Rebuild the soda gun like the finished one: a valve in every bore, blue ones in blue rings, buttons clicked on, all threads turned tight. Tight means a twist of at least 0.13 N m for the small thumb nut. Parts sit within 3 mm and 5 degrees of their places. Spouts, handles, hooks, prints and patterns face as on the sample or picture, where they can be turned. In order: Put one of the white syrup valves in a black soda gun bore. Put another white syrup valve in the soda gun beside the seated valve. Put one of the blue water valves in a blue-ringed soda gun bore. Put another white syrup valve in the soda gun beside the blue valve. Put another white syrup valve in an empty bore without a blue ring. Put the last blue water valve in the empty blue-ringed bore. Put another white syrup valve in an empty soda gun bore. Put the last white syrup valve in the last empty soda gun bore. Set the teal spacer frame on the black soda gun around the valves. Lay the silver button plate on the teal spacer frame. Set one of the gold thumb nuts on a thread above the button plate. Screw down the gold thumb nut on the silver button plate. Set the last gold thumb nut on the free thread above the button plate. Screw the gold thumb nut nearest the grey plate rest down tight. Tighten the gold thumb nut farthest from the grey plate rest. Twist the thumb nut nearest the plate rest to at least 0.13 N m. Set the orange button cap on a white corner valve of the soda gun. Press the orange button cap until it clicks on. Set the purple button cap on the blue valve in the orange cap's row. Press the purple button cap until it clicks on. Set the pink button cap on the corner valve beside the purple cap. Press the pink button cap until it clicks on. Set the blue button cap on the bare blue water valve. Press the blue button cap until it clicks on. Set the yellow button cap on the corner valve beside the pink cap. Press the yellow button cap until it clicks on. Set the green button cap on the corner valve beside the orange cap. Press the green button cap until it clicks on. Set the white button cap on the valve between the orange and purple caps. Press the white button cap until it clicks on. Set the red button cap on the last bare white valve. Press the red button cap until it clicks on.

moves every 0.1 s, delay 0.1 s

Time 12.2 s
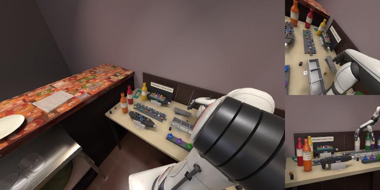C538 R596634362500600501479499598136t521485675i530648677m506649678r482650673l460647646e534536268

hold
Ri499500500m500498500
Ri497500500m500473498r500485502l500497502
Ri494500500m501437479r501441491l502469509
Ri493500499m502422446r502416458l509424494
Rm503443439r503428424l511413455
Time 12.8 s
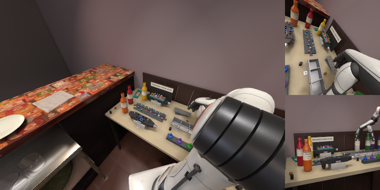C538 R596634362500600501479499598119t521485675i525648677m506602667r483610671l461628653e534536268

Rm502476455r501466433l506444432
Rm501495482r501493464l502483451
Rm500498491r501500491l501500480
Ri499501500m500500494r501501497l501501493
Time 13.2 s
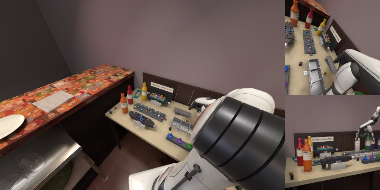C538 R596634362500600501479499598097t521484675i522643678m509562611r485557596l469554591e534536268

R495498508t500506501i499496500l501501494
R487496520500501500500t500511501i500490500
R480493533501501500500t500513501i500488500l500501499
R475491541502501500500t500513500i500489500
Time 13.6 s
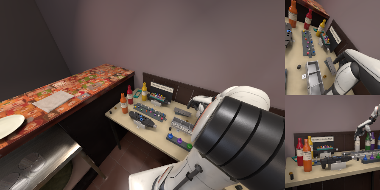C538 R593633368500600501480500598085t522493676i521635678m509562606r486557594l470555585e534536268

R472490546502502500500t500513500i500488500
R472491547t500513500i500488500
R472490547502502500500t500513500i500489500
R472490546t500512500i500488500
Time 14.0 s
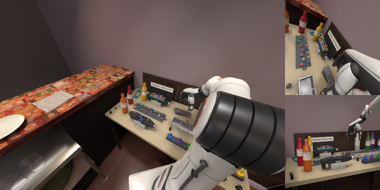C538 R581630387500600501482499598061t522509677i521620678m509562606r486558594l469555585e537536272

R471490546503502500500t500511500i500488500
R471490547t500510500i500488500
R471490547503502501500t500510500i500488500
R472490547503502501500t500509500i500488500
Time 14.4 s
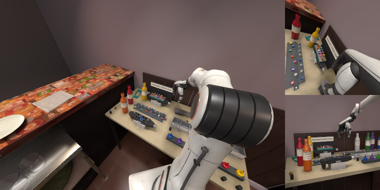C538 R569625407500600502484498599041t522522677i522606678m509562606r486558594l469555585e539537281

R473490546503502500500t500510500i500487500
R472490546503502500500t500510500i500487500
R474491543t500510500i500489500
R478492537503501500500t500510500
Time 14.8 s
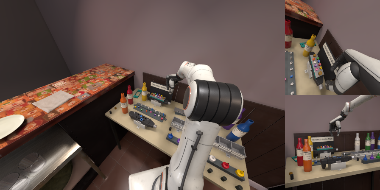C538 R557622427500600504487496599021t522534677i522591679m509562606r486558594l469555585e540540293

R486494523t500511500
R494496508t500503499i501495498m500500499
Rt501513496i503484495m500500496r500500497l501500497
Rt500502500i500501500m500499500r500499500l501500500
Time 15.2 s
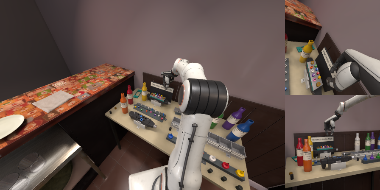C538 R552620436500600506488494599008t522544676i523584677m509562605r486558594l469555585e539543300

Rt500508499i500495499m500500499r500500499l501500499
Rt501516495i502487495m500500497r500501497l500501497
Rt499498501i499505501m500500501r500500501l500500501
hold
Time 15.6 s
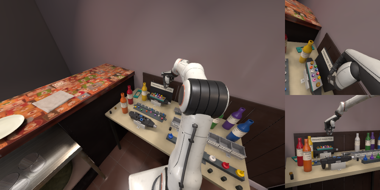C538 R552620436500600506488494599000t522556673i524573674m509562602r486558591l470556582e539543300

Rm500500503r500500503l500500502
Rr500500501l500500501
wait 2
Rl501500500 B500501500
B497509500
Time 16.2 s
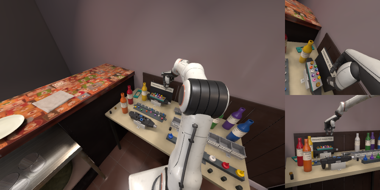C538 R552620436500600506488494599005t521547676i522585678m509562606r486557594l469555585e539543300

B492522500
R498498497 B487536500
R498497497 B484547500
B482554499
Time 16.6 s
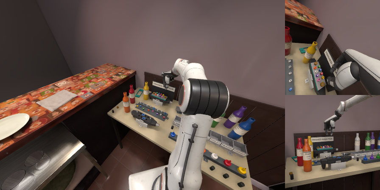C538 R552620435499600506488494599005t521547676i522585678m509562606r486557594l470556585e539543299

B482555499
B482553500
B484545500
B488534500
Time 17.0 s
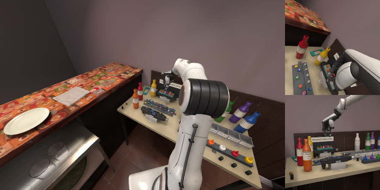C538 R553620436500600506488494599005t521547676i522585678m509562606r486557594l470556585e540543300

B493522500
hold
hold
R502500500
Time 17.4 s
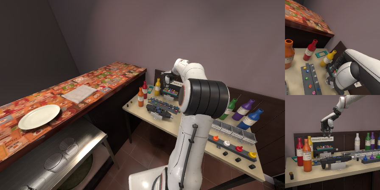C538 R553619436500600507488493599005t521547676i522585678m509562606r486557594l470555585e540543300

hold
hold
hold
hold
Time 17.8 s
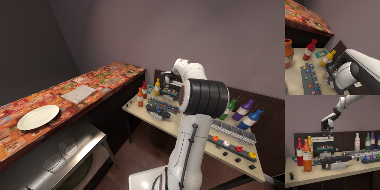C538 R552620436500600506488494599005t521547676i522585678m509562606r486557594l470556585e539543300

hold
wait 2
R500501499
R500507499e500508500
R500515499e500516500
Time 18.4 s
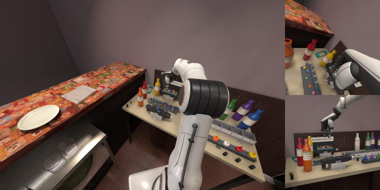C538 R553620436500600506488494599005t521547676i522585678m509562606r486557594l470556585e539543300

R500521498e500521500
R500525499e500521500
R500523499e500521500
R500520499e500520500
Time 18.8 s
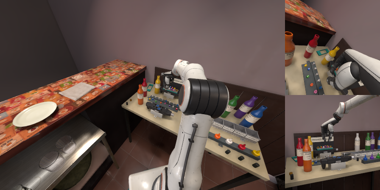C538 R553622436500600506488494599005t521547676i522585678m509562606r486557594l470556585e539542300

R500517499e500520499
R500518499e500520500
R500518499e500520500
R500517499e500520499
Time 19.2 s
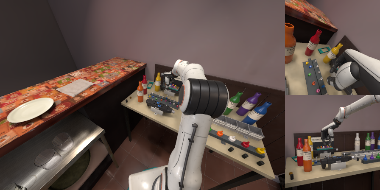C538 R553622436500600506488494599005t521547676i522585678m509562606r486557594l470555585e539542300

R500511499e500518499
hold
hold
hold
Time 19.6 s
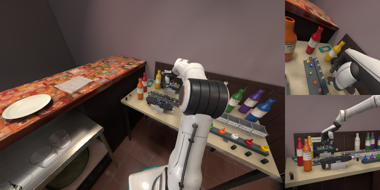C538 R552620436500600507488493599005t521547676i522585678m509562606r486557594l470555585e539543300

hold
hold
hold
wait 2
R501512504
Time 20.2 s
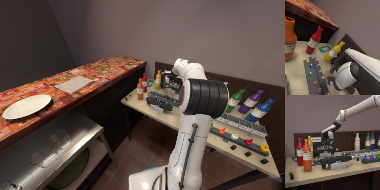C538 R553620436500600506488494599005t521547676i522585678m509562606r486557594l470555585e539543300

R502525509
R502534510
R501530506
R500518502
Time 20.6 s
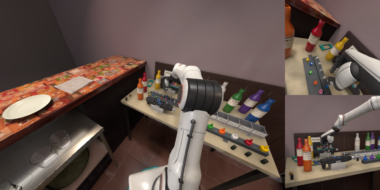C538 R553629439500600506488494599005t521547676i522585678m509562606r486557594l470555585e540545304

R500505500
hold
R500499499
hold
hold
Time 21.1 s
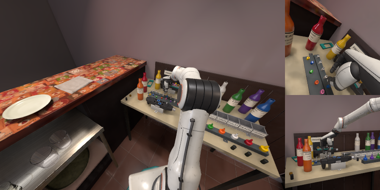C538 R553634440500600506488494599005t521547676i522585678m509562606r486557594l470555585e541546306

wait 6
R498507501
R496515502500500501500
R496519501
R499515499
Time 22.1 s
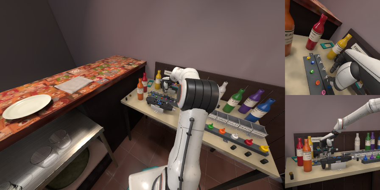C538 R552637441499600506488494599005t521547676i522585678m509562606r486557594l470555585e541547307

R500508499
hold
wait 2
Rt500505500i500497500
hold
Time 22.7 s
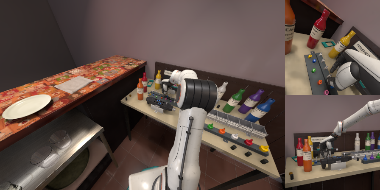C538 R552641441499600506488494599005t521547676i522585678m509562606r486557594l470555585e541548309

Rt500505500i500497500
Rt500504500i500497500
Rt500504500i500497500
Rt500504500i500496500
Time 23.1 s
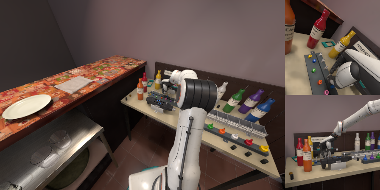C538 R552641441499600506488494599000t521552677i523581678m509562605r486557594l470555585e541548309

Rt500504500i500496500
Rt500499500i500496500
Rt500503499i500498499r500500499
Rt501507498i501495498m500500496r500500496l500500497
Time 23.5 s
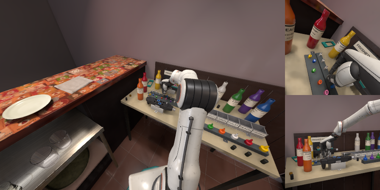C538 R552641441499600506488494599000t521555677i523579678m509562605r486557594l470555585e541548309

Ri501497498l501500496
Rt501507498i501495499m500500495r500500496
Rm500500495r500500496l501501496
Rr500500496
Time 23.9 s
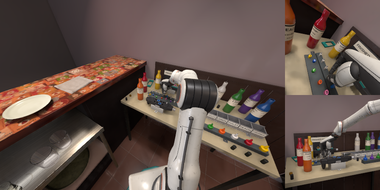C538 R552641441499600506488494599000t522556677i523578678m509562601r486557590l470556581e541548309

Rm500500496r500501496l501501497
Rm500500496r500501496l500501497
hold
Rm500500496r499501497l500501497
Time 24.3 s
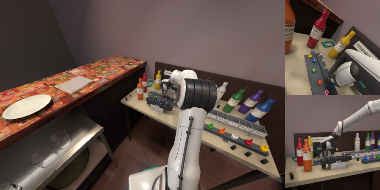C538 R552641441499600506488494599000t522556676i523578678m509562596r486558585l470557577e541548309

hold
hold
Rt500503499i500498499
Rt500501500i500501500m500500502r501500501l500500501
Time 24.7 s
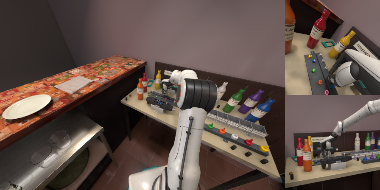C538 R552641441499600506488494599000t522556676i523578678m509562592r486558582l470558574e541548309

Rt500499500
Rt500498500i500502500m500500501
Rt500497500i500502500
Rt500497500i499503500
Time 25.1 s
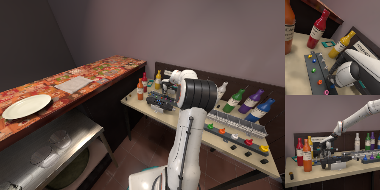C538 R552641441499600506488494599000t521554677i523579678m509562594r487558583l469558575e541548309

Rt500493500i499506500m500500503r499499503l501498503
Rm500499508r499499506l501498505
Rt500496500r499499506l500498506
Rm500500507r500500506l500499505
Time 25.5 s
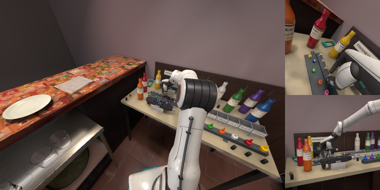C538 R552642441499600506488494599004t521548677i523584678m509562599r486557588l470556579e541548309

Rr500500503
Rm500500503r500500503l501500503
Rr500500502
hold
R501499499
R502499499
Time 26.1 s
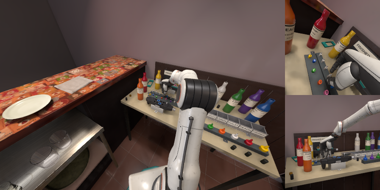C538 R552641441499600506488494599005t521547677i522585678m509562605r486557593l470555585e541548309

R502499499
hold
hold
Rt500503500i500497500
Rt500505500i500495500
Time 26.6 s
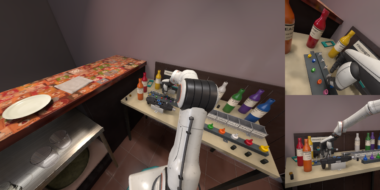C538 R553641441499600506488494599005t521547677i522585678m509561605r486557593l470555585e541548309

Rt500505500i500495500
Rt500505500i501495500
Rt500505500i501495500
Rt500505500i501495500
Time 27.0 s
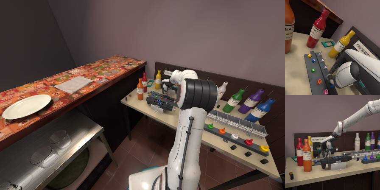C538 R553642441499600506488494599000t521553677i523579678m509561605r486557593l470555585e541548309

Rt500502500
Rt500503498i500496498r500500499l500500499
Rt501506497i501493497m500500496r500500496l500500496
Rl501500496
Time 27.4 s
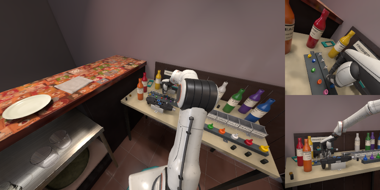C538 R553641441499600506488494599000t521554677i523577678m509562605r486557593l470555584e541548309

Rt501507498m500500495r500500496l501501496
Rm500500495r500500496l501501496
Rr500500496
R501498499m500500496r500501496l500501497
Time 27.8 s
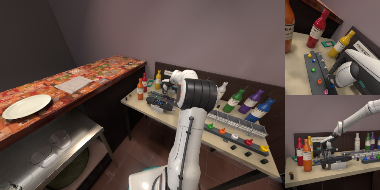C538 R553642441499600506488494599000t521555676i523577678m509562598r486557587l470556579e541548309

R501491499m500500496r500501496l500501497
R499483498
R491476487m500501497r499502498l500501498
R483474475
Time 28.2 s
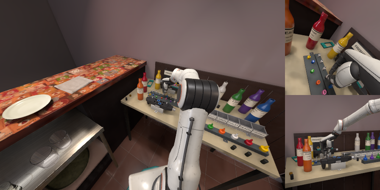C538 R552637440499600506488493599000t521555676i523577678m509562594r486558583l470557575e541547307

R476474464
R473477459m500501498r500502499
R471479457
R471479457499499500500
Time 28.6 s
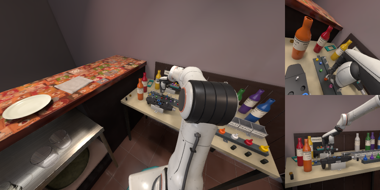C538 R542627425499600508488492599000t522555676i523577678m509563592r486560582l469558575e536540292

R471480456
R472481458
R474487460
R476494465
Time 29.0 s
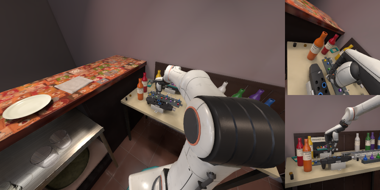C538 R530619407499600508488492599000t522555676i523577678m509564591r486561582l469558574e532536272

R485503478
R496509493
R500509499
hold
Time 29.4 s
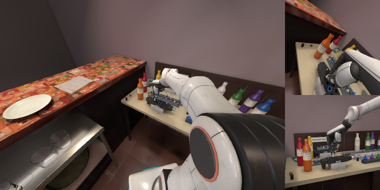C538 R525620400499600507488493599000t522555676i523577678m509564591r486561582l469558574e531535262

hold
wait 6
R501500500
hold
hold
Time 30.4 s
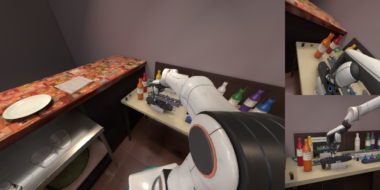C538 R525621400499600506487494599000t522555676i523577678m509564591r486561582l469558574e531535263

R500499500
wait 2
R500501500
R500503501
R500505501
R500505500
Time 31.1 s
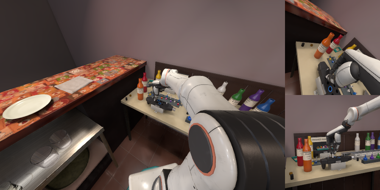C538 R525621400499600506487494599000t522555676i523577678m509564591r486561582l469558574e531535264

R500505499
R500505499
R500504499
R500499500
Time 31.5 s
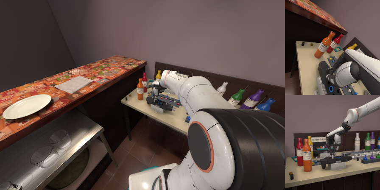C538 R525624400499600506487493599000t521555676i523577678m509564591r486561582l469558574e531535265

hold
hold
R501499499
hold
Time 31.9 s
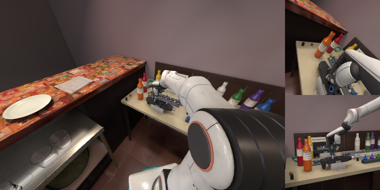C538 R525624400499600506487494599000t521555676i523577678m509564591r486561582l469558574e531535265

hold
hold
R500501500
R501503500
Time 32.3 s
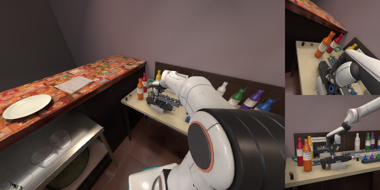C538 R525624400499600506487494599000t521555676i523577678m509564591r486561582l469558574e531535265

R501505500
R501508500
R500509499
R500510499
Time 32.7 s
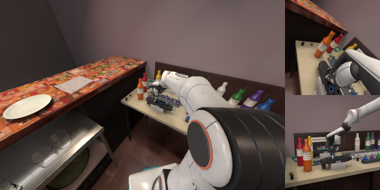C538 R526625401499600507487493599000t521555676i523577678m509564591r486561582l469558574e531535265

R500512499
R500513499
R500512499
R500512499
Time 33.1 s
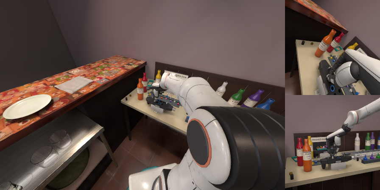C538 R526627401499600507487493599000t521555676i523576678m509564591r486561582l469558574e531535266

R500512499
R500500500500500500500
hold
hold
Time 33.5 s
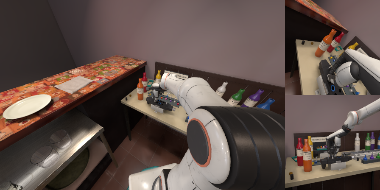C538 R526627401499600507488493599000t521555676i523576678m509564591r486561582l469558574e531535266

hold
hold
hold
R500500500
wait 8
Rt500504499i500497499
Rt500501500i500499500
R500501499t500499500i500501500
Rt500498500i500502500
Rt500497500i500502500
Rt500497500i499503500
Rt501497500i500503500
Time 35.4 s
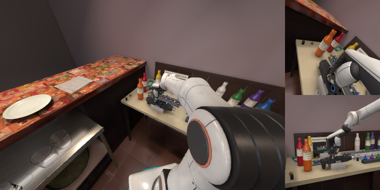C538 R525627401499600507488493599000t521553676i523578678m509564591r486561582l469558574e531535266

Rt501498500i500503500
Ri500502500
Ri499502500m500500503r500497504l501498503
Ri499502500m500496507r500498506l501497504
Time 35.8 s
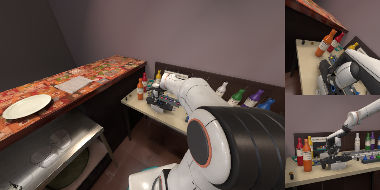C538 R525628401499600507488493599001t522550676i523581678m509564591r486560582l469558574e531535266

Rm500499506r500500506l501498508
Rr500500505
Rm500500503r500501504l500501504
R500496500m499500503r500500503l500500503
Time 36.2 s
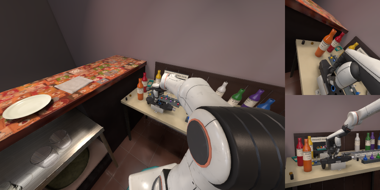C538 R525628401499600507488493599001t522550676i522583678m509562597r486559589l470556582e531535266

R500489500m499500503r500500503
R500483499m500500503
R500481499m500500503r500499501
R504486507m500500503r500499501
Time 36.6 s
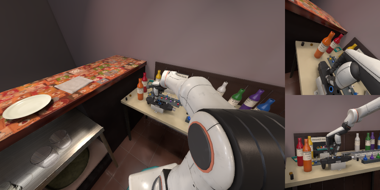C538 R525623401499600507488493599001t522550676i522583678m509562602r486559593l470555585e531535264

R510494523m500500503r500499501
R516504536499500500500r500499501
R519512544m500500502
R520517546
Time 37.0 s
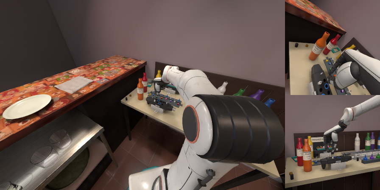C538 R530622412499600506487494599001t522550676i522583678m509561605r486557594l470555585e532536273

R521519547
R521519547
R520518546
R519517543
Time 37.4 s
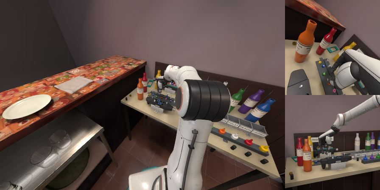C538 R539630432499600505487495599001t522550676i522583678m509562606r486557594l470555585e535541295

R516515537
R511510526
R506504511
R502499502
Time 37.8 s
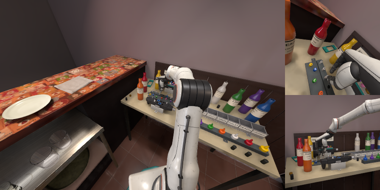C538 R544636445499600505487495599001t522550676i522583678m509562606r486557594l470555585e539549311

hold
hold
hold
hold
hold
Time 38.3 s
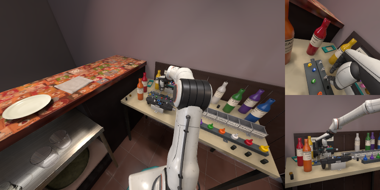C538 R545636446499600506487494599001t522550676i522583678m509562606r486557594l470555585e539549311

hold
hold
R500498498
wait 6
R498505499500501499500
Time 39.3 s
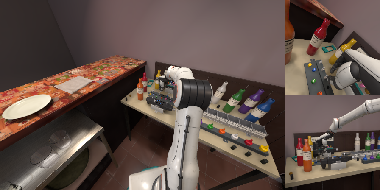C538 R545635446499600506487494599001t522550676i522583678m509562606r486557594l470555585e539549311

R497512499
R498514498
R500512498
R500506499
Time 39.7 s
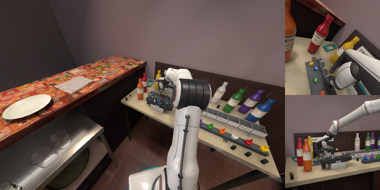C538 R544640446500600506488494599001t522550676i522583678m509562606r486557594l470555585e539549311

hold
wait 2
Rt500504500i501496500
hold
Ri500496500
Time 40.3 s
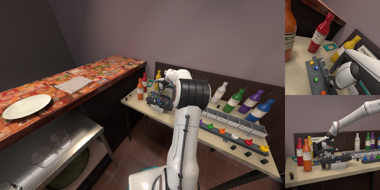C538 R544641446500600506488494599000t522551676i523581678m509562606r486557594l470555585e539549312

Rt500504500i500496500
Ri500496500
Rt500504500i501495500
Rt500502499i501497499m500500499r500500499
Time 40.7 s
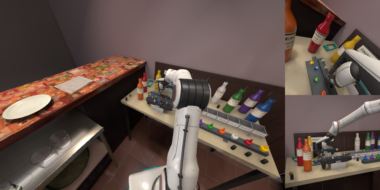C538 R544641446500600506488494599000t522555677i523578679m509562606r486557594l470555585e539549312

Rt500505498i501495498m500500496r500500496l501500496
Rm500499495
Rt500508498i500493498m500500495r500500496l501501496
Ri501493498m500500495r500500496l501501496
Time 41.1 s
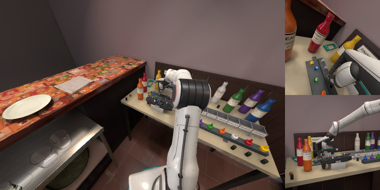C538 R544641446500600506488494599000t522555676i523577678m509561602r486557590l470556581e539549312

Rt501507498m500500495r500500496
Rm500500496r500501496l500501497
R500495499m500500496r499501496l500501497
R500487499
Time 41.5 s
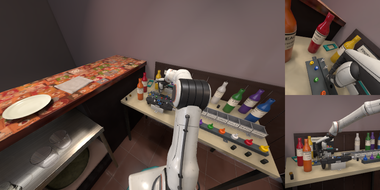C538 R544641446500600506488494599000t522556676i523577678m509562596r486558585l470557577e539549312

R498479492m500501497r499501497l500501498
R494474478
R490473463
R487475454m500501498r500502499l500500499
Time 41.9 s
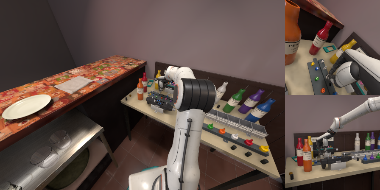C538 R542633440500600507488493599000t522555676i523577678m509563593r486558582l469558575e538546306

R486479451
R485479449499499500500
R485480449
R486480449
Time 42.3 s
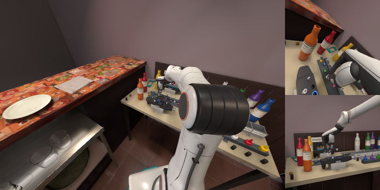C538 R537624422500600508488492599000t522555676i523577678m509564591r486560582l469558574e534538285

R487484451
R487490454498499500500
R490500467
R496508484
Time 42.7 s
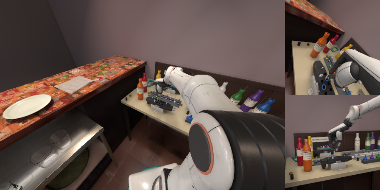C538 R531618399500600508488492599000t522555676i523577678m509564591r486560582l469558574e531535263

R499510497
hold
R500500500
hold
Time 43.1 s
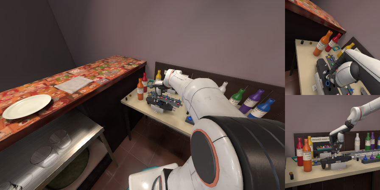C538 R530621397500600507487493599000t522555676i523577678m509564591r486560582l469558574e531536261

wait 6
R500500500
hold
hold
hold
R501501499
R500502499
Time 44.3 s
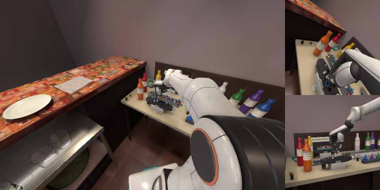C538 R530621397500600506487494599000t522555676i523577678m509564591r486560582l469558574e531535261

R500503499
R500504499
R500505499
R500505500
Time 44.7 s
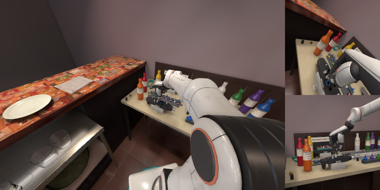C538 R530622397500600506487494599000t522555676i523577678m509564591r486560582l469558574e531535261

R500506500
R501507499t502506499
R501507499
R501508499
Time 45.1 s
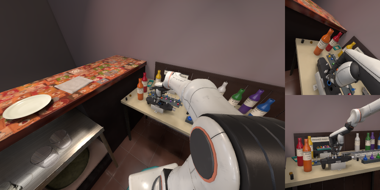C538 R530624397500600507487493599000t522556676i523577678m509564591r486560582l469558574e531535262

R500510499
R500511499
R500511499
R500510500
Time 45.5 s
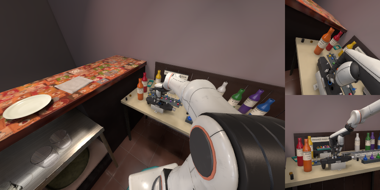C538 R530626397500600507487493599000t522556677i523577678m509564591r486560582l469558574e531535262

R500510500
R500511499
R500500500
Rt500506498
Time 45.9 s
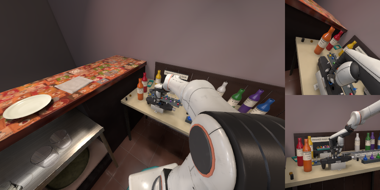C538 R530628398500600507487493599000t522555677i523576678m509564591r486560582l469558574e531535263

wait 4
R501501499t500504499i500496499
Rt500501500i500499500
Rt500499500i500501500
Rt500498500i500501500
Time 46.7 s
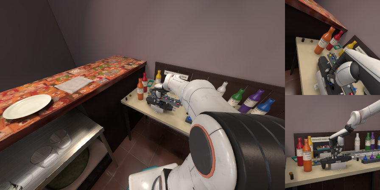C538 R530627397500600506487494599000t522554677i523577679m509564591r486560582l469558574e531535263

Rt500497500i500502500
Rt500497500i500503500
Rt500495500i499506500m500500503r500499503l500499502
Ri499506500m500501506r500497505l501498505
R500499500t500499500m500498509r500496506l501499504
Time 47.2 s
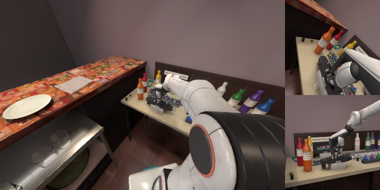C538 R530628397500600506487494599001t522550677i523581678m509564593r486559583l469558575e531535263

Ri500501500m500500506r500497505
Rr500498504l500500502
Ri500499500m500500503r500500503l500500502
Rm499500503r500500503l500500502
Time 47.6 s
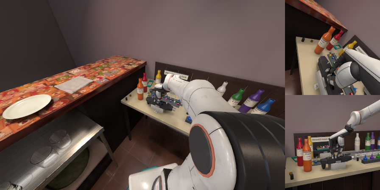C538 R530628397500600506487494599003t522549677i523584678m509563600r486555590l469557579e531535263

Rr500501502l501500502
R500496499m500500503r500501502l501500502
R500490499r500501502l500500502
R500484500m500499502l500500502
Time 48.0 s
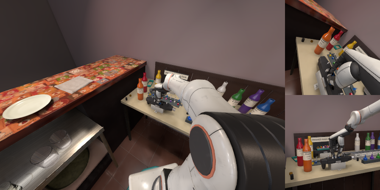C538 R530626397500600506487494599002t522549677i523583678m509563604r486556592l470557582e531535263

R501482500m500499501
R505486505l501499501
R515492517500500501500l501499501
R525502529
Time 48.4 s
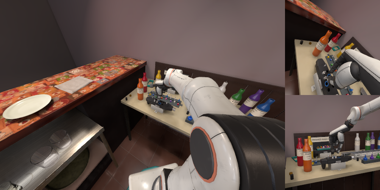C538 R531620398500600507487493599002t522549677i523583678m509562605r486557593l469556583e531535262

R531512537
R532517539l500500501
R533519539
R534519539
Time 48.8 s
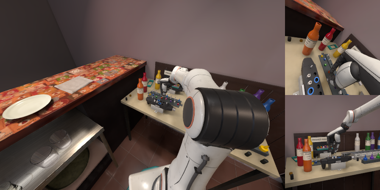C538 R543624412499600505487495599002t522549677i523583678m509562605r486557594l470556584e534537279

R534519539
R531518536502501500500
R526515531
R519510523
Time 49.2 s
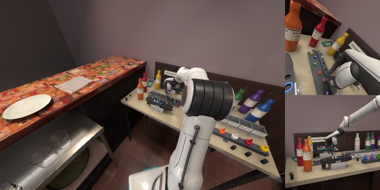C538 R558633431498600505487495599002t522549677i523583678m509562605r486557594l470556585e541542298

R510504511
hold
hold
hold
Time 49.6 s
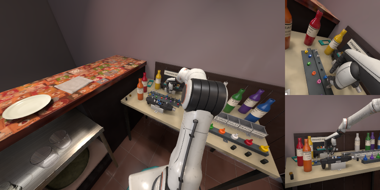C538 R562635436499600506488494599002t522549677i523583678m509562605r486557594l470556585e543546304

hold
hold
R499499498
hold
hold
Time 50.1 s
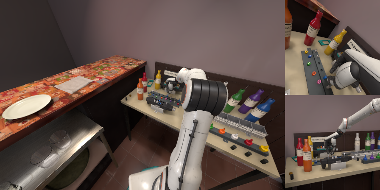C538 R562635436499600507488493599002t522549677i523583678m509562605r486557594l470556585e543546304

hold
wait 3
R499505498
R498511498499501500500
R498513498
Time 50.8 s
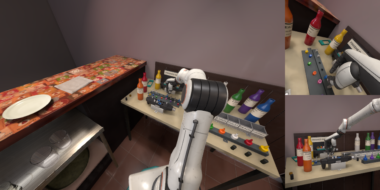C538 R562637435499600506488493599002t522549677i523583678m509562605r486557594l470556585e543545304

R499510499500500500500
R500505499
hold
hold
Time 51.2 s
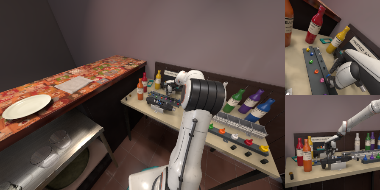C538 R561641435499600506488494599002t522549677i523583678m509562605r486557594l470556585e543546305

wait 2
Rt499506500i500495500
hold
Rt500506500i501494500
Rt500506500i501494500
Rt500503499i500497499
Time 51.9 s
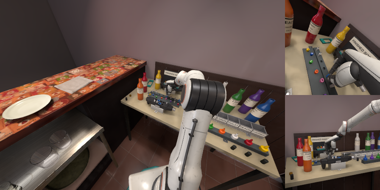C538 R561641435499600506488494599000t521554677i523579679m509562605r486557594l470556585e543546305

Rt501506497i501494497m500500497r500501497l500500497
Rt501506497i501494497m500499495r500500496l501500496
Rt501508498i501492498r500500496l501501496
Rm500500495r500500496l501501496
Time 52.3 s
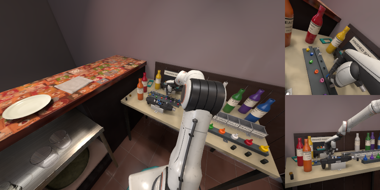C538 R561641435499600506488494599000t521556676i523577678m509562603r486557591l470556582e543546305

R500495499m500500495r500500496l501501496
R500488499
R496480492m500500496r500501496l500501497
R488474481m500500496l500501497
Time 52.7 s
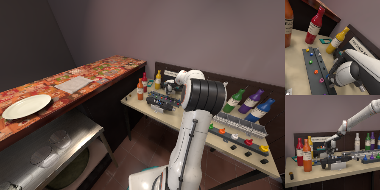C538 R561639435499600506488494599000t521556677i523577679m509561597r486557586l470557578e543546305

R481472469
R477475462m500501497r499502498l500501498
R474479458500499500500
R473480457
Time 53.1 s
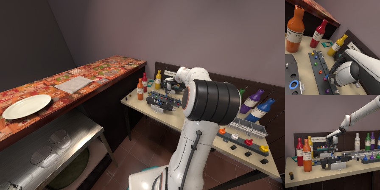C538 R554629424499600507488493599000t521556677i523577679m509562593r486558583l470558575e538540291

R473479456
R473479456
R475484459498499500500
R476490461m500501500r500501499
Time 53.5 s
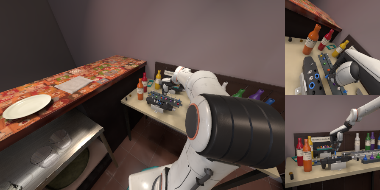C538 R543620406499600508488492599000t521556677i523577679m509563592r486559582l469559574e532536270

R483499472
R492507486
R498510497
hold
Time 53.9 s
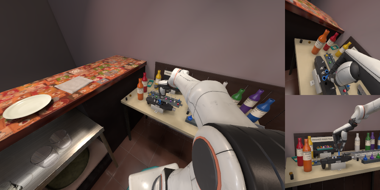C538 R536619394500600507487493599000t521556677i523577679m509563592r486560582l469559574e530536258

R500501500
hold
hold
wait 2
R501500500
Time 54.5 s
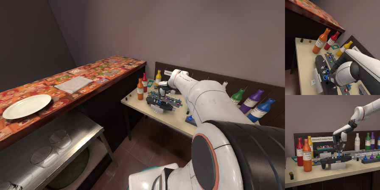C538 R536620394499600506487494599000t521556677i523577679m509563592r486560582l469559574e530536258

hold
R501500500
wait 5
R499500500
R498502500
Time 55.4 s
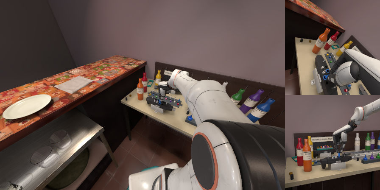C538 R536621394499600506487494599000t521556677i523577679m509563592r486560582l469559574e530536259

R499504500
R500505499
R500505499
R500505500
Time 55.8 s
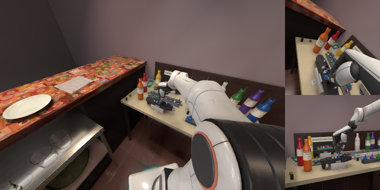C538 R535623394499600506487494599000t521556677i523577679m509563592r486560582l469559574e530536259

R501505500
R501507499
R501508499
R500510499
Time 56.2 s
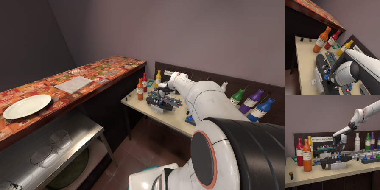C538 R536624394499600507487493599000t521556677i523577679m509563592r486560582l469559574e530536260

R500511499
R500512499
R500513499
R499514498
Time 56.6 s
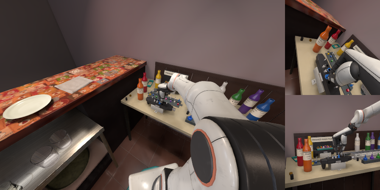C538 R536625395499600507487493599000t520557677i523577679m509563592r486560582l469559574e530536260

R500499500500500500500
R500496500
hold
hold
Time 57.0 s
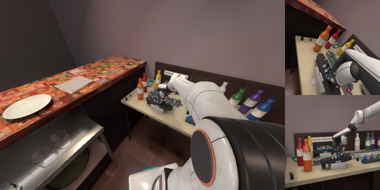C538 R536626394499600507487493599000t521556677i523577679m509563592r486560582l469559574e531536260

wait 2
R500499499t502508497i501492497
Rt503512496i502488496m500500499
R500500499m500500498r500501498l500500499
R500501499t502512496
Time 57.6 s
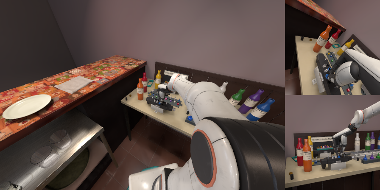C538 R536626394499600507487493599000t521556677i523577679m509564592r486560582l469559574e530536260

R500504499
R500506499
R500507499
R500509499
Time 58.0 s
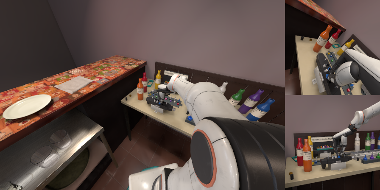C538 R536626394499600507487493599000t521557676i523576679m509564590r486561580l469559573e530536260

R500511499
R499513499
R499514499t502511497i502487495m500501499r499501499l500501499
R499515499
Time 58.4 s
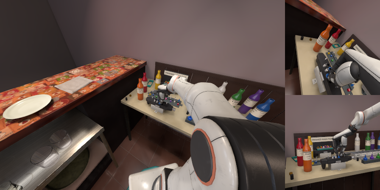C538 R536628395499600508487492599000t521557676i523576679m509564590r486561580l469559573e530536261

R499517499
R500500500499500500500
hold
hold
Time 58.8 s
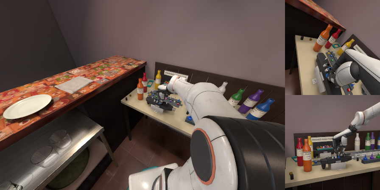C538 R536627394499600507487493599000t521557677i523576678m509565589r485561579l468560572e530536260

Rt501512496i502489496
hold
hold
R500500500
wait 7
Rt502511497i502491497
Rt501504499i501496499
R499501499499500500500t500499500i500501500
Rr501500500l499500500
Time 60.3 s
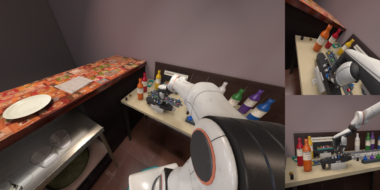C538 R536627394499600507487493599000t521556677i524576678m509565589r485561579l468560572e531536260

Rt500498500i499501500
Rt500498500i499502500
Rt500495500i499504500m500500501r499500501l501500501
Rt501494500i500506499m500501505r499500504l502498505
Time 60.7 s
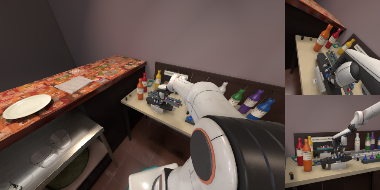C538 R536627394499600506487494599000t520554677i523578678m509565589r486561579l467560572e531536261

Rt501494500i499506499m500498509r499499506l502497508
Rt501498500i500504500m500497511r500497510l501498504
Ri499501501l501498506
Rt500501500m500500503r500499503l501498504
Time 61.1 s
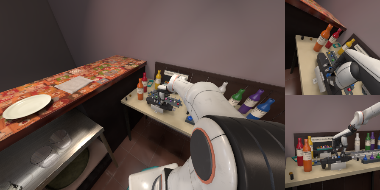C538 R536628394499600506487494599004t521548677i522584678m509563598r485560586l469557579e531536261

Rt500501500i500499500m499500503r500500503
Rm499500503l501500503
Rr500499504
R500494499m500500502r500499502
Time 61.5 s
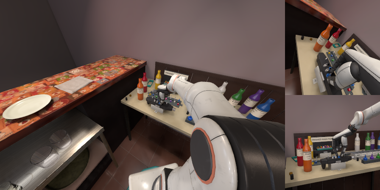C538 R536628394499600506487494599002t521549677i523584678m509562604r486558592l470555583e531536261

R500487500
R501482500
R501483500
R510489510
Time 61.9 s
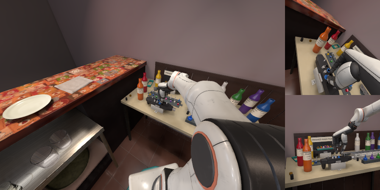C538 R536622394499600506487494599002t521550677i523584678m509562605r486558594l470556584e530536259

R522497522
R531508532
R535515536
R535518535
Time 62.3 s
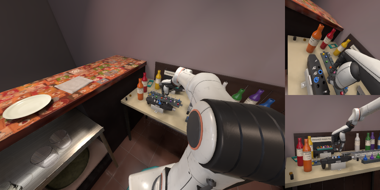C538 R545622404499600505487495599002t521550677i523584678m509562605r486557594l470556584e532535269

R536519535
R536519536
R536519536502501500500
R532516532
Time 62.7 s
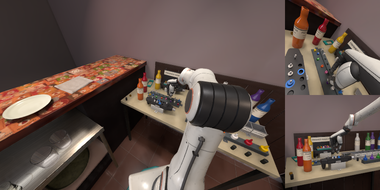C538 R561631420499600505487495599002t521550677i523584678m509562605r486557594l470556584e539539288

R525513526
R516508516
hold
hold
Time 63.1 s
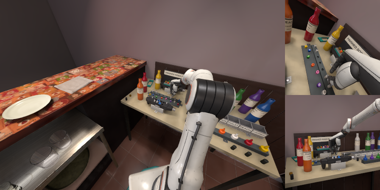C538 R570636429498600505487494599002t521550677i523584678m509562605r486557594l470556584e545545301

R499498499
hold
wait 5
R499498499
hold
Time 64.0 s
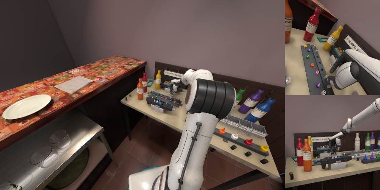C538 R570636430499600507488493599002t521550677i523584678m509562605r486557594l470556584e545544301

hold
hold
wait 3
R499505498
R499511499
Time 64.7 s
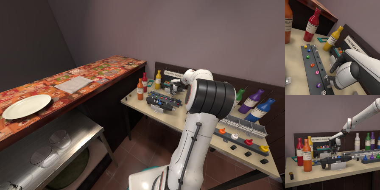C538 R570636430499600507488493599002t521550677i523584678m509562605r486557594l470556584e545544301

R499513499499500499500
R499510499
R499506499
hold
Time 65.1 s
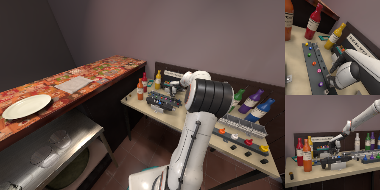C538 R570641429500600506488494599002t521550677i523584678m509562605r486557594l470556584e545545302

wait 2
Rt500505500i500495500
hold
Rt500505500i500495500
Rt500505500i501495500
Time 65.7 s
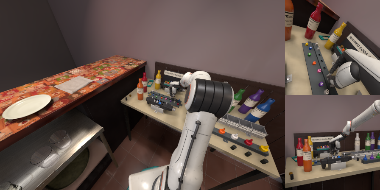C538 R570641430500600506488494599000t521553677i523580678m509562605r486557594l470556584e545545302

Rt500505500i501495500
Rt500501499i500498499
Rt501504498i501495498m500500498r500500498l500500498
Rt501506497i501494497m500500495r500500496l501500496
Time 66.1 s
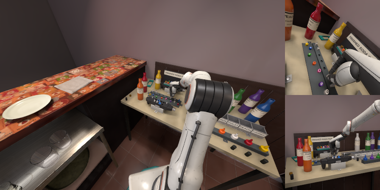C538 R570641430500600506488494599000t521555677i523578679m509562605r486557594l470556584e545545302

Rt501507498i501494498r500500496
Rm500500495r500500496l501501496
Rm500500496r500500496l501501496
Rm500500496r500501496
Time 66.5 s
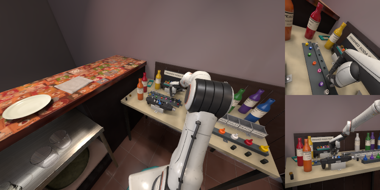C538 R570641430500600506488494599000t522556676i523577678m509562600r486557589l470556580e545545302

Rm500500496r500501496l500501497
R500494499m500500496r500501496l500501497
R500487499m500500496
R496479493i501494498m500501497r500501497l500501498
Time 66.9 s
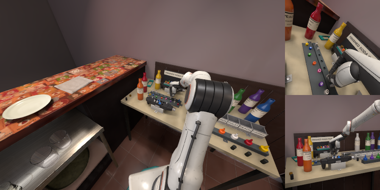C538 R570641429500600506488494599000t522556676i523577678m509562596r486558585l470557576e545545302

R487475481
R478473470r499502499
R473475463
R471478460
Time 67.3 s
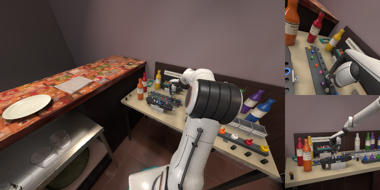C538 R565631423500600506488494599000t522556676i523577678m509563592r486559582l469558574e541541293

R470479459
R471480460499499501500
R470480459
R472484461
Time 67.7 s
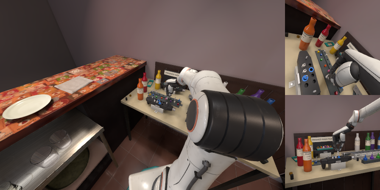C538 R552622406500600507488493599000t522556676i523577678m509563592r485560582l469558574e534536273

R474490464
R481500474
R491508487
R498510497
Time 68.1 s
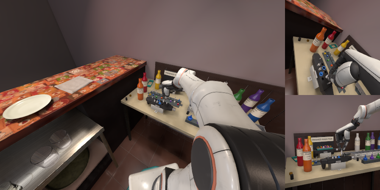C538 R541618391500600507487493599000t522556676i523577678m509563592r485560582l469558574e529536256

R500505500
hold
hold
hold
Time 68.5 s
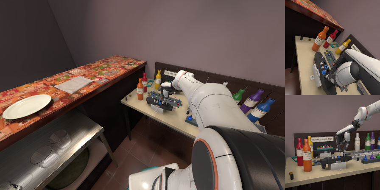C538 R541620390499600506487494599000t522556676i523577678m509563592r485560582l469558574e529536256

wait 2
R501500501
hold
R500500500
hold
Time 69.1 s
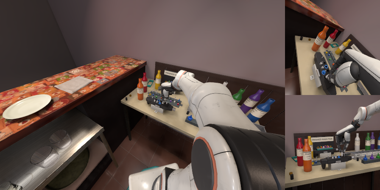C538 R541621391499600506487494599000t522556676i523577678m509563592r485560582l469558574e529536257

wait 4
R500501500
R499502499
R499504499
R500505499
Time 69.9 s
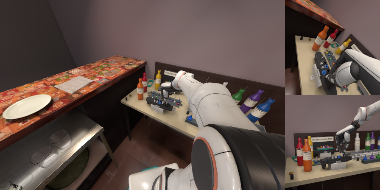C538 R540621390499600506487494599000t522556676i523577678m509563592r485560582l469558574e529536257

R500506500
R500505500
R500505500
R501506500
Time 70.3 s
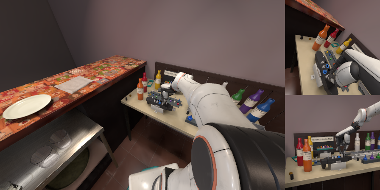C538 R540623391499600506487494599000t521556676i523577678m509563592r485560582l469558574e530536257

R501507500
R501507499
R500509499
R500510499
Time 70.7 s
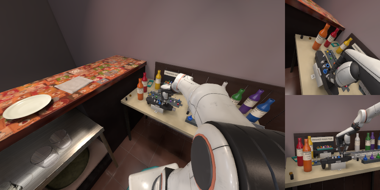C538 R541625391499600506487494599000t521556676i523577678m509563592r485560582l469558574e530536258

R499511499
R500511499
R500511499
R500511499
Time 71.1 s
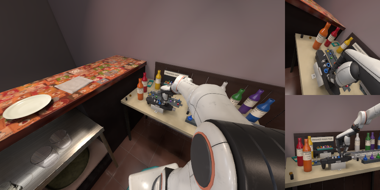C538 R541627391499600506487494599000t521556676i523577678m509563592r485560582l469558574e530536259

R500512499
R500514499
R500500500
hold
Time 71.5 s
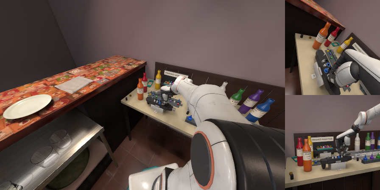C538 R541628391499600507487493599000t521556676i523577678m509563592r485560582l469558574e530536259

hold
hold
hold
R500501499
R500500500
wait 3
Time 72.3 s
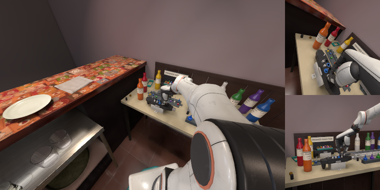C538 R541627391499600506487494599000t521555677i523578678m509563592r485560582l469558574e530536259

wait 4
Rt501504499i501496499
R500500499t500501500i500499500
R500501499t500499500i500501500r501500500l499500500
Rt500498500i500501500
R500501499t500498500i500502500
Rt500497500i499503500
Rt500496500i499504500r499500500l501500500
hold
Ri499504500
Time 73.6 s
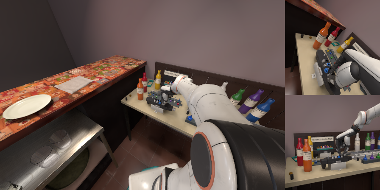C538 R541628391499600506487494599000t521552677i523580678m509563592r486560582l468558574e530536258

Ri500502500
Ri500501500m500498504r500498503l501500502
Rm500499507r500496505l502496504
Rm500501506r500498509l502497505
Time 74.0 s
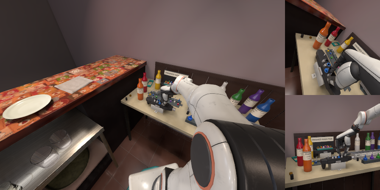C538 R541628391499600506487494599001t521550676i523583678m509562594r486559583l469558575e530536258

Rm500501506l500499503
R500498500m500500503r500501505l500500503
R500492500m500500503r500500503l500500502
R500485499m500500503r500500503l501500502
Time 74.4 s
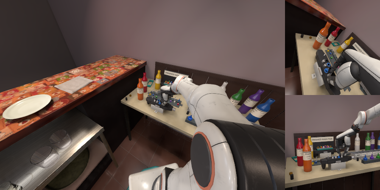C538 R541627391499600506487494599001t521550676i523583678m509563601r486557591l469556580e530536258

R500482499l501500503
R503483502m500500502
R515491513m500499502l500500503
R528501524l500500502
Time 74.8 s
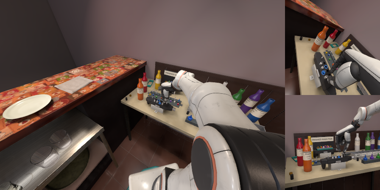C538 R542620392499600506487494599001t521550676i523583678m509563604r486557594l470555583e530536257

R535510531500500500500
R539516534
R539519534
R540519534
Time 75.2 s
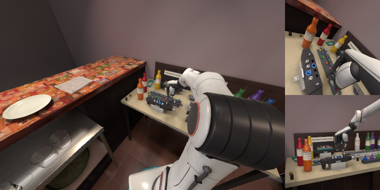C538 R557625405499600505487495599001t521550676i523583678m509562605r486557594l470555585e534536273

R539518534
R538518533
R533516528
R525512522502501499500
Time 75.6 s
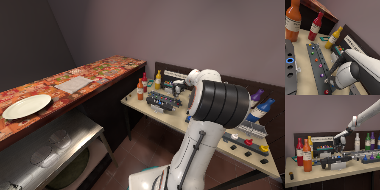C538 R574633420499600505487495599001t521550676i523583678m509562605r486557594l470555585e543541292

R514505512
hold
R500498499
hold
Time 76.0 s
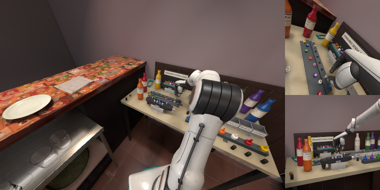C538 R579635424499600506487494599001t521550676i523583678m509562605r486557594l470555585e547544299

hold
R499499499
R499498499
R498498498
hold
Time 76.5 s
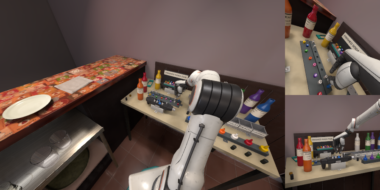C538 R579635424500600507488494599001t521550676i523583678m509562605r486557594l470555585e547544298

hold
hold
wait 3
R499505500
R498512501500501501500
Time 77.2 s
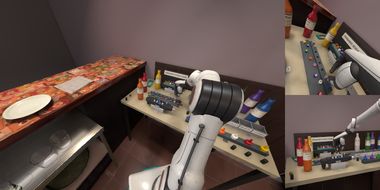C538 R578635424500600507488493599001t521550676i523583678m509562605r486557594l470555585e547543298

R499514500
R499511499
R500506499
R500502499
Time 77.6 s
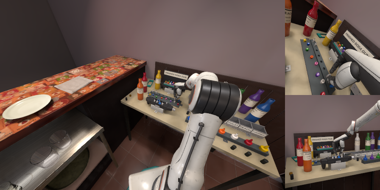C538 R578641424499600506488494599001t521550676i523583678m509562605r486557594l470555585e547544300

hold
hold
Rt500502500i500498500
Rt500505500i500495500
hold
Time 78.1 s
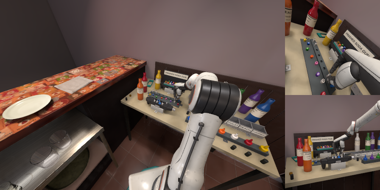C538 R578641424499600506488494599000t521551676i523582678m509562605r486557594l470555585e547544300

Rt500504500i500495500
Rt500504500i500495500
Rt501500500i500499500
Rt501504498i501496498m500500498r500500498l501500498
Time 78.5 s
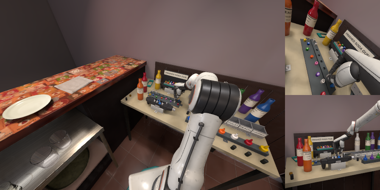C538 R578641425499600506489493599000t521555677i523578679m509562605r486557594l470555585e547544300

Rt501505498i501495498m500499495r500500496l501501496
Rt500507498i501494498r500500496
Rm500500495r500500496l501501496
Rm500500495r500500496l500501497
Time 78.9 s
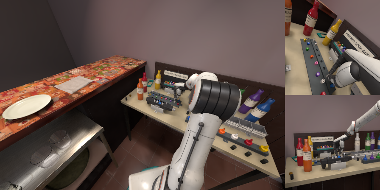C538 R578641424499600506488493599000t521556676i523577678m509561601r486557590l470556581e547544300

Ri501494498r500500496l500501497
Rm500500496r500501496l500501497
R500497499m500501496r500501496l500501497
R500491499l500501497
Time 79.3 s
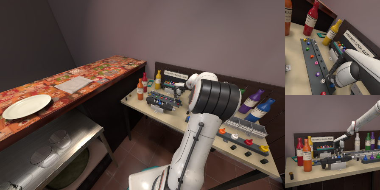C538 R578641424499600506488494599000t521556676i523577678m509561595r486558585l470558577e547544300

R497483499m500501497r500501497
R485477494
R470474488t501506498r499502498
R458474483
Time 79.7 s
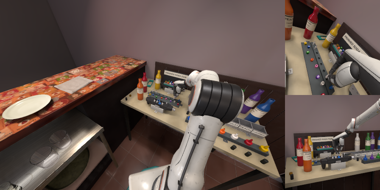C538 R574634423499600507489493599000t521556676i523577678m509563592r486559582l469558575e546543297

R452476482500499500500
R451479481
R450480481
R450480481499499500500
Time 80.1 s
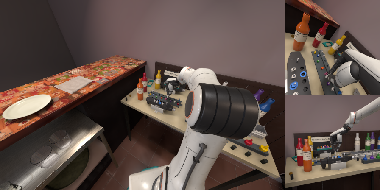C538 R554624415499600507488493599000t521556676i523577678m509563592r485560582l469558574e537538284

R450480481
R454486482
R459494484
R476504491
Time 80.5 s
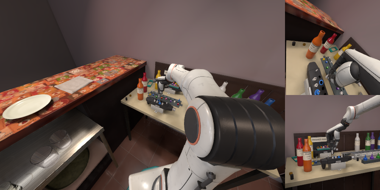C538 R533618408500600507487493599000t521556676i523577678m509563592r485560582l469558574e532536272

R492510497
R500508500
hold
hold
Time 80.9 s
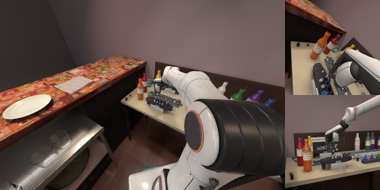C538 R529621406499600506487494599000t521556676i523577678m509563592r485560582l469558574e532536270

hold
hold
R501500500
hold
hold
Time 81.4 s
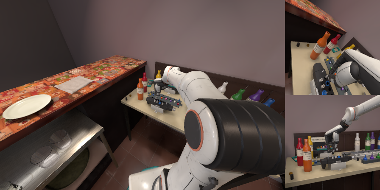C538 R529621406499600506487494599000t521556676i523577678m509563592r485560582l469558574e532536270

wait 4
R500501499
R500502498
R500504498
R500504499
R501505500
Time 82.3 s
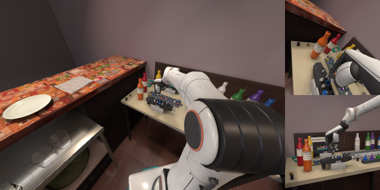C538 R529622406499600506487494599000t521556676i523577678m509563592r485560582l469558574e532536270

R501505500
R500505499
R500506499
R500507499
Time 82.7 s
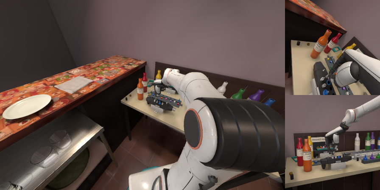C538 R529624406499600506487494599000t521556676i523577678m509563592r485560582l469558574e532536271

R501508499
R500509499
R500510499
R500511499
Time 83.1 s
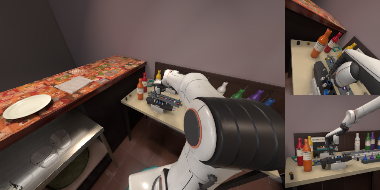C538 R530625407499600507487493599000t521556676i523577678m509563592r485560582l469558574e532536271

R500511499
R500511499
R500511499
R500512498
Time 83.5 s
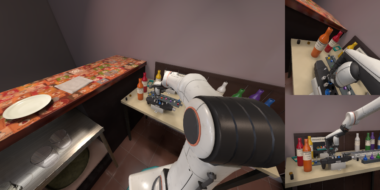C538 R529628407499600507487493599000t521556676i523577678m509563592r485560582l469558574e532536272

R500500500500500500500
hold
R500501500
hold
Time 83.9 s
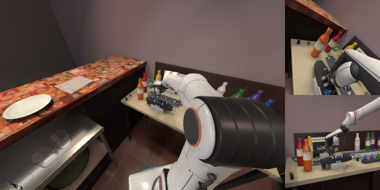C538 R529627407499600507487493599000t521555676i523576678m509563592r485560582l469558574e532536272

hold
hold
R500500500
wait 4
R500500499t500503499i500497499
R500501499t500501500i500499500
R500501499t500499500i500501500
Rt500498500i500502500
Rt500497500i500502500
Rt500496500i499503500
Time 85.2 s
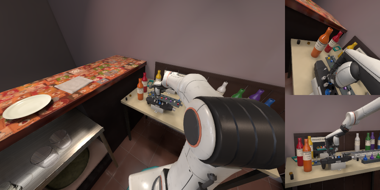C538 R529627406499600507487493599000t521554676i523578678m509563592r485560582l469558574e532536272

Rt500496500i499504500
Rr501500500l499500500
Rt501500500
Ri500502500m500498504r501498503l500498503
Rt501500500m500497506r500498506l502498505
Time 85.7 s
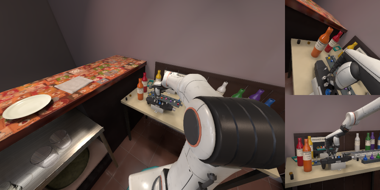C538 R529628406499600507487493599001t521550676i523582678m509563592r486560582l468558574e532536272

Rm500499510r499499505l501500505
Rr499499503l501500504
Rm499502505r500500503l500500504
R500495499m499500503r500500503l500500502
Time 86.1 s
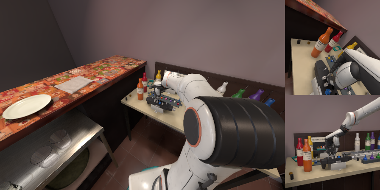C538 R529628406499600507487493599000t522550676i523583678m509561601r486558587l469557580e532536272

R500488499m500501503r500500503l500500502
R501483500t500499501m500500502r500500503l501500502
R501482500r500500503l501499503
R509486501r500500503l501499501
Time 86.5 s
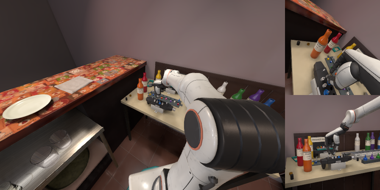C538 R529624406499600507487493599001t521550676i523583678m509562605r486558591l469557583e532536270

R525493505l501499501
R539502508
R546510510
R549513510
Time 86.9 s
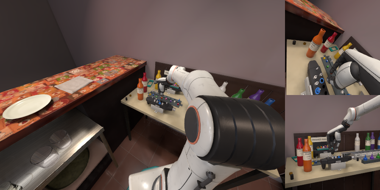C538 R539620408499600507487493599002t521549677i523583678m509562605r486557594l470556585e533536273

R549515510
R549515510
R549515510
R549515510
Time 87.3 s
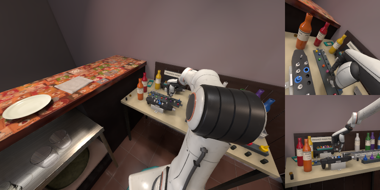C538 R560627413498600507487493599002t521549677i523583678m509562605r486557594l470555585e538538283

R548515510500501499500
R545513509
R538511507
R525507504
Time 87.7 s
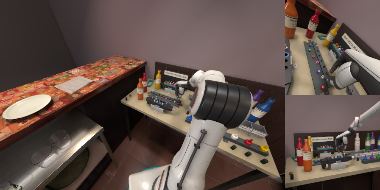C538 R581633418499600506487494599002t521549677i523583678m509562605r486557594l470555585e546542294

R511503502
hold
hold
hold
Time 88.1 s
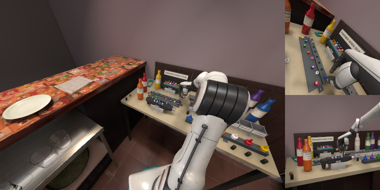C538 R588636419499600506488494599002t521549677i523583678m509562605r486557594l470555585e549544297

hold
hold
R499498499
hold
R499498499
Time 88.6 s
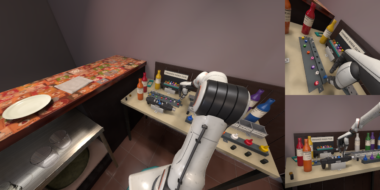C538 R587636419499600507488493599002t521549677i523583678m509562605r486557594l470555585e549543297

hold
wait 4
R498505499
R496512499
R497515499
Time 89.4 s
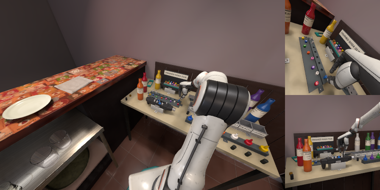C538 R587636419499600507488493599002t521549677i523583678m509562605r486557594l470555585e549543297

R499512499
R500506499
hold
hold
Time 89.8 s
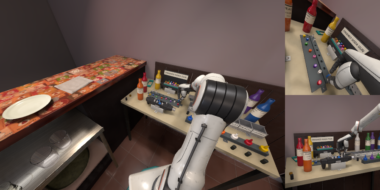C538 R586641419499600506488494599002t521549677i523583678m509562605r486557594l470555585e549544298

Rt500504500i500498500
Rt500506499i500496500
Ri500496500
Rt500505500i501495500
Ri501495500
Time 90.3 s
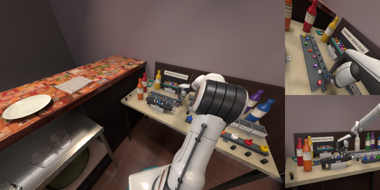C538 R586641419499600507488493599000t522555676i523580678m509562605r486557594l470555585e550544298

Rt500501500i500497500
Rt500502499i500497499m500500499r500500499l500500499
Rt501505497i501495497m500500496r500500496l500500496
Ri501495498m500500495l501500496
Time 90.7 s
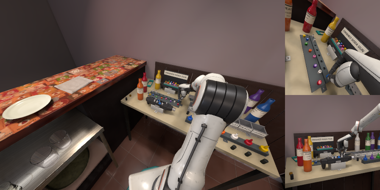C538 R586641419499600507488493599000t521555677i523578678m509562605r486557593l470556584e549544298

Rt501507498i501494498m500500495r500500496l501501496
Rt500507499m500500495r500500496l501501496
Rm500500496r500500496
Rm500500496r500501496l500501497
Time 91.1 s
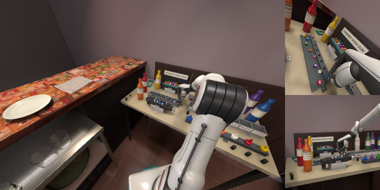C538 R586641419499600507488493599000t521556676i523577678m509562598r486557588l470557579e549544298

R499498499m500500496r500501496l500501497
R499491499
R498483498t501506498m500501497r499501497l500501497
R488477495
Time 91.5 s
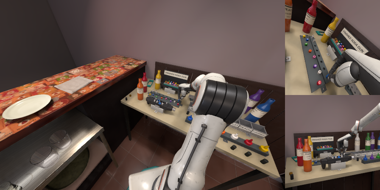C538 R586639419499600507488493599000t521556677i523578678m509562594r486558583l470558575e549544297

R475476492
R464478489m500500499r500502499
R458481487
R457483486
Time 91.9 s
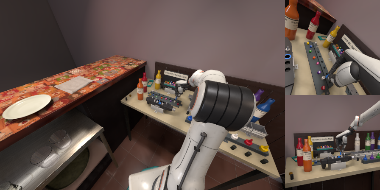C538 R575630416500600507488493599000t521556676i523578678m509563592r486559582l469558574e544540290

R456482485
R456482485
R456483486
R457484486499499501500
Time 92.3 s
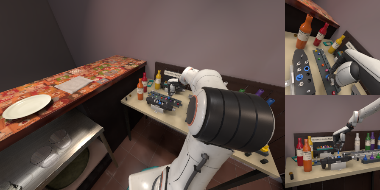C538 R556623410500600507488493599000t521556676i523578678m509563592r486560581l469558574e536537279

R456484486
R459489487
R466497489
R480506494500499501500
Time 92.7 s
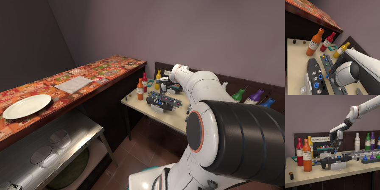C538 R538618404500600507487493599000t521556676i523578678m509563592r486560581l469558574e532535269

R494510498
R500508499
hold
hold
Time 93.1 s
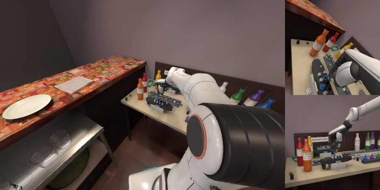C538 R534621403499600507487493599000t521556676i523578678m509563592r486560581l469558574e532535267

hold
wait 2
R501500500
hold
hold
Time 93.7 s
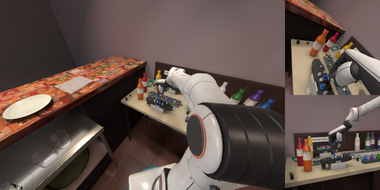C538 R535621403499600507487493599000t521556676i523578678m509563592r486560581l469558574e532535267

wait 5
R500501499
R499503499
R499504499t502507498
R500505499
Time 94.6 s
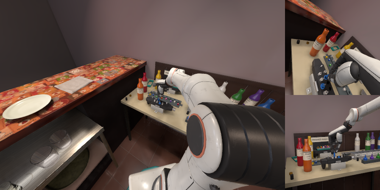C538 R534622403499600507487493599000t521556676i523578678m509563592r486560581l469558574e532535267

R501505499
R501505500
R501506500
R500507500
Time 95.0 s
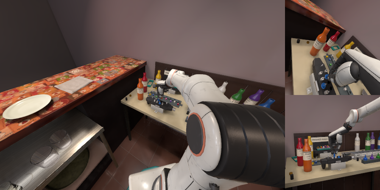C538 R534624403499600507487493599000t522556676i523578678m509563592r486560581l469558574e532535268

R500508499
R500509499
R500510499
R500510499
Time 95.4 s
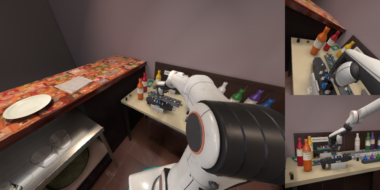C538 R535626403499600507487493599000t522557676i523578678m509563592r486560581l469558574e532535269

R499510499
R499510499
R500511499
R500511499
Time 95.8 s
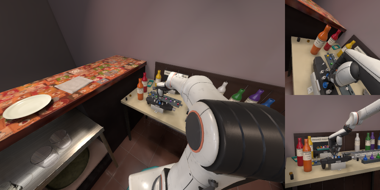C538 R534628403499600507487493599000t522557676i523578678m509563592r486560581l469558574e532536269

R500514499t500505498i501493498
R500500500
hold
hold
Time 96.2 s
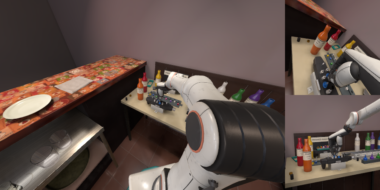C538 R535627403499600507487493599000t522556676i523577678m509563592r486560581l469558574e532535269

hold
hold
hold
R500500500
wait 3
Rt500504499i500497499
R500500499t500501500i500499500
R500501499t500499500i500501500
R500501499t500498500i500501500
Rt500497500i500502500
Rt500497500i500503500
Rt500496500i499504500
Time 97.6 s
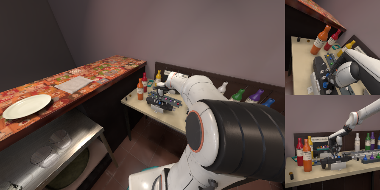C538 R534627403499600507487493599000t521554676i523578678m509563592r486560581l469558574e532536269

Ri499504500
Rt500499500i499503500
Rm500500501r500499501l500500501
Rm500498505r500498506l501498505
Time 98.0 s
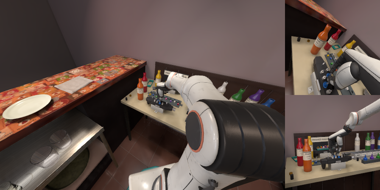C538 R534628403499600507487493599001t521550676i523582678m509563592r486560581l469558574e532536269

Rm500497506r500499506l500498504
Rt500499500m500498506r500499504l500499503
Rm500498505r500500503l501498504
R500496499m500500503r500500503
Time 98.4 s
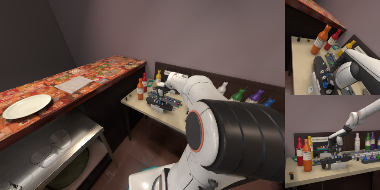C538 R534628403499600507487493599000t521550676i522583678m509560598r486559587l469556578e532536269

R500490499i501500500m499500503r500500503l501498504
R500484500m499501503r500500503l501500503
R501482500r500500503
R501485506m500501502l500501502
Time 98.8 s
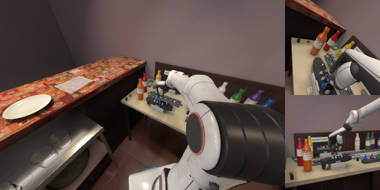C538 R534624403499600507487493599001t521550676i523583678m509560602r486558591l470554583e532535268

R502493522i499500500m500501502r500499502
R502503537m500501502
R503512546500501500500
R503516548
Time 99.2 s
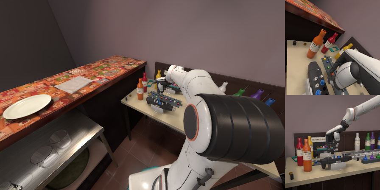C538 R535621412499600506487494599001t521550676i523583678m508561605r486557594l470555584e533536276

R503518549
R503519550
R503519550501501500500
R502518547
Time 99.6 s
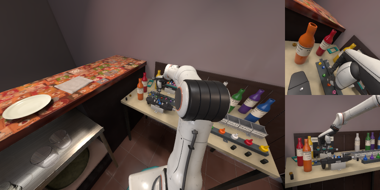C538 R536628433499600505487495599001t521550676i523583678m508561605r486557594l470555585e535542297

R502515539
R502511529
R501504514
R500500503
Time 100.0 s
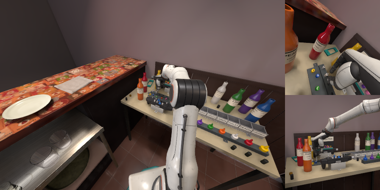C538 R537635450499600504488496599001t521550676i523583678m508561605r486557594l470555585e537551314

hold
hold
hold
hold
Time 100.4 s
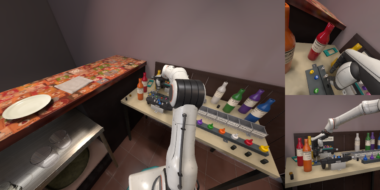C538 R537636451499600506488494599001t521550676i523583678m508561605r486557594l470555585e537551314

hold
R497505500
R495510501501500499500
R496513500
R499510499
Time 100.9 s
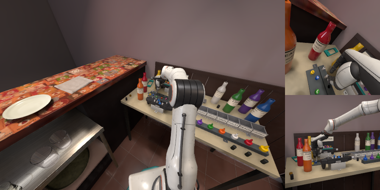C538 R536638451499600506488494599001t521550676i523583678m508561605r486557594l470555585e536551315

R500506499
hold
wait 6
Rt500504500i500495500
hold
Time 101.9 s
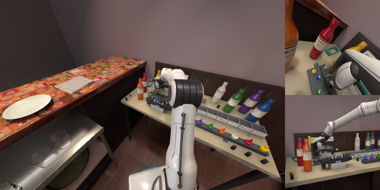C538 R536641451500600507488493599001t521550676i523583678m508561605r486557594l470555585e536552316

Ri500495500
Rt500504500i501495500
Ri501495500
Rt500501500i501497500
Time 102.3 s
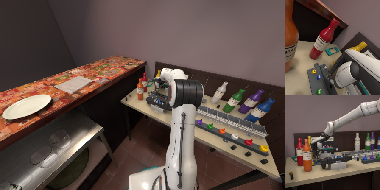C538 R536641451500600507488493599000t521553676i523578678m508561605r486557594l470555585e536552316

R500499498t500502499i500496498m500500499r500500499l500500499
Rt501505498i501494497m501500496r500500496l501501496
Rt501506498m501500495
Rt501507498i501494498m500500495r500500496l501501496
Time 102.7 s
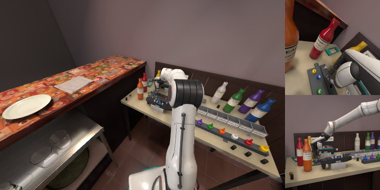C538 R536641451500600507488493599000t521554676i523576678m509562604r486557592l470555583e536552315

Rm500500495r500500496l501501496
Rm500500496r500500496
Rm500500496r500501496l500501497
R500494500m500500496r499501496l500501497
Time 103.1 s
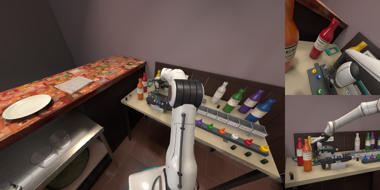C538 R536641451500600507488493599000t522554676i523576678m509562597r486557587l470557578e536552315

R501487500
R501479491m500501497r499501497l500501498
R502474475
R502473461
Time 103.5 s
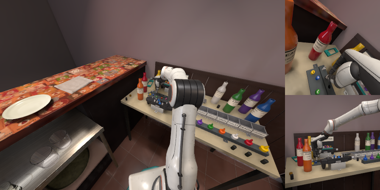C538 R536636450500600507488493599000t522554676i523576678m509562593r486558583l469558575e536550313

R503476452m500501499r500502499
R503479448499499500500
R504480447
R504480446
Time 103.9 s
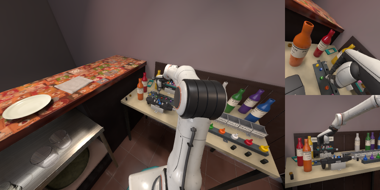C538 R537626431500600508488492599000t522554676i523576678m509564592r486560582l469559574e535541294

R504481447
R503484448498499500500
R503490453
R502499465
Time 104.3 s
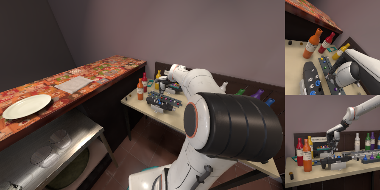C538 R539618409500600509487491599000t522554676i523576678m509564592r486560582l469559574e532536272

R501508482
R500511495
hold
R500501500
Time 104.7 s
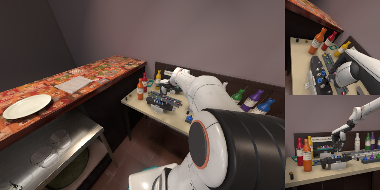C538 R539619400500600508487492599000t522554676i523576678m509564592r486560582l469559574e531535264

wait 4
R500500500
hold
R500500500
hold
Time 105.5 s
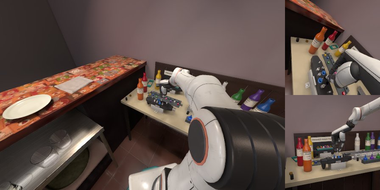C538 R539620400500600507487493599000t522554676i523576678m509564592r486560582l469559574e531535265

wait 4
R500501500
R500503500
R499504500
R499505499
R500505499
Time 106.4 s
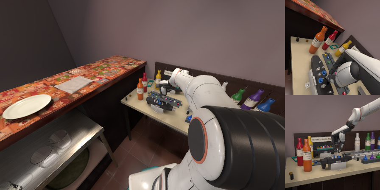C538 R539622400500600507487493599000t522554676i523576678m509564592r486560582l469559574e531535265

R500505499
R501505500
R501507500
R501507500
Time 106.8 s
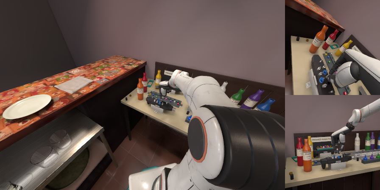C538 R539624400500600507487493599000t521555676i523576678m509564592r486560582l469559574e531535266

R500508499
R500509499
R500511499
R500512499
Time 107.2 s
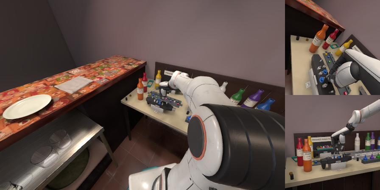C538 R539625401500600507487493599000t521555676i523576678m509564592r486560582l469559574e531535266

R499512498
R500512498
R500512499
R500512499
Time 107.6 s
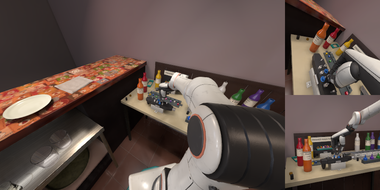C538 R539627400500600507487493599000t521555676i523576678m509564592r486560582l469559574e532535267

R500514499
R500500500
hold
hold
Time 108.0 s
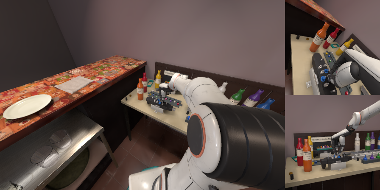C538 R539627400500600507487493599000t521555676i523576678m509564592r486560582l469559574e532535267

hold
hold
hold
R500500500
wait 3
Rt501504499i501496499
Rt500501500i500499500
R500501499t500499500i500501500
Rt500498500i500502500
Rt500498500i500502500
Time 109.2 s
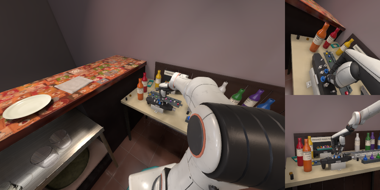C538 R539627400500600507487493599000t521554676i523577678m509564592r486560582l469559574e532535267

Rt500497500i499503500
Rt500496500i499504500
hold
Rt500499500
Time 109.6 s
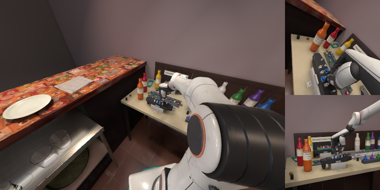C538 R539628400500600507487493599001t521550676i523580678m509564592r486560582l469559574e532535267

Rt501501500i500503500m500500503r500499502l500499502
Rm500498506r500500505l500500504
Rm500499505r500500506l501497507
Rm500497507r500499505l501498506
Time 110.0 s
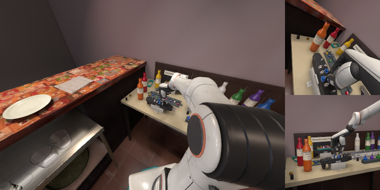C538 R539628400500600507487493599001t521550676i523583678m509562596r486560585l469558577e532535267

Rm500498506r500499503l500499503
R500497499r500500503l500500503
R500491499m500500503r500500503
R500484500m500501502
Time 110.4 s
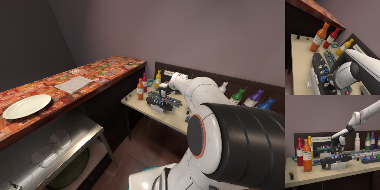C538 R539627400500600507487493599000t522550676i523583678m509560603r486559590l469556583e532535267

R500481500r500499502l501500501
R499484504500502500500t500499500m499501502
R497491519500508500500r500499502
R494499534500513500500
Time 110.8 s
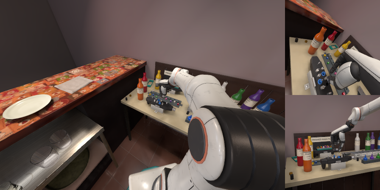C538 R539620402500600507490493599001t521550676i523583678m509561605r486558592l470556584e531535265

R491507541500516500500r500499501
R490512543501517500500
R490515546501518500500
R491515547501519500500
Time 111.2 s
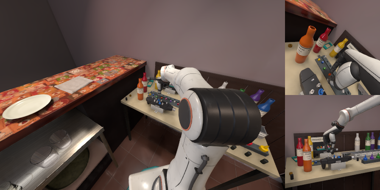C538 R535623419501600506514494599002t521549676i523583678m508561606r486557594l470556584e532537279

R490515547501519499500
R490515547502519499500
R490515547502519499500
R491514545502518499500
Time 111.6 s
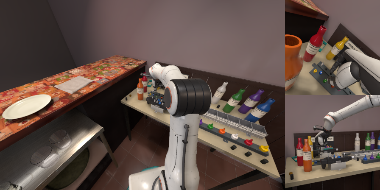C538 R531630439502600505541495591002t521549676i523583678m508561606r486557594l470556584e529543301

R492513541501516499500
R494511532501513499500
R497506518502508499500
hold
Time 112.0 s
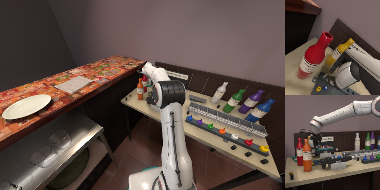C538 R528635455503600504560494580002t521549676i523583678m508561606r486557594l470556584e524555320

R500498499501500500500
hold
hold
hold
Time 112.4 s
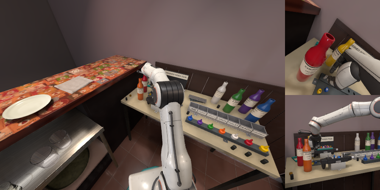C538 R528635456504600505560494580002t521549676i523583678m508561606r486557594l470556584e524557322

hold
hold
hold
R501499499
R501498499
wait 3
R500506500
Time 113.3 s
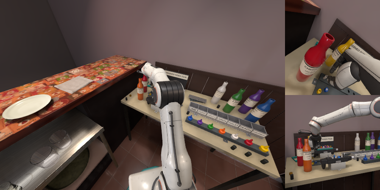C538 R528635456504600505560493580002t521549676i523583678m508561606r486557594l470556584e524556321

R499512500
R499514500
R500511499
hold
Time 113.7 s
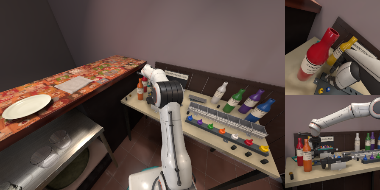C538 R528639456504600505560494580002t521549676i523583678m508561606r486557594l470556584e524557322

R500502499
hold
hold
Rt500504500i500496500
hold
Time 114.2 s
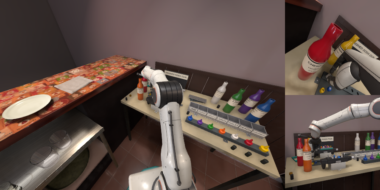C538 R528641456504600505560493580002t521549676i523583678m508561606r486557594l470556584e523558323

Ri500495500
Rt500503500i501495500
Rt500503500i501495500
Rt500503500i501495500
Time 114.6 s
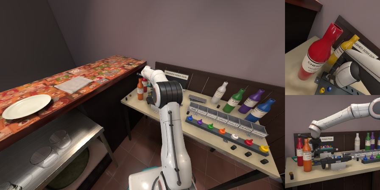C538 R528641456504600505560493580000t522554676i523578678m508561606r486557594l470556584e523558323

Rt500501500i500498499
Rt500504499i500495498m500500497r500500498l500500498
Rt501505498i501494497m501499495r500500496l501500496
Rt501507498i501493498r500500496
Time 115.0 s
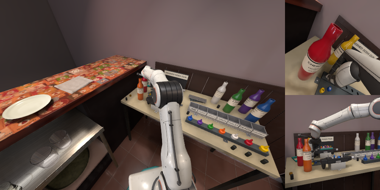C538 R528641456504600505560493580000t521554677i523576678m508562605r486557593l470556584e523558323

Rm500500495r500500496l501501496
Rt500506498m500500495r500500496l501501497
Rr500500496l500501497
Ri501495498m500500496r500501496l500501497
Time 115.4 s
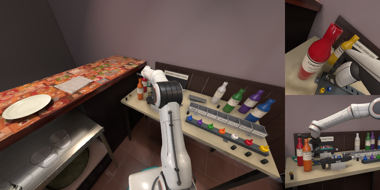C538 R528641456504600505560493580000t522555676i523575678m509561598r486557588l470557579e523558323

Rt500503499i500497499m500501497
Rm500502499r499502499
Rl500500501
Ri501496499m500500502r499501501
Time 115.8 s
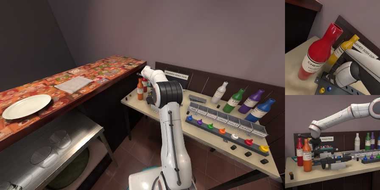C538 R528641456504600505560493580000t521554676i523576678m509563595r486558584l470558576e523558323

hold
hold
Rt500502500i500498500
Rt500501500i499500500m500501499
Rt500499500i500501500
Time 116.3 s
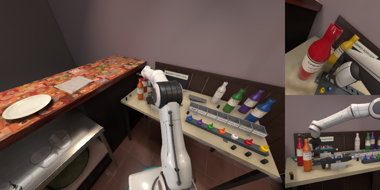C538 R528641456504600505560493580000t521554676i523576679m509562596r486559585l469558577e523558323

Rt500498499i500502499
Rt500497500i500503500
Rt500497500i499503500
Rt500497500i499506500m500499502r500499501l500499501
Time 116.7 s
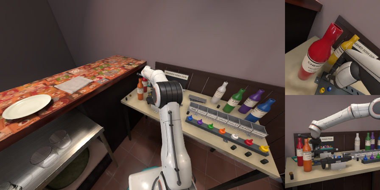C538 R528641456504600505560493580000t521553676i523577678m509563595r486559585l469558577e523558323

Rt500499500m500498505r500498504l500499502
Rm500499507r500498504
Rm500500507r500498504l501500502
Rm500500503r500500503l501500502
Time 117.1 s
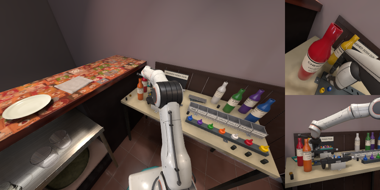C538 R528641456504600505560493580001t521550676i522583678m509561600r486557588l469557579e523558323

Rm500500503r500500503l501500502
Rl500500502
Rr500501502l500500502
Rr500501502l500500502
R499499500
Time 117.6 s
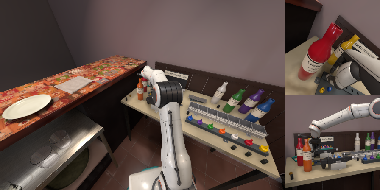C538 R528641456504600505560493580001t521550676i522584678m509562605r486556592l469557582e523558323

Rl501499501
R499499500l501499501
Rl501499501
hold
hold
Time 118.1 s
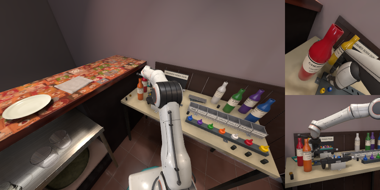C538 R527641456504600505560493580001t521550676i522584678m509562605r486557594l470556584e523558323

Rt500504500i500495500
hold
Ri501494500
Rt500504500i501494500
Ri501494500
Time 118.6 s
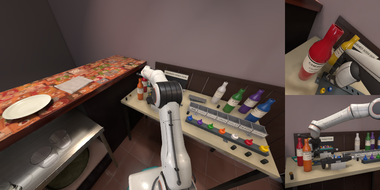C538 R527641456504600505560493580000t521554676i523579679m509562605r486557594l470556584e523558323

Rt501500500i500498499
Rt501503498i501495497m500500498r500500498l500500499
Rt501506498i501494497m500499495r500500496l501500496
Rt500507498r500500496
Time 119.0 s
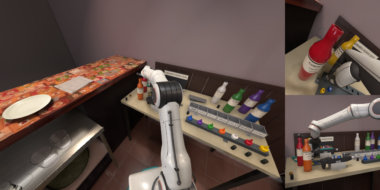C538 R527641456504600505560493580000t522554676i523576678m509562604r486557593l470556584e523558323

Rm500500495r500500496l501501496
Rm500500495r500500496l501501496
Rr500500496
Rm500500496r500501496l500501497
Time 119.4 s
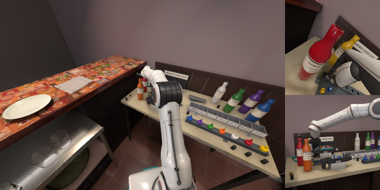C538 R527641456504600505560493580000t521555676i523576678m509561598r486557588l470557578e523558323

R501495499m500500496r500501496l500501497
R501487499
R503480491500497500500m500501497r499501497l500501498
R506476477500492500500
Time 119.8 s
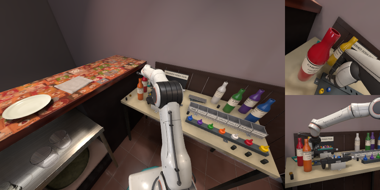C538 R528638456504600505560493580000t521555676i523576678m509561593r486558583l470558575e523557322

R511475463500487500500m500502498r499502498
R514478454500483501500
R515482450499481501500
R515483449499481501500
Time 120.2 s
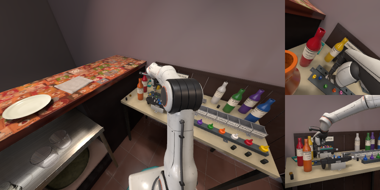C538 R532629440503600506542493591000t521555676i523576678m509563591r485559582l469559574e528546306

R515483449499482501500
R515484452499483501500
R514485453499483500500
R514485454499483500500
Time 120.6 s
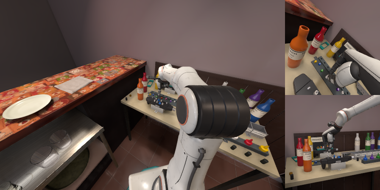C538 R538622419501600507516492598000t521555676i523576678m509564591r485559581l469559574e532537283

R514485453498483501500
R514491455498483501500
R511499462498485501500
R506506478499492501500
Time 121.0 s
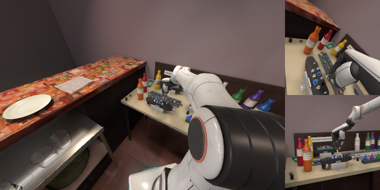C538 R544618400500600508491492599000t521555676i523576678m509564591r485559581l469559574e531535265

R502510493
R500508500
hold
hold
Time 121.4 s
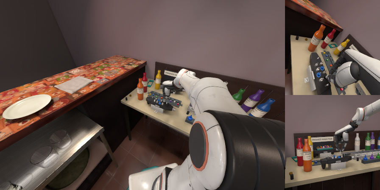C538 R544621397499600507487493599000t521555676i523576678m509564591r485559581l469559574e531535262

hold
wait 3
R500500499
R500502500t502506498r500501500
R500504500
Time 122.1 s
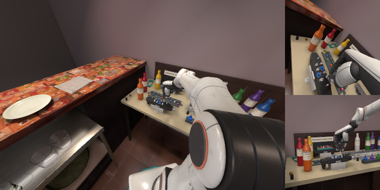C538 R544621397499600507487493599000t521555676i523576678m509564591r485559581l469559574e531535263

R500505500
R500505499
R499505499
R500505500
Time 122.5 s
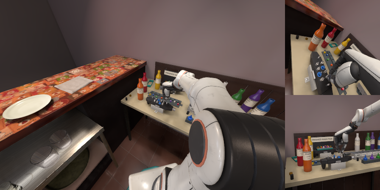C538 R544623397499600507487493599000t522555676i523576678m509564591r486560582l469559574e531535263

R500506500t501504499i501495499m500500501
R500507500t501505499i501494499
R500508500i501494498
R500509499
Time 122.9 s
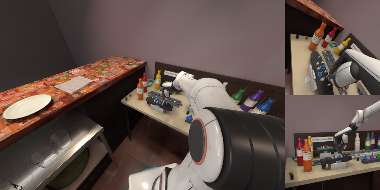C538 R544625397499600507487493599000t522555676i523577679m509564592r486560582l469559574e531535264

R500509499m500500499
R500510499
R500510499499499500500
R500511499
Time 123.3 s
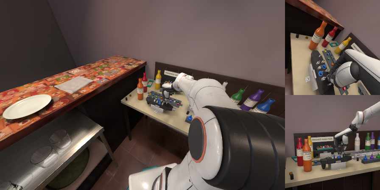C538 R544627397499600507487493599000t522555676i523576678m509564591r486560582l469559574e531535265

R500511499
R500511499
R500514499
R500500500
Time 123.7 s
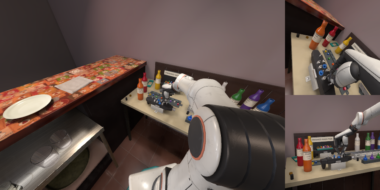C538 R544628398499600507486493599000t522555676i523576678m509564591r486560582l469559574e531535266

hold
hold
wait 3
R500500500
hold
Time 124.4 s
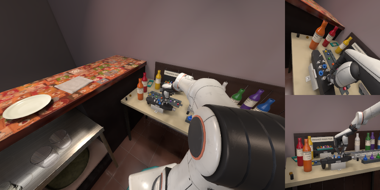C538 R544627397499600506486494599000t522554676i523576678m509564591r486560582l469559574e531535265

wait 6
Rt500504499i501495499
Rt500502500i500498500
R500501499t500499500i500501500
Rt500499500r501500500l499500500
Rt500498500i500502500
Rt500497500i499503500
Rt500496500i499504500
Rt500496500r499500500l501500500
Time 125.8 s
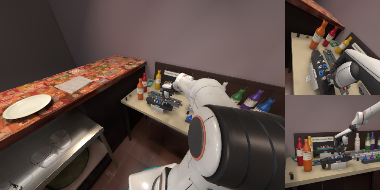C538 R544627397499600506486494599000t522552677i523578678m509564591r487560582l468559574e531535265

Rt500498500i500503500
Rt500499500i500501500
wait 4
R500499499
R500493499
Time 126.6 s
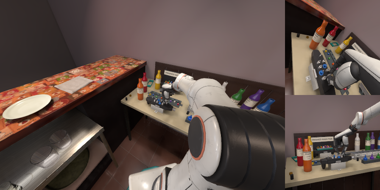C538 R544628397499600506486494599001t522550676i523581678m509564591r486560582l469559574e531535265

R500486500t500499500
R500482500t499500500i500501500m500500503r500499503l501500502
R500482501i500502500m500498506r500500505l501498505
R498479508496502496500m500499505r500499506l500499505
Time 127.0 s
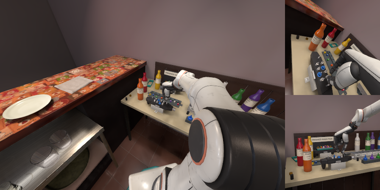C538 R544622397499600506486494599002t522549676i523582678m509563593r486559583l469558575e531535264

R496476518492504492500m500497507r500500505l501498506
R495477525489504489500m500498506l501499505
R495481528488505488500i499500500r500500503l501498504
R494483529488506487500m499500503r500500503l500500502
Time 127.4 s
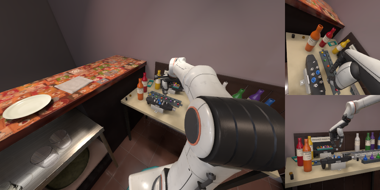C538 R543613404511599493492507599001t521550676i523583678m510560601r486559589l469556582e532536271

R494484528488505487500m499501503l501500502
R495484528488505487500r500499502
R495485529488505487500m500501502l501500501
R495487526489504488500m500501501r500499501
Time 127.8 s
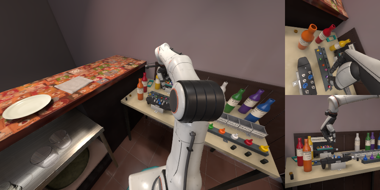C538 R542605415527593474504526597001t521550676i522583678m509561604r486558592l470556584e531540294

R496488523489504489500m500501501r500499501
R497491517492503491500
R498496508
hold
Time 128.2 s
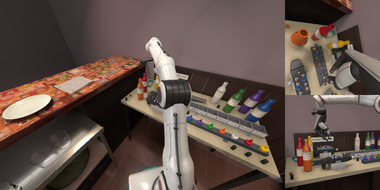C538 R541601424538584461514537592001t521550676i522583678m509562605r486557594l470556585e527552316

hold
hold
hold
hold
B507501500
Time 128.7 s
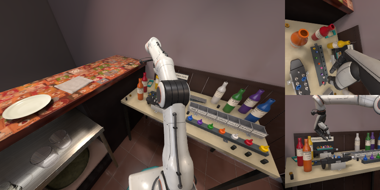C538 R541601424538584461513537592001t521550676i522583678m509562605r486557594l470556585e526553318

B519504500
R499501501499500500500 B534507500
R499501501 B546510500
B553511500
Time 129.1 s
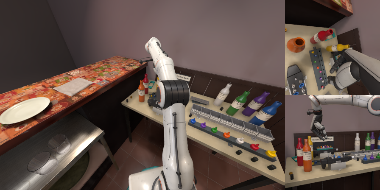C538 R540601424538584461513537592001t521550676i522583678m509562605r486557594l470556585e527553316

B557512500
B556511500
B553511500
B542509500
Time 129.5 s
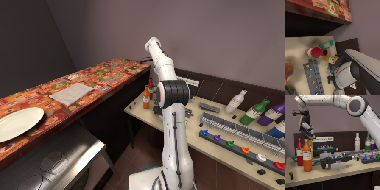C538 R541601424538583460513538592001t521550676i522583678m509562605r486557594l470556585e528554315

B531506500
B517503500
hold
hold
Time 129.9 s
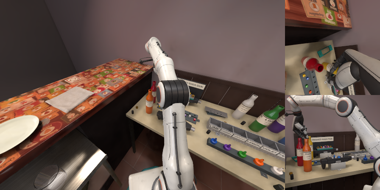C539 R541601423539583460513538591001t521550676i522583678m509562605r486557594l470556585e527554317

hold
hold
hold
hold
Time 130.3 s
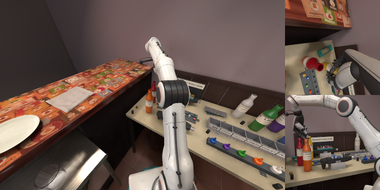C538 R541601424538583460513538592001t521550676i522583678m509562605r486557594l470556585e526554318

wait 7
R500499498
hold
hold
hold
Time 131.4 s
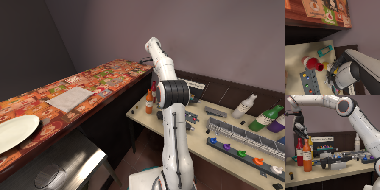C538 R541601423538583460513538592001t521550676i522583678m509562605r486557594l470556585e526553318

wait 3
R502513504
R503527510
R504537514
R505540515
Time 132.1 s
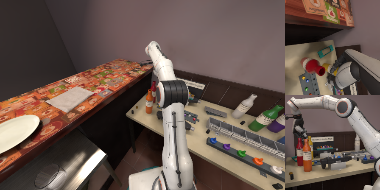C538 R541608427538583460513538591001t521550676i522583678m509562605r486557594l470556585e526555320

R505541515501500500500
R505541515
R504540515
R504539515
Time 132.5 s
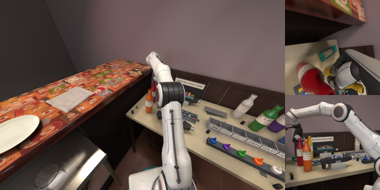C538 R543626433538583459514538591001t521550676i522583678m509562605r486557594l470556585e527560325

R504537514
R504531512
R502518507
R501505502502500500500
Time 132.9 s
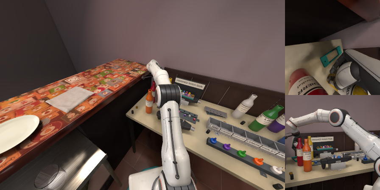C538 R545641439538583459514539591001t521550676i522583678m509562605r486557594l470556585e527566332

hold
hold
R500499499
hold
hold
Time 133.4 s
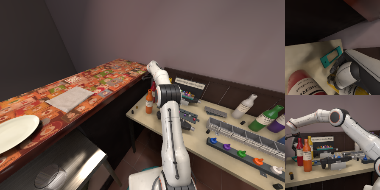C538 R545642440538583461514537592001t521550676i522583678m509562605r486557594l470556585e527566331

R499507498
R497515496
R494514497500499503500
R491507499501499505500
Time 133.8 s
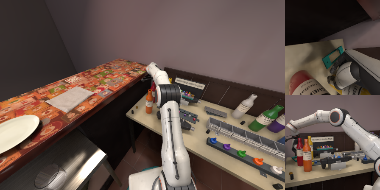C538 R544646439538584461513537592001t521550676i522583678m509562605r486557594l470556585e527566331

R490502500501499507500
R488500501501499508500
R488499502502499508500
R488499502503498508500
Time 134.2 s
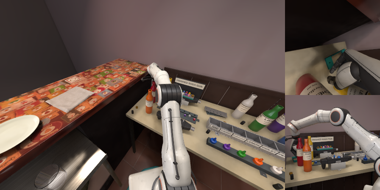C538 R539647440530587462508537592001t521550676i522583678m509562605r486557594l470556585e528565331

R488499503503498507500
R488498504503498506500
R488499504503498506500
R489499505503498506500
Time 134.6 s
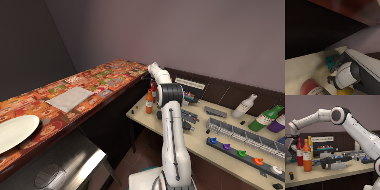C538 R533647442523591467501534594001t521550676i522583678m509562605r486557594l470556585e528564330

R489499505503498506500
R489499506504498506500
R490499507504498506500
R491499508504498506500
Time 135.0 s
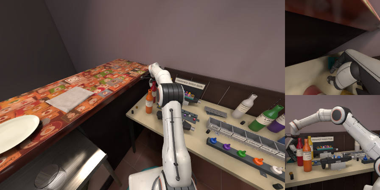C538 R528647445516595472496529595001t521550676i522583678m509562605r486557594l470556585e529563329

R491500508504498505500
R491500508504498505500
R492500509504498505500
R493499510504498506500
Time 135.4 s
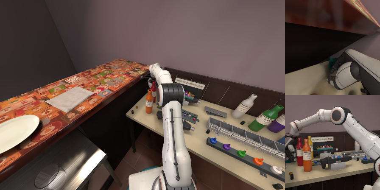C538 R523648449510597477490524597001t521550676i522583678m509562605r486557594l470556585e529564330

R493500510504497506500
R494500509504497505500i500501500
R497500505
hold
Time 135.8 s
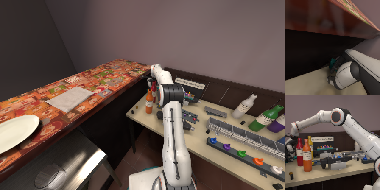C538 R520648454504598482485518597001t521550676i522583678m509562606r486557594l470556585e530565331

hold
R500499499
R500498499t500497500i499505500
R502490498501500500500t500491500i498512500
R504482498502499500500t500486500i498516500
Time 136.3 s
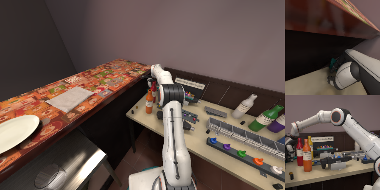C538 R520648454503598482485518597004t521548676i522585678m509562606r486557594l470556585e530565331

R507482502503498499500t500483500i499517500
R508488508504498498500t500482500i500517500
R509494512504498498500t500486500i500513500
R509496512505497499500
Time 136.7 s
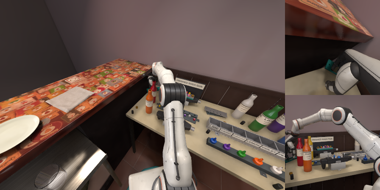C538 R523642456506599487483513598034t521528676i521606678m509562606r486557594l470556585e531564330

R509496512505497499500
R509496512505498499500
R508496512505498498500
R508497511505498498500
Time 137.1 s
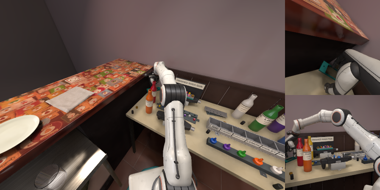C538 R527640462508600494479507598042t521523676i521611678m509562606r486557594l470556585e532566331

R508496512505497499500
R509496512505497499500
R509496512505498499500
R508497511505498499500
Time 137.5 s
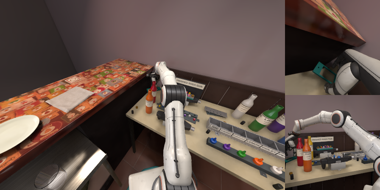C538 R530639468510599501475501597042t521523676i521611678m509562606r486557594l470556585e534568333

R505498506
hold
hold
hold
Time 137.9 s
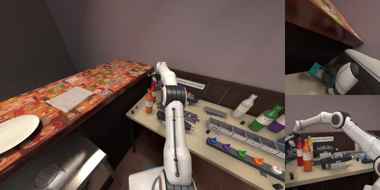C538 R532639471511599505474498596042t521523676i521611678m509562606r486557594l470556585e535569334

hold
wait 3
R498510500500499499500
R497521501500498499500
R498524501
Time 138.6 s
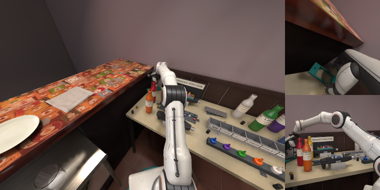C538 R532640471511599505473498596042t521523676i521611678m509562606r486557594l470556585e534569334

R500517500
R500510499
R500507499
hold
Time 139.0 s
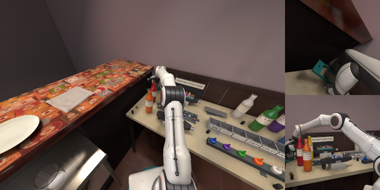C538 R531648471512599505472499596042t521523676i521611678m509562606r486557594l470556585e534571335

hold
R500500499t500504500i500498500
R500499499t500507500i500495500
hold
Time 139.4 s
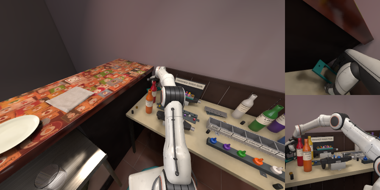C538 R531649471512599504472499596041t521523676i521610678m509562606r486557594l470556585e534571336

Rt501505500i500495500
Rt501504500i500496500
Rt501504500i500496500
Rt501504500i500496500
Rt500504500i500496500
R500499499t500502500i500498500
Rt501508499i501493499m500500497r500500497l500500497
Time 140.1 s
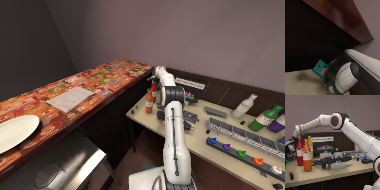C538 R531649471512599505472499596031t521530677i521603678m509562605r486557594l470556585e534571335

Rt501513498i501488498m500499495r500500496l501500496
Rt501514497i501487497r500500496
Rt501515497i501486497m500500495r500500496l501501496
Rm500500495r500500496
Rr500500496l501501497
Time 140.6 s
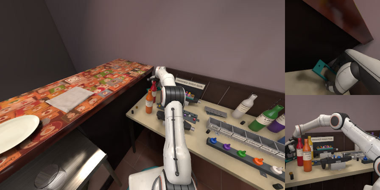C538 R531649471512599505472499596029t521531676i521602678m509561600r486557589l470556580e534571335

R501498500m500500496r500501496l500501497
R501494500m500500496r500501496l500501497
R501487498
R502474493m500501496r499501496l500501497
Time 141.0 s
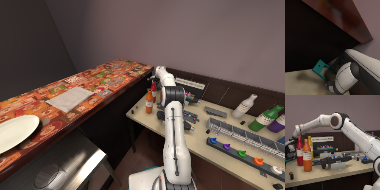C538 R531648471512599505472499596029t521531676i521602678m509561594r486558584l470558576e534571335

R505462489
R506456486
R506455484m500502498r500502499l500501499
R505455483
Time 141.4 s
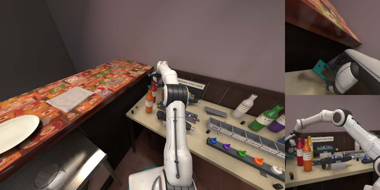C538 R533634468512599506472498596029t521531676i521602678m509562590r486558580l469559573e535565331

R505455482
R506455482r499502499
R507455482
R506455482
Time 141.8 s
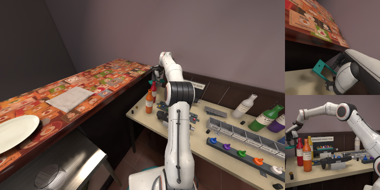C538 R535615461512599506472498596030t521531676i521602678m509564589r486560580l469559573e535558323

R505455481
R506456480
R507458478500501500500
R510462473499503500500
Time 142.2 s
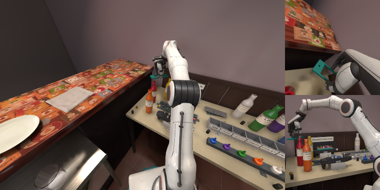C538 R538596453512599506472498596030t521531676i521602678m509564589r485561579l469560573e536553318

R513468468499505500500
R516479463499508500500
R518487458499510500500
R518499458499511500500
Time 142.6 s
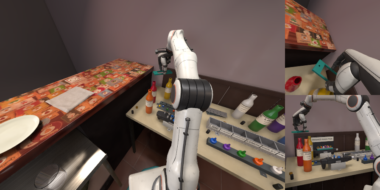C538 R543583440512599505480497598030t521531676i521602678m509564589r485561579l469560573e536546305

R519508458499512500500
R517515459499513499500
R515519460499515499500
R512524463499518499500
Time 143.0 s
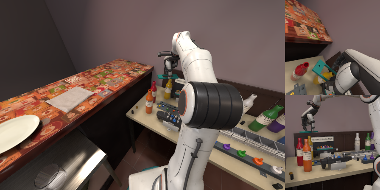C538 R551586422512599503497497600030t521531676i521602678m509564589r485561579l469560573e534538286

R509527467499519499500
R504529472498518499500
R501527479498516499500
R500517488499510499500
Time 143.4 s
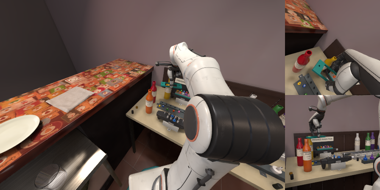C538 R555597408512599499524498597030t521531676i521602678m509564589r485561579l469560573e532536272

hold
hold
R500500500499500500500
R500500500 B499500500
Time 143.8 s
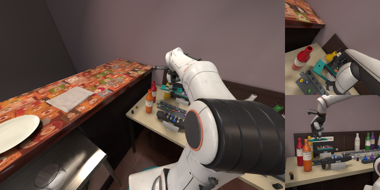C538 R555601405513599498533498594030t521531676i521602678m509564589r485561579l469560573e532536270

B491499500
B477499500
B462498500
B451497499
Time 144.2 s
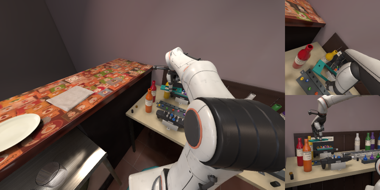C539 R555602404513599497533499594030t521531676i521602678m509564589r485561579l469560573e532536270

B445497499
B446497499
B453497500
B466498500
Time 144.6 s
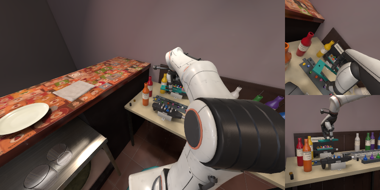C538 R555601404513599497533499594030t521531676i521602678m509564589r485561579l469560573e533536268

B480499500
hold
hold
hold
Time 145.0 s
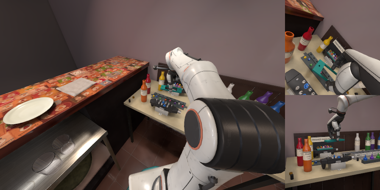C538 R555601405512599498533498594030t521531676i521602678m509564589r485561579l469560573e532536271

hold
hold
hold
R495508495500505500500
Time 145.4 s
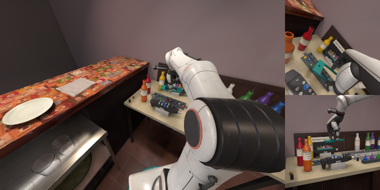C538 R555601405513599497533499594030t521531676i521602678m509564589r485561579l469560573e532536271

R489517490500510500500
R486525488500513500500
R487527489500513500500
R490528491500510500500
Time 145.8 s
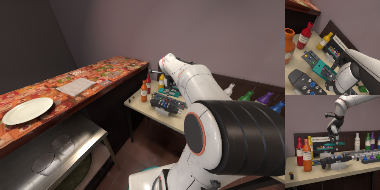C538 R551610401512599496547499588030t521531676i521602678m509564589r485561579l469560573e531536269

R494525494500506500500
R498515497499502500500
hold
hold
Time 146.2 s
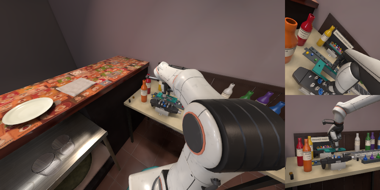C538 R548619399511599494553499585030t521531676i521602678m509564589r485561579l469560573e531536270

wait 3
R500499500
R500499501
hold
hold
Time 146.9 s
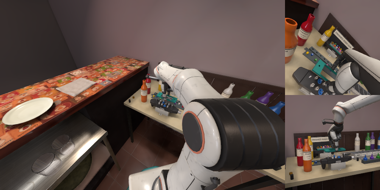C538 R548618399511599494553499585030t521531676i521602678m509564589r485561579l469560573e531536271

hold
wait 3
R495500490
R489502481
R487504479501500500500
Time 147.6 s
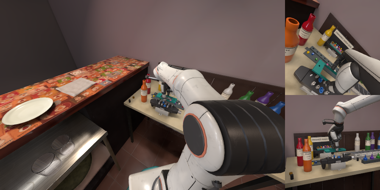C538 R547619397511599494553499585030t521531676i521602678m509564589r485561579l469560573e531536269

R488505482
R493504489
R498501496
Rt500514498
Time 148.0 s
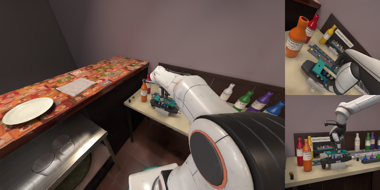C538 R543621391511599495553498585030t521531676i521602678m509564589r485561579l469560573e532535263

hold
hold
R500500500
R500502500
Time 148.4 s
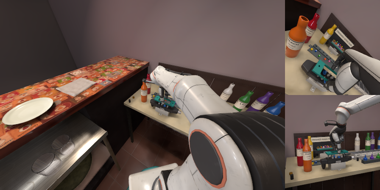C538 R543621391511599495553499585030t520531677i521602678m509564589r485561579l469560573e531535263

R500502500
R501502499
R501502499
R500503499
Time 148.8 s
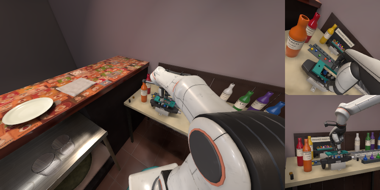C538 R543622391511599494553499585030t520531677i521602678m509564589r485561579l469560573e531535263

R500503499
R500502500
R500503500
R500504500
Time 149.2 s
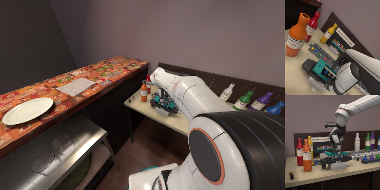C538 R543623391511599495553499585030t520531677i521602678m509564589r485561579l469560573e531535263

R500505499
R500505499
R500505499
R501506499
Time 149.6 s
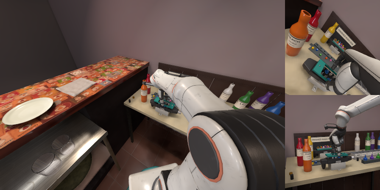C538 R543626391511599495553499585030t520531677i521602678m509564589r485561579l469560573e531535264

R501506499
R500505499
R500505500
R500505500
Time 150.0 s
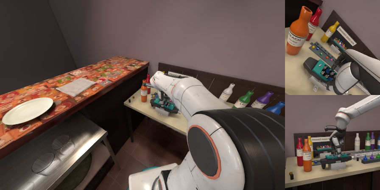C538 R543628391511599495553499585030t520531677i521602678m509564589r485561579l469560573e531535265

R500505499
R500499499
hold
hold
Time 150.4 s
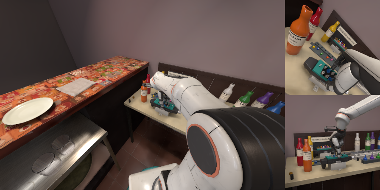C538 R543629391511599494553499585030t520532677i521602678m509564589r485561579l469560573e531535265

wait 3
Rt501508499i501491499
Rt500501500i500499500
Rt500499500i500501500
Rt500499500i500501500
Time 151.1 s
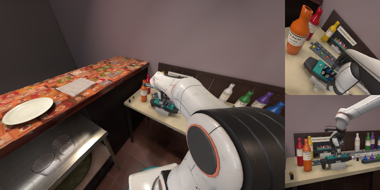C538 R543629391511599494553499585031t520531677i521603678m509564589r485561579l469560573e531535265

R501500500t500498500i500502500
Rt500497500i500502500
Rt500491500i500507500m500499505r500498503l501498503
Rt501492500m500498510r501496505l500498504
Rt501495500i500504500m500497511r500497509l501497508
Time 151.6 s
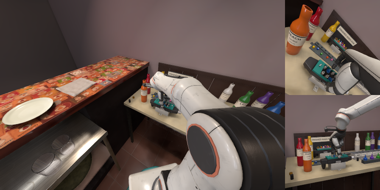C538 R543629391511599495553499585040t520525677i521609678m509563592r486560581l469558574e531535265

Rm500499510r500499506l500499505
Rm500500506r500500504l501500504
Rm500501504r500500503l501500502
Rr500500503l501500502
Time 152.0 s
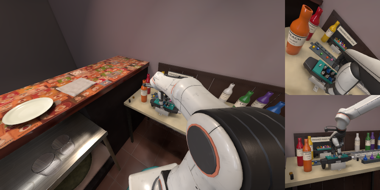C538 R543629391511599495553499585043t521522677i521611678m509562603r486558589l469557580e531535265

Rm500500502r500500503l500500502
R500493499m500500501r500500503l500500502
R500478499
R500471500l501499501
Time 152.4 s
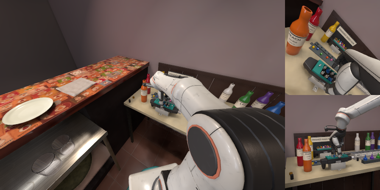C538 R543627390511599494553499585043t521522677i521611678m509562605r486558592l469557583e531535265

R500481500r500500501l501499501
hold
hold
hold
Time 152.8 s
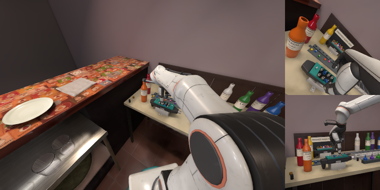C538 R543620391511599495553499585043t521522677i521611678m509562605r486557594l470556584e531535263

hold
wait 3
R513499506
R527499513499500499500
R538499518498500498500
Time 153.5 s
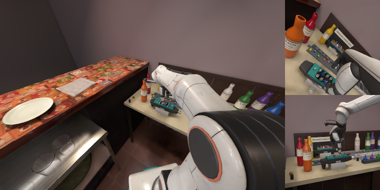C538 R547620393511599494553499585043t521522677i521611678m509562605r486557594l470556584e531535264

R543499521499500497500
R546498523499500496500
R546498523499500496500
R547498523499500496500
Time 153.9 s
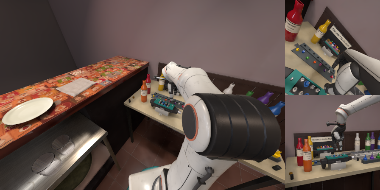C538 R565620402515598491553500585043t521522677i521611678m509562605r486557594l470556584e532536274

R547499523499500496500
R546499523500500496500
R548498523500500495500
R547498523499500495500
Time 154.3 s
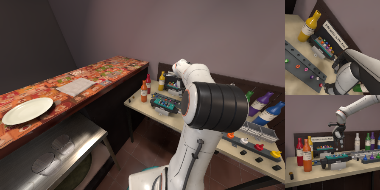C538 R585619412519597489553499585043t521522677i521611678m509562605r486557594l470556584e536539287

R546498523499500496500
R546498523500500496500
R546498522500500495500
R546498523499500495500
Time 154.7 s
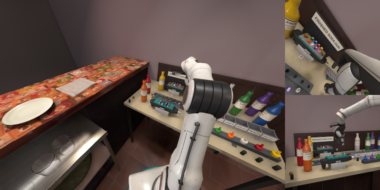C538 R606619422524596486553499585043t521522677i521611678m509562605r486557594l470556584e543544301

R545498523499499496500
R539498519500499496500
R530498514
R516498508501500498500
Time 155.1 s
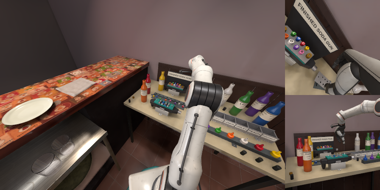C538 R624619431529594484552499585043t521522677i521611678m509562605r486557594l470556584e552553314

hold
hold
R499498499
hold
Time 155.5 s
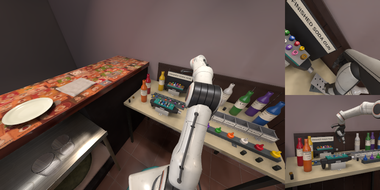C538 R627618432530594484552498585043t521522677i521611678m509562605r486557594l470556584e554556317

hold
hold
R498499498
hold
hold
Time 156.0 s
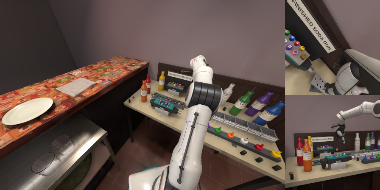C538 R627619432530594484552498585043t521522677i521611678m509562605r486557594l470556584e553556316

R500498499
hold
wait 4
R509509492503500504500
R520520485506500509500
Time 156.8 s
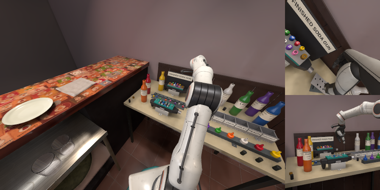C538 R627618432530594484552498585043t521522677i521611678m509562605r486557594l470556584e553556316

R529528480509499514500
R531531479510499515500
R531529479510499514500
R525524483508500512500
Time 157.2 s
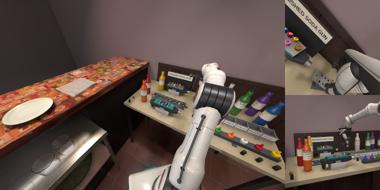C538 R636630426513599495552498586043t521522677i521611678m509562605r486557594l470556584e561555311

R515513489505500507500
R505504495
hold
hold
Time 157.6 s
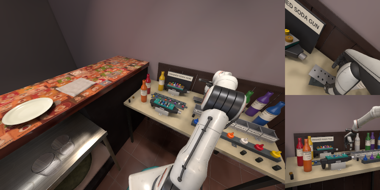C538 R643637422502600502551497586043t521522677i521611678m509562605r486557594l470556584e566556309

hold
hold
hold
R497511499
R496522498
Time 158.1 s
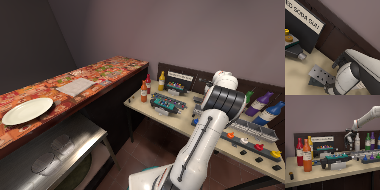C538 R643637422502600502551497586043t521522677i521611678m509562605r486557594l470556584e566556309

R496526498501500501500
R498521498
R499512498
hold
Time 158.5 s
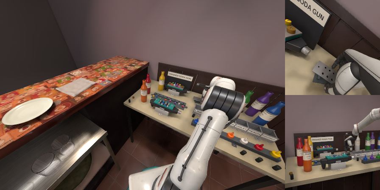C538 R642648421501600503551497586043t521522677i521611678m509562605r486557594l470556584e567557310

hold
hold
R500499499t500504500i500497500
Rt500506500i500495500
Rt500506500
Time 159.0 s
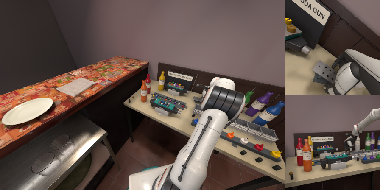C538 R642648421501600503551497586043t521522677i521610678m509562605r486557594l470556584e567557310

Rt500505500i500495500
Rt500505500i500495500
Rt500505500i500495500
Rt500505500i500495500
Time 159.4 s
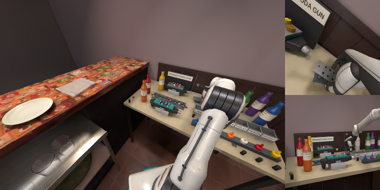C538 R642648421501600503551497586033t521529677i521605678m509562605r486557594l470556584e567557310

Rt501503499i501496499
Rt501507498i501492498m500500497r500500497l500500497
Rt501512497i502487497m500499495r500500496l501500496
Ri501488498r500500496l501501496
Rm500500495r500500496l501501496
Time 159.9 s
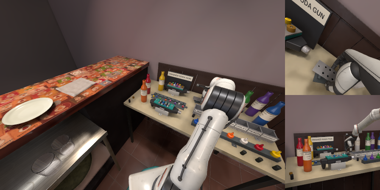C538 R642648421501600503551497586030t522531676i522602677m509561602r486557590l470556581e567557310

Rm500500495r500500496l501501496
Rr500501496
Rm500500496r500501496l500501497
R499498499m500500496r500501496l500501497
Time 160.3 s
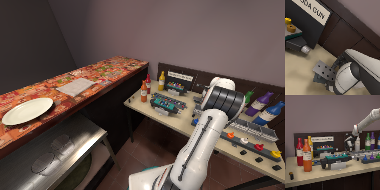C538 R642648421501600503551497586029t522531676i521603678m509561596r486558586l470557577e567557310

R499494499
R498487499m500501496r499501496l500501497
R495473499
R489462497
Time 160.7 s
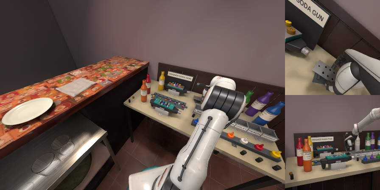C538 R642645421501600503551497586030t522531676i521603678m509562591r486558581l470558573e567557310

R479460494m500502498r500502499l500501499
R469467492
R462475490499501500500
R458480489
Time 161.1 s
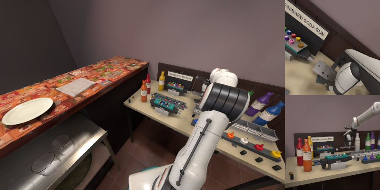C538 R632630419502600504552496586031t522531676i521603678m509564589r486560580l469560572e560550304

R456484489
R455486489
R454489489
R454491488
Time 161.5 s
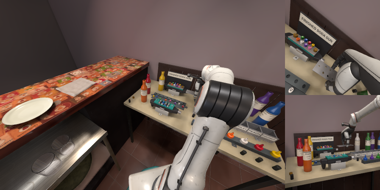C538 R616624415502600503552496585031t522531676i521603678m509564589r486560580l469560572e549543295

R454493488
R454495489500500501500
R453496489
R454497488
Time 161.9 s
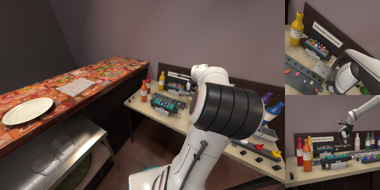C538 R593621410502600504553495585031t522531676i521603678m509564589r486560580l469560572e540538285

R454497488
R454497488499500501500
R453497489
R454498489
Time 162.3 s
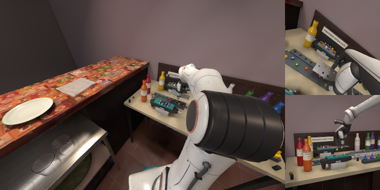C538 R574620405502600504553496585031t522531676i521603678m509564589r486560580l469560572e534536275

R455498489
R455498489499501501500
R461503490
R467508492
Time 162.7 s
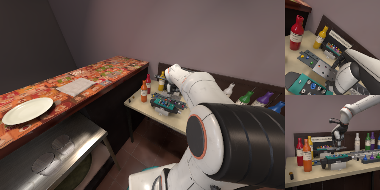C538 R554619400502600504554496584031t522531676i521603678m509564589r486560580l469560572e532535267

R482507496
R494503498
hold
hold
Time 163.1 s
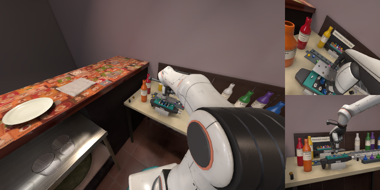C538 R548621399502600503554497584031t522531676i521603678m509564589r486560580l469560572e531535265

hold
hold
R501499500
hold
hold
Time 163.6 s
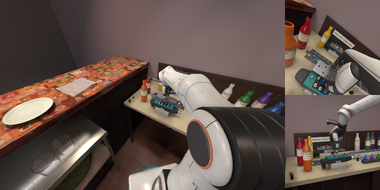C538 R548621399501600503554497584031t522531676i521603678m509564589r486560580l469560572e531535266

hold
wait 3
R495501491
R489502482
R487504479501499499500
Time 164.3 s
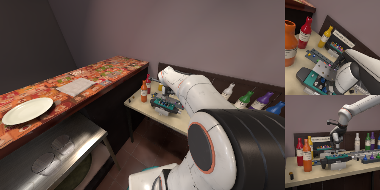C538 R547622396501600503554497584031t522531676i521603678m509564589r486560580l469560572e531535264

R489506482
R494505489
R498501496
hold
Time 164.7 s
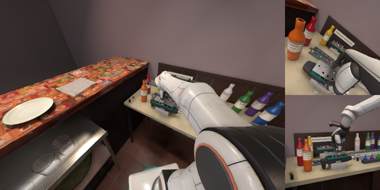C538 R543624391502600504553495585031t522531676i521603678m509564589r486560580l469560572e532536257

hold
hold
R500501500
R500502500
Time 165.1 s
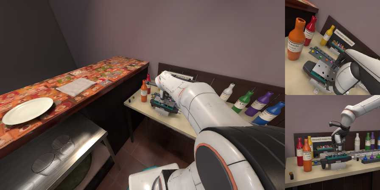C538 R543624390502600504553496585031t522531676i521603678m509564589r486560580l469560572e531536257

R500503500
R501502499
R501502499
R500502500
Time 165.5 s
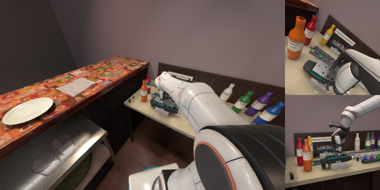C538 R543625390502600504553496585031t522531676i521603678m509564589r486560580l469560572e531536258

R500502500
R500502499
R500503499
R500505500
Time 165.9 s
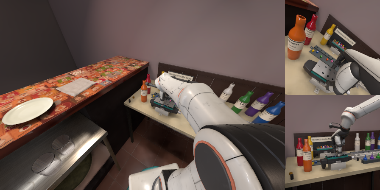C538 R543626390502600504553496585031t522531676i521603678m509564589r486560580l469560572e531536258

R500506500
R500506499
R500505499
R500499500
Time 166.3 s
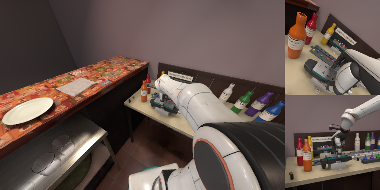C538 R543629391502600504553496585030t521532676i521603678m509564589r486560580l469560572e531536259

hold
R501499499
hold
hold
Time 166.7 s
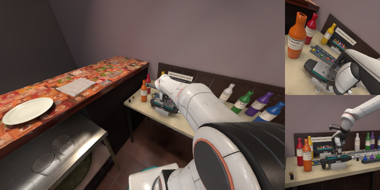C538 R543628390502600504553496585030t521532676i521603678m509564589r486560580l469560572e531536259

hold
R501501500
R502502500
R500501499
R498501498
R499501498
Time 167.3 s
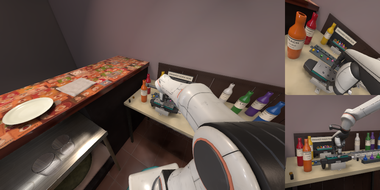C538 R543629391502600504553496585030t522532676i521603678m509564589r486560580l469560572e531536259

R501501498
R501501500
R500501502
R500501501
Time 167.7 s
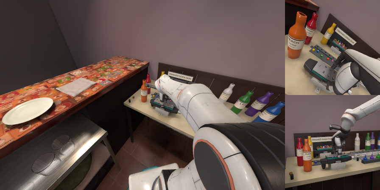C538 R543629390502600504553496585030t522532676i521603678m509564589r486560580l469560572e531536259

R500501499
R500501498
hold
hold
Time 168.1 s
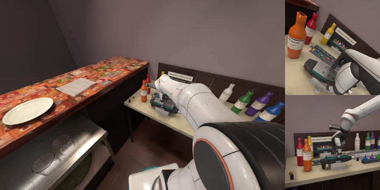C538 R543629391502600504553496585030t521532676i521603678m509564589r486560580l469560572e531536259

Rt500507499i501491498
Rt500503500i500497500
Rt500499500i500501500
Rt500499500i500501500
Rt500498500i500502500
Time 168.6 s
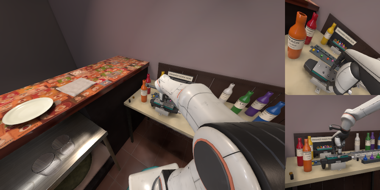C538 R543629390502600504553496585032t521531676i521604678m509564589r486560580l469560572e531536259

Rt500498500i500502500
Rt500494500i500505500m500499503r500499502l500499502
Rt500493500i500505500m500499508r500498506
Rm500499508r500498505l501497507
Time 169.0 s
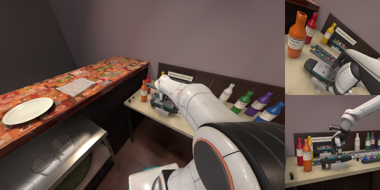C538 R543629390502600504553496585036t521528676i521607678m509564589r486560580l469559572e531536259

Rm500500509r500498509l501498504
Rm500499508l501498507
Rm500499507r500499506l501499506
Rl501499506
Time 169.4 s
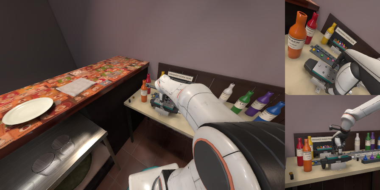C538 R543629390502600504553496585042t521523676i521611678m509563601r486557590l469556579e531536259

Rm500500502r500500503l500500503
R500496500l500500501
R500483500
R501471500
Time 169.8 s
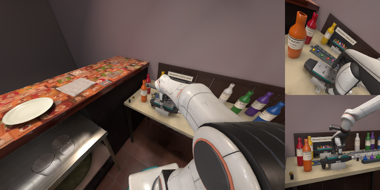C538 R543629390502600504553496585042t521523676i521611678m509562605r486557594l470556584e531536259

R501477499
R500492499
hold
hold
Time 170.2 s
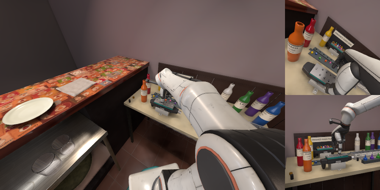C538 R543620390502600504553496585042t521523676i521611678m509562605r486557594l470556584e532536256

hold
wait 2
R513497493499500501500t500506500i500495500
R526495485
R532497480499500501500i500495500
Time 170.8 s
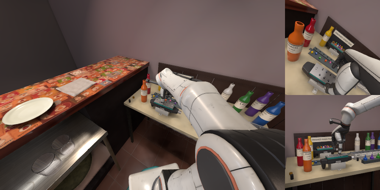C538 R545620389502600503553497585041t521523676i521610678m509562605r486557594l470556584e531536255

R532503480t500504500i500495500
R521512487t500503500
R507518495r500500499
R500513500499500499500t500500501r499500500
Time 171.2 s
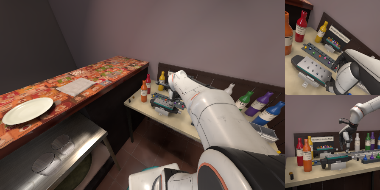C538 R557622382500600502553498585032t521530676i521604678m509562605r486557594l470556584e529537250

R500505500t500501500i500497500
Rt501507499i501492499m500500497r500501497l501500498
Rt500503500i500498500m500500501r500501500l501500500
Ri500499500r500500501
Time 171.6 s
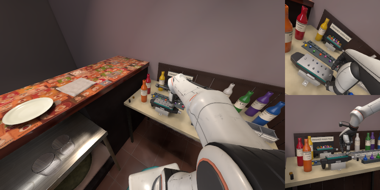C538 R557625382501600501553498585028t521532676i521600678m509562604r486557593l470556584e529536251

Rt499502501i499498501l500500501
Rt500504500
Rt500505500i500495500
Rt500505500i500493500
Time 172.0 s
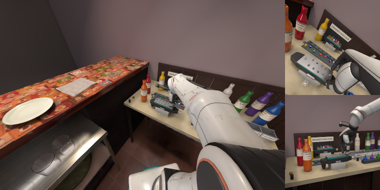C538 R557625382501600501553498585022t521536677i521598678m509562606r486557594l470556584e529536251

Rt500504500i500493500
Rt500504500i500494500
Rt500504500i501493500
Rt500504500i500498499
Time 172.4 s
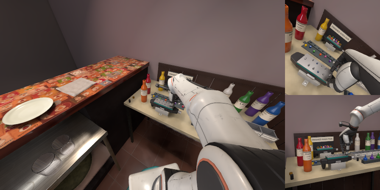C538 R557625382501600501553498585014t522541677i521592679m509562606r486557594l470556584e529536251

Rt500504500
Rt500502499i501493498m500500499r500500499
Rt500505498i501491498m500500496r500501497l500500498
Rt500506498i501490498m500499495r500500496l501500496
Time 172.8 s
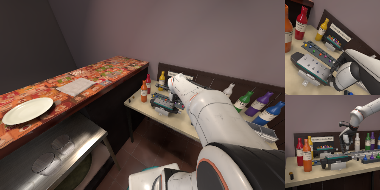C538 R557625382501600501553498585008t522545677i522588678m509562606r486557594l470556584e529537251

Rt500506498i501493498m500500495r500500496l501501496
Rt501505499i501495499m500500495r500500496l501501496
Rm500500495r500500496l501501496
Rt500502500m500500496r500501496
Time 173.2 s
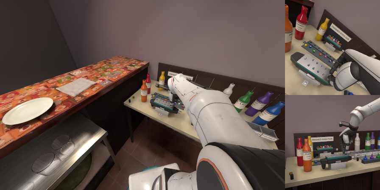C538 R557625382501600501553498585000t522552674i523578676m509562600r486557589l470556580e529536251

Rt500502500i500497499m500500496r500501496l500501497
Ri500496499m500500496r500501496l500501497
Rt500502500m500500496r500501496l500501497
Rm500500496r500501496l500501497
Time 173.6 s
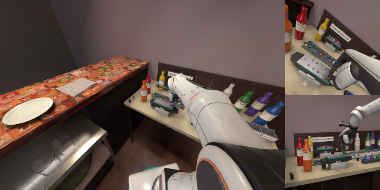C538 R557625382501600501553498585000t522554674i523577676m509562594r486558584l470558576e529536251

Rt500502500i501496499m500501497
Ri501495499m500501497r499502498l500501498
Rt500502499m500502498
Rt500503499r499502499
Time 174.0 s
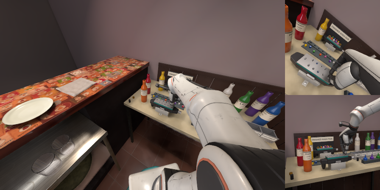C538 R557625382501600501553498585000t522555675i524577676m510563590r486559580l469559573e529537251

Ri501494498r500502499
R501501500
R501502500
R499502499
R497502498
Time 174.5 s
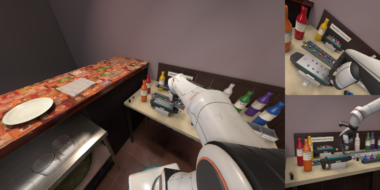C538 R557625382501600502553498585000t522554675i524576676m510564589r486561579l469559572e529536251

R498502497
R500501497
R501501500
R500502502
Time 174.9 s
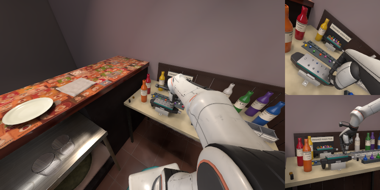C538 R557625382501600502553498585000t522556674i524577677m510564589r486561579l469559572e529537251

hold
R499501498i500495499
Rt501504499
hold
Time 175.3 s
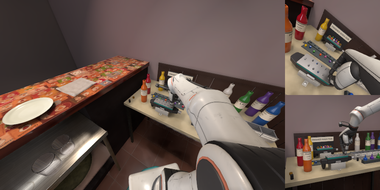C538 R557625382501600502553498585000t522555674i524576677m510564589r486561579l469559572e529536251

R500502499
Ri501493498
R500500500
hold
hold
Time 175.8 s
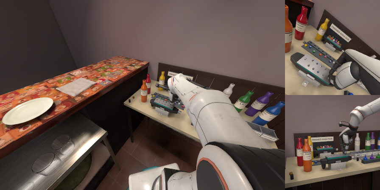C538 R557625382501600502553498585000t522555675i523576677m510564589r486561579l469559572e529536251

R500500499t502504499
R500500500
R500500500
Rt501505499i501493498
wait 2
R500501499t501502500i501497499
R500502498t500500499i500501500
R500503498t500499500
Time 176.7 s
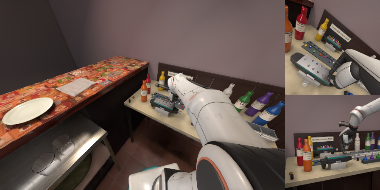C538 R557625382501600502553498585000t522555675i524576677m510564589r486561579l469559572e529536251

Rt500498500i499501500
Rt500497500i500501499
Rt500496500i499503500
Rt500489501i499514500m500501504r500499502l500499502
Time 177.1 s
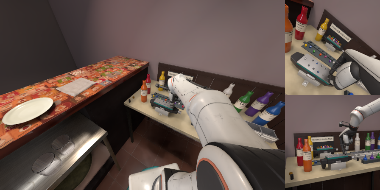C538 R557625382501600502553498585000t522552675i523578677m510564589r486561579l469559572e529536251

Rt500483501i498523500m499498509r501497509l500497508
Rt499481502i498528500m500495509r500498506l500498506
Rt499482501i498522499m499498509r500498509l501497505
Rt500492501i500505501m500502505r499499507l502498504
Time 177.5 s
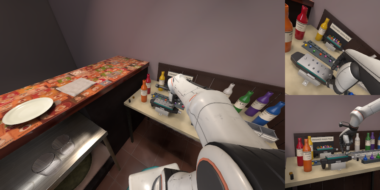C538 R557626382501600501553498585026t521535676i521603677m509561598r486559586l469557578e529536251

R500499500t500501500i500495501m500501506l502498504
Ri500492501m500500504
Rt500503500i500495500m500499502r500500502l500500502
Rm500500501l500501502
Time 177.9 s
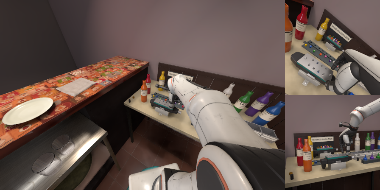C538 R557626382501600501553498585028t521532677i521602678m509562605r486558593l470554582e529536251

R500499500
R500492500
R500481500i500499500
R500480500
hold
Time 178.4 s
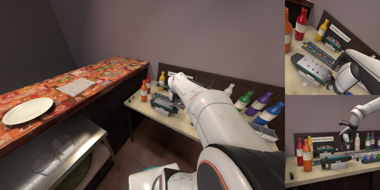C538 R557622382501600502553498585028t521533677i521601678m509562605r486558594l470555584e529537250

hold
hold
hold
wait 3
R488491501500498500500t500504500i500495500
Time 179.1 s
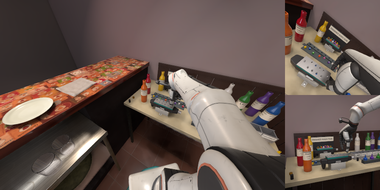C538 R557620382501600501553498585027t521533677i521601678m509562605r486558594l470555584e529537250

R473484502500495500500
R458483504500493499500t500502500i500499500
R449487506500491499500t500506499i500495499m500500498r500500498l500500499
R445490506500490499500t500501500i500498500m499500500r500499500l501500500
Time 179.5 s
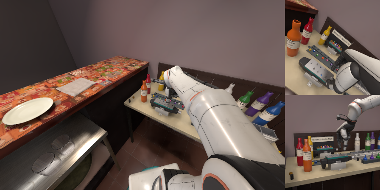C538 R546615383502600502548498588022t521536677i521597678m509562605r486558594l470555584e531537248

R444491506499489499500t500505499i500494499m500500499r500500498l500500499
R444490506499489500500t500498500i500501500m500500502r500500501l500500501
R444490506500490500500l500500501
R444490506500490500500
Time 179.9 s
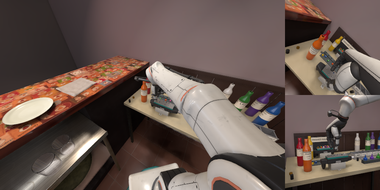C538 R523610386504600502534497594017t522540676i522594677m509562604r486557593l470555584e534537251

R444491507500489500500
R445494511499489500500
R447498516499489500500
R452506525500489501500
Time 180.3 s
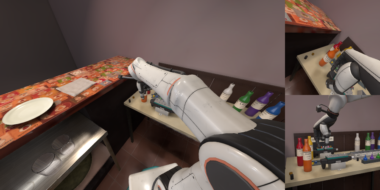C538 R499607389507600502519497598021t521537676i522596678m509562606r486557594l470555585e534536259

R461514534500489501500
R474522541500490500500
R484527545501491500500
R493530546501493501500
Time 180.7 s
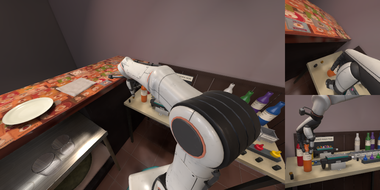C538 R482612403508600502503498600021t521537676i522596678m509562606r486557594l470555585e526536276

R497531547501494501500
R498532548501494501500
R498532546502494501500
R499530537502495501500
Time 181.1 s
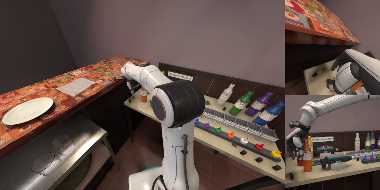C538 R478625423509600501493499600021t521537676i522596678m509562606r486557594l470555585e519542295

R500527527502497501500
R501516514
R502505504
R502499500502500500500
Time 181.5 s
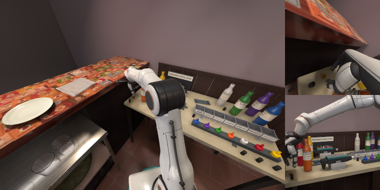C538 R477636434508600502488499599021t521537676i522596678m509562606r486557594l470555585e516547306

hold
R501500500
hold
hold
hold
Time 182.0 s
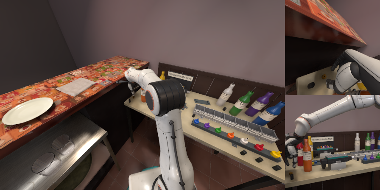C538 R477636435508600504488497599021t521537676i522596678m509562606r486557594l470555585e516547306

hold
R500513501
R499526502
R499531501
R500522500
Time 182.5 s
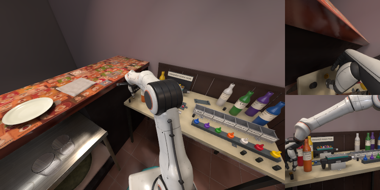C538 R477644436508600503488498599021t521537676i522596678m509562606r486557594l470555585e515548308

R501513499
R501508498
R501502499
hold
Rt500500501
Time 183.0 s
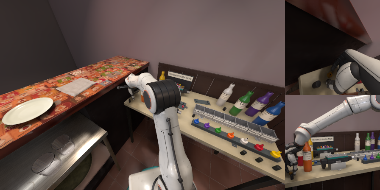C538 R477649436508600504488497599021t521537676i522596678m509562606r486557594l470555585e515550310

hold
Rt500501501i499499501
R501500499t500505500i499497500
R501498499i500496500
Rt500506500i500494500
Rt500505500
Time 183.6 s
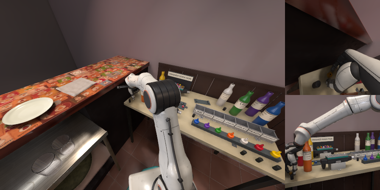C538 R477649435508600503488498599016t521540677i521594678m509562606r486557594l470555585e515550310

Rt500504500i500495500
Rt500505500i500494500
Rt500505500i501494500
Rt500505500i501494500
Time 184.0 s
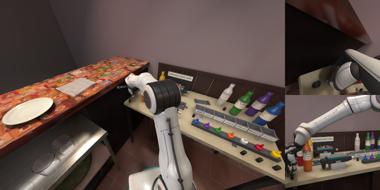C538 R477648435508600504488497599008t521546677i522588678m509562606r486557594l470555585e515550310

Rt500502499i500497499
Rt501505498i501494498m500500497r500500497l501501498
R501497499t501506498i501493498m500499495r500500496l501501496
R501493499t501508498r500500496
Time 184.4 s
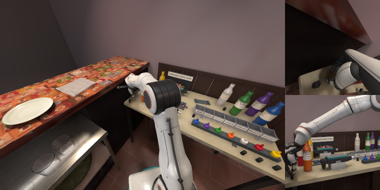C538 R477648435508600504488497599005t521547677i522585678m509562605r486557594l470555584e515550310

R500485493m500500495r500500496l501501496
R499476481m500500495r500500496l501501497
R498470468t500507498r500500496l500501497
R497470459i501493498m500500496r500501496l500500497
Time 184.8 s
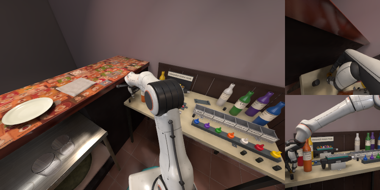C538 R477643432508600504488497599004t522548677i522585679m509562599r486557588l470557579e516547305

R497472455m500500496r500501496l500501497
R498473454
R504473455499501500500m500501497r499501497l500501498
R513473456
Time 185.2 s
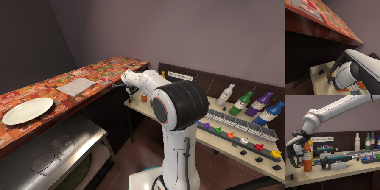C538 R475632416508600505488496599004t522548676i522585679m510562594r486558584l470558576e521539288

R527476464498501500500
R539481474498501500500m500501499r500502499
R547487485498502500500
R552492494
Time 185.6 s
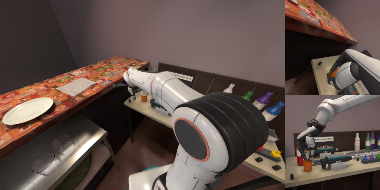C538 R483621400507600505489495599005t522548676i522585679m510563592r485559582l469558574e529536271

R554495500498501499500
R554496503
R555496503499502499500
R555497503
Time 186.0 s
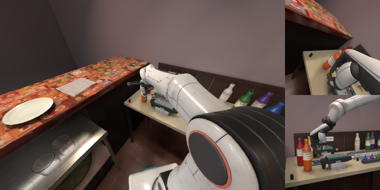C538 R507618398507600504491497600005t522548676i522585679m510564592r486560582l469558574e532535264

R548500502
R538506501500501499500
R525508500
R511504500
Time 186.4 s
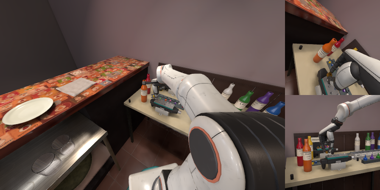C538 R526618399507600503492497600005t522548676i522585679m510564592r486560582l469558574e531535263

R502500500
R500499500
hold
hold
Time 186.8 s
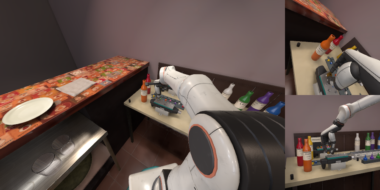C538 R530620399508600503493498600005t522548676i522585679m510564592r486560582l469558574e531535264

hold
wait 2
R499500500
R499501501
R499502501
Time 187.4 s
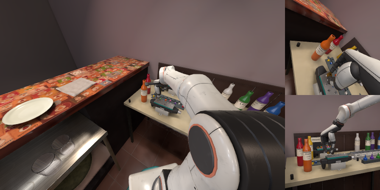C538 R530620399508600503493498600005t522548676i522585679m510564592r486560582l469558574e531535264

R499504500
R500505499
R501506499
R501505500
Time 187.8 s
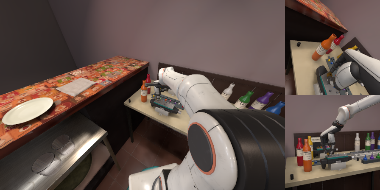C538 R530622400508600503493498600005t522548676i522585679m510564592r486560582l469558574e531535264

R500505499
R500505499
R500505499
R500506500
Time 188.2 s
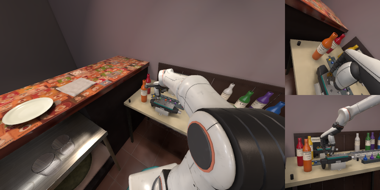C538 R530624400508600503493498600005t521548676i522585678m510564592r486560582l469558574e531535265

R500499499
hold
hold
hold
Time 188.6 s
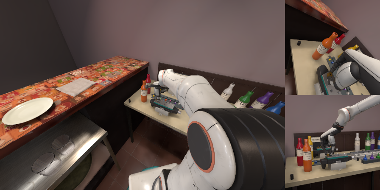C538 R530624400508600503493498600006t521547677i522586679m510564592r486560582l469558574e531535265

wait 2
Rt501503499i501496499
Rt500501500i500499500
Rt500499500i500501500
Rt500498500i500502500
Rt500498500i500502500
Rt500497500i499503500
Rt500493500i499508499m500499504r500499502l500499502
Rt500491500i499510499m499499507r500500505l500500504
Rm499501506r500500506l500500505
Rt501496500m499502505r500499505l500500505
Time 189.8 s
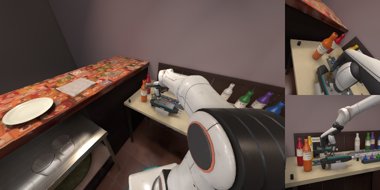C538 R530624400508600503493498600017t521540677i522594678m510563595r486559584l469558576e531535265

Ri500501500m500500503r500499503l500499503
Rm500500503r500500503l500500502
Rm500500503r500500503l501500502
Rm500500503r500500503l501500502
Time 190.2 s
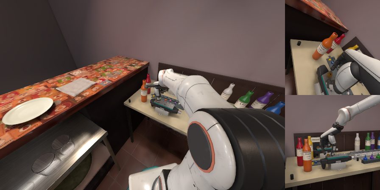C538 R530624400508600503493498600023t521536677i522598678m509563600r486559589l469557581e531535265

Rr500499502
Rm500499502r500499502l500499501
Rm500499502
R500500500501503500500r500499501l501499501
R500500500501510501500m500500502r500499501l501499501
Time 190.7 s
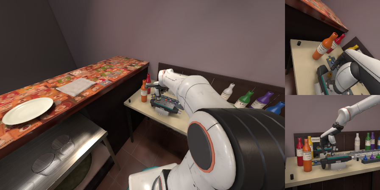C538 R530624400508600503493498600023t521536677i522598678m509563604r486558593l469557583e531535265

R500499500501515502500
R499499500501516502500
R499500500502516502500
R499500500502517502500
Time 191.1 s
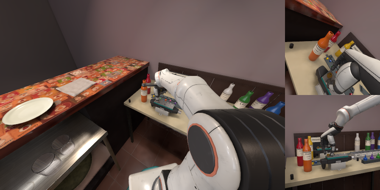C538 R529624400506600503512496599023t521536677i522598678m509562606r486557594l470556584e531535265

R500500500501516501500
R499500500501516501500
R499500500501517502500
R499499500501517502500
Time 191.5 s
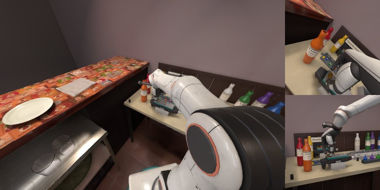C538 R529624400504600504536495593023t521536677i522598678m509562606r486557594l470556584e531535266

R500499500501513501500
R500500500501507500500
hold
hold
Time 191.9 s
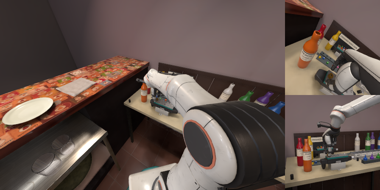C538 R529624400503600505554494584023t521536677i522598678m509562606r486557594l470556584e531535268

hold
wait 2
R500500498
hold
hold
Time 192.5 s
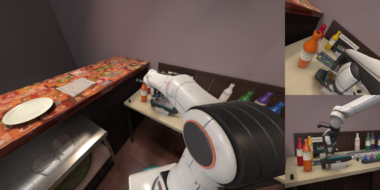C538 R529625400503600505553494584023t521536677i522598678m509562606r486557594l470556584e531535268

hold
R511500500
R520500500
R515499503
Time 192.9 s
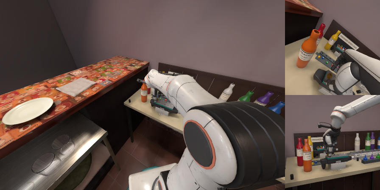C538 R532625400503600505553494584023t522536677i522598678m509562606r486557594l470556584e531535268

R504500507
R494500508
R489500506
R489500509500500500500
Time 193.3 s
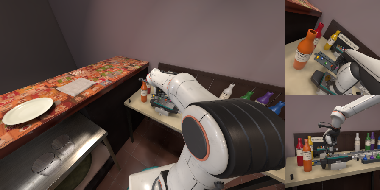C538 R532624403503600505553494584026t518533677i522598678m509562606r486557594l470556584e531536270

R491500512t504504500
R490500512t505506499
R489500507t504507499
R491499496
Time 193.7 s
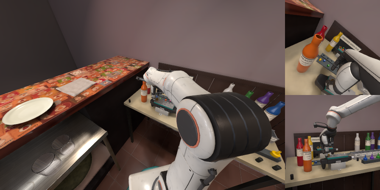C538 R528625407503600504553495585023t522536676i522598678m509562606r486557594l470556584e530536274

R496499485t499500500
R504499481t498498500
R512499484
R519499491
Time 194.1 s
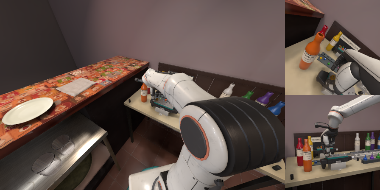C538 R527625401503600505553494584022t522536676i522598678m509562606r486557594l470556584e530536270

R522499497
R514500503
R503500507
R493500508
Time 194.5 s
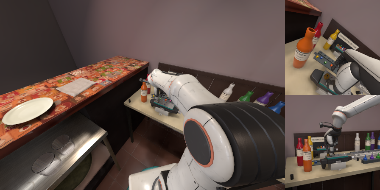C538 R534625401502600505553495584023t521535676i522598678m509562606r486557594l470556584e531535268

R489499507
R489499509
R491500512t504504500
R490500511t504506500
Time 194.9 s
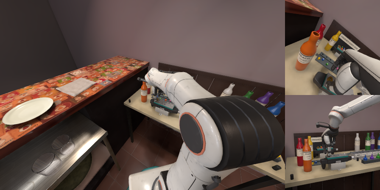C538 R530625404503600504553495584028t519531677i522598678m509562606r486557594l470556584e530536272

R489500507t503507500
R491499496t502505500
R496499485t499500500
R504499481t499498500
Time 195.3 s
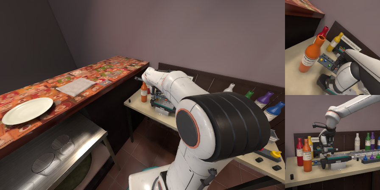C538 R526625405503600504553495584020t523538677i522598678m509562606r486557594l470556584e530536274

R512499484
R519499491
R522499497t499499500
R514500503
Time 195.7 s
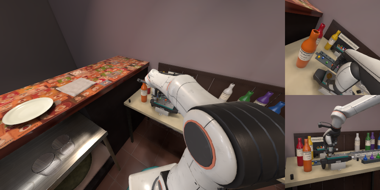C538 R532624400503600505553494584023t522536677i522598678m509562606r486557594l470556584e531535268

R502500507
R493500508
R489499507
R489500509t504502500
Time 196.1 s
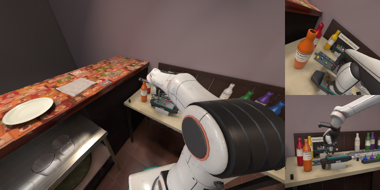C538 R532625402503600504553495585026t518533677i522598678m509562606r486557594l470556584e531536270

R491500512t505504500
R490500511t506506499
R488500507t504507499
R491499496t502505499
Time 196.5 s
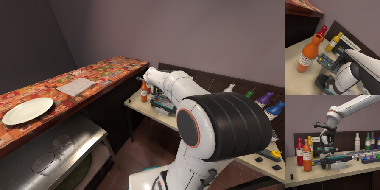C538 R528625406503600504553495584023t523536676i522598678m509562606r486557594l470556584e530536274

R496499486t499500500
R505499481t498498500
R512499483
R519499490
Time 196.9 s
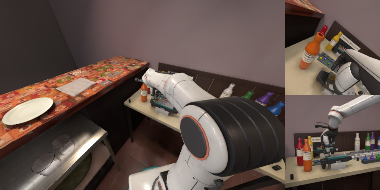C538 R528625401503600505553494584022t522537676i522598678m509562606r486557594l470556584e530536270

R521499498
R514500504
R503500507
R493500507
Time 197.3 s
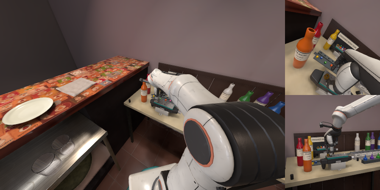C538 R534625401502600505553495584023t522535676i522598678m509562606r486557594l470556584e531535268

R488499507
R489499509
R492500512t503504500
R490499511t503505500
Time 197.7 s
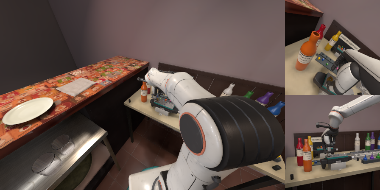C538 R530625404503600504553495584027t520531677i522598678m509562606r486557594l470556584e530536272

R488500507t503507500
R491499496t501504500
R497499485t499500500
R505499481t499498500
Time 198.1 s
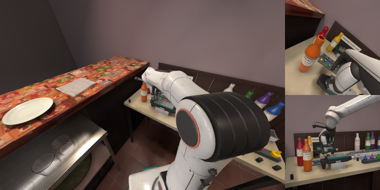C538 R526625406503600504553495584021t523538677i522598678m509562606r486557594l470556584e530536274

R511499484t499498500
R519499490
R522499497
R515500504
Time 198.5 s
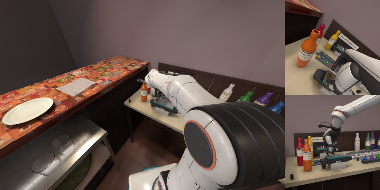C538 R532624400503600505553494584023t522536677i522598678m509562606r486557594l470556584e531535268

R503500508
R493500507
R488499506
R489500509
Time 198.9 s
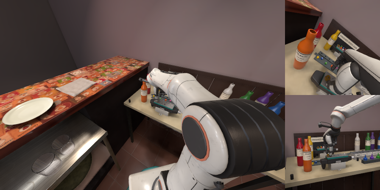C538 R532624402503600504553495585026t519533677i522598678m509562606r486557594l470556584e531536270

R491500512t504504500
R490500512
R488500507t503507499
R491499495t502505499
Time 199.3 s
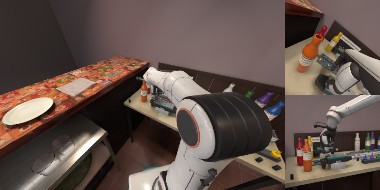C538 R528625407503600504553495584023t522535677i522598678m509562606r486557594l470556584e530536274

R496499485t500501500
R505499481t499498500
R512499484
R519499491
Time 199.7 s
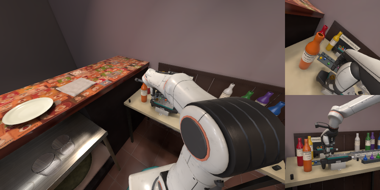C538 R528624401503600505553494584022t522537677i522598678m509562606r486557594l470556584e530536270

R521500498
R514500504
R503500507
R493500507
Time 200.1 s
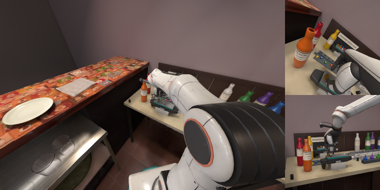C538 R534625401502600505553495585023t522536676i522598678m509562606r486557594l470556584e531535268

R489499505
R491499503
Rt503503500
Rt503504500
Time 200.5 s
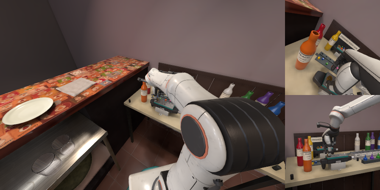C538 R531625403503600504553495584026t520533677i522598678m509562606r486557594l470556584e531536270

hold
R500500501t503505500
R498500506
R496500511
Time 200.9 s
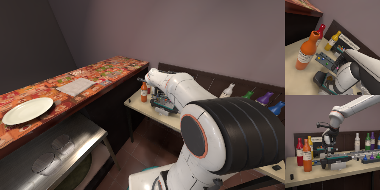C538 R530624403503600505553495584025t521534677i522598678m509562606r486557594l470556584e530536271

R492500511t502506499
R489500507
R491499496t499503499
R496499486t498498500
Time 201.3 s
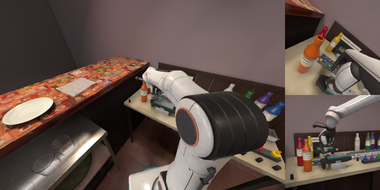C538 R527625407503600504553495584020t523539676i522598678m509562606r486557594l470556584e530536275

R504499481t498497500
R511499483
R518499490
R522500497
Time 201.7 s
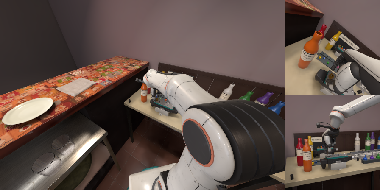C538 R529625400503600505553494584023t522536676i522598678m509562606r486557594l470556584e531535269

R515500503
R504500507
R494499508
R489499506
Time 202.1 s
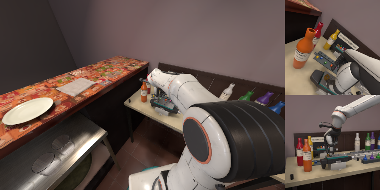C538 R534625402502600504553495585024t520535676i522598678m509562606r486557594l470556584e531536269

R489500509
R491500512t503503500
R490500512t504505500
R489500508
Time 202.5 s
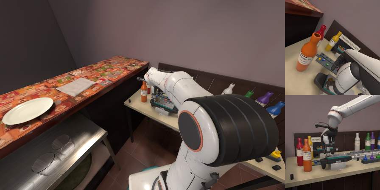C538 R529624406503600504553495584027t521532677i522598678m509562606r486557594l470556584e530536273

R491499497t502505500
R496499486t500501500
R503499481t499499500
R510499483
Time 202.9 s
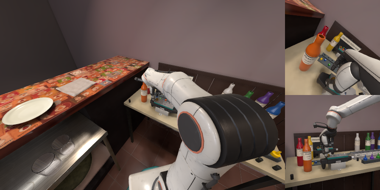C538 R526625403503600505553494584021t523538677i522598678m509562606r486557594l470556584e530536273

R518499489
R523499496
R516500503
R504500508
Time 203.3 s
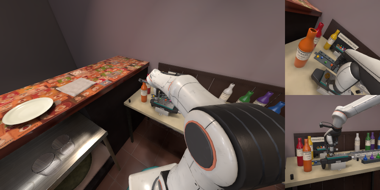C538 R534624400503600505553495584023t522536677i522598678m509562606r486557594l470556584e531535267

R494500508
R488500506
R488500509
R491500512t504503500
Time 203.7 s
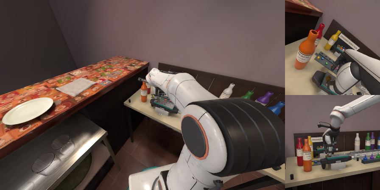C538 R531624403503600504553495585026t518533677i522598678m509562606r486557594l470556584e531536270

R490500512t505505499
R488500508
R491499497t502505499
R496499486t499500500
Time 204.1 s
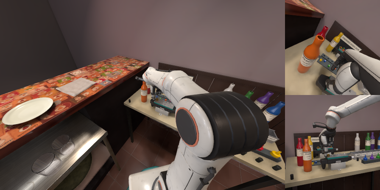C538 R527625407503600504553495584022t523537676i522598678m509562606r486557594l470556584e530536275

R504499482
R510499483
R518499489
R522500496
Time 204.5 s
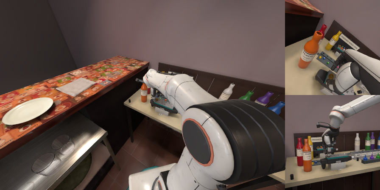C538 R529625400503600505553494584022t522536676i522598678m509562606r486557594l470556584e531535269

R515500504t500499500
R504500508
R494499508
R488499506
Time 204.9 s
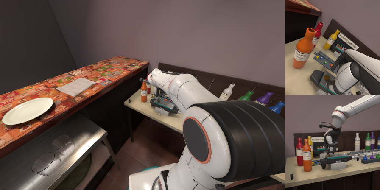C538 R534625402502600504553495584025t520534676i522598678m509562606r486557594l470556584e531536269

R489499508
R491500512t503504500
R490500512t503505500
R489500507t503507500
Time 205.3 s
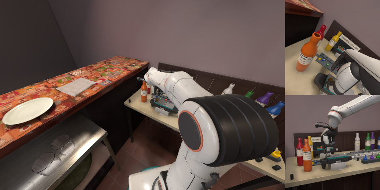C538 R529625406503600504553495584027t521532677i522598678m509562606r486557594l470556584e530536273

R491499497
R496499486t499500500
R503499482t499498500
R509499483
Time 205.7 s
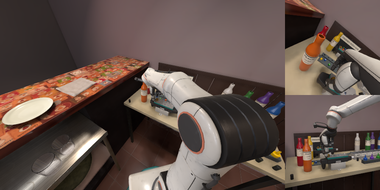C538 R526625403503600505553494584021t522537677i522598678m509562606r486557594l470556584e530536272

R508499489
hold
hold
R500500500
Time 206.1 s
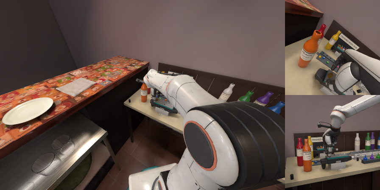C538 R529624400503600505553494584023t522536677i522598678m509562606r486557594l470556584e531535267

R502499500t500501500i500499500
R510491499500498500500t500503500i500498500m500500499r500500499
R521482499500495500500t500501500i500499500m499500500r499500500
R534478498500492500500t500502500i500498500r500500499
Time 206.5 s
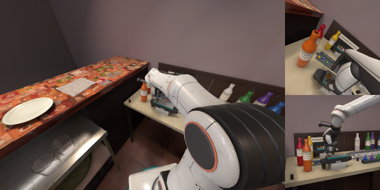C538 R531622399503600505551495586021t522537677i522597678m509562605r486557594l470556584e531535267

R545480497500489500500t499499500r500500501
R550482497500488500500i499499500
R550484497500488500500
R550490497500488500500
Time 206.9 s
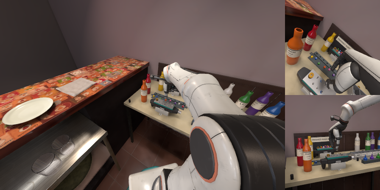C538 R550614399502600505537495593021t521537677i522597678m508562605r486557594l470556584e531535262

R551494497500488500500
R551499497500488500500
R552502497500488499500
R551506497500488499500i500499500
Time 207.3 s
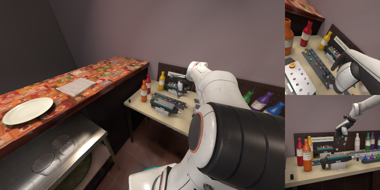C538 R572612398500600505519495598021t521537677i521597678m508562605r486557594l470556584e532535266

R552509497500487500500
R552512497499487500500
R551513497499488499500i500499500
R550513497500488499500
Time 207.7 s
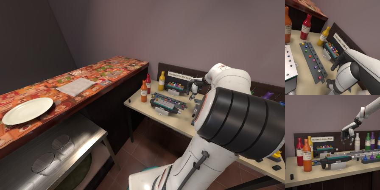C538 R594616397499600504500496600021t521537677i522597678m508562605r486557594l470556584e539537277

R552513497500487500500
R552513497500487500500i501500500m499500500
R552513497500488500500
R552512497500488500500
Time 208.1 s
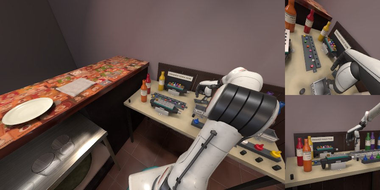C538 R617622396499600504480496598021t521537677i523597678m508562605r486557594l470556584e554542289

R550512497500488499500
R548518497500488499500
R543525497499489500500
R531530498499493500500
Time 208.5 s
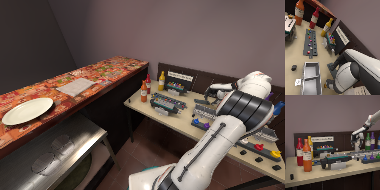C538 R638629395498600503463496593021t521537677i523597678m508562605r486557594l470556584e574554299

R516532499500496499500m499500500
R504522499
R500508499
hold
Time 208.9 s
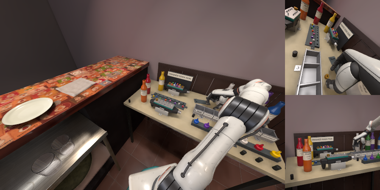C538 R645640394498600503457497590021t521537677i523597678m507562605r486557594l470556584e583564303

Ri501500500m499500500
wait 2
Ri501500500
R498499500m499500500
hold
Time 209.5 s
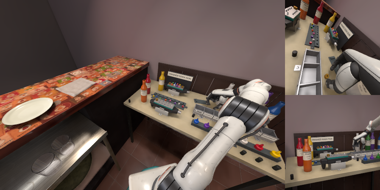C538 R645640394499600503458497591021t521537677i525596678m506562605r486557594l470556584e583563303

hold
hold
Rt500504500i498498500
Rt500510500i498493500
Rt500512500i499490500
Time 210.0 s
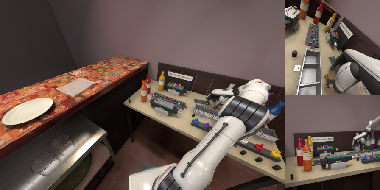C538 R645640394499600503458497591019t521539677i525596678m505562605r486557594l470556584e583563303

Rt500512500i501488500
Rt500504500i501488500
Rt500504500i501494500m499500501
Ri501497499m499500500r500500499
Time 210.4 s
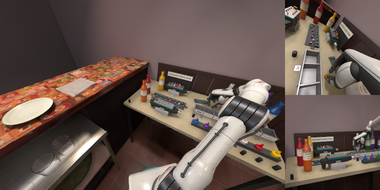C538 R645640394499600503458497591000t521550677i526582679m505562605r486557594l470556584e583563303

Rt500507498i501495497m500500497r500500497l501500498
Rt500500499i500500499m500501500r500500499l501500500
Rt500503499i500498500m500500499r500500499l500500499
Rt500503499i500497500m500500496r500501496l500501497
Rt501504499r500500496l501500496
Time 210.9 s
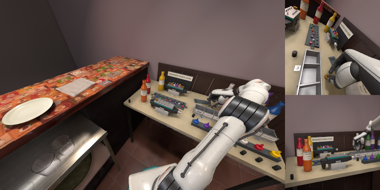C538 R645640394499600503458497591000t521554676i527578677m505562604r486557593l470556584e583563303

Rm500500495r500500496l501501496
Rt500501500i501500500r500500497
Rt500494501i500505501m500499500r499500500l500500501
Rt500485501i499515501m500500503r500500503l500500502
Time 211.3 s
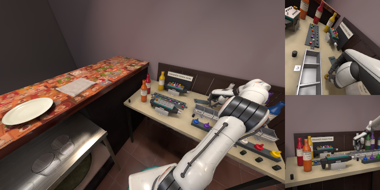C538 R645640394499600503458497591000t522556675i528575677m505562599r486557588l470557579e583563303

Rt500481501i498519501r500500506l500500504
Ri498516501m500500503r500500503l500500502
Rm500500503r500500503l500500502
Ri499503500l500499502
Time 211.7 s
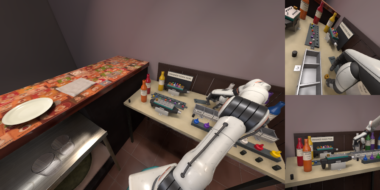C538 R645640394499600503458497591017t521539676i526593678m505562602r486557592l470557582e583563303

Rm500500502
Rl501499501
hold
Rm499500501
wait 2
Rt500503500i500499500
Rt500509500i500493500
Rt500511500i500491500
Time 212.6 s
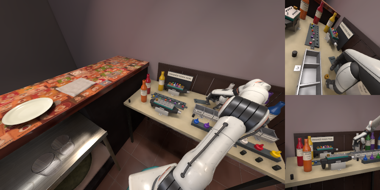C538 R645640394499600503458497591020t522537676i526596678m505562605r486557594l470555584e583563303

Rt499510500i500491500
Rt500509500i501490499
Rt500499500i501498499m499500500
Rt500498500
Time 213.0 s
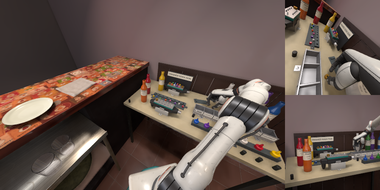C538 R645640394499600503458497591003t521549676i527586678m505562605r486557594l470555584e583563303

Rt500502500i501498500m499500500
Rt500503500i500500501m499500500
Rt500504500i500499501
Rt500502500i500498500
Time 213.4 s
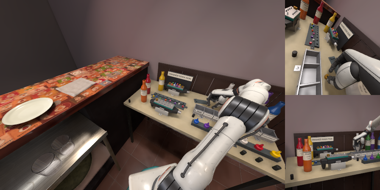C538 R645640394499600503458497591001t521551676i528584678m504562605r486557594l470555584e583563303

Ri501496500m499500500
Rt500499500i501500500
Rt500504499i501497499m499500499r500500498l500500499
Rt500501500i501498500m499500500r499500500l500500501
Rt500502499i500498499r500500499l501500500
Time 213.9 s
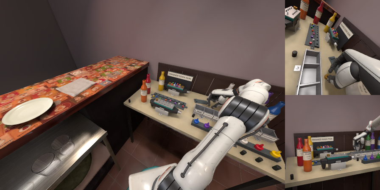C538 R645640394499600503458497591000t521552676i529582678m503562605r486557594l470555584e583563303

Rt500503499i500497499m499500496r500501496l501501497
Rt500504499i500496499m500499495r500500496
Ri501498499m500499495r500500496l501500496
Rm500499495r500500496l501500497
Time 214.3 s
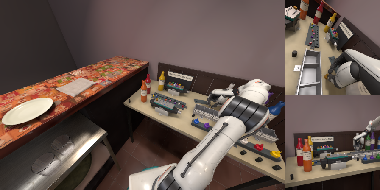C538 R645640394499600503458497591000t522557675i530576677m502561601r486557590l470556581e583563303

Rt499495501i499506501m500500499r500500499l501500500
Rt500497501m499501506r500500505l500499505
Rt500501500i499501500m499501504r500500503l500500503
Rt501504499i501497499m499501497r500501497l500501498
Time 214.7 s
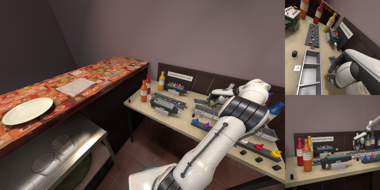C538 R645640394499600503458497591000t521555676i530581677m502561601r486557590l470556581e583563303

Rm500499495r500500496l501501496
Ri501498500m499499497l501500498
Rt500494501i500504501m499499501r500499502l501499501
Rt499484502i499513502m499500503r500500503l500500502
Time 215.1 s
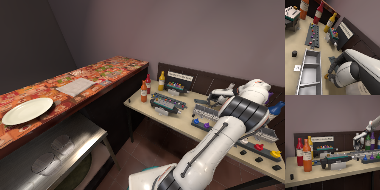C538 R645640394499600503458497591000t522558675i531578676m502561599r486557588l470557579e583563303

Rt499479501i498517501m499500503r500501504l500500502
Ri498514501m499500503r500500503l500500503
Rt500492500i499507500m499500503r500500503
hold
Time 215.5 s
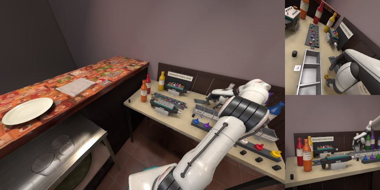C538 R645640394499600503458497591019t521538676i530595678m501561603r486557592l470556583e583563303

Rl501499501
Rm499501501
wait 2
Rt500504500i499501500r499500500
Rt500509500i499496500
Rt500512500i499493500
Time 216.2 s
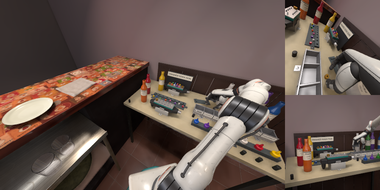C538 R645640394499600503458497591019t521539677i530597678m501561605r485557594l470555584e583563303

Rt500511500
Rt500509500i499492499
Rt500503500i499491499m500501502
Rt500502500i499491499
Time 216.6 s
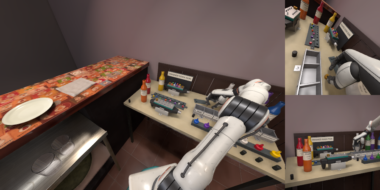C538 R645640394499600503458497591004t521552677i531594679m501561604r485557594l470555584e583563303

Rt500501500
Ri499492499
Ri500491500
Ri499500500
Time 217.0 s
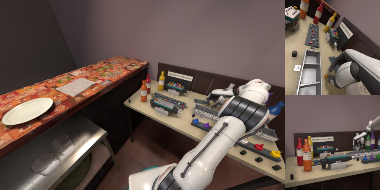C538 R645640394499600503458497591000t521553677i531587678m501561604r485557594l470555584e583563303

Rt500505499i499498499m500501499r500501498l501501499
Rt500501500i500497500m500501501r499500500l501500500
Rt500501499i500498499m499500500r500500499
Rt500503499i500496499m500500497r500500497l501500498
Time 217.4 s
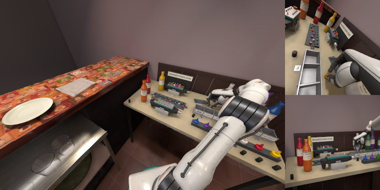C538 R645640394499600503458497591000t521555676i531583678m501562605r484557594l470555584e583563303

Rt500498500i500499500m500500501r500501500l501500500
Rt500501500i500501500m500500501r499500500
Rt500503499i500498499m499500498r500500498l501501498
Rm500499495r500500496l501500496
Rl501501496
Rm500499495r500501496l501501496
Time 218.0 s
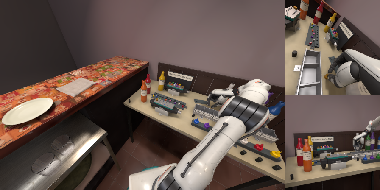C538 R645640394499600503458497591000t522558675i531578676m501562602r485557591l470556582e583563303

Rm500499495r500501496l501501497
Rm500500495r500501496l501501497
Rm500500495r500501496l501501497
Rr500501496l500501497
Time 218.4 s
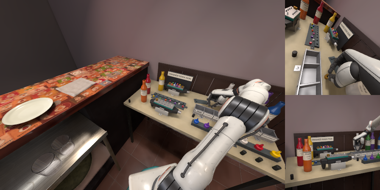C538 R645640394499600503458497591000t522559675i531578676m502561597r485558586l469557577e583563303

Rm499501497r500501497
Rr499502498
Ri499500500m499502498
hold
Rm500501499r500501499
hold
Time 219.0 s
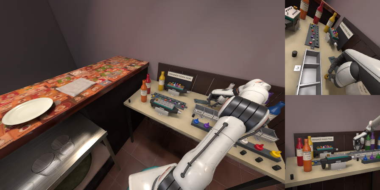C538 R645640394499600503458497591000t522559675i530578676m502563592r484560582l468559574e583563303

hold
Ri499500500
Rr501500499
hold
Rl500500499
hold
hold
Rl501500500
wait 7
Rt500499500m499500500r501500500l499500501
Rt500493501i500505501m499499502r501499503l500498503
Rt500483502i499513502m499498508r501498509l500499504
Rt500480502i498516502m499498512r501498507l501498508
Rt500485501i498513501m499497508l500499504
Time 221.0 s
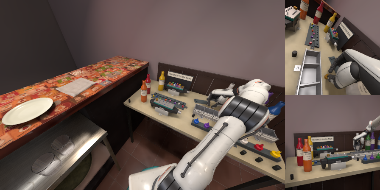C538 R645640394499600503458497591000t521552676i529583677m502563594r486559584l468557576e583563303

Rt500492500m499499504r500500503l500500503
Ri499502500m499500503r500500503l500500502
hold
Rr500500503l501500502
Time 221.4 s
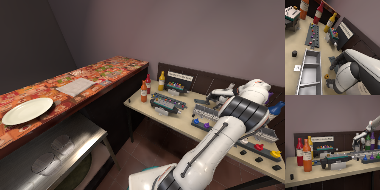C538 R645640394499600503458497591020t521537677i529597679m502561602r486557591l468556581e583563303

Ri500499499m499501502l501500502
hold
Rl502499501
Rm499501501r499500500
hold
hold
hold
Ri500499500
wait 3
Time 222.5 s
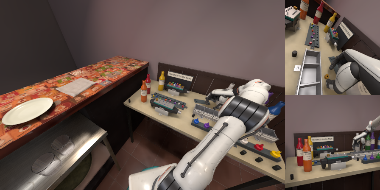C538 R645640394499600503458497591021t521537676i531597678m501561605r485557594l470555584e583563303

R499509501500502500500
R498518503500504500500r499500500
R498520502
R499514501
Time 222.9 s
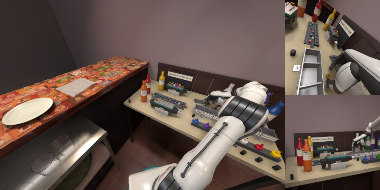C538 R645645395498600502461497592021t521537676i531597678m501561605r484557594l470555584e583564304

R500509499500500500500r499500500
R500505499
R500502499
R499502499l501500500
hold
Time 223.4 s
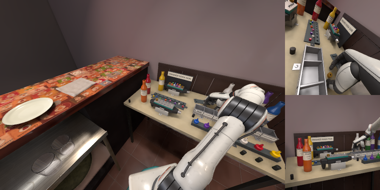C538 R645649396498600502461498592021t522537676i531597678m501561605r484557594l469555585e583565304

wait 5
Rt499499501
hold
hold
hold
R499501499t500502500i499504500m500501501
R499499499t500506500i498501500
Ri498501500
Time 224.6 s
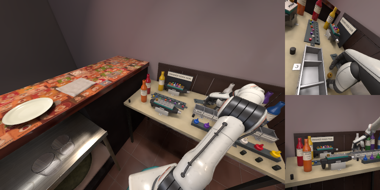C538 R645649395499600502461498592021t521538677i531599678m501561605r484557594l469555585e583564304

R500498500t500506500i499501500
Rt500505500i499500500
R499499499t500505500
R499499499t500505500i499500500
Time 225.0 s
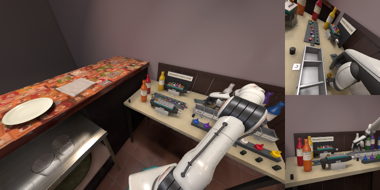C538 R645648396498600502461497592015t521545677i530601678m501561605r484557594l469555585e583565304

Rt500505500
Rt500505500
Rt500505500
Rt500505500i499505500
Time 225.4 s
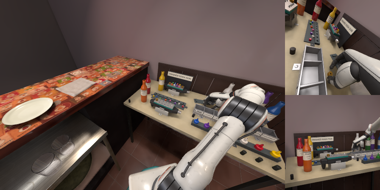C538 R645649395498600502461497592009t522551677i530601678m501561605r484557594l469555585e583564304

Rt500505500
Rt500505500
Rt500505499i499504499
Rt500502499i499501500r500500499
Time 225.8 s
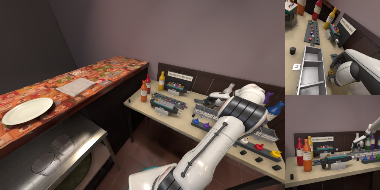C538 R645648396498600502461497592006t522557677i530607678m501562605r484557594l469555585e583564304

Ri499503500
Rt499501500i499499500
R499498499
R499489499
R499478499t500501500i499499500
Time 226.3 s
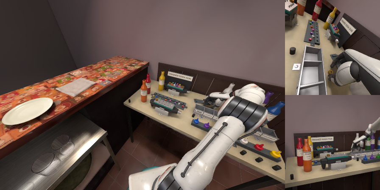C538 R645648395498600502461497592005t521559676i529609678m501562605r484557594l469555585e583564304

R500468500
R500462500t501498500i499503500
R500463500t501502499i499499500m500500498r500500498l501500498
R499471499t500504498i499496499m500499495r501500496l502501496
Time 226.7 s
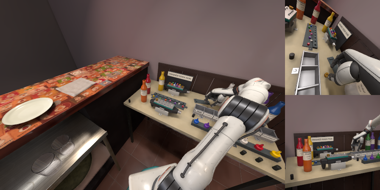C538 R645636396499600503461497592005t521560676i529609678m501562605r484557594l469555585e582563303

R499484499t500504498r501500496
Rm500499495r500501496l502501496
Rt500501500i498500500m500499495r500501496l501501497
Rm500499495r500501496l501501497
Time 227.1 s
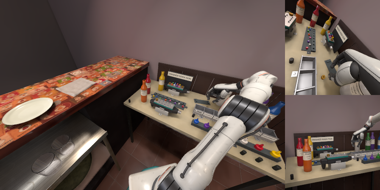C538 R645628395499600502461497592000t522563674i528606677m501561601r485557590l470556580e581562303

Ri498500500m498499496r499501497l500500498
Rt499489503i497506502m498500498r499500499l501500499
Rt499460507i497522503m499500502r499500503l501500502
Rt500440504i497535500m500500505r500498505l500501504
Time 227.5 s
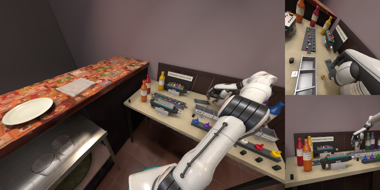C538 R645629395498600502461497592001t522562675i525608678m500560596r484558586l469557577e581562303

Rt502445500i499533497m500501506r500498505l501498507
Rt501463496r499499504l502498505
Rt500475495i500508498m499500503r499500503l502498503
Ri499502499r499501502
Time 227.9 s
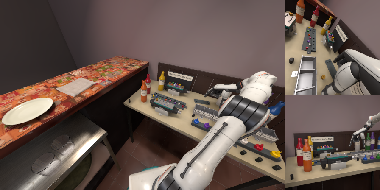C538 R645629395498600502461497592084t522498679i523646677m500560602r484556592l469556583e581562303

Rm500500502r500501501
Rm498501501r499501500
Rm498501502
Ri502503499m499502517r499499511l502499503
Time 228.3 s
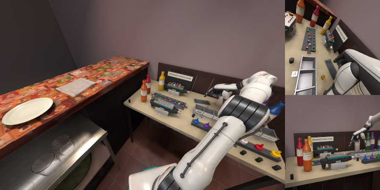C538 R645629395498600502461497592097t522485675i523646677m500560603r483556594l469555584e581562303

Ri503503499m500521551r500504540l503496524
Ri503503499m499565570r498543573l499520559
Ri503500500m499583556r500581567l492567564
Ri504504499m492557523r498586537l489588537
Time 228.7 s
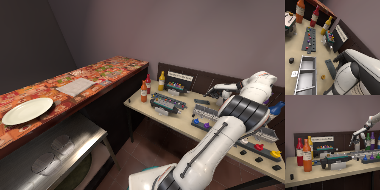C538 R645629395498600502461497592107t522484675i526645678m504580655r484560636l471552613e581562303

R499498499m499525502r497555506l491567504
Rm501514500r499522497l499527493
Rm498507500r500506499l501511495
Ri499501499m498503500r501502499l501505498
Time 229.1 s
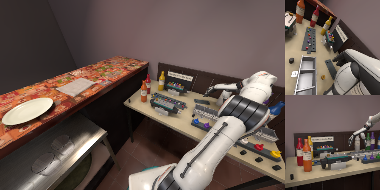C538 R645628395498600502461497592136t522484675i530648677m499642678r480646674l459639650e581562303

Ri497501499m499478497r501490501
Ri494501499m502437477r501450492l502469508
Ri493504498m505422444r504415456l508426493
Rm506442440r504427429l510414456
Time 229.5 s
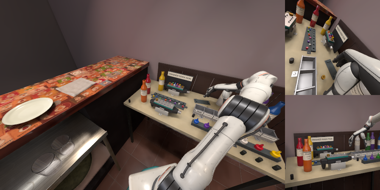C538 R645628395498600502461497592126t522484675i527643678m498620673r480630674l461638650e581562303

Rm500478453r503463432l506447434
Rm496495484r500493462l502483448
Rm497499493l501500480
Rm498499497r500500497l501500497
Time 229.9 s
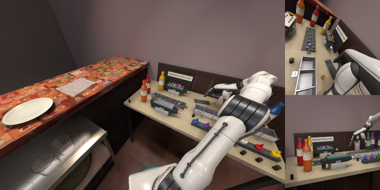C538 R645628395498600502461497592099t522484675i524646677m504562609r484557597l469555593e581562303

Rt500510502i498494501m500501496r501501499l501501495
Rt500516502i498489501m501501498
Rt500516501i499489500
Rt500511500i499490499
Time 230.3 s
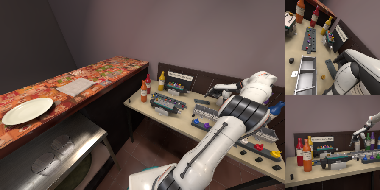C538 R645628395498600502461497592091t522489676i524642678m503561605r485557594l469555587e581562303

Rt499510500i499492499
Rt499512500i499489500
Rt500512500i499487500
Rt500510500i499487500
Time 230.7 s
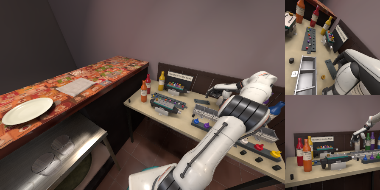C538 R645628395498600502461497592065t521508677i522627678m504562605r485557594l469555585e581562303

Rt500509500i499488500
Rt500509500i499488500m501500500
Rt500509500i499488500m501501501
Rt500509500i499488500
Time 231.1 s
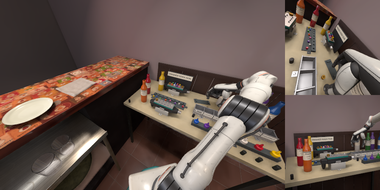C538 R645628395498600502461497592046t521520677i522615678m504561604r485557594l469555585e581562303

Rt500509500i499488500
Rt500509500i499488500
Rt500503500i499488500
Rt500504500i499494500
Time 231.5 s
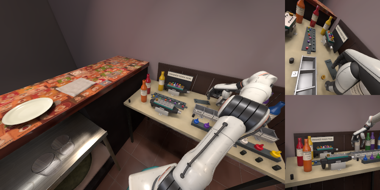C538 R645628395498600502461497592031t521531677i522608679m504560603r485557594l469555585e581562303

Ri499493499
Ri499492499
Ri499493499
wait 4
Rt501503499i500497499m500502502r500500499
Rt500500499i499499500m500502503r500499500
Rt500499500i499495500
Ri499496500r500500501
Rm500502502
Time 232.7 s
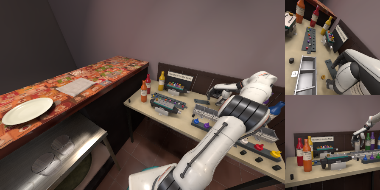C538 R645628395498600502461497592027t521535676i523608678m504560603r486557594l469555585e581562303

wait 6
Rt500503499i499497499r500500499
Rt501506499i500493499m500502498r500500496l501501496
Rm500500496
Rm500500495r500500496l501501496
Rt500502500i499496500m500500495r500500496l501501496
Rt499495501i498502501m500501503r500500503l500499503
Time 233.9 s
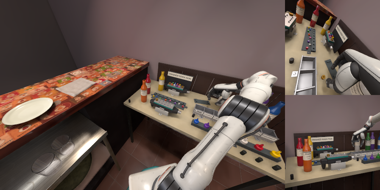C538 R645628395498600502461497592020t522540676i523602678m505560599r486557590l470556581e581562303

Ri498498501m500502508r500500505l500499505
Ri499496500
Rt500498500
R499500500t500501500i499495499
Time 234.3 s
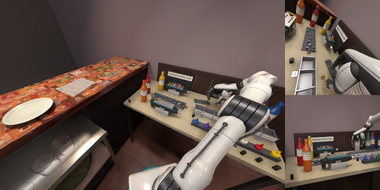C538 R645628395498600502461497592025t521536677i522606679m505559601r486557593l470556584e581562303

Rt501505499i500492499m501503501r499501497l501500498
Rt500499500i499495500m500503504r499500500l501500500
R499500499t500498500
R499500500i499495500l500500501
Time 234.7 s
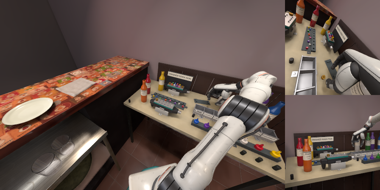C538 R645629396498600502461497592022t522538676i522604678m505560601r485557592l470556583e581562303

R499501500i499493499
R499501500t500503500i499494499m500502502r500500499
R499501500t501506499i500491498m500502498r500500496l501501496
R499501500m500501496
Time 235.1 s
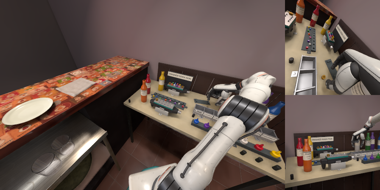C538 R645630396498600502461497592025t521535677i523604679m505560603r485557594l469556584e582562303

R499501500m500500496r500500496
R499502500m500500496r500501496l501501497
R499502500i499497500m500501496r500501496l501501497
R498502500t499494501i498501501m500502508r500500505l501499505
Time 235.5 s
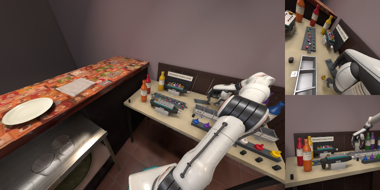C538 R644631396498600502461497592016t522541676i523597677m505560596r485557588l470557579e582562303

R498502500t499497501l500498506
R499503500t499495501i499500501m499501508r500500503l500500502
R499503500m499501503r500500502l500500501
R498504500m499502503
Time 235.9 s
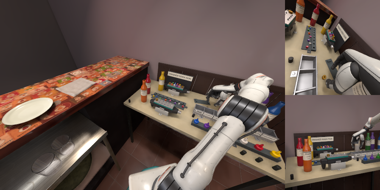C538 R644632397498600502461497592024t521536677i522604679m505559601r485557592l469556583e582563304

R498504500i499494499
R499504501m500502502
R499503501
R498504500
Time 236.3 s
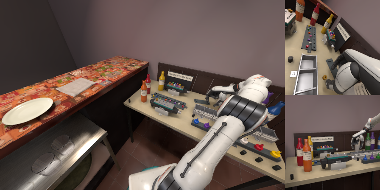C538 R644634397498600502461497592024t521535677i523603679m504559602r485557594l469556584e582563304

R498504500
R498505501
R498505501
R498505501
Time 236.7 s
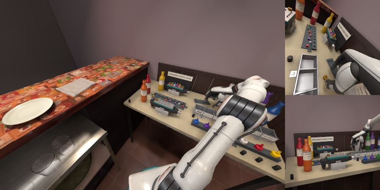C538 R643637398498600502461497592024t521535677i523602679m505559601r485557594l469556584e582563304

R499505501m499502503
R499506501
R498505500i499496500
R498502500
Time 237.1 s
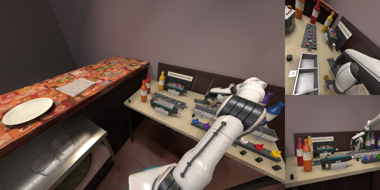C538 R643640398498600502461497592024t521535677i523602679m504559601r485557594l469556584e582564305

Ri499495500
Ri500495499
hold
hold
Ri500496500m499502503
Rm499502502
Ri498496500m499501502
Ri498496499
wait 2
R500509499
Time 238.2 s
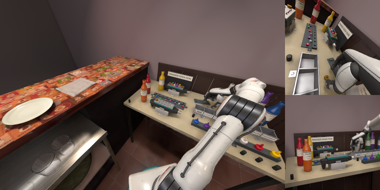C538 R643640398498600502461497592023t521535677i525601678m503559602r485557594l469556584e582563305

R501518499501500499500
R501520499i499497500
R500513499
R499509499
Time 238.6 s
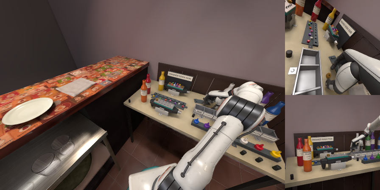C538 R644647398499600503461497592023t521535677i525601678m503559602r485557594l469556584e582564305

R499505500
R499502500
hold
R499502499500500500500m499502502
hold
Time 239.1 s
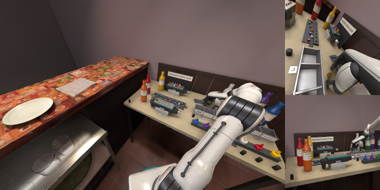C538 R644649399499600503461497592024t521535677i525602679m503559602r485557594l469556584e583565306

R499501500t500502500i499497499m500503503
R499499500t500504500i499495499
R499498500i499496499m500503503
R499497499t500504500i499497500
Rt500504500m499502503
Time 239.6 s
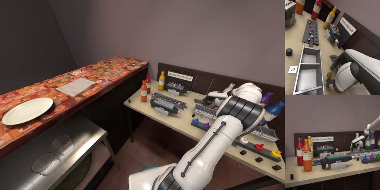C538 R644649399499600502461497592020t521539677i525602678m503560603r485557594l469556584e583565305

hold
Rt500504500i499501499
Rt500503500
Rt500503500i499501500
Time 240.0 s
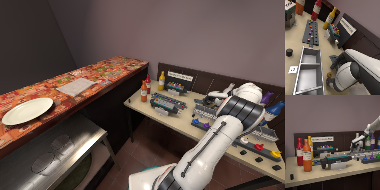C538 R644648398499600503461497592017t522543677i526603678m503560604r485557594l469556584e583565305

R499499500t500503500i499503500
Rt499503500
Rt499503500i498502500
Rt499503500i498502500
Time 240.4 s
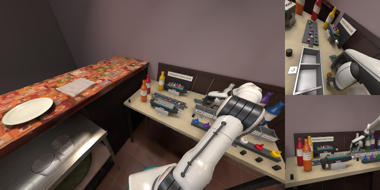C538 R644648399499600503461497592016t521547677i526608678m502561604r485557594l469556584e583565305

Rt500503500i498502500
Rt500503500
Rt501503500i499501500
Rt500503500i499501500
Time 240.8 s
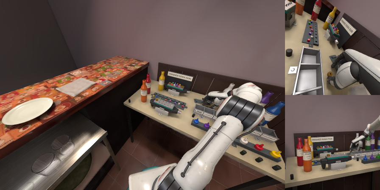C538 R644648399499600503461497592015t521550677i525611678m502561604r485557594l469556584e583565305

Rt500503500i499501500m500501501
Rt500503500i499501500
Rt500503500
Rt500503500i498501500
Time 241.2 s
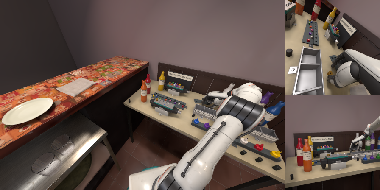C538 R644648399499600503461497592012t521554677i525613678m502561605r485557594l469556584e583565305

Rt500503500
Rt500503500
Rt500503500i499501500
Rt500503500
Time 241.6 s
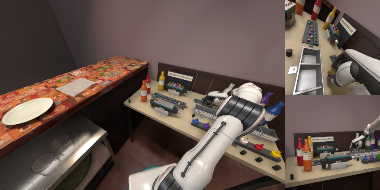C538 R644648399499600503461497592010t522557677i524615678m502561605r485557594l469556584e583565305

Rt500500499i499498499r500500499
Rt500499500i499501500
Rt499501500i498496500m501501501
Rt499501500i498495500
Rt500502500i499496500
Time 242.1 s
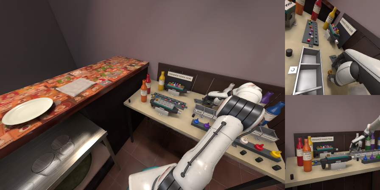C538 R644648399499600503461497592009t521558677i523616678m503561605r485557594l469556584e583565305

Ri499496500
Ri499495500
Ri499495500
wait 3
Rm501501501
Rt500484501i499484500m500501501
R499498499t500474500i499486500
R499497499t500475500
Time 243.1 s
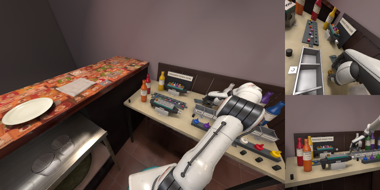C538 R644648399499600503461497592008t521557677i523612678m504561604r485557593l469556584e583565305

R500496499m500501502
Rm500501502
R499498499t500499500
Rm500501502
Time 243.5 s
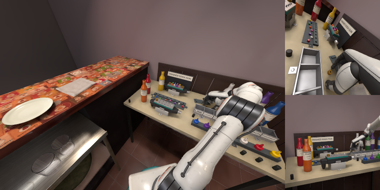C538 R644647398499600503461497592029t521533677i523607679m503559602r485557593l469556584e582564305

Rm500502502
hold
R500496500
R500482500
R499467499
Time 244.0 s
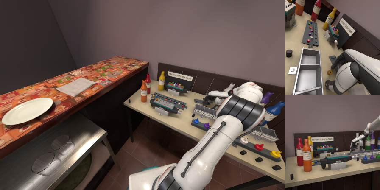C538 R644646399499600503461497592028t521533677i523606679m503559602r485557593l469556584e582564305

R499458499
R499461499
R500476500
R500492500
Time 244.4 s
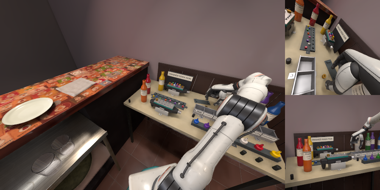C538 R644630399500600503461497592028t521533677i523606679m503559602r485557593l469556584e581562304

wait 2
Rm499502502
R499499499t500495501i499501501m499501506r500500502
Rt500480502i501517502m499507530r500498519l502497508
Rt500464501i503528501m500536562r498515555l502500536
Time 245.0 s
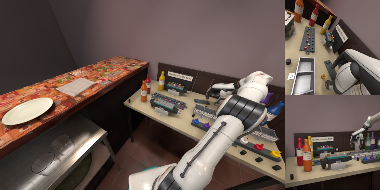C538 R644630399499600503461497592029t521532677i523607679m503558602r485557594l469556584e581563304

Rt500460498i503533497m502574569r495555575l496533565
R499499499t500470496i503516498m502582550r496583558l488582556
Ri503511497m495559515r499575524l489584526
Rm498527501r501543501l494559496
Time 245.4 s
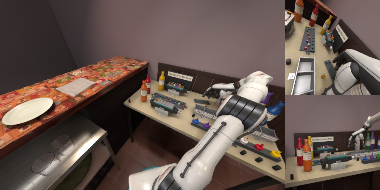C538 R644630399499600503461497592122t521490677i528645678m504622677r481605672l465586651e581563304

Rm499512498r501518497l500520493
hold
Ri500506498m502501500l501504498
Rr500501500
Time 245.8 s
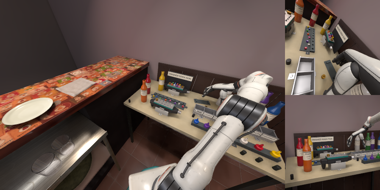C538 R644630399499600503461497592136t521484675i530643679m503649678r482649673l460644647e581563304

hold
Rm501500500
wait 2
Rm501500500
Ri499503499m501491500r500498501
Ri496503499m500463493r500473500l501489505
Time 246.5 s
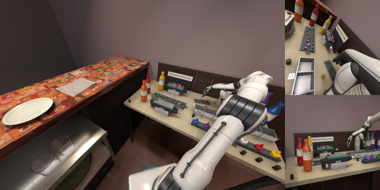C538 R644630399499600503461497592136t521484675i530645678m505649678r482650673l460647646e581563304

Ri493503498m501428466r501428481l504449508
Ri493501499m503426436r503412438l509415480
Rm503454443r503440425l509423439
Rm502485467r502479448l504460436
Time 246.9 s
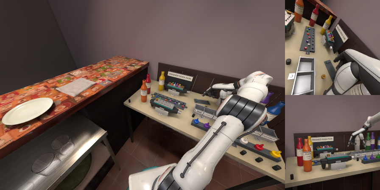C538 R644630398499600503461497592103t521484675i522649676m508568630r484563633l468574643e581563304

Rm501497490l502494461
Rm500499492r501500497l501502490
Rt500503501i500497501m500500494r500501494l500502494
Rt500508502i500492502
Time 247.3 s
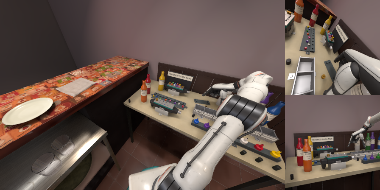C538 R644630399499600503461497592100t521484675i522648676m509562608r486556599l470554589e581562304

Rt500511502i500489502
Rt500512501i500489501r500500499
Rt500510500i500489500
Rt500509499i500490499
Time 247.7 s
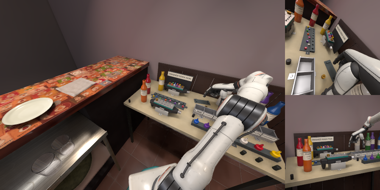C538 R644630399499600503461497592080t521497677i522635679m509562606r486557594l469555585e581563304

Rt500509499i500490499
Rt500510500i500489500
Rt500512500i500487500
Rt500512500i500487500
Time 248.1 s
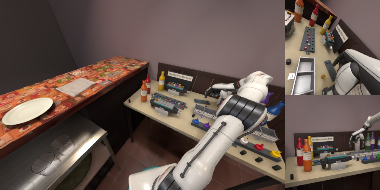C538 R644630399499600503461497592061t521509677i522621678m509562606r486557594l469555585e581563304

Rt500510500i500488500
Rt500510500i500488500
Rt500510500i500489500
Rt500510500i500496500
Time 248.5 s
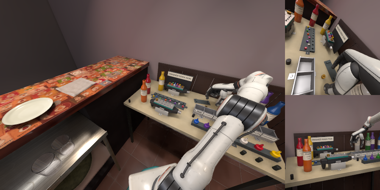C538 R644630399499600503461497592040t521522677i522605678m509562606r486557594l469555585e581563304

Rt500509500i499496500
Rt500506499i500492499m500500498r500500499l501500499
Rt500501500i499499500m501500500r501500500l501500500
Rt500503500i500497500m500500501r501500500l501500500
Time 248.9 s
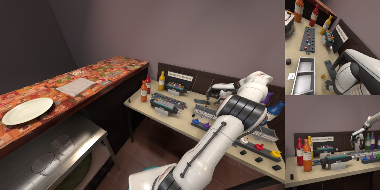C538 R644630399499600503461497592026t521533676i522598678m509562604r486557594l470555585e581563304

Rt501516497i501487497m500500498r500501497l500501498
R499500499t500501500i500500501m499500500r499500500l500501500
Ri500503501l500500501
R499500499
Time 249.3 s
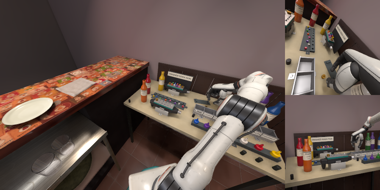C538 R644630398499600503461497592017t522539675i522594678m509561604r486557593l470556584e581562304

Ri499503500m500500501
R499500500
hold
hold
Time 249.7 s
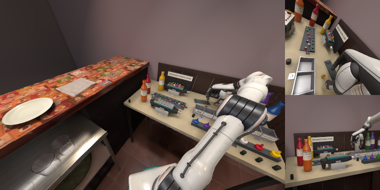C538 R644630399499600503461497592025t521533676i521599678m509562605r486557594l470555585e581562304

hold
R499500499
R499501499
R499502499
R499502500
R498503500
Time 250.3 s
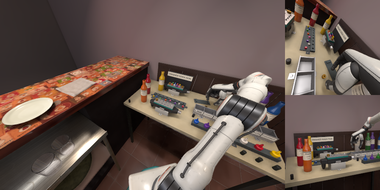C538 R643631399499600503461497592026t521533676i521599678m509562605r486557594l470555585e581563304

R498504500
R498504500
R498504500
R498505500
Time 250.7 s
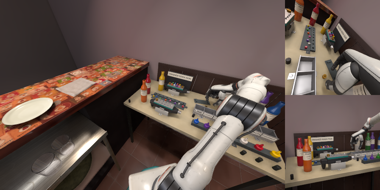C538 R643633399499600503461497592026t521533676i521599678m509562605r486557594l470555585e581563304

R498505500
R498506500
R497506500
R497506500
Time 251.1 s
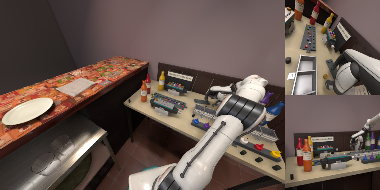C538 R643636399499600503461497592026t521533676i521599678m509562605r486557594l470555585e581563305

R498506500
R498506500
R498507500
hold
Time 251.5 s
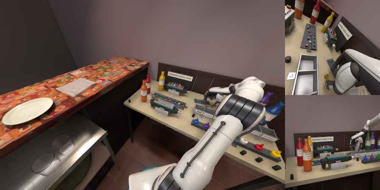C538 R642639400499600503461497592026t521533676i521599678m509562605r486557594l470555585e581563305

hold
R499498499
hold
hold
hold
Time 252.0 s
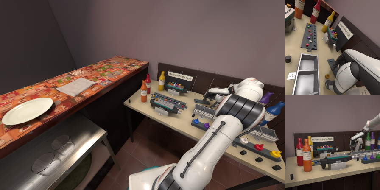C538 R642640400499600503461497592026t521533676i521599678m509562606r486557594l470555585e581563305

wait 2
R499509499
R499517499
R499518499
R499513499
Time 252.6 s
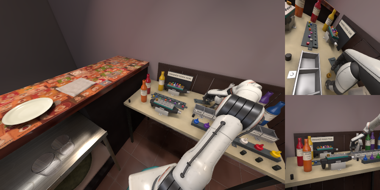C538 R641645400499600503461497592026t521533676i521599678m509562606r486557594l470555585e581563305

R500509500500500500500
R499506500
R499502499
hold
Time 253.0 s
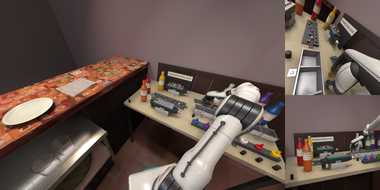C538 R642649400499600503461497592026t521533676i521599678m509562606r486557594l470555585e582564306

hold
R499499499t501503500i500496500
R499498499t501505500i500494500
hold
Rt500504500i500494499
Rt500503500i500494499
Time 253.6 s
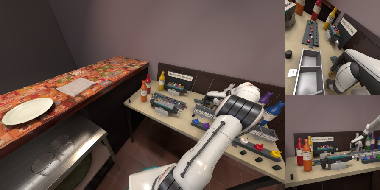C538 R642649400499600502461497592019t522538676i522595678m509561605r486557594l470555585e582564306

Rt500503500i500495500
Rt500503500
Rt500504500i500496500
Rt499504500i500495500
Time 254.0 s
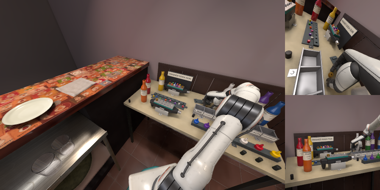C538 R642648400499600503461497592013t522541676i522589678m509561605r486557594l470555585e582564306

Rt499504500i500495500
Rt499504500i500495500
Rt500504500i501495500
Rt500501500i500498500l501500499
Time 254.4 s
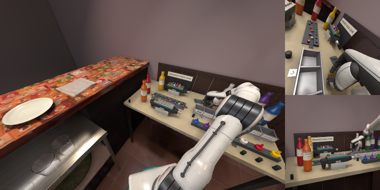C538 R642648400499600503461497592006t521545677i522584678m509561605r486557594l470555585e582564306

Rt501504499i501495498m500500498r500500498l501500498
Rt501506498i501494497m500499495r500500496l501500496
Rt501508498i501492498r500500496
Rm500500495r500500496l501501496
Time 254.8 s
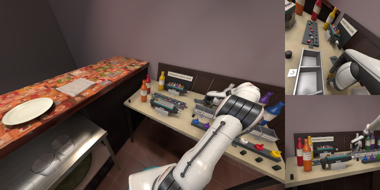C538 R642648400499600503461497592005t521546677i523582678m509562604r486557592l470556583e582564306

Ri501493499m500500495r500500496l501501496
Rr500501496
Rm500500496r500501496l500501497
Rm500500496r500501496l500501497
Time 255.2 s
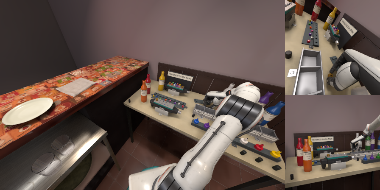C538 R642648400499600503461497592004t521546677i523582679m509561597r486557587l470557578e582564306

hold
Rm500501497r500502498l500501498
R500496500
R499491500
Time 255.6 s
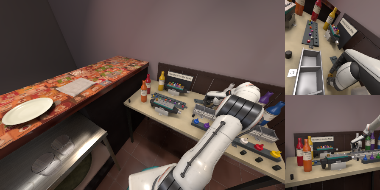C538 R642648400499600503461497592005t521546677i523582679m509562594r486558583l469558575e582564306

R496477499500501500500m500501499r499502499
R491461498500502500500
R481453495500505500500
R469455493500508500500
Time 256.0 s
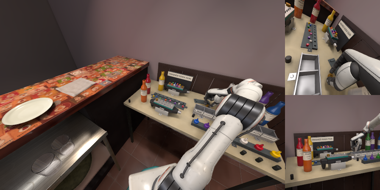C538 R640640399499600503462497593005t521546677i523582679m509563592r486560582l469558575e579561304

R460461491500510500500
R455464490500511500500
R451472489499512500500
R448478489499513500500
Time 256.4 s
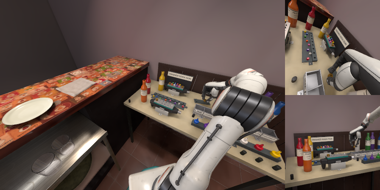C538 R625623396499600503476497597006t521546677i523582679m509564592r485560582l469558574e563547294

R447486489500513500500
R445490489500514500500
R444495488500514500500
R444498488500514500500
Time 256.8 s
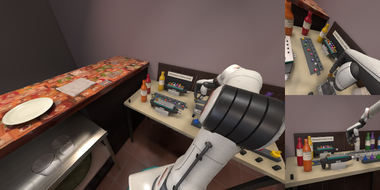C538 R602616392500600503497497600006t521546677i523582679m509564592r485560582l469558574e543537279

R446500489500514500500
R447501490499514500500
R449501490499513501500
R451501490500512501500
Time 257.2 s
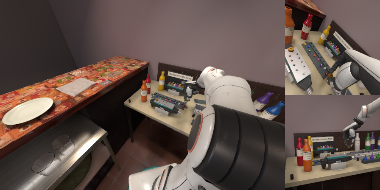C538 R579616387501600503518497598006t521546677i523582679m509564592r485560582l469558574e530535262

R456503491500511501500
R461508492500510501500
R472510495500507501500
R486506497499504501500
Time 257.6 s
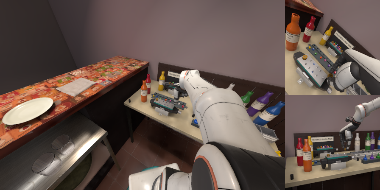C538 R560618383502600503534496594005t521546677i523582679m509564592r485560582l469558574e527537250

hold
hold
hold
hold
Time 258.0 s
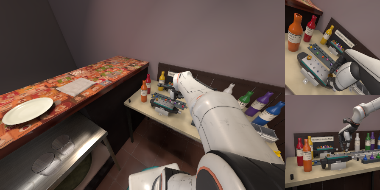C538 R556620382501600502538497593005t521546677i523582679m509564592r485560582l469558574e528537249

hold
R501500500
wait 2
R500500500t502507499
hold
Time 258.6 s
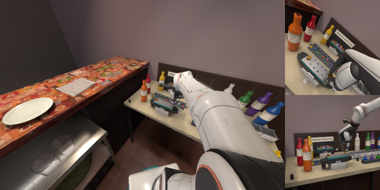C538 R556620382501600502538498593005t521546677i523582679m509564592r485560582l469558574e528537249

hold
hold
hold
hold
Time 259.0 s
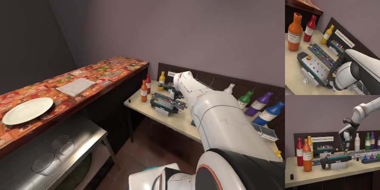C538 R556620382501600502538498593006t522546677i523582679m509564592r485560582l469558574e528537249

hold
R501501501
R501502502
R501504501
R500505500
R500506500
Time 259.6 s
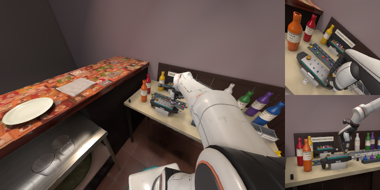C538 R557621383501600502538498593006t522546677i523582679m509564592r485560582l469558574e528537250

R500505500
R500505499
R500505499
R500506500
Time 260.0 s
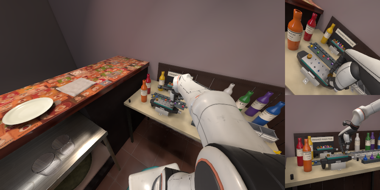C538 R556624383501600502538498593006t523546677i523582679m509564592r485560582l469558574e528537250

R500499500
hold
Rt500507498
hold
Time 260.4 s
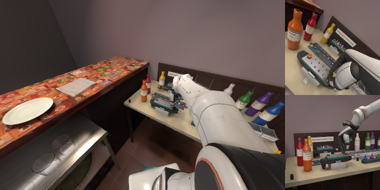C538 R556624383501600502538498593006t522546677i523582679m509564592r485560582l469558574e528537251

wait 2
Rt500506498i501495498
Rt500502499i500498499
Rt500499500i500501500
Rt500499500i500501500
Rt500498500i500502500
Rt500498500i499503500
Rt500495500i499506500m500500501r500499501l500500501
Rt500491500i499512500m500499507r500498506l501498505
Ri499512500m500500506r500499505l500499505
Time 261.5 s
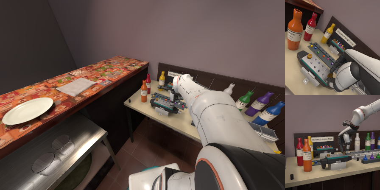C538 R556624383501600502538498593013t522541677i522587679m509564593r486560583l469558575e528537251

Rt499496500m500501506r500500505l500500504
Rm500500503r500501504l500500504
Rm500500503r500500503l501500502
Rm500500503r500500503l501500502
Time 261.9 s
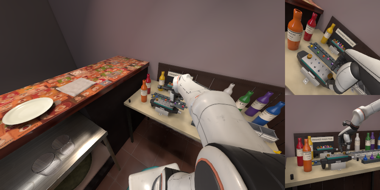C538 R556624383501600502538498593024t521535677i522598679m509563600r486559589l469557581e528537251

Rm499500503r500499502l501499502
Rr500499502
Rm500500502
Rm500499502r500499502l501499501
hold
R501501499501504499500m500499502r500499501
R502501498502509499500
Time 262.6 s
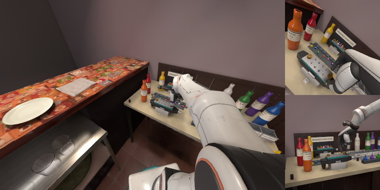C538 R556624383501600502538498593024t521535677i522598679m509562604r486558593l470556584e528537251

R501501498502511499500
R501501498501511499500
R501501499501507499500
hold
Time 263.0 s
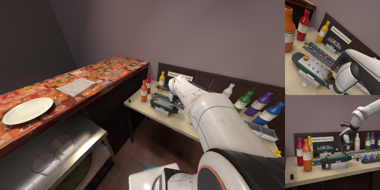C538 R557625382502600504551495586023t521535677i522598679m509561605r486557594l470555584e529537249

hold
R508500497
R516500496
R519500501
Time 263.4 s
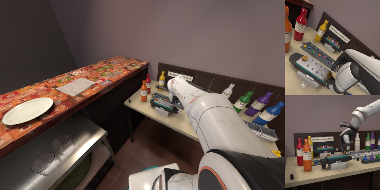C538 R559625382503600505553494585023t521535677i522598679m509561605r486557594l470555584e529537249

R516499508
R505500510
R493500509
R487499505
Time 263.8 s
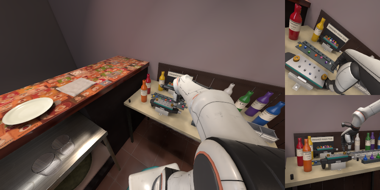C538 R564625384503600505553495585023t521535677i522598679m509561605r486557594l470555584e529536253

R485499502t502501500
R485499505t507501500i500499499
R486499509t511500500
R486499507t517500501
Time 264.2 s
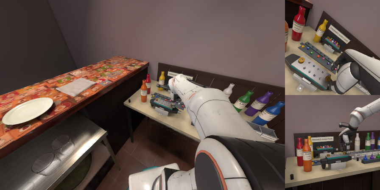C538 R559625386504600505552494585023t509536676i522598678m509561605r486557594l470555584e529536254

R486499501t520502501
R492498492t523503502
R499498485t531500502
R508499486t528501502
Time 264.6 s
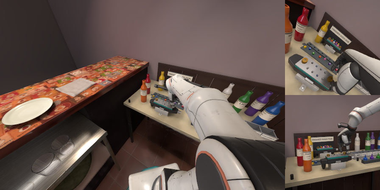C538 R557625385505600504551494586021t504537674i522597678m509562606r486557594l470555584e529536252

R517501491t505499500
R519500501t493499500
R516500507t491498500
R505500510t492498500
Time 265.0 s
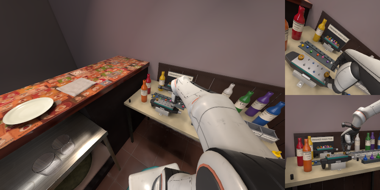C538 R563625382503600505552494585021t528537676i522597678m509562606r486557594l470555584e528537250

R494500509t494499500
R487500505
R485500502t499500501
R486500504t504500501
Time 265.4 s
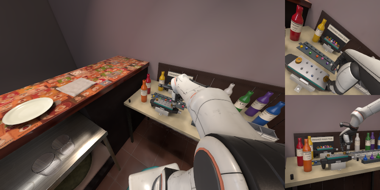C538 R562625385503600505553495585023t516535676i522597678m509562606r486557594l470555584e529536253

R487500508t507501501
R488501507t508503500
R491501501t509506500
R499501490t508506499
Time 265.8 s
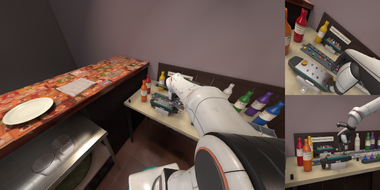C538 R556624387503600505553494585027t517531677i522597678m509562606r486557594l470555584e530536255

R507501482t505504500
R514500484
R518500491
R519500500t499499500
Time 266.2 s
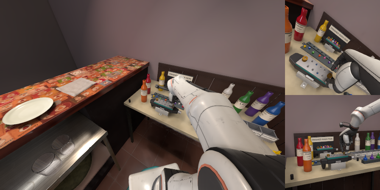C538 R558625383503600505553494585020t525538676i522597678m509562606r486557594l470555584e529537249

R516500507t498499500
R505500510t497498500
R494500510t497499500
R487499506t498498500
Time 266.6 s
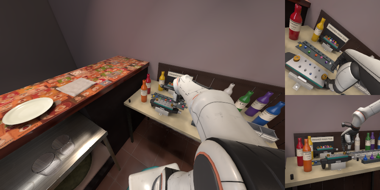C538 R564625384502600505553495585021t523537677i522597678m509562606r486557594l470555584e528536253

R485499502
R485499505t506500500
R485500509t511499501
R487500507t512502500
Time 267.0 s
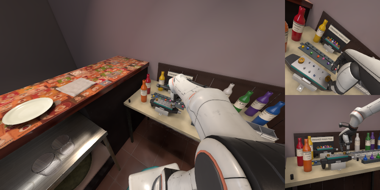C538 R559625386503600505552494585025t513533676i522597678m509562606r486557594l470555584e529536254

R490501501t512506500
R499501490t507506499
R507500481
R514500483t500501500
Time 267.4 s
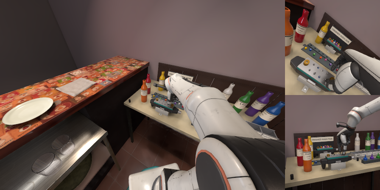C538 R556625386503600505553494585022t526536676i522597678m509562606r486557594l470555584e530536253

R518500492t498500500
R518500501t495499500
R516500507t494498500
R505500510
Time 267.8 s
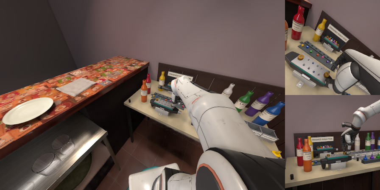C538 R562625382503600505553494585021t525537676i522597678m509562606r486557594l470555584e528537250

R494500510
R487499506
R485499502
R485499504t507500501
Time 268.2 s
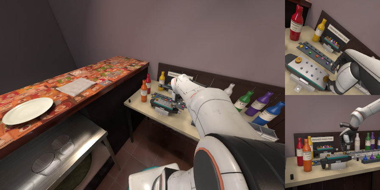C538 R562625385503600505552494585023t515535676i522597678m509562606r486557594l470555584e529536254

R486499508t511500501
R487500507t514501501
R490501501t512506500
R498501490t507506500
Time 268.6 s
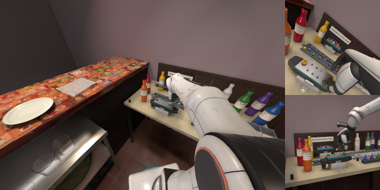C538 R557624387503600505552494585026t520532677i522597678m509562606r486557594l470555584e530536255

R507500482
R515500483t500501500
R518500491t498499500
R518500501t495498500
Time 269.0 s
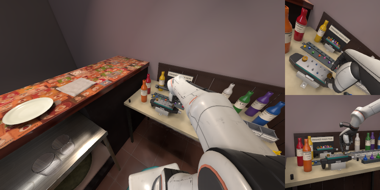C538 R559625382503600505553494585020t528538677i522597678m509562606r486557594l470555584e529537249

R516500508t494498500
R505500510t495498500
R494500509t497499500
R487499505t499499500
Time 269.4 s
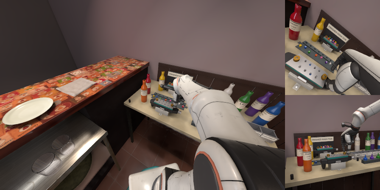C538 R564625384502600505553495585022t522536677i522597678m509562606r486557594l470555584e529536253

R485499502t502500500
R485499505t507499500
R486499509t511499501
R487500507t512502500
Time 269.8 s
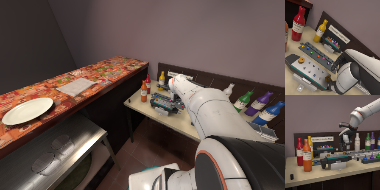C538 R559625386503600505552494585025t513533676i522597678m509562606r486557594l470555584e529536254

R490501501t510506500
R499501489t506505500
R507500481t503503500
R514500483t500501500
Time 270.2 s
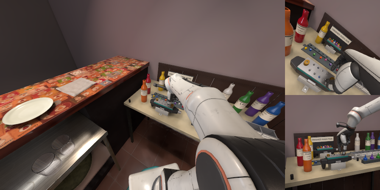C538 R556625386503600505553494585021t526537676i522597678m509562606r486557594l470555584e530536253

R518500492t498500500
R519500502t495498500
R516500508t495498500
R505500510t495498500
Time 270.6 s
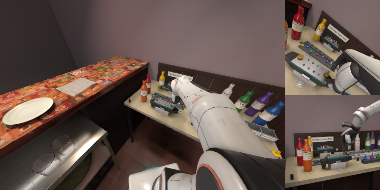C538 R563625382503600505553494585021t525537676i522597678m509562606r486557594l470555584e528537250

R494500509
R493499505t499499500
R497499502t502500500
hold
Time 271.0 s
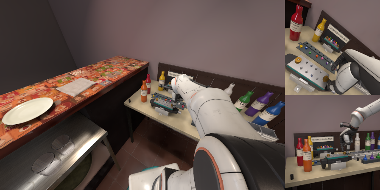C538 R563625385503600505553494585023t517535676i522597678m509562606r486557594l470555584e529536254

Rt505500500
R498500500t506501500
R493499500t507501500
R487499500t508501501
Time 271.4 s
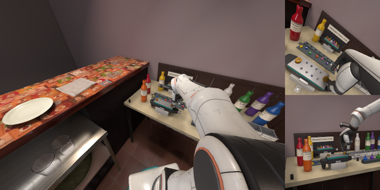C538 R562625386503600505552494585023t517535676i522597678m509562606r486557594l470555584e529536254

R485499504t510501501
R485499509t514500501
R485499508t519501501
R485499502t524502501
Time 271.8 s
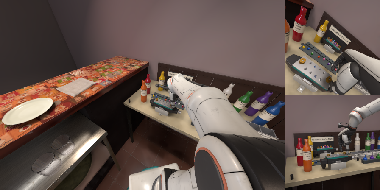C538 R559625387504600504552494585023t506535675i522597678m509562606r486557594l470555584e529536254

R492499492t527503502
R499498485t531501502
R507498487t531499502
R512499493t531498501
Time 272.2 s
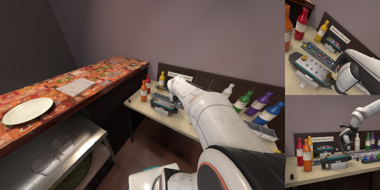C538 R559625382504600505551494586020t514538676i522597678m509562606r486557594l470555584e529537250

R514499503t527499499
R513500509
R503500512t516503498
R491499512t513507498
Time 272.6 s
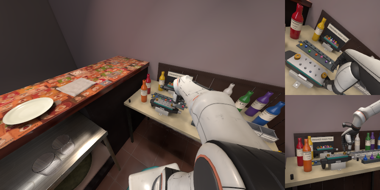C538 R565625383503600504551495586028t530530677i522597678m509562606r486557594l470555584e528537252

R484498509t512509498
R482499506t514511498
R482499508t518512498
R483498512t521512498
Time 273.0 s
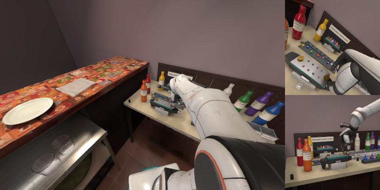C538 R560625385505600504550495586027t516531676i522597678m509562606r486557594l470555584e529536253

R483498510t526512499
R484498505t531514499
R490497495t536514499
R498497488t539513498
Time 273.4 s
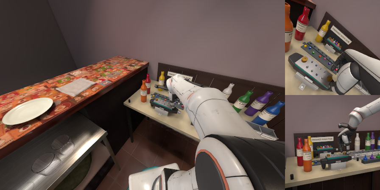C538 R557625386505600503549494587023t507535676i522597678m509562606r486557594l470555584e529536254

R505497489t538510498
R510499496t534506497
R513499504t528504498
R511499511t523504497
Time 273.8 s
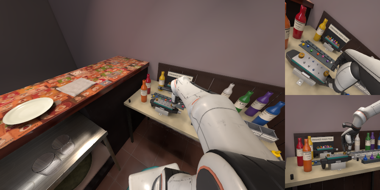C538 R562625381504600504551494586019t527539676i522597678m509562606r486557594l470555584e528537249

R501499514t517506497
R491499513t515505497
R484499509t514506498
R481499507t516507498
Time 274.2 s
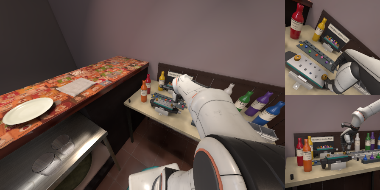C538 R563625385504600504551495586023t524535676i522597678m509562606r486557594l470555584e528536253

R480499509
R481499512t523505499
R481498510
R482498504t532505500
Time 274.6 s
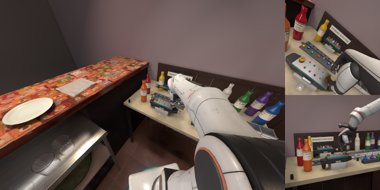C538 R559625386505600503550494586022t509537675i522597678m509562606r486557594l470555584e529536254

R488498495t535505500
R496498487t539503500
R504497488
R510498495t534500499
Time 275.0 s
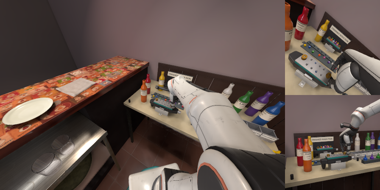C538 R558625383505600504550494586017t513541675i522597678m509562606r486557594l470555584e529537250

R513499505t528500499
R511499511t522501498
R501499513t517504498
R491499512t516506498
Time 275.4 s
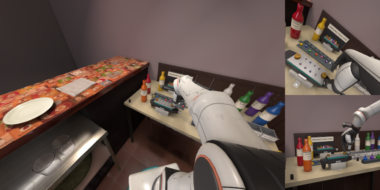C538 R565625383504600504551495586025t530533677i522597678m509562606r486557594l470555584e528537252

R484499509t515508498
R481499507t516510498
R481499509t519510498
R482499512t523510498
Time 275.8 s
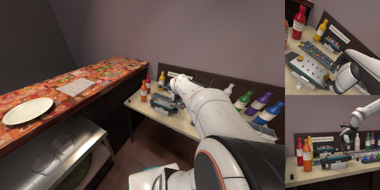C538 R561625385505600504550495586025t519533677i522597678m509562606r486557594l470555584e529536253

R482499510
R483499505t531511498
R489498495t534511498
R495498488t537510498
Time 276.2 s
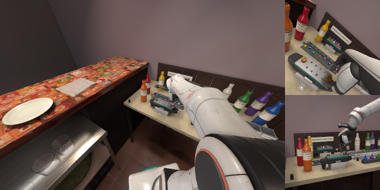C538 R557625386505600503549494587022t507536675i522597678m509562606r486557594l470555584e529536254

R496497491t537507499
R495498498t535505499
Rt533503499
Rt531502499
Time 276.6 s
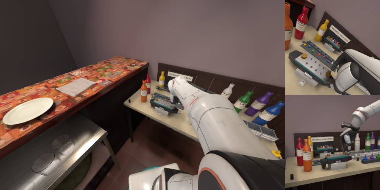C538 R559625381505600504550494586016t517542675i522597678m509562606r486557594l470555584e528537249

R493499504t531500499
R498499500501503502500
R503498497t530499499
R502496498t527498499
R498492501t522497499
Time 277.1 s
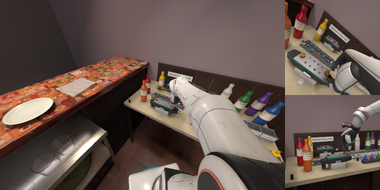C538 R561625380505600504551494586017t525541676i522597678m509562606r486557594l470555584e528537248

R495486503t519496499
R497483503t492496501
R499489502t483496502
Rt482498502
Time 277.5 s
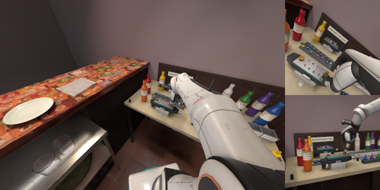C538 R560620381504600505552494585021t544537675i522597678m509562606r486557594l470555584e528537247

R500500500t486499500
hold
hold
Rt499500500
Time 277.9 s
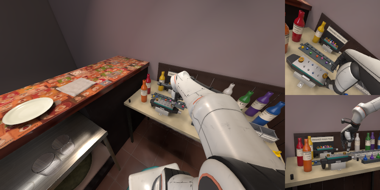C538 R560619381503600505553494585023t523535676i522597678m509562606r486557594l470555584e528537247

hold
hold
R495503502
R490506505
R492511504500501501500
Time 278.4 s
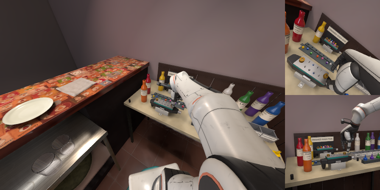C538 R559620382503600505553494585023t522535676i522597678m509562606r486557594l470555584e528537248

R497513501
R500509499
hold
hold
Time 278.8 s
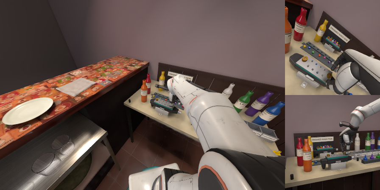C538 R557624382503600505554495584023t522535676i522597678m509562606r486557594l470555584e529537249

R500500500
R501500500
R508500498
R516499497
R519500501
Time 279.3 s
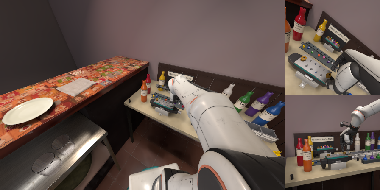C538 R559624382503600505554495584023t522535676i522597678m509562606r486557594l470555584e529537249

R516500507
R505500510
R494499510
R487499505
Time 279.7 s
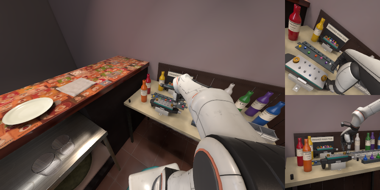C538 R564624385502600504554495584023t521535676i522597678m509562606r486557594l470555584e529536253

R485499502
R485499505
R487500509500500500500t507503500
R489500507t508506500
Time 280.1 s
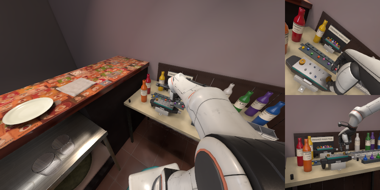C538 R558624387503600504553495584028t517530677i522597678m509562606r486557594l470555584e530536254

R491499501t506508499
R498499489t503507499
R507500481t499501500
R515500484t497499500
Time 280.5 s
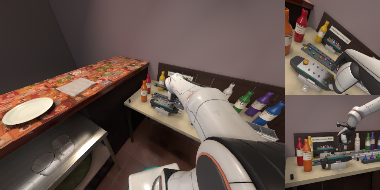C538 R556624385503600504553495584020t524538676i522597678m509562606r486557594l470555584e530536253

R518499492t497498500
R518500501
R515500507
R505500510
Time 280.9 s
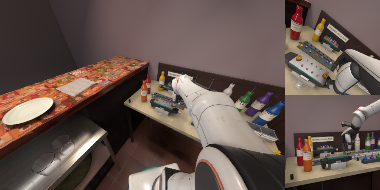C538 R563624383502600504553495584022t521536676i522597678m509562606r486557594l470555584e528537250

R494499510
R487499505
R485499502
R485500505t506500501
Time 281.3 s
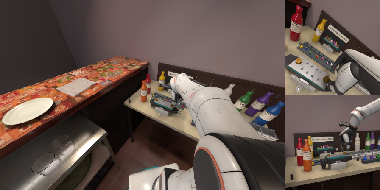C538 R562624385503600504553495585023t516535676i522597678m509562606r486557594l470555584e529536254

R487500509t507502501
R489500507t508505500
R491500501t506507499
R499499489t503506499
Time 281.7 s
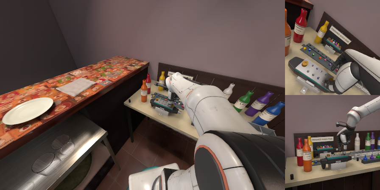C538 R556624388503600504553495584024t523534677i522597678m509562606r486557594l470555584e530536255

R507499481t499501500
R514499484t497499500
R518500492
R519500501
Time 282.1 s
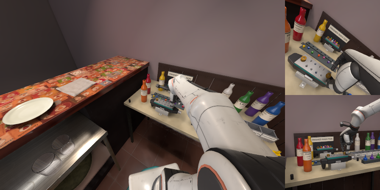C538 R559624382503600505553495584022t522536677i522597678m509562606r486557594l470555584e529537250

R516500507
R505500510
R494500509
R487499505
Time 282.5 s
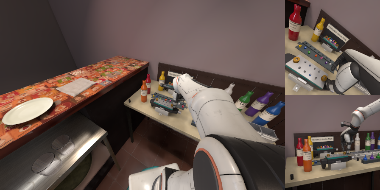C538 R564624385502600504553495584022t521536676i522597678m509562606r486557594l470555584e529536253

R485499503
R486499505
R487500509t507503500
R488500507t508505500
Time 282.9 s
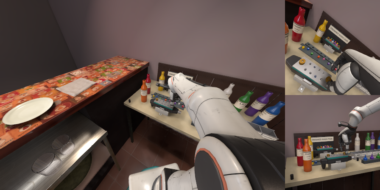C538 R558624387503600504553495585028t517530677i522597678m509562606r486557594l470555584e530536254

R490500501t507508500
R499499489
R506500482t499501500
R506500486t497499500
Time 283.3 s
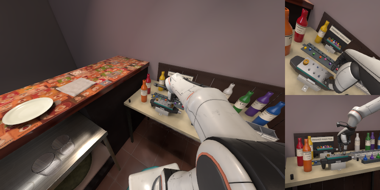C538 R556624385503600504553495584020t525538677i522597678m509562606r486557594l470555584e530536253

Rt497498500
hold
hold
R500500499499491500500
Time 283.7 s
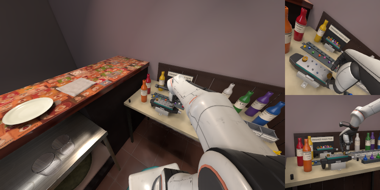C538 R557624383503600504553495584022t522536677i522597678m509562606r486557594l470555584e529537250

R500500499498482500500
R501500500499479501500
R500500500499480501500
R500499500499480501500
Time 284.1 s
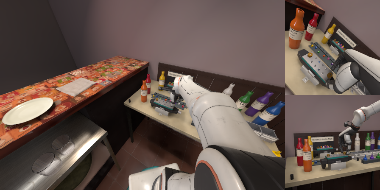C538 R557625382502600503531497595022t522536677i522597678m509562606r486557594l470555584e528537250

R500499500499480501500
R500500500499479501500
R500501500499480501500
R500502501499488501500
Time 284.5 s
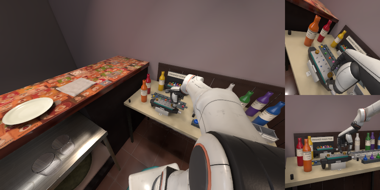C538 R557625382501600501501499600022t522536677i522597678m509562606r486557594l470555584e527536253

R500503500500496501500
R500502500500499501500
R500502499
Ri499500501
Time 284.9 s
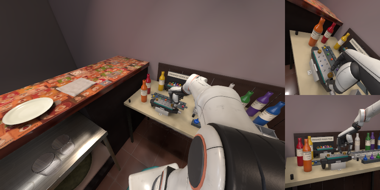C538 R557625383500600501493499600022t522536677i522597677m509562606r486557594l470555584e528536256

Ri499501501
Rt500504500i500500501
R501501499t500506500i500495500
R501499499
Rt500505500i500494500
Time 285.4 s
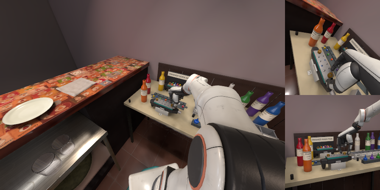C538 R557625383500600501493499600019t522539677i522596678m509562605r486557594l470555584e528536256

Rt500505500i500494500
Ri500494500
Rt499505500i500493500
Rt500505500i501494500
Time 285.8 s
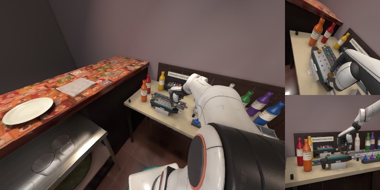C538 R557625382500600501493499600009t522545677i522589678m509562605r486557594l470555584e528536256

Rt500505500i501494500
R500500500t500503499i501496499
Rt500507497i501491497m500500497r500500498l500501498
Rt501512496i502487495m500499495r500500496l501500496
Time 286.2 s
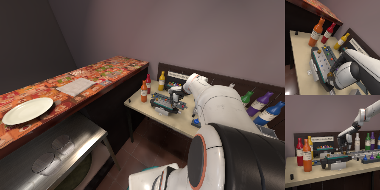C538 R557625382500600501493499600005t521547677i522585679m509562606r486557594l470555584e528536256

Rt501513496r500500496l501501496
Rt501514496i502487496m500500495r500500496l501501496
Rm500500495r500500496l501501496
Rr500501496
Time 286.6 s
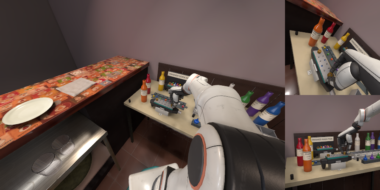C538 R557625383500600501493499600003t521548676i522583678m509561600r486557589l470556580e528536256

R500500499500501500500t502516495i502484495m500500496r500501496l500501497
R500501499500508500500t503525492i504476491m500500496r500501496l500501497
R500502499500514500500t504530489i505471488m500500496r500501496l500501497
R500502499500517500500m500500496r499501497l500501497
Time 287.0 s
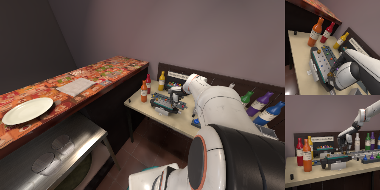C538 R557625382500600501498499600003t521548676i522583678m509562595r486558584l470558576e528536255

R500502499500517499500m500501496r499501497
R500502500499517499500r499502498l500501498
R500501500499518499500t506530489m500502498
R500501499500517499500
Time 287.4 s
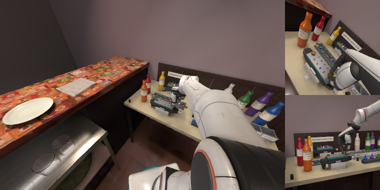C538 R557625383500600501524499597003t520549676i522582678m509563590r486559580l469559573e528536252

R500501499500517499500
R500501500499518500500m500500499r500501499
R500501500499518500500
R500501500499517499500
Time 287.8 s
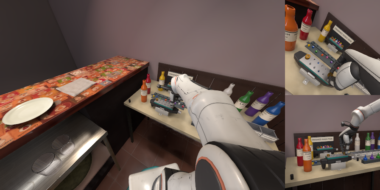C538 R557625382500600501549499587003t520549676i522582678m510564589r486560580l469559572e529536251

R499501500499517499500
R500501500499518499500
R500501500500518500500
R500501500500517500500
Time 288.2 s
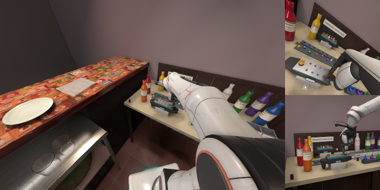C538 R557625382500600501570499572003t520549676i522582678m510564589r486561579l469559572e531536255

R500501501499517499500
R500501501499518499500t508530489
R500500501499518500500
R500500501499518500500
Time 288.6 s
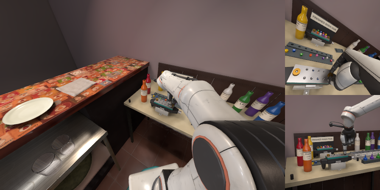C538 R557625382501600501586499551003t519549676i522582678m510564589r486561579l469559572e531536260

R500500501499516500500
R500500501500510500500
hold
hold
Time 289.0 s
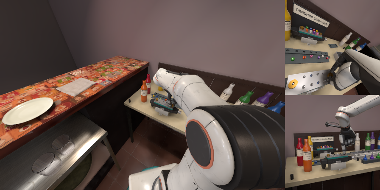C538 R557625382500600501595499531003t520549676i522582678m510564589r486561579l469559572e531535267

R500500500500500500500
hold
hold
hold
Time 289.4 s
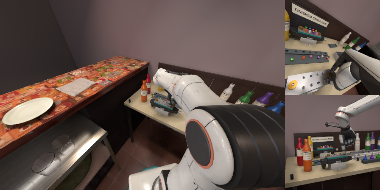C538 R557625382501600501595499530003t520549676i522582678m510564589r486561579l469559572e531535267

R500500500
Rt509530489
hold
hold
Rt508529490i505474490
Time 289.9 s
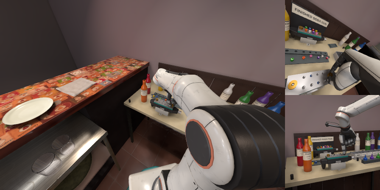C538 R557625382501600501595499530003t521548676i522582678m510564589r486561579l469559572e531535267

Rt503514496i502487496
R500500501t499500500i499500500r501500500l499500500
R500501502499499500500t499499500i498501500
Rt500498500i499501500
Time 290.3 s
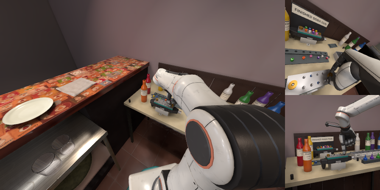C538 R557625382501600501595499530005t520547677i522584678m510564589r486561579l468559572e531535267

Rt501498500i500502500
Rt501497500i500503500r499500500l501500500
Rt502491499i499511499m500500503r499497504l502497503
Rt502487500i499516499m500498510r499497509l501499504
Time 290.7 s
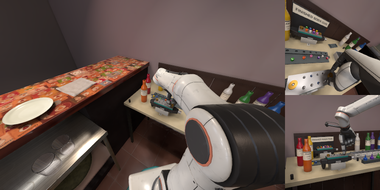C538 R557625382501600500595499531009t520545676i522585678m510564589r486560580l468559572e531535267

Rt502487500i499516499m500499507r500497509l501498508
Rt501490500i500508500m499499511r500499504l501499505
Rt501493500i500499500m499500508r500500503l501500503
Ri500496501r500500503l501500502
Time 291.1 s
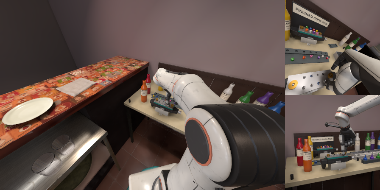C538 R557625382500600500595500531029t522532676i521602677m509562600r486557588l469556579e531535267

Rt500498501m500500503l500500504
Rt500500501i500497500m500500502r500500503l500500502
Rt499501501r500500503l500500503
Rt499502501
Rt499502500
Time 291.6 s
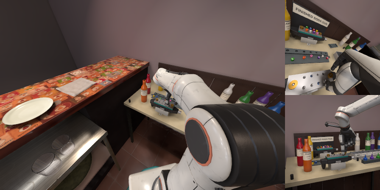C538 R557625382500600500595500531027t522531677i522598678m509561605r486557593l469556583e531535267

Rt499503500l501499501
Rt499503500
Rt499503500
Rt499503500
R500501500t499503500
hold
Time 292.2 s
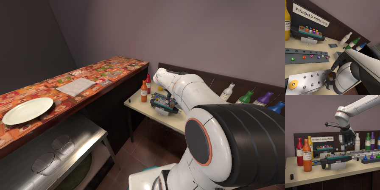C538 R557625382500600500595500531024t521534677i522598678m509562605r486557594l470555585e531535267

Rt500503499
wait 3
R501500499500487499500
R501500499500474499500t500501500
R501500498500467500500
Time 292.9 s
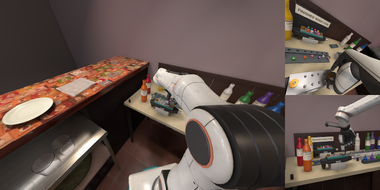C538 R557625383501600500592499538022t521536676i522598678m509562605r486557594l470555585e531535265

R500499498500464501500
R500499498501466501500
R501498499502472500500t500499500
R501498500502475500500
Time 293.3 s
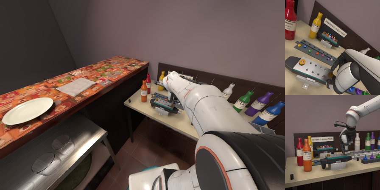C538 R556625382500600499563501578021t521537676i522598678m509562605r486557594l470555585e530536254

R501498500501477501500
R501498499501478501500
R502498499501479501500
R502499499501479500500
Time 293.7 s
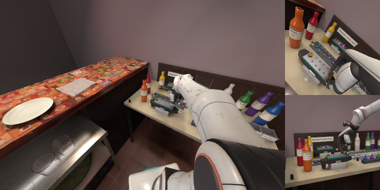C538 R557625382500600500532500595022t521536676i522598678m509562605r486557594l470555585e528536252

R501500500500479500500
R501500500500479501500
R501499500501483501500
R500499500501492501500i500498500
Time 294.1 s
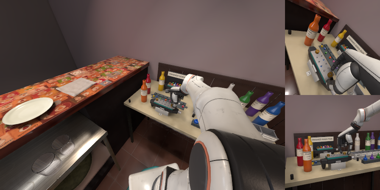C538 R557625382501600500501500600023t521536676i521599678m509562605r486557594l470555585e528536255

hold
hold
hold
Rt500504500i500495500
R500500499
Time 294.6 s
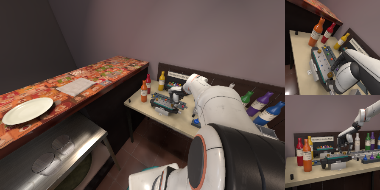C538 R557625382500600501493499600022t521536676i522597678m509562605r486557594l470555585e528536256

Ri500495500
Rt500503500i500495500
R500500500i500495500
Rt500503501i500495500
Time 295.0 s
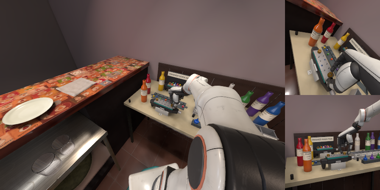C538 R557625382500600501494499600016t521540676i522592678m509562605r486557594l470555585e528536256

Rt500503501i500494500
Rt500504500i500494500
Rt500506500i501494500
Rt500506500i500498500
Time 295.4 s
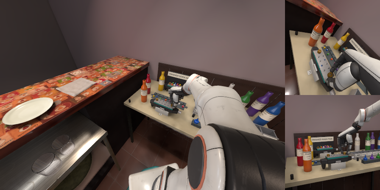C538 R557625382500600501494499600009t521543677i522586679m509562605r486557594l470555585e528536256

Rt500505500i500499499
Rt500502499i501494499
Rt501506497i502489497m500500497r500501497l500501498
Rt501511496i502484495m500499495r500500496l501500496
Rt501512496r500500496l501501496
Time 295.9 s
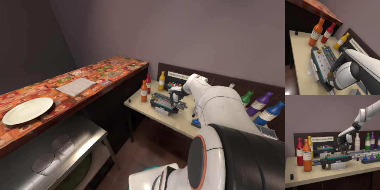C538 R557625382500600501494499600005t522547677i523585679m509562605r486557593l470556584e528536256

Rm500500495r500500496l501501496
Rm500500495r500500496l501501496
Rr500500496
Rm500500496r500501496l500501497
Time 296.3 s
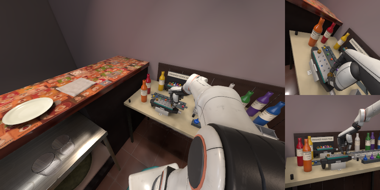C538 R557625383500600501494499600004t522548676i522583678m509562599r486557588l470557579e528536256

R500501499499504500500t502519494i504479493m500500496r500501496l500500497
R500502499499511500500t503528490i506471488m500500496r499501496l500501497
R499503498500516500500t503529490i506470488m500500496r499501497l500501497
R498503498500517500500i503471488m500501496r499501497
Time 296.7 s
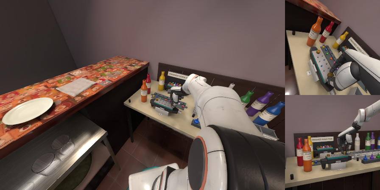C538 R557625383500600501501499600003t522548676i525583678m509562594r486558583l470557575e528536255

R498502499500517500500t506528490i495472488r500502498l500501498
R499501500499518499500t510525491i491478490m500502498l500501499
R502501500499518499500i497475488r500502499
R503502499499518499500t508527490i504470487m500501499r499502499
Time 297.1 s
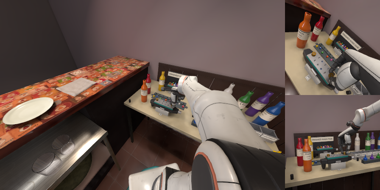C538 R556625382499600501527499596002t515549676i524582678m509563590r486559580l469559573e528536251

R500502499500517499500
R499501500500517499500t506526490i492477489
R500499501500517499500t513521493i488487493
R502499502499518499500i491485492
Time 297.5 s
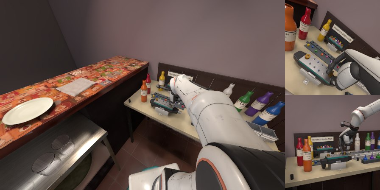C538 R556626382499600501551499586000t508557672i536571675m509564589r485561580l469560572e529537251

R506500499499518499500i499476489
R506501496499518499500
R505501497499518499500t508527491
R504501498499518499500
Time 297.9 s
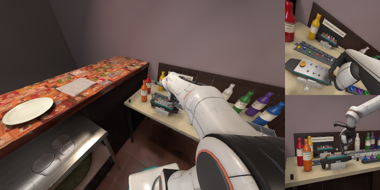C538 R556625383500600502572499570000t515551675i529579678m509564589r485561580l469560572e531536255

R504500498499519499500
R504500497499518499500
R504500497499518499500
R503500497499518499500
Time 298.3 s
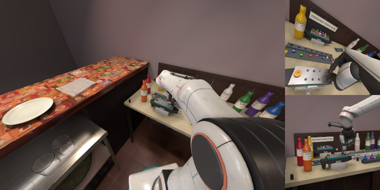C538 R556625383500600501587499549000t514551675i530578677m509564589r485561580l469560572e532535261

R503500497499514500500
R503500496499507500500
hold
R503500496
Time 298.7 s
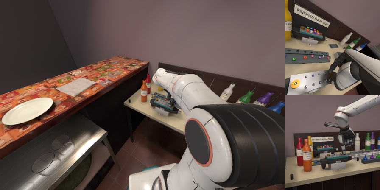C538 R556625383500600501595499531000t513551675i530578677m509564589r485561580l469560572e531535267

Rt509526490i498477489
R501499499500500500500
hold
hold
hold
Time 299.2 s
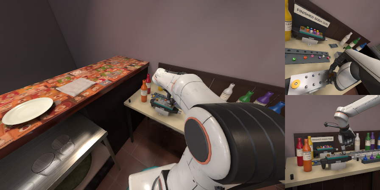C538 R556625383500600501595499531000t513552674i530577677m509564589r485561580l469560572e531535268

R501499499
hold
R501499499
hold
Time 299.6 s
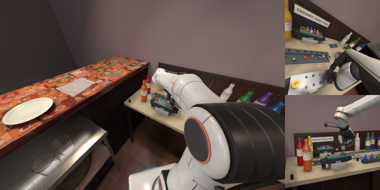C538 R555625383500600501595499531000t512552674i530577677m509564589r485561580l469560572e531535268

R500499499
hold
hold
R501499499t512523492i497476489r501501499l499500500
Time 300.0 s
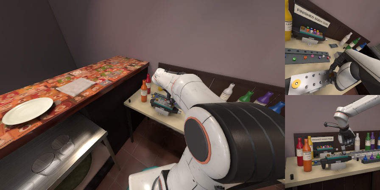C538 R555625383501600501595499531000t512553674i530577677m509564589r485561580l469560572e531535268

hold
R503500496t512515496i500482492m500499503r501499502l500499502
R504501492t507499500i501500498m500495506r500496505l501497507
R504501492499501500500t504486501i499514500m499498513r500496514l501498507
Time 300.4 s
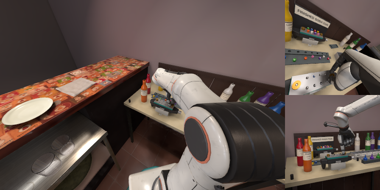C538 R556625383501600501595499531000t519550675i523581678m509563590r487561580l468559573e531535268

Rt501485501i497517500m500499508l502498509
Rt499484501i497517501m500501506
Rt500488501i498512501m500500503r499500503l501498504
Rt500491501i499503500m500500503l500499502
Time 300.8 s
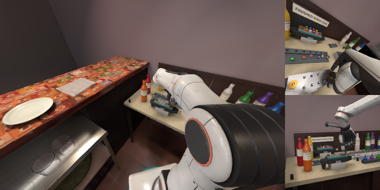C538 R557625382500600500595499531022t521537676i521599678m509561601r486557593l470556583e531535267

Ri500497500m500500503
Rm500501503
Rt500497501
Rt500499501i500498500
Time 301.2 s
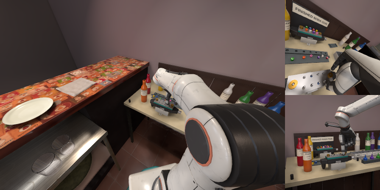C538 R557625382500600500595500530027t521532677i521598678m509561605r486557594l469555585e531535267

hold
Rt500500501
Rt500501500
hold
Rt500501500
R500501500500499499500t500502500
R500501500500488499500
R500501500500476500500t500503500
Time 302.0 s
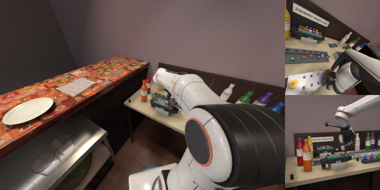C538 R557625382500600500595500531025t521533677i521598678m509562605r486557594l469555585e531535267

R500501499500467500500t499502499
R500501499501464500500
R500498499501466500500
R501498499501471500500
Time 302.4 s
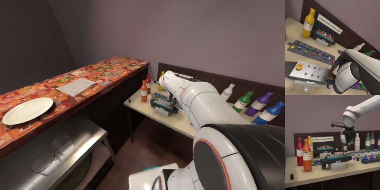C538 R556626382500600499573500569022t521536676i521598678m509562605r486557594l469555585e531536257

R501498500502475501500
R501498500502477501500t501500500
R501498500501478501500
R501499500501479501500
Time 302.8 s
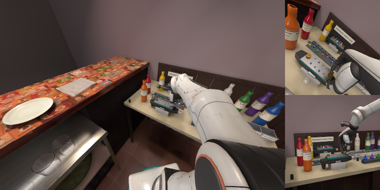C538 R556625382501600500540500592023t521536676i521598678m509562605r486557594l469555585e529536252

R501499500501479501500
R501500500501479501500
R500500500500479501500
R500500500500483500500
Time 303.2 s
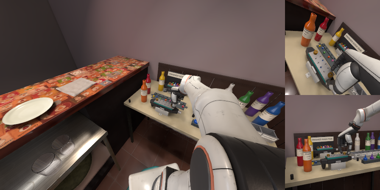C538 R557625382500600500509500600022t522536676i521598678m509562605r486557594l469555585e528536254

R500499500
R500499500501498501500
Ri501497499
R500500499
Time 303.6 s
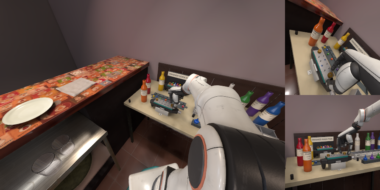C538 R557625383500600501493499600023t522536676i521599678m509562605r486557594l469555585e528536256

Ri501497499
Rt500503500i500499500
Ri500500501
Rt500503500i500501500
Rt500503501i500500499
Ri500499499
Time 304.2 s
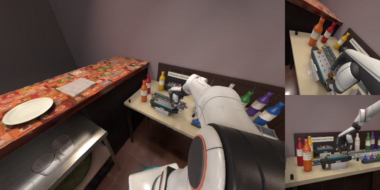C538 R557625382500600501494499600021t522539676i521600679m509562606r486557594l469555585e528536256

Rt500503500i500499500
Rt500505499i500501500
Rt500502499i500499500
Rt500505499i500495499m500500497r500501497l501501498
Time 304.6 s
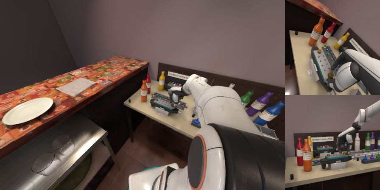C538 R557625382500600501494499600018t521542677i521601678m509562606r486557594l469555585e528536256

Rt501505499m500499495r500500496l501501496
Rr500500496
Rm500500495r500500496l501501496
Rt501505499i501494499m500500495r500500496l501501497
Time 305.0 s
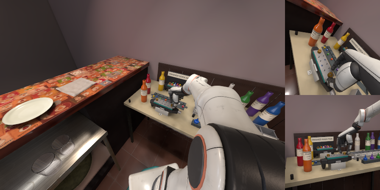C538 R557625382500600501494499600016t521543676i521600678m509561601r486557590l470556581e528536256

Rt501506499i501493499r500501496l501501497
Rt501507498i501492499m500500496r500501496l500501497
Rt502506499l500500498
Rt502500499i501495499m500500502r500500502l501499502
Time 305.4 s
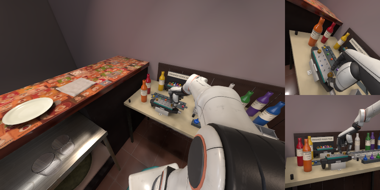C538 R557625383500600501494499600014t519545676i521599678m509562595r486558585l470558577e528536256

Rt502493501i500498500m500500507l501498504
Rt502490501i500499500l501497505
Rt501490501r500500503l501498504
Rt500495500i500498500m499500503r500500503l500500503
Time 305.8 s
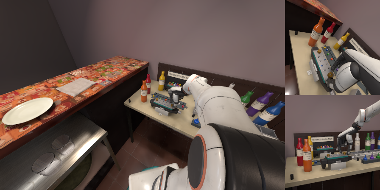C538 R557625383500600501494499600019t521540676i521599678m509561600r486557588l470556580e528536256

Rt500499500i501497500m499500503r500500503l500500502
Rm499500503r500500503l500501502
Ri501496500m500501503r500500503
hold
Ri500495499
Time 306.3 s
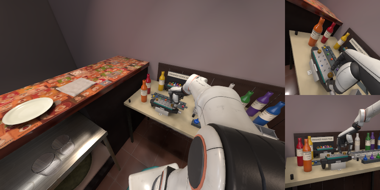C538 R557625383500600501494499600023t521535677i521599679m509561605r486557593l470555584e528536256

hold
Ri500495499
Ri500495499
R500499499i501494499
hold
R500498499
R500497499
Ri501493498
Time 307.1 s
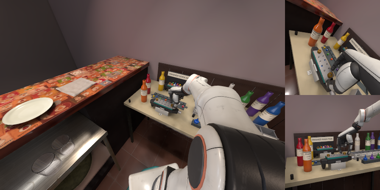C538 R557625383500600501494499600023t521535677i521599678m509562605r486557594l470556584e528536256

hold
R500499499i499502500
Ri499504501
Ri499504501
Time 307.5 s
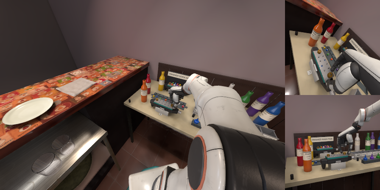C538 R557624382500600501494499600021t521535677i522594677m509562605r486557594l470556584e528536256

Rt500503500i499501501
Rt501506500i500497500
Rt500506500i500496500
Rt500505500i500494500
Rt500504500
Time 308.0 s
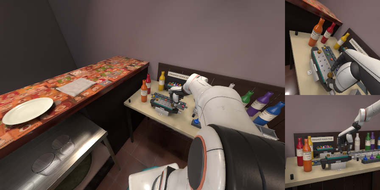C538 R557624382500600501494499600016t522540677i522594678m509562605r486557594l470556584e528536256

Rt500504500i500495500
Rt500504500i501494500
Rt500504500
Rt500504500i501495500
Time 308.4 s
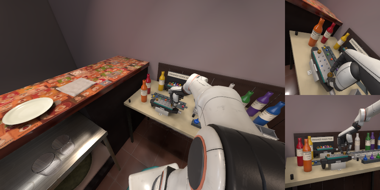C538 R557624382500600501494499600008t522545677i522588678m509562606r486557594l470556584e528536256

Rt500505500i500497500
Rt500502499i500497499
R501500500t500506498i500492498m500500497r500500498l500500498
Rt501511496i502488496m500499495r500500496l501500496
Rt501512496i502487496
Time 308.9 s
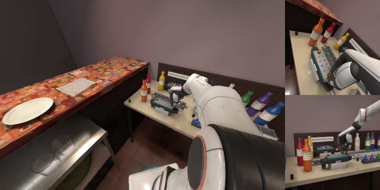C538 R557624382500600501494499600005t522548677i522586679m509562606r486557594l470556584e528536256

Rt500513496i502487496m500500495r500500496l501501496
Rm500500495r500500496l501501496
Rr500500496
Rm500500496r499501496l500501497
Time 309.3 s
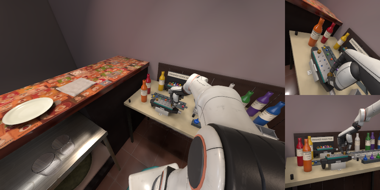C538 R557625382500600501494499600003t522548676i522584678m509562599r486557588l470556579e528536256

Rm500500496r499501496l500501497
Rt501515496i502485495m500500496r499501496l500501497
R500501499500506500500t502524492i504477491m500501496r500501497
R500502499500514500500t502529489i505472488m500501497r500502498l500501498
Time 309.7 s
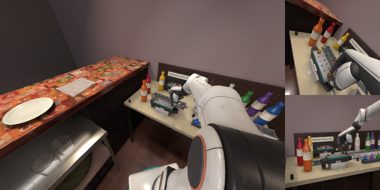C538 R557625382500600501494499600003t522548676i522584678m509562594r486558583l470558575e528536256

R500502499500517500500t503529489i505471488m500501497r500502498
R500501499500517500500m500501498
R500501499499518499500m500501498r499502498l500501499
R500501499499518499500
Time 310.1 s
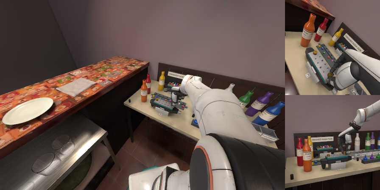C538 R557625382499600501517499599003t520549676i522583678m509563590r486560581l469559573e527536252

R500501499500517499500
R500501499500517499500
R500501500500517500500
R500501500500517500500
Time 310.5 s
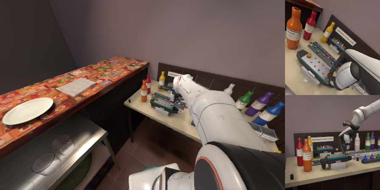C538 R557625382500600501542499591003t520549676i522583678m509564589r485561580l469560572e529537251

R500501500499517499500
R500501500499518499500
R500501500499518499500
R500501500500518500500
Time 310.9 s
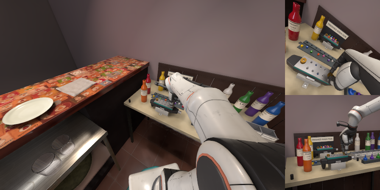C538 R557625382500600501564499577003t520549676i522583678m509564589r485561580l469560572e530536253

R500500500500517500500
R500500500499517499500t507529490i505472489
R500500500499518499500
R500500500499517500500
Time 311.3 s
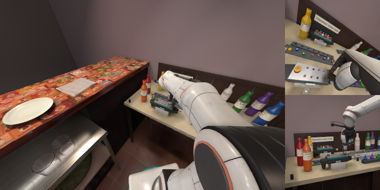C538 R557625382501600501582499557003t519549676i522583678m509564589r485561580l469560572e531536258

R500501500500517500500
R500501500500517500500
R500500500499511500500
hold
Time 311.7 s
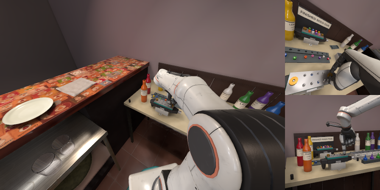C538 R557625382501600502594499534003t520549676i522583678m509564589r485561580l469560572e531535265

hold
Rt506524492i504478492
Rt502509497i501491497
Rt500499500i500501500
Rt500499500
Rt500498500i500502500
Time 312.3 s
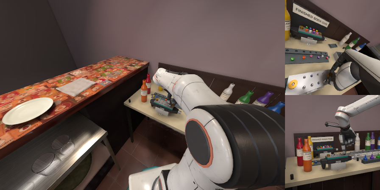C538 R557625382501600500595499531006t520547676i522584678m509564589r485561580l469560572e531535267

Rt501498500i500502500
Rt501495500i499505500m500499502r500499501l500499501
Rt501490500i499511500m500497505r501496504l501497504
Rm500496508r500497509l502496506
Rm499499510r500500507l501499506
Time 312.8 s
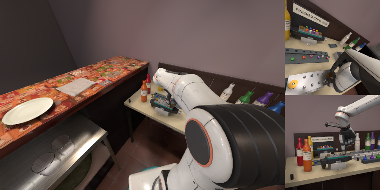C538 R557625382501600500595499531016t521540676i522593678m509562592r486558582l469557575e531535267

Rt501498500m499500506r500500504l501499504
Ri500501500m500500505r500500503l500500502
Rm500500503r500500503l500500502
Rm500500503r500500503l500500502
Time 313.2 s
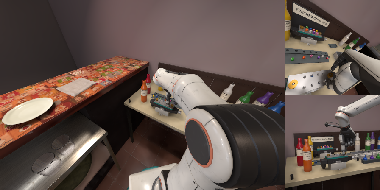C538 R557625382501600500595499531022t521536676i522598678m509560601r486558589l469556580e531535267

Rm500501503r500500503l501500502
Rl501500502
Rm500501502r500499502l501500502
Rm500501502r500499502l500500502
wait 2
R501499500501489499500
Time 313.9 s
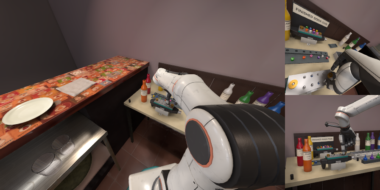C538 R557625382501600500595499531023t521536676i522598678m509562605r486557594l469556584e531535267

R501499500501476499500
R501498498501469499500
R502498499502466499500
R502498499502467499500
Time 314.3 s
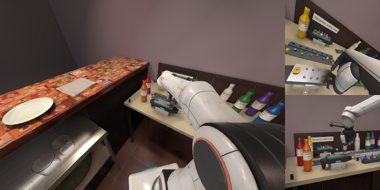C538 R557625382502600501578498562023t522536676i522598678m509562605r486557594l469556584e531536259

R502498499502471499500
R501497499502483499500
hold
hold
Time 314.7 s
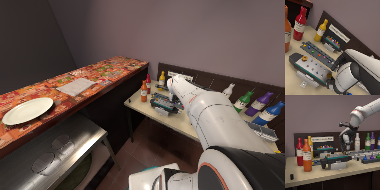C538 R558624382503600504553495585023t522536676i522598678m509562605r486557594l469556584e529537250

hold
R509500498
R517500497
R518500501
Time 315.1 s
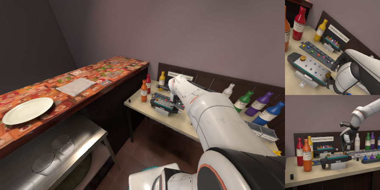C538 R560624382503600504553495584023t522536676i522598678m509562605r486557594l469556584e529537250

R515500507
R505500510500500500500
R494499509
R487499505
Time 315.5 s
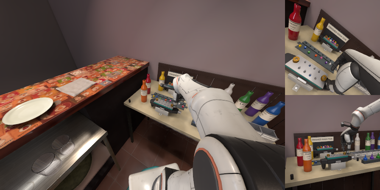C538 R564624385502600504553495585023t521536676i522598678m509562605r486557594l469556584e529536253

R485499502
R486500505
R487500509t507502501
R488500507t508505500
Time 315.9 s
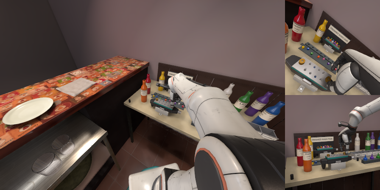C538 R559624387503600504553495585028t516530677i522598678m509562605r486557594l469556584e530536254

R491500501t508508500
R499500489t504507499
R507500481t500502500
R514499484t498499500
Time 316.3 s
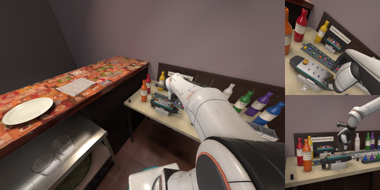C538 R557624385503600504553495584021t525538677i522598678m509562605r486557594l469556584e530536253

R518499492t497498500
R519500501
R516500507
R504500510
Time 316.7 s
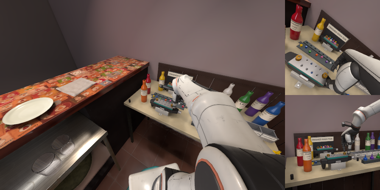C538 R564624382502600504553495585022t522536677i522598678m509562605r486557594l469556584e528537250

R493499510
R487499505
R486499502
R486500505
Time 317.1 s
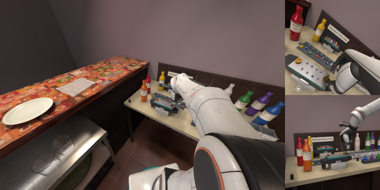C538 R561624385503600504553495585024t517535677i522598678m509562605r486557594l469556584e529536254

R486500509t506502500
R488500507t508505500
R491500501t509508500
R499500490t505507499
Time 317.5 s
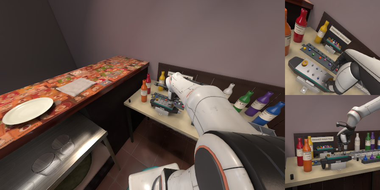C538 R556624388503600504553495585024t522534677i522598678m509562605r486557594l469556584e530536255

R507500481t499501500
R515499483t497499500
R519499492
R518500501
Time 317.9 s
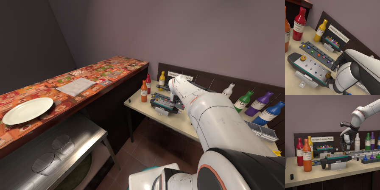C538 R560624382503600505553495585022t523537677i522598678m509562605r486557594l469556584e529537250

R515500507t499499500
R505500510
R494499510
R487499505
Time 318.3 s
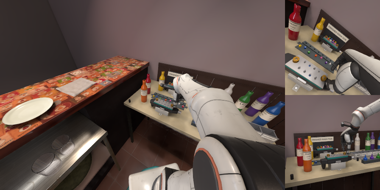C538 R564624385502600504553495585022t521536677i522598678m509562605r486557594l469556584e529536253

R485499502
R486500505t505500500
R486500509t508501500
R487500507t512502500
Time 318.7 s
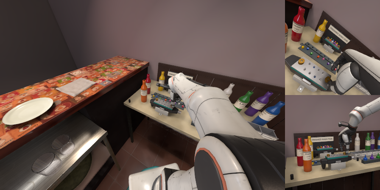C538 R559624387503600504553495585025t512533676i522598678m509562605r486557594l469556584e529536254

R488501501t516504501
R497501491t512507500
R505500482t501503500
R506499486t496500500
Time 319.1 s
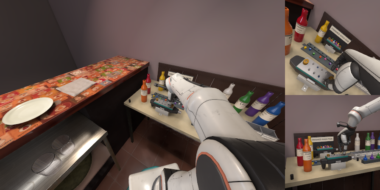C538 R557624385503600504553495585022t527536677i522598678m509562605r486557594l469556584e530536253

hold
hold
hold
R500500499499491500500t499499500
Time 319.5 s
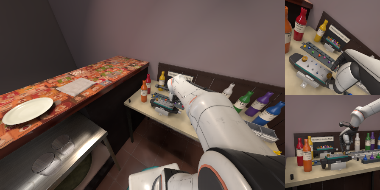C538 R558624382503600504553495584022t522536677i522598678m509562605r486557594l469556584e529537250

R500500499499483501500
R501499500499480501500
R501499500499480501500
R500499500499480501500
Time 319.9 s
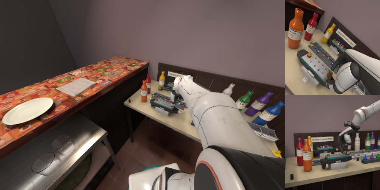C538 R557624382502600503532497595023t522535677i522598678m509562605r486557594l469556584e528537250

R500499500499480501500
R500500501499479501500
R500501501499479501500
R500500501499487501500
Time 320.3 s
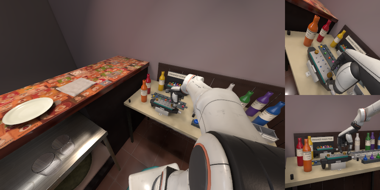C538 R557624382501600501505499600023t522535677i522598678m509562605r486557594l469556584e527536254

R500500500500495501500
hold
hold
Rt500503500i500497500
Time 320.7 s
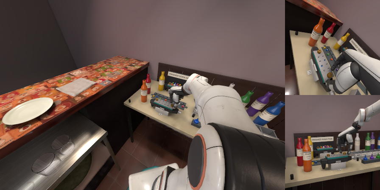C538 R557624383500600501493499600023t522535677i522598678m509562605r486557594l469556584e528536256

Rt500506500i500494500
hold
Rt500505500i500494500
Rt500505500i500494500
Ri500494500
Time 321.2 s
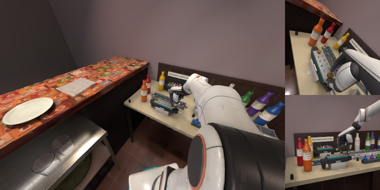C538 R557624383500600501493499600014t522541677i522592678m509562605r486557594l469556584e528536256

Rt499505500i500494500
Rt499505500i500494500
Rt500505500i501494500
Rt500502499i500497499
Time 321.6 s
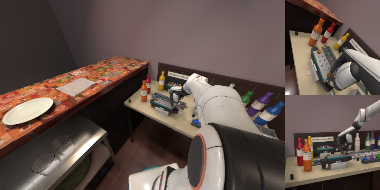C538 R557624383500600501493499600006t521546677i522585679m509562606r486557594l469556584e528536256

Rt500506498i501493497m500500498r500500498l501500499
Rt501511497i502489496m500499495r500500496l501501496
Rt501513496i502487496r500500496
Rm500500495r500500496l501501496
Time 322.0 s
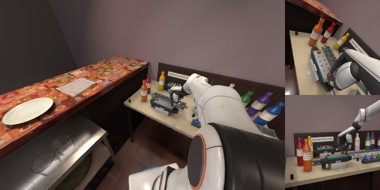C538 R557625383500600501493499600004t521547677i522584678m509562604r486557592l470556583e528536256

Ri502487496m500500495r500500496l501501497
Rr500500496l500501497
Rm500500496r500501496l500500497
R500499499500501500500t501515496i502485495m500500496r500501496l500501497
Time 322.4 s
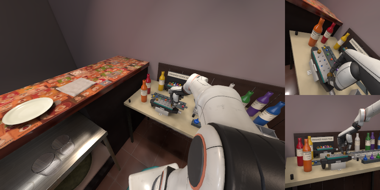C538 R557625383500600501493499600003t521548676i522583678m509562597r486557587l470558578e528536256

R500501499500507500500t502524492i504476491m500500496r500501496l500501497
R500502499500514500500t503529490i505471488m500500496l500501497
R500501499500517500500t504529489i505470488m500501496r499501497l500501497
R500501499500517499500r499502498
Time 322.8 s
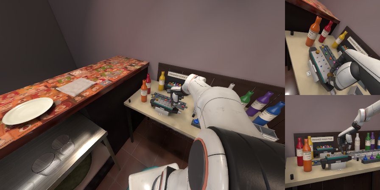C538 R557625383500600501504499600002t520549676i522583678m510562593r486558583l469559574e527536254

R500501500500517499500t507529490m500502498
R500501499500517500500m500501498r500502499
R500501500499518500500
R499501500499518499500
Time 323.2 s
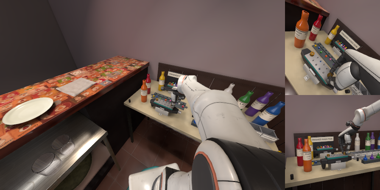C538 R557625382499600501529499596003t520549676i522583678m510564590r486560580l469560573e528537251

R499501500500518499500
R499501500500517499500
R499501500500517499500
R499501500499518500500t507529489r499501499
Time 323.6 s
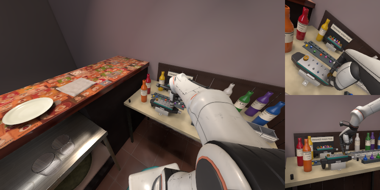C538 R557625382500600501553499584003t520549676i522583678m510564589r486560580l469560572e529536252

R500501500499518500500
R500501501500518499500
R499501501500517499500
R499501501499517499500
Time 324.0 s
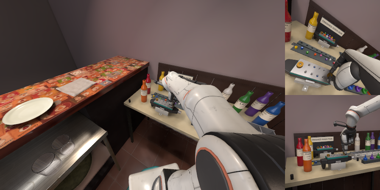C538 R557625382500600501574499567003t520548676i523582678m510564589r485561580l469560572e531536256

R499501501499518500500
R499501501500518500500
R500501501500517500500
R499500501499517500500
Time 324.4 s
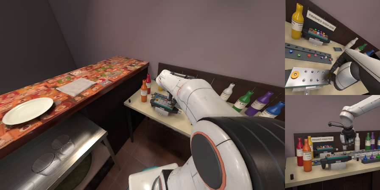C538 R557625382500600501589499546003t519549676i523582678m510564589r485561580l469560572e531535262

R499500501499511500500t509530489i505472488
hold
hold
hold
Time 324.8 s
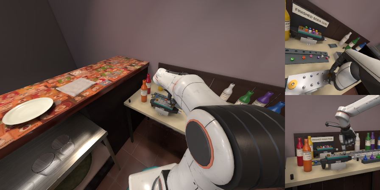C538 R557625382501600501595499531003t519549676i526582678m510564589r485561580l469560572e531535267

R500500500500500500500
Rt510529489i502471487
hold
hold
Rt512529489i492472486
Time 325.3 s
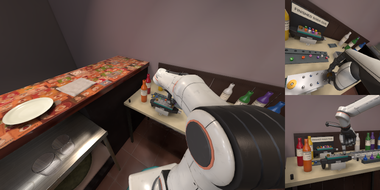C538 R557625381501600501595499530000t519550676i537579678m510564589r485561580l469560572e531535267

Rt515529489i490473486
R500500502t509515496i493485494
R500501500t499502499i513495499
Rt497501499i513497499
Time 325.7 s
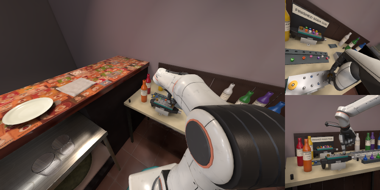C538 R557625382501600501595499531003t520548676i525581678m510564589r485561580l469560572e531535267

Rt498501499i509498499r501500500l499500500
Rt499500499i503502500
Rt500499500i501504501m500500501r501500501l500500501
Rt502492500i494512501m500499508r500498506l500500504
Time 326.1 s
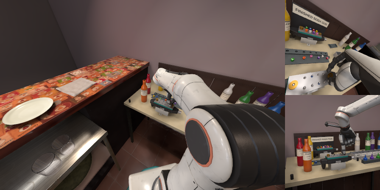C538 R557625382501600501595499530003t517547676i539579677m510564589r486561580l468560572e531535267

Rt504486501i490517502m500497510r500498505l501498505
Rt504488501i488514501m499497511r500498509l501497508
Rt502495501i490508500m499500508r499499507l501498505
Rm499501506r499499507l501500504
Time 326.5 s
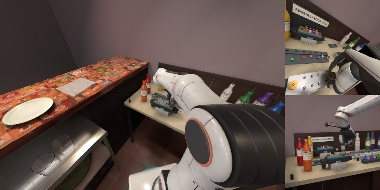C538 R557625382501600501595499531021t520535676i530595679m509561599r486558586l469558578e531535267

Ri495501499m500501504r499500503l501500502
Rt501502500r500500502l501500502
Ri498500500r500499502
Ri499500500l500499502
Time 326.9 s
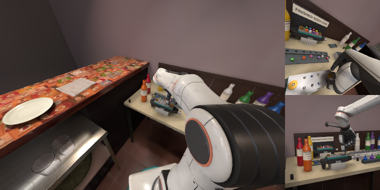C538 R557625382501600501595499531023t521535677i522597678m509562605r486558593l469557582e531535267

hold
hold
Rt500500499l501499501
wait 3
R500499500500488499500t500500501
R501499499500476499500
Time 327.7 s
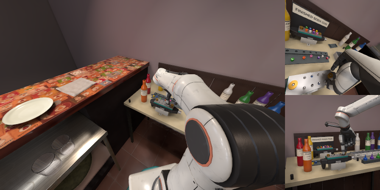C538 R557625382501600501595499532022t522536676i522598678m509562605r486557594l470555585e531535267

R501498498501469499500
R501498498502466499500
R501498498502467499500
R501497498503471499500
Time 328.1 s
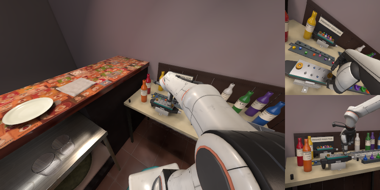C538 R557625382502600502570497572022t522536677i522598678m509561605r486557594l470555585e531536256

R501497499502483499500
hold
R501500500501500501500
R501500500501500501500
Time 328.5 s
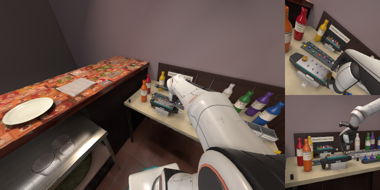C538 R557624382503600504553495584022t522536677i522598678m509561605r486557594l470555585e529537250

hold
hold
R508499497
R516500496
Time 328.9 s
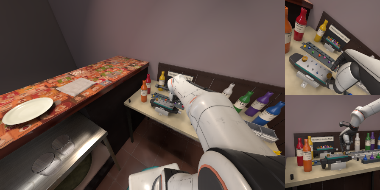C538 R558624382502600504553495585022t522536677i522598678m509561605r486557594l470555585e529537250

R519500501
R516500507
R505499510
R493500509
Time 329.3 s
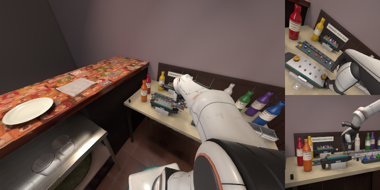C538 R565624384502600504553495585022t522536677i522598678m509562605r486557594l470555585e528536252

R487500505
R485499502
R485499505t505499500
R486500509t508499500
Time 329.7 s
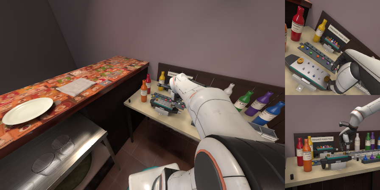C538 R560624386503600504553495585023t514535676i522598678m509561605r486557594l470555585e529536253

R488501507t511502500
R491501501t509506499
R499500489t503504499
R507499481t498501500
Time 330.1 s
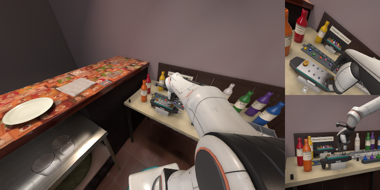C538 R556624387503600504553495585024t524535677i522598678m509562605r486557594l470555585e530536254

R514499484t497500500
R518499492
R519500501
R515500507t499500500
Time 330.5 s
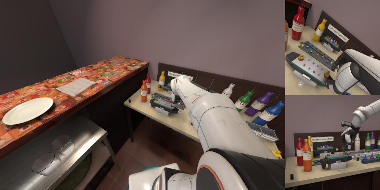C538 R562624382502600505553495585022t522536676i522598678m509561605r486557594l470555585e528537249

R505500510
R494499510
R487500506
R485500502
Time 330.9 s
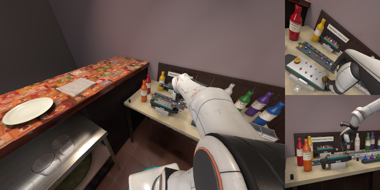C538 R563624385502600504553495585023t518536676i522598678m509562605r486557594l470555585e529536254

R486500504t505500501
R486500508t509499501
R487501507t512501501
R490501501t512505500
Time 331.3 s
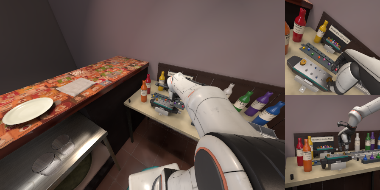C538 R557624387503600504553495585028t517530677i522598678m509562605r486557594l470555585e530536254

R499500490t505504500
R507499482t498501500
R514499484t496500500
R518499492
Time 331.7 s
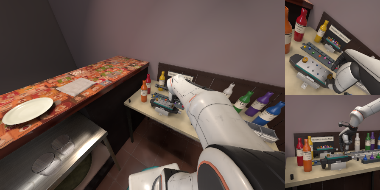C538 R558624383503600505553495585022t524536677i522598678m509561605r486557594l470555585e529537251

R519500500
R516500507t499500500
R505500510
R493500509
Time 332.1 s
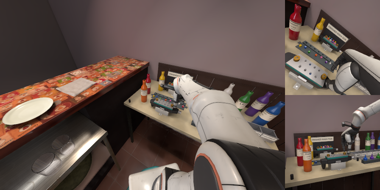C538 R565624384502600504553495585022t522536677i522598678m509562605r486557594l470555585e528536252

R487500505
R485499503
R485499505t505499500
R486500508t508499500
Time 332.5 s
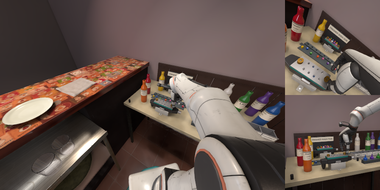C538 R560624386503600504553495585023t513536676i522598678m509562605r486557594l470555585e529536254

R488501507t512501500
R490501501t510505500
R499500490t504504500
R507499481t499502500
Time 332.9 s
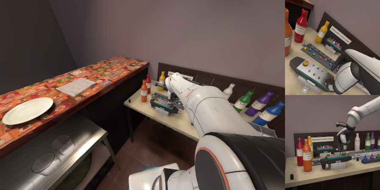C538 R556624387503600504553495585023t525535677i522598678m509562605r486557594l470555585e530536254

R514499484t497500500
R518499492t497500500
R519500501
R516500507t499500500
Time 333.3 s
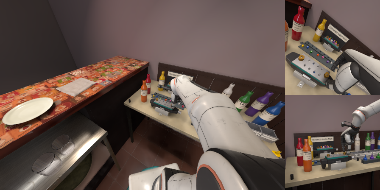C538 R562624382502600505553495585022t522536677i522598678m509562605r486557594l470555585e528537249

R505500510
R494500509
R487500505
R485499502
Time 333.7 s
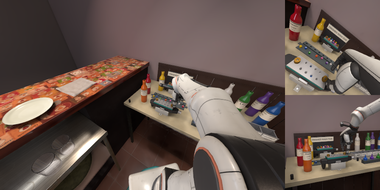C538 R563624385502600504553495585022t519536676i522598678m509562605r486557594l470555585e529536254

R485499505
R486500509t508500501
R488501507t511502501
R490501501t511506500
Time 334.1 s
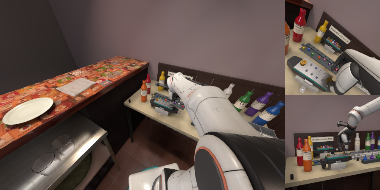C538 R557624387503600504553495585028t517530677i522598678m509562605r486557594l470555585e530536255

R498500490t506505499
R506499482t499501499
R506499486t496500500
R503500495t496499500
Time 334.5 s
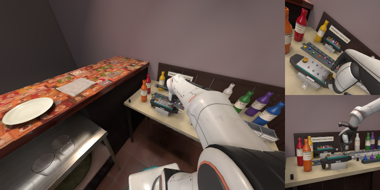C538 R557624383503600505553495584022t525536676i522598678m509562605r486557594l470555585e529537251

hold
hold
R500500499499491500500
R499500499498483500500
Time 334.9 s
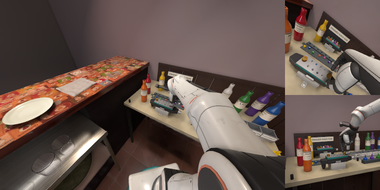C538 R557624382502600504552495585022t522536677i522598678m509562605r486557594l470555585e529537250

R500499500499480501500
R500499500499480501500
R501499500499480501500
R500499500499480501500
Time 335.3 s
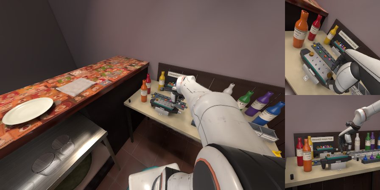C538 R557624382501600502525497597022t522536677i522598678m509562605r486557594l470555585e527537250

R500500501499479501500
R500501501499480501500
R500501501499487501500
R500500500
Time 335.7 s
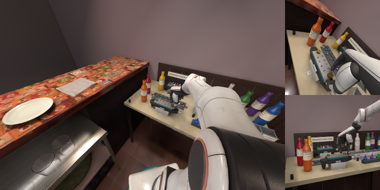C538 R557624382501600501498499600022t522536677i522598678m509562605r486557594l470555585e528536255

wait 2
Rt500502500i500498500
Rt500505500i500496500
Ri500496500
Rt499504500i499495500
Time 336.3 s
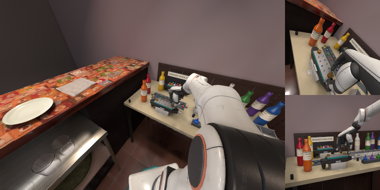C538 R557624383500600500493500600020t522538677i522596678m509561605r486557594l470555585e528536256

Rt499504500i499495500
Ri500495500
Rt500504500i501494500
Rt500504500i501494500
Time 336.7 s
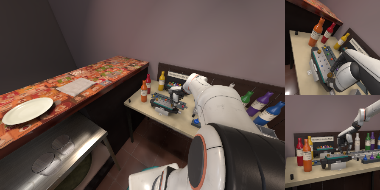C538 R557624383500600500494500600012t521543677i521591678m509562605r486557594l470555585e528536256

Rt500504500i500495500
Rt500504500i500495500
Rt500501499i500498499
Rt500505498i501493498m500500498r500501498l500501498
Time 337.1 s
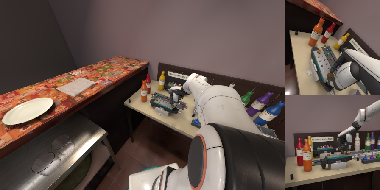C538 R557624383500600501494500600006t521546677i522585678m509562605r486557594l470555585e528536256

Rt501510497i502489496m500499495r500500496l501500496
Rt501512497i502488496r500500496l501501496
Ri502488496m500500495r500500496l501501496
Rm500500495r500500496l501501496
Rr500500496
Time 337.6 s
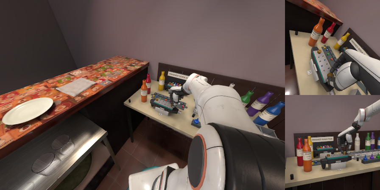C538 R557625383500600500494500600004t521547676i522584678m509562599r486557589l470557580e528536256

Rm500500496r500501496l500501497
Rm500500496r500501496l500501497
Rt501514496i502486496m500500496r500501496l500501497
R500501499500506500500t502523493i504478492m500501496r500501497l500501497
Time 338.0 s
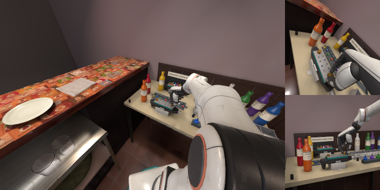C538 R557625383500600500494500600004t521547676i522584678m509562594r486557584l470558576e528536256

R500502499500514500500t503528490i505472489r500501497
R500502499500517500500t503528490m500501497r500502498l500501498
R500502499500517500500t504528490i504471488m500501498
R499502500500517499500m500501498r499502499
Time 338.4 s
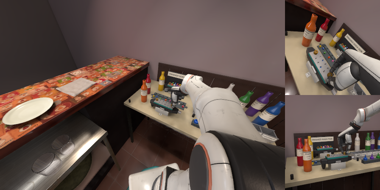C538 R557625382499600500513500599003t520549676i523584678m509563590r486559581l469559573e527536254

R500501500500518499500r499502499
R500501499500518499500
R500502499500518499500
R500502499500517499500t509528490i505473489r500501499
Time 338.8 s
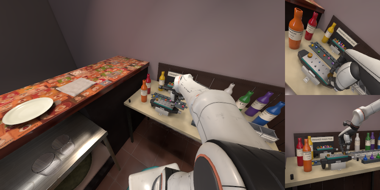C538 R557625382500600501539500592002t517549676i522582678m509564589r486561580l469559572e528536251

R500501499500517500500
R501501499500517500500
R500501499499518499500t512527490
R500501499499518499500
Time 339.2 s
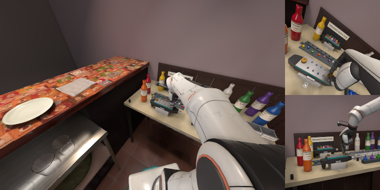C538 R557625382500600501562499579002t516550675i523582678m509564589r486561580l469559572e530536252

R500501499500518499500
R500501500500518499500t513527490
R500501500499518500500
R500502500499518500500
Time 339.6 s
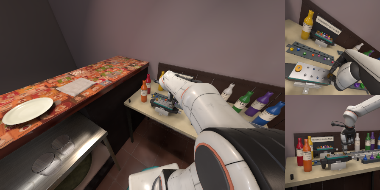C538 R557624383501600502580498560000t517553674i524578677m509564589r486561580l469559572e531536257

R500506499499517500500t504517494i503482492
R499506499499518500500t505518494i503481492
R499506499499517500500t505519493i503480491
R499506499498511500500
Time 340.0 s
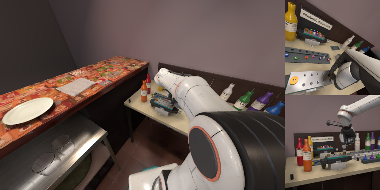C538 R557624383501600502593499537000t518558673i525575676m509564589r486561580l469559572e531535264

R500506499498505500500
R500506498
hold
R500500500500500500500
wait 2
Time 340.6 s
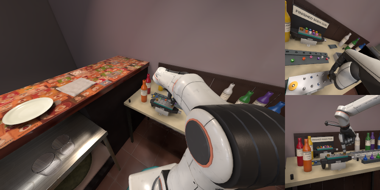C538 R557623383501600501595498531000t517557673i524575676m509564589r486561580l469559572e531535267

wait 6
R500501499t507515495i503484493m500500501r500500501l500500501
R500504498t506501499i500499498m500501505r500498506l501497503
R500506498499501501500t504484503i497516502m500499512r501496512l501496507
Rt503478503i496522502m500499509r500498507l501497510
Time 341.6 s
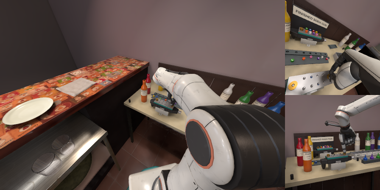C538 R557624383501600501595499531000t518557673i525576675m509564592r486560583l469557574e531535267

Rt504475504i496525503m499499506l501499508
Rt504473504i498513501m499500503r499500503
R498505499t504479503i500503501m499500503l500500502
Rt500498500i500498500m500500503
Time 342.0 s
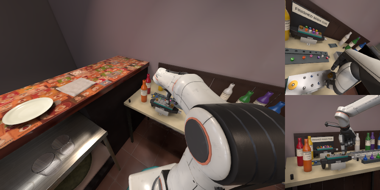C538 R557625382500600500595500530028t522532677i521600678m509563601r486558591l470555583e531535267

Rt499504500m500500503r500500502l500500501
Rt499507500
Rm500500502
Rt500503500i500499500m500500502
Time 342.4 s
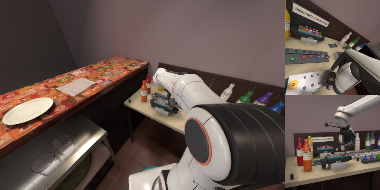C538 R557625382500600500595500530025t522534677i521598678m509562604r486558593l469555585e531535267

hold
Rm500500501
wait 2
R500499500500487500500
R501499499500473500500
R501499498500465500500
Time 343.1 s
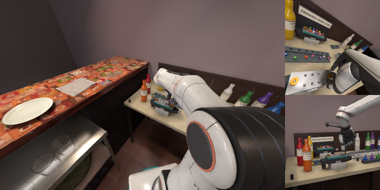C538 R557625382500600500590500543023t522536677i522598678m509562605r486558593l469555585e531535266

R500499499501464500500
R500498499501467501500
R501498499501472501500
R501498499501475501500
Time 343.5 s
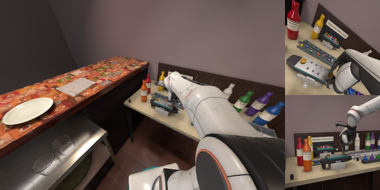C538 R557625382500600499559500581022t522536677i522598678m509562605r486558593l469555585e530536254

R501499499501477501500
R501498500502478501500
R501499500501479500500
R502499500501479500500
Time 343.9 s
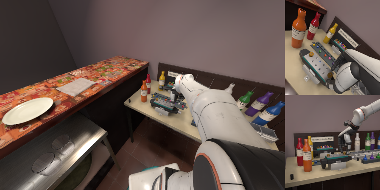C538 R557625382500600500528500596022t522536677i522598678m509562605r486558593l469555585e528536252

R501500499500479501500
R501500499500479501500
R501499500501484501500
R501499501501492501500
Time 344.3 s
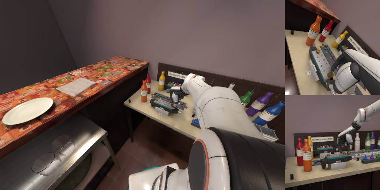C538 R557625382501600500498500600022t522536677i522598678m509562605r486558593l469555585e528536255

R500499500
R500500499500500501500
hold
hold
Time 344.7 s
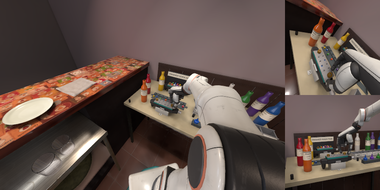C538 R557625382500600501493499600022t522536677i522598678m509562605r486558593l469555585e528536256

Rt500505500i500496500
hold
Ri500496500
Rt499505500i499496500
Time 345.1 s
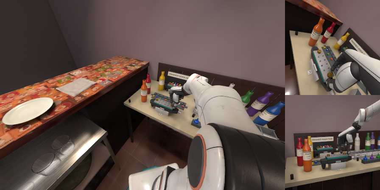C538 R557625382500600501494499600018t522540677i522595678m509562605r486558593l469555585e528536256

Ri499496500
Rt500504500i500495500
Rt500505500i501495500
Ri501495500
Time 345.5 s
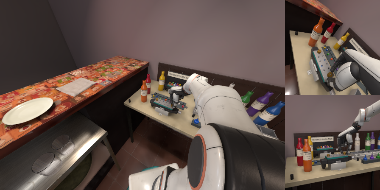C538 R557625382500600501494499600010t521545677i522590678m509562605r486558593l469555585e528536256

Rt500504500i501495500
Rt500505500i500495500
Rt500500499i500495500
Rt500504498i500496498m500500499l501500499
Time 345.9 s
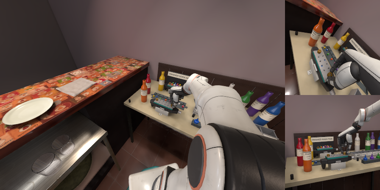C538 R557625382500600501494499600005t521548677i522586679m509562605r486558593l469555585e528536256

R500500500t500509497i501492497m500500496r500500497l501501497
Rt501514496i502488495m500499495r500500496l501501496
Ri502489497m500500495r500500496l501501496
Rt501512497m500500495r500500496l501501496
Rm500500496r500501496
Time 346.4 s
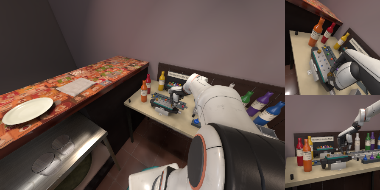C538 R557625382500600501494499600003t521549676i522584678m509562601r486558590l470556581e528536256

Rm500500496r500501496l501501497
Rm500500496r500501496l500501497
R499501500500504500500t502519494i503482494m500500496r500501496l500501497
R499502500500511500500t503528490i504473489m500500496r500501496l500501497
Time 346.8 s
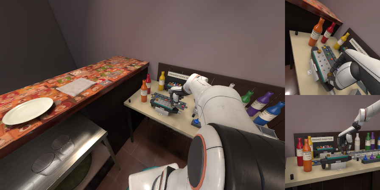C538 R557625382500600501494499600003t521549676i523585678m509562596r486558585l470558577e528536256

R500503500500516500500t503529489m500500496l500501497
R500503500500517499500t505530489i505472489m500501497r499501497
R500502499500518499500i505473489m500501497r499502498
R500502499500518499500
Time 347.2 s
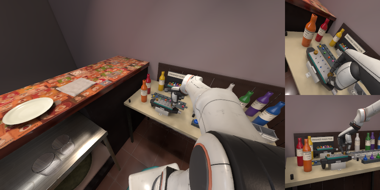C538 R557625382500600501514500599002t518550676i522583678m509563591r486559581l469559573e528536253

R500502500500518500500
R500502500500517499500
R501502499500518499500t512529489r500501499
R501502499500518499500
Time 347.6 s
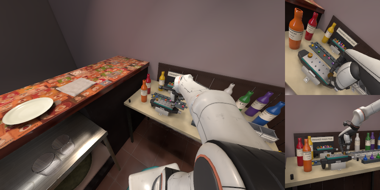C538 R557625382500600501539499592002t514550676i524583678m509564589r486561580l469559573e528537251

R501502499499518500500t515529490
R500502500499518500500
R499502500500519499500
R499502501500518499500t516529489
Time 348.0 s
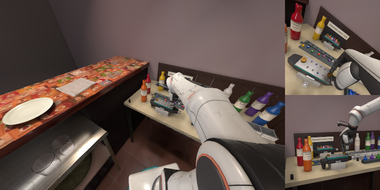C538 R557625382499600501562500579001t515551675i523583678m509564589r486561580l469559573e530536253

R499502501500518499500
R499502502500518499500
R498501502500519500500
R498501502499519500500t518529490i503475490
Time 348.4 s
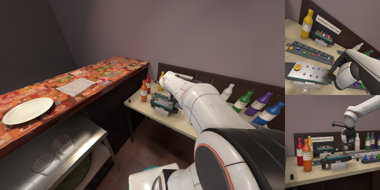C538 R557625382501600501580499560000t514551675i524582677m509564589r486561580l469559573e531536258

R499502502499518500500
R499502502500518500500t520529489
R499502502500514500500
hold
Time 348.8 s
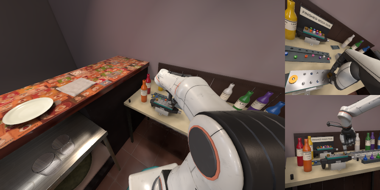C538 R557625382500600501592499540001t514551676i522582677m509563589r486561580l469559573e531535265

Rt521530489
R499502502500501500500
Rt522530489i504476491
hold
R500500500500500500500
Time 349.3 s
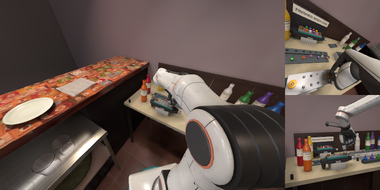C538 R557625382501600501595499531001t514551675i522583677m510563589r486561580l469559573e531535267

hold
hold
hold
Rt506527489i504475489
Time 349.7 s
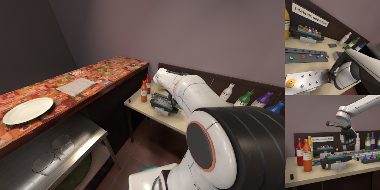C538 R557624381501600500595499531000t518552676i523581677m510563589r486561580l469559573e531535266

hold
Rt505522492i504480492
R497504504t504500501i501496499
R497506505t503491503i499507502
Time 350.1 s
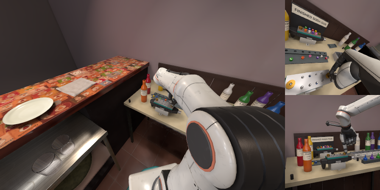C538 R557624381501600500595499531000t516561672i524575675m510563589r486561580l469559573e531535266

Rt503489503i499508502l499500500
Rt503489503i499509503
Rt503489502i499509502
R498507500500501500500t505484503i499508501m500499502r500499502l501499501
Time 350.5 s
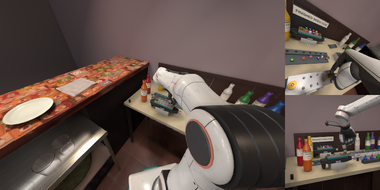C538 R557624382501600501595499531000t514558673i523583677m510564589r486561579l468559572e531535267

R498507500t507475504i498512500m500497505r500498506l501500502
Rt510470505i499512501m500498510r500498505l502497505
Rt510470505m500499506r500498509l502498508
R500501500500500500500t503493501m500500504r500500506l501499505
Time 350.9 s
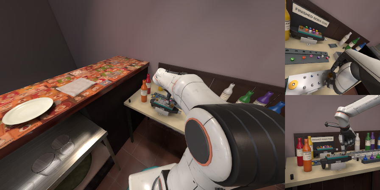C538 R557625382501600501595499530023t522534676i522596678m510561596r486559585l469557576e531535267

Rt500499500m499502506r500501505l501500503
R500501499t498504500r500500503l500500502
Rt498505500l500500502
Rt498506500m500500503r500499502l500500502
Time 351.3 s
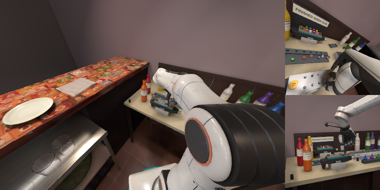C538 R557625382500600501595499530029t523529677i522598678m509562603r486559591l469556581e531535267

Rt498506499i499500500r500499502l501500502
R501500500t498506499
R501490500m500500501r500499501l501499502
R500479500500499500500t499503500
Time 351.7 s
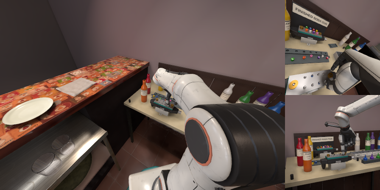C538 R557625382500600500595499530023t521536676i521598678m509562605r486558593l470556584e531535267

R494478503500491500500t500500501
R487485507500482500500t500499500
R481492511500474500500
R479496513501470500500
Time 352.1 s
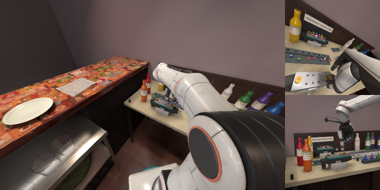C538 R553617385501600500588499547022t521536677i521598678m509562605r486557594l470555585e531535264

R478499514501468500500
R477500514501467500500
R477500514502468501500
R477501514502468502500
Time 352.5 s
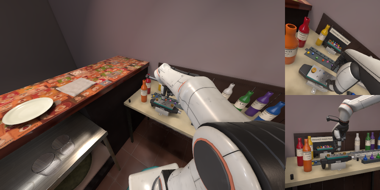C538 R544617390502600500561499579023t521536676i521598678m509562605r486557594l470555585e532536259

R479501513501469501500
R480501513501470501500
R482504512502473502500
R484508511502476502500
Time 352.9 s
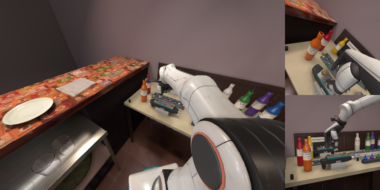C538 R534617397501600501513499599023t521536676i521598678m509562605r486557594l470555585e531536260

R489513507501484501500
R495517503501492501500
R499514500
R500507499
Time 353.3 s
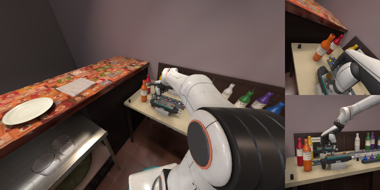C538 R530622400501600502493498600023t521536676i521598678m509562605r486557594l470555585e531535265

hold
hold
hold
R501502499
R501504499
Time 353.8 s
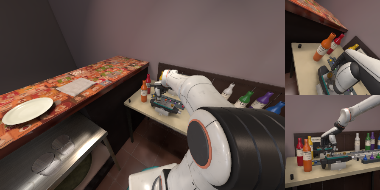C538 R529624400500600503493497600023t521536676i521598678m509562605r486557594l470555585e531535265

R500504500
Rt501500500
hold
hold
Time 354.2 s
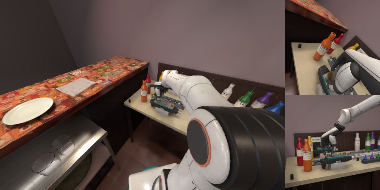C538 R529625400500600503493497600023t521535676i521598678m509562605r486557594l470555585e531535266

R501500499t501504500i500495500
R501499499
R500498500i500494500
Rt500503500i500494500
Rt500503501i500494500
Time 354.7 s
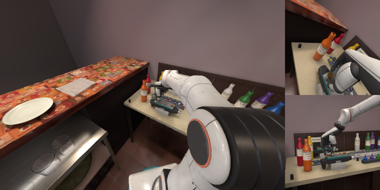C538 R530625400500600503493497600017t521539676i522594678m509562605r486557594l470555585e531535265

Ri501494500
Rt500504500i501494500
Rt500506500i501494500
Rt500506500i500497500
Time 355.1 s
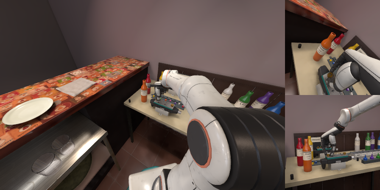C538 R530625400500600503493497600012t522542677i522587679m509562605r486557594l470555585e531535265

Rt500505500i500499500
Rt500502499i500495499
Rt500506498i501490497m500500498r500500498l500501498
Rt501511496i502485495m500499495r500500496l501500496
Rt501513496i503484495r500500496l501501496
Rm500500495r500500496l501501496
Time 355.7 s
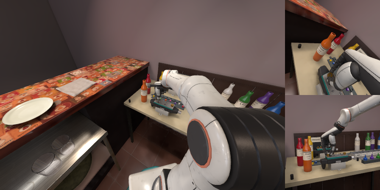C538 R530625400500600503493497600005t521547677i522584679m509562603r486557592l470556583e531535265

R500500499500501500500t501514496i503483495m500500495r500500496l501501496
R500501499500507500500t502523492i504474490r500500496
R500502498500513500500t503529490i505469487m500500496r500501496l500501497
R500502498500517500500i505469487m500500496r499501496l500501497
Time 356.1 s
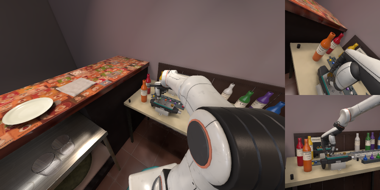C538 R530625400500600503498497600004t521547676i523583679m509562597r486557587l470557578e531535265

R500502499499518500500t504529490m500500496r499501496l500501497
R499502499499518500500m500500496r499501496l500501497
R500502499500518499500
R500502499500518499500m500501497r500502498l500501498
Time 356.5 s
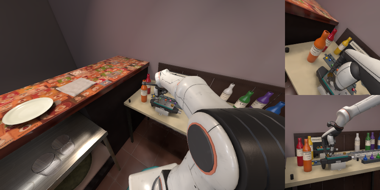C538 R529625400500600503523497597003t520548676i523583679m509562592r486558582l470558574e531535265

R500502499499517499500
R500502499499517500500
R500501499500518500500t505529489m500501499r499502499
R500501499500518499500
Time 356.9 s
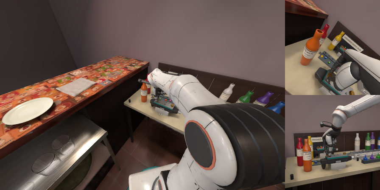C538 R530625400501600503545497589004t520548676i523583678m509563590r486560580l469559572e531535267

R499501499500518499500
R499501499499517499500
R500501500499517500500
R499501500499518500500
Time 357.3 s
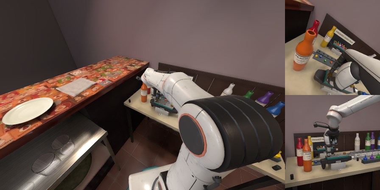C538 R530625399502600503569497572004t522548676i523583678m509564589r485561580l469559572e530536273

R499501500500518500500
R499501500500518499500
R499501500499517499500
R500501501499517500500
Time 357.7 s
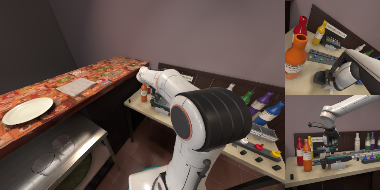C538 R529625399502600503586497551004t523548676i523583678m509564589r485561580l469559572e527537280

R500501501499517500500
R499500501499511500500
R499500500500504500500
R500501500
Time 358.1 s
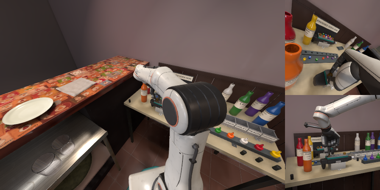C538 R529625399503600501595497531004t522548676i523583678m509564589r485561580l469559572e525538287

hold
R500499499
hold
hold
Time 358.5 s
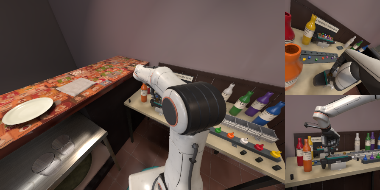C538 R529625399503600501595497531003t523548676i523583678m509564589r485561580l469559572e525538287

R500500500
R500499499
hold
hold
Rt501528490
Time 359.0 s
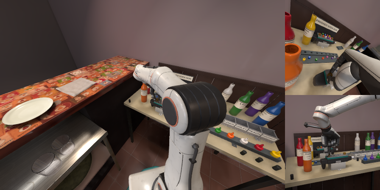C538 R529625399503600501595497531004t523548676i522583679m509564589r486561580l468559572e525538286

hold
Rt500514496i502484495r501500500l499500500
Rt501500500i500499500
Rt500499500i500501500
Rt500499500i500501500
Rt500498499i500501499
Rt500498499i500502499r499500500l501500500
Rt499491500i499510499m500499506r499499502l501500502
Rt499489501i499514499r500497509l502497507
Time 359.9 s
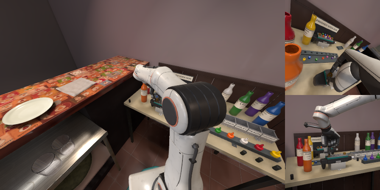C538 R529625399503600501595497531009t523545675i522587678m509564589r486561580l468559572e525538286

Rt499492501i499510500m500498511r500499507l501498505
Ri500503500m499500506r500499504l501498508
Rm499501506r500500503l501499506
Rt499500500m500500503l501499506
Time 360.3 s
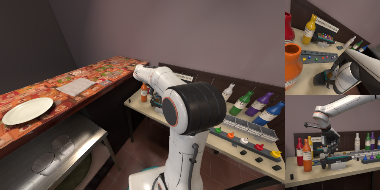C538 R529625399503600501595497531023t522536677i521599678m509562599r486559587l469556580e525538286

Rm500500503r500500503l501500502
Rm500500503r500500503l501500501
Rm500500503r500500503
Rm500500503l500500501
Rr500499502
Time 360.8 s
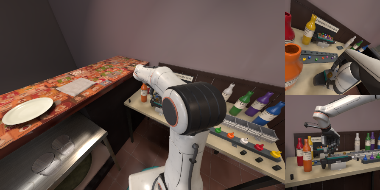C538 R529625399503600501595497531023t521535677i522598678m509562604r486558592l470556584e525538286

R501500500500496500500
R500500501500489500500
R500500501500483500500
R500499500501482500500
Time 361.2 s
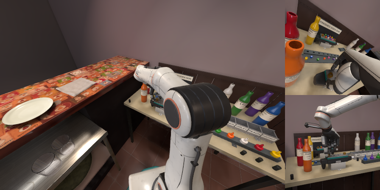C538 R529625400503600501591497541023t521535677i522598678m509562605r486557594l470556585e526538285

R500499499501481500500
R500498500501481499500
R500498500501481500500
R500499499501482500500
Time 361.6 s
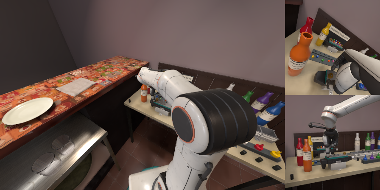C538 R529625400503600502576496565023t521535677i522598678m509562605r486557594l470556585e528536277

R500499499501482500500
R500498500501482500500
R501498500501486500500
R501498500501493500500
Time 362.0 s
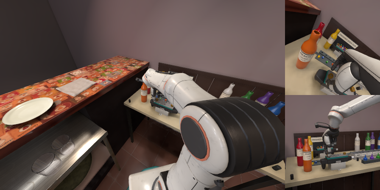C538 R529625400503600504556495583023t521536677i522598678m509562605r486557594l470556585e530536270

hold
R500499499
hold
R506500500
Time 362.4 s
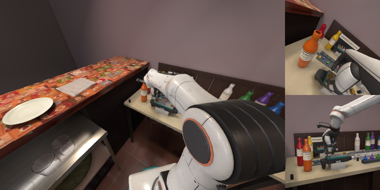C538 R529625400503600504553495585023t521536677i522598678m509562605r486557594l470556585e531535269

R517500500
R518500502
R510500506
R499501508
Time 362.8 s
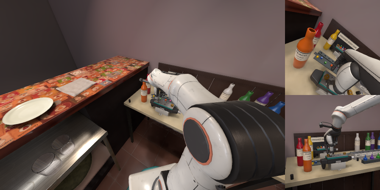C538 R534625401502600504553495585024t521534677i522598678m509562605r486557594l470556585e531535268

R491501507
R488501508t503505500
R490501511t507506500
R491501512t508508499
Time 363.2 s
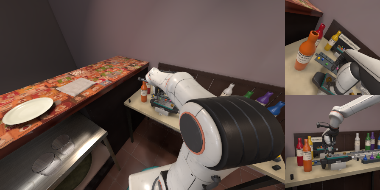C538 R531624404503600504553495585029t515529677i522598678m509562605r486557594l470556585e530536272

R488501511t510512499
R488501504t510514498
R493501491t502504500
R501499483t498498500
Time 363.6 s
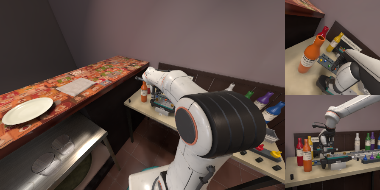C538 R527625407503600504553495585018t525540676i522598678m509562605r486557594l470556585e530536275

R508498482t496496501
R515499487t497497500
R522500493
R519500501
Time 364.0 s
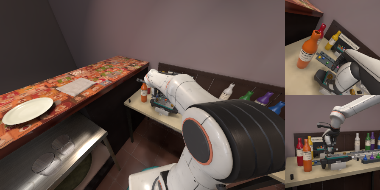C538 R531625401503600505553494585022t522536676i522598678m509562605r486557594l470556585e531535269

R509501506t499499500
R498500508
R490500507
R488500508t502503500
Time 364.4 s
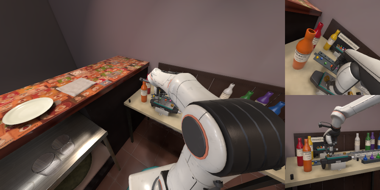C538 R533625403502600504553495585026t517532676i522598678m509562605r486557594l470556585e531536270

R490500511t506504500
R489500513t510506500
R486501512t514510500
R486501505t516514500
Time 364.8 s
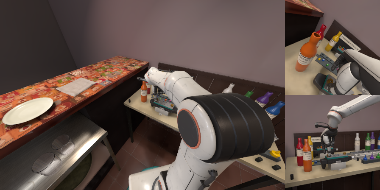C538 R530625406503600504553495585032t511526677i522598678m509562605r486557594l470556585e530536274

R492501492t508510499
R500499483t499500500
R508498482t496496500
R516499487t495496500
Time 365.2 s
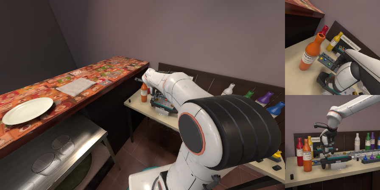C538 R527625403503600505553494585019t527540676i522598678m509562605r486557594l470556585e530536272

R523500493t493496500
R519500501
R509500506t498498500
R498500508t498499500
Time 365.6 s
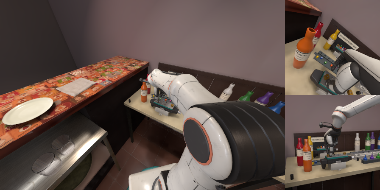C538 R534625401502600504553495585024t522534676i522598678m509562605r486557594l470556585e531535268

R490500507
R488500508t502504500
R490500511
R490501513t507507500
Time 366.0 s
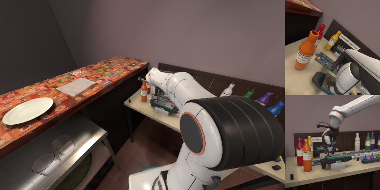C538 R531625404503600504553495585029t514530677i522598678m509562605r486557594l470556585e530536272

R487501512t510510500
R487501505t515514500
R491501493t513514499
R500499483t501502499
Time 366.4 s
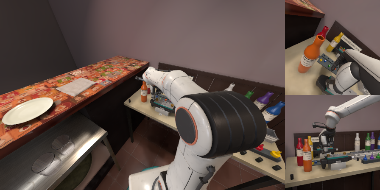C538 R527625407503600504553495585020t524538677i522598678m509562605r486557594l470556585e530536275

R508498482t497497500
R515499487t496495500
R521500494t497496500
R519500501t497497500
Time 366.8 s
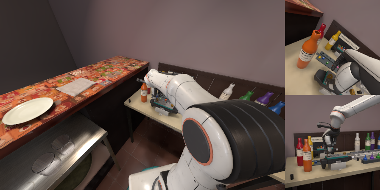C538 R531625401503600505553494585021t523537676i522598678m509562605r486557594l470556585e531535269

R509500506
R497500508
R490500507
R489500508
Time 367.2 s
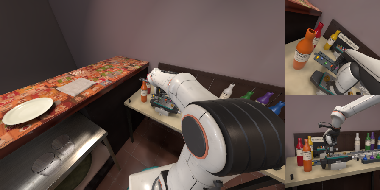C538 R534625402502600504553495585026t518532676i522598678m509562605r486557594l470556585e531536270

R490500511t507504501
R490500513t509507500
R487501511t511510500
R487501504t514514499
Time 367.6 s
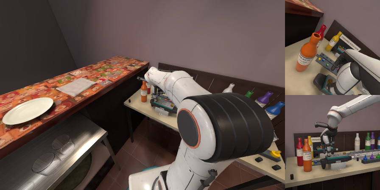C538 R529624407503600504553495585031t516527677i522598678m509562605r486557594l470556585e530536274

R493501491t504507499
R500498483t498500500
R507498482t496497500
R509499487
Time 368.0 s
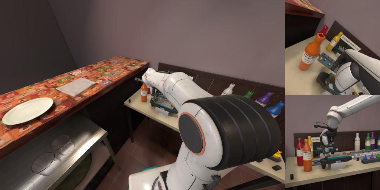C538 R527625403503600505553494585020t524538676i522598678m509562605r486557594l470556585e530536272

R505500494
hold
hold
R501500499499489500500
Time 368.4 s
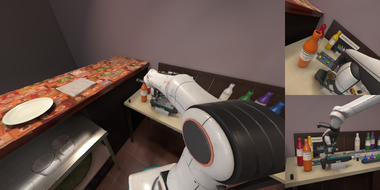C538 R529625400503600505553495584022t522536676i522598678m509562605r486557594l470556585e531535268

R501499498499479501500
R502498498499477501500
R502499499499477501500
R502499499500479501500
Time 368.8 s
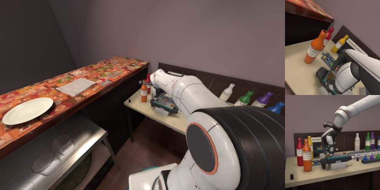C538 R529625400502600503528497596023t522536676i522598678m509562605r486557594l470556585e531535266

R502499499500480501500
R502500499499480501500
R502501500500484501500
R501500500501492501500
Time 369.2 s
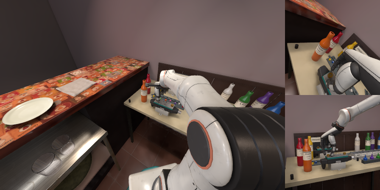C538 R529625400500600502498498600023t522536676i522598678m509562605r486557594l470556585e531535265

hold
hold
R501500499500500500500t500501500i500498500
R502500499t500504500i500496500
hold
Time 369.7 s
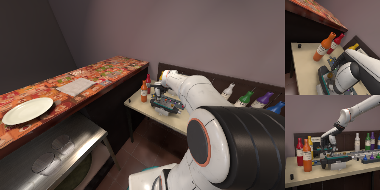C538 R529625400500600503493497600022t522536676i522598678m509562605r486557594l470556585e531535266

Rt499504500i499495500
Rt499503500i499495500
Rt500503500i500495500
Rt500503500i501495500
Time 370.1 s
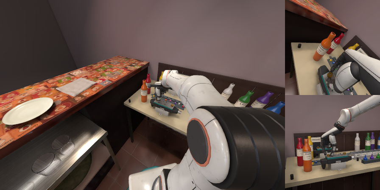C538 R530625400500600503493497600016t521540676i521592678m509562605r486557594l470556585e531535266

Rt500504500i501495500
Rt500504500i500495500
Rt500504500i500495500
Rt500504500i500495500
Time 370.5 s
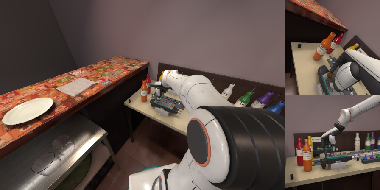C538 R530625400500600503493497600010t521543677i522587678m509562605r486557594l470556585e531535266

Rt500504500i500499500
Rt500505500i500500499
R500501499500501500500t500504499i501493498
R500502500500507500500t501512496i503483495m500500496r500500497l501500497
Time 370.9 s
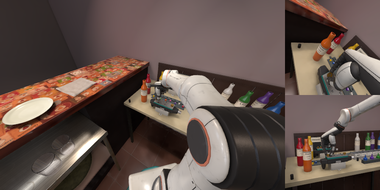C538 R530625400500600503494497600006t522546677i522586678m509562606r486557594l470556585e531535266

R500504500500513500500t502522492i504474491r500500496
R499504499500517500500t503529490i505469488m500500495r500500496l501501496
R499503499500518500500t504529490m500500495r500500496l501501496
R499503499500518499500t506528490r500500496
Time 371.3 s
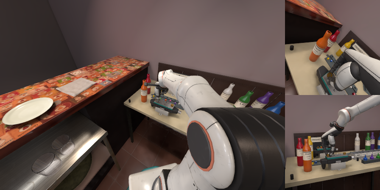C538 R530625400500600502514498599003t518548676i522582678m509562601r486557590l470556581e531535265

R499503499500517499500m500500496r500500496l501501497
R499503499500518499500t509528490i505472488m500500496r500501496l500501497
R500503499500518500500
R500503499500518500500t511528490m500500496r499501496l500501497
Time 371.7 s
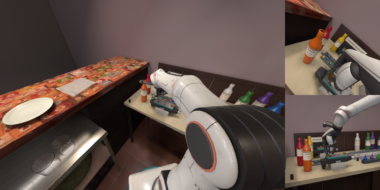C538 R530625400501600503539497592003t516548676i523581678m509563596r486558585l470558577e531535266

R500502499500518499500m500500496r499501496l500501497
R500502499500518499500
R499502500500518499500t513528490i505473489m500501496r500502498l500501498
R500502500499518499500
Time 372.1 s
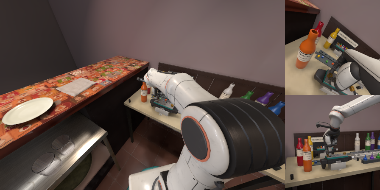C538 R530625400501600503561497579002t515548675i523581678m509563592r486559581l469559574e531536270

R500502499499518500500t516528490r500502499
R499502499500519500500
R499502500500519499500
R499502500499518499500t517528490r499501499
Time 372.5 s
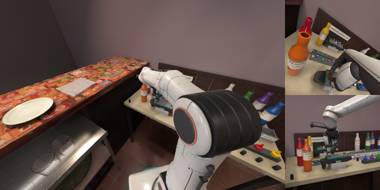C538 R530625400502600502580497560002t514548675i524580678m509564589r486560580l469560573e529536276

R499502500499518500500
R499502500500518500500t518529490i503474489
R499502500500517500500
R499502500499512500500t519529489
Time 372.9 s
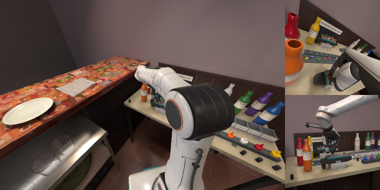C538 R530625400502600502593497538003t514548675i523581678m509564589r485561579l469560572e526538284

hold
Rt520529489i505475489
hold
R500499500500500500500
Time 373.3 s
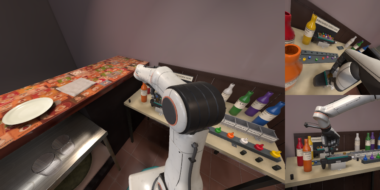C538 R530625400502600501595498531003t516548675i524581678m509564589r485561579l469560572e525538287

hold
R500500501t517529489i502473489
hold
Rt510530489i503474489
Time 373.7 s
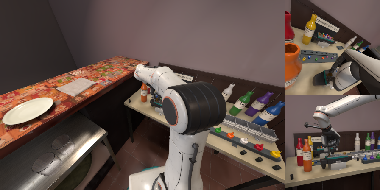C538 R530625399502600500595498532004t525547676i524581678m509564589r485561579l469560572e525538287

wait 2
Rt505518494i501484494
R499501502t500503499i499497499
R499501502501501500500t500499500i499501500
Rt501499500i500501500r501500500l499500500
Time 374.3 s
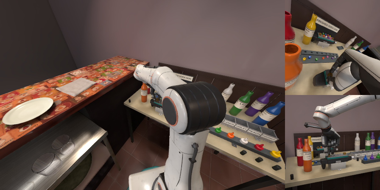C538 R530625400502600501595497531005t524546676i523582678m509564589r485561579l469560572e525538287

Rt502498500i500502500
Rt502498500i500502500
Rt501493500i499509500m500498504r500499502l500500502
R500501500t499487500i498516499m500499506r499499505l502496505
Rt497486500i497517499m500499511r500495507l501498505
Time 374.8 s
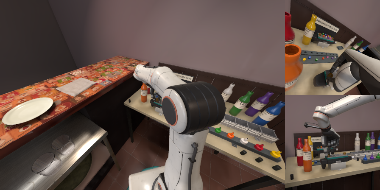C538 R530625400502600501595497531009t525544676i523585678m509563590r486561580l468560573e525538287

Rt497491500i498514499r500498509l502497507
Rt498501500i499504500r500500506l501500505
Rt499504501i500497501m499500503r500500506
Ri501494501m499500503r500500503l500500502
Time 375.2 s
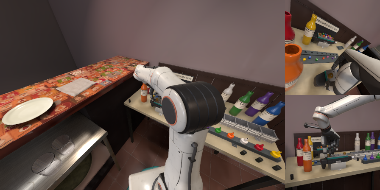C538 R530626400502600501595497531030t522531676i521603677m509562600r486558589l469556581e525539287

Rt500502500r500500503l500500502
Ri500496500m500500503r500500502
Ri500497500m500500503l501500502
Ri500497500l501499501
Ri500497500l501499501
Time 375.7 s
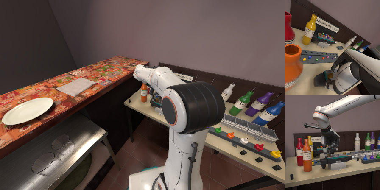C538 R530626400503600501595497531023t522535676i522599678m509561605r486557594l470556584e525539287

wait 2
R500496499i500497499
R500485499
R503477498500498500500i500499499
R510480494499492500500i500501500
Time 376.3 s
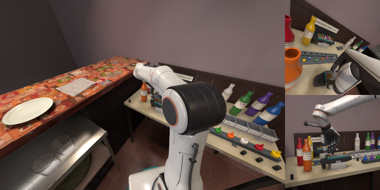C538 R530621400502600501595497531022t522535676i522595678m509561605r486557594l470555585e525538287

R516488490499486500500
R518494488500484501500
R519497487500484501500i499501500
R519499487500483500500
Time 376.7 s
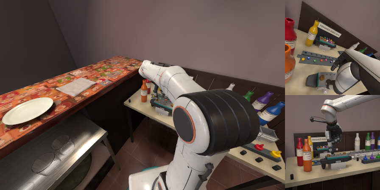C538 R536617396502600500587498550022t522535676i522596678m509562605r486557594l470555585e529536277

R518499487501483500500
R519499487500483500500
R519500487500484501500
R519500488500484501500
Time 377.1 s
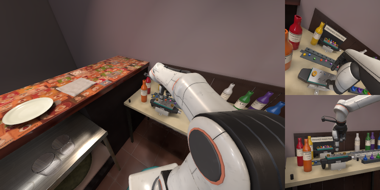C538 R544617391501600500571499570023t522535676i522597678m509562605r486557594l470555585e531535264

R519500487500483500500
R519501488500483500500
R519503488500484500500
R518507488500485501500
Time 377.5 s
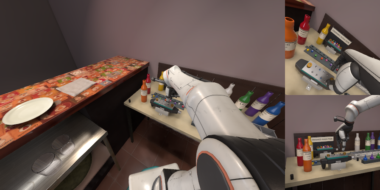C538 R552618386501600500551499586023t522535676i522597678m509562605r486557594l470555585e531536254

R515512490500487500500
R508516495
R502515498
hold
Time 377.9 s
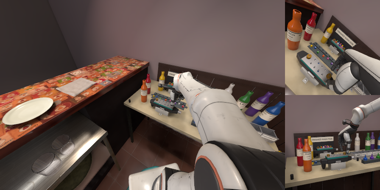C538 R557623383501600500538500593023t522535676i522597678m509562605r486557594l470555585e528537251

R500502500
R500500500
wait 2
R500499499
hold
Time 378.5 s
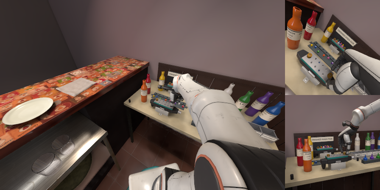C538 R557625383501600500538499592023t522535676i522597678m509562605r486557594l470555585e528536251

hold
hold
R501500499t500504500i500497500
Ri500496500
R501500499
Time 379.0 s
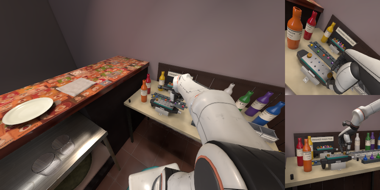C538 R557625382501600500538499592020t522537676i522596678m509562605r486557594l470555585e528537251

Rt500503500i500496500
Rt500503500i500496500
Ri500496500
Rt500503500i500496500
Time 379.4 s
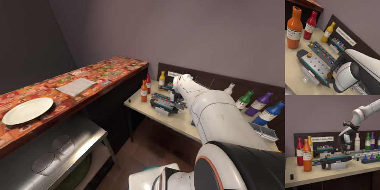C538 R557625382501600500538499592014t522541676i522592678m509562605r486557594l470555585e528537251

Rt500503500i500496500
Rt499503500i500496500
Rt499503500i500495500
Rt499503500i500495500
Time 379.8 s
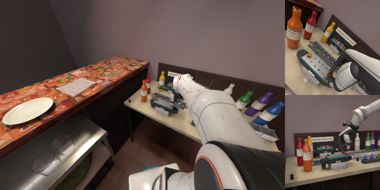C538 R557625382501600500538499592009t522544676i522587678m509562605r486557594l470555585e528537251

Rt500504500i500495500
Ri500501500
Rt500499500i500498499
R500502499500506501500t501507498i502490497m500500498r500500498l500500499
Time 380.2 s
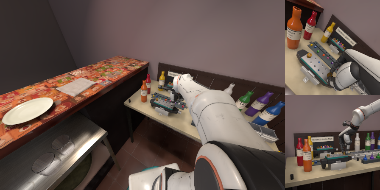C538 R557624382501600500538499592005t521547677i522586679m509562606r486557594l470555585e528537251

R500503500500513500500t502517494i503479493m500499495r500500496l500500496
R500503500500517500500t503527491i505471489l501500496
R499502499500518500500t504528490i505471488m500500495r500500496l501501496
R500502499500518500500m500500495r500500496l501501496
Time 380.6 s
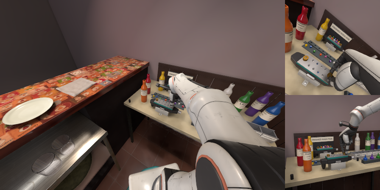C538 R557625382500600501555499583003t519548676i523583678m509561601r486557590l470556581e529536252

R500502499500518499500t507527490r499500496
R499502500499518499500m500500496r499501496l500501497
R499502500499518500500t509527490m500500496r500501496l500501497
R500501500500518500500
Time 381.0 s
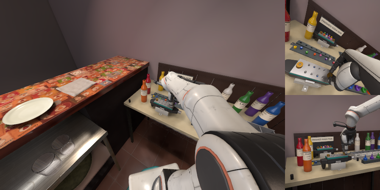C538 R557625382501600501575499566002t516549675i524582678m509562596r486557585l470557577e531536255

R500501500500517499500t511527491m500500496r500501496l500501497
R499501501499511499500
R500501501499505500500t513527490m500501497r499501497l500501498
hold
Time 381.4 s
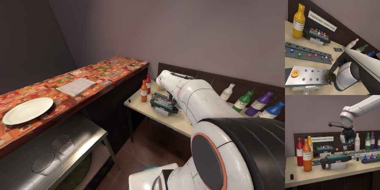C538 R557625382501600501586499551001t515549675i524582678m509562592r486558582l469558574e531536261

Rt514528490i503474489m500502498r499502499l500501499
R499501500500501500500
R499501500500507500500
R500502500500514500500t515528490m500500499r500502499
R500502500500518500500
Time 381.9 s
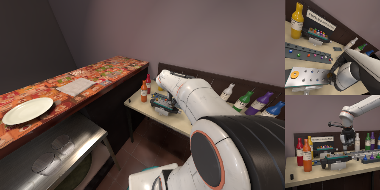C538 R557625382501600500589499546003t515549675i523582677m509564589r485560580l469559572e531535262

R499502500500518500500
R499502500500513500500t517528490i505475490
hold
hold
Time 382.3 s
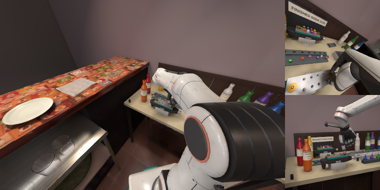C538 R557625382501600501597499525002t515549675i523582677m509564589r486561579l469559572e531535269

hold
R500500500t516528490i501473489
hold
Rt517528489i502474489
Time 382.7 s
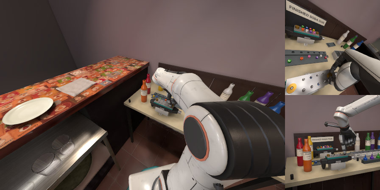C538 R557625382501600501597499525002t517549675i522582678m509564589r486561579l469559572e531535269

Rt517528490i504475490
R500500500500500500500
hold
hold
Rt515524491i504478491
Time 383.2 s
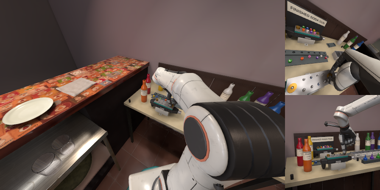C538 R557624382501600500597499525002t519549675i522582678m509564589r486561579l469559572e531535269

Rt513519494i503482494m500500502r500500501l501500501
Rt498508498i502489497m500500503r500499502l501499502
Rt498509497i502489496m500499503
Rt498509497m500499503r500499502l501499502
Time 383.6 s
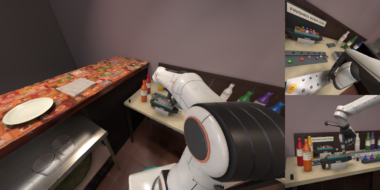C538 R557623382501600501597499525000t525556674i524575676m509564590r486561581l469559573e531535268

R500507500t497501499i500499498m500500503r500499502l501498503
R500508500499501500500t497488501i499513501m500496506r500500505l501497505
R500508500t497480503i498521503m499500508r500499505l501498508
Rt497477503i498523503m500500505r500496506
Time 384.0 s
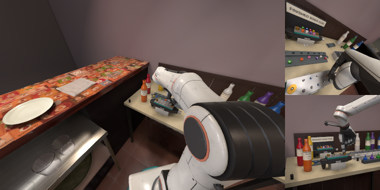C538 R557624383501600501597499524000t524556673i524576675m509562595r486559584l470557577e531535269

Rt497475505m500500504r500497506l500500505
Rt497473505i499504500m500500503
Rt498480503r500500503l500500502
Rt500496501m500500503r500501502
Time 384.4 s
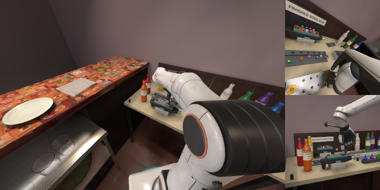C538 R557625382501600500597499524024t521535677i522598678m509561601r486556592l469556584e531536270

Rm500500503
Rt501503500
Rt501504500
Rt501505499
Rt501506499
Rt501506499
hold
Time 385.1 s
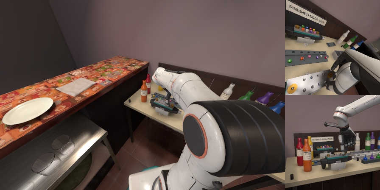C538 R557625382500600500597500524025t521533677i521598678m509561605r486557594l469556585e531536270

Rt501504500
R500501499500498500500t501504500
R500501499500488500500
R501501499500478500500
R502500499500471500500
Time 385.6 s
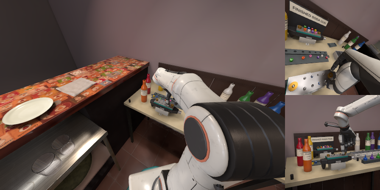C538 R557625382500600500595500531022t522536677i521598678m509561605r486557594l469556585e531535267

R501500499501467500500
R501500499501466500500t498499500
R501499498501468500500
R501498499501471500500t499498500
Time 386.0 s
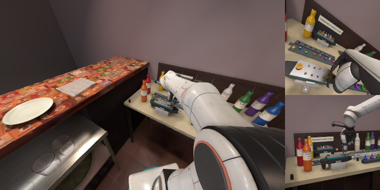C538 R557625382500600499572501570020t523539676i521598678m509561605r486557594l469556585e531536256

R501497499502475500500t500498500
R501498500501477500500
R501498499501478501500t500499500
R502498500501479501500
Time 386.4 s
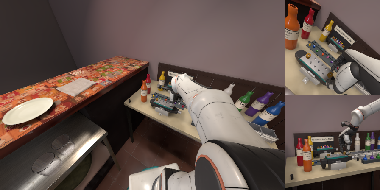C538 R557625382501600500539500592022t521536677i521598678m509561605r486557594l469556585e529536252

R502498500501479501500
R501499500501479501500
R501500500501479501500
R501499500501484501500
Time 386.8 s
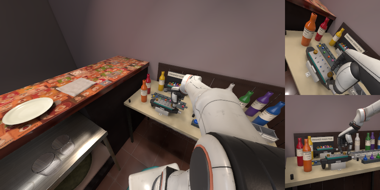C538 R557625382500600500508500600022t521536677i521598678m509561605r486557594l469556585e527536254

hold
Ri500499500
R500500500500500500500
hold
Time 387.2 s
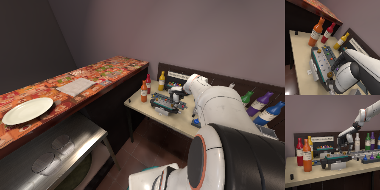C538 R557625382500600501493499600022t521536677i521598678m509561605r486557594l469556585e528536256

Rt500505500i500494500
R499499499
Ri500494500
Rt500504500i500494500
R500500500t499504500i500494500
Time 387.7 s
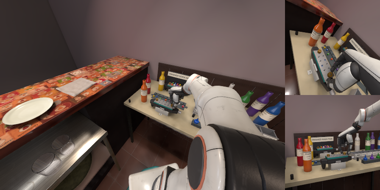C538 R557625382500600501493499600015t522541677i522592678m509561605r486557594l469556585e528536256

Rt500504500i501494500
Rt500504500i501494500
Rt500504500i501494500
Rt500504500i500499499
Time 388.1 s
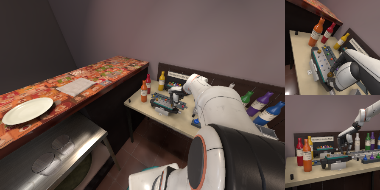C538 R557625382500600501493499600007t521546677i522586679m509561605r486557594l469556585e528536256

Rt500504500
Rt500503499i501492498l501500499
Rt501507498i502486497m500500496r500501496l501500496
Rt501511496i502482495m500499495r500500496
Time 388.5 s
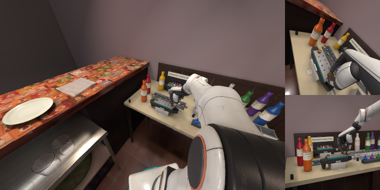C538 R557625382500600501493499600005t521547677i522586679m509562605r486557593l470556585e528536256

Ri502484495r500500496l501501496
R500501499500503500500t501518494i503479492m500500495r500500496l501501496
R500503499500510500500t503527490i506470488r500500496
R500504498499516500500t503528490i506469488m500500496r500501496l500501497
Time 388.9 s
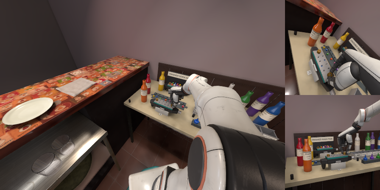C538 R557625382500600501497499600003t521548676i522583678m509561599r486557588l470557579e528536256

R499504498499517500500m500500496r499501496l500501497
R497503499500517500500i496470487m500500496r499501496l500501497
R499502500500517499500i488480490m500500496r499501496l500501497
R502501502500518499500t507524492i490488494m500501496r500501497l500501497
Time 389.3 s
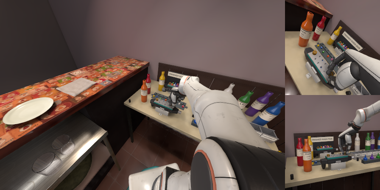C538 R556625382499600501523500597000t517554674i537567674m509562594r486558583l470558575e528536252

R504501503500517498500i493485493r500502498
R509501502500517497500i500485493m500502498r500502498
R511500501500518498500
R511500500500519498500
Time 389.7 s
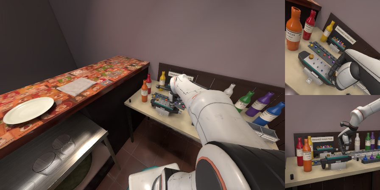C538 R555626382499600500547500588000t510555673i527566674m509563590r486560580l469559573e530536251

R512500499501518498500
R512500498501518498500
R512500498501519498500
R512499497501519498500
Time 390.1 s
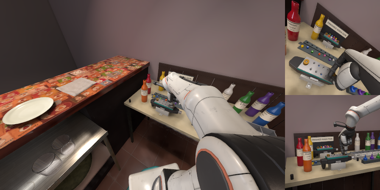C538 R555626383499600500568501573000t507555673i527563673m509564590r486560580l469559573e531536254

R512499496501518498500t517522493m500501499r499501499
R512499496501519498500t518524493i501488494
R512498495501519499500
R512498495500519499500
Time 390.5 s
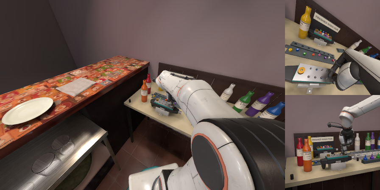C538 R555626383500600500585500553000t503557672i527560671m509564589r485561580l469559573e532535260

R511498495500519499500
R511498495501515499500
R510498494501508499500
Rt513524492i500496498
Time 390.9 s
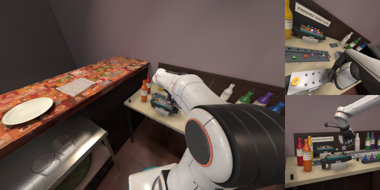C538 R556626382500600500595500531000t511556674i528554668m509565589r485561580l469559573e532535267

hold
R504501503t510496503i495523510m500497512r501497510l501497509
R503499502t511489504i495530510m500498512
R502496499t512482504i495534510
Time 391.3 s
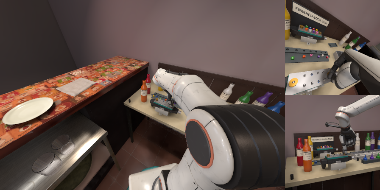C538 R556625382500600500595500531000t510557674i528555669m509562595r486558585l469557577e532535267

R501494497500497499500t510481502i495536508m499500507r500500503
R502491497500491499500t508484501i495532507r500500503l500500503
R503492499499484500500t501493499i495535505m500500503
R501495501500477500500i497517502m500500501r500500503
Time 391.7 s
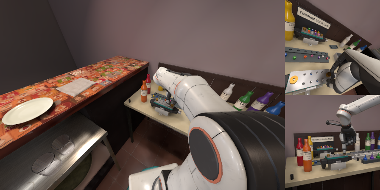C538 R556622381501600500592499539018t521537677i522590677m509562605r486558591l469556583e531535263

R500498501500473500500i499505501l501500501
R501500500500471501500i500496500
R501500500501472501500
R501500500501473501500t500500501i500497500r500499501
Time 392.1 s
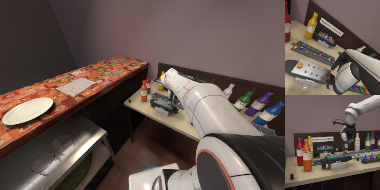C538 R556622381500600499569500572024t522535676i521600678m509562605r486558593l470556584e531536255

R501500500501474500500
R501500501501476500500
R501500501501477501500
R501500501501478501500
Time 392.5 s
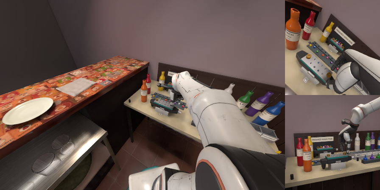C538 R556622382501600499537500593023t521535677i521598679m509562605r486557594l470556584e529537250

R501500500501479501500
R501501500501479501500
R501505501501480501500
R501508501500482501500
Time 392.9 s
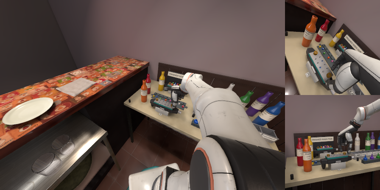C538 R557623382501600500506499600023t522535677i521598679m509562605r486557594l470556584e527536252

R500505500500490501500
R500501500
hold
hold
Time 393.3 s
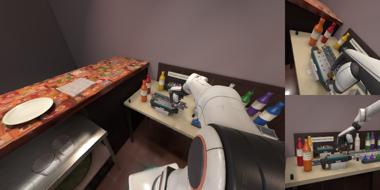C538 R557624382500600501493499600023t522535677i521598679m509562605r486557594l470556584e528536256

R500501500t500504500i500494500
Rt500506500i500493500
Ri500492500
Rt500506499i501492499
Rt500505500i501492500
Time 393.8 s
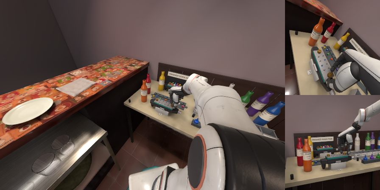C538 R557625382500600501493499600015t522540677i522592679m509562605r486557594l470556584e528536256

Ri501493500
Rt499503500i500494500
Rt500505500i500498499
Rt500505500
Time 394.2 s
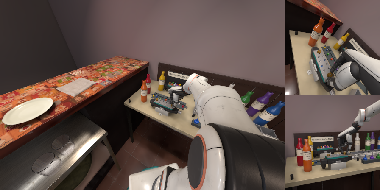C538 R557625382500600501494499600007t521545677i522585679m509562605r486557594l470556584e528536256

Rt500502500i501495499
Rt500505498i501489498m500500498r499501498l500500499
Rt501510496i502485496m500499495r500500496l500500496
Rt501512496i502484495r500500496l501500496
R500501499t501514496i503482494m500500495r500500496l501501496
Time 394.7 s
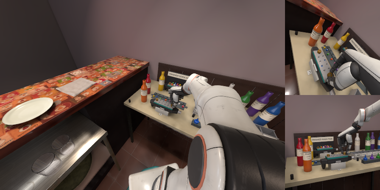C538 R557625382500600501494499600004t522547676i522584679m509562602r486557591l470556582e528536256

R500502499500502500500t502523492i505474490m500500495r500500496l501501496
R499503499500506500500t503529489i506469487r500500496
R499504498500510500500t503530489m500500496r500501496l500501497
R499504498499514500500m500500496r500501496l500501497
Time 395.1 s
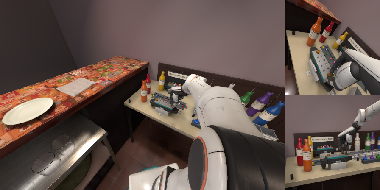C538 R557625383500600501500499600003t521548676i524583679m509562597r486557586l470557578e528536255

R499504499499516500500i504469487m500500496r499501496l500501497
R499504499499516500500m500500496r499501496l500501497
R498504499499516500500m500501496l500501497
R498503499499516499500
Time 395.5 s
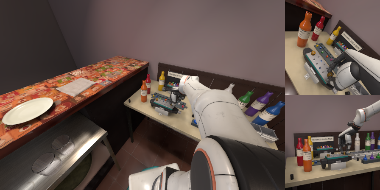C538 R557625382499600501523499597000t519549676i535577678m509562592r486558582l469559574e527536252

R500503500500516499500t510528490m500502498r500502499l500501499
R500502500500516499500
R501502500499515499500t514527490i493475488m500501499r500502499
R501502501499516499500t515527490r499502499
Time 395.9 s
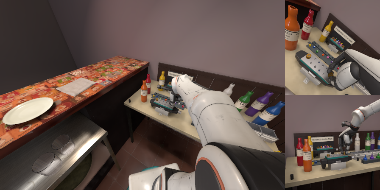C538 R557625382500600501546499589000t516552675i536575677m509564589r486560580l469560572e529537251

R502502500499516499500t509525491i495476489
R507502497499516499500t507528490i503473488
R507501493499511499500t496513495
hold
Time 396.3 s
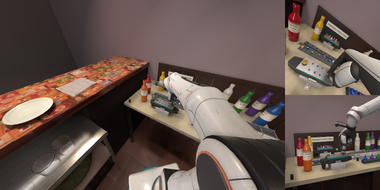C538 R555625383499600502564499576000t531565671i527574677m509564589r485561580l469560572e531536253

hold
hold
R503501497t494510496i504478490m500500501l501499501
R500501500t492501500i501489495m500498506r500500504l501499502
R499499502t491489504i499503500m500496509r501495507l501498506
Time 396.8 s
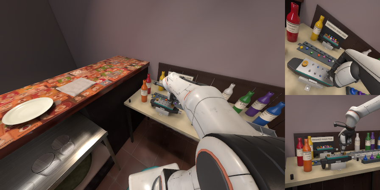C538 R555625384500600501565499576000t532565671i525575677m509564589r485561580l469560572e531536254

R498496503t488484505i495508500m500499513r501496512l501498507
R499490501i498507501m500500510
R500486500t495491502i498506501r500500506
R500490499m500500503l500500502
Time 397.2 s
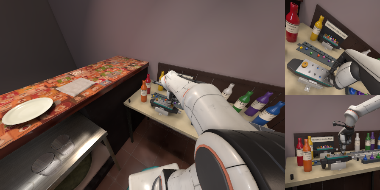C538 R554624385501600501566499575000t524554675i524580677m509561601r486556589l469557579e531536256

Rt500499500r500500502l500500502
Rl500500502
Rl500500502
R501499500500499500500t500497501i499503500l500499502
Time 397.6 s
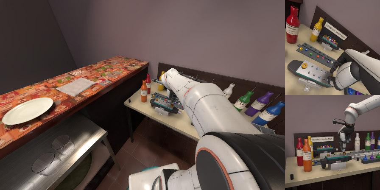C538 R554621385501600501566499575003t521548676i522584678m509562605r486557594l469557582e531536255

R502499499500491500500i500503500
R503500497500482500500l501499501
R504500496500478501500t500499500l501499501
R505500496500477501500
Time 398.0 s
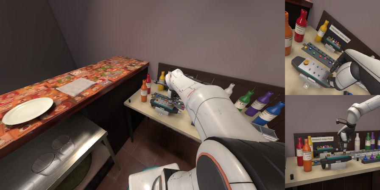C538 R555621384501600500552500586007t521546677i522587678m509562605r486557594l470556584e530536253

R505499496500478500500
R504500496501479500500
R503505498501483501500
R503512499501489501500
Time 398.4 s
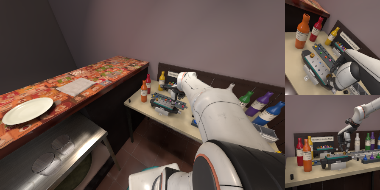C538 R556621383501600501522499598007t521546677i522587678m509562605r486557594l470555585e528537251

R501512499500495501500
hold
hold
R500500500500500500500t501503500i500498500
Rt500506500i500495500
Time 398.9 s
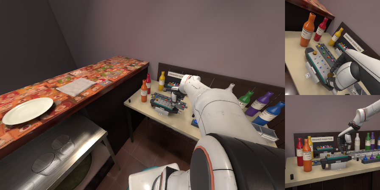C538 R557625383500600501515499599008t521545677i522587678m509562605r486557594l470555585e528536253

Rt500503500
Rt500501499i500495500
Rt501506498i501496498r500501499
Rt501511497i501493497m500500496r500501496l500501497
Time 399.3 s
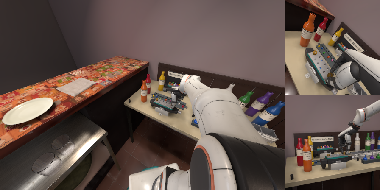C538 R557625383500600501515499599005t521546677i522584679m509562605r486557594l470555585e528536253

Rt502515496i502490496m500499495r500500496l501500496
Rt501514496r499500496l501501496
Rm500500495r499500496l501501496
Rm500500495r500500496
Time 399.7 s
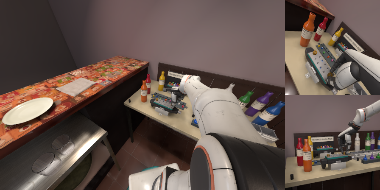C538 R557625383500600500515500599003t521548677i523584678m509561601r486557589l470556581e528536253

Ri501489497r500501496l500501497
Rt501514496i501488496m500500496r500501496l500501497
R500499500500501500500t502522493i503480493m500500496r500501496l500501497
R500500500500503500500t503528490i505474490m500500496r500501496l500501497
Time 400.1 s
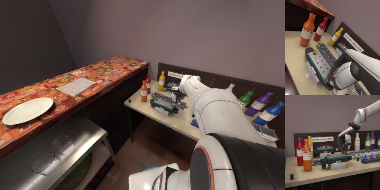C538 R557625383500600501515499599003t521548677i522583678m509562595r486558584l470558576e528536253

R500500500501507500500t503529490m500501496l500501497
R500500500500510500500m500501497r499502498
R499500500500512500500m500501497r499502498
R499500500500513500500m500501498
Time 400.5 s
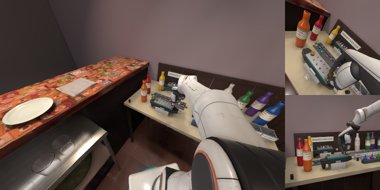C538 R557625383500600501526499596003t520549677i524583678m509563591r486559581l469559573e528536252

R500500500500513499500
R500500501500514499500
R500501501500514500500t507528490r500501499l500500499
R500501500500514500500
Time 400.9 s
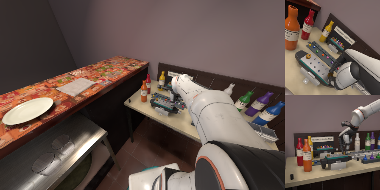C538 R557625383500600501545499589002t517549676i525582678m509564589r486560580l469559573e529536251

R500501500499514499500t510528490
R500501500499514499500
R501500500500509500500t513528490
R501500500500504500500
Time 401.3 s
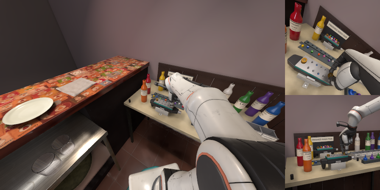C538 R557625383500600501562499579002t515549676i525582678m509564589r486561579l468559572e530536253

hold
Rt516528490
Rt514524492i501479491
Rt506510498i500491497
Rt499500500i501500500
Rt500499500i501501500
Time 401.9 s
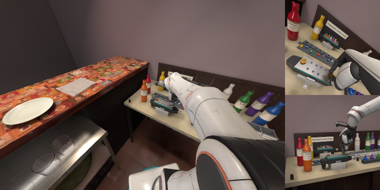C538 R557625383500600501563499578003t514548676i525582678m509564589r486561579l468559572e530536253

Rt501499500i500502500
Rt501498500i499502500
Rt501497500i500503500
Ri500503500
hold
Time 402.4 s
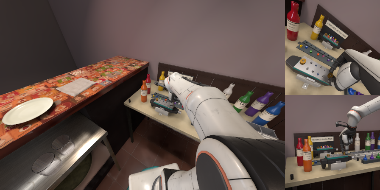C538 R557625383500600501563499578007t514546676i525585678m509564589r486561579l468559572e530536254

Rt501498500
hold
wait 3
R500499500
R500491500
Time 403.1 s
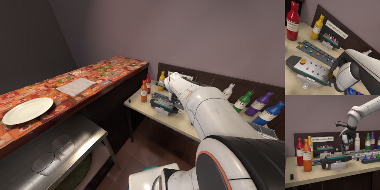C538 R557625383500600501563499578010t515544676i525587678m509564589r486561579l468559572e530536254

R500480500t501500500i499500500m500499503r501499502l500499502
R500481500t503501500i498500500m500499508r501496505
Rt504501500i497500500m500497510r500497509l501497507
Rt504501500i498501500m500499509r499499506l501499505
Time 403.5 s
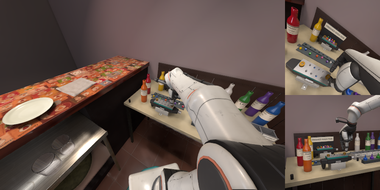C538 R557619383500600501563499578010t517544676i524587678m509562594r487558583l468558574e530536252

Rt503501500m499501506r499500504l501498508
Rt502501500i499499500m499501507r500500507l501499507
R500498507500505500500t502501500m499500505r500499506
R500497517500510499500t502509498i501491497m500500501r500500502l501500500
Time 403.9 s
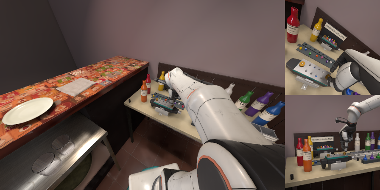C538 R557619383500600501564499577009t520545676i522588678m509562604r486557591l469555583e530536252

R499502525500514499500t501502500i500498500m500500501r500500501l501500500
R499508529500516500500t501506498i501493498m500500499r500500499l501500499
R499511530500517500500t501513496i502487496m500500496r500501497l500501497
R500511530501517499500t500496501i500503501m500500501r500500501l500500501
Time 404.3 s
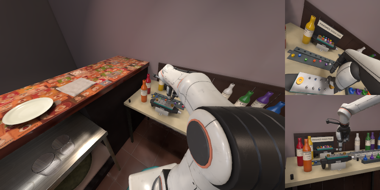C538 R556621394500600500579499561000t522550675i523581677m509562605r486557593l470555584e531535266

R500512530501517499500t500502500i500498500m500500499r500501500l500501500
R500512530500516499500t499491503i498510503m500500503r500500503l500500502
R499512529500516499500l500500501
R499512530501517499500
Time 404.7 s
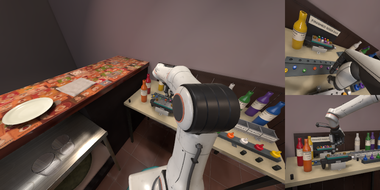C538 R556626407501600500592499539000t522550675i523581677m509562604r486558593l470556584e531538286

R500514529501517499500
R500517529501517499500
R500521523501513499500
R500524516500509500500
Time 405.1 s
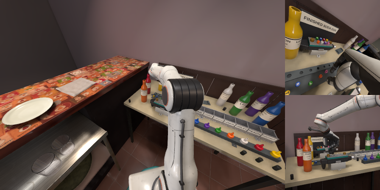C538 R556633419503600500599497515005t521547676i522585678m509562605r486557594l469556584e529546306

R500517508500505500500
hold
hold
hold
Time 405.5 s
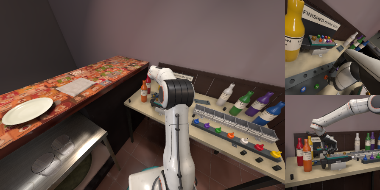C538 R556639423503600500600497508005t521547676i522585678m509562605r486557594l469556584e528551315

hold
hold
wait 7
R499509500
R498518501501499500500
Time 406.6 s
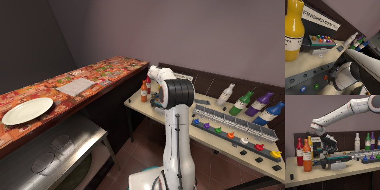C538 R556639423503600500600497508005t521547676i522585678m509562605r486557594l469556584e528551315

R498520501
R499513500
R500509499
R500506499
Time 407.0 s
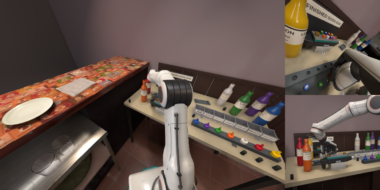C538 R555647423503600500600497509005t521547676i522585678m509562605r486557594l469556584e528552316

hold
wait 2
R500500499t500504500i500497500
R500499499
R501498499t500504500i500496500
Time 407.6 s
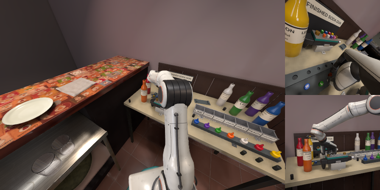C538 R555648423503600501600497509004t521548676i522584678m509562605r486557594l469556584e528552317

Rt500501500i500501500
Rt500503499i500496499m500500499r500500499l501500499
R500499499t501505498i501494498m500499495r500500496l501501496
hold
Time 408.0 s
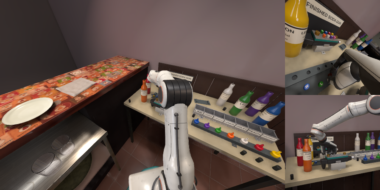C538 R555647423503600501600497509001t521550677i522583678m509562605r486557594l470556584e528552317

Rt501506498m500500495r500500496l501501496
Rt500506499m500500495r500500496l500501497
R500495499r500500496l500501497
R499489498m500500496r500501496l500501497
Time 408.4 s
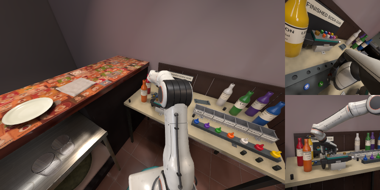C538 R555647423503600501600497509000t522550676i523582678m509562600r486557589l470557580e528552317

R495477492500497500500m500500496r500501496l500501497
R489467484500493500500
R484462477500490500500m500501496r499501497l500501498
R481462472500488500500
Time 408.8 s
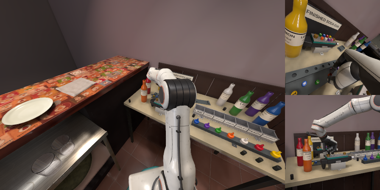C538 R553639420503600501599497514000t521550677i523582678m509562594r486558584l469558576e527548310

R479464468499486500500
R477467465499485501500r500502499
R475474463499484501500
R474480462499483501500
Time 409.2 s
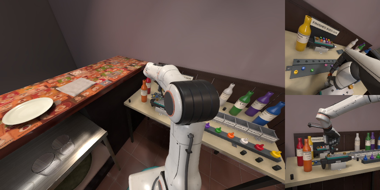C538 R544624407503600502594497534001t521550677i523582678m509563592r486559582l469559575e528539290

R478490466499485500500
R483499474500489500500
R490503486499494501500
hold
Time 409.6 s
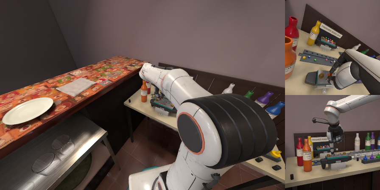C538 R534619393503600503585496553001t521550677i523582678m509563592r486560582l469559574e530536271

R500501500499500501500
R501500500
hold
hold
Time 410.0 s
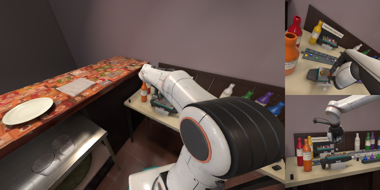C538 R533619392502600502584497555001t521550677i523582678m509563592r486560582l469559574e530536270

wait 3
R501501499
R501503499
R501504499
R501505500
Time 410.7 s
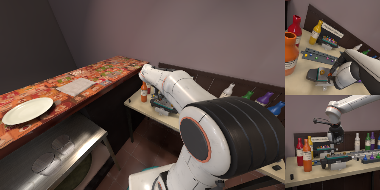C538 R534620392502600502584497555001t521550677i523582678m509563592r486560582l469559574e530536270

R501505500
R500505499
R500505499
R500505499
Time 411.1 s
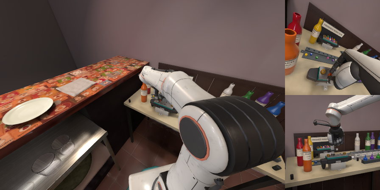C538 R534622392502600501584497555001t521550677i523582678m509563592r486560582l469559574e530536271

R501505500
R501505499
R500499499
hold
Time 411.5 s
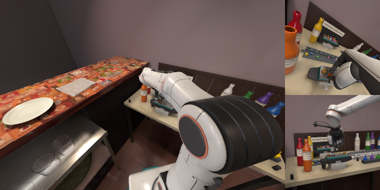C538 R534624392502600502584497555001t521550676i523582678m509563592r486560582l469559574e530536271

hold
hold
hold
hold
Rt501505499
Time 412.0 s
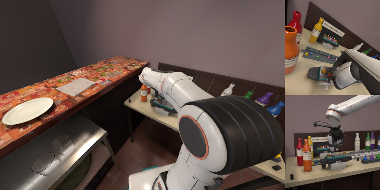C538 R534624392502600502584497555001t521550676i523582678m509563592r486560582l469559574e530536271

Rt500502499i500498499
Rt500499500i500501500
Ri500501500
Rt500498500i500502500
Rt500498500i500502500
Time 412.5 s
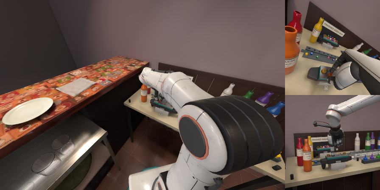C538 R534624392502600502584497555002t521549677i523583678m509563592r486560582l469559574e530536271

Rt500497500i499502500
Rm500500501r500500501l500500501
Ri499502500m500501505r500500504l501497504
Rm500500506r500500505l500498504
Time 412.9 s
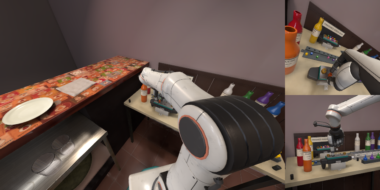C538 R534624392502600502584497555006t521546677i522585678m509563592r486560582l469559575e530536271

Rm500500506r500497508l500499503
R501499500m499501505r500498506l501498504
Rm499500503r500500503l501498504
R501495500m500500503r500500503l501498504
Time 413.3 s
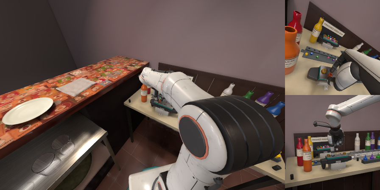C538 R534624392502600502584497555008t521546676i522587678m509563600r486558591l469556580e530536271

R500489500501500499500m500500503
R500488500i501500500l500500502
Rm499500503r500499502
Rr500499501
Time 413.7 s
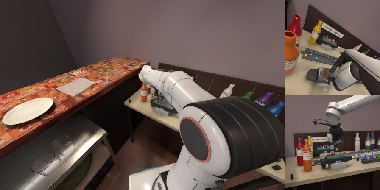C538 R534621392503600503584496555007t521546676i522587678m509563602r486558593l470555583e530536270

Ri499500500m500499502l501501501
Rt500501500
Rt500505500i499496500
Ri500496500
Rt500504500i500495500
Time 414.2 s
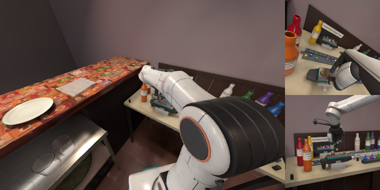C538 R534620392503600502584496555004t521549677i522585678m509562605r486557594l470556585e530536270

Rt500504500i500495500
Rt500504500
Rt500504500i501495500
Rt500504500i501495500
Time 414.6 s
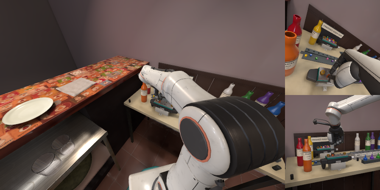C538 R534621392503600502584496555000t521554677i523580678m509562605r486557594l470556585e530536270

Rt500504500i501495500
Rt500504500i500496500
Rt500503499i500496499l500500499
Rt500507497i501491497m500499497r500501497l500500497
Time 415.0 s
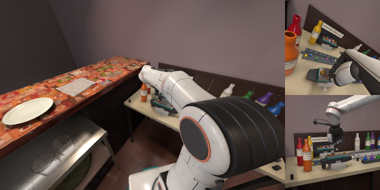C538 R534621392503600502584496555000t521557677i523576679m509562605r486557594l470556585e530536270

Rt500505498i501494498m500500495r500500496l501500496
Rm500500495r500500496
Ri501496499m500500495r500500496l501501496
Rt501504499i501496499m500500496r500501496l500501497
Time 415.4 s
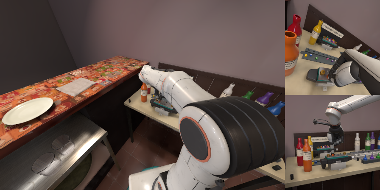C538 R534621392503600502584496555000t521557676i523574678m509562600r486557590l470556581e530536270

R500500499
R501502499t500504499r499501498
R501504500t500504499i500497499
R501505500
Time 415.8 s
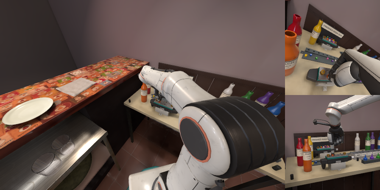C538 R534621392503600502584496555000t521557676i524574679m509562597r486558586l470557578e530536270

R500508499t501507498i501494498
R500512499t501512496i502489496m500500498r500501498l500501499
R501517499t501513496i502487496m500500496r500501497l500501497
R501522499t502513496i502487495m500500496r500501496
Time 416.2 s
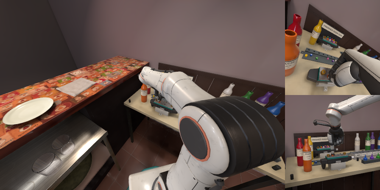C538 R534622393503600503584496555000t521558676i524574678m509562596r486558586l470557578e530536271

R501523498m500500496r500501496l500501497
Rm500501497l500501497
R501515499m500501497r500502497
R501504499
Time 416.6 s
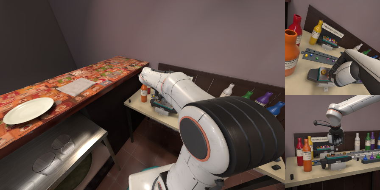C538 R534622393503600504584495555000t520558676i523574678m509563591r486559581l469559574e530536271

R501497499
R501492499m500501499
R501491499
hold
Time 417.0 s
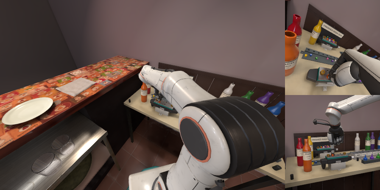C538 R534620392503600502584496555000t521558676i523574678m509564589r486561580l469559573e530536270

hold
hold
hold
R510495505500490500500
R521492510499480500500t502509497i502491497m500499502r499500501l500500501
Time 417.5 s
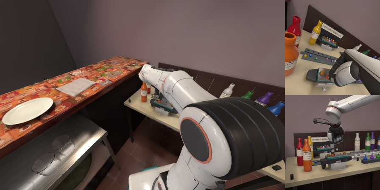C538 R534619393503600502583496556000t521558676i523574678m509564589r486561580l469559573e530536270

R528494512499474501500t501499499i500501499m500498507r500499502l501498505
R528499512500472501500t500490500i499511500m500499509r500497508l501497511
R529502512501472501500t500488500i498513500m500499512r500498507l501497509
R525503510502477500500l501499506
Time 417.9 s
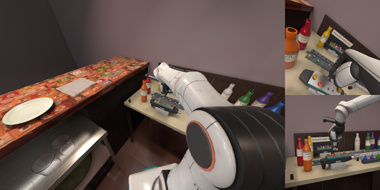C538 R545618398502600501555499583000t521554676i523579678m509563597r486558585l469556580e531535266

R522505509502480500500m500498506r500500503l501500502
R521506509502480500500m500500503r500500503l501500502
R521506509502481501500m500500502r500500503
R521508508501482501500r500500503
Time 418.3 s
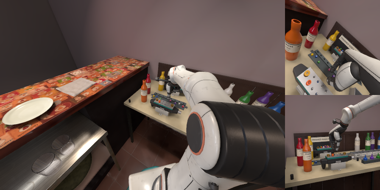C538 R554621402501600502527498596007t521546676i522587678m509562605r486558590l470555584e532535268

R521510508501482500500t500501500r500500503
R520511509501482500500r500499502
R520512509501481501500r500499502
R521515510501480501500
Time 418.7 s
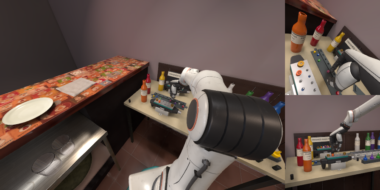C538 R562625406500600502499498600007t521547676i522588678m509562606r486558593l470555585e535536276

R522517510501479501500
R522518510501479501500
R522522509500480501500
R520525508500481500500
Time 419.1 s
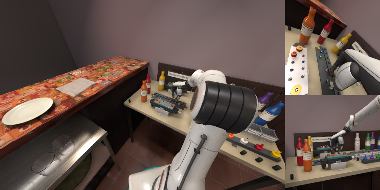C538 R571633411499600503468497595006t521547676i522588678m509562606r486557594l470555585e543540289

R512518505500487500500
R504506502
R500499499501500500500
hold
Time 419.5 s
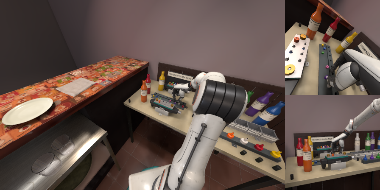C538 R576639413498600502454497589006t521547676i522588678m509562606r486557594l470555585e550544298

hold
hold
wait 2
R499509499500498500500
R499518498500496500500
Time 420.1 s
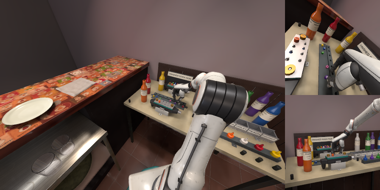C538 R576639413499600503454497589006t521547676i522588678m509562606r486557594l470555585e549544298

R500520498
R500513499
R500509499
R500506499
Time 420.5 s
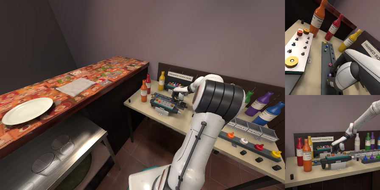C538 R576647413498600502452497587006t521547676i522588678m509562606r486557594l470555585e551545300

R500502499
Rt500499500
Rt501504499i501495498m500500498r500500498l500500498
Rt501508498i502490497m500499495r500500496l501500496
Rt501510498i502490497r500500496
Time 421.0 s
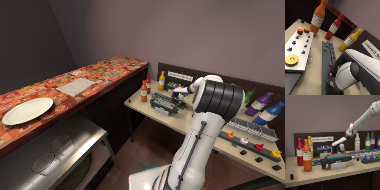C538 R576648413499600502452497587004t522548676i523585677m509562605r486557593l470556584e551546301

R499499499t500504499i500497499m500500495r500500496l502501496
R499498500t500501500i499499500m500500495r500500496l501501496
R499498500r500500496
Rt500502500m500500496r500501496l500500497
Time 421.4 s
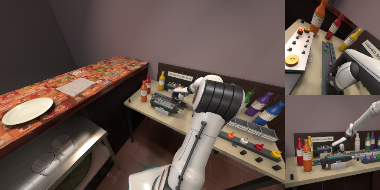C538 R576647413498600502452497587001t522550676i523583677m509562598r486557587l471556579e551546301

Ri500497500m500500496r500501496l500501497
Rt500503499m500500496l500501497
Rt500504499m500501496r499501498l500501498
Rt500505499i500496499r499502498l500501499
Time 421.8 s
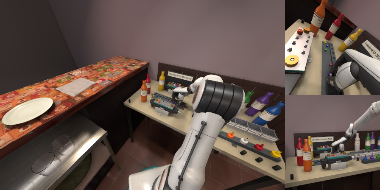C538 R576647413498600502452497587001t522550676i523582678m509562593r486558583l470557575e551546301

R500498499l500501499
R500495499i501496499r500502499
R498489498
R492478493i501495499
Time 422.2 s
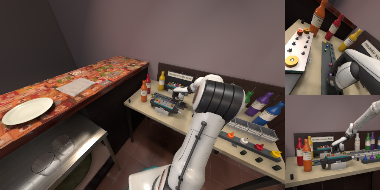C538 R576646412498600502452497588001t521550676i523582678m509563592r486560582l469559574e551545300

R484467486500501500500
R476461480500502500500
R471462476499503500500
R468465473499503500500
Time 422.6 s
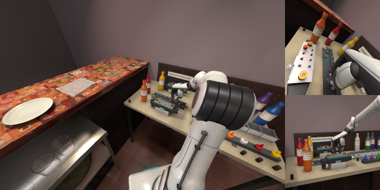C538 R568632406499600503454497589001t521550676i523582678m509563591r486560582l469559574e545541291

R467469472499503500500
R464474470499503500500t501506499
R463481469499503500500
R466491471499503501500
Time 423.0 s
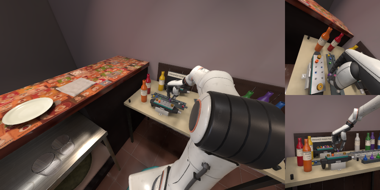C538 R553620394499600503458497591001t521550676i523582678m509563591r486560582l469559574e535536273

R474500478499502501500
R486503489
R495501496
R500500500
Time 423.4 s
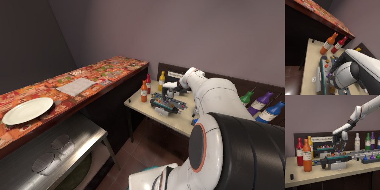C538 R544619386499600503461497592001t522551676i523582678m509563591r486560582l469559574e530536261

R501500500500500500500
hold
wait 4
R499500500
R499501501
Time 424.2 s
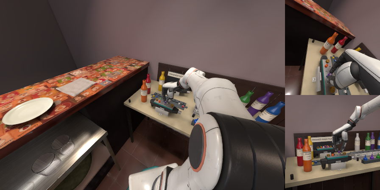C538 R544619386499600503461497592001t522551676i523582678m509563591r486560582l469559574e530536261

R499502501
R499504500
R500505500
R500505500
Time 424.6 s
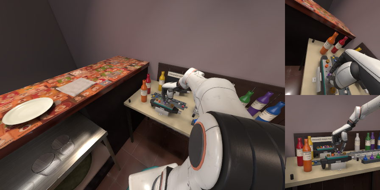C538 R544621387499600503461497592001t522551676i523582678m509563591r486560582l469559574e530535261

R500505499
R500506499
R500506499
R500505500
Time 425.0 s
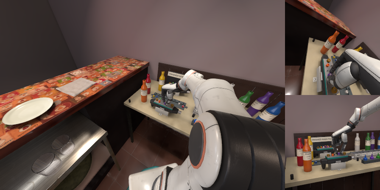C538 R544623387499600503461497592001t522551676i523582678m509563591r486560582l469559574e530535262

R500500500
hold
hold
hold
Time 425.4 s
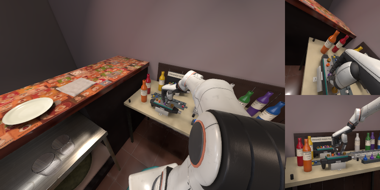C538 R544624387499600503461497592001t522551676i523582678m509563591r486560582l469559574e530535262

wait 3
Rt500502499i500497499
Rt500499500i500501500
hold
Rt500499500i500502500
Rt500498500i499503500
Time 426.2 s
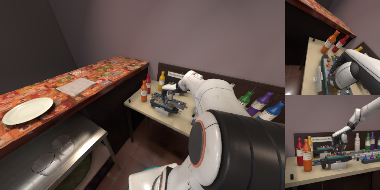C538 R544624387499600503461497592002t521549677i523583678m509563591r486560582l469559574e530535262

Rt500497500
Ri500502500
Ri500502500m500498504r500498503l501498503
Rm500499507r500496505l500498505
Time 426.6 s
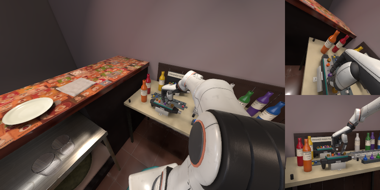C538 R544624387499600503461497592007t521546677i523585678m509563591r486560582l469559574e530535262

Rm500499506r500498509
R501499499
Rm499500503r500501505l501500502
R501495499m499500503r500500503l501500502
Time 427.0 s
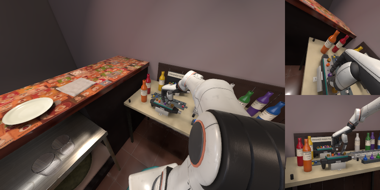C538 R544624387499600503461497592007t521546676i523587678m509561598r486557591l469557579e530535262

R500489499m500500503r500500503l500500502
R499488499i499500500m500500503l500500502
Rm500500503l500500502
R500499500500500501500m500500503l501500502
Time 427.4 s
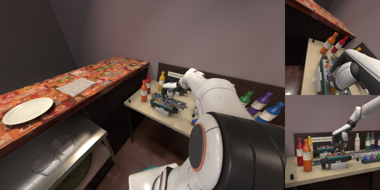C538 R544620386499600503461497592007t521546676i522587678m509561602r486557594l469556582e530536261

Rm500501503l501500502
Rl501499502
Rt500505500i501495500
hold
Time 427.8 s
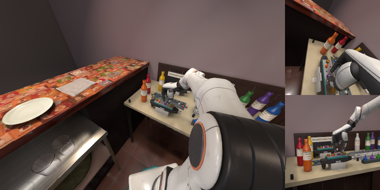C538 R544620387498600503461497592007t521546676i522587678m509562605r486557594l470556584e530535261

Ri501495500
Rt500504500i500495500
Rt500504500i500495500
Rt500504500i500495500
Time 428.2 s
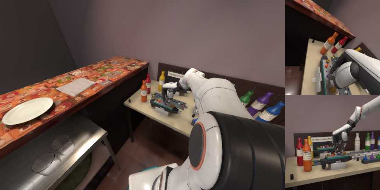C538 R544620387498600503461497592000t521552677i523581678m509562605r486557594l470555584e530535261

Rt500504500i501495500
Rt500504500i501495500
Rt500504500
Rt500501499i500497499
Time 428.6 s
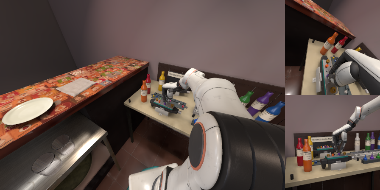C538 R544620387498600503461497592000t522556677i524576679m509562605r486557594l470555584e530535261

Rt500506498i501492498m500500498r500500498l500500499
Rt500504498i501494498m500500496r500500496l500500497
Rt500505499m500500495r500500496l501500496
Rm500500495r500500496l501501496
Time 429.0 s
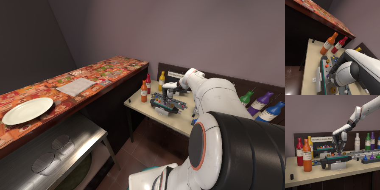C538 R544620387498600503461497592000t521555677i524572678m509562602r486557591l470556583e530535261

R500502500t500506499i500501500m500500498r499501498l500501498
R499504500t500505499m500500501r499501500l500500501
R499505499i500503501m500500503r500500502
R500507499m500500504r500500503l501499503
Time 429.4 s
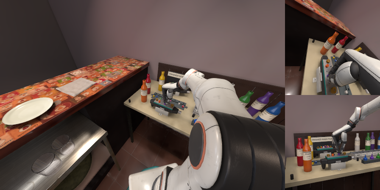C538 R544621387498600503461497592000t521554677i524571678m509562600r486558589l470556581e530536261

R500511499t501511497i501495498m500500501r500500501l501500501
R500516499m500500498r500501498l500501498
R500520499i501494498m500500496r500501496
R500522499m500500496l500501497
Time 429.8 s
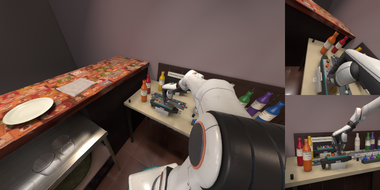C538 R544622387498600504461496592000t521554677i525570677m509562601r486558590l470556581e530536262

Rt501512497r500500497
R500515499
R500505499
R500497499
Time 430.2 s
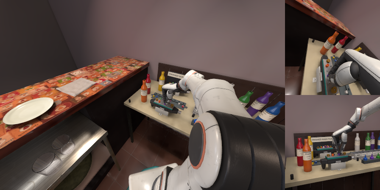C538 R544622387498600504461496592000t521554678i525570678m509562598r486558587l470557579e530535262

R499492500i500494498m500500499l501500499
R500491500t500505499i499502501m500500501r500500501l501500500
R500494500m500500504r500500503l501499503
Rm500500505r500499505l500499504
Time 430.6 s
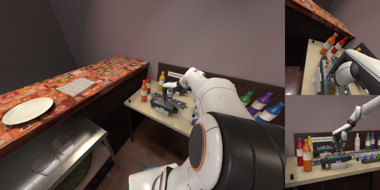C538 R544619387498600503461497592000t521555678i524573678m509562598r486558587l470557578e530536261

Rt501507498i500497499m500500505l500499504
Rm500500502
R501499500
R506500509500496500500t501503499i500501500r500500501
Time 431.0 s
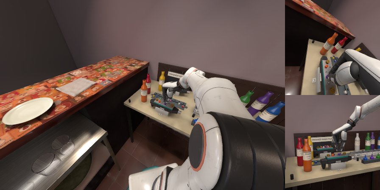C538 R544619387498600503461497592000t521556677i524573678m509562603r486557591l470556583e530536261

R513501520500491500500t500497499i499507500m500500502r500500502l500500501
R520509531500487500500t500491499i498513500l500500502
R524517536500484500500i498515501
R525523539500482500500i499508500
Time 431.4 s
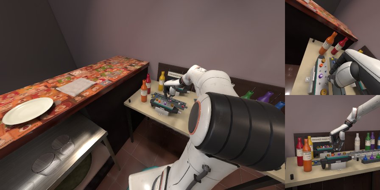C538 R550621397498600502447497585000t521551676i523581678m509562605r486557593l469556584e534536273

R525523540500482500500
R525522539500483500500
R525522538501483500500
R520522530501486500500
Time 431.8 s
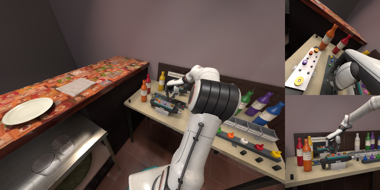C538 R561631414498600501426498568005t521547676i522585678m509562605r486557593l469556585e547544300

R514522522501490500500
R507514512501495500500
R503505504
hold
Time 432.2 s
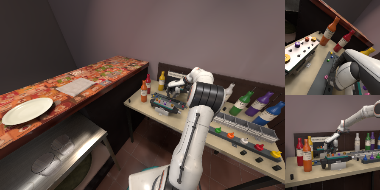C538 R566639422497600501418498557005t521547676i522585678m509562605r486557593l469556585e555555315

hold
hold
hold
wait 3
R499508497
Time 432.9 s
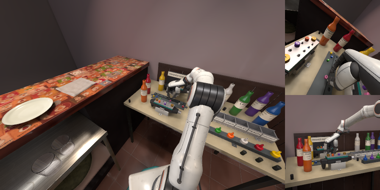C538 R566639422498600501418497557005t521547676i522585678m509562605r486557593l469556585e555555315

R499517496
R500518497
R500514498
R500508498
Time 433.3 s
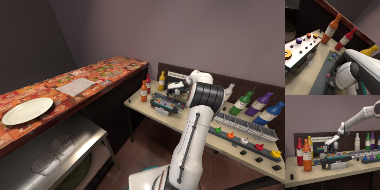C538 R566645421498600501418498557005t521547676i522585678m509562605r486557593l469556585e555556315

R499506498
hold
hold
R500500500t501503500i501497500
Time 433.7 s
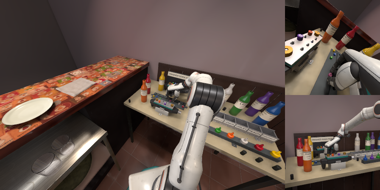C538 R566647421498600501418497558005t521547676i522585678m509562605r486557593l469556585e555556316

R500498499t501505500i501494500
Rt500505500
Rt500499500i500499500
Rt500503499i500496498m500500499r500500499l501500499
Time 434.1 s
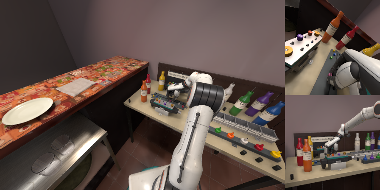C538 R566647421498600501418497557001t521549677i523582679m509562605r486557593l469556585e555556316

Rt501506498i501494497m500499495r500500496l501501496
Rt501507498
Rt501507498m500500495r500500496l501501496
R500498499m500500495r500500496l501501497
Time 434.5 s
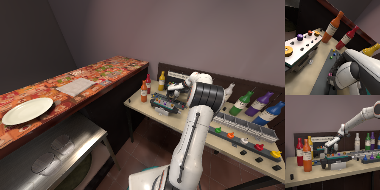C538 R566647421498600501418497558000t521550676i523581678m509561601r486557590l470557581e555556316

R500495499i501494499r500500496l500501497
R499490498501501500500m500500496r500501496l500500497
R495478490501509500500m500500496r499501496l500500497
R491468481500519500500m500500496l500501497
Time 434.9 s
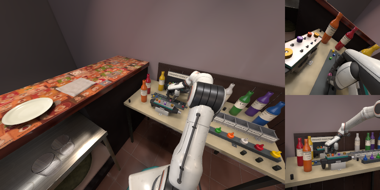C538 R566645421498600502419497559000t521550676i523581678m509562596r486557585l470557577e555555315

R488464475500525500500
R487469473500527499500i500494498m500501498r500502498l500501498
R487472472500528499500
R486474472500529500500
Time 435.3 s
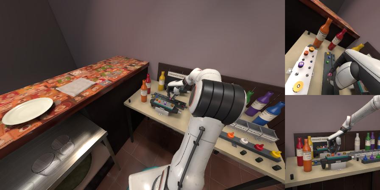C538 R561631410499600502447497585001t521550676i523581678m509563592r486559582l469559575e545542295

R487477473500529500500
R488482475500526499500
R489486477499523499500
R490488479499522499500
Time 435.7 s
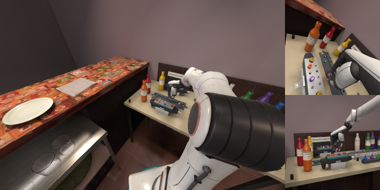C538 R556622399499600503486496599001t521550676i523581678m509563592r486559582l469559574e534536273

R490490480499521499500
R490493480499520499500
R490494480499521499500
R491497481499521499500
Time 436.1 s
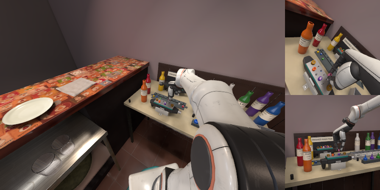C538 R552619390500600503519497598001t521550676i523581678m509563592r486559582l469559574e529536257

R491502480499521499500
R493504484499517499500
R497502492499509499500
hold
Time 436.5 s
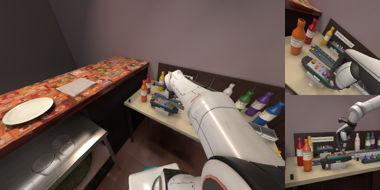C538 R548619383501600504545496589001t521550676i523581678m509563592r486559582l469559574e530537248

hold
hold
hold
hold
hold
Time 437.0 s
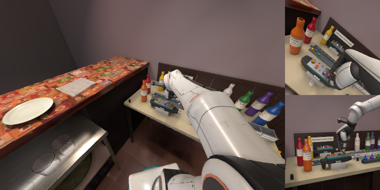C538 R548619383501600503545497589001t521550676i523581678m509563592r486559582l469559574e530537248

R500500500
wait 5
R501500500
R503501500
R503503500
R502504499
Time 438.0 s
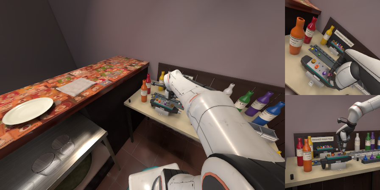C538 R549620383502600502545497589001t521550676i523581678m509563592r486559582l469559574e530537249

R500505499
R500505500
R500506500
R500506499
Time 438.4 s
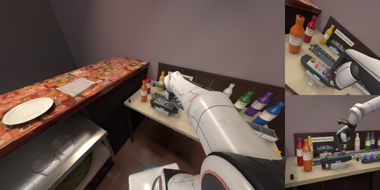C538 R549622383502600502545497589001t521550676i523581678m509563592r486559582l469559574e530537249

R500505499
R500505500
R500505500
R500499500
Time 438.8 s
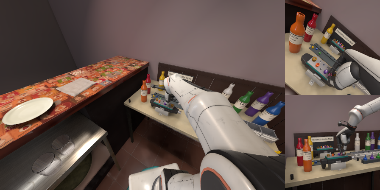C538 R549624383502600503545497589001t521550676i523581678m509563592r486559582l469559574e530537250

hold
hold
hold
hold
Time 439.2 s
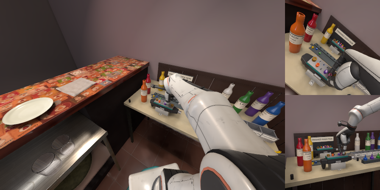C538 R549624383502600502545497589001t521550676i523581678m509563592r486559582l469559574e530537250

hold
Rt500505499i501495499
Rt500502500i500498500
Rt500499500i500501500
Rt500499500
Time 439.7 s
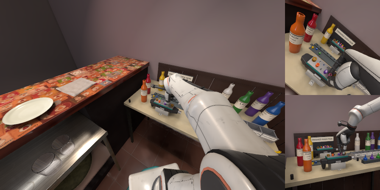C538 R549624383502600503545497589002t521549677i523582679m509563592r486559582l469559574e530537250

Rt500498499i500502499
Rt500498500i499502500
Rt500497500i499503500
Rt500498500i499504500m500500502r500499502l500499502
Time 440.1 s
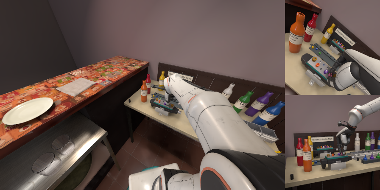C538 R549624383502600502545497589004t521547676i523583678m509563592r486559582l469559574e530537250

Rt501500500m500501505r500497504l501498505
Rm499501506r500498509l500499505
Rm499501506l500500505
Rm499500503l500500504
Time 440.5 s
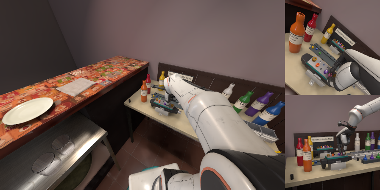C538 R549624383502600502545497589008t522546676i522587678m509564597r486557588l469557579e530537250

Rt500499500m500500503r500500503
R500494500m500500503
R500488500i501500500l501499501
R500489500m499500502r500500501l501499501
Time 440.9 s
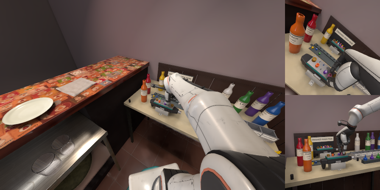C538 R549622383501600503545497589008t521546676i522587678m509564601r486557592l469557582e530537249

Rm499499502l501499501
Rr500500501l500499502
Rm500499502
Rt500501500m500499502l500500501
Rt500504500i500496500
hold
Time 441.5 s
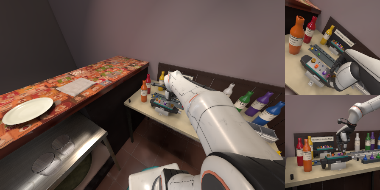C538 R549621383502600503545497589007t521546676i523587678m508562604r486557593l469555585e530537249

Rt500504500i500496500
Rt499503500i500496500
Rt499503500i500496500
Rt500503500i500496500m501500500
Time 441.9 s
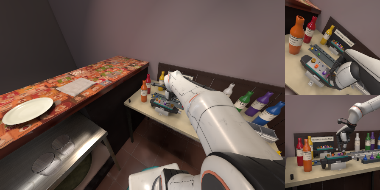C538 R549621383502600502545497589000t522550676i523582678m508562605r486557593l469556584e530537249

Rt500504500i500496500
Rt500504500i500496500
Rt500504500i500495500
Rt500504500
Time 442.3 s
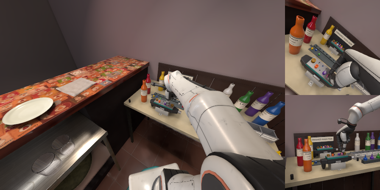C538 R549621383502600502545497589000t521555676i523577678m509562605r486557593l469556584e530537249

Rt500504500
Rt500502499i500497499
Rt501504499i501494499m500500498r500501498l501500498
Rm500500496r500500496l501501496
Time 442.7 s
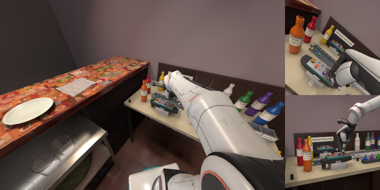C538 R549621383502600502545497589000t521557677i523575679m509562605r486557593l469556584e530537249

Rm500500495r500500496
R500501499m500500495r500500496l500501497
R500502499m500500496r499501497l500501497
R500504500
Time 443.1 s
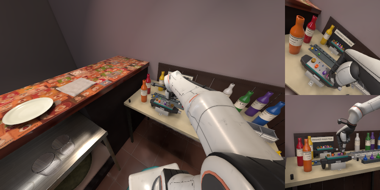C538 R549621383502600502545497589000t521556677i524574679m509562599r486557589l470557580e530537249

R500506500t500508498i501493498
R500509499t501512496i502488496m500501498r500501497l500500498
R500513499500500500500m500500496r500501496l500501497
R500518499t501510497i501492497m500500496
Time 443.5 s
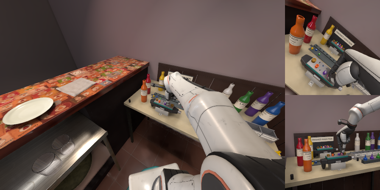C538 R549622384502600503545496589000t521557677i524573678m509562597r486558586l469557577e530537249

R500522499t501511497i501490497m500500497r500502498
R501523499t502514496i502488496m500501498r500502498l501500498
Rm500501497r500501497
R501515499t502512496i502490496r500501497l500501498
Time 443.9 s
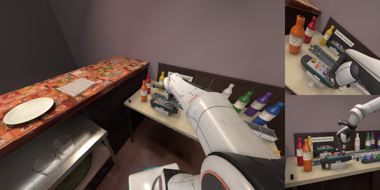C538 R549622384502600505545495589000t521557677i524572678m509563592r486560582l469558575e530537250

R501504499t501509498i501493498m500500499r500500499l500500499
R501497499t501505499i500498499m500500503r500500502l501499502
R500492499i500499500m500499507r500498506l501498505
R500492499t501504499i500502500m500499509r500498508l501498507
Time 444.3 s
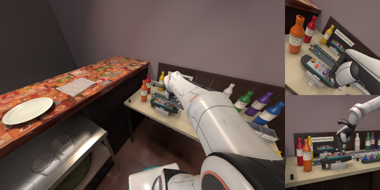C538 R549621383501600503545497589000t521555677i524572678m509563592r486560582l469558575e530537249

Rm500499508r500498508l501498507
Rt501509498i501495499r500499504l501499504
Rt501504499i500501500m500500503r500500502
Rt501506499i500499500m500500502r500500502l500500501
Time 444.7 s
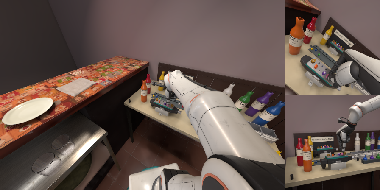C538 R549619383502600503545497589000t521556677i524573679m509562602r486557591l470556582e530537248

R500499503500499500500t501507498i501495498r500500501
R497495515500492500500t501502499i500498499r500500501l500500501
R494492527500484500500t500494499i499506499m500500502r500500501l500500501
R492496537500478500500t500490500i498510500r500500502l500500502
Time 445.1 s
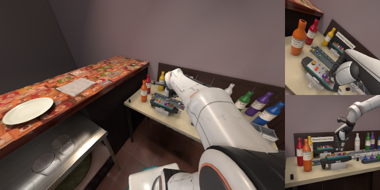C538 R548618387502600503537497593000t521558677i524575679m509562603r486557592l470556583e530537251

R492502542500476501500t500490500i499510500
R491507546501474501500
R492510545501475501500l501500500
R491514545501474501500
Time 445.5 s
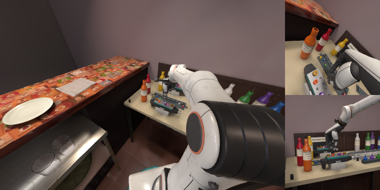C538 R544619405501600502502498600005t521547677i522585678m509562605r486557594l469555585e532535268

R490519546501473502500
R490523548501472502500
R491526546502474502500
R491527541502476502500
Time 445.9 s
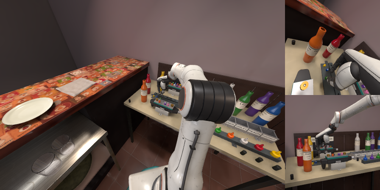C538 R540628425500600501462499593005t521547677i522586678m509562605r486557594l470555585e537541294

R492528533502481501500
R494524523501487501500
R497513510501494501500
R500503503502498501500
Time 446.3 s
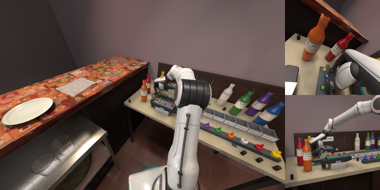C538 R537639438499600501440499580005t521547677i522586678m509562605r486557594l470555585e541551314

hold
hold
R499500499
hold
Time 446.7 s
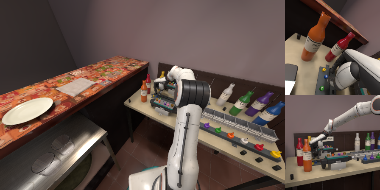C538 R537639439499600502440497580005t521547677i522586678m509562605r486557594l470555585e542552315

R499499499
R499499498
hold
hold
hold
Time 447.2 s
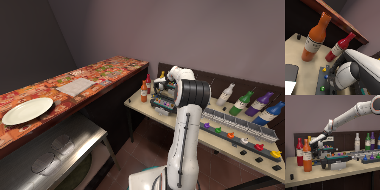C538 R536639438499600502440497580005t521547677i522586678m509562605r486557594l470555585e542552315

hold
hold
hold
hold
hold
R501498499
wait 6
R499509499
R498518499
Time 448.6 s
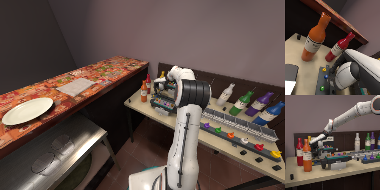C538 R537639438499600502440497580005t521547677i522586678m509562605r486557594l470555585e542552315

R498519498499500501500
R500513498
R501509499
R500506499
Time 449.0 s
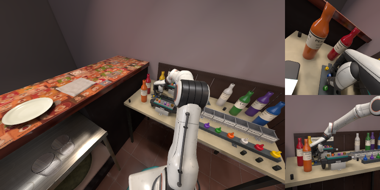C538 R536646438498600501440497580005t521547677i522586678m509562605r486557594l470555585e542553317

hold
hold
R500500499t500505500i500494500
R500498499
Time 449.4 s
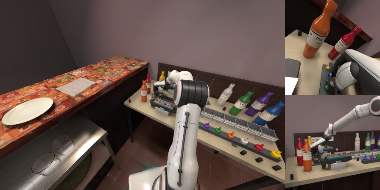C538 R536647438498600502440497580005t521547676i522586678m509562605r486557594l470555585e542553317

Rt500505500i500494500
Rt501502499i501497499
Rt501505498i501493497m500500498r500500498l500500498
Rt501507498m500499495r500500496l501500496
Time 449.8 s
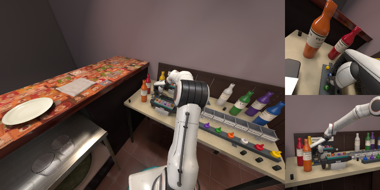C538 R536647438498600502440497580001t521549677i523582679m509562605r486557594l470555585e542553317

Ri501493498
Rm500500495r499500496l501501496
R500498499m500500495r499500496l501501496
R500495499r500500496
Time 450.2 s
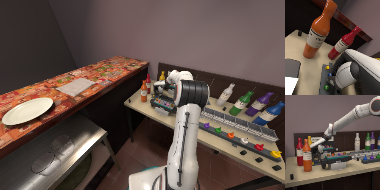C538 R536647438498600502440497580000t521550677i523581678m509562599r486557589l470556580e542553317

R500490497m500500496r500501496l500501497
R502480487500501500500m500500496r500501496l500501497
R504472474500503500500
R505468462500505499500m500501497r499501498l500501498
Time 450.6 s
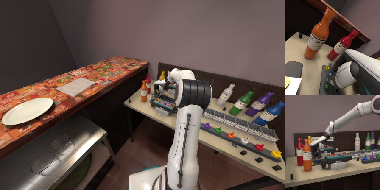C538 R537641434498600502441497581000t521550677i523581678m509562594r486558584l470558576e542551314

R506470456500506499500
R507472454500506500500r500502498
R507472452499507500500
R506473454498506500500
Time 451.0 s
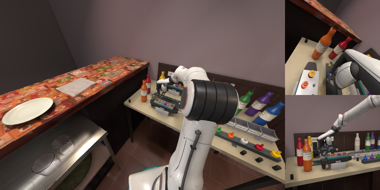C538 R539629416498600504449496586001t521550677i523581678m510563592r486559582l469558574e538541294

R507474454498506500500
R507482459498505500500
R505491468498504500500
R503498481
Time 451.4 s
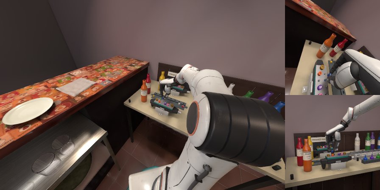C538 R542620400498600504456496590001t521550677i523581678m510563592r486560581l469558574e534536274

hold
hold
R500499500499500500500
hold
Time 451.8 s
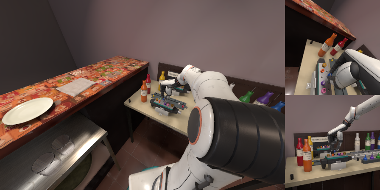C538 R543620395498600502457497590001t521550677i523581678m510563592r486560581l469558574e533536269

hold
R500500500
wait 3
R500500500
R501501501
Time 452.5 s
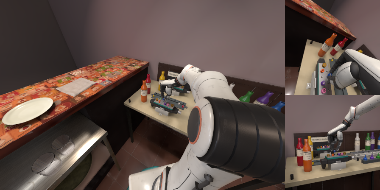C538 R543619395498600502458497590001t521550677i523581678m510563592r486560581l469558574e533536270

R501502502
R501504501
R500505500
R500505499
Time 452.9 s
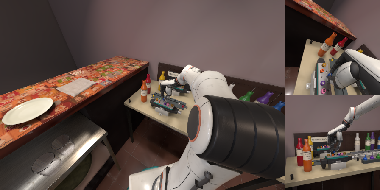C538 R543621396498600502458498590001t521550677i523581678m510563592r486560581l469558574e533536271

R500505499
R500505499
R500505500
R500505500
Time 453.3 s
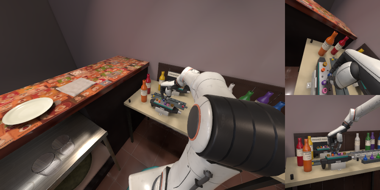C538 R543623396498600502458498591001t521550677i523581678m510563592r486560581l469558574e533536271

R500505499
R500499499
hold
hold
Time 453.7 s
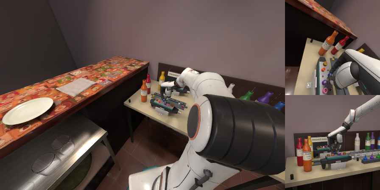C538 R543624396498600502458497590001t521550677i523581678m510563592r486560581l469558574e533536271

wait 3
Rt500504499i500497499
Rt500501500i500499500
Rt500499500i500501500
Rt500498500i500502500
Rt500497500i500502500
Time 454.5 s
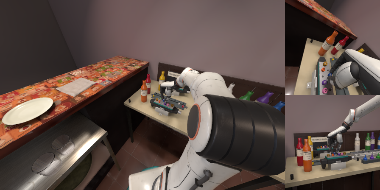C538 R543624396498600502458497591002t521549677i523582679m510563592r486560581l469558574e533536271

Rt500497500i499503500
Rt500496500i499504500
Rt500499500m500498505r500498505l500498505
Rm500497506r500499505
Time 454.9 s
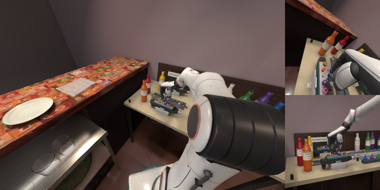C538 R543624396498600502458497590008t521545677i522585678m510563592r486560581l469558574e533536271

Rm499499510r500499505l500499504
Rr500500503l501500502
Rm499502505r500500503l501500502
Rm500501503r500500503l501500502
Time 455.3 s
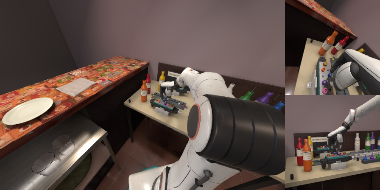C538 R543624396498600502458497590007t521545677i522587679m509561602r486558588l469557579e533536271

Rm500501503r499500503l500500502
R500495499m500500502r499500503l500500502
R499489498501500500500r500500503l500500502
R499488498l501500502
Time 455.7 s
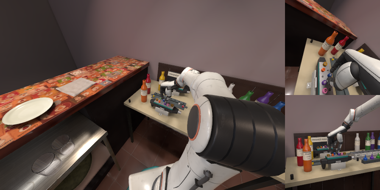C538 R543623396498600502458497591008t521545677i522587679m509562605r486558591l469556582e533536271

Rr500499502
Rl501499501
Rl500499501
hold
hold
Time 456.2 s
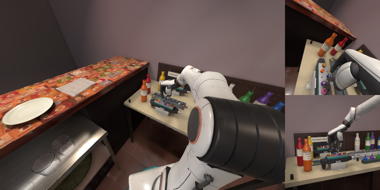C538 R542620396498600503458497590008t521545677i522587679m509562605r486557594l469555584e533536270

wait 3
Rt501506500i501493500
hold
Rt500506500i501493500
Rt500506500i501493500
Rt500505500i501493500
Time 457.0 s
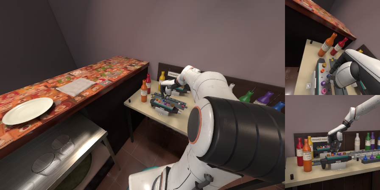C538 R542620396498600503458497590000t521551677i523580679m509562605r486557594l469555584e533536270

Rt500506499
Rt500506499
Ri501494498r500500499
Rt500508498i501490497m500500496r500500496l501501497
Rt500504499i500495498m500499495l501501496
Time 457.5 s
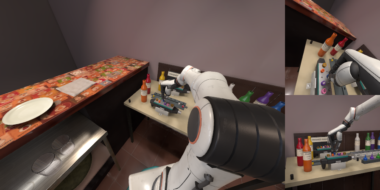C538 R542620396498600503458497590000t521557677i524575679m509562605r486557594l469555584e533536270

Rr500500496
R501500500t500503499i500498499m500500497r500501497l500500497
R501501500t500503499i500502500m500501500r500501500l500500501
R500503500t500503499m500501503r500500503l500499502
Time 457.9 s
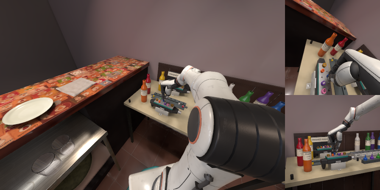C538 R542620396498600503458497590000t521555677i524572678m509561600r486557589l470556581e533536270

R500505500m500500504l501499503
R500507499t500504499m500500504r500500503l501500502
R500511499t500506498i500501500m500500502
R500515499t500507498i500499500
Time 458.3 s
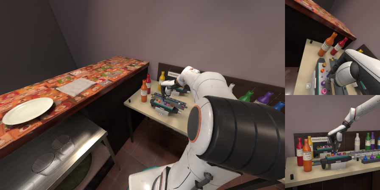C538 R543622396498600503458496590000t521554677i524571678m509562604r486557592l470555583e533536270

R500519499m500500499r500500499
R500522499t501510498i500497499m500500498r500500498l500500499
R500523499t501513497i501494498m500500496r500500496l500500497
R500519499t502516496i502491497m500500495r500500496l501500496
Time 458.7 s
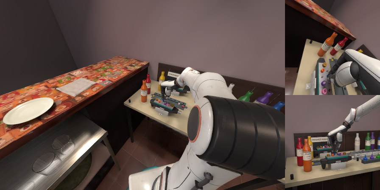C538 R543622397498600505458495591000t521554677i524571678m509562603r486558592l470556583e533536271

R500509499t501514496i501492497m500500495r500500496l501501496
R500501499t501511497i501494498m500500496r500501496l501501497
R500495500t501509497i501495498m500501496l500501498
R500491500t501512496i501492497r499501497l500501498
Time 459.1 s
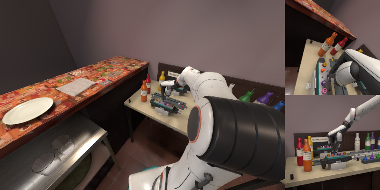C538 R543621396498600503458496590000t521556677i524573678m509562598r486558587l470557578e533536270

Ri501490496m500501497r499501498l500501498
Rt501514495i502486495m500500497r500501497l500501497
Rm500501496r500501497l500501497
Rm500501496r500501497l500501497
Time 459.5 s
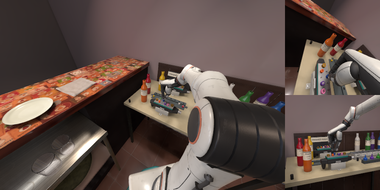C538 R543619396498600503458497590000t521558677i523574678m509563594r486559584l469558576e533536270

R499499504500502500500t502512496i502488496m500500498l500500499
R495499516500505500500t501504498i501496498m500498504r500499503l501499502
R490503529500509500500t501494500i499506500m500499506r500498510l501497508
R487512540501512499500t500489500i498516501m500499508r500499507l501498506
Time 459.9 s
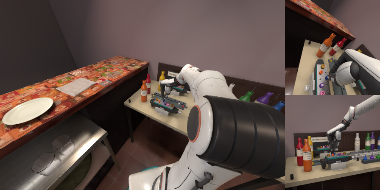C538 R542619399498600503461497592000t521558676i523574678m509563591r486559582l469558574e533536272

R485519546501514499500t500489500i498512500r500499504l500499503
R484522548501515500500t500493500m500500503r500500503l500500502
R484521548502515500500m500500503l500500502
R484521548502515499500i500501500m500500503r500500503
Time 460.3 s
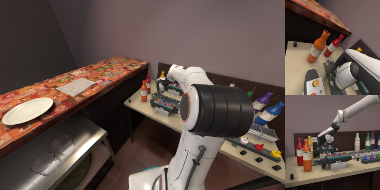C538 R536626417499600501479499598006t521547676i522586678m509562599r486557589l469556580e534538286

R485522544502513499500m500500503r500500503l501500502
R488523535502511499500m499500503l501500502
R492519523502507500500m499500503
R497509510503503500500l500499502
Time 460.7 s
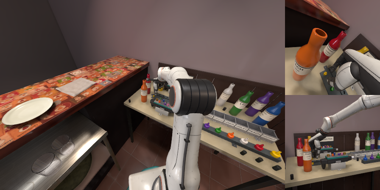C538 R530637436500600501499499600007t521547676i522587678m509562603r486557593l470556583e533544303

hold
Rm500500501
hold
R500499500
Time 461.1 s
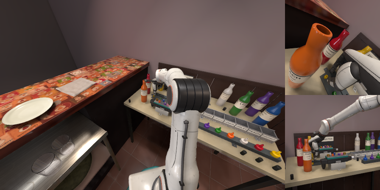C538 R529639439500600503501497600007t521546676i522587678m508562605r486557594l469555585e532545305

R500499500
hold
Ri501500500
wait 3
Ri499500500
hold
R501499498
hold
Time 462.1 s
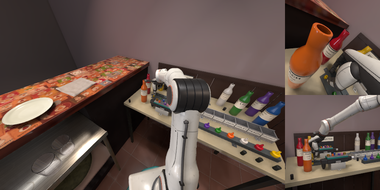C538 R529639439500600503501497600007t521546676i523587678m508562606r486557594l469555585e532545305

hold
hold
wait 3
R499508499499501500500
R497517499
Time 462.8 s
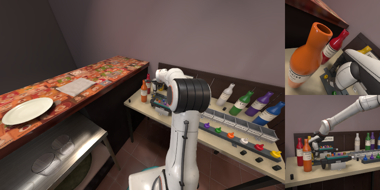C538 R529639438500600503501497600007t521546676i522587678m508562606r486557594l469555585e532545305

R497519499
R499512499
R501507499
R501506499
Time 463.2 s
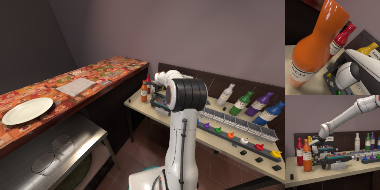C538 R528646438500600502502498600007t521546676i522587678m508562606r486557594l469555585e532546307

hold
hold
Ri500499500
Rt501505499i501494498m500500498r500500498l501501498
Rt501509498i501489497m501499495r500500496l501501496
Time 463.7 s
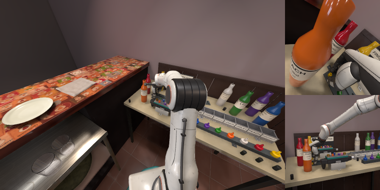C538 R528647438500600502502498600006t521547676i523587678m508562606r486557594l469555585e532546308

Rt501509498r500500496
R500498499t500503499i500498499m500500495r500500496l501501496
Rm500500495r500500496l501501496
Rr500500496
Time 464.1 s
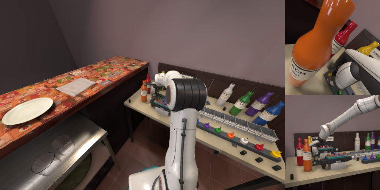C538 R528647438500600502502498600001t522550676i523582677m509562600r486557589l470557580e532546307

Ri500497500m500500496r500501496l500501497
Rm500500496r500501496l500501497
Rm500500496l500501497
Rm500501497r499501497
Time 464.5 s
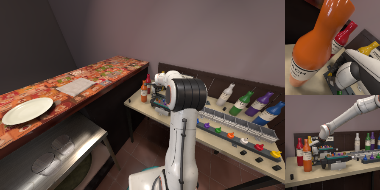C538 R528647438500600502502498600001t522550675i523582677m509562594r486558584l470558576e532546307

R500498500t500504500m500501497r499502498
R500495500
R501491498500499500500i501496499
R505482490500493500500
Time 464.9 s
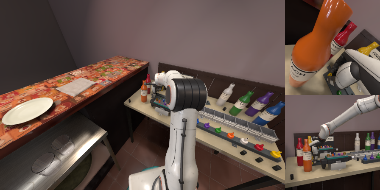C538 R528647439500600502502498600001t521550676i523582678m509563591r486559582l470558574e532546307

R509474483500486500500
R511473479500482500500t500505499i500495499
R512477477499480500500
R512480476499479501500
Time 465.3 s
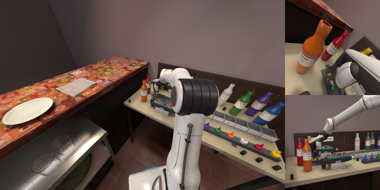C538 R532637432501600503481498598001t521550676i523582678m509563591r486560582l470558574e534543301

R513479474499478501500
R515477470499475501500t501506498i501494498
R517476467499472501500
R518477465499469501500
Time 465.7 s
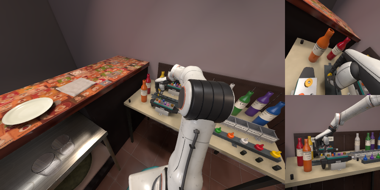C538 R537628420500600503448497586001t521550676i523582678m509563591r486560582l470558574e537541295

R518481463498468501500
R520483461498467501500
R520487462497467501500
R519490462497466501500
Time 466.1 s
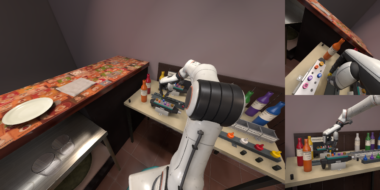C538 R545620405499600504415497553001t521550676i523581678m509563591r486560582l470558574e541541293

R518495465497469501500
R515500471497475501500
R510505479496482500500
R505504489497491500500
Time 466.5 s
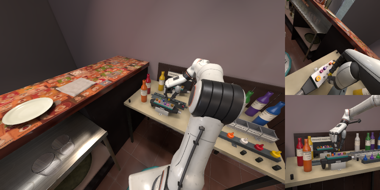C538 R552618391498600503401497514001t521550676i523581678m509563591r486560582l470558574e545542296

R501501496497497500500
R500500499
hold
hold
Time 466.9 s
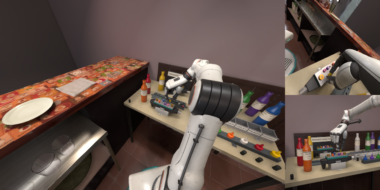C538 R553619390498600501400498509001t521550676i523581678m509563591r486560582l470558574e546543298

hold
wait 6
R499501499
R499502500
R499504500
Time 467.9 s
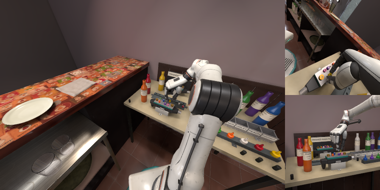C538 R552620390498600500400498509001t521550676i523581678m509563591r486560582l470558574e546543298

R500505499
R500505499
R500505499
R500505499
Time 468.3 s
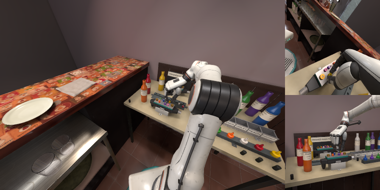C538 R552622390498600500400498509001t521550676i523581678m509563591r486560582l470558574e546544299

R500505499
R500505499
R500505499
R500499499
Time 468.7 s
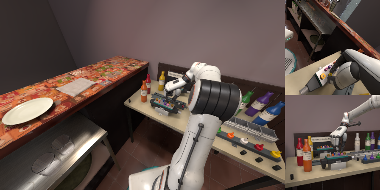C538 R552624390497600500400497509001t521550676i523581678m509563591r486560582l470558574e546544299

R500498499
hold
hold
hold
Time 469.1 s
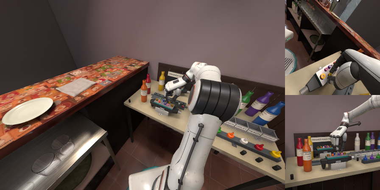C538 R552624390498600500400498509001t521550676i523581678m509563591r486560582l470558574e546544299

hold
Rt500503499i501496499
Rt500501500i500499500
Rt500499500i500501500
Rt500499500i499502500
Rt500498500i499502500
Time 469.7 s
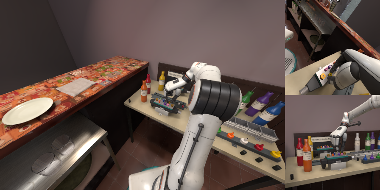C538 R552624390498600500400498509002t521549676i523582678m509563591r486560582l470558574e546544299

Rt500498500
Ri500502500
Ri500502500m500500503r500499503l500499502
Ri500503500m500497506r500500505l499500504
Rt500499500m500499510r500499506l500499505
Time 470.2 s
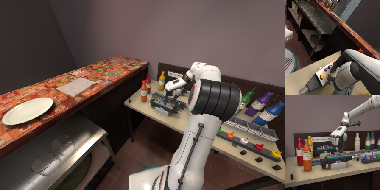C538 R552624390498600500400498509006t521547676i522585678m509563592r486559582l470558575e546544299

Rr500500505l500499504
Rm499501506
Rr500500503l500500502
Rm499500503r500500503l501500502
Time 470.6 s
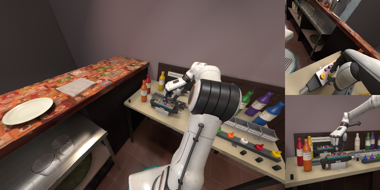C538 R552624390498600500400498509007t521546676i522587678m509562601r486559589l469557580e546544299

R499496498m500500503l501500502
R500491498501500501500r500499502l501500502
R500488498l500499502
Rr500499502
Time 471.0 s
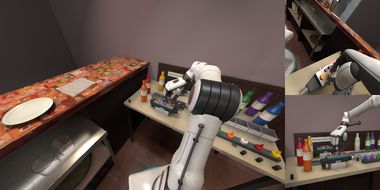C538 R552622389497600501400497509007t521546676i522587678m509561605r486559592l469557583e546543298

R500497499r500499501l501499501
hold
hold
Rt501503500i500496500
Rt500504500
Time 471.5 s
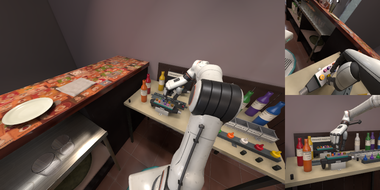C538 R552620389497600501400497509007t521546676i522587678m509561605r486557594l470556584e546543298

Ri500496500
Rt500503500i500496500
Rt500503500i500496500
Rt500503500i500495500
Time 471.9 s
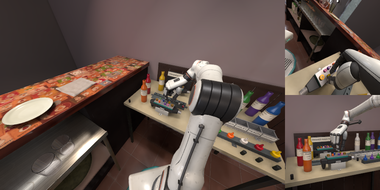C538 R552620389497600501400497509001t521550676i523582678m509562605r486557594l470556584e546543298

Rt500503500i501495500
Rt500503500i501495500
Rt500504500i501495500
Ri500497500
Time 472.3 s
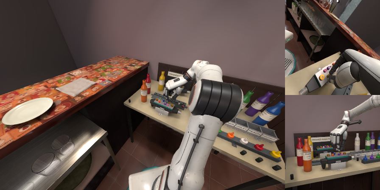C538 R552620389497600501400497509000t521554676i523577678m509562605r486557594l470556584e546543298

Rt500504500
Rt500504500
Rt500502499i501496499
Rt500503498i501494498m500500497r500500497l500500498
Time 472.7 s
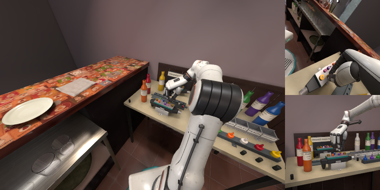C538 R552620389497600501400497509000t521557677i523575679m509562605r486557594l470556584e546543298

Rm500500495r500500496l500500496
Rt500504499r500500496
R499501499m500500496r500501496l501501497
R499503499m500501496r500501497l500501498
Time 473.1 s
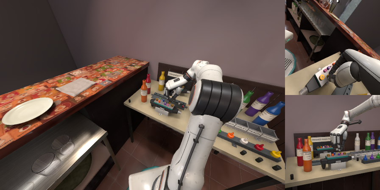C538 R552620389497600501400497509000t521556676i524573678m509562601r486557590l470556581e546543298

R499504499r500501497l500501498
R500506498t501507498i501493498
R500510498t501512496i502489496m500500498r500501497l501501498
R500515499t501513496i502488496m500500496r500501496l501501497
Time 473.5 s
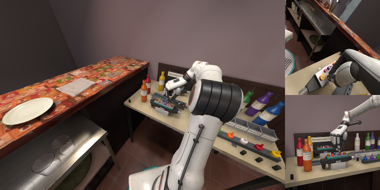C538 R552622389497600501400497509000t521556676i524573678m509563597r486558586l469557578e546543298

R501519499m500500496l501501497
R501522499m500500496r499501496l500501497
Rm500501496l500501497
R501518500
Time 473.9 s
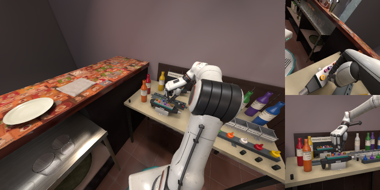C538 R552622390496600502401496509000t521557676i524572678m509563592r486559582l470558574e546543298

R501508500m500501498r500502498
R501499500
R501494500
R500491499m500500499
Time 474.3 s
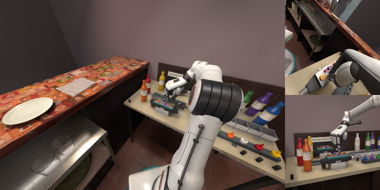C538 R552621389497600501400497509000t521557676i524573678m509564590r486561580l469559573e546543298

R500493499
hold
hold
hold
hold
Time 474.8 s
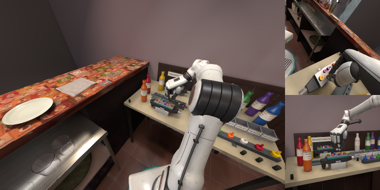C538 R552619389497600501400497509000t521557676i524573678m509564589r486561580l469559573e546543298

R497498511500508500500t502511497i502489496m500500501
R494499525500517500500t501504498i501497498m500501504r500499502l501499502
R492507537500526500500t500494500i499509500m500496509r500498505l501497508
R491515543501532499500t500489500i498514500m500498513r500498508l501498507
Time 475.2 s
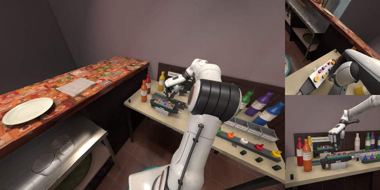C538 R551619394497600500402497521000t521557676i524573678m509564590r486561580l469559573e546543299

R490519546502534499500r500498506l500499505
R489519547502534499500m500501506r500499503l500500502
R490520546503534499500t500498500m500500503r500500503l500500502
R491522543504532499500m500500502r500500503l501500502
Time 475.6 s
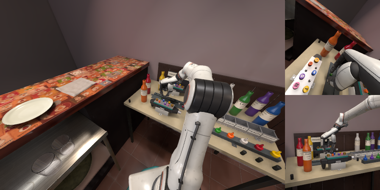C538 R546628416498600499427499568006t521546676i522586678m509562604r486558588l469556580e544545302

R493525532504524499500l501500502
R495525519503515499500t500501500r499500503l501500502
R498516508503507499500l500500502
Rr500499502l500499502
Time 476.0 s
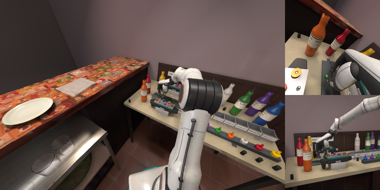C538 R544638428498600500451499587007t521547676i522587678m509562605r486558592l470556583e542546305

Rr500499502
hold
Rl501500500
hold
hold
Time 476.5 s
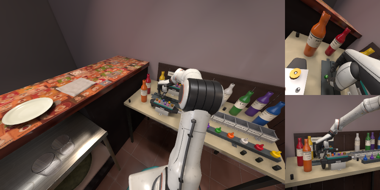C538 R544639429499600503452497587006t521547676i522587678m509562605r486557594l470555585e541546305

hold
R499509499
R498518499
R499519499
R500514499
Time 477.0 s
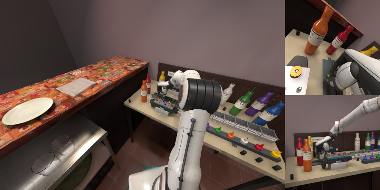C538 R543644429499600502451497587006t521547676i522587678m509562605r486557594l470555585e542546306

R500510498
R500506499
R500502499
hold
hold
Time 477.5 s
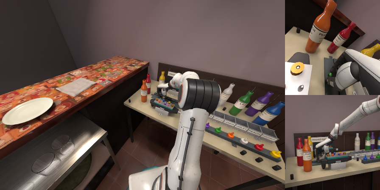C538 R544647429499600503452497587006t521547676i522587678m509562605r486557594l470555585e542547307

R500499499t500504500i501496500
R500498499
Ri500495500
R500498499t500503500i500495500
R500498499i500496499r500500499l500500499
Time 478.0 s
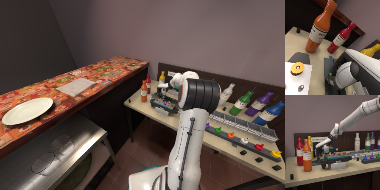C538 R544647429499600502452497587001t521550676i523584679m509562605r486557594l470555585e542547307

Rt500505498i501494497m500500496r500500496l500500496
Ri501495498l501500496
Rt501508498i501493498m500500495r500500496l501501496
R500498499m500500495r500500496l501501496
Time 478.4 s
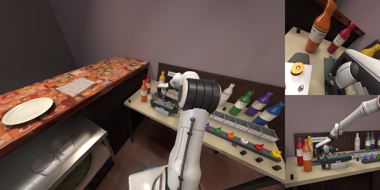C538 R544647429499600503452497587001t521550676i523582678m509562602r486557591l470555582e542547307

R500495499r500501496
R500490498m500500496r500501496l501501497
R499479493500502500500m500500496r500501496l500501497
R497469486500505500500
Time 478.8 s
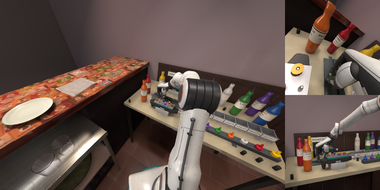C538 R544645429499600503451497587000t521551677i522582678m509563597r486557586l470557578e542547306

R495463478500508500500m500500496r500501497l500501498
R494463473500509500500
R494465470499510500500r500502498l500501499
R493467468499512500500
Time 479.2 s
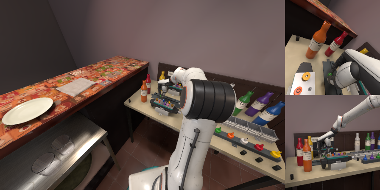C538 R542631421499600504461496592000t521551677i522582678m509563593r486558583l469558575e538540293

R493473464499513500500
R492479461499514499500
R493491466499512499500
R495500474499509500500
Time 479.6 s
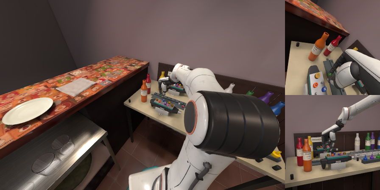C538 R539619406499600504480496598000t521551677i522582678m509563592r486560582l469559574e533536273

R497503486
hold
hold
hold
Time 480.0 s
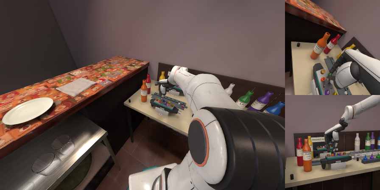C538 R537619399500600503488497599000t521551677i522582678m509563592r486560582l469559574e531535265

hold
hold
hold
R500500499
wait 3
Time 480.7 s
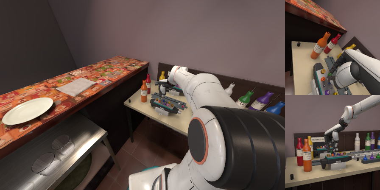C538 R537620399500600503487497599000t521551677i522582678m509563592r486560582l469559574e531535265

R501500499
R501501499
R501502499
R501504499
R501505500
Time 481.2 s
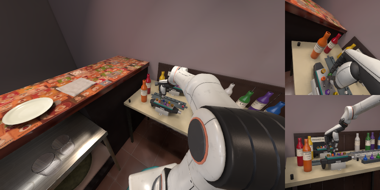C538 R538620399500600503487497599000t521551677i522582678m509563592r486560582l469559574e531535265

R501506500
R500505499
R500505499
R500505500
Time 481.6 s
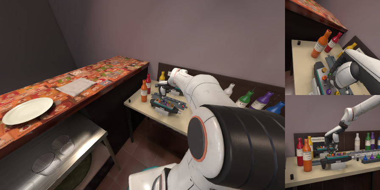C538 R538623399500600503487497599000t521551677i522582678m509563592r486560582l469559574e531535266

R500506500
R500499500
R500499499
hold
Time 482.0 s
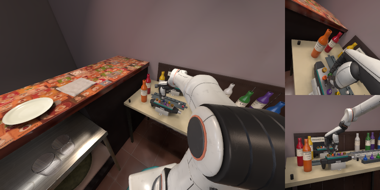C538 R538624399500600503488497599000t522551677i522582678m509563592r486560582l469559574e531535266

hold
Rt499507498
hold
hold
Rt500503499i501497499
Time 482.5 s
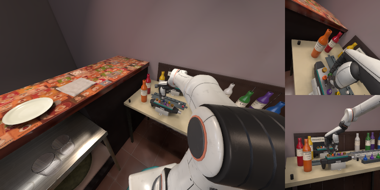C538 R538624399500600503488497599000t522551677i522582678m509563592r486560582l469559574e531535266

Rt501500500i500501500
Rt501499500
Rt500498500i499501500
Rt500497500i500502500
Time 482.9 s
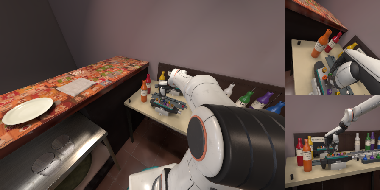C538 R538624399500600503488497599001t522550677i523584678m509563592r486560582l469559574e531535266

Rt500496500i500503500
Rt500496500i500504500
Ri499502500
Rm500500503r500499503l500499502
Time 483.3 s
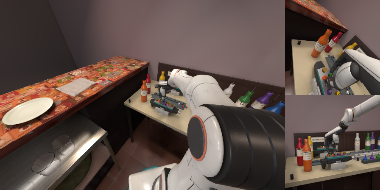C538 R538624399500600503487497599007t522546677i523586678m509563592r486560582l469559574e531535266

Rm500497506r500498506
Rm499499510r500499505l501497505
Rt499500500l501499504
Rm499502505r500500503
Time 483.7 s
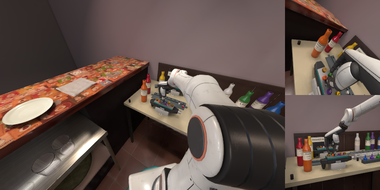C538 R538624399500600503487497599007t522545677i522587678m509560598r486558586l469557577e531535266

Rm500500503l500500502
R500495500m500500503r500500503l500500502
R500489500501501500500r499500503l500500502
R499488500l501500502
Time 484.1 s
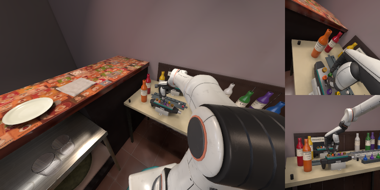C538 R538623399500600503487497599008t521545677i522587678m509561604r486558589l469556581e531535266

Ri501500500r500500503l501500502
Rr500499502l501500502
Rr500499502l500499502
Ri499500500
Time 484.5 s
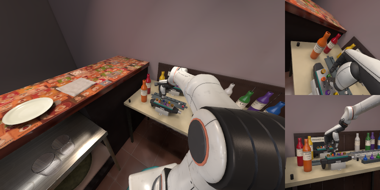C538 R537620399500600504488496599008t521545677i523587678m509562605r486558593l470556583e531535265

hold
Rt500503500i499496500
Rt500505500i500494500l501500500
Ri501494500
Rt500505500i501493500
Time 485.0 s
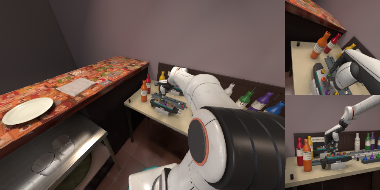C538 R537620399500600503488497599002t521549677i522583679m509562605r486557594l470555584e531535265

Rt500504500i501494500
Rt500504500i501493500
Rt500504500
Rt500504500
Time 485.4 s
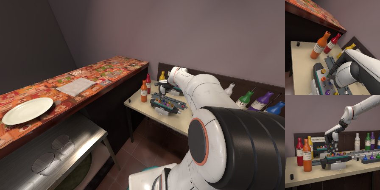C538 R537620399500600503488497599000t521553677i523576679m509562605r486557594l470555584e531535265

Rt500505500
Rt500503500
Rt500504498i500495498m500500499r500500499l500500499
Rt500502499i500496499m500500498r500501497l500500498
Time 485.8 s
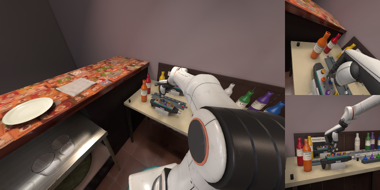C538 R537620399500600503488497599000t521556677i524575679m509562605r486557594l470555584e531535265

Rt500503499m500500497
Rt500504499
R501501500t500505499i500498499m500500498r500500499l501501499
R501502500m500500498r500500498l501501498
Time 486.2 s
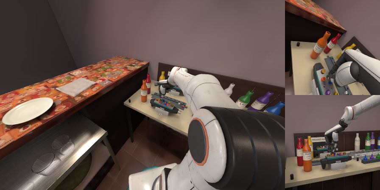C538 R537620399500600503488497599000t521555677i524573678m509562602r486558591l470555583e531535265

R501504500t500504499i500498499m500500497r500500497
R500506500t500504499i500501500m500501500r500500499
R500509499t500505499i500499500m500500502r500500501l500500501
R500513499t501507498
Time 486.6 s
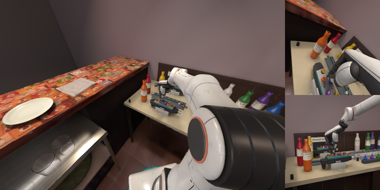C538 R538622399500600504488496599000t521554677i524571678m509562600r486558589l470556581e531535266

R500518499m500500501
R500522499t501511497i501493498m500500498r500500499l500500499
R500523499t502513496i502490496m500500495r500500496l501501497
R500521499t502514496
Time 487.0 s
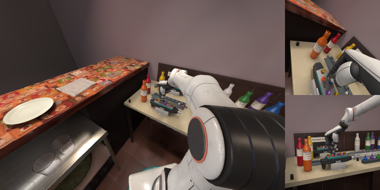C538 R538622400500600505489495599000t521555677i524572678m509562601r486558590l469556581e531535266

R500512499t502515496i502489496m500500496r500501496l501501497
R499502499m500500496r500501496l500501497
R499495499
R500491500m500500496r500501496l500501497
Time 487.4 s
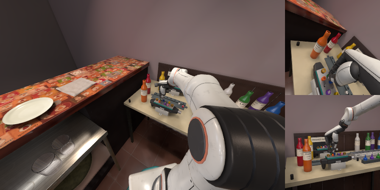C538 R538621399500600503488497599000t521557677i524573678m509562595r486558585l470558577e531535265

R500492500t502511496i502489496m500501496r500501496l500501497
Rt501510496l500501497
Rm500501498r499502498
Rt502512496i502487495m500501499
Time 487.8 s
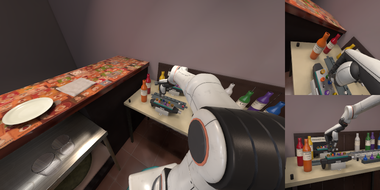C538 R538619399500600503488497599000t521557676i524573678m509563591r486560580l469559573e531535265

Rm500501499
Rm500501499r500501499
R500500500t501510497i501491497m500501497r500501498l500501498
Rt500503499i500498499m500500498l500500499
R500500500t500502499m500499502r500499502l501499502
Rm500498506r500498504l501498504
Ri501497499m500499506r500498505l501498504
Rm500499505r500499504l501499503
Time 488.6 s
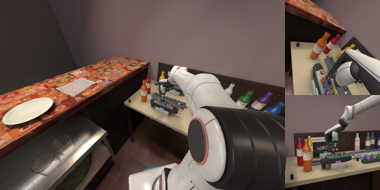C538 R537619399500600503488497599000t521556676i524574678m509563591r486560581l469559574e531535265

R504497501500505500500t501501499i501499500
R511493502500515500500t500496500i499505501m500499506r500498504l501498503
R516493503500522500500t500491500i498511500m500500508r500497505l501498506
R517496504500525499500t500490500i498512500m500500509r500497505l500500505
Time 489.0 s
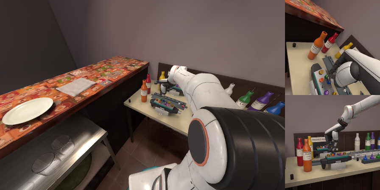C538 R540618400500600503499497600000t521556676i524575679m509562597r486558586l469557577e531535264

R518498504500526499500m500499505r500499504l500501504
R519500505500527499500m500500502r500500503l501500503
R520501505500528499500t500500501l501499502
R521503505500530498500r500501502
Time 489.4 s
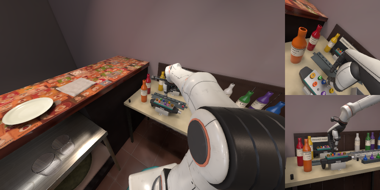C538 R547617402500600503536497593006t521546676i522586679m509561605r486556592l469556583e531535266

R523504506500533498500
R525506507500535498500
R526509507500536499500
R526511506499537499500
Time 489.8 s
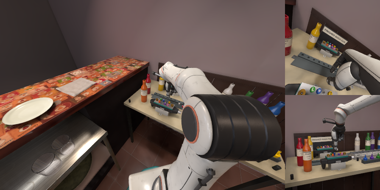C538 R557619404501600502575497566006t521547677i522587679m509562605r486557593l470556584e532536276

R526513506499537498500
R526515507499536498500
R526517506499536499500
R526519506499537499500
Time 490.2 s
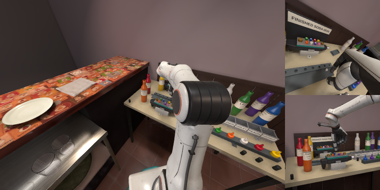C538 R568625407502600501598498517006t521547677i522587679m509562605r486557593l470555584e532540294

R526521505499536499500
R524522505499534500500
R521523504499528500500
R514520502499520500500
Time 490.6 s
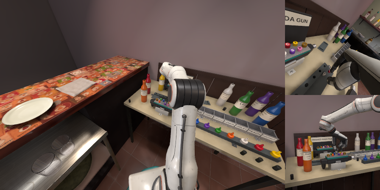C538 R579633409502600499594498465006t521547677i522587679m509562605r486557593l470555584e536551315

R507511500500510499500
hold
hold
hold
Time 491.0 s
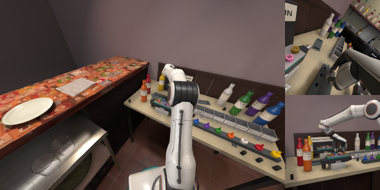C538 R583639410503600499585497448006t521547677i522587679m509562605r486557593l470555584e538558323

hold
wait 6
R500508498500497501500
R500517498500496501500
R500518498500497500500
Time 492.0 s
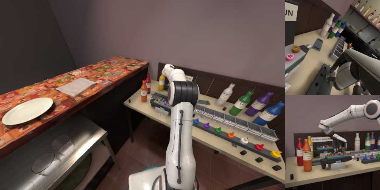C538 R583640410502600499586497450006t521547677i522587679m509562605r486557593l470555584e538557323

R500512499
R500508499
R500505499
hold
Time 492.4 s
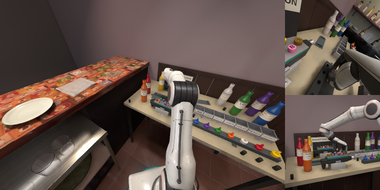C538 R583647410502600498588497452006t521547677i522587679m509562605r486557593l470555584e538558323

R500500499
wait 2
R500499499t500506500i500495500
R500498499
Rt500506500i500495500
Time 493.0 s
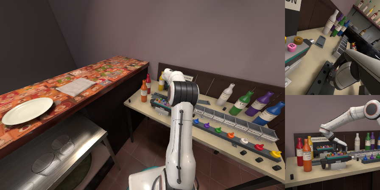C538 R583647410502600499588497452003t521549677i522585679m509562605r486557593l470555584e538558323

Rt500502499i500498499
Rt501505498i501494498m500500498r500501498l500500499
Rt501507497i501492497m500499495r500500496l501500496
Rt501507498i501493498r500500496
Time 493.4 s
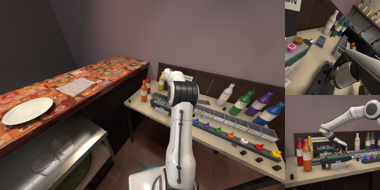C538 R583647410502600499588497452000t521551677i522583678m509562604r486557592l470556584e538558323

Ri501493498m500500495r500500496l501501496
R500498499m500500495r500500496l501501496
R500495499r500500496
R498490499500499500500m500500496r500501496l500501497
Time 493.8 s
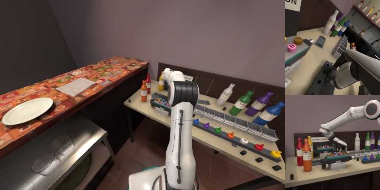C538 R583647410502600498588497452000t521551677i522582678m509562598r486557587l470556578e538558323

R490479495500495500500m500500496r499501497l500501497
R481469490500490500500
R473466486500485500500m500501497r499502498l500501498
R469469485500483500500
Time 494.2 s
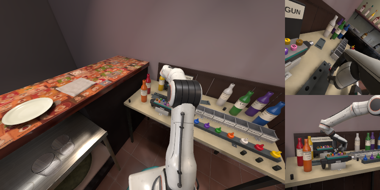C538 R578637407502600499592497461000t521551677i522582678m509562594r486557583l470558575e536553317

R468472485500483500500
R468473484499482500500m500500499r500502499
R468476483499482501500
R468480484500482501500
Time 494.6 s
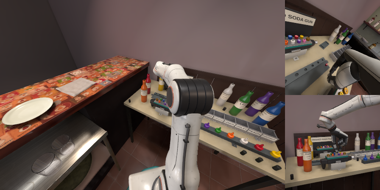C538 R564626401503600499599497487000t521551677i522582678m509563592r486560582l469558574e531543301

R468484484500482501500
R468487484500482501500
R468489484500482501500
R470492485500483500500
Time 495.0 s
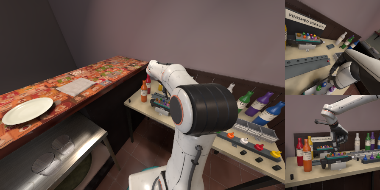C538 R550619394503600500599497515000t521551677i522582678m509563592r486560582l469558574e529538285

R472498486500485500500
R477504488499488501500
R487504493499492501500
R496501497500497501500
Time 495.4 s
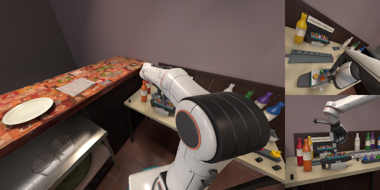C538 R539619389503600500593497535000t521551677i522582678m509563592r486560582l469558574e529536274

hold
hold
hold
hold
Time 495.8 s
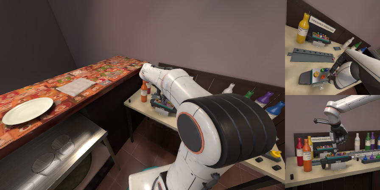C538 R538619389503600500593497536000t521551677i522582678m509563592r486560582l469558574e530536273

R501500500
hold
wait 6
R501501500
R500503500
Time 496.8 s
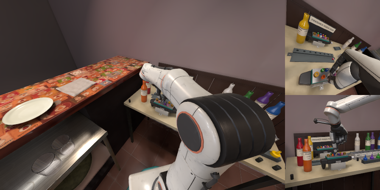C538 R539619389503600500593497536000t521551677i522582678m509563592r486560582l469558574e530536273

R500504499
R500505499
R501505499
R501506499
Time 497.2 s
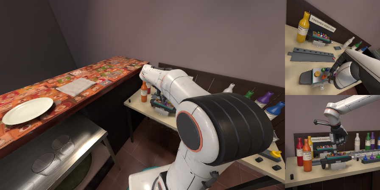C538 R538622389503600500593497536000t521551677i522582678m509563592r486560582l469558574e529536273

R500505499
R500505500
R500505500
R500505499
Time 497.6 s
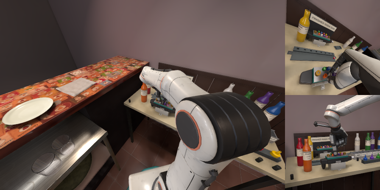C538 R539624389503600500593497536000t521551677i522582678m509563592r486560582l469558574e529536274

R500499499
hold
hold
hold
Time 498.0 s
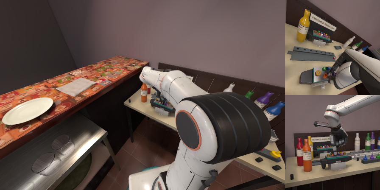C538 R538624389503600500593497536000t521551677i522582678m509563592r486560582l469558574e529536274

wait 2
Rt501504499i501496499
Rt500501500i500499500
Rt500499500i500501500
Rt500498500i500501500
Rt500498500i499502500
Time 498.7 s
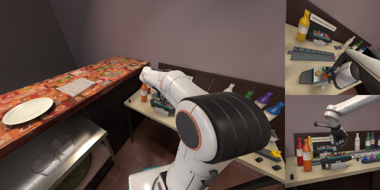C538 R538624389503600500593497536001t520550677i523583679m509563592r486560582l469558574e529536274

Rt500497500i499503500
Rt500497500i499504500
Rm500500502r500499502l500499502
Rt501499500i500502500m500501505l500500504
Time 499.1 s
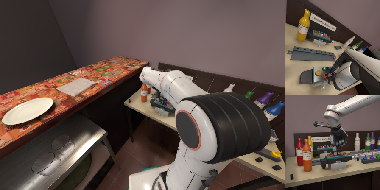C538 R538624389503600500593497536007t520547677i522586678m509563592r486560582l469558574e529536274

Rm500501506r500496505l500499505
Rm499501506r500496506l500499505
Rm499497507l500499503
Rm500498506r500500503l501500502
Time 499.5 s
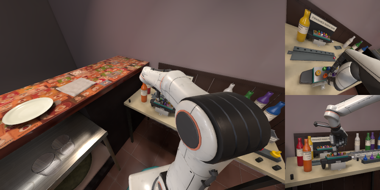C538 R538624389503600500593497536008t521546677i522588679m509564599r486556588l469557580e529536274

R501499499m500499505r500500503l501500502
R502497499l501500502
R502491500r500500503
R502488501501500500500m500500501r500501502l500499502
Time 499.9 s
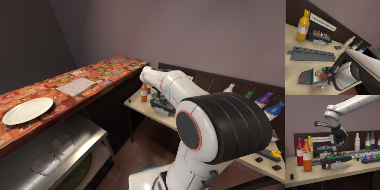C538 R539623389503600500593497536007t521546677i522588679m509562605r486556591l469557583e529536274

R501492500
Rr500501501
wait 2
R501499500t500504500i500495500l501500500
Rt500505500i500494500
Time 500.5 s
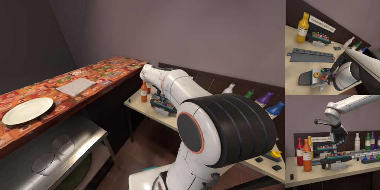C538 R539621389503600501593497536007t521546677i522588679m509562605r486557594l469556584e530536273

Rt500505500i500493500
Rt500505500i501493500
Rt500505500i501493500
Rt500505500i501493500
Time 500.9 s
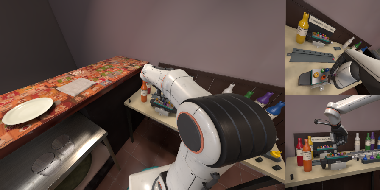C538 R539620389503600501593497536000t521552677i523581679m509562605r486557594l470556584e530536273

Rt500505500
Rt500505500
Rt501504499i501495499m500500499
Rt500506498i501492498m500500496r500501497l500500497
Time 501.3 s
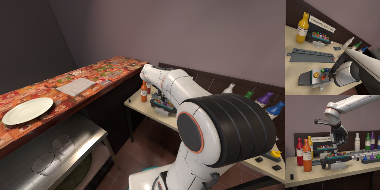C538 R539620389503600501593497536000t521557677i523575679m509562605r486557594l470556584e530536273

Rt500502499i500496499
R500500499t500503499m500500498l500500498
R499501499t500504499i500497499
R499503499
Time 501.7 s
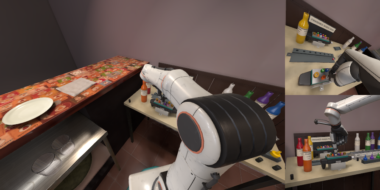C538 R539621389503600501593497536000t521556677i523574679m509562602r486558591l470556582e530536273

R499504500
R500506500i501496499m500500499r499500499
R500510499t501508497i501491497m500500498r500500498l501500499
R500514499t502511496i502488496m500500495r500500496l501501497
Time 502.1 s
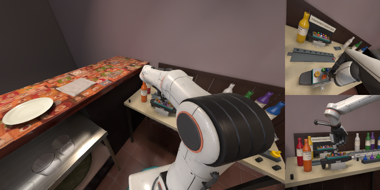C538 R539622389503600502593497536000t521557677i523575679m509562602r486558591l470556582e530536273

R501519499t502510497i502489496r500500496
R500522499t502513496i502486495m500500496r500500496l501501497
R500523499m500500496r500501496l500501497
R500522499498501500500
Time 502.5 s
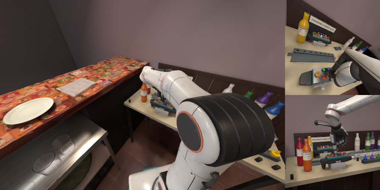C538 R539622390503600503593496536000t520558676i523574679m509562597r486558587l470557578e530536274

R500520499m500500496r500501496l500501497
R500519499m500500496r499501496l500501497
hold
Rm500501497r499502498l500501498
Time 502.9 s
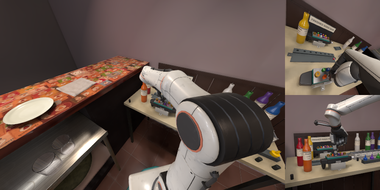C538 R539622390503600503593496536000t520558676i523574679m509562592r486559582l469558574e529536274

hold
hold
R501518499498488500500
R501519499498475500500
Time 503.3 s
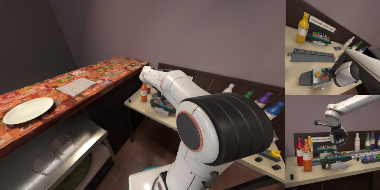C538 R539622390503600503593496538000t520558676i523574679m509563589r485560580l469559573e529536274

R500519498499470500500
R500519498499473500500
R500519498499483500500
R500517499499494501500
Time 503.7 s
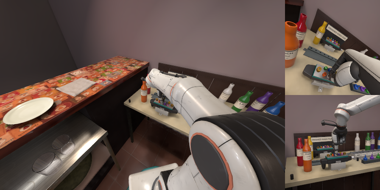C538 R539622390503600503570496571000t521558676i523574679m509563589r485560580l469559573e532535263

R500510499
R500501499
R500495499
R500492499m500501500r500501499
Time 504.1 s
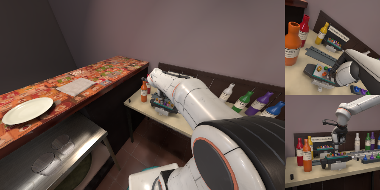C538 R539621389502600503569497572000t520559676i523574679m509563589r485560580l469559573e532535260

R500493499
hold
R501499500
hold
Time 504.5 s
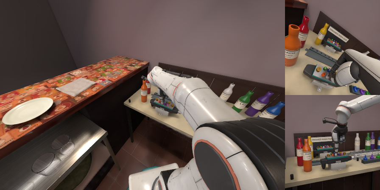C538 R539619389502600503569497573000t520558676i523574679m509564589r486561580l469559572e532536260

R502499500500499500500i502487495
R512496503500494500500t502507498i502493497m500500503r500499502l501499502
R523493505500488500500t501497499i499505499m500499506r500499505l502497505
R532495507500484500500t500489500i498514501m500496511r500495510l501497509
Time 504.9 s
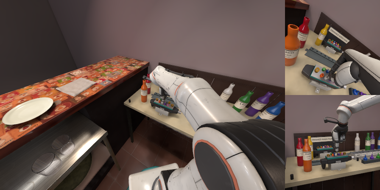C538 R542618390502600502564497577000t521558676i524574678m509564591r486560581l469559573e532536259

R537500509500482500500t500488500i498512500m500498512r500497511l500498506
R538504509500482500500
R537505509501483500500m500501505r500501504l501500502
R535508508501483500500i500501500r500501502l501500502
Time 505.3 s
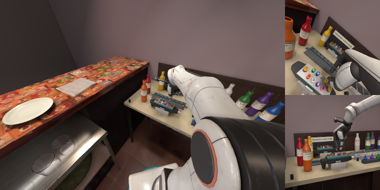C538 R557619394501600501542498591006t521547676i522586678m509562604r486557592l469556581e531536260

R534510508501484500500l501500502
R534513508501484500500l500500502
R533515508501484500500t500501500l500500502
R533518507501485501500
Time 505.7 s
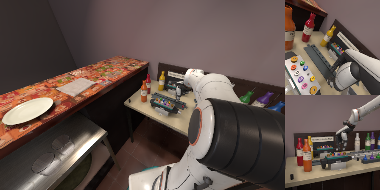C538 R571624398501600502518498598007t521546676i522587678m509562605r486557594l470556583e533536268

R534521508501484501500
R535523508501483500500
R531526507501485500500
R524525505501488500500
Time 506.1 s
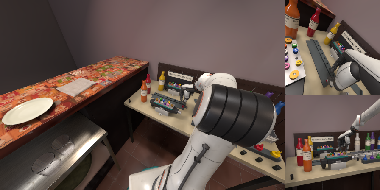C538 R585633401500600502493498600006t521547676i522587678m509562605r486557594l469556584e541538282

R514517503501493500500
hold
R500499499
hold
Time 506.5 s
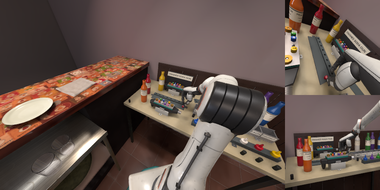C538 R591639403499600503484497599006t521547676i522587678m509562605r486557594l469556584e547540289

hold
hold
R499499499
R498499499
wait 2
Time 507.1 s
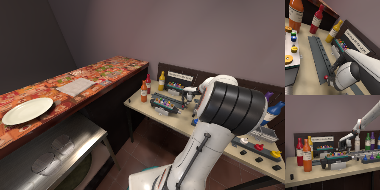C538 R590639403499600503485497599006t521547676i522587678m509562605r486557594l469556584e547540288

hold
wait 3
R500509498
R500518497499499500500
R500520497
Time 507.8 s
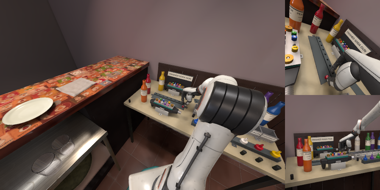C538 R590641402499600503484497599006t521547676i522587678m509562605r486557594l469556584e547540289

R499514499
R499509499
R499506499
R500502499
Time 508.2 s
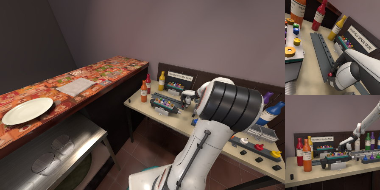C538 R590647402499600502484498599006t521547676i522587678m509562605r486557594l469556584e549541291

hold
Rt500502500i500497499
Rt501506499i501492498m500500496r500500496l501500497
Rt501510498i501489497m500499495l501501496
R499499500t501508498i501492498r500500496
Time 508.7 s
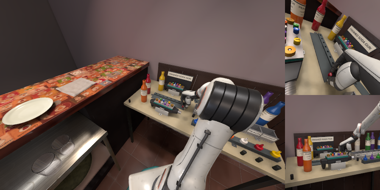C538 R590647402499600502484498599003t521549676i522584677m509562604r486557593l470556584e549541291

R499498500t500503499i500498499m500500495r500500496l501501496
Rr500500496
Rt500501500i500499500m500500496r500501496l500501497
Rt500501500i500500501m500501496r500501497l500501498
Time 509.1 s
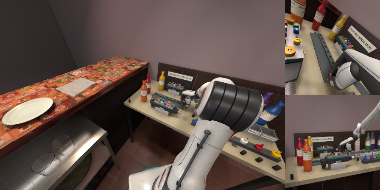C538 R590647402499600502484498599001t521550676i523582677m509562598r486557587l470557578e549541291

Rm500501498r499502498l500500499
R500499499t500502500i500498500
Rt500503499i500497499m500500501r500501500l501499501
Rr500500501
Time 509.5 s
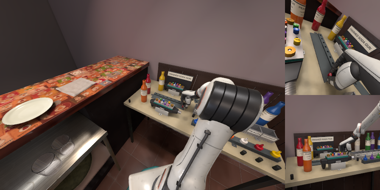C538 R590647402499600502484498599002t521550676i523583678m509563595r486559585l469558577e549541291

hold
Rm500500501
hold
hold
R500495500
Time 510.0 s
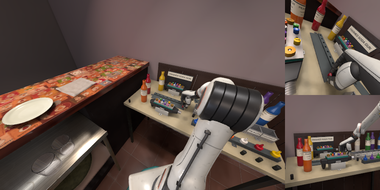C538 R590647402499600502484498599001t521550676i522582678m510563596r486559586l470557578e549541291

R498490499501502500500
R490478497501509499500
R481470495500516499500
R477471494500519499500
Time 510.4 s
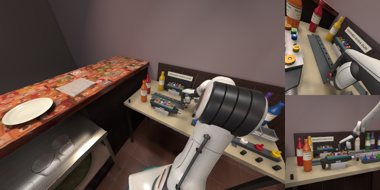C538 R588641401500600503493497600001t521550676i522582678m510563596r486559586l470557578e546540287

R479478494499518500500
R480481495500517500500t501503500i501496499
R481482496500517499500t501504500m499500499r500500499
R480483496500517500500i501495499m499500498r500501498l500501499
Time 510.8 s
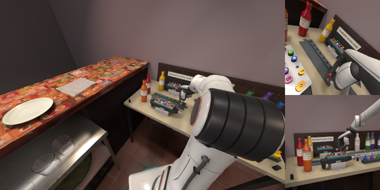C538 R579632399500600503520497598001t521550676i523582678m510563596r486559586l470557578e537536276

R480484496499517500500t501505499m500500497r500501497l500501498
R481486495499516500500t500506498i500494498m500500497l500501498
R481486496500517500500r499501498l500500498
R478487495499519500500t501506498m500500498
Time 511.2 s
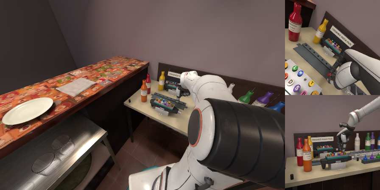C538 R571625397501600502544497590001t521550676i523581678m509563593r486560583l469558575e532535269

R476488494499521500500
R474487494499524499500
R470488493499528499500
R465491492499532500500
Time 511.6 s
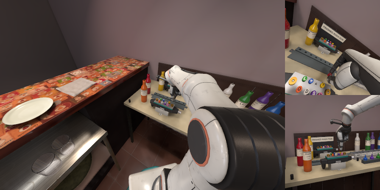C538 R560620395502600502571497570001t521550676i523581678m509563592r485560582l469558575e531535265

R467498493499529500500
R473504494499523500500
R485505496498514501500
R494503498498505501500
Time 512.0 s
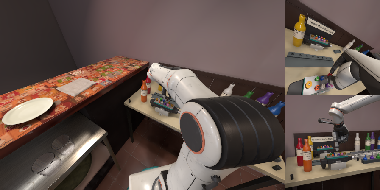C538 R548619392503600503592496538001t522550676i523581678m509563592r485560582l469558575e531536272

hold
Rt501505499i501496499r500500499
Rt500504499i500497499m500500501r500499500l501500501
Rm500500503r500499502l501500502
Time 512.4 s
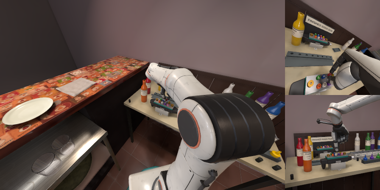C538 R547619392503600501593497536001t522550676i523581678m509563592r485560582l469558575e530536274

R501500499
Rm500499503r500500502l501499502
hold
hold
hold
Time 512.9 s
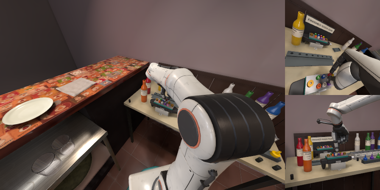C538 R547620391502600501593497536001t521550676i523582678m509562596r486559585l469557577e530536274

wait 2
R501500500
R502501500
R502503500
R501504499
R500505499
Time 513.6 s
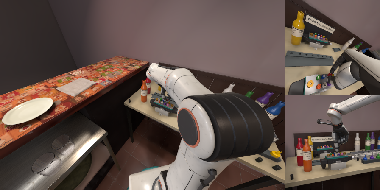C538 R548621392502600501593497536001t521550676i523582678m509562596r486559585l469557577e530536274

R500505499
R500505499
R501506499
R501506499
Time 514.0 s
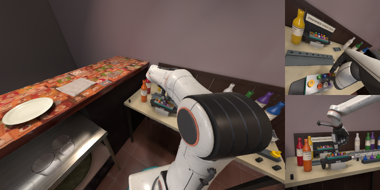C538 R548623392502600501593497536000t522550676i522582678m509562596r486559585l469557577e530536275

R500499499
R500497499i501495499
hold
Rm500501499
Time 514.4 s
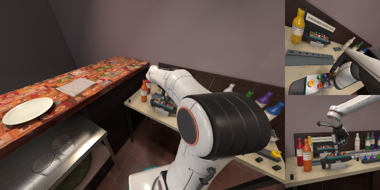C538 R548623392502600501593497536000t523551676i523582678m509562596r486559585l469557577e530536275

Rr500500499l500501499
hold
hold
R501497499t498503500i500496499m500500501l501500501
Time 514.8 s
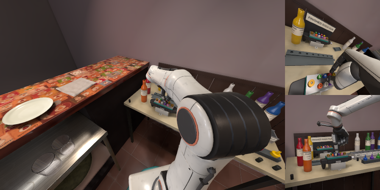C538 R548623392503600501593497536001t523550676i523582678m509563595r486559584l469558576e530536275

R501494499r500500501
R500494499
Rt499504499
hold
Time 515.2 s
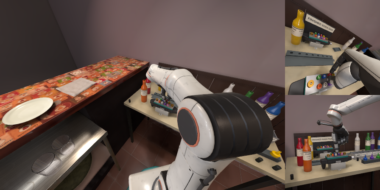C538 R548622392502600501593497536001t522550677i522582678m510563596r486559585l469558577e530536274

hold
hold
hold
hold
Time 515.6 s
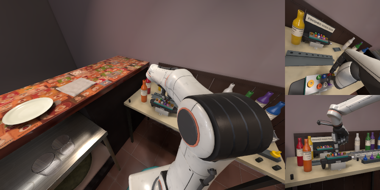C538 R548622392503600501593497536001t522550677i522582678m510563596r486559585l469558577e530536274

R501500500
R501501501
R501502501
R500502500
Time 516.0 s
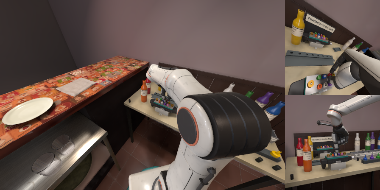C538 R548622392502600501593497536001t521550677i522582678m510563596r486559585l469558577e530536275

R500503499
R500504499
R501505499
R501506499
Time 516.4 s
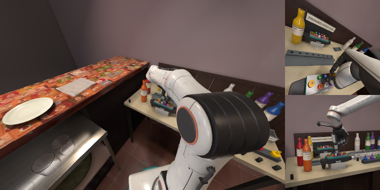C538 R548624392503600501593497536001t521550677i522582678m510563596r486559585l469558577e530536275

R500498500
hold
hold
hold
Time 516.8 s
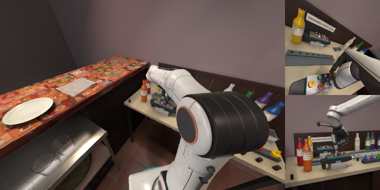C538 R548623392502600501593497536001t521550677i522582678m510563596r486559585l469558577e530536275

hold
hold
R501496499
R501493499
hold
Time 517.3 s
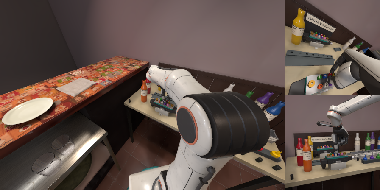C538 R548623392503600501593497536001t521550677i522582678m510563596r486559585l469558577e530536275

hold
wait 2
R501500500
R502502500
R502503500
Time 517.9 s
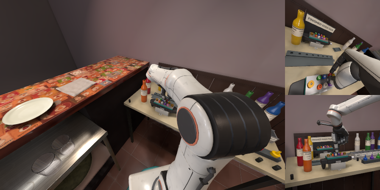C538 R548622392503600501593497536001t521550677i522582678m510563596r486559585l469558577e530536275

R501503499
R500504499
R500505499
R500506499
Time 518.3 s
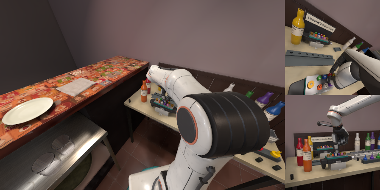C538 R548623392502600501593497536001t521550677i522582678m510563596r486559585l469558577e530536275

R500499499
Ri501496499
R501499500
hold
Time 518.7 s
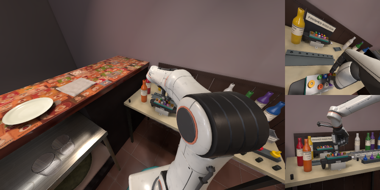C538 R548624392502600501593497536001t522550677i523582678m510563596r486559585l469558577e530536275

hold
hold
R501495499
R501491499t500505498m500500499r500500499l501500499
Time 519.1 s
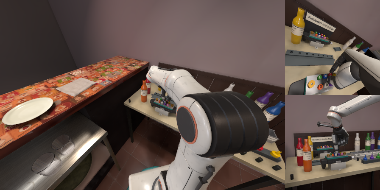C538 R548624392502600501593497536001t521550677i523582678m510563596r486559585l469558577e530536275

R500492499
Ri500495498
hold
hold
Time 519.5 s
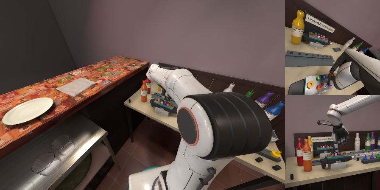C538 R548622392503600501593497536001t521550676i523582678m510563595r486559584l470557576e530536275

hold
R499500500
R498501501
R499503501t501504499i501497499
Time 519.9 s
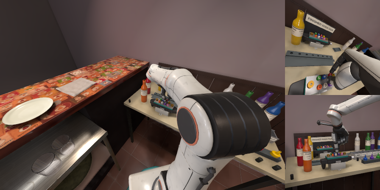C538 R548622392502600501593497536001t521550676i523581678m510563595r486559584l470557576e530536275

R500503500m499499501r500500501l500500501
R500504499
R500505499
R500506499
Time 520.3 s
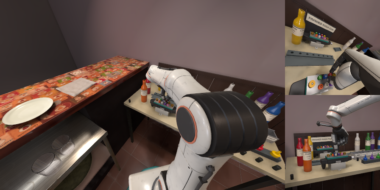C538 R548624392503600501593497536001t521550676i523582678m509562596r486559585l469557577e530536276

R500499499
R501498500
hold
hold
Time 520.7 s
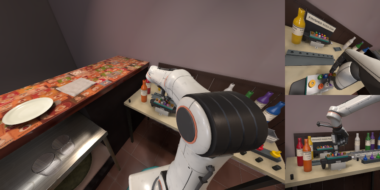C538 R548624392503600501593497536001t521550676i523582678m509562596r486559585l469557577e530536276

R500499500
hold
hold
R501496500
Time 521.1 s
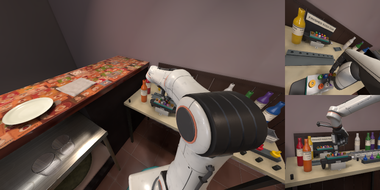C538 R548624392502600501593497536001t521550676i523582678m509562596r486559585l469557577e530536276

R501492500
R500492500t502505499i500496499
R500496499t501505499
Rm500500499r500500499l501500499
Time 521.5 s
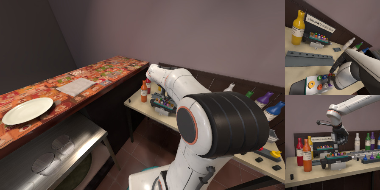C538 R548622393502600501593497536001t522550676i523582678m509562596r486559585l469557577e530536275

hold
Rt501505499m500501498
R501500498r500500499
R501501496l500501499
R501502496i501495499m500500499r499500499
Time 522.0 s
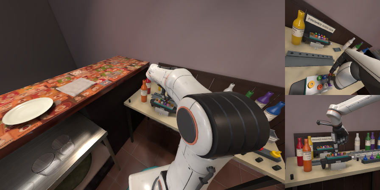C538 R548622392503600501593497536001t522550677i523582678m509563595r486559584l470557576e530536275

R501503498r499501499
R501504499m500500499
R501505499t499503499i500497499
R500499499m500499501r500499501l501499501
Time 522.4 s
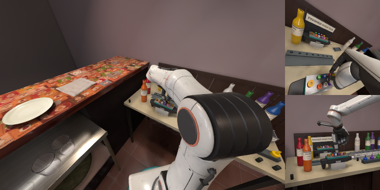C538 R548623392503600501593497536001t523550677i523582678m509563594r485560583l469558576e530536274

Rm500499502r500499502
Rl501499502
hold
hold
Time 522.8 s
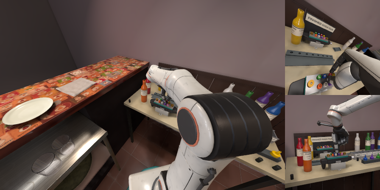C538 R548623392502600501593497536001t523550677i523582678m509562595r486559585l469557577e530536274

hold
R501496499
R501494499
R500494499
hold
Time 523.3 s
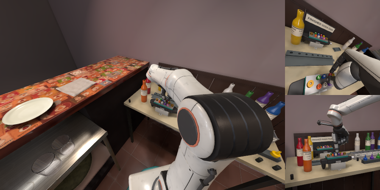C538 R548621391502600501593497536001t522550677i523582678m509562595r486559585l469557578e530536274

hold
R501500500
hold
hold
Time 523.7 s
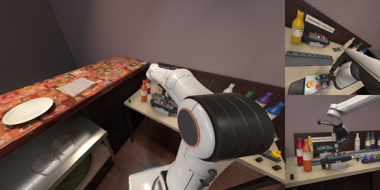C538 R548621392503600501593497536001t522550677i523582678m509562595r486559585l469557578e530536274

R500500500
R501501501
R501502502
R501504501
R500505499
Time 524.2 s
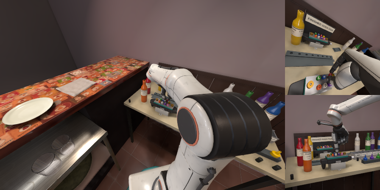C538 R548622392502600501593497536001t522550677i523582678m509562595r486559585l469557578e530536275

R500505499
R500505499t500504499i500495499
R501506499
R501505499l501500499
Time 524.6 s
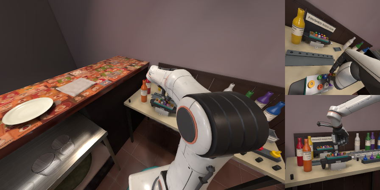C538 R548624392503600501593497536001t522550677i523582678m509562595r486559585l469557578e530536275

R500498499t500505499i501495498m500500499r500500499
Rr500501498l500501498
Rm500501498
hold
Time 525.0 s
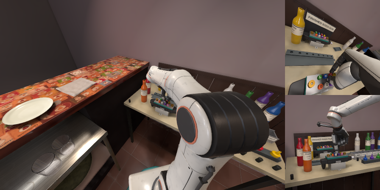C538 R548624392502600501593497536001t522550677i523581678m509562595r486559585l469557577e530536275

hold
hold
Rt499503499i500497499
R501499500t500501500i500499500
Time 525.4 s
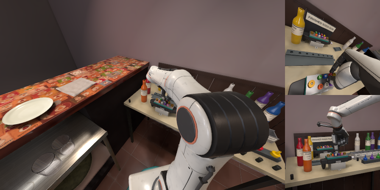C538 R548624392503600501593497536001t522550677i523581678m509563594r486560584l469558576e530536275

Rt500499500i500501500
Rt500498500i500502500
Rt500498500i500502500
Rt500497500i500503500
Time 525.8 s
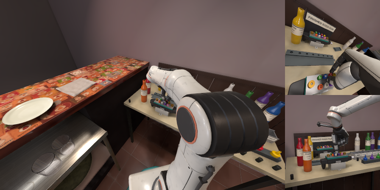C538 R548624392502600501593497536003t522548677i523583678m509563594r486560584l469558576e530536275

Rt500497500
R500500499t500497500
Rt499497500
Rt499497500
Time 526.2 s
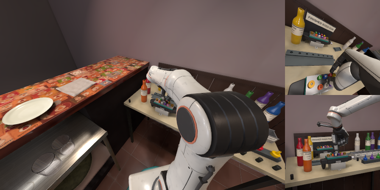C538 R548624392503600501593497536007t523546677i523585678m509563594r486560584l469558576e530536275

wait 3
R500499500
R500496500
R500490500
R499488500t499498501
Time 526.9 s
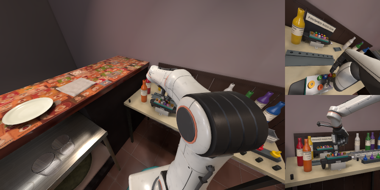C538 R548623392502600501593497536009t522544677i523585678m509563594r486560584l469558576e530536276

R499492500500501499500t499501500i499501500m500500503r500499503l500499502
Rt500502500m500499507l500500504
R501500500500500500500i499502500m500499507
Rm500501505r500500503l500500504
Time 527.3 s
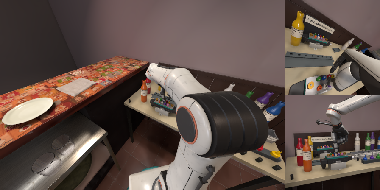C538 R548621393503600501593496535008t521545677i522586678m509562598r486559586l469558578e530536275

Rt500501500m500500503r500500503
R500499499t500505500i500496500m500499505r500498507l502498505
Rt500506500
Rt500506500i501495500r500499504
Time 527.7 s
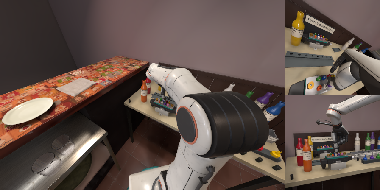C538 R548621393503600501593497536005t522548677i522586678m509562604r486557592l469556583e530536275

Rt500505500i501495500
Rt500505500i501495500
Rt500505500i500495500
Rt499505500i500495500
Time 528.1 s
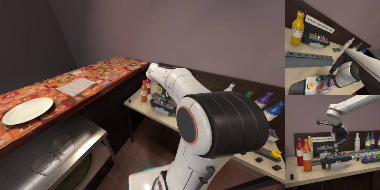C538 R548621393503600501593497536000t522554677i523579678m509561605r486557594l470556585e530536275

Rt499505500i500495500
Rt500502499i500498499
Rt501507498i501493498m500500498r500500498l500500498
Rt501506498i501495498m500500495r500500496l500500496
Rt500505499i501495499r500500496
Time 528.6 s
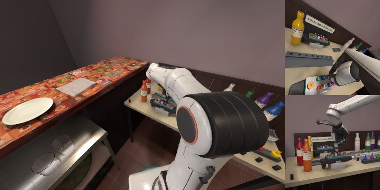C538 R548621393503600501593497536000t521558677i523576678m509561605r486557594l470556584e530536275

Rm500500495r500500496l501500496
Rm500500496r500501497l500501497
R500501499i500496499m500501497r500501497
R500503499r500502498
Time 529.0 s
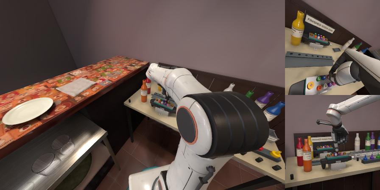C538 R548621393503600501593497536000t521558677i523576679m509562599r486557588l470556579e530536275

R500505499
R501507499t501505498i501495498
R501511499t501510497i502490497m500500499r499500499l501500499
R501516499t502514495i503486495m500500496r499501497l501501497
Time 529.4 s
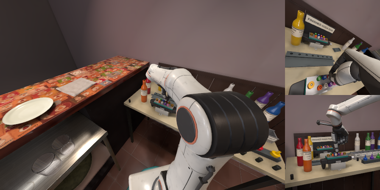C538 R548622393503600501593497536000t521559677i523576679m509562597r486559586l469557579e530536276

R501520499i502487495r500501496
R501520498t501510497i501490497m500500496r500501496l500501497
R502521498t500507498i500493498m500501499r500501499l500500499
R503517498t501507498m500500501r500500501l500500501
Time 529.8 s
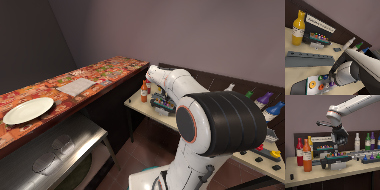C538 R548623394503600503593496536000t521559676i523576678m509562593r486559583l469558575e530536276

R503506497m500500503r500500502l501499502
R503498497
R502492498m500500502r500499502
R502490499l501500501
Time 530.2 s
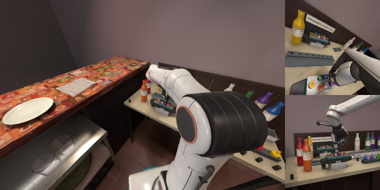C538 R548622393503600501593497536000t521558677i523575679m509563595r486559584l470557577e530536276

R501492500t501508498
Rt501509497i502492497m500500499r499501499l500501500
Rt501510497i502491497m500500498l500501499
R500500499t501511496i502490496m500500497r500501497l500501498
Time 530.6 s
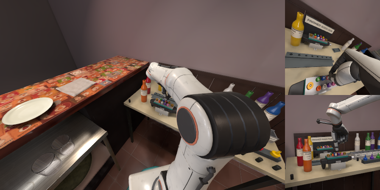C538 R548619393503600501593497536000t521559677i524575678m509563596r486559585l469558577e530536275

R500497499t501512496i501489496r500501497l500500498
R500491499t501513496i501488496m500501497r500501497l501500497
R500488500t501507498i501493498m500501496r500501496l500501497
R500492500t501503499i501497499m500501498r500501498l501501498
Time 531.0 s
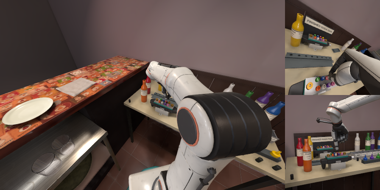C538 R548617393503600501593497536000t521559676i523575679m509563592r486560582l469558574e530536275

Rm500499502r500500501l501500501
Rm500499504r500499504l501499503
R501500499m500499504r500499504l501498504
Rt500503499i500497499m500500503r500499503
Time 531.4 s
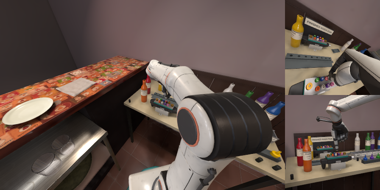C538 R548616393503600501593497536000t521558677i524576679m509563593r486560583l470558575e530536274

Rm500500502
Rm500500502l500500501
Ri501497499
hold
Rr500500501
Rt500503498l501500500
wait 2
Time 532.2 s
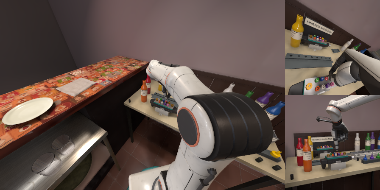C538 R548616393503600501593497536000t521558676i524576678m509562597r486559586l469557578e530536274

R497504498500505500500t500500499i500500499m500500502r499499501l501500501
R494509496500510500500t500493500i499507500m500499505r500498504l500499502
R495509497500508500500t500488500i498512500m499500508r500498507l500500504
R498504498t500488501i498511501r500499507l500500504
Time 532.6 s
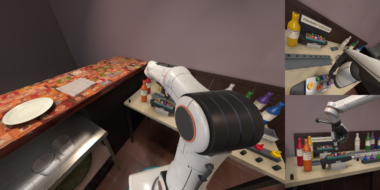C538 R546619392503600501596497527000t521555675i524579678m509562600r486557588l470556579e530536276

Rt500493501r500500503l500500502
Rm500500501r500500501l500500502
hold
R501501500l501500502
R501504500t500501500l501499501
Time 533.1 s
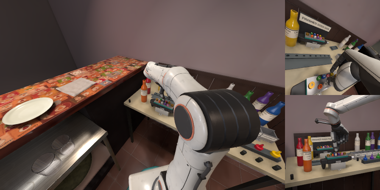C538 R546619391503600501596497526008t521545677i522587679m509562605r486557593l469556583e529536277

R500506499l501499501
R500506499
R500505499
R500505499
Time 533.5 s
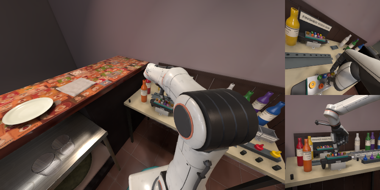C538 R546622392503600501596497526007t521547676i522587679m509562605r486557593l470556584e529536278

R500506499
R500498499
Rt500496501
Rt500496501
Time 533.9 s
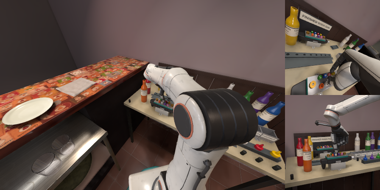C538 R546622391503600501596497526006t521548676i522587679m509562605r486557593l470556584e529536278

Rt500498501
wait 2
Rt500504500i500495500
Rt500505500
Rt500505500i501494500
Rt500505500i501494500
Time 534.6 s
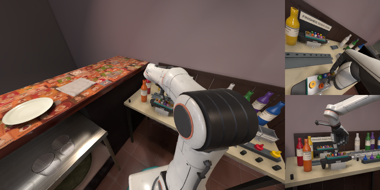C538 R546622391503600501596497526002t521550677i522584679m509562605r486557593l470556584e529536278

Rt500504500i501494500
Rt500505500i501494500
Rt500505500i500500499
Rt500501500i500497499
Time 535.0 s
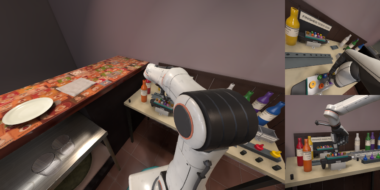C538 R546622391503600501596497526000t521556677i523578680m509562605r486557593l470556584e529536278

Rt500503498i501493497m500499498r500501498l500500498
Rm500500495r500500496l500500496
Rt500503498i501493498m500500495r500500496l501500496
Rt500502499i500496499m500500495r500500496l501501496
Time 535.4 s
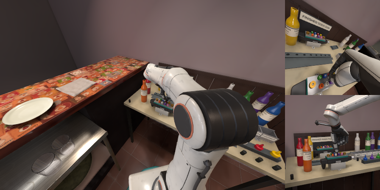C538 R546622391503600501596497526000t521557676i524575678m509562603r486557592l470556583e529536278

Rm500500496r500501497
Rr499501497l500501498
Rr499502498
hold
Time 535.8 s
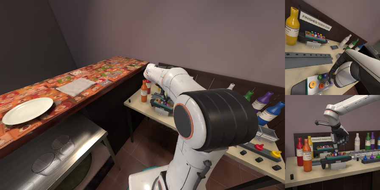C538 R546622391503600501596497526000t521556676i523574678m509562597r486557587l470557578e529536278

hold
R501502500
R502503500
R502504499i500498500
R502505499t501504499i501498499m500500499r500500499l500500499
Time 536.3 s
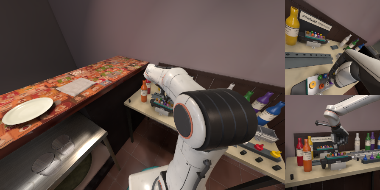C538 R546622392503600501596497526000t521557676i524573678m509562597r486559586l470557578e529536278

R501505499m500500498r500501498
R500506499i500498499l500501498
Rm500500498
hold
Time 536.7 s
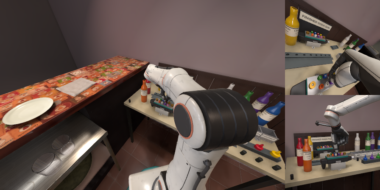C538 R547623392503600501596497526000t521557676i524573677m509562596r486559585l469557577e529536278

hold
R500501499
R500496500
R500491500
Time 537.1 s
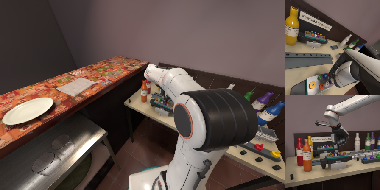C538 R547622392503600501596497526000t521558676i524573678m509562594r486559584l469558576e529536278

R500488500t500502500i500496499r500500499
R500491499i501496499
hold
hold
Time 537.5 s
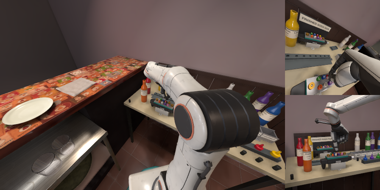C538 R546619392503600501596497526000t521557676i524573678m509562594r486559584l469558576e529536277

Rt501504499
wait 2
Rt501503499i500496499m500500501r500500501
Rl501499501
Ri500497499m500500502r500500502
Ri501496499
Ri501497499r500500501l501500501
Rt501503499
R499499499500498500500
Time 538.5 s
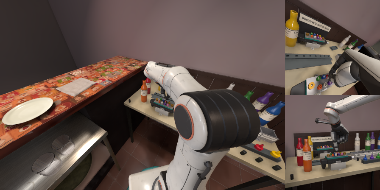C538 R546619392503600501596497526000t521556676i524574679m509562596r486559586l470557577e529536277

R498498499501497500500
R499498499501497500500
R500499499
R500500499500500500500t500502499
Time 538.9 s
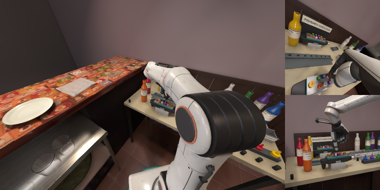C538 R546618392503600501595497530000t521556676i524574678m509562596r486559586l470557578e530536276

hold
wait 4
R501500500
R501503500
R500505499
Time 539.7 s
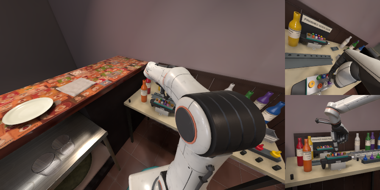C538 R546619392503600501595497530000t521556676i524574678m509562596r486559586l470557578e530536276

R500504499
R500503499
R501503499
R500503499
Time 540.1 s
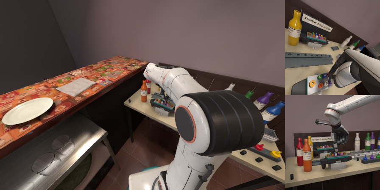C538 R546621391503600501595497530000t521556676i524574678m509562596r486559586l470557578e530536276

R500503500
R500503500
hold
R500499499i500498499
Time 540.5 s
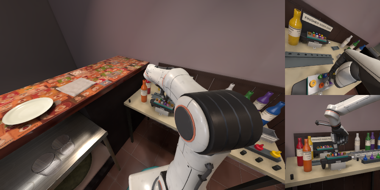C538 R546622392503600501595497530000t521556676i524573678m509562596r486559586l470557578e529536277

hold
hold
hold
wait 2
R502499500
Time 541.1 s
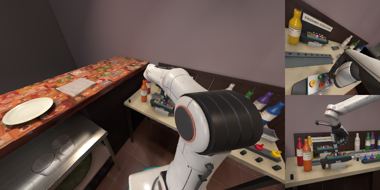C538 R546622392503600501595497530000t521556676i524574678m509562596r486559586l470557578e529536276

R504499500
R504500500
R504500501
R504499501
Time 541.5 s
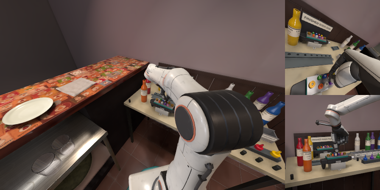C538 R547622392503600501595497530000t521556676i524574678m509562596r486559586l470557578e530536277

R504499501
R503499500
R503498500
R503487500
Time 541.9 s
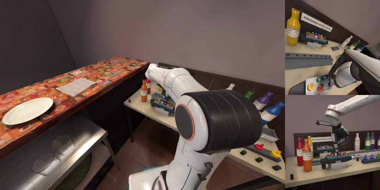C538 R548622392503600501595497530000t521556676i524574678m509562596r486559586l470557578e530536277

R502478500
R501482499
R500494499
hold
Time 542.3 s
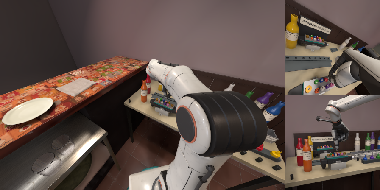C538 R549615392503600502595497530000t521556676i524574678m509562596r486559586l470557578e530536276

hold
hold
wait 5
R501501500500494500500
R501503501500487500500
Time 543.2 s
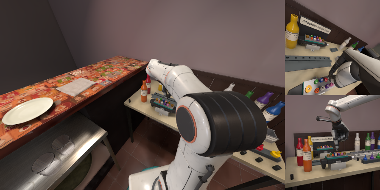C538 R549615392503600501595497530000t521556676i524574678m509562596r486559586l470557578e530536276

R501504501500485500500
R500504501500485500500
R500506501500486500500
R501507500501489500500
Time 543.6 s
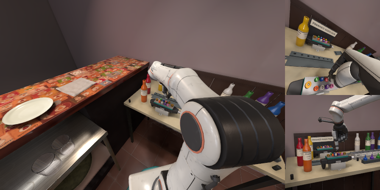C538 R549617393503600501587497549000t521556676i524574678m509562596r486559586l470557578e531536271

R501506500501494500500
hold
hold
hold
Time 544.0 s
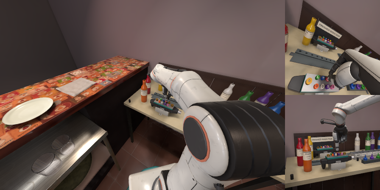C538 R549620394503600502582496557000t521556676i524574678m509562596r486559586l470557578e531535269

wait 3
R500500500
R500502500500499501500
hold
R501502499
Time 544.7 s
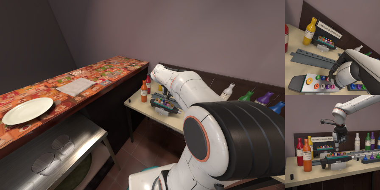C538 R549620394502600502582497558000t521556676i524574678m509562596r486559586l470557578e531535269

R501502499
R501502499
R500502499
R500502499
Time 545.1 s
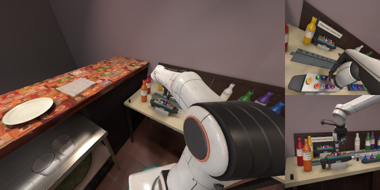C538 R549621394502600502582497558000t521556676i524574678m509562596r486559586l470557578e531535269

R500499500
R501499500
hold
hold
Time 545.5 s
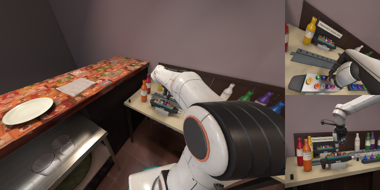C538 R549621394502600502582497558000t521556676i524574678m509562596r486559586l470557578e531535269

hold
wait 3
R501500500
hold
R502500501
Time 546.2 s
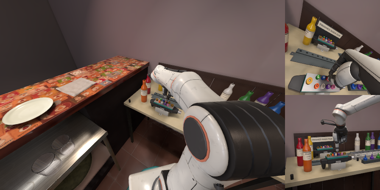C538 R549621394502600502582497558000t521556676i524574678m509562596r486559586l470557578e531535269

R502500501
R502500501
hold
R501500500
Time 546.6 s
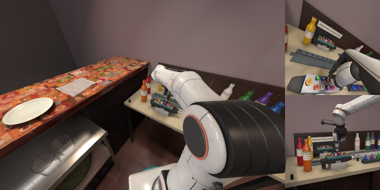C538 R550621394502600502582497558000t521556676i524574678m509562596r486559586l470557578e531536269

hold
hold
R501500499
hold
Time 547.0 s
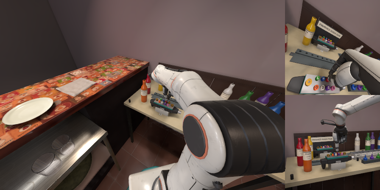C538 R550621395502600502582497558000t521556676i524574678m509562596r486559586l470557578e531536269

hold
R501500500
R501499500t501504499i501496499m500500501
R501498499t501503499m500500498r500500498l500501498
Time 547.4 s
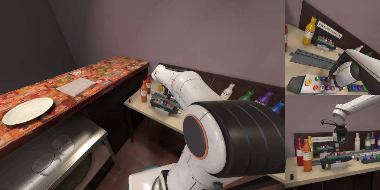C538 R550621395502600502582497558000t521556676i524574678m509562596r486559586l470557578e531536269

R501493499t501502499i501498499m500500499r500500499l500500499
R500488499
R500490500t500502499m500500501l501500501
R500496500r500500501
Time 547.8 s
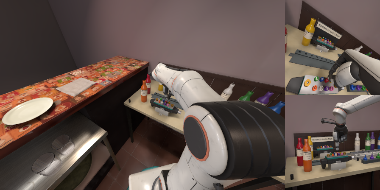C538 R551618394502600502582497558000t521556676i524574678m509562595r486559585l469557577e531535269

hold
Rl500500501
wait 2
Rt500497501i499502501m500500509r500498508l501498507
Rt500499501i499501501
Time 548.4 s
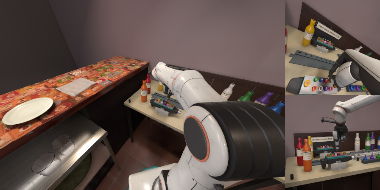C538 R551618394502600502582497558000t521556675i524574678m509562596r486559586l469557578e531535269

Rt500500501
Rt500502500i500499500
Rt500503500
R499500499t500500499i500497499
R494505495500497500500t501505498i501492497m500500498r499500498l500500498
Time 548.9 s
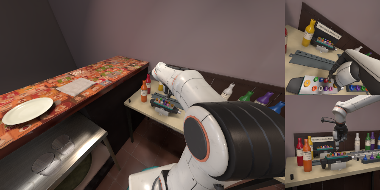C538 R551618394502600502582497558000t521556676i524576679m509562605r486557594l470555585e531535269

R490509491500494500500t501510497i502487496m500500495r500500496l501500496
R492507492500495500500t501509498i502490497r500500496
Rt501502499i501497499m500500495r500500496l501501496
Rm500500496r500500496l501501496
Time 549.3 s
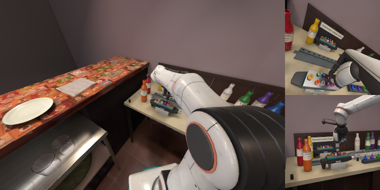C538 R548620392503600502578497562000t521557676i524573678m509562601r486557590l470555581e531535266

R501500500500500500500i500498499m500500496r500501496l500501497
Rl500501498
Rr499502499
hold
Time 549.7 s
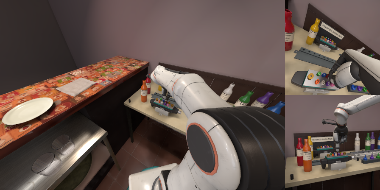C538 R548620392503600502578497563000t521556676i524573678m509562596r486559585l470557577e531535265

hold
R501500499m500500501
R501502499
R501504500
R500506500l500500501
R500508500
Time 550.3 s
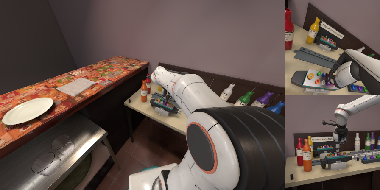C538 R548622392503600502578497563000t521556676i524573678m509562597r486559585l470557577e531535266

R500512499t500507498i501493498
R500516499t501512497i502489496m500500498r500501498l501500498
R500520498i502489496m500500496r500501496l501501497
R500522498i502489496
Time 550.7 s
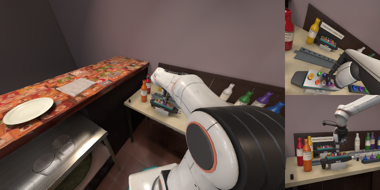C538 R548622393503600504578495563000t521556676i524572678m509562596r486559585l469557577e531535266

Rm500500496r500501496l500501497
R500520498t502512497i502488496m500501497l500501497
R500518498
Rm500501498r499501499
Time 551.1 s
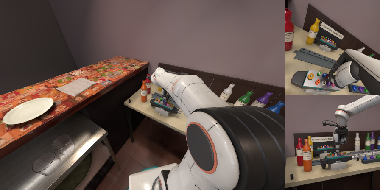C538 R548622393503600504578495563000t521557676i524572678m509563591r486560580l469559573e531535266

hold
R500518498
hold
R500518498498501500500
R500518498498508500500
R500518498498514500500
R500518498498511500500
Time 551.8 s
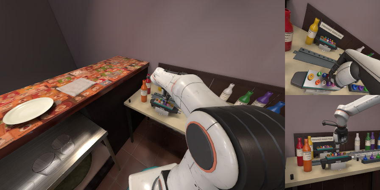C538 R548622393503600504580495559000t520557676i524573678m509564589r485561580l469559572e531535267

R500516498
R500508498
R500500499
R501494499r500501499
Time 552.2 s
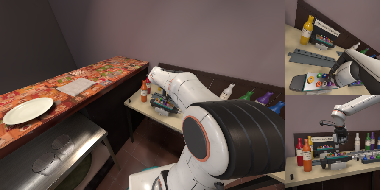C538 R548622392503600503586496552000t520557676i524573678m509564589r485561580l469559572e531536270

R501491499
R500492499
R500496499500501500500
hold
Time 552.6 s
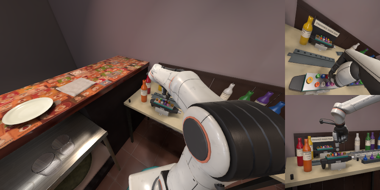C538 R548619392503600502586496551000t521557676i524573678m509564589r485561579l469559572e531535269

R500500500
hold
hold
R508496503497494496500t502510497i502490496m500500501r500500501l500500501
R517492506493488491500t501501499i500500499m500499506r500499502l500499502
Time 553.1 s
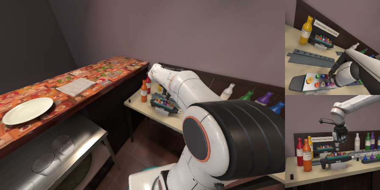C538 R548619392503600502586496551000t521557676i524573678m509564589r485561579l469559572e531536269

R525494508489482487500t500492500i498512501m500499508r500498507l501498506
R530500509487478485500t500488500i497517501m500497512r500497508l501498507
R533503510487476483500i498512500m500499510
R534505510487476482500m500500507r500500503
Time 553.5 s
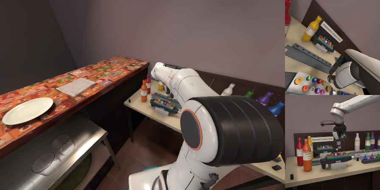C538 R558617395521597490570492571000t521551676i523582679m509562598r486559586l469557578e531536273

R532505509487476482500t500499501r500500503l501500502
R532505508488476483500r500500503l501500502
R529505507489478485500t500501500r500500503l501500502
R525504505491482487500r500500503l500500502
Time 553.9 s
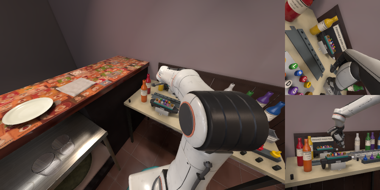C538 R574618399550585484538495592008t521545677i522587678m509562605r486558590l469557581e532536277

R515502503495489492500r500499502l500499502
R505501500r500499502
Rl501499501
hold
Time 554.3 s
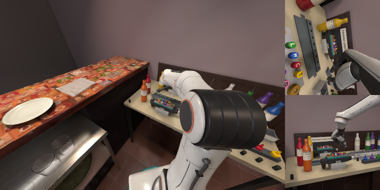C538 R582619401563577486521501598007t521546676i522587678m509562605r486557593l469556584e532536278

hold
hold
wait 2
R491498497503503505500t500504500i500496500
R481496494506506511500
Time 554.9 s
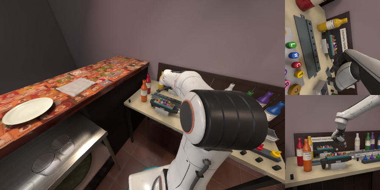C538 R582619401563577486521500598007t521546676i522587678m509562605r486557594l470556584e532536278

R475495492507508514500
R475496491507508515500t500504500i500496500
R475496492507508515500
R475496492507509515500t500503500i501496500
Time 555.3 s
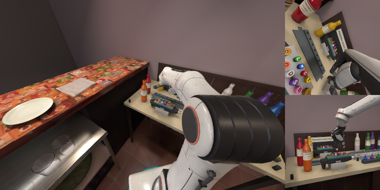C538 R573619398549587488530496595001t521550676i522583678m509562605r486557594l470556584e532536272

R475497491506509516500t500504500i501496500
R476497491506508516500i501496500
R476498492507508515500t500504500i500496500
R476499492507508514500t500504500i500496500
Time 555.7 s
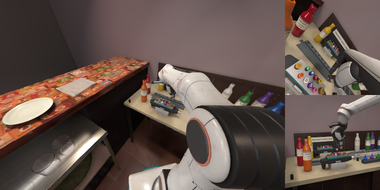C538 R559618395524597494544494589000t521555676i523578679m509562605r486557594l470556584e531535265

R478504491506507513500t500504500
R482507493505506512500t500503499i500496499
R489506496503504508500t501508498i502491497m500500497r500500497l501500498
R497502498t500504499i501494498m500500495r500500496l501500496
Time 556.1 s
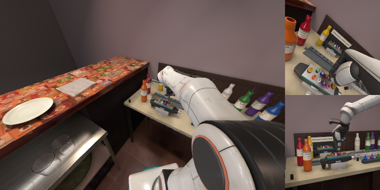C538 R548619392505600502555496584000t521558677i523576679m509562605r486557594l470556584e531536259

Rr500500496
Ri500496499m500500495r500500496l500501497
Ri501496499r500501497l500501497
Rm500500497r500501497
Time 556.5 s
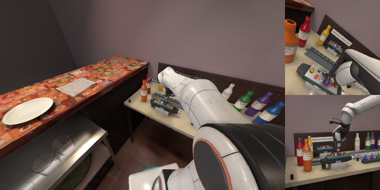C538 R547620392502600503556496583000t521558677i523575679m509562600r486557589l470556580e531536258

Rr500501498
hold
hold
Rt500503499
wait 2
R500503500i500496499
R501508500t500503498
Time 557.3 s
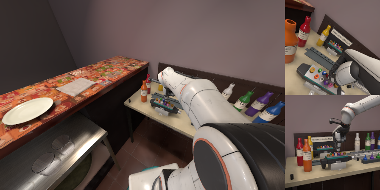C538 R547620392502600503556496583000t521557677i524575679m509562597r486558586l470557578e531536258

R501515500
R500518500i501497499
R500519498t501509497i501494497
Rt502515496i502490496m500501498r499501497l500501498
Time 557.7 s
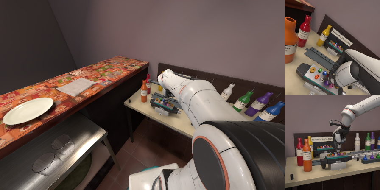C538 R548622393503600505556495583000t521555676i524572678m509562597r486558586l470557578e531536260

R499518498498497500500i502489496m500500496r500501496l501501497
R499518498497494500500m500500496l501501497
R500518498497495501500m500500496r500501497l500501497
R500517499498498501500i502489496
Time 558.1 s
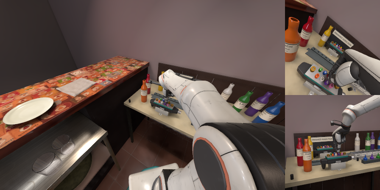C538 R548622393503600505551495586000t521557677i524573678m509562593r486559583l470558575e531536259

R500509498t502515496i502488496m500501497r499501497l500501498
R500501498
R500495499m500501498r499502498
R500491499t501513496r500502499
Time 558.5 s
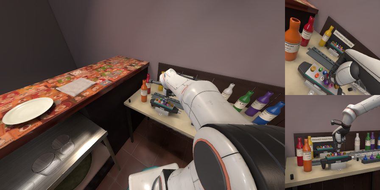C538 R548621392502600504550496586000t521558677i524574678m509563590r486560580l469559573e531536258

R500492500t501511496i502489496r500501500
Rm500500501l500500501
Ri502488496r500500501
Rt502513495i502486495
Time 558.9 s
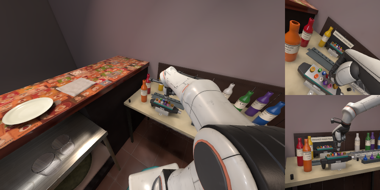C538 R548619392502600503550496586000t521558677i524574678m509564589r486561580l469559573e531536258

R499499499t502513496r500500499l501500500
R491498496m500500499l501500499
R483497493i503487496
R480501493t501505498i501495498m500501497r499501497l500501498
R482505494t501502499i501498499m500500501r500500501l501500501
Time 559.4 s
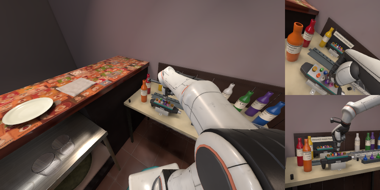C538 R544618391502600503550496586000t521558677i524574679m509564589r486561580l469559572e531536256

R490505496t500501499i499501500m500498506r500498505l501498505
Ri499503501m500498511r501497509l501497508
Ri500503501m500498511r500498509l501497508
Rt500505499i500501500m500500508r500499507l501498506
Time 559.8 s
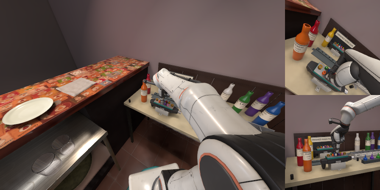C538 R539620389503600503550496586000t521554677i524572678m509563592r486559582l469558575e532536255

Rt501506499i501497499m500500502r499500502l501500501
Rm500500498r499500498l501501498
Rm500500496
Rr500500497
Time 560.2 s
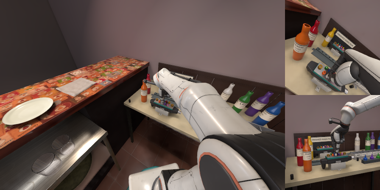C538 R539620389502600503550496586000t521558677i524575679m509562600r486558589l470556580e532536255

Rt500504498r500501498l500500499
Rm500500499
Ri500497499
R500500500t500503499l501500499
R500502500
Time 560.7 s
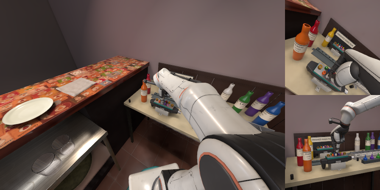C538 R539620389502600503550496586000t521558676i524575679m509562597r486559586l469557579e532536255

R500506500
R500513500
R500519500
R500518499t501508498i501494498
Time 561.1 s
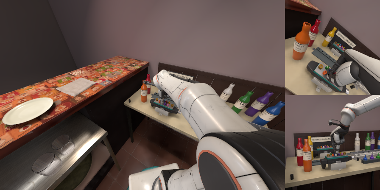C538 R539622389502600504550496586000t520557676i524574678m509562597r486559586l470557578e532536256

R500518498t502514496i502489496m500501498r500501498l500501498
R500518499498504500500t502515496i502488496m500500496r500501496l501501497
R500518499498508500500m500500496
R500518499498510500500m500500496r500501496l500501497
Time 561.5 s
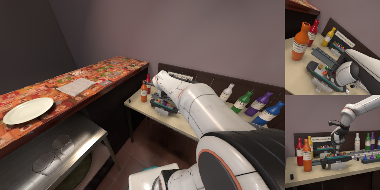C538 R539622390502600505553495584000t520558676i524573678m509562594r486559583l470558576e532536257

R500518499498509500500m500501497
R500518499498506500500m500501497l500501498
R500517499t504515496i502487495m500501498r499501498
R500510499
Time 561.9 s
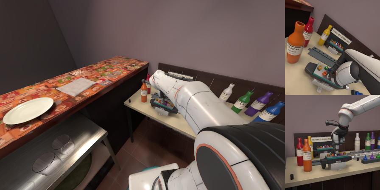C538 R539622390503600505562495579000t519558676i524573678m509563590r486560580l469559573e532536259

R500501499
R501495500
R501491500t502512496i501488496r500501500
R500492500i501489496r500500501
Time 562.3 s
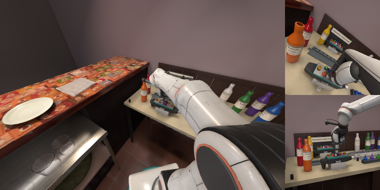C538 R539620389503600503562496578000t520559677i524574679m509564590r485561579l469559572e532536258

Rm500500501l501500501
Rt503510497i502489496m500500502r500500501
Rt502512496i502488496
Ri502487496
R493500504500498500500m500500499
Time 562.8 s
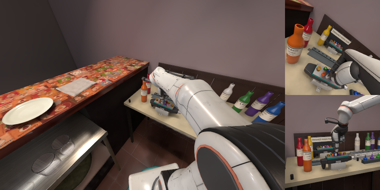C538 R539619389503600503562496578000t520559677i523575679m509564591r486561581l469559573e532536258

R484502509500495500500t503509497i502489496r500500499
R485503509500495500500t502502499i501498499m500500501r500500501l500499501
R493502504t502502499m500499506r500498505l501498504
Rt502504498i501497499m500499507r500498506l501498505
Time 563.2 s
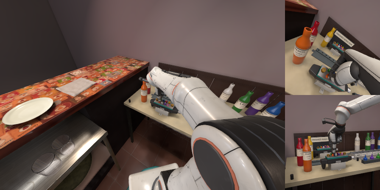C538 R534620392503600502558496582000t520558677i524575679m509564591r486560581l469559574e532536260

hold
Rt501504499m500500501r500500501
hold
hold
Rt501503499
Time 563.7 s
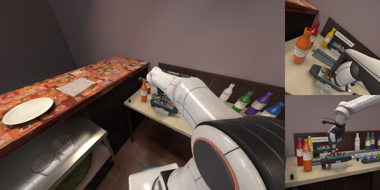C538 R534620392502600503558496582000t520558676i524575679m509563597r486559586l469557578e532536260

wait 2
R500503500
R500507500
R500514499
R500518499
R500518499t502508497i501493497
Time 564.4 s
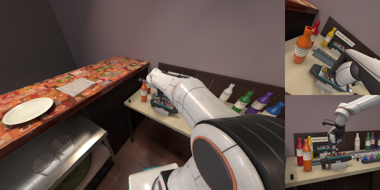C538 R534622393503600503558496582000t520558676i524574678m509563597r486559586l469557578e532535261

Rt503513496i502488496m500500497r500501497l501501498
R500518499498494500500t503514496m500500496r500501496l501501497
R500517499498489500500i502488496m500500496l501501497
R501518498498492501500i502488496m500501496r499501496l500501497
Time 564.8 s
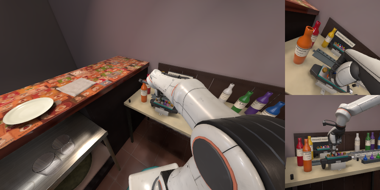C538 R534622393503600505555495584000t520558676i524574678m509563594r486560584l470558577e532536261

R501516498t503514496m500501497l500501497
R500509499m500501497r499501497
R500501499498500500500t503515496i501487495r500501498
R500495499
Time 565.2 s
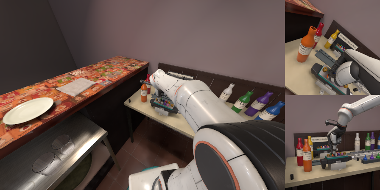C538 R534622393502600504549496587000t520558676i525574679m509564590r485560580l469559573e532536259

R500491499t502514496
R500492500t502512496i501487496
Ri501488496
Rt502509497i501490497m500500501r500500501l500500501
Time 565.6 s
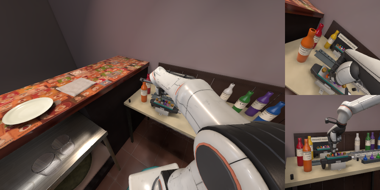C538 R534619392502600503548497588000t520559677i524575679m509564589r486561580l469559572e532536258

Rt502503499i500497499m500499505r500499504l501499504
Rt502502499i500501500m500499508
R507496501499499497500t502501500i500502501m500499508l501499502
R517492503497497493500t502497500i499507501m500499508r500499503l500499502
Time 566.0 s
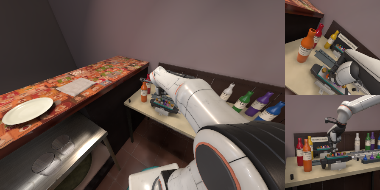C538 R534619392502600503548497588000t519556677i524573678m509563594r486560583l469558576e532536259

R527492505495495489500t502493500i498515502m500499508r500496506l501496505
R534497507494494486500t502492499i499510499m500500507r500497506
R537502508494494484500i498512499r500498505l501498504
R538503508494494484500i499506498r500500503l501500502
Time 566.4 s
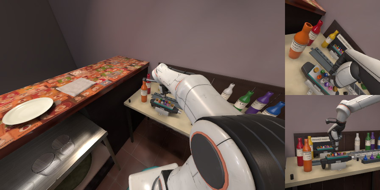C538 R545617394516599497542496591000t521550677i523580680m509562604r486556589l470554580e531535263

R538503507493493484500r500500503l501501502
R538503507494493483500
R537504507494493483500r500501502l500501502
R537504507494493484500
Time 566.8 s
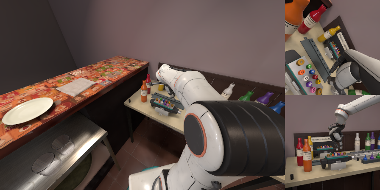C538 R563618397540591490532497595005t522547676i522586678m509562606r486556592l470555583e531536270

R536504507494494485500
R533503506495494486500
R523502504497496489500
R510501501499498495500
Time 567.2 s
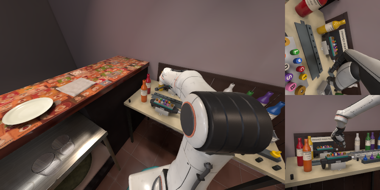C538 R577619400557581486524500597006t522547676i522586678m509562606r486557594l470555584e532536277

hold
hold
hold
hold
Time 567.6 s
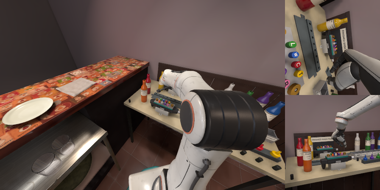C538 R582619401563577486521500598006t522547676i522586678m509562606r486557594l470555584e532536278

hold
hold
hold
hold
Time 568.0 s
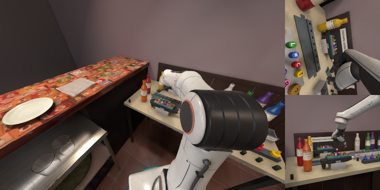C538 R582619401563577487521500598006t522547676i522586678m509562606r486557594l470555584e532536277

hold
hold
hold
hold
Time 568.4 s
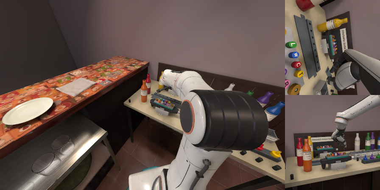C538 R582619401563577487521500598006t522547676i522586678m509562606r486557594l470555584e532536277

done
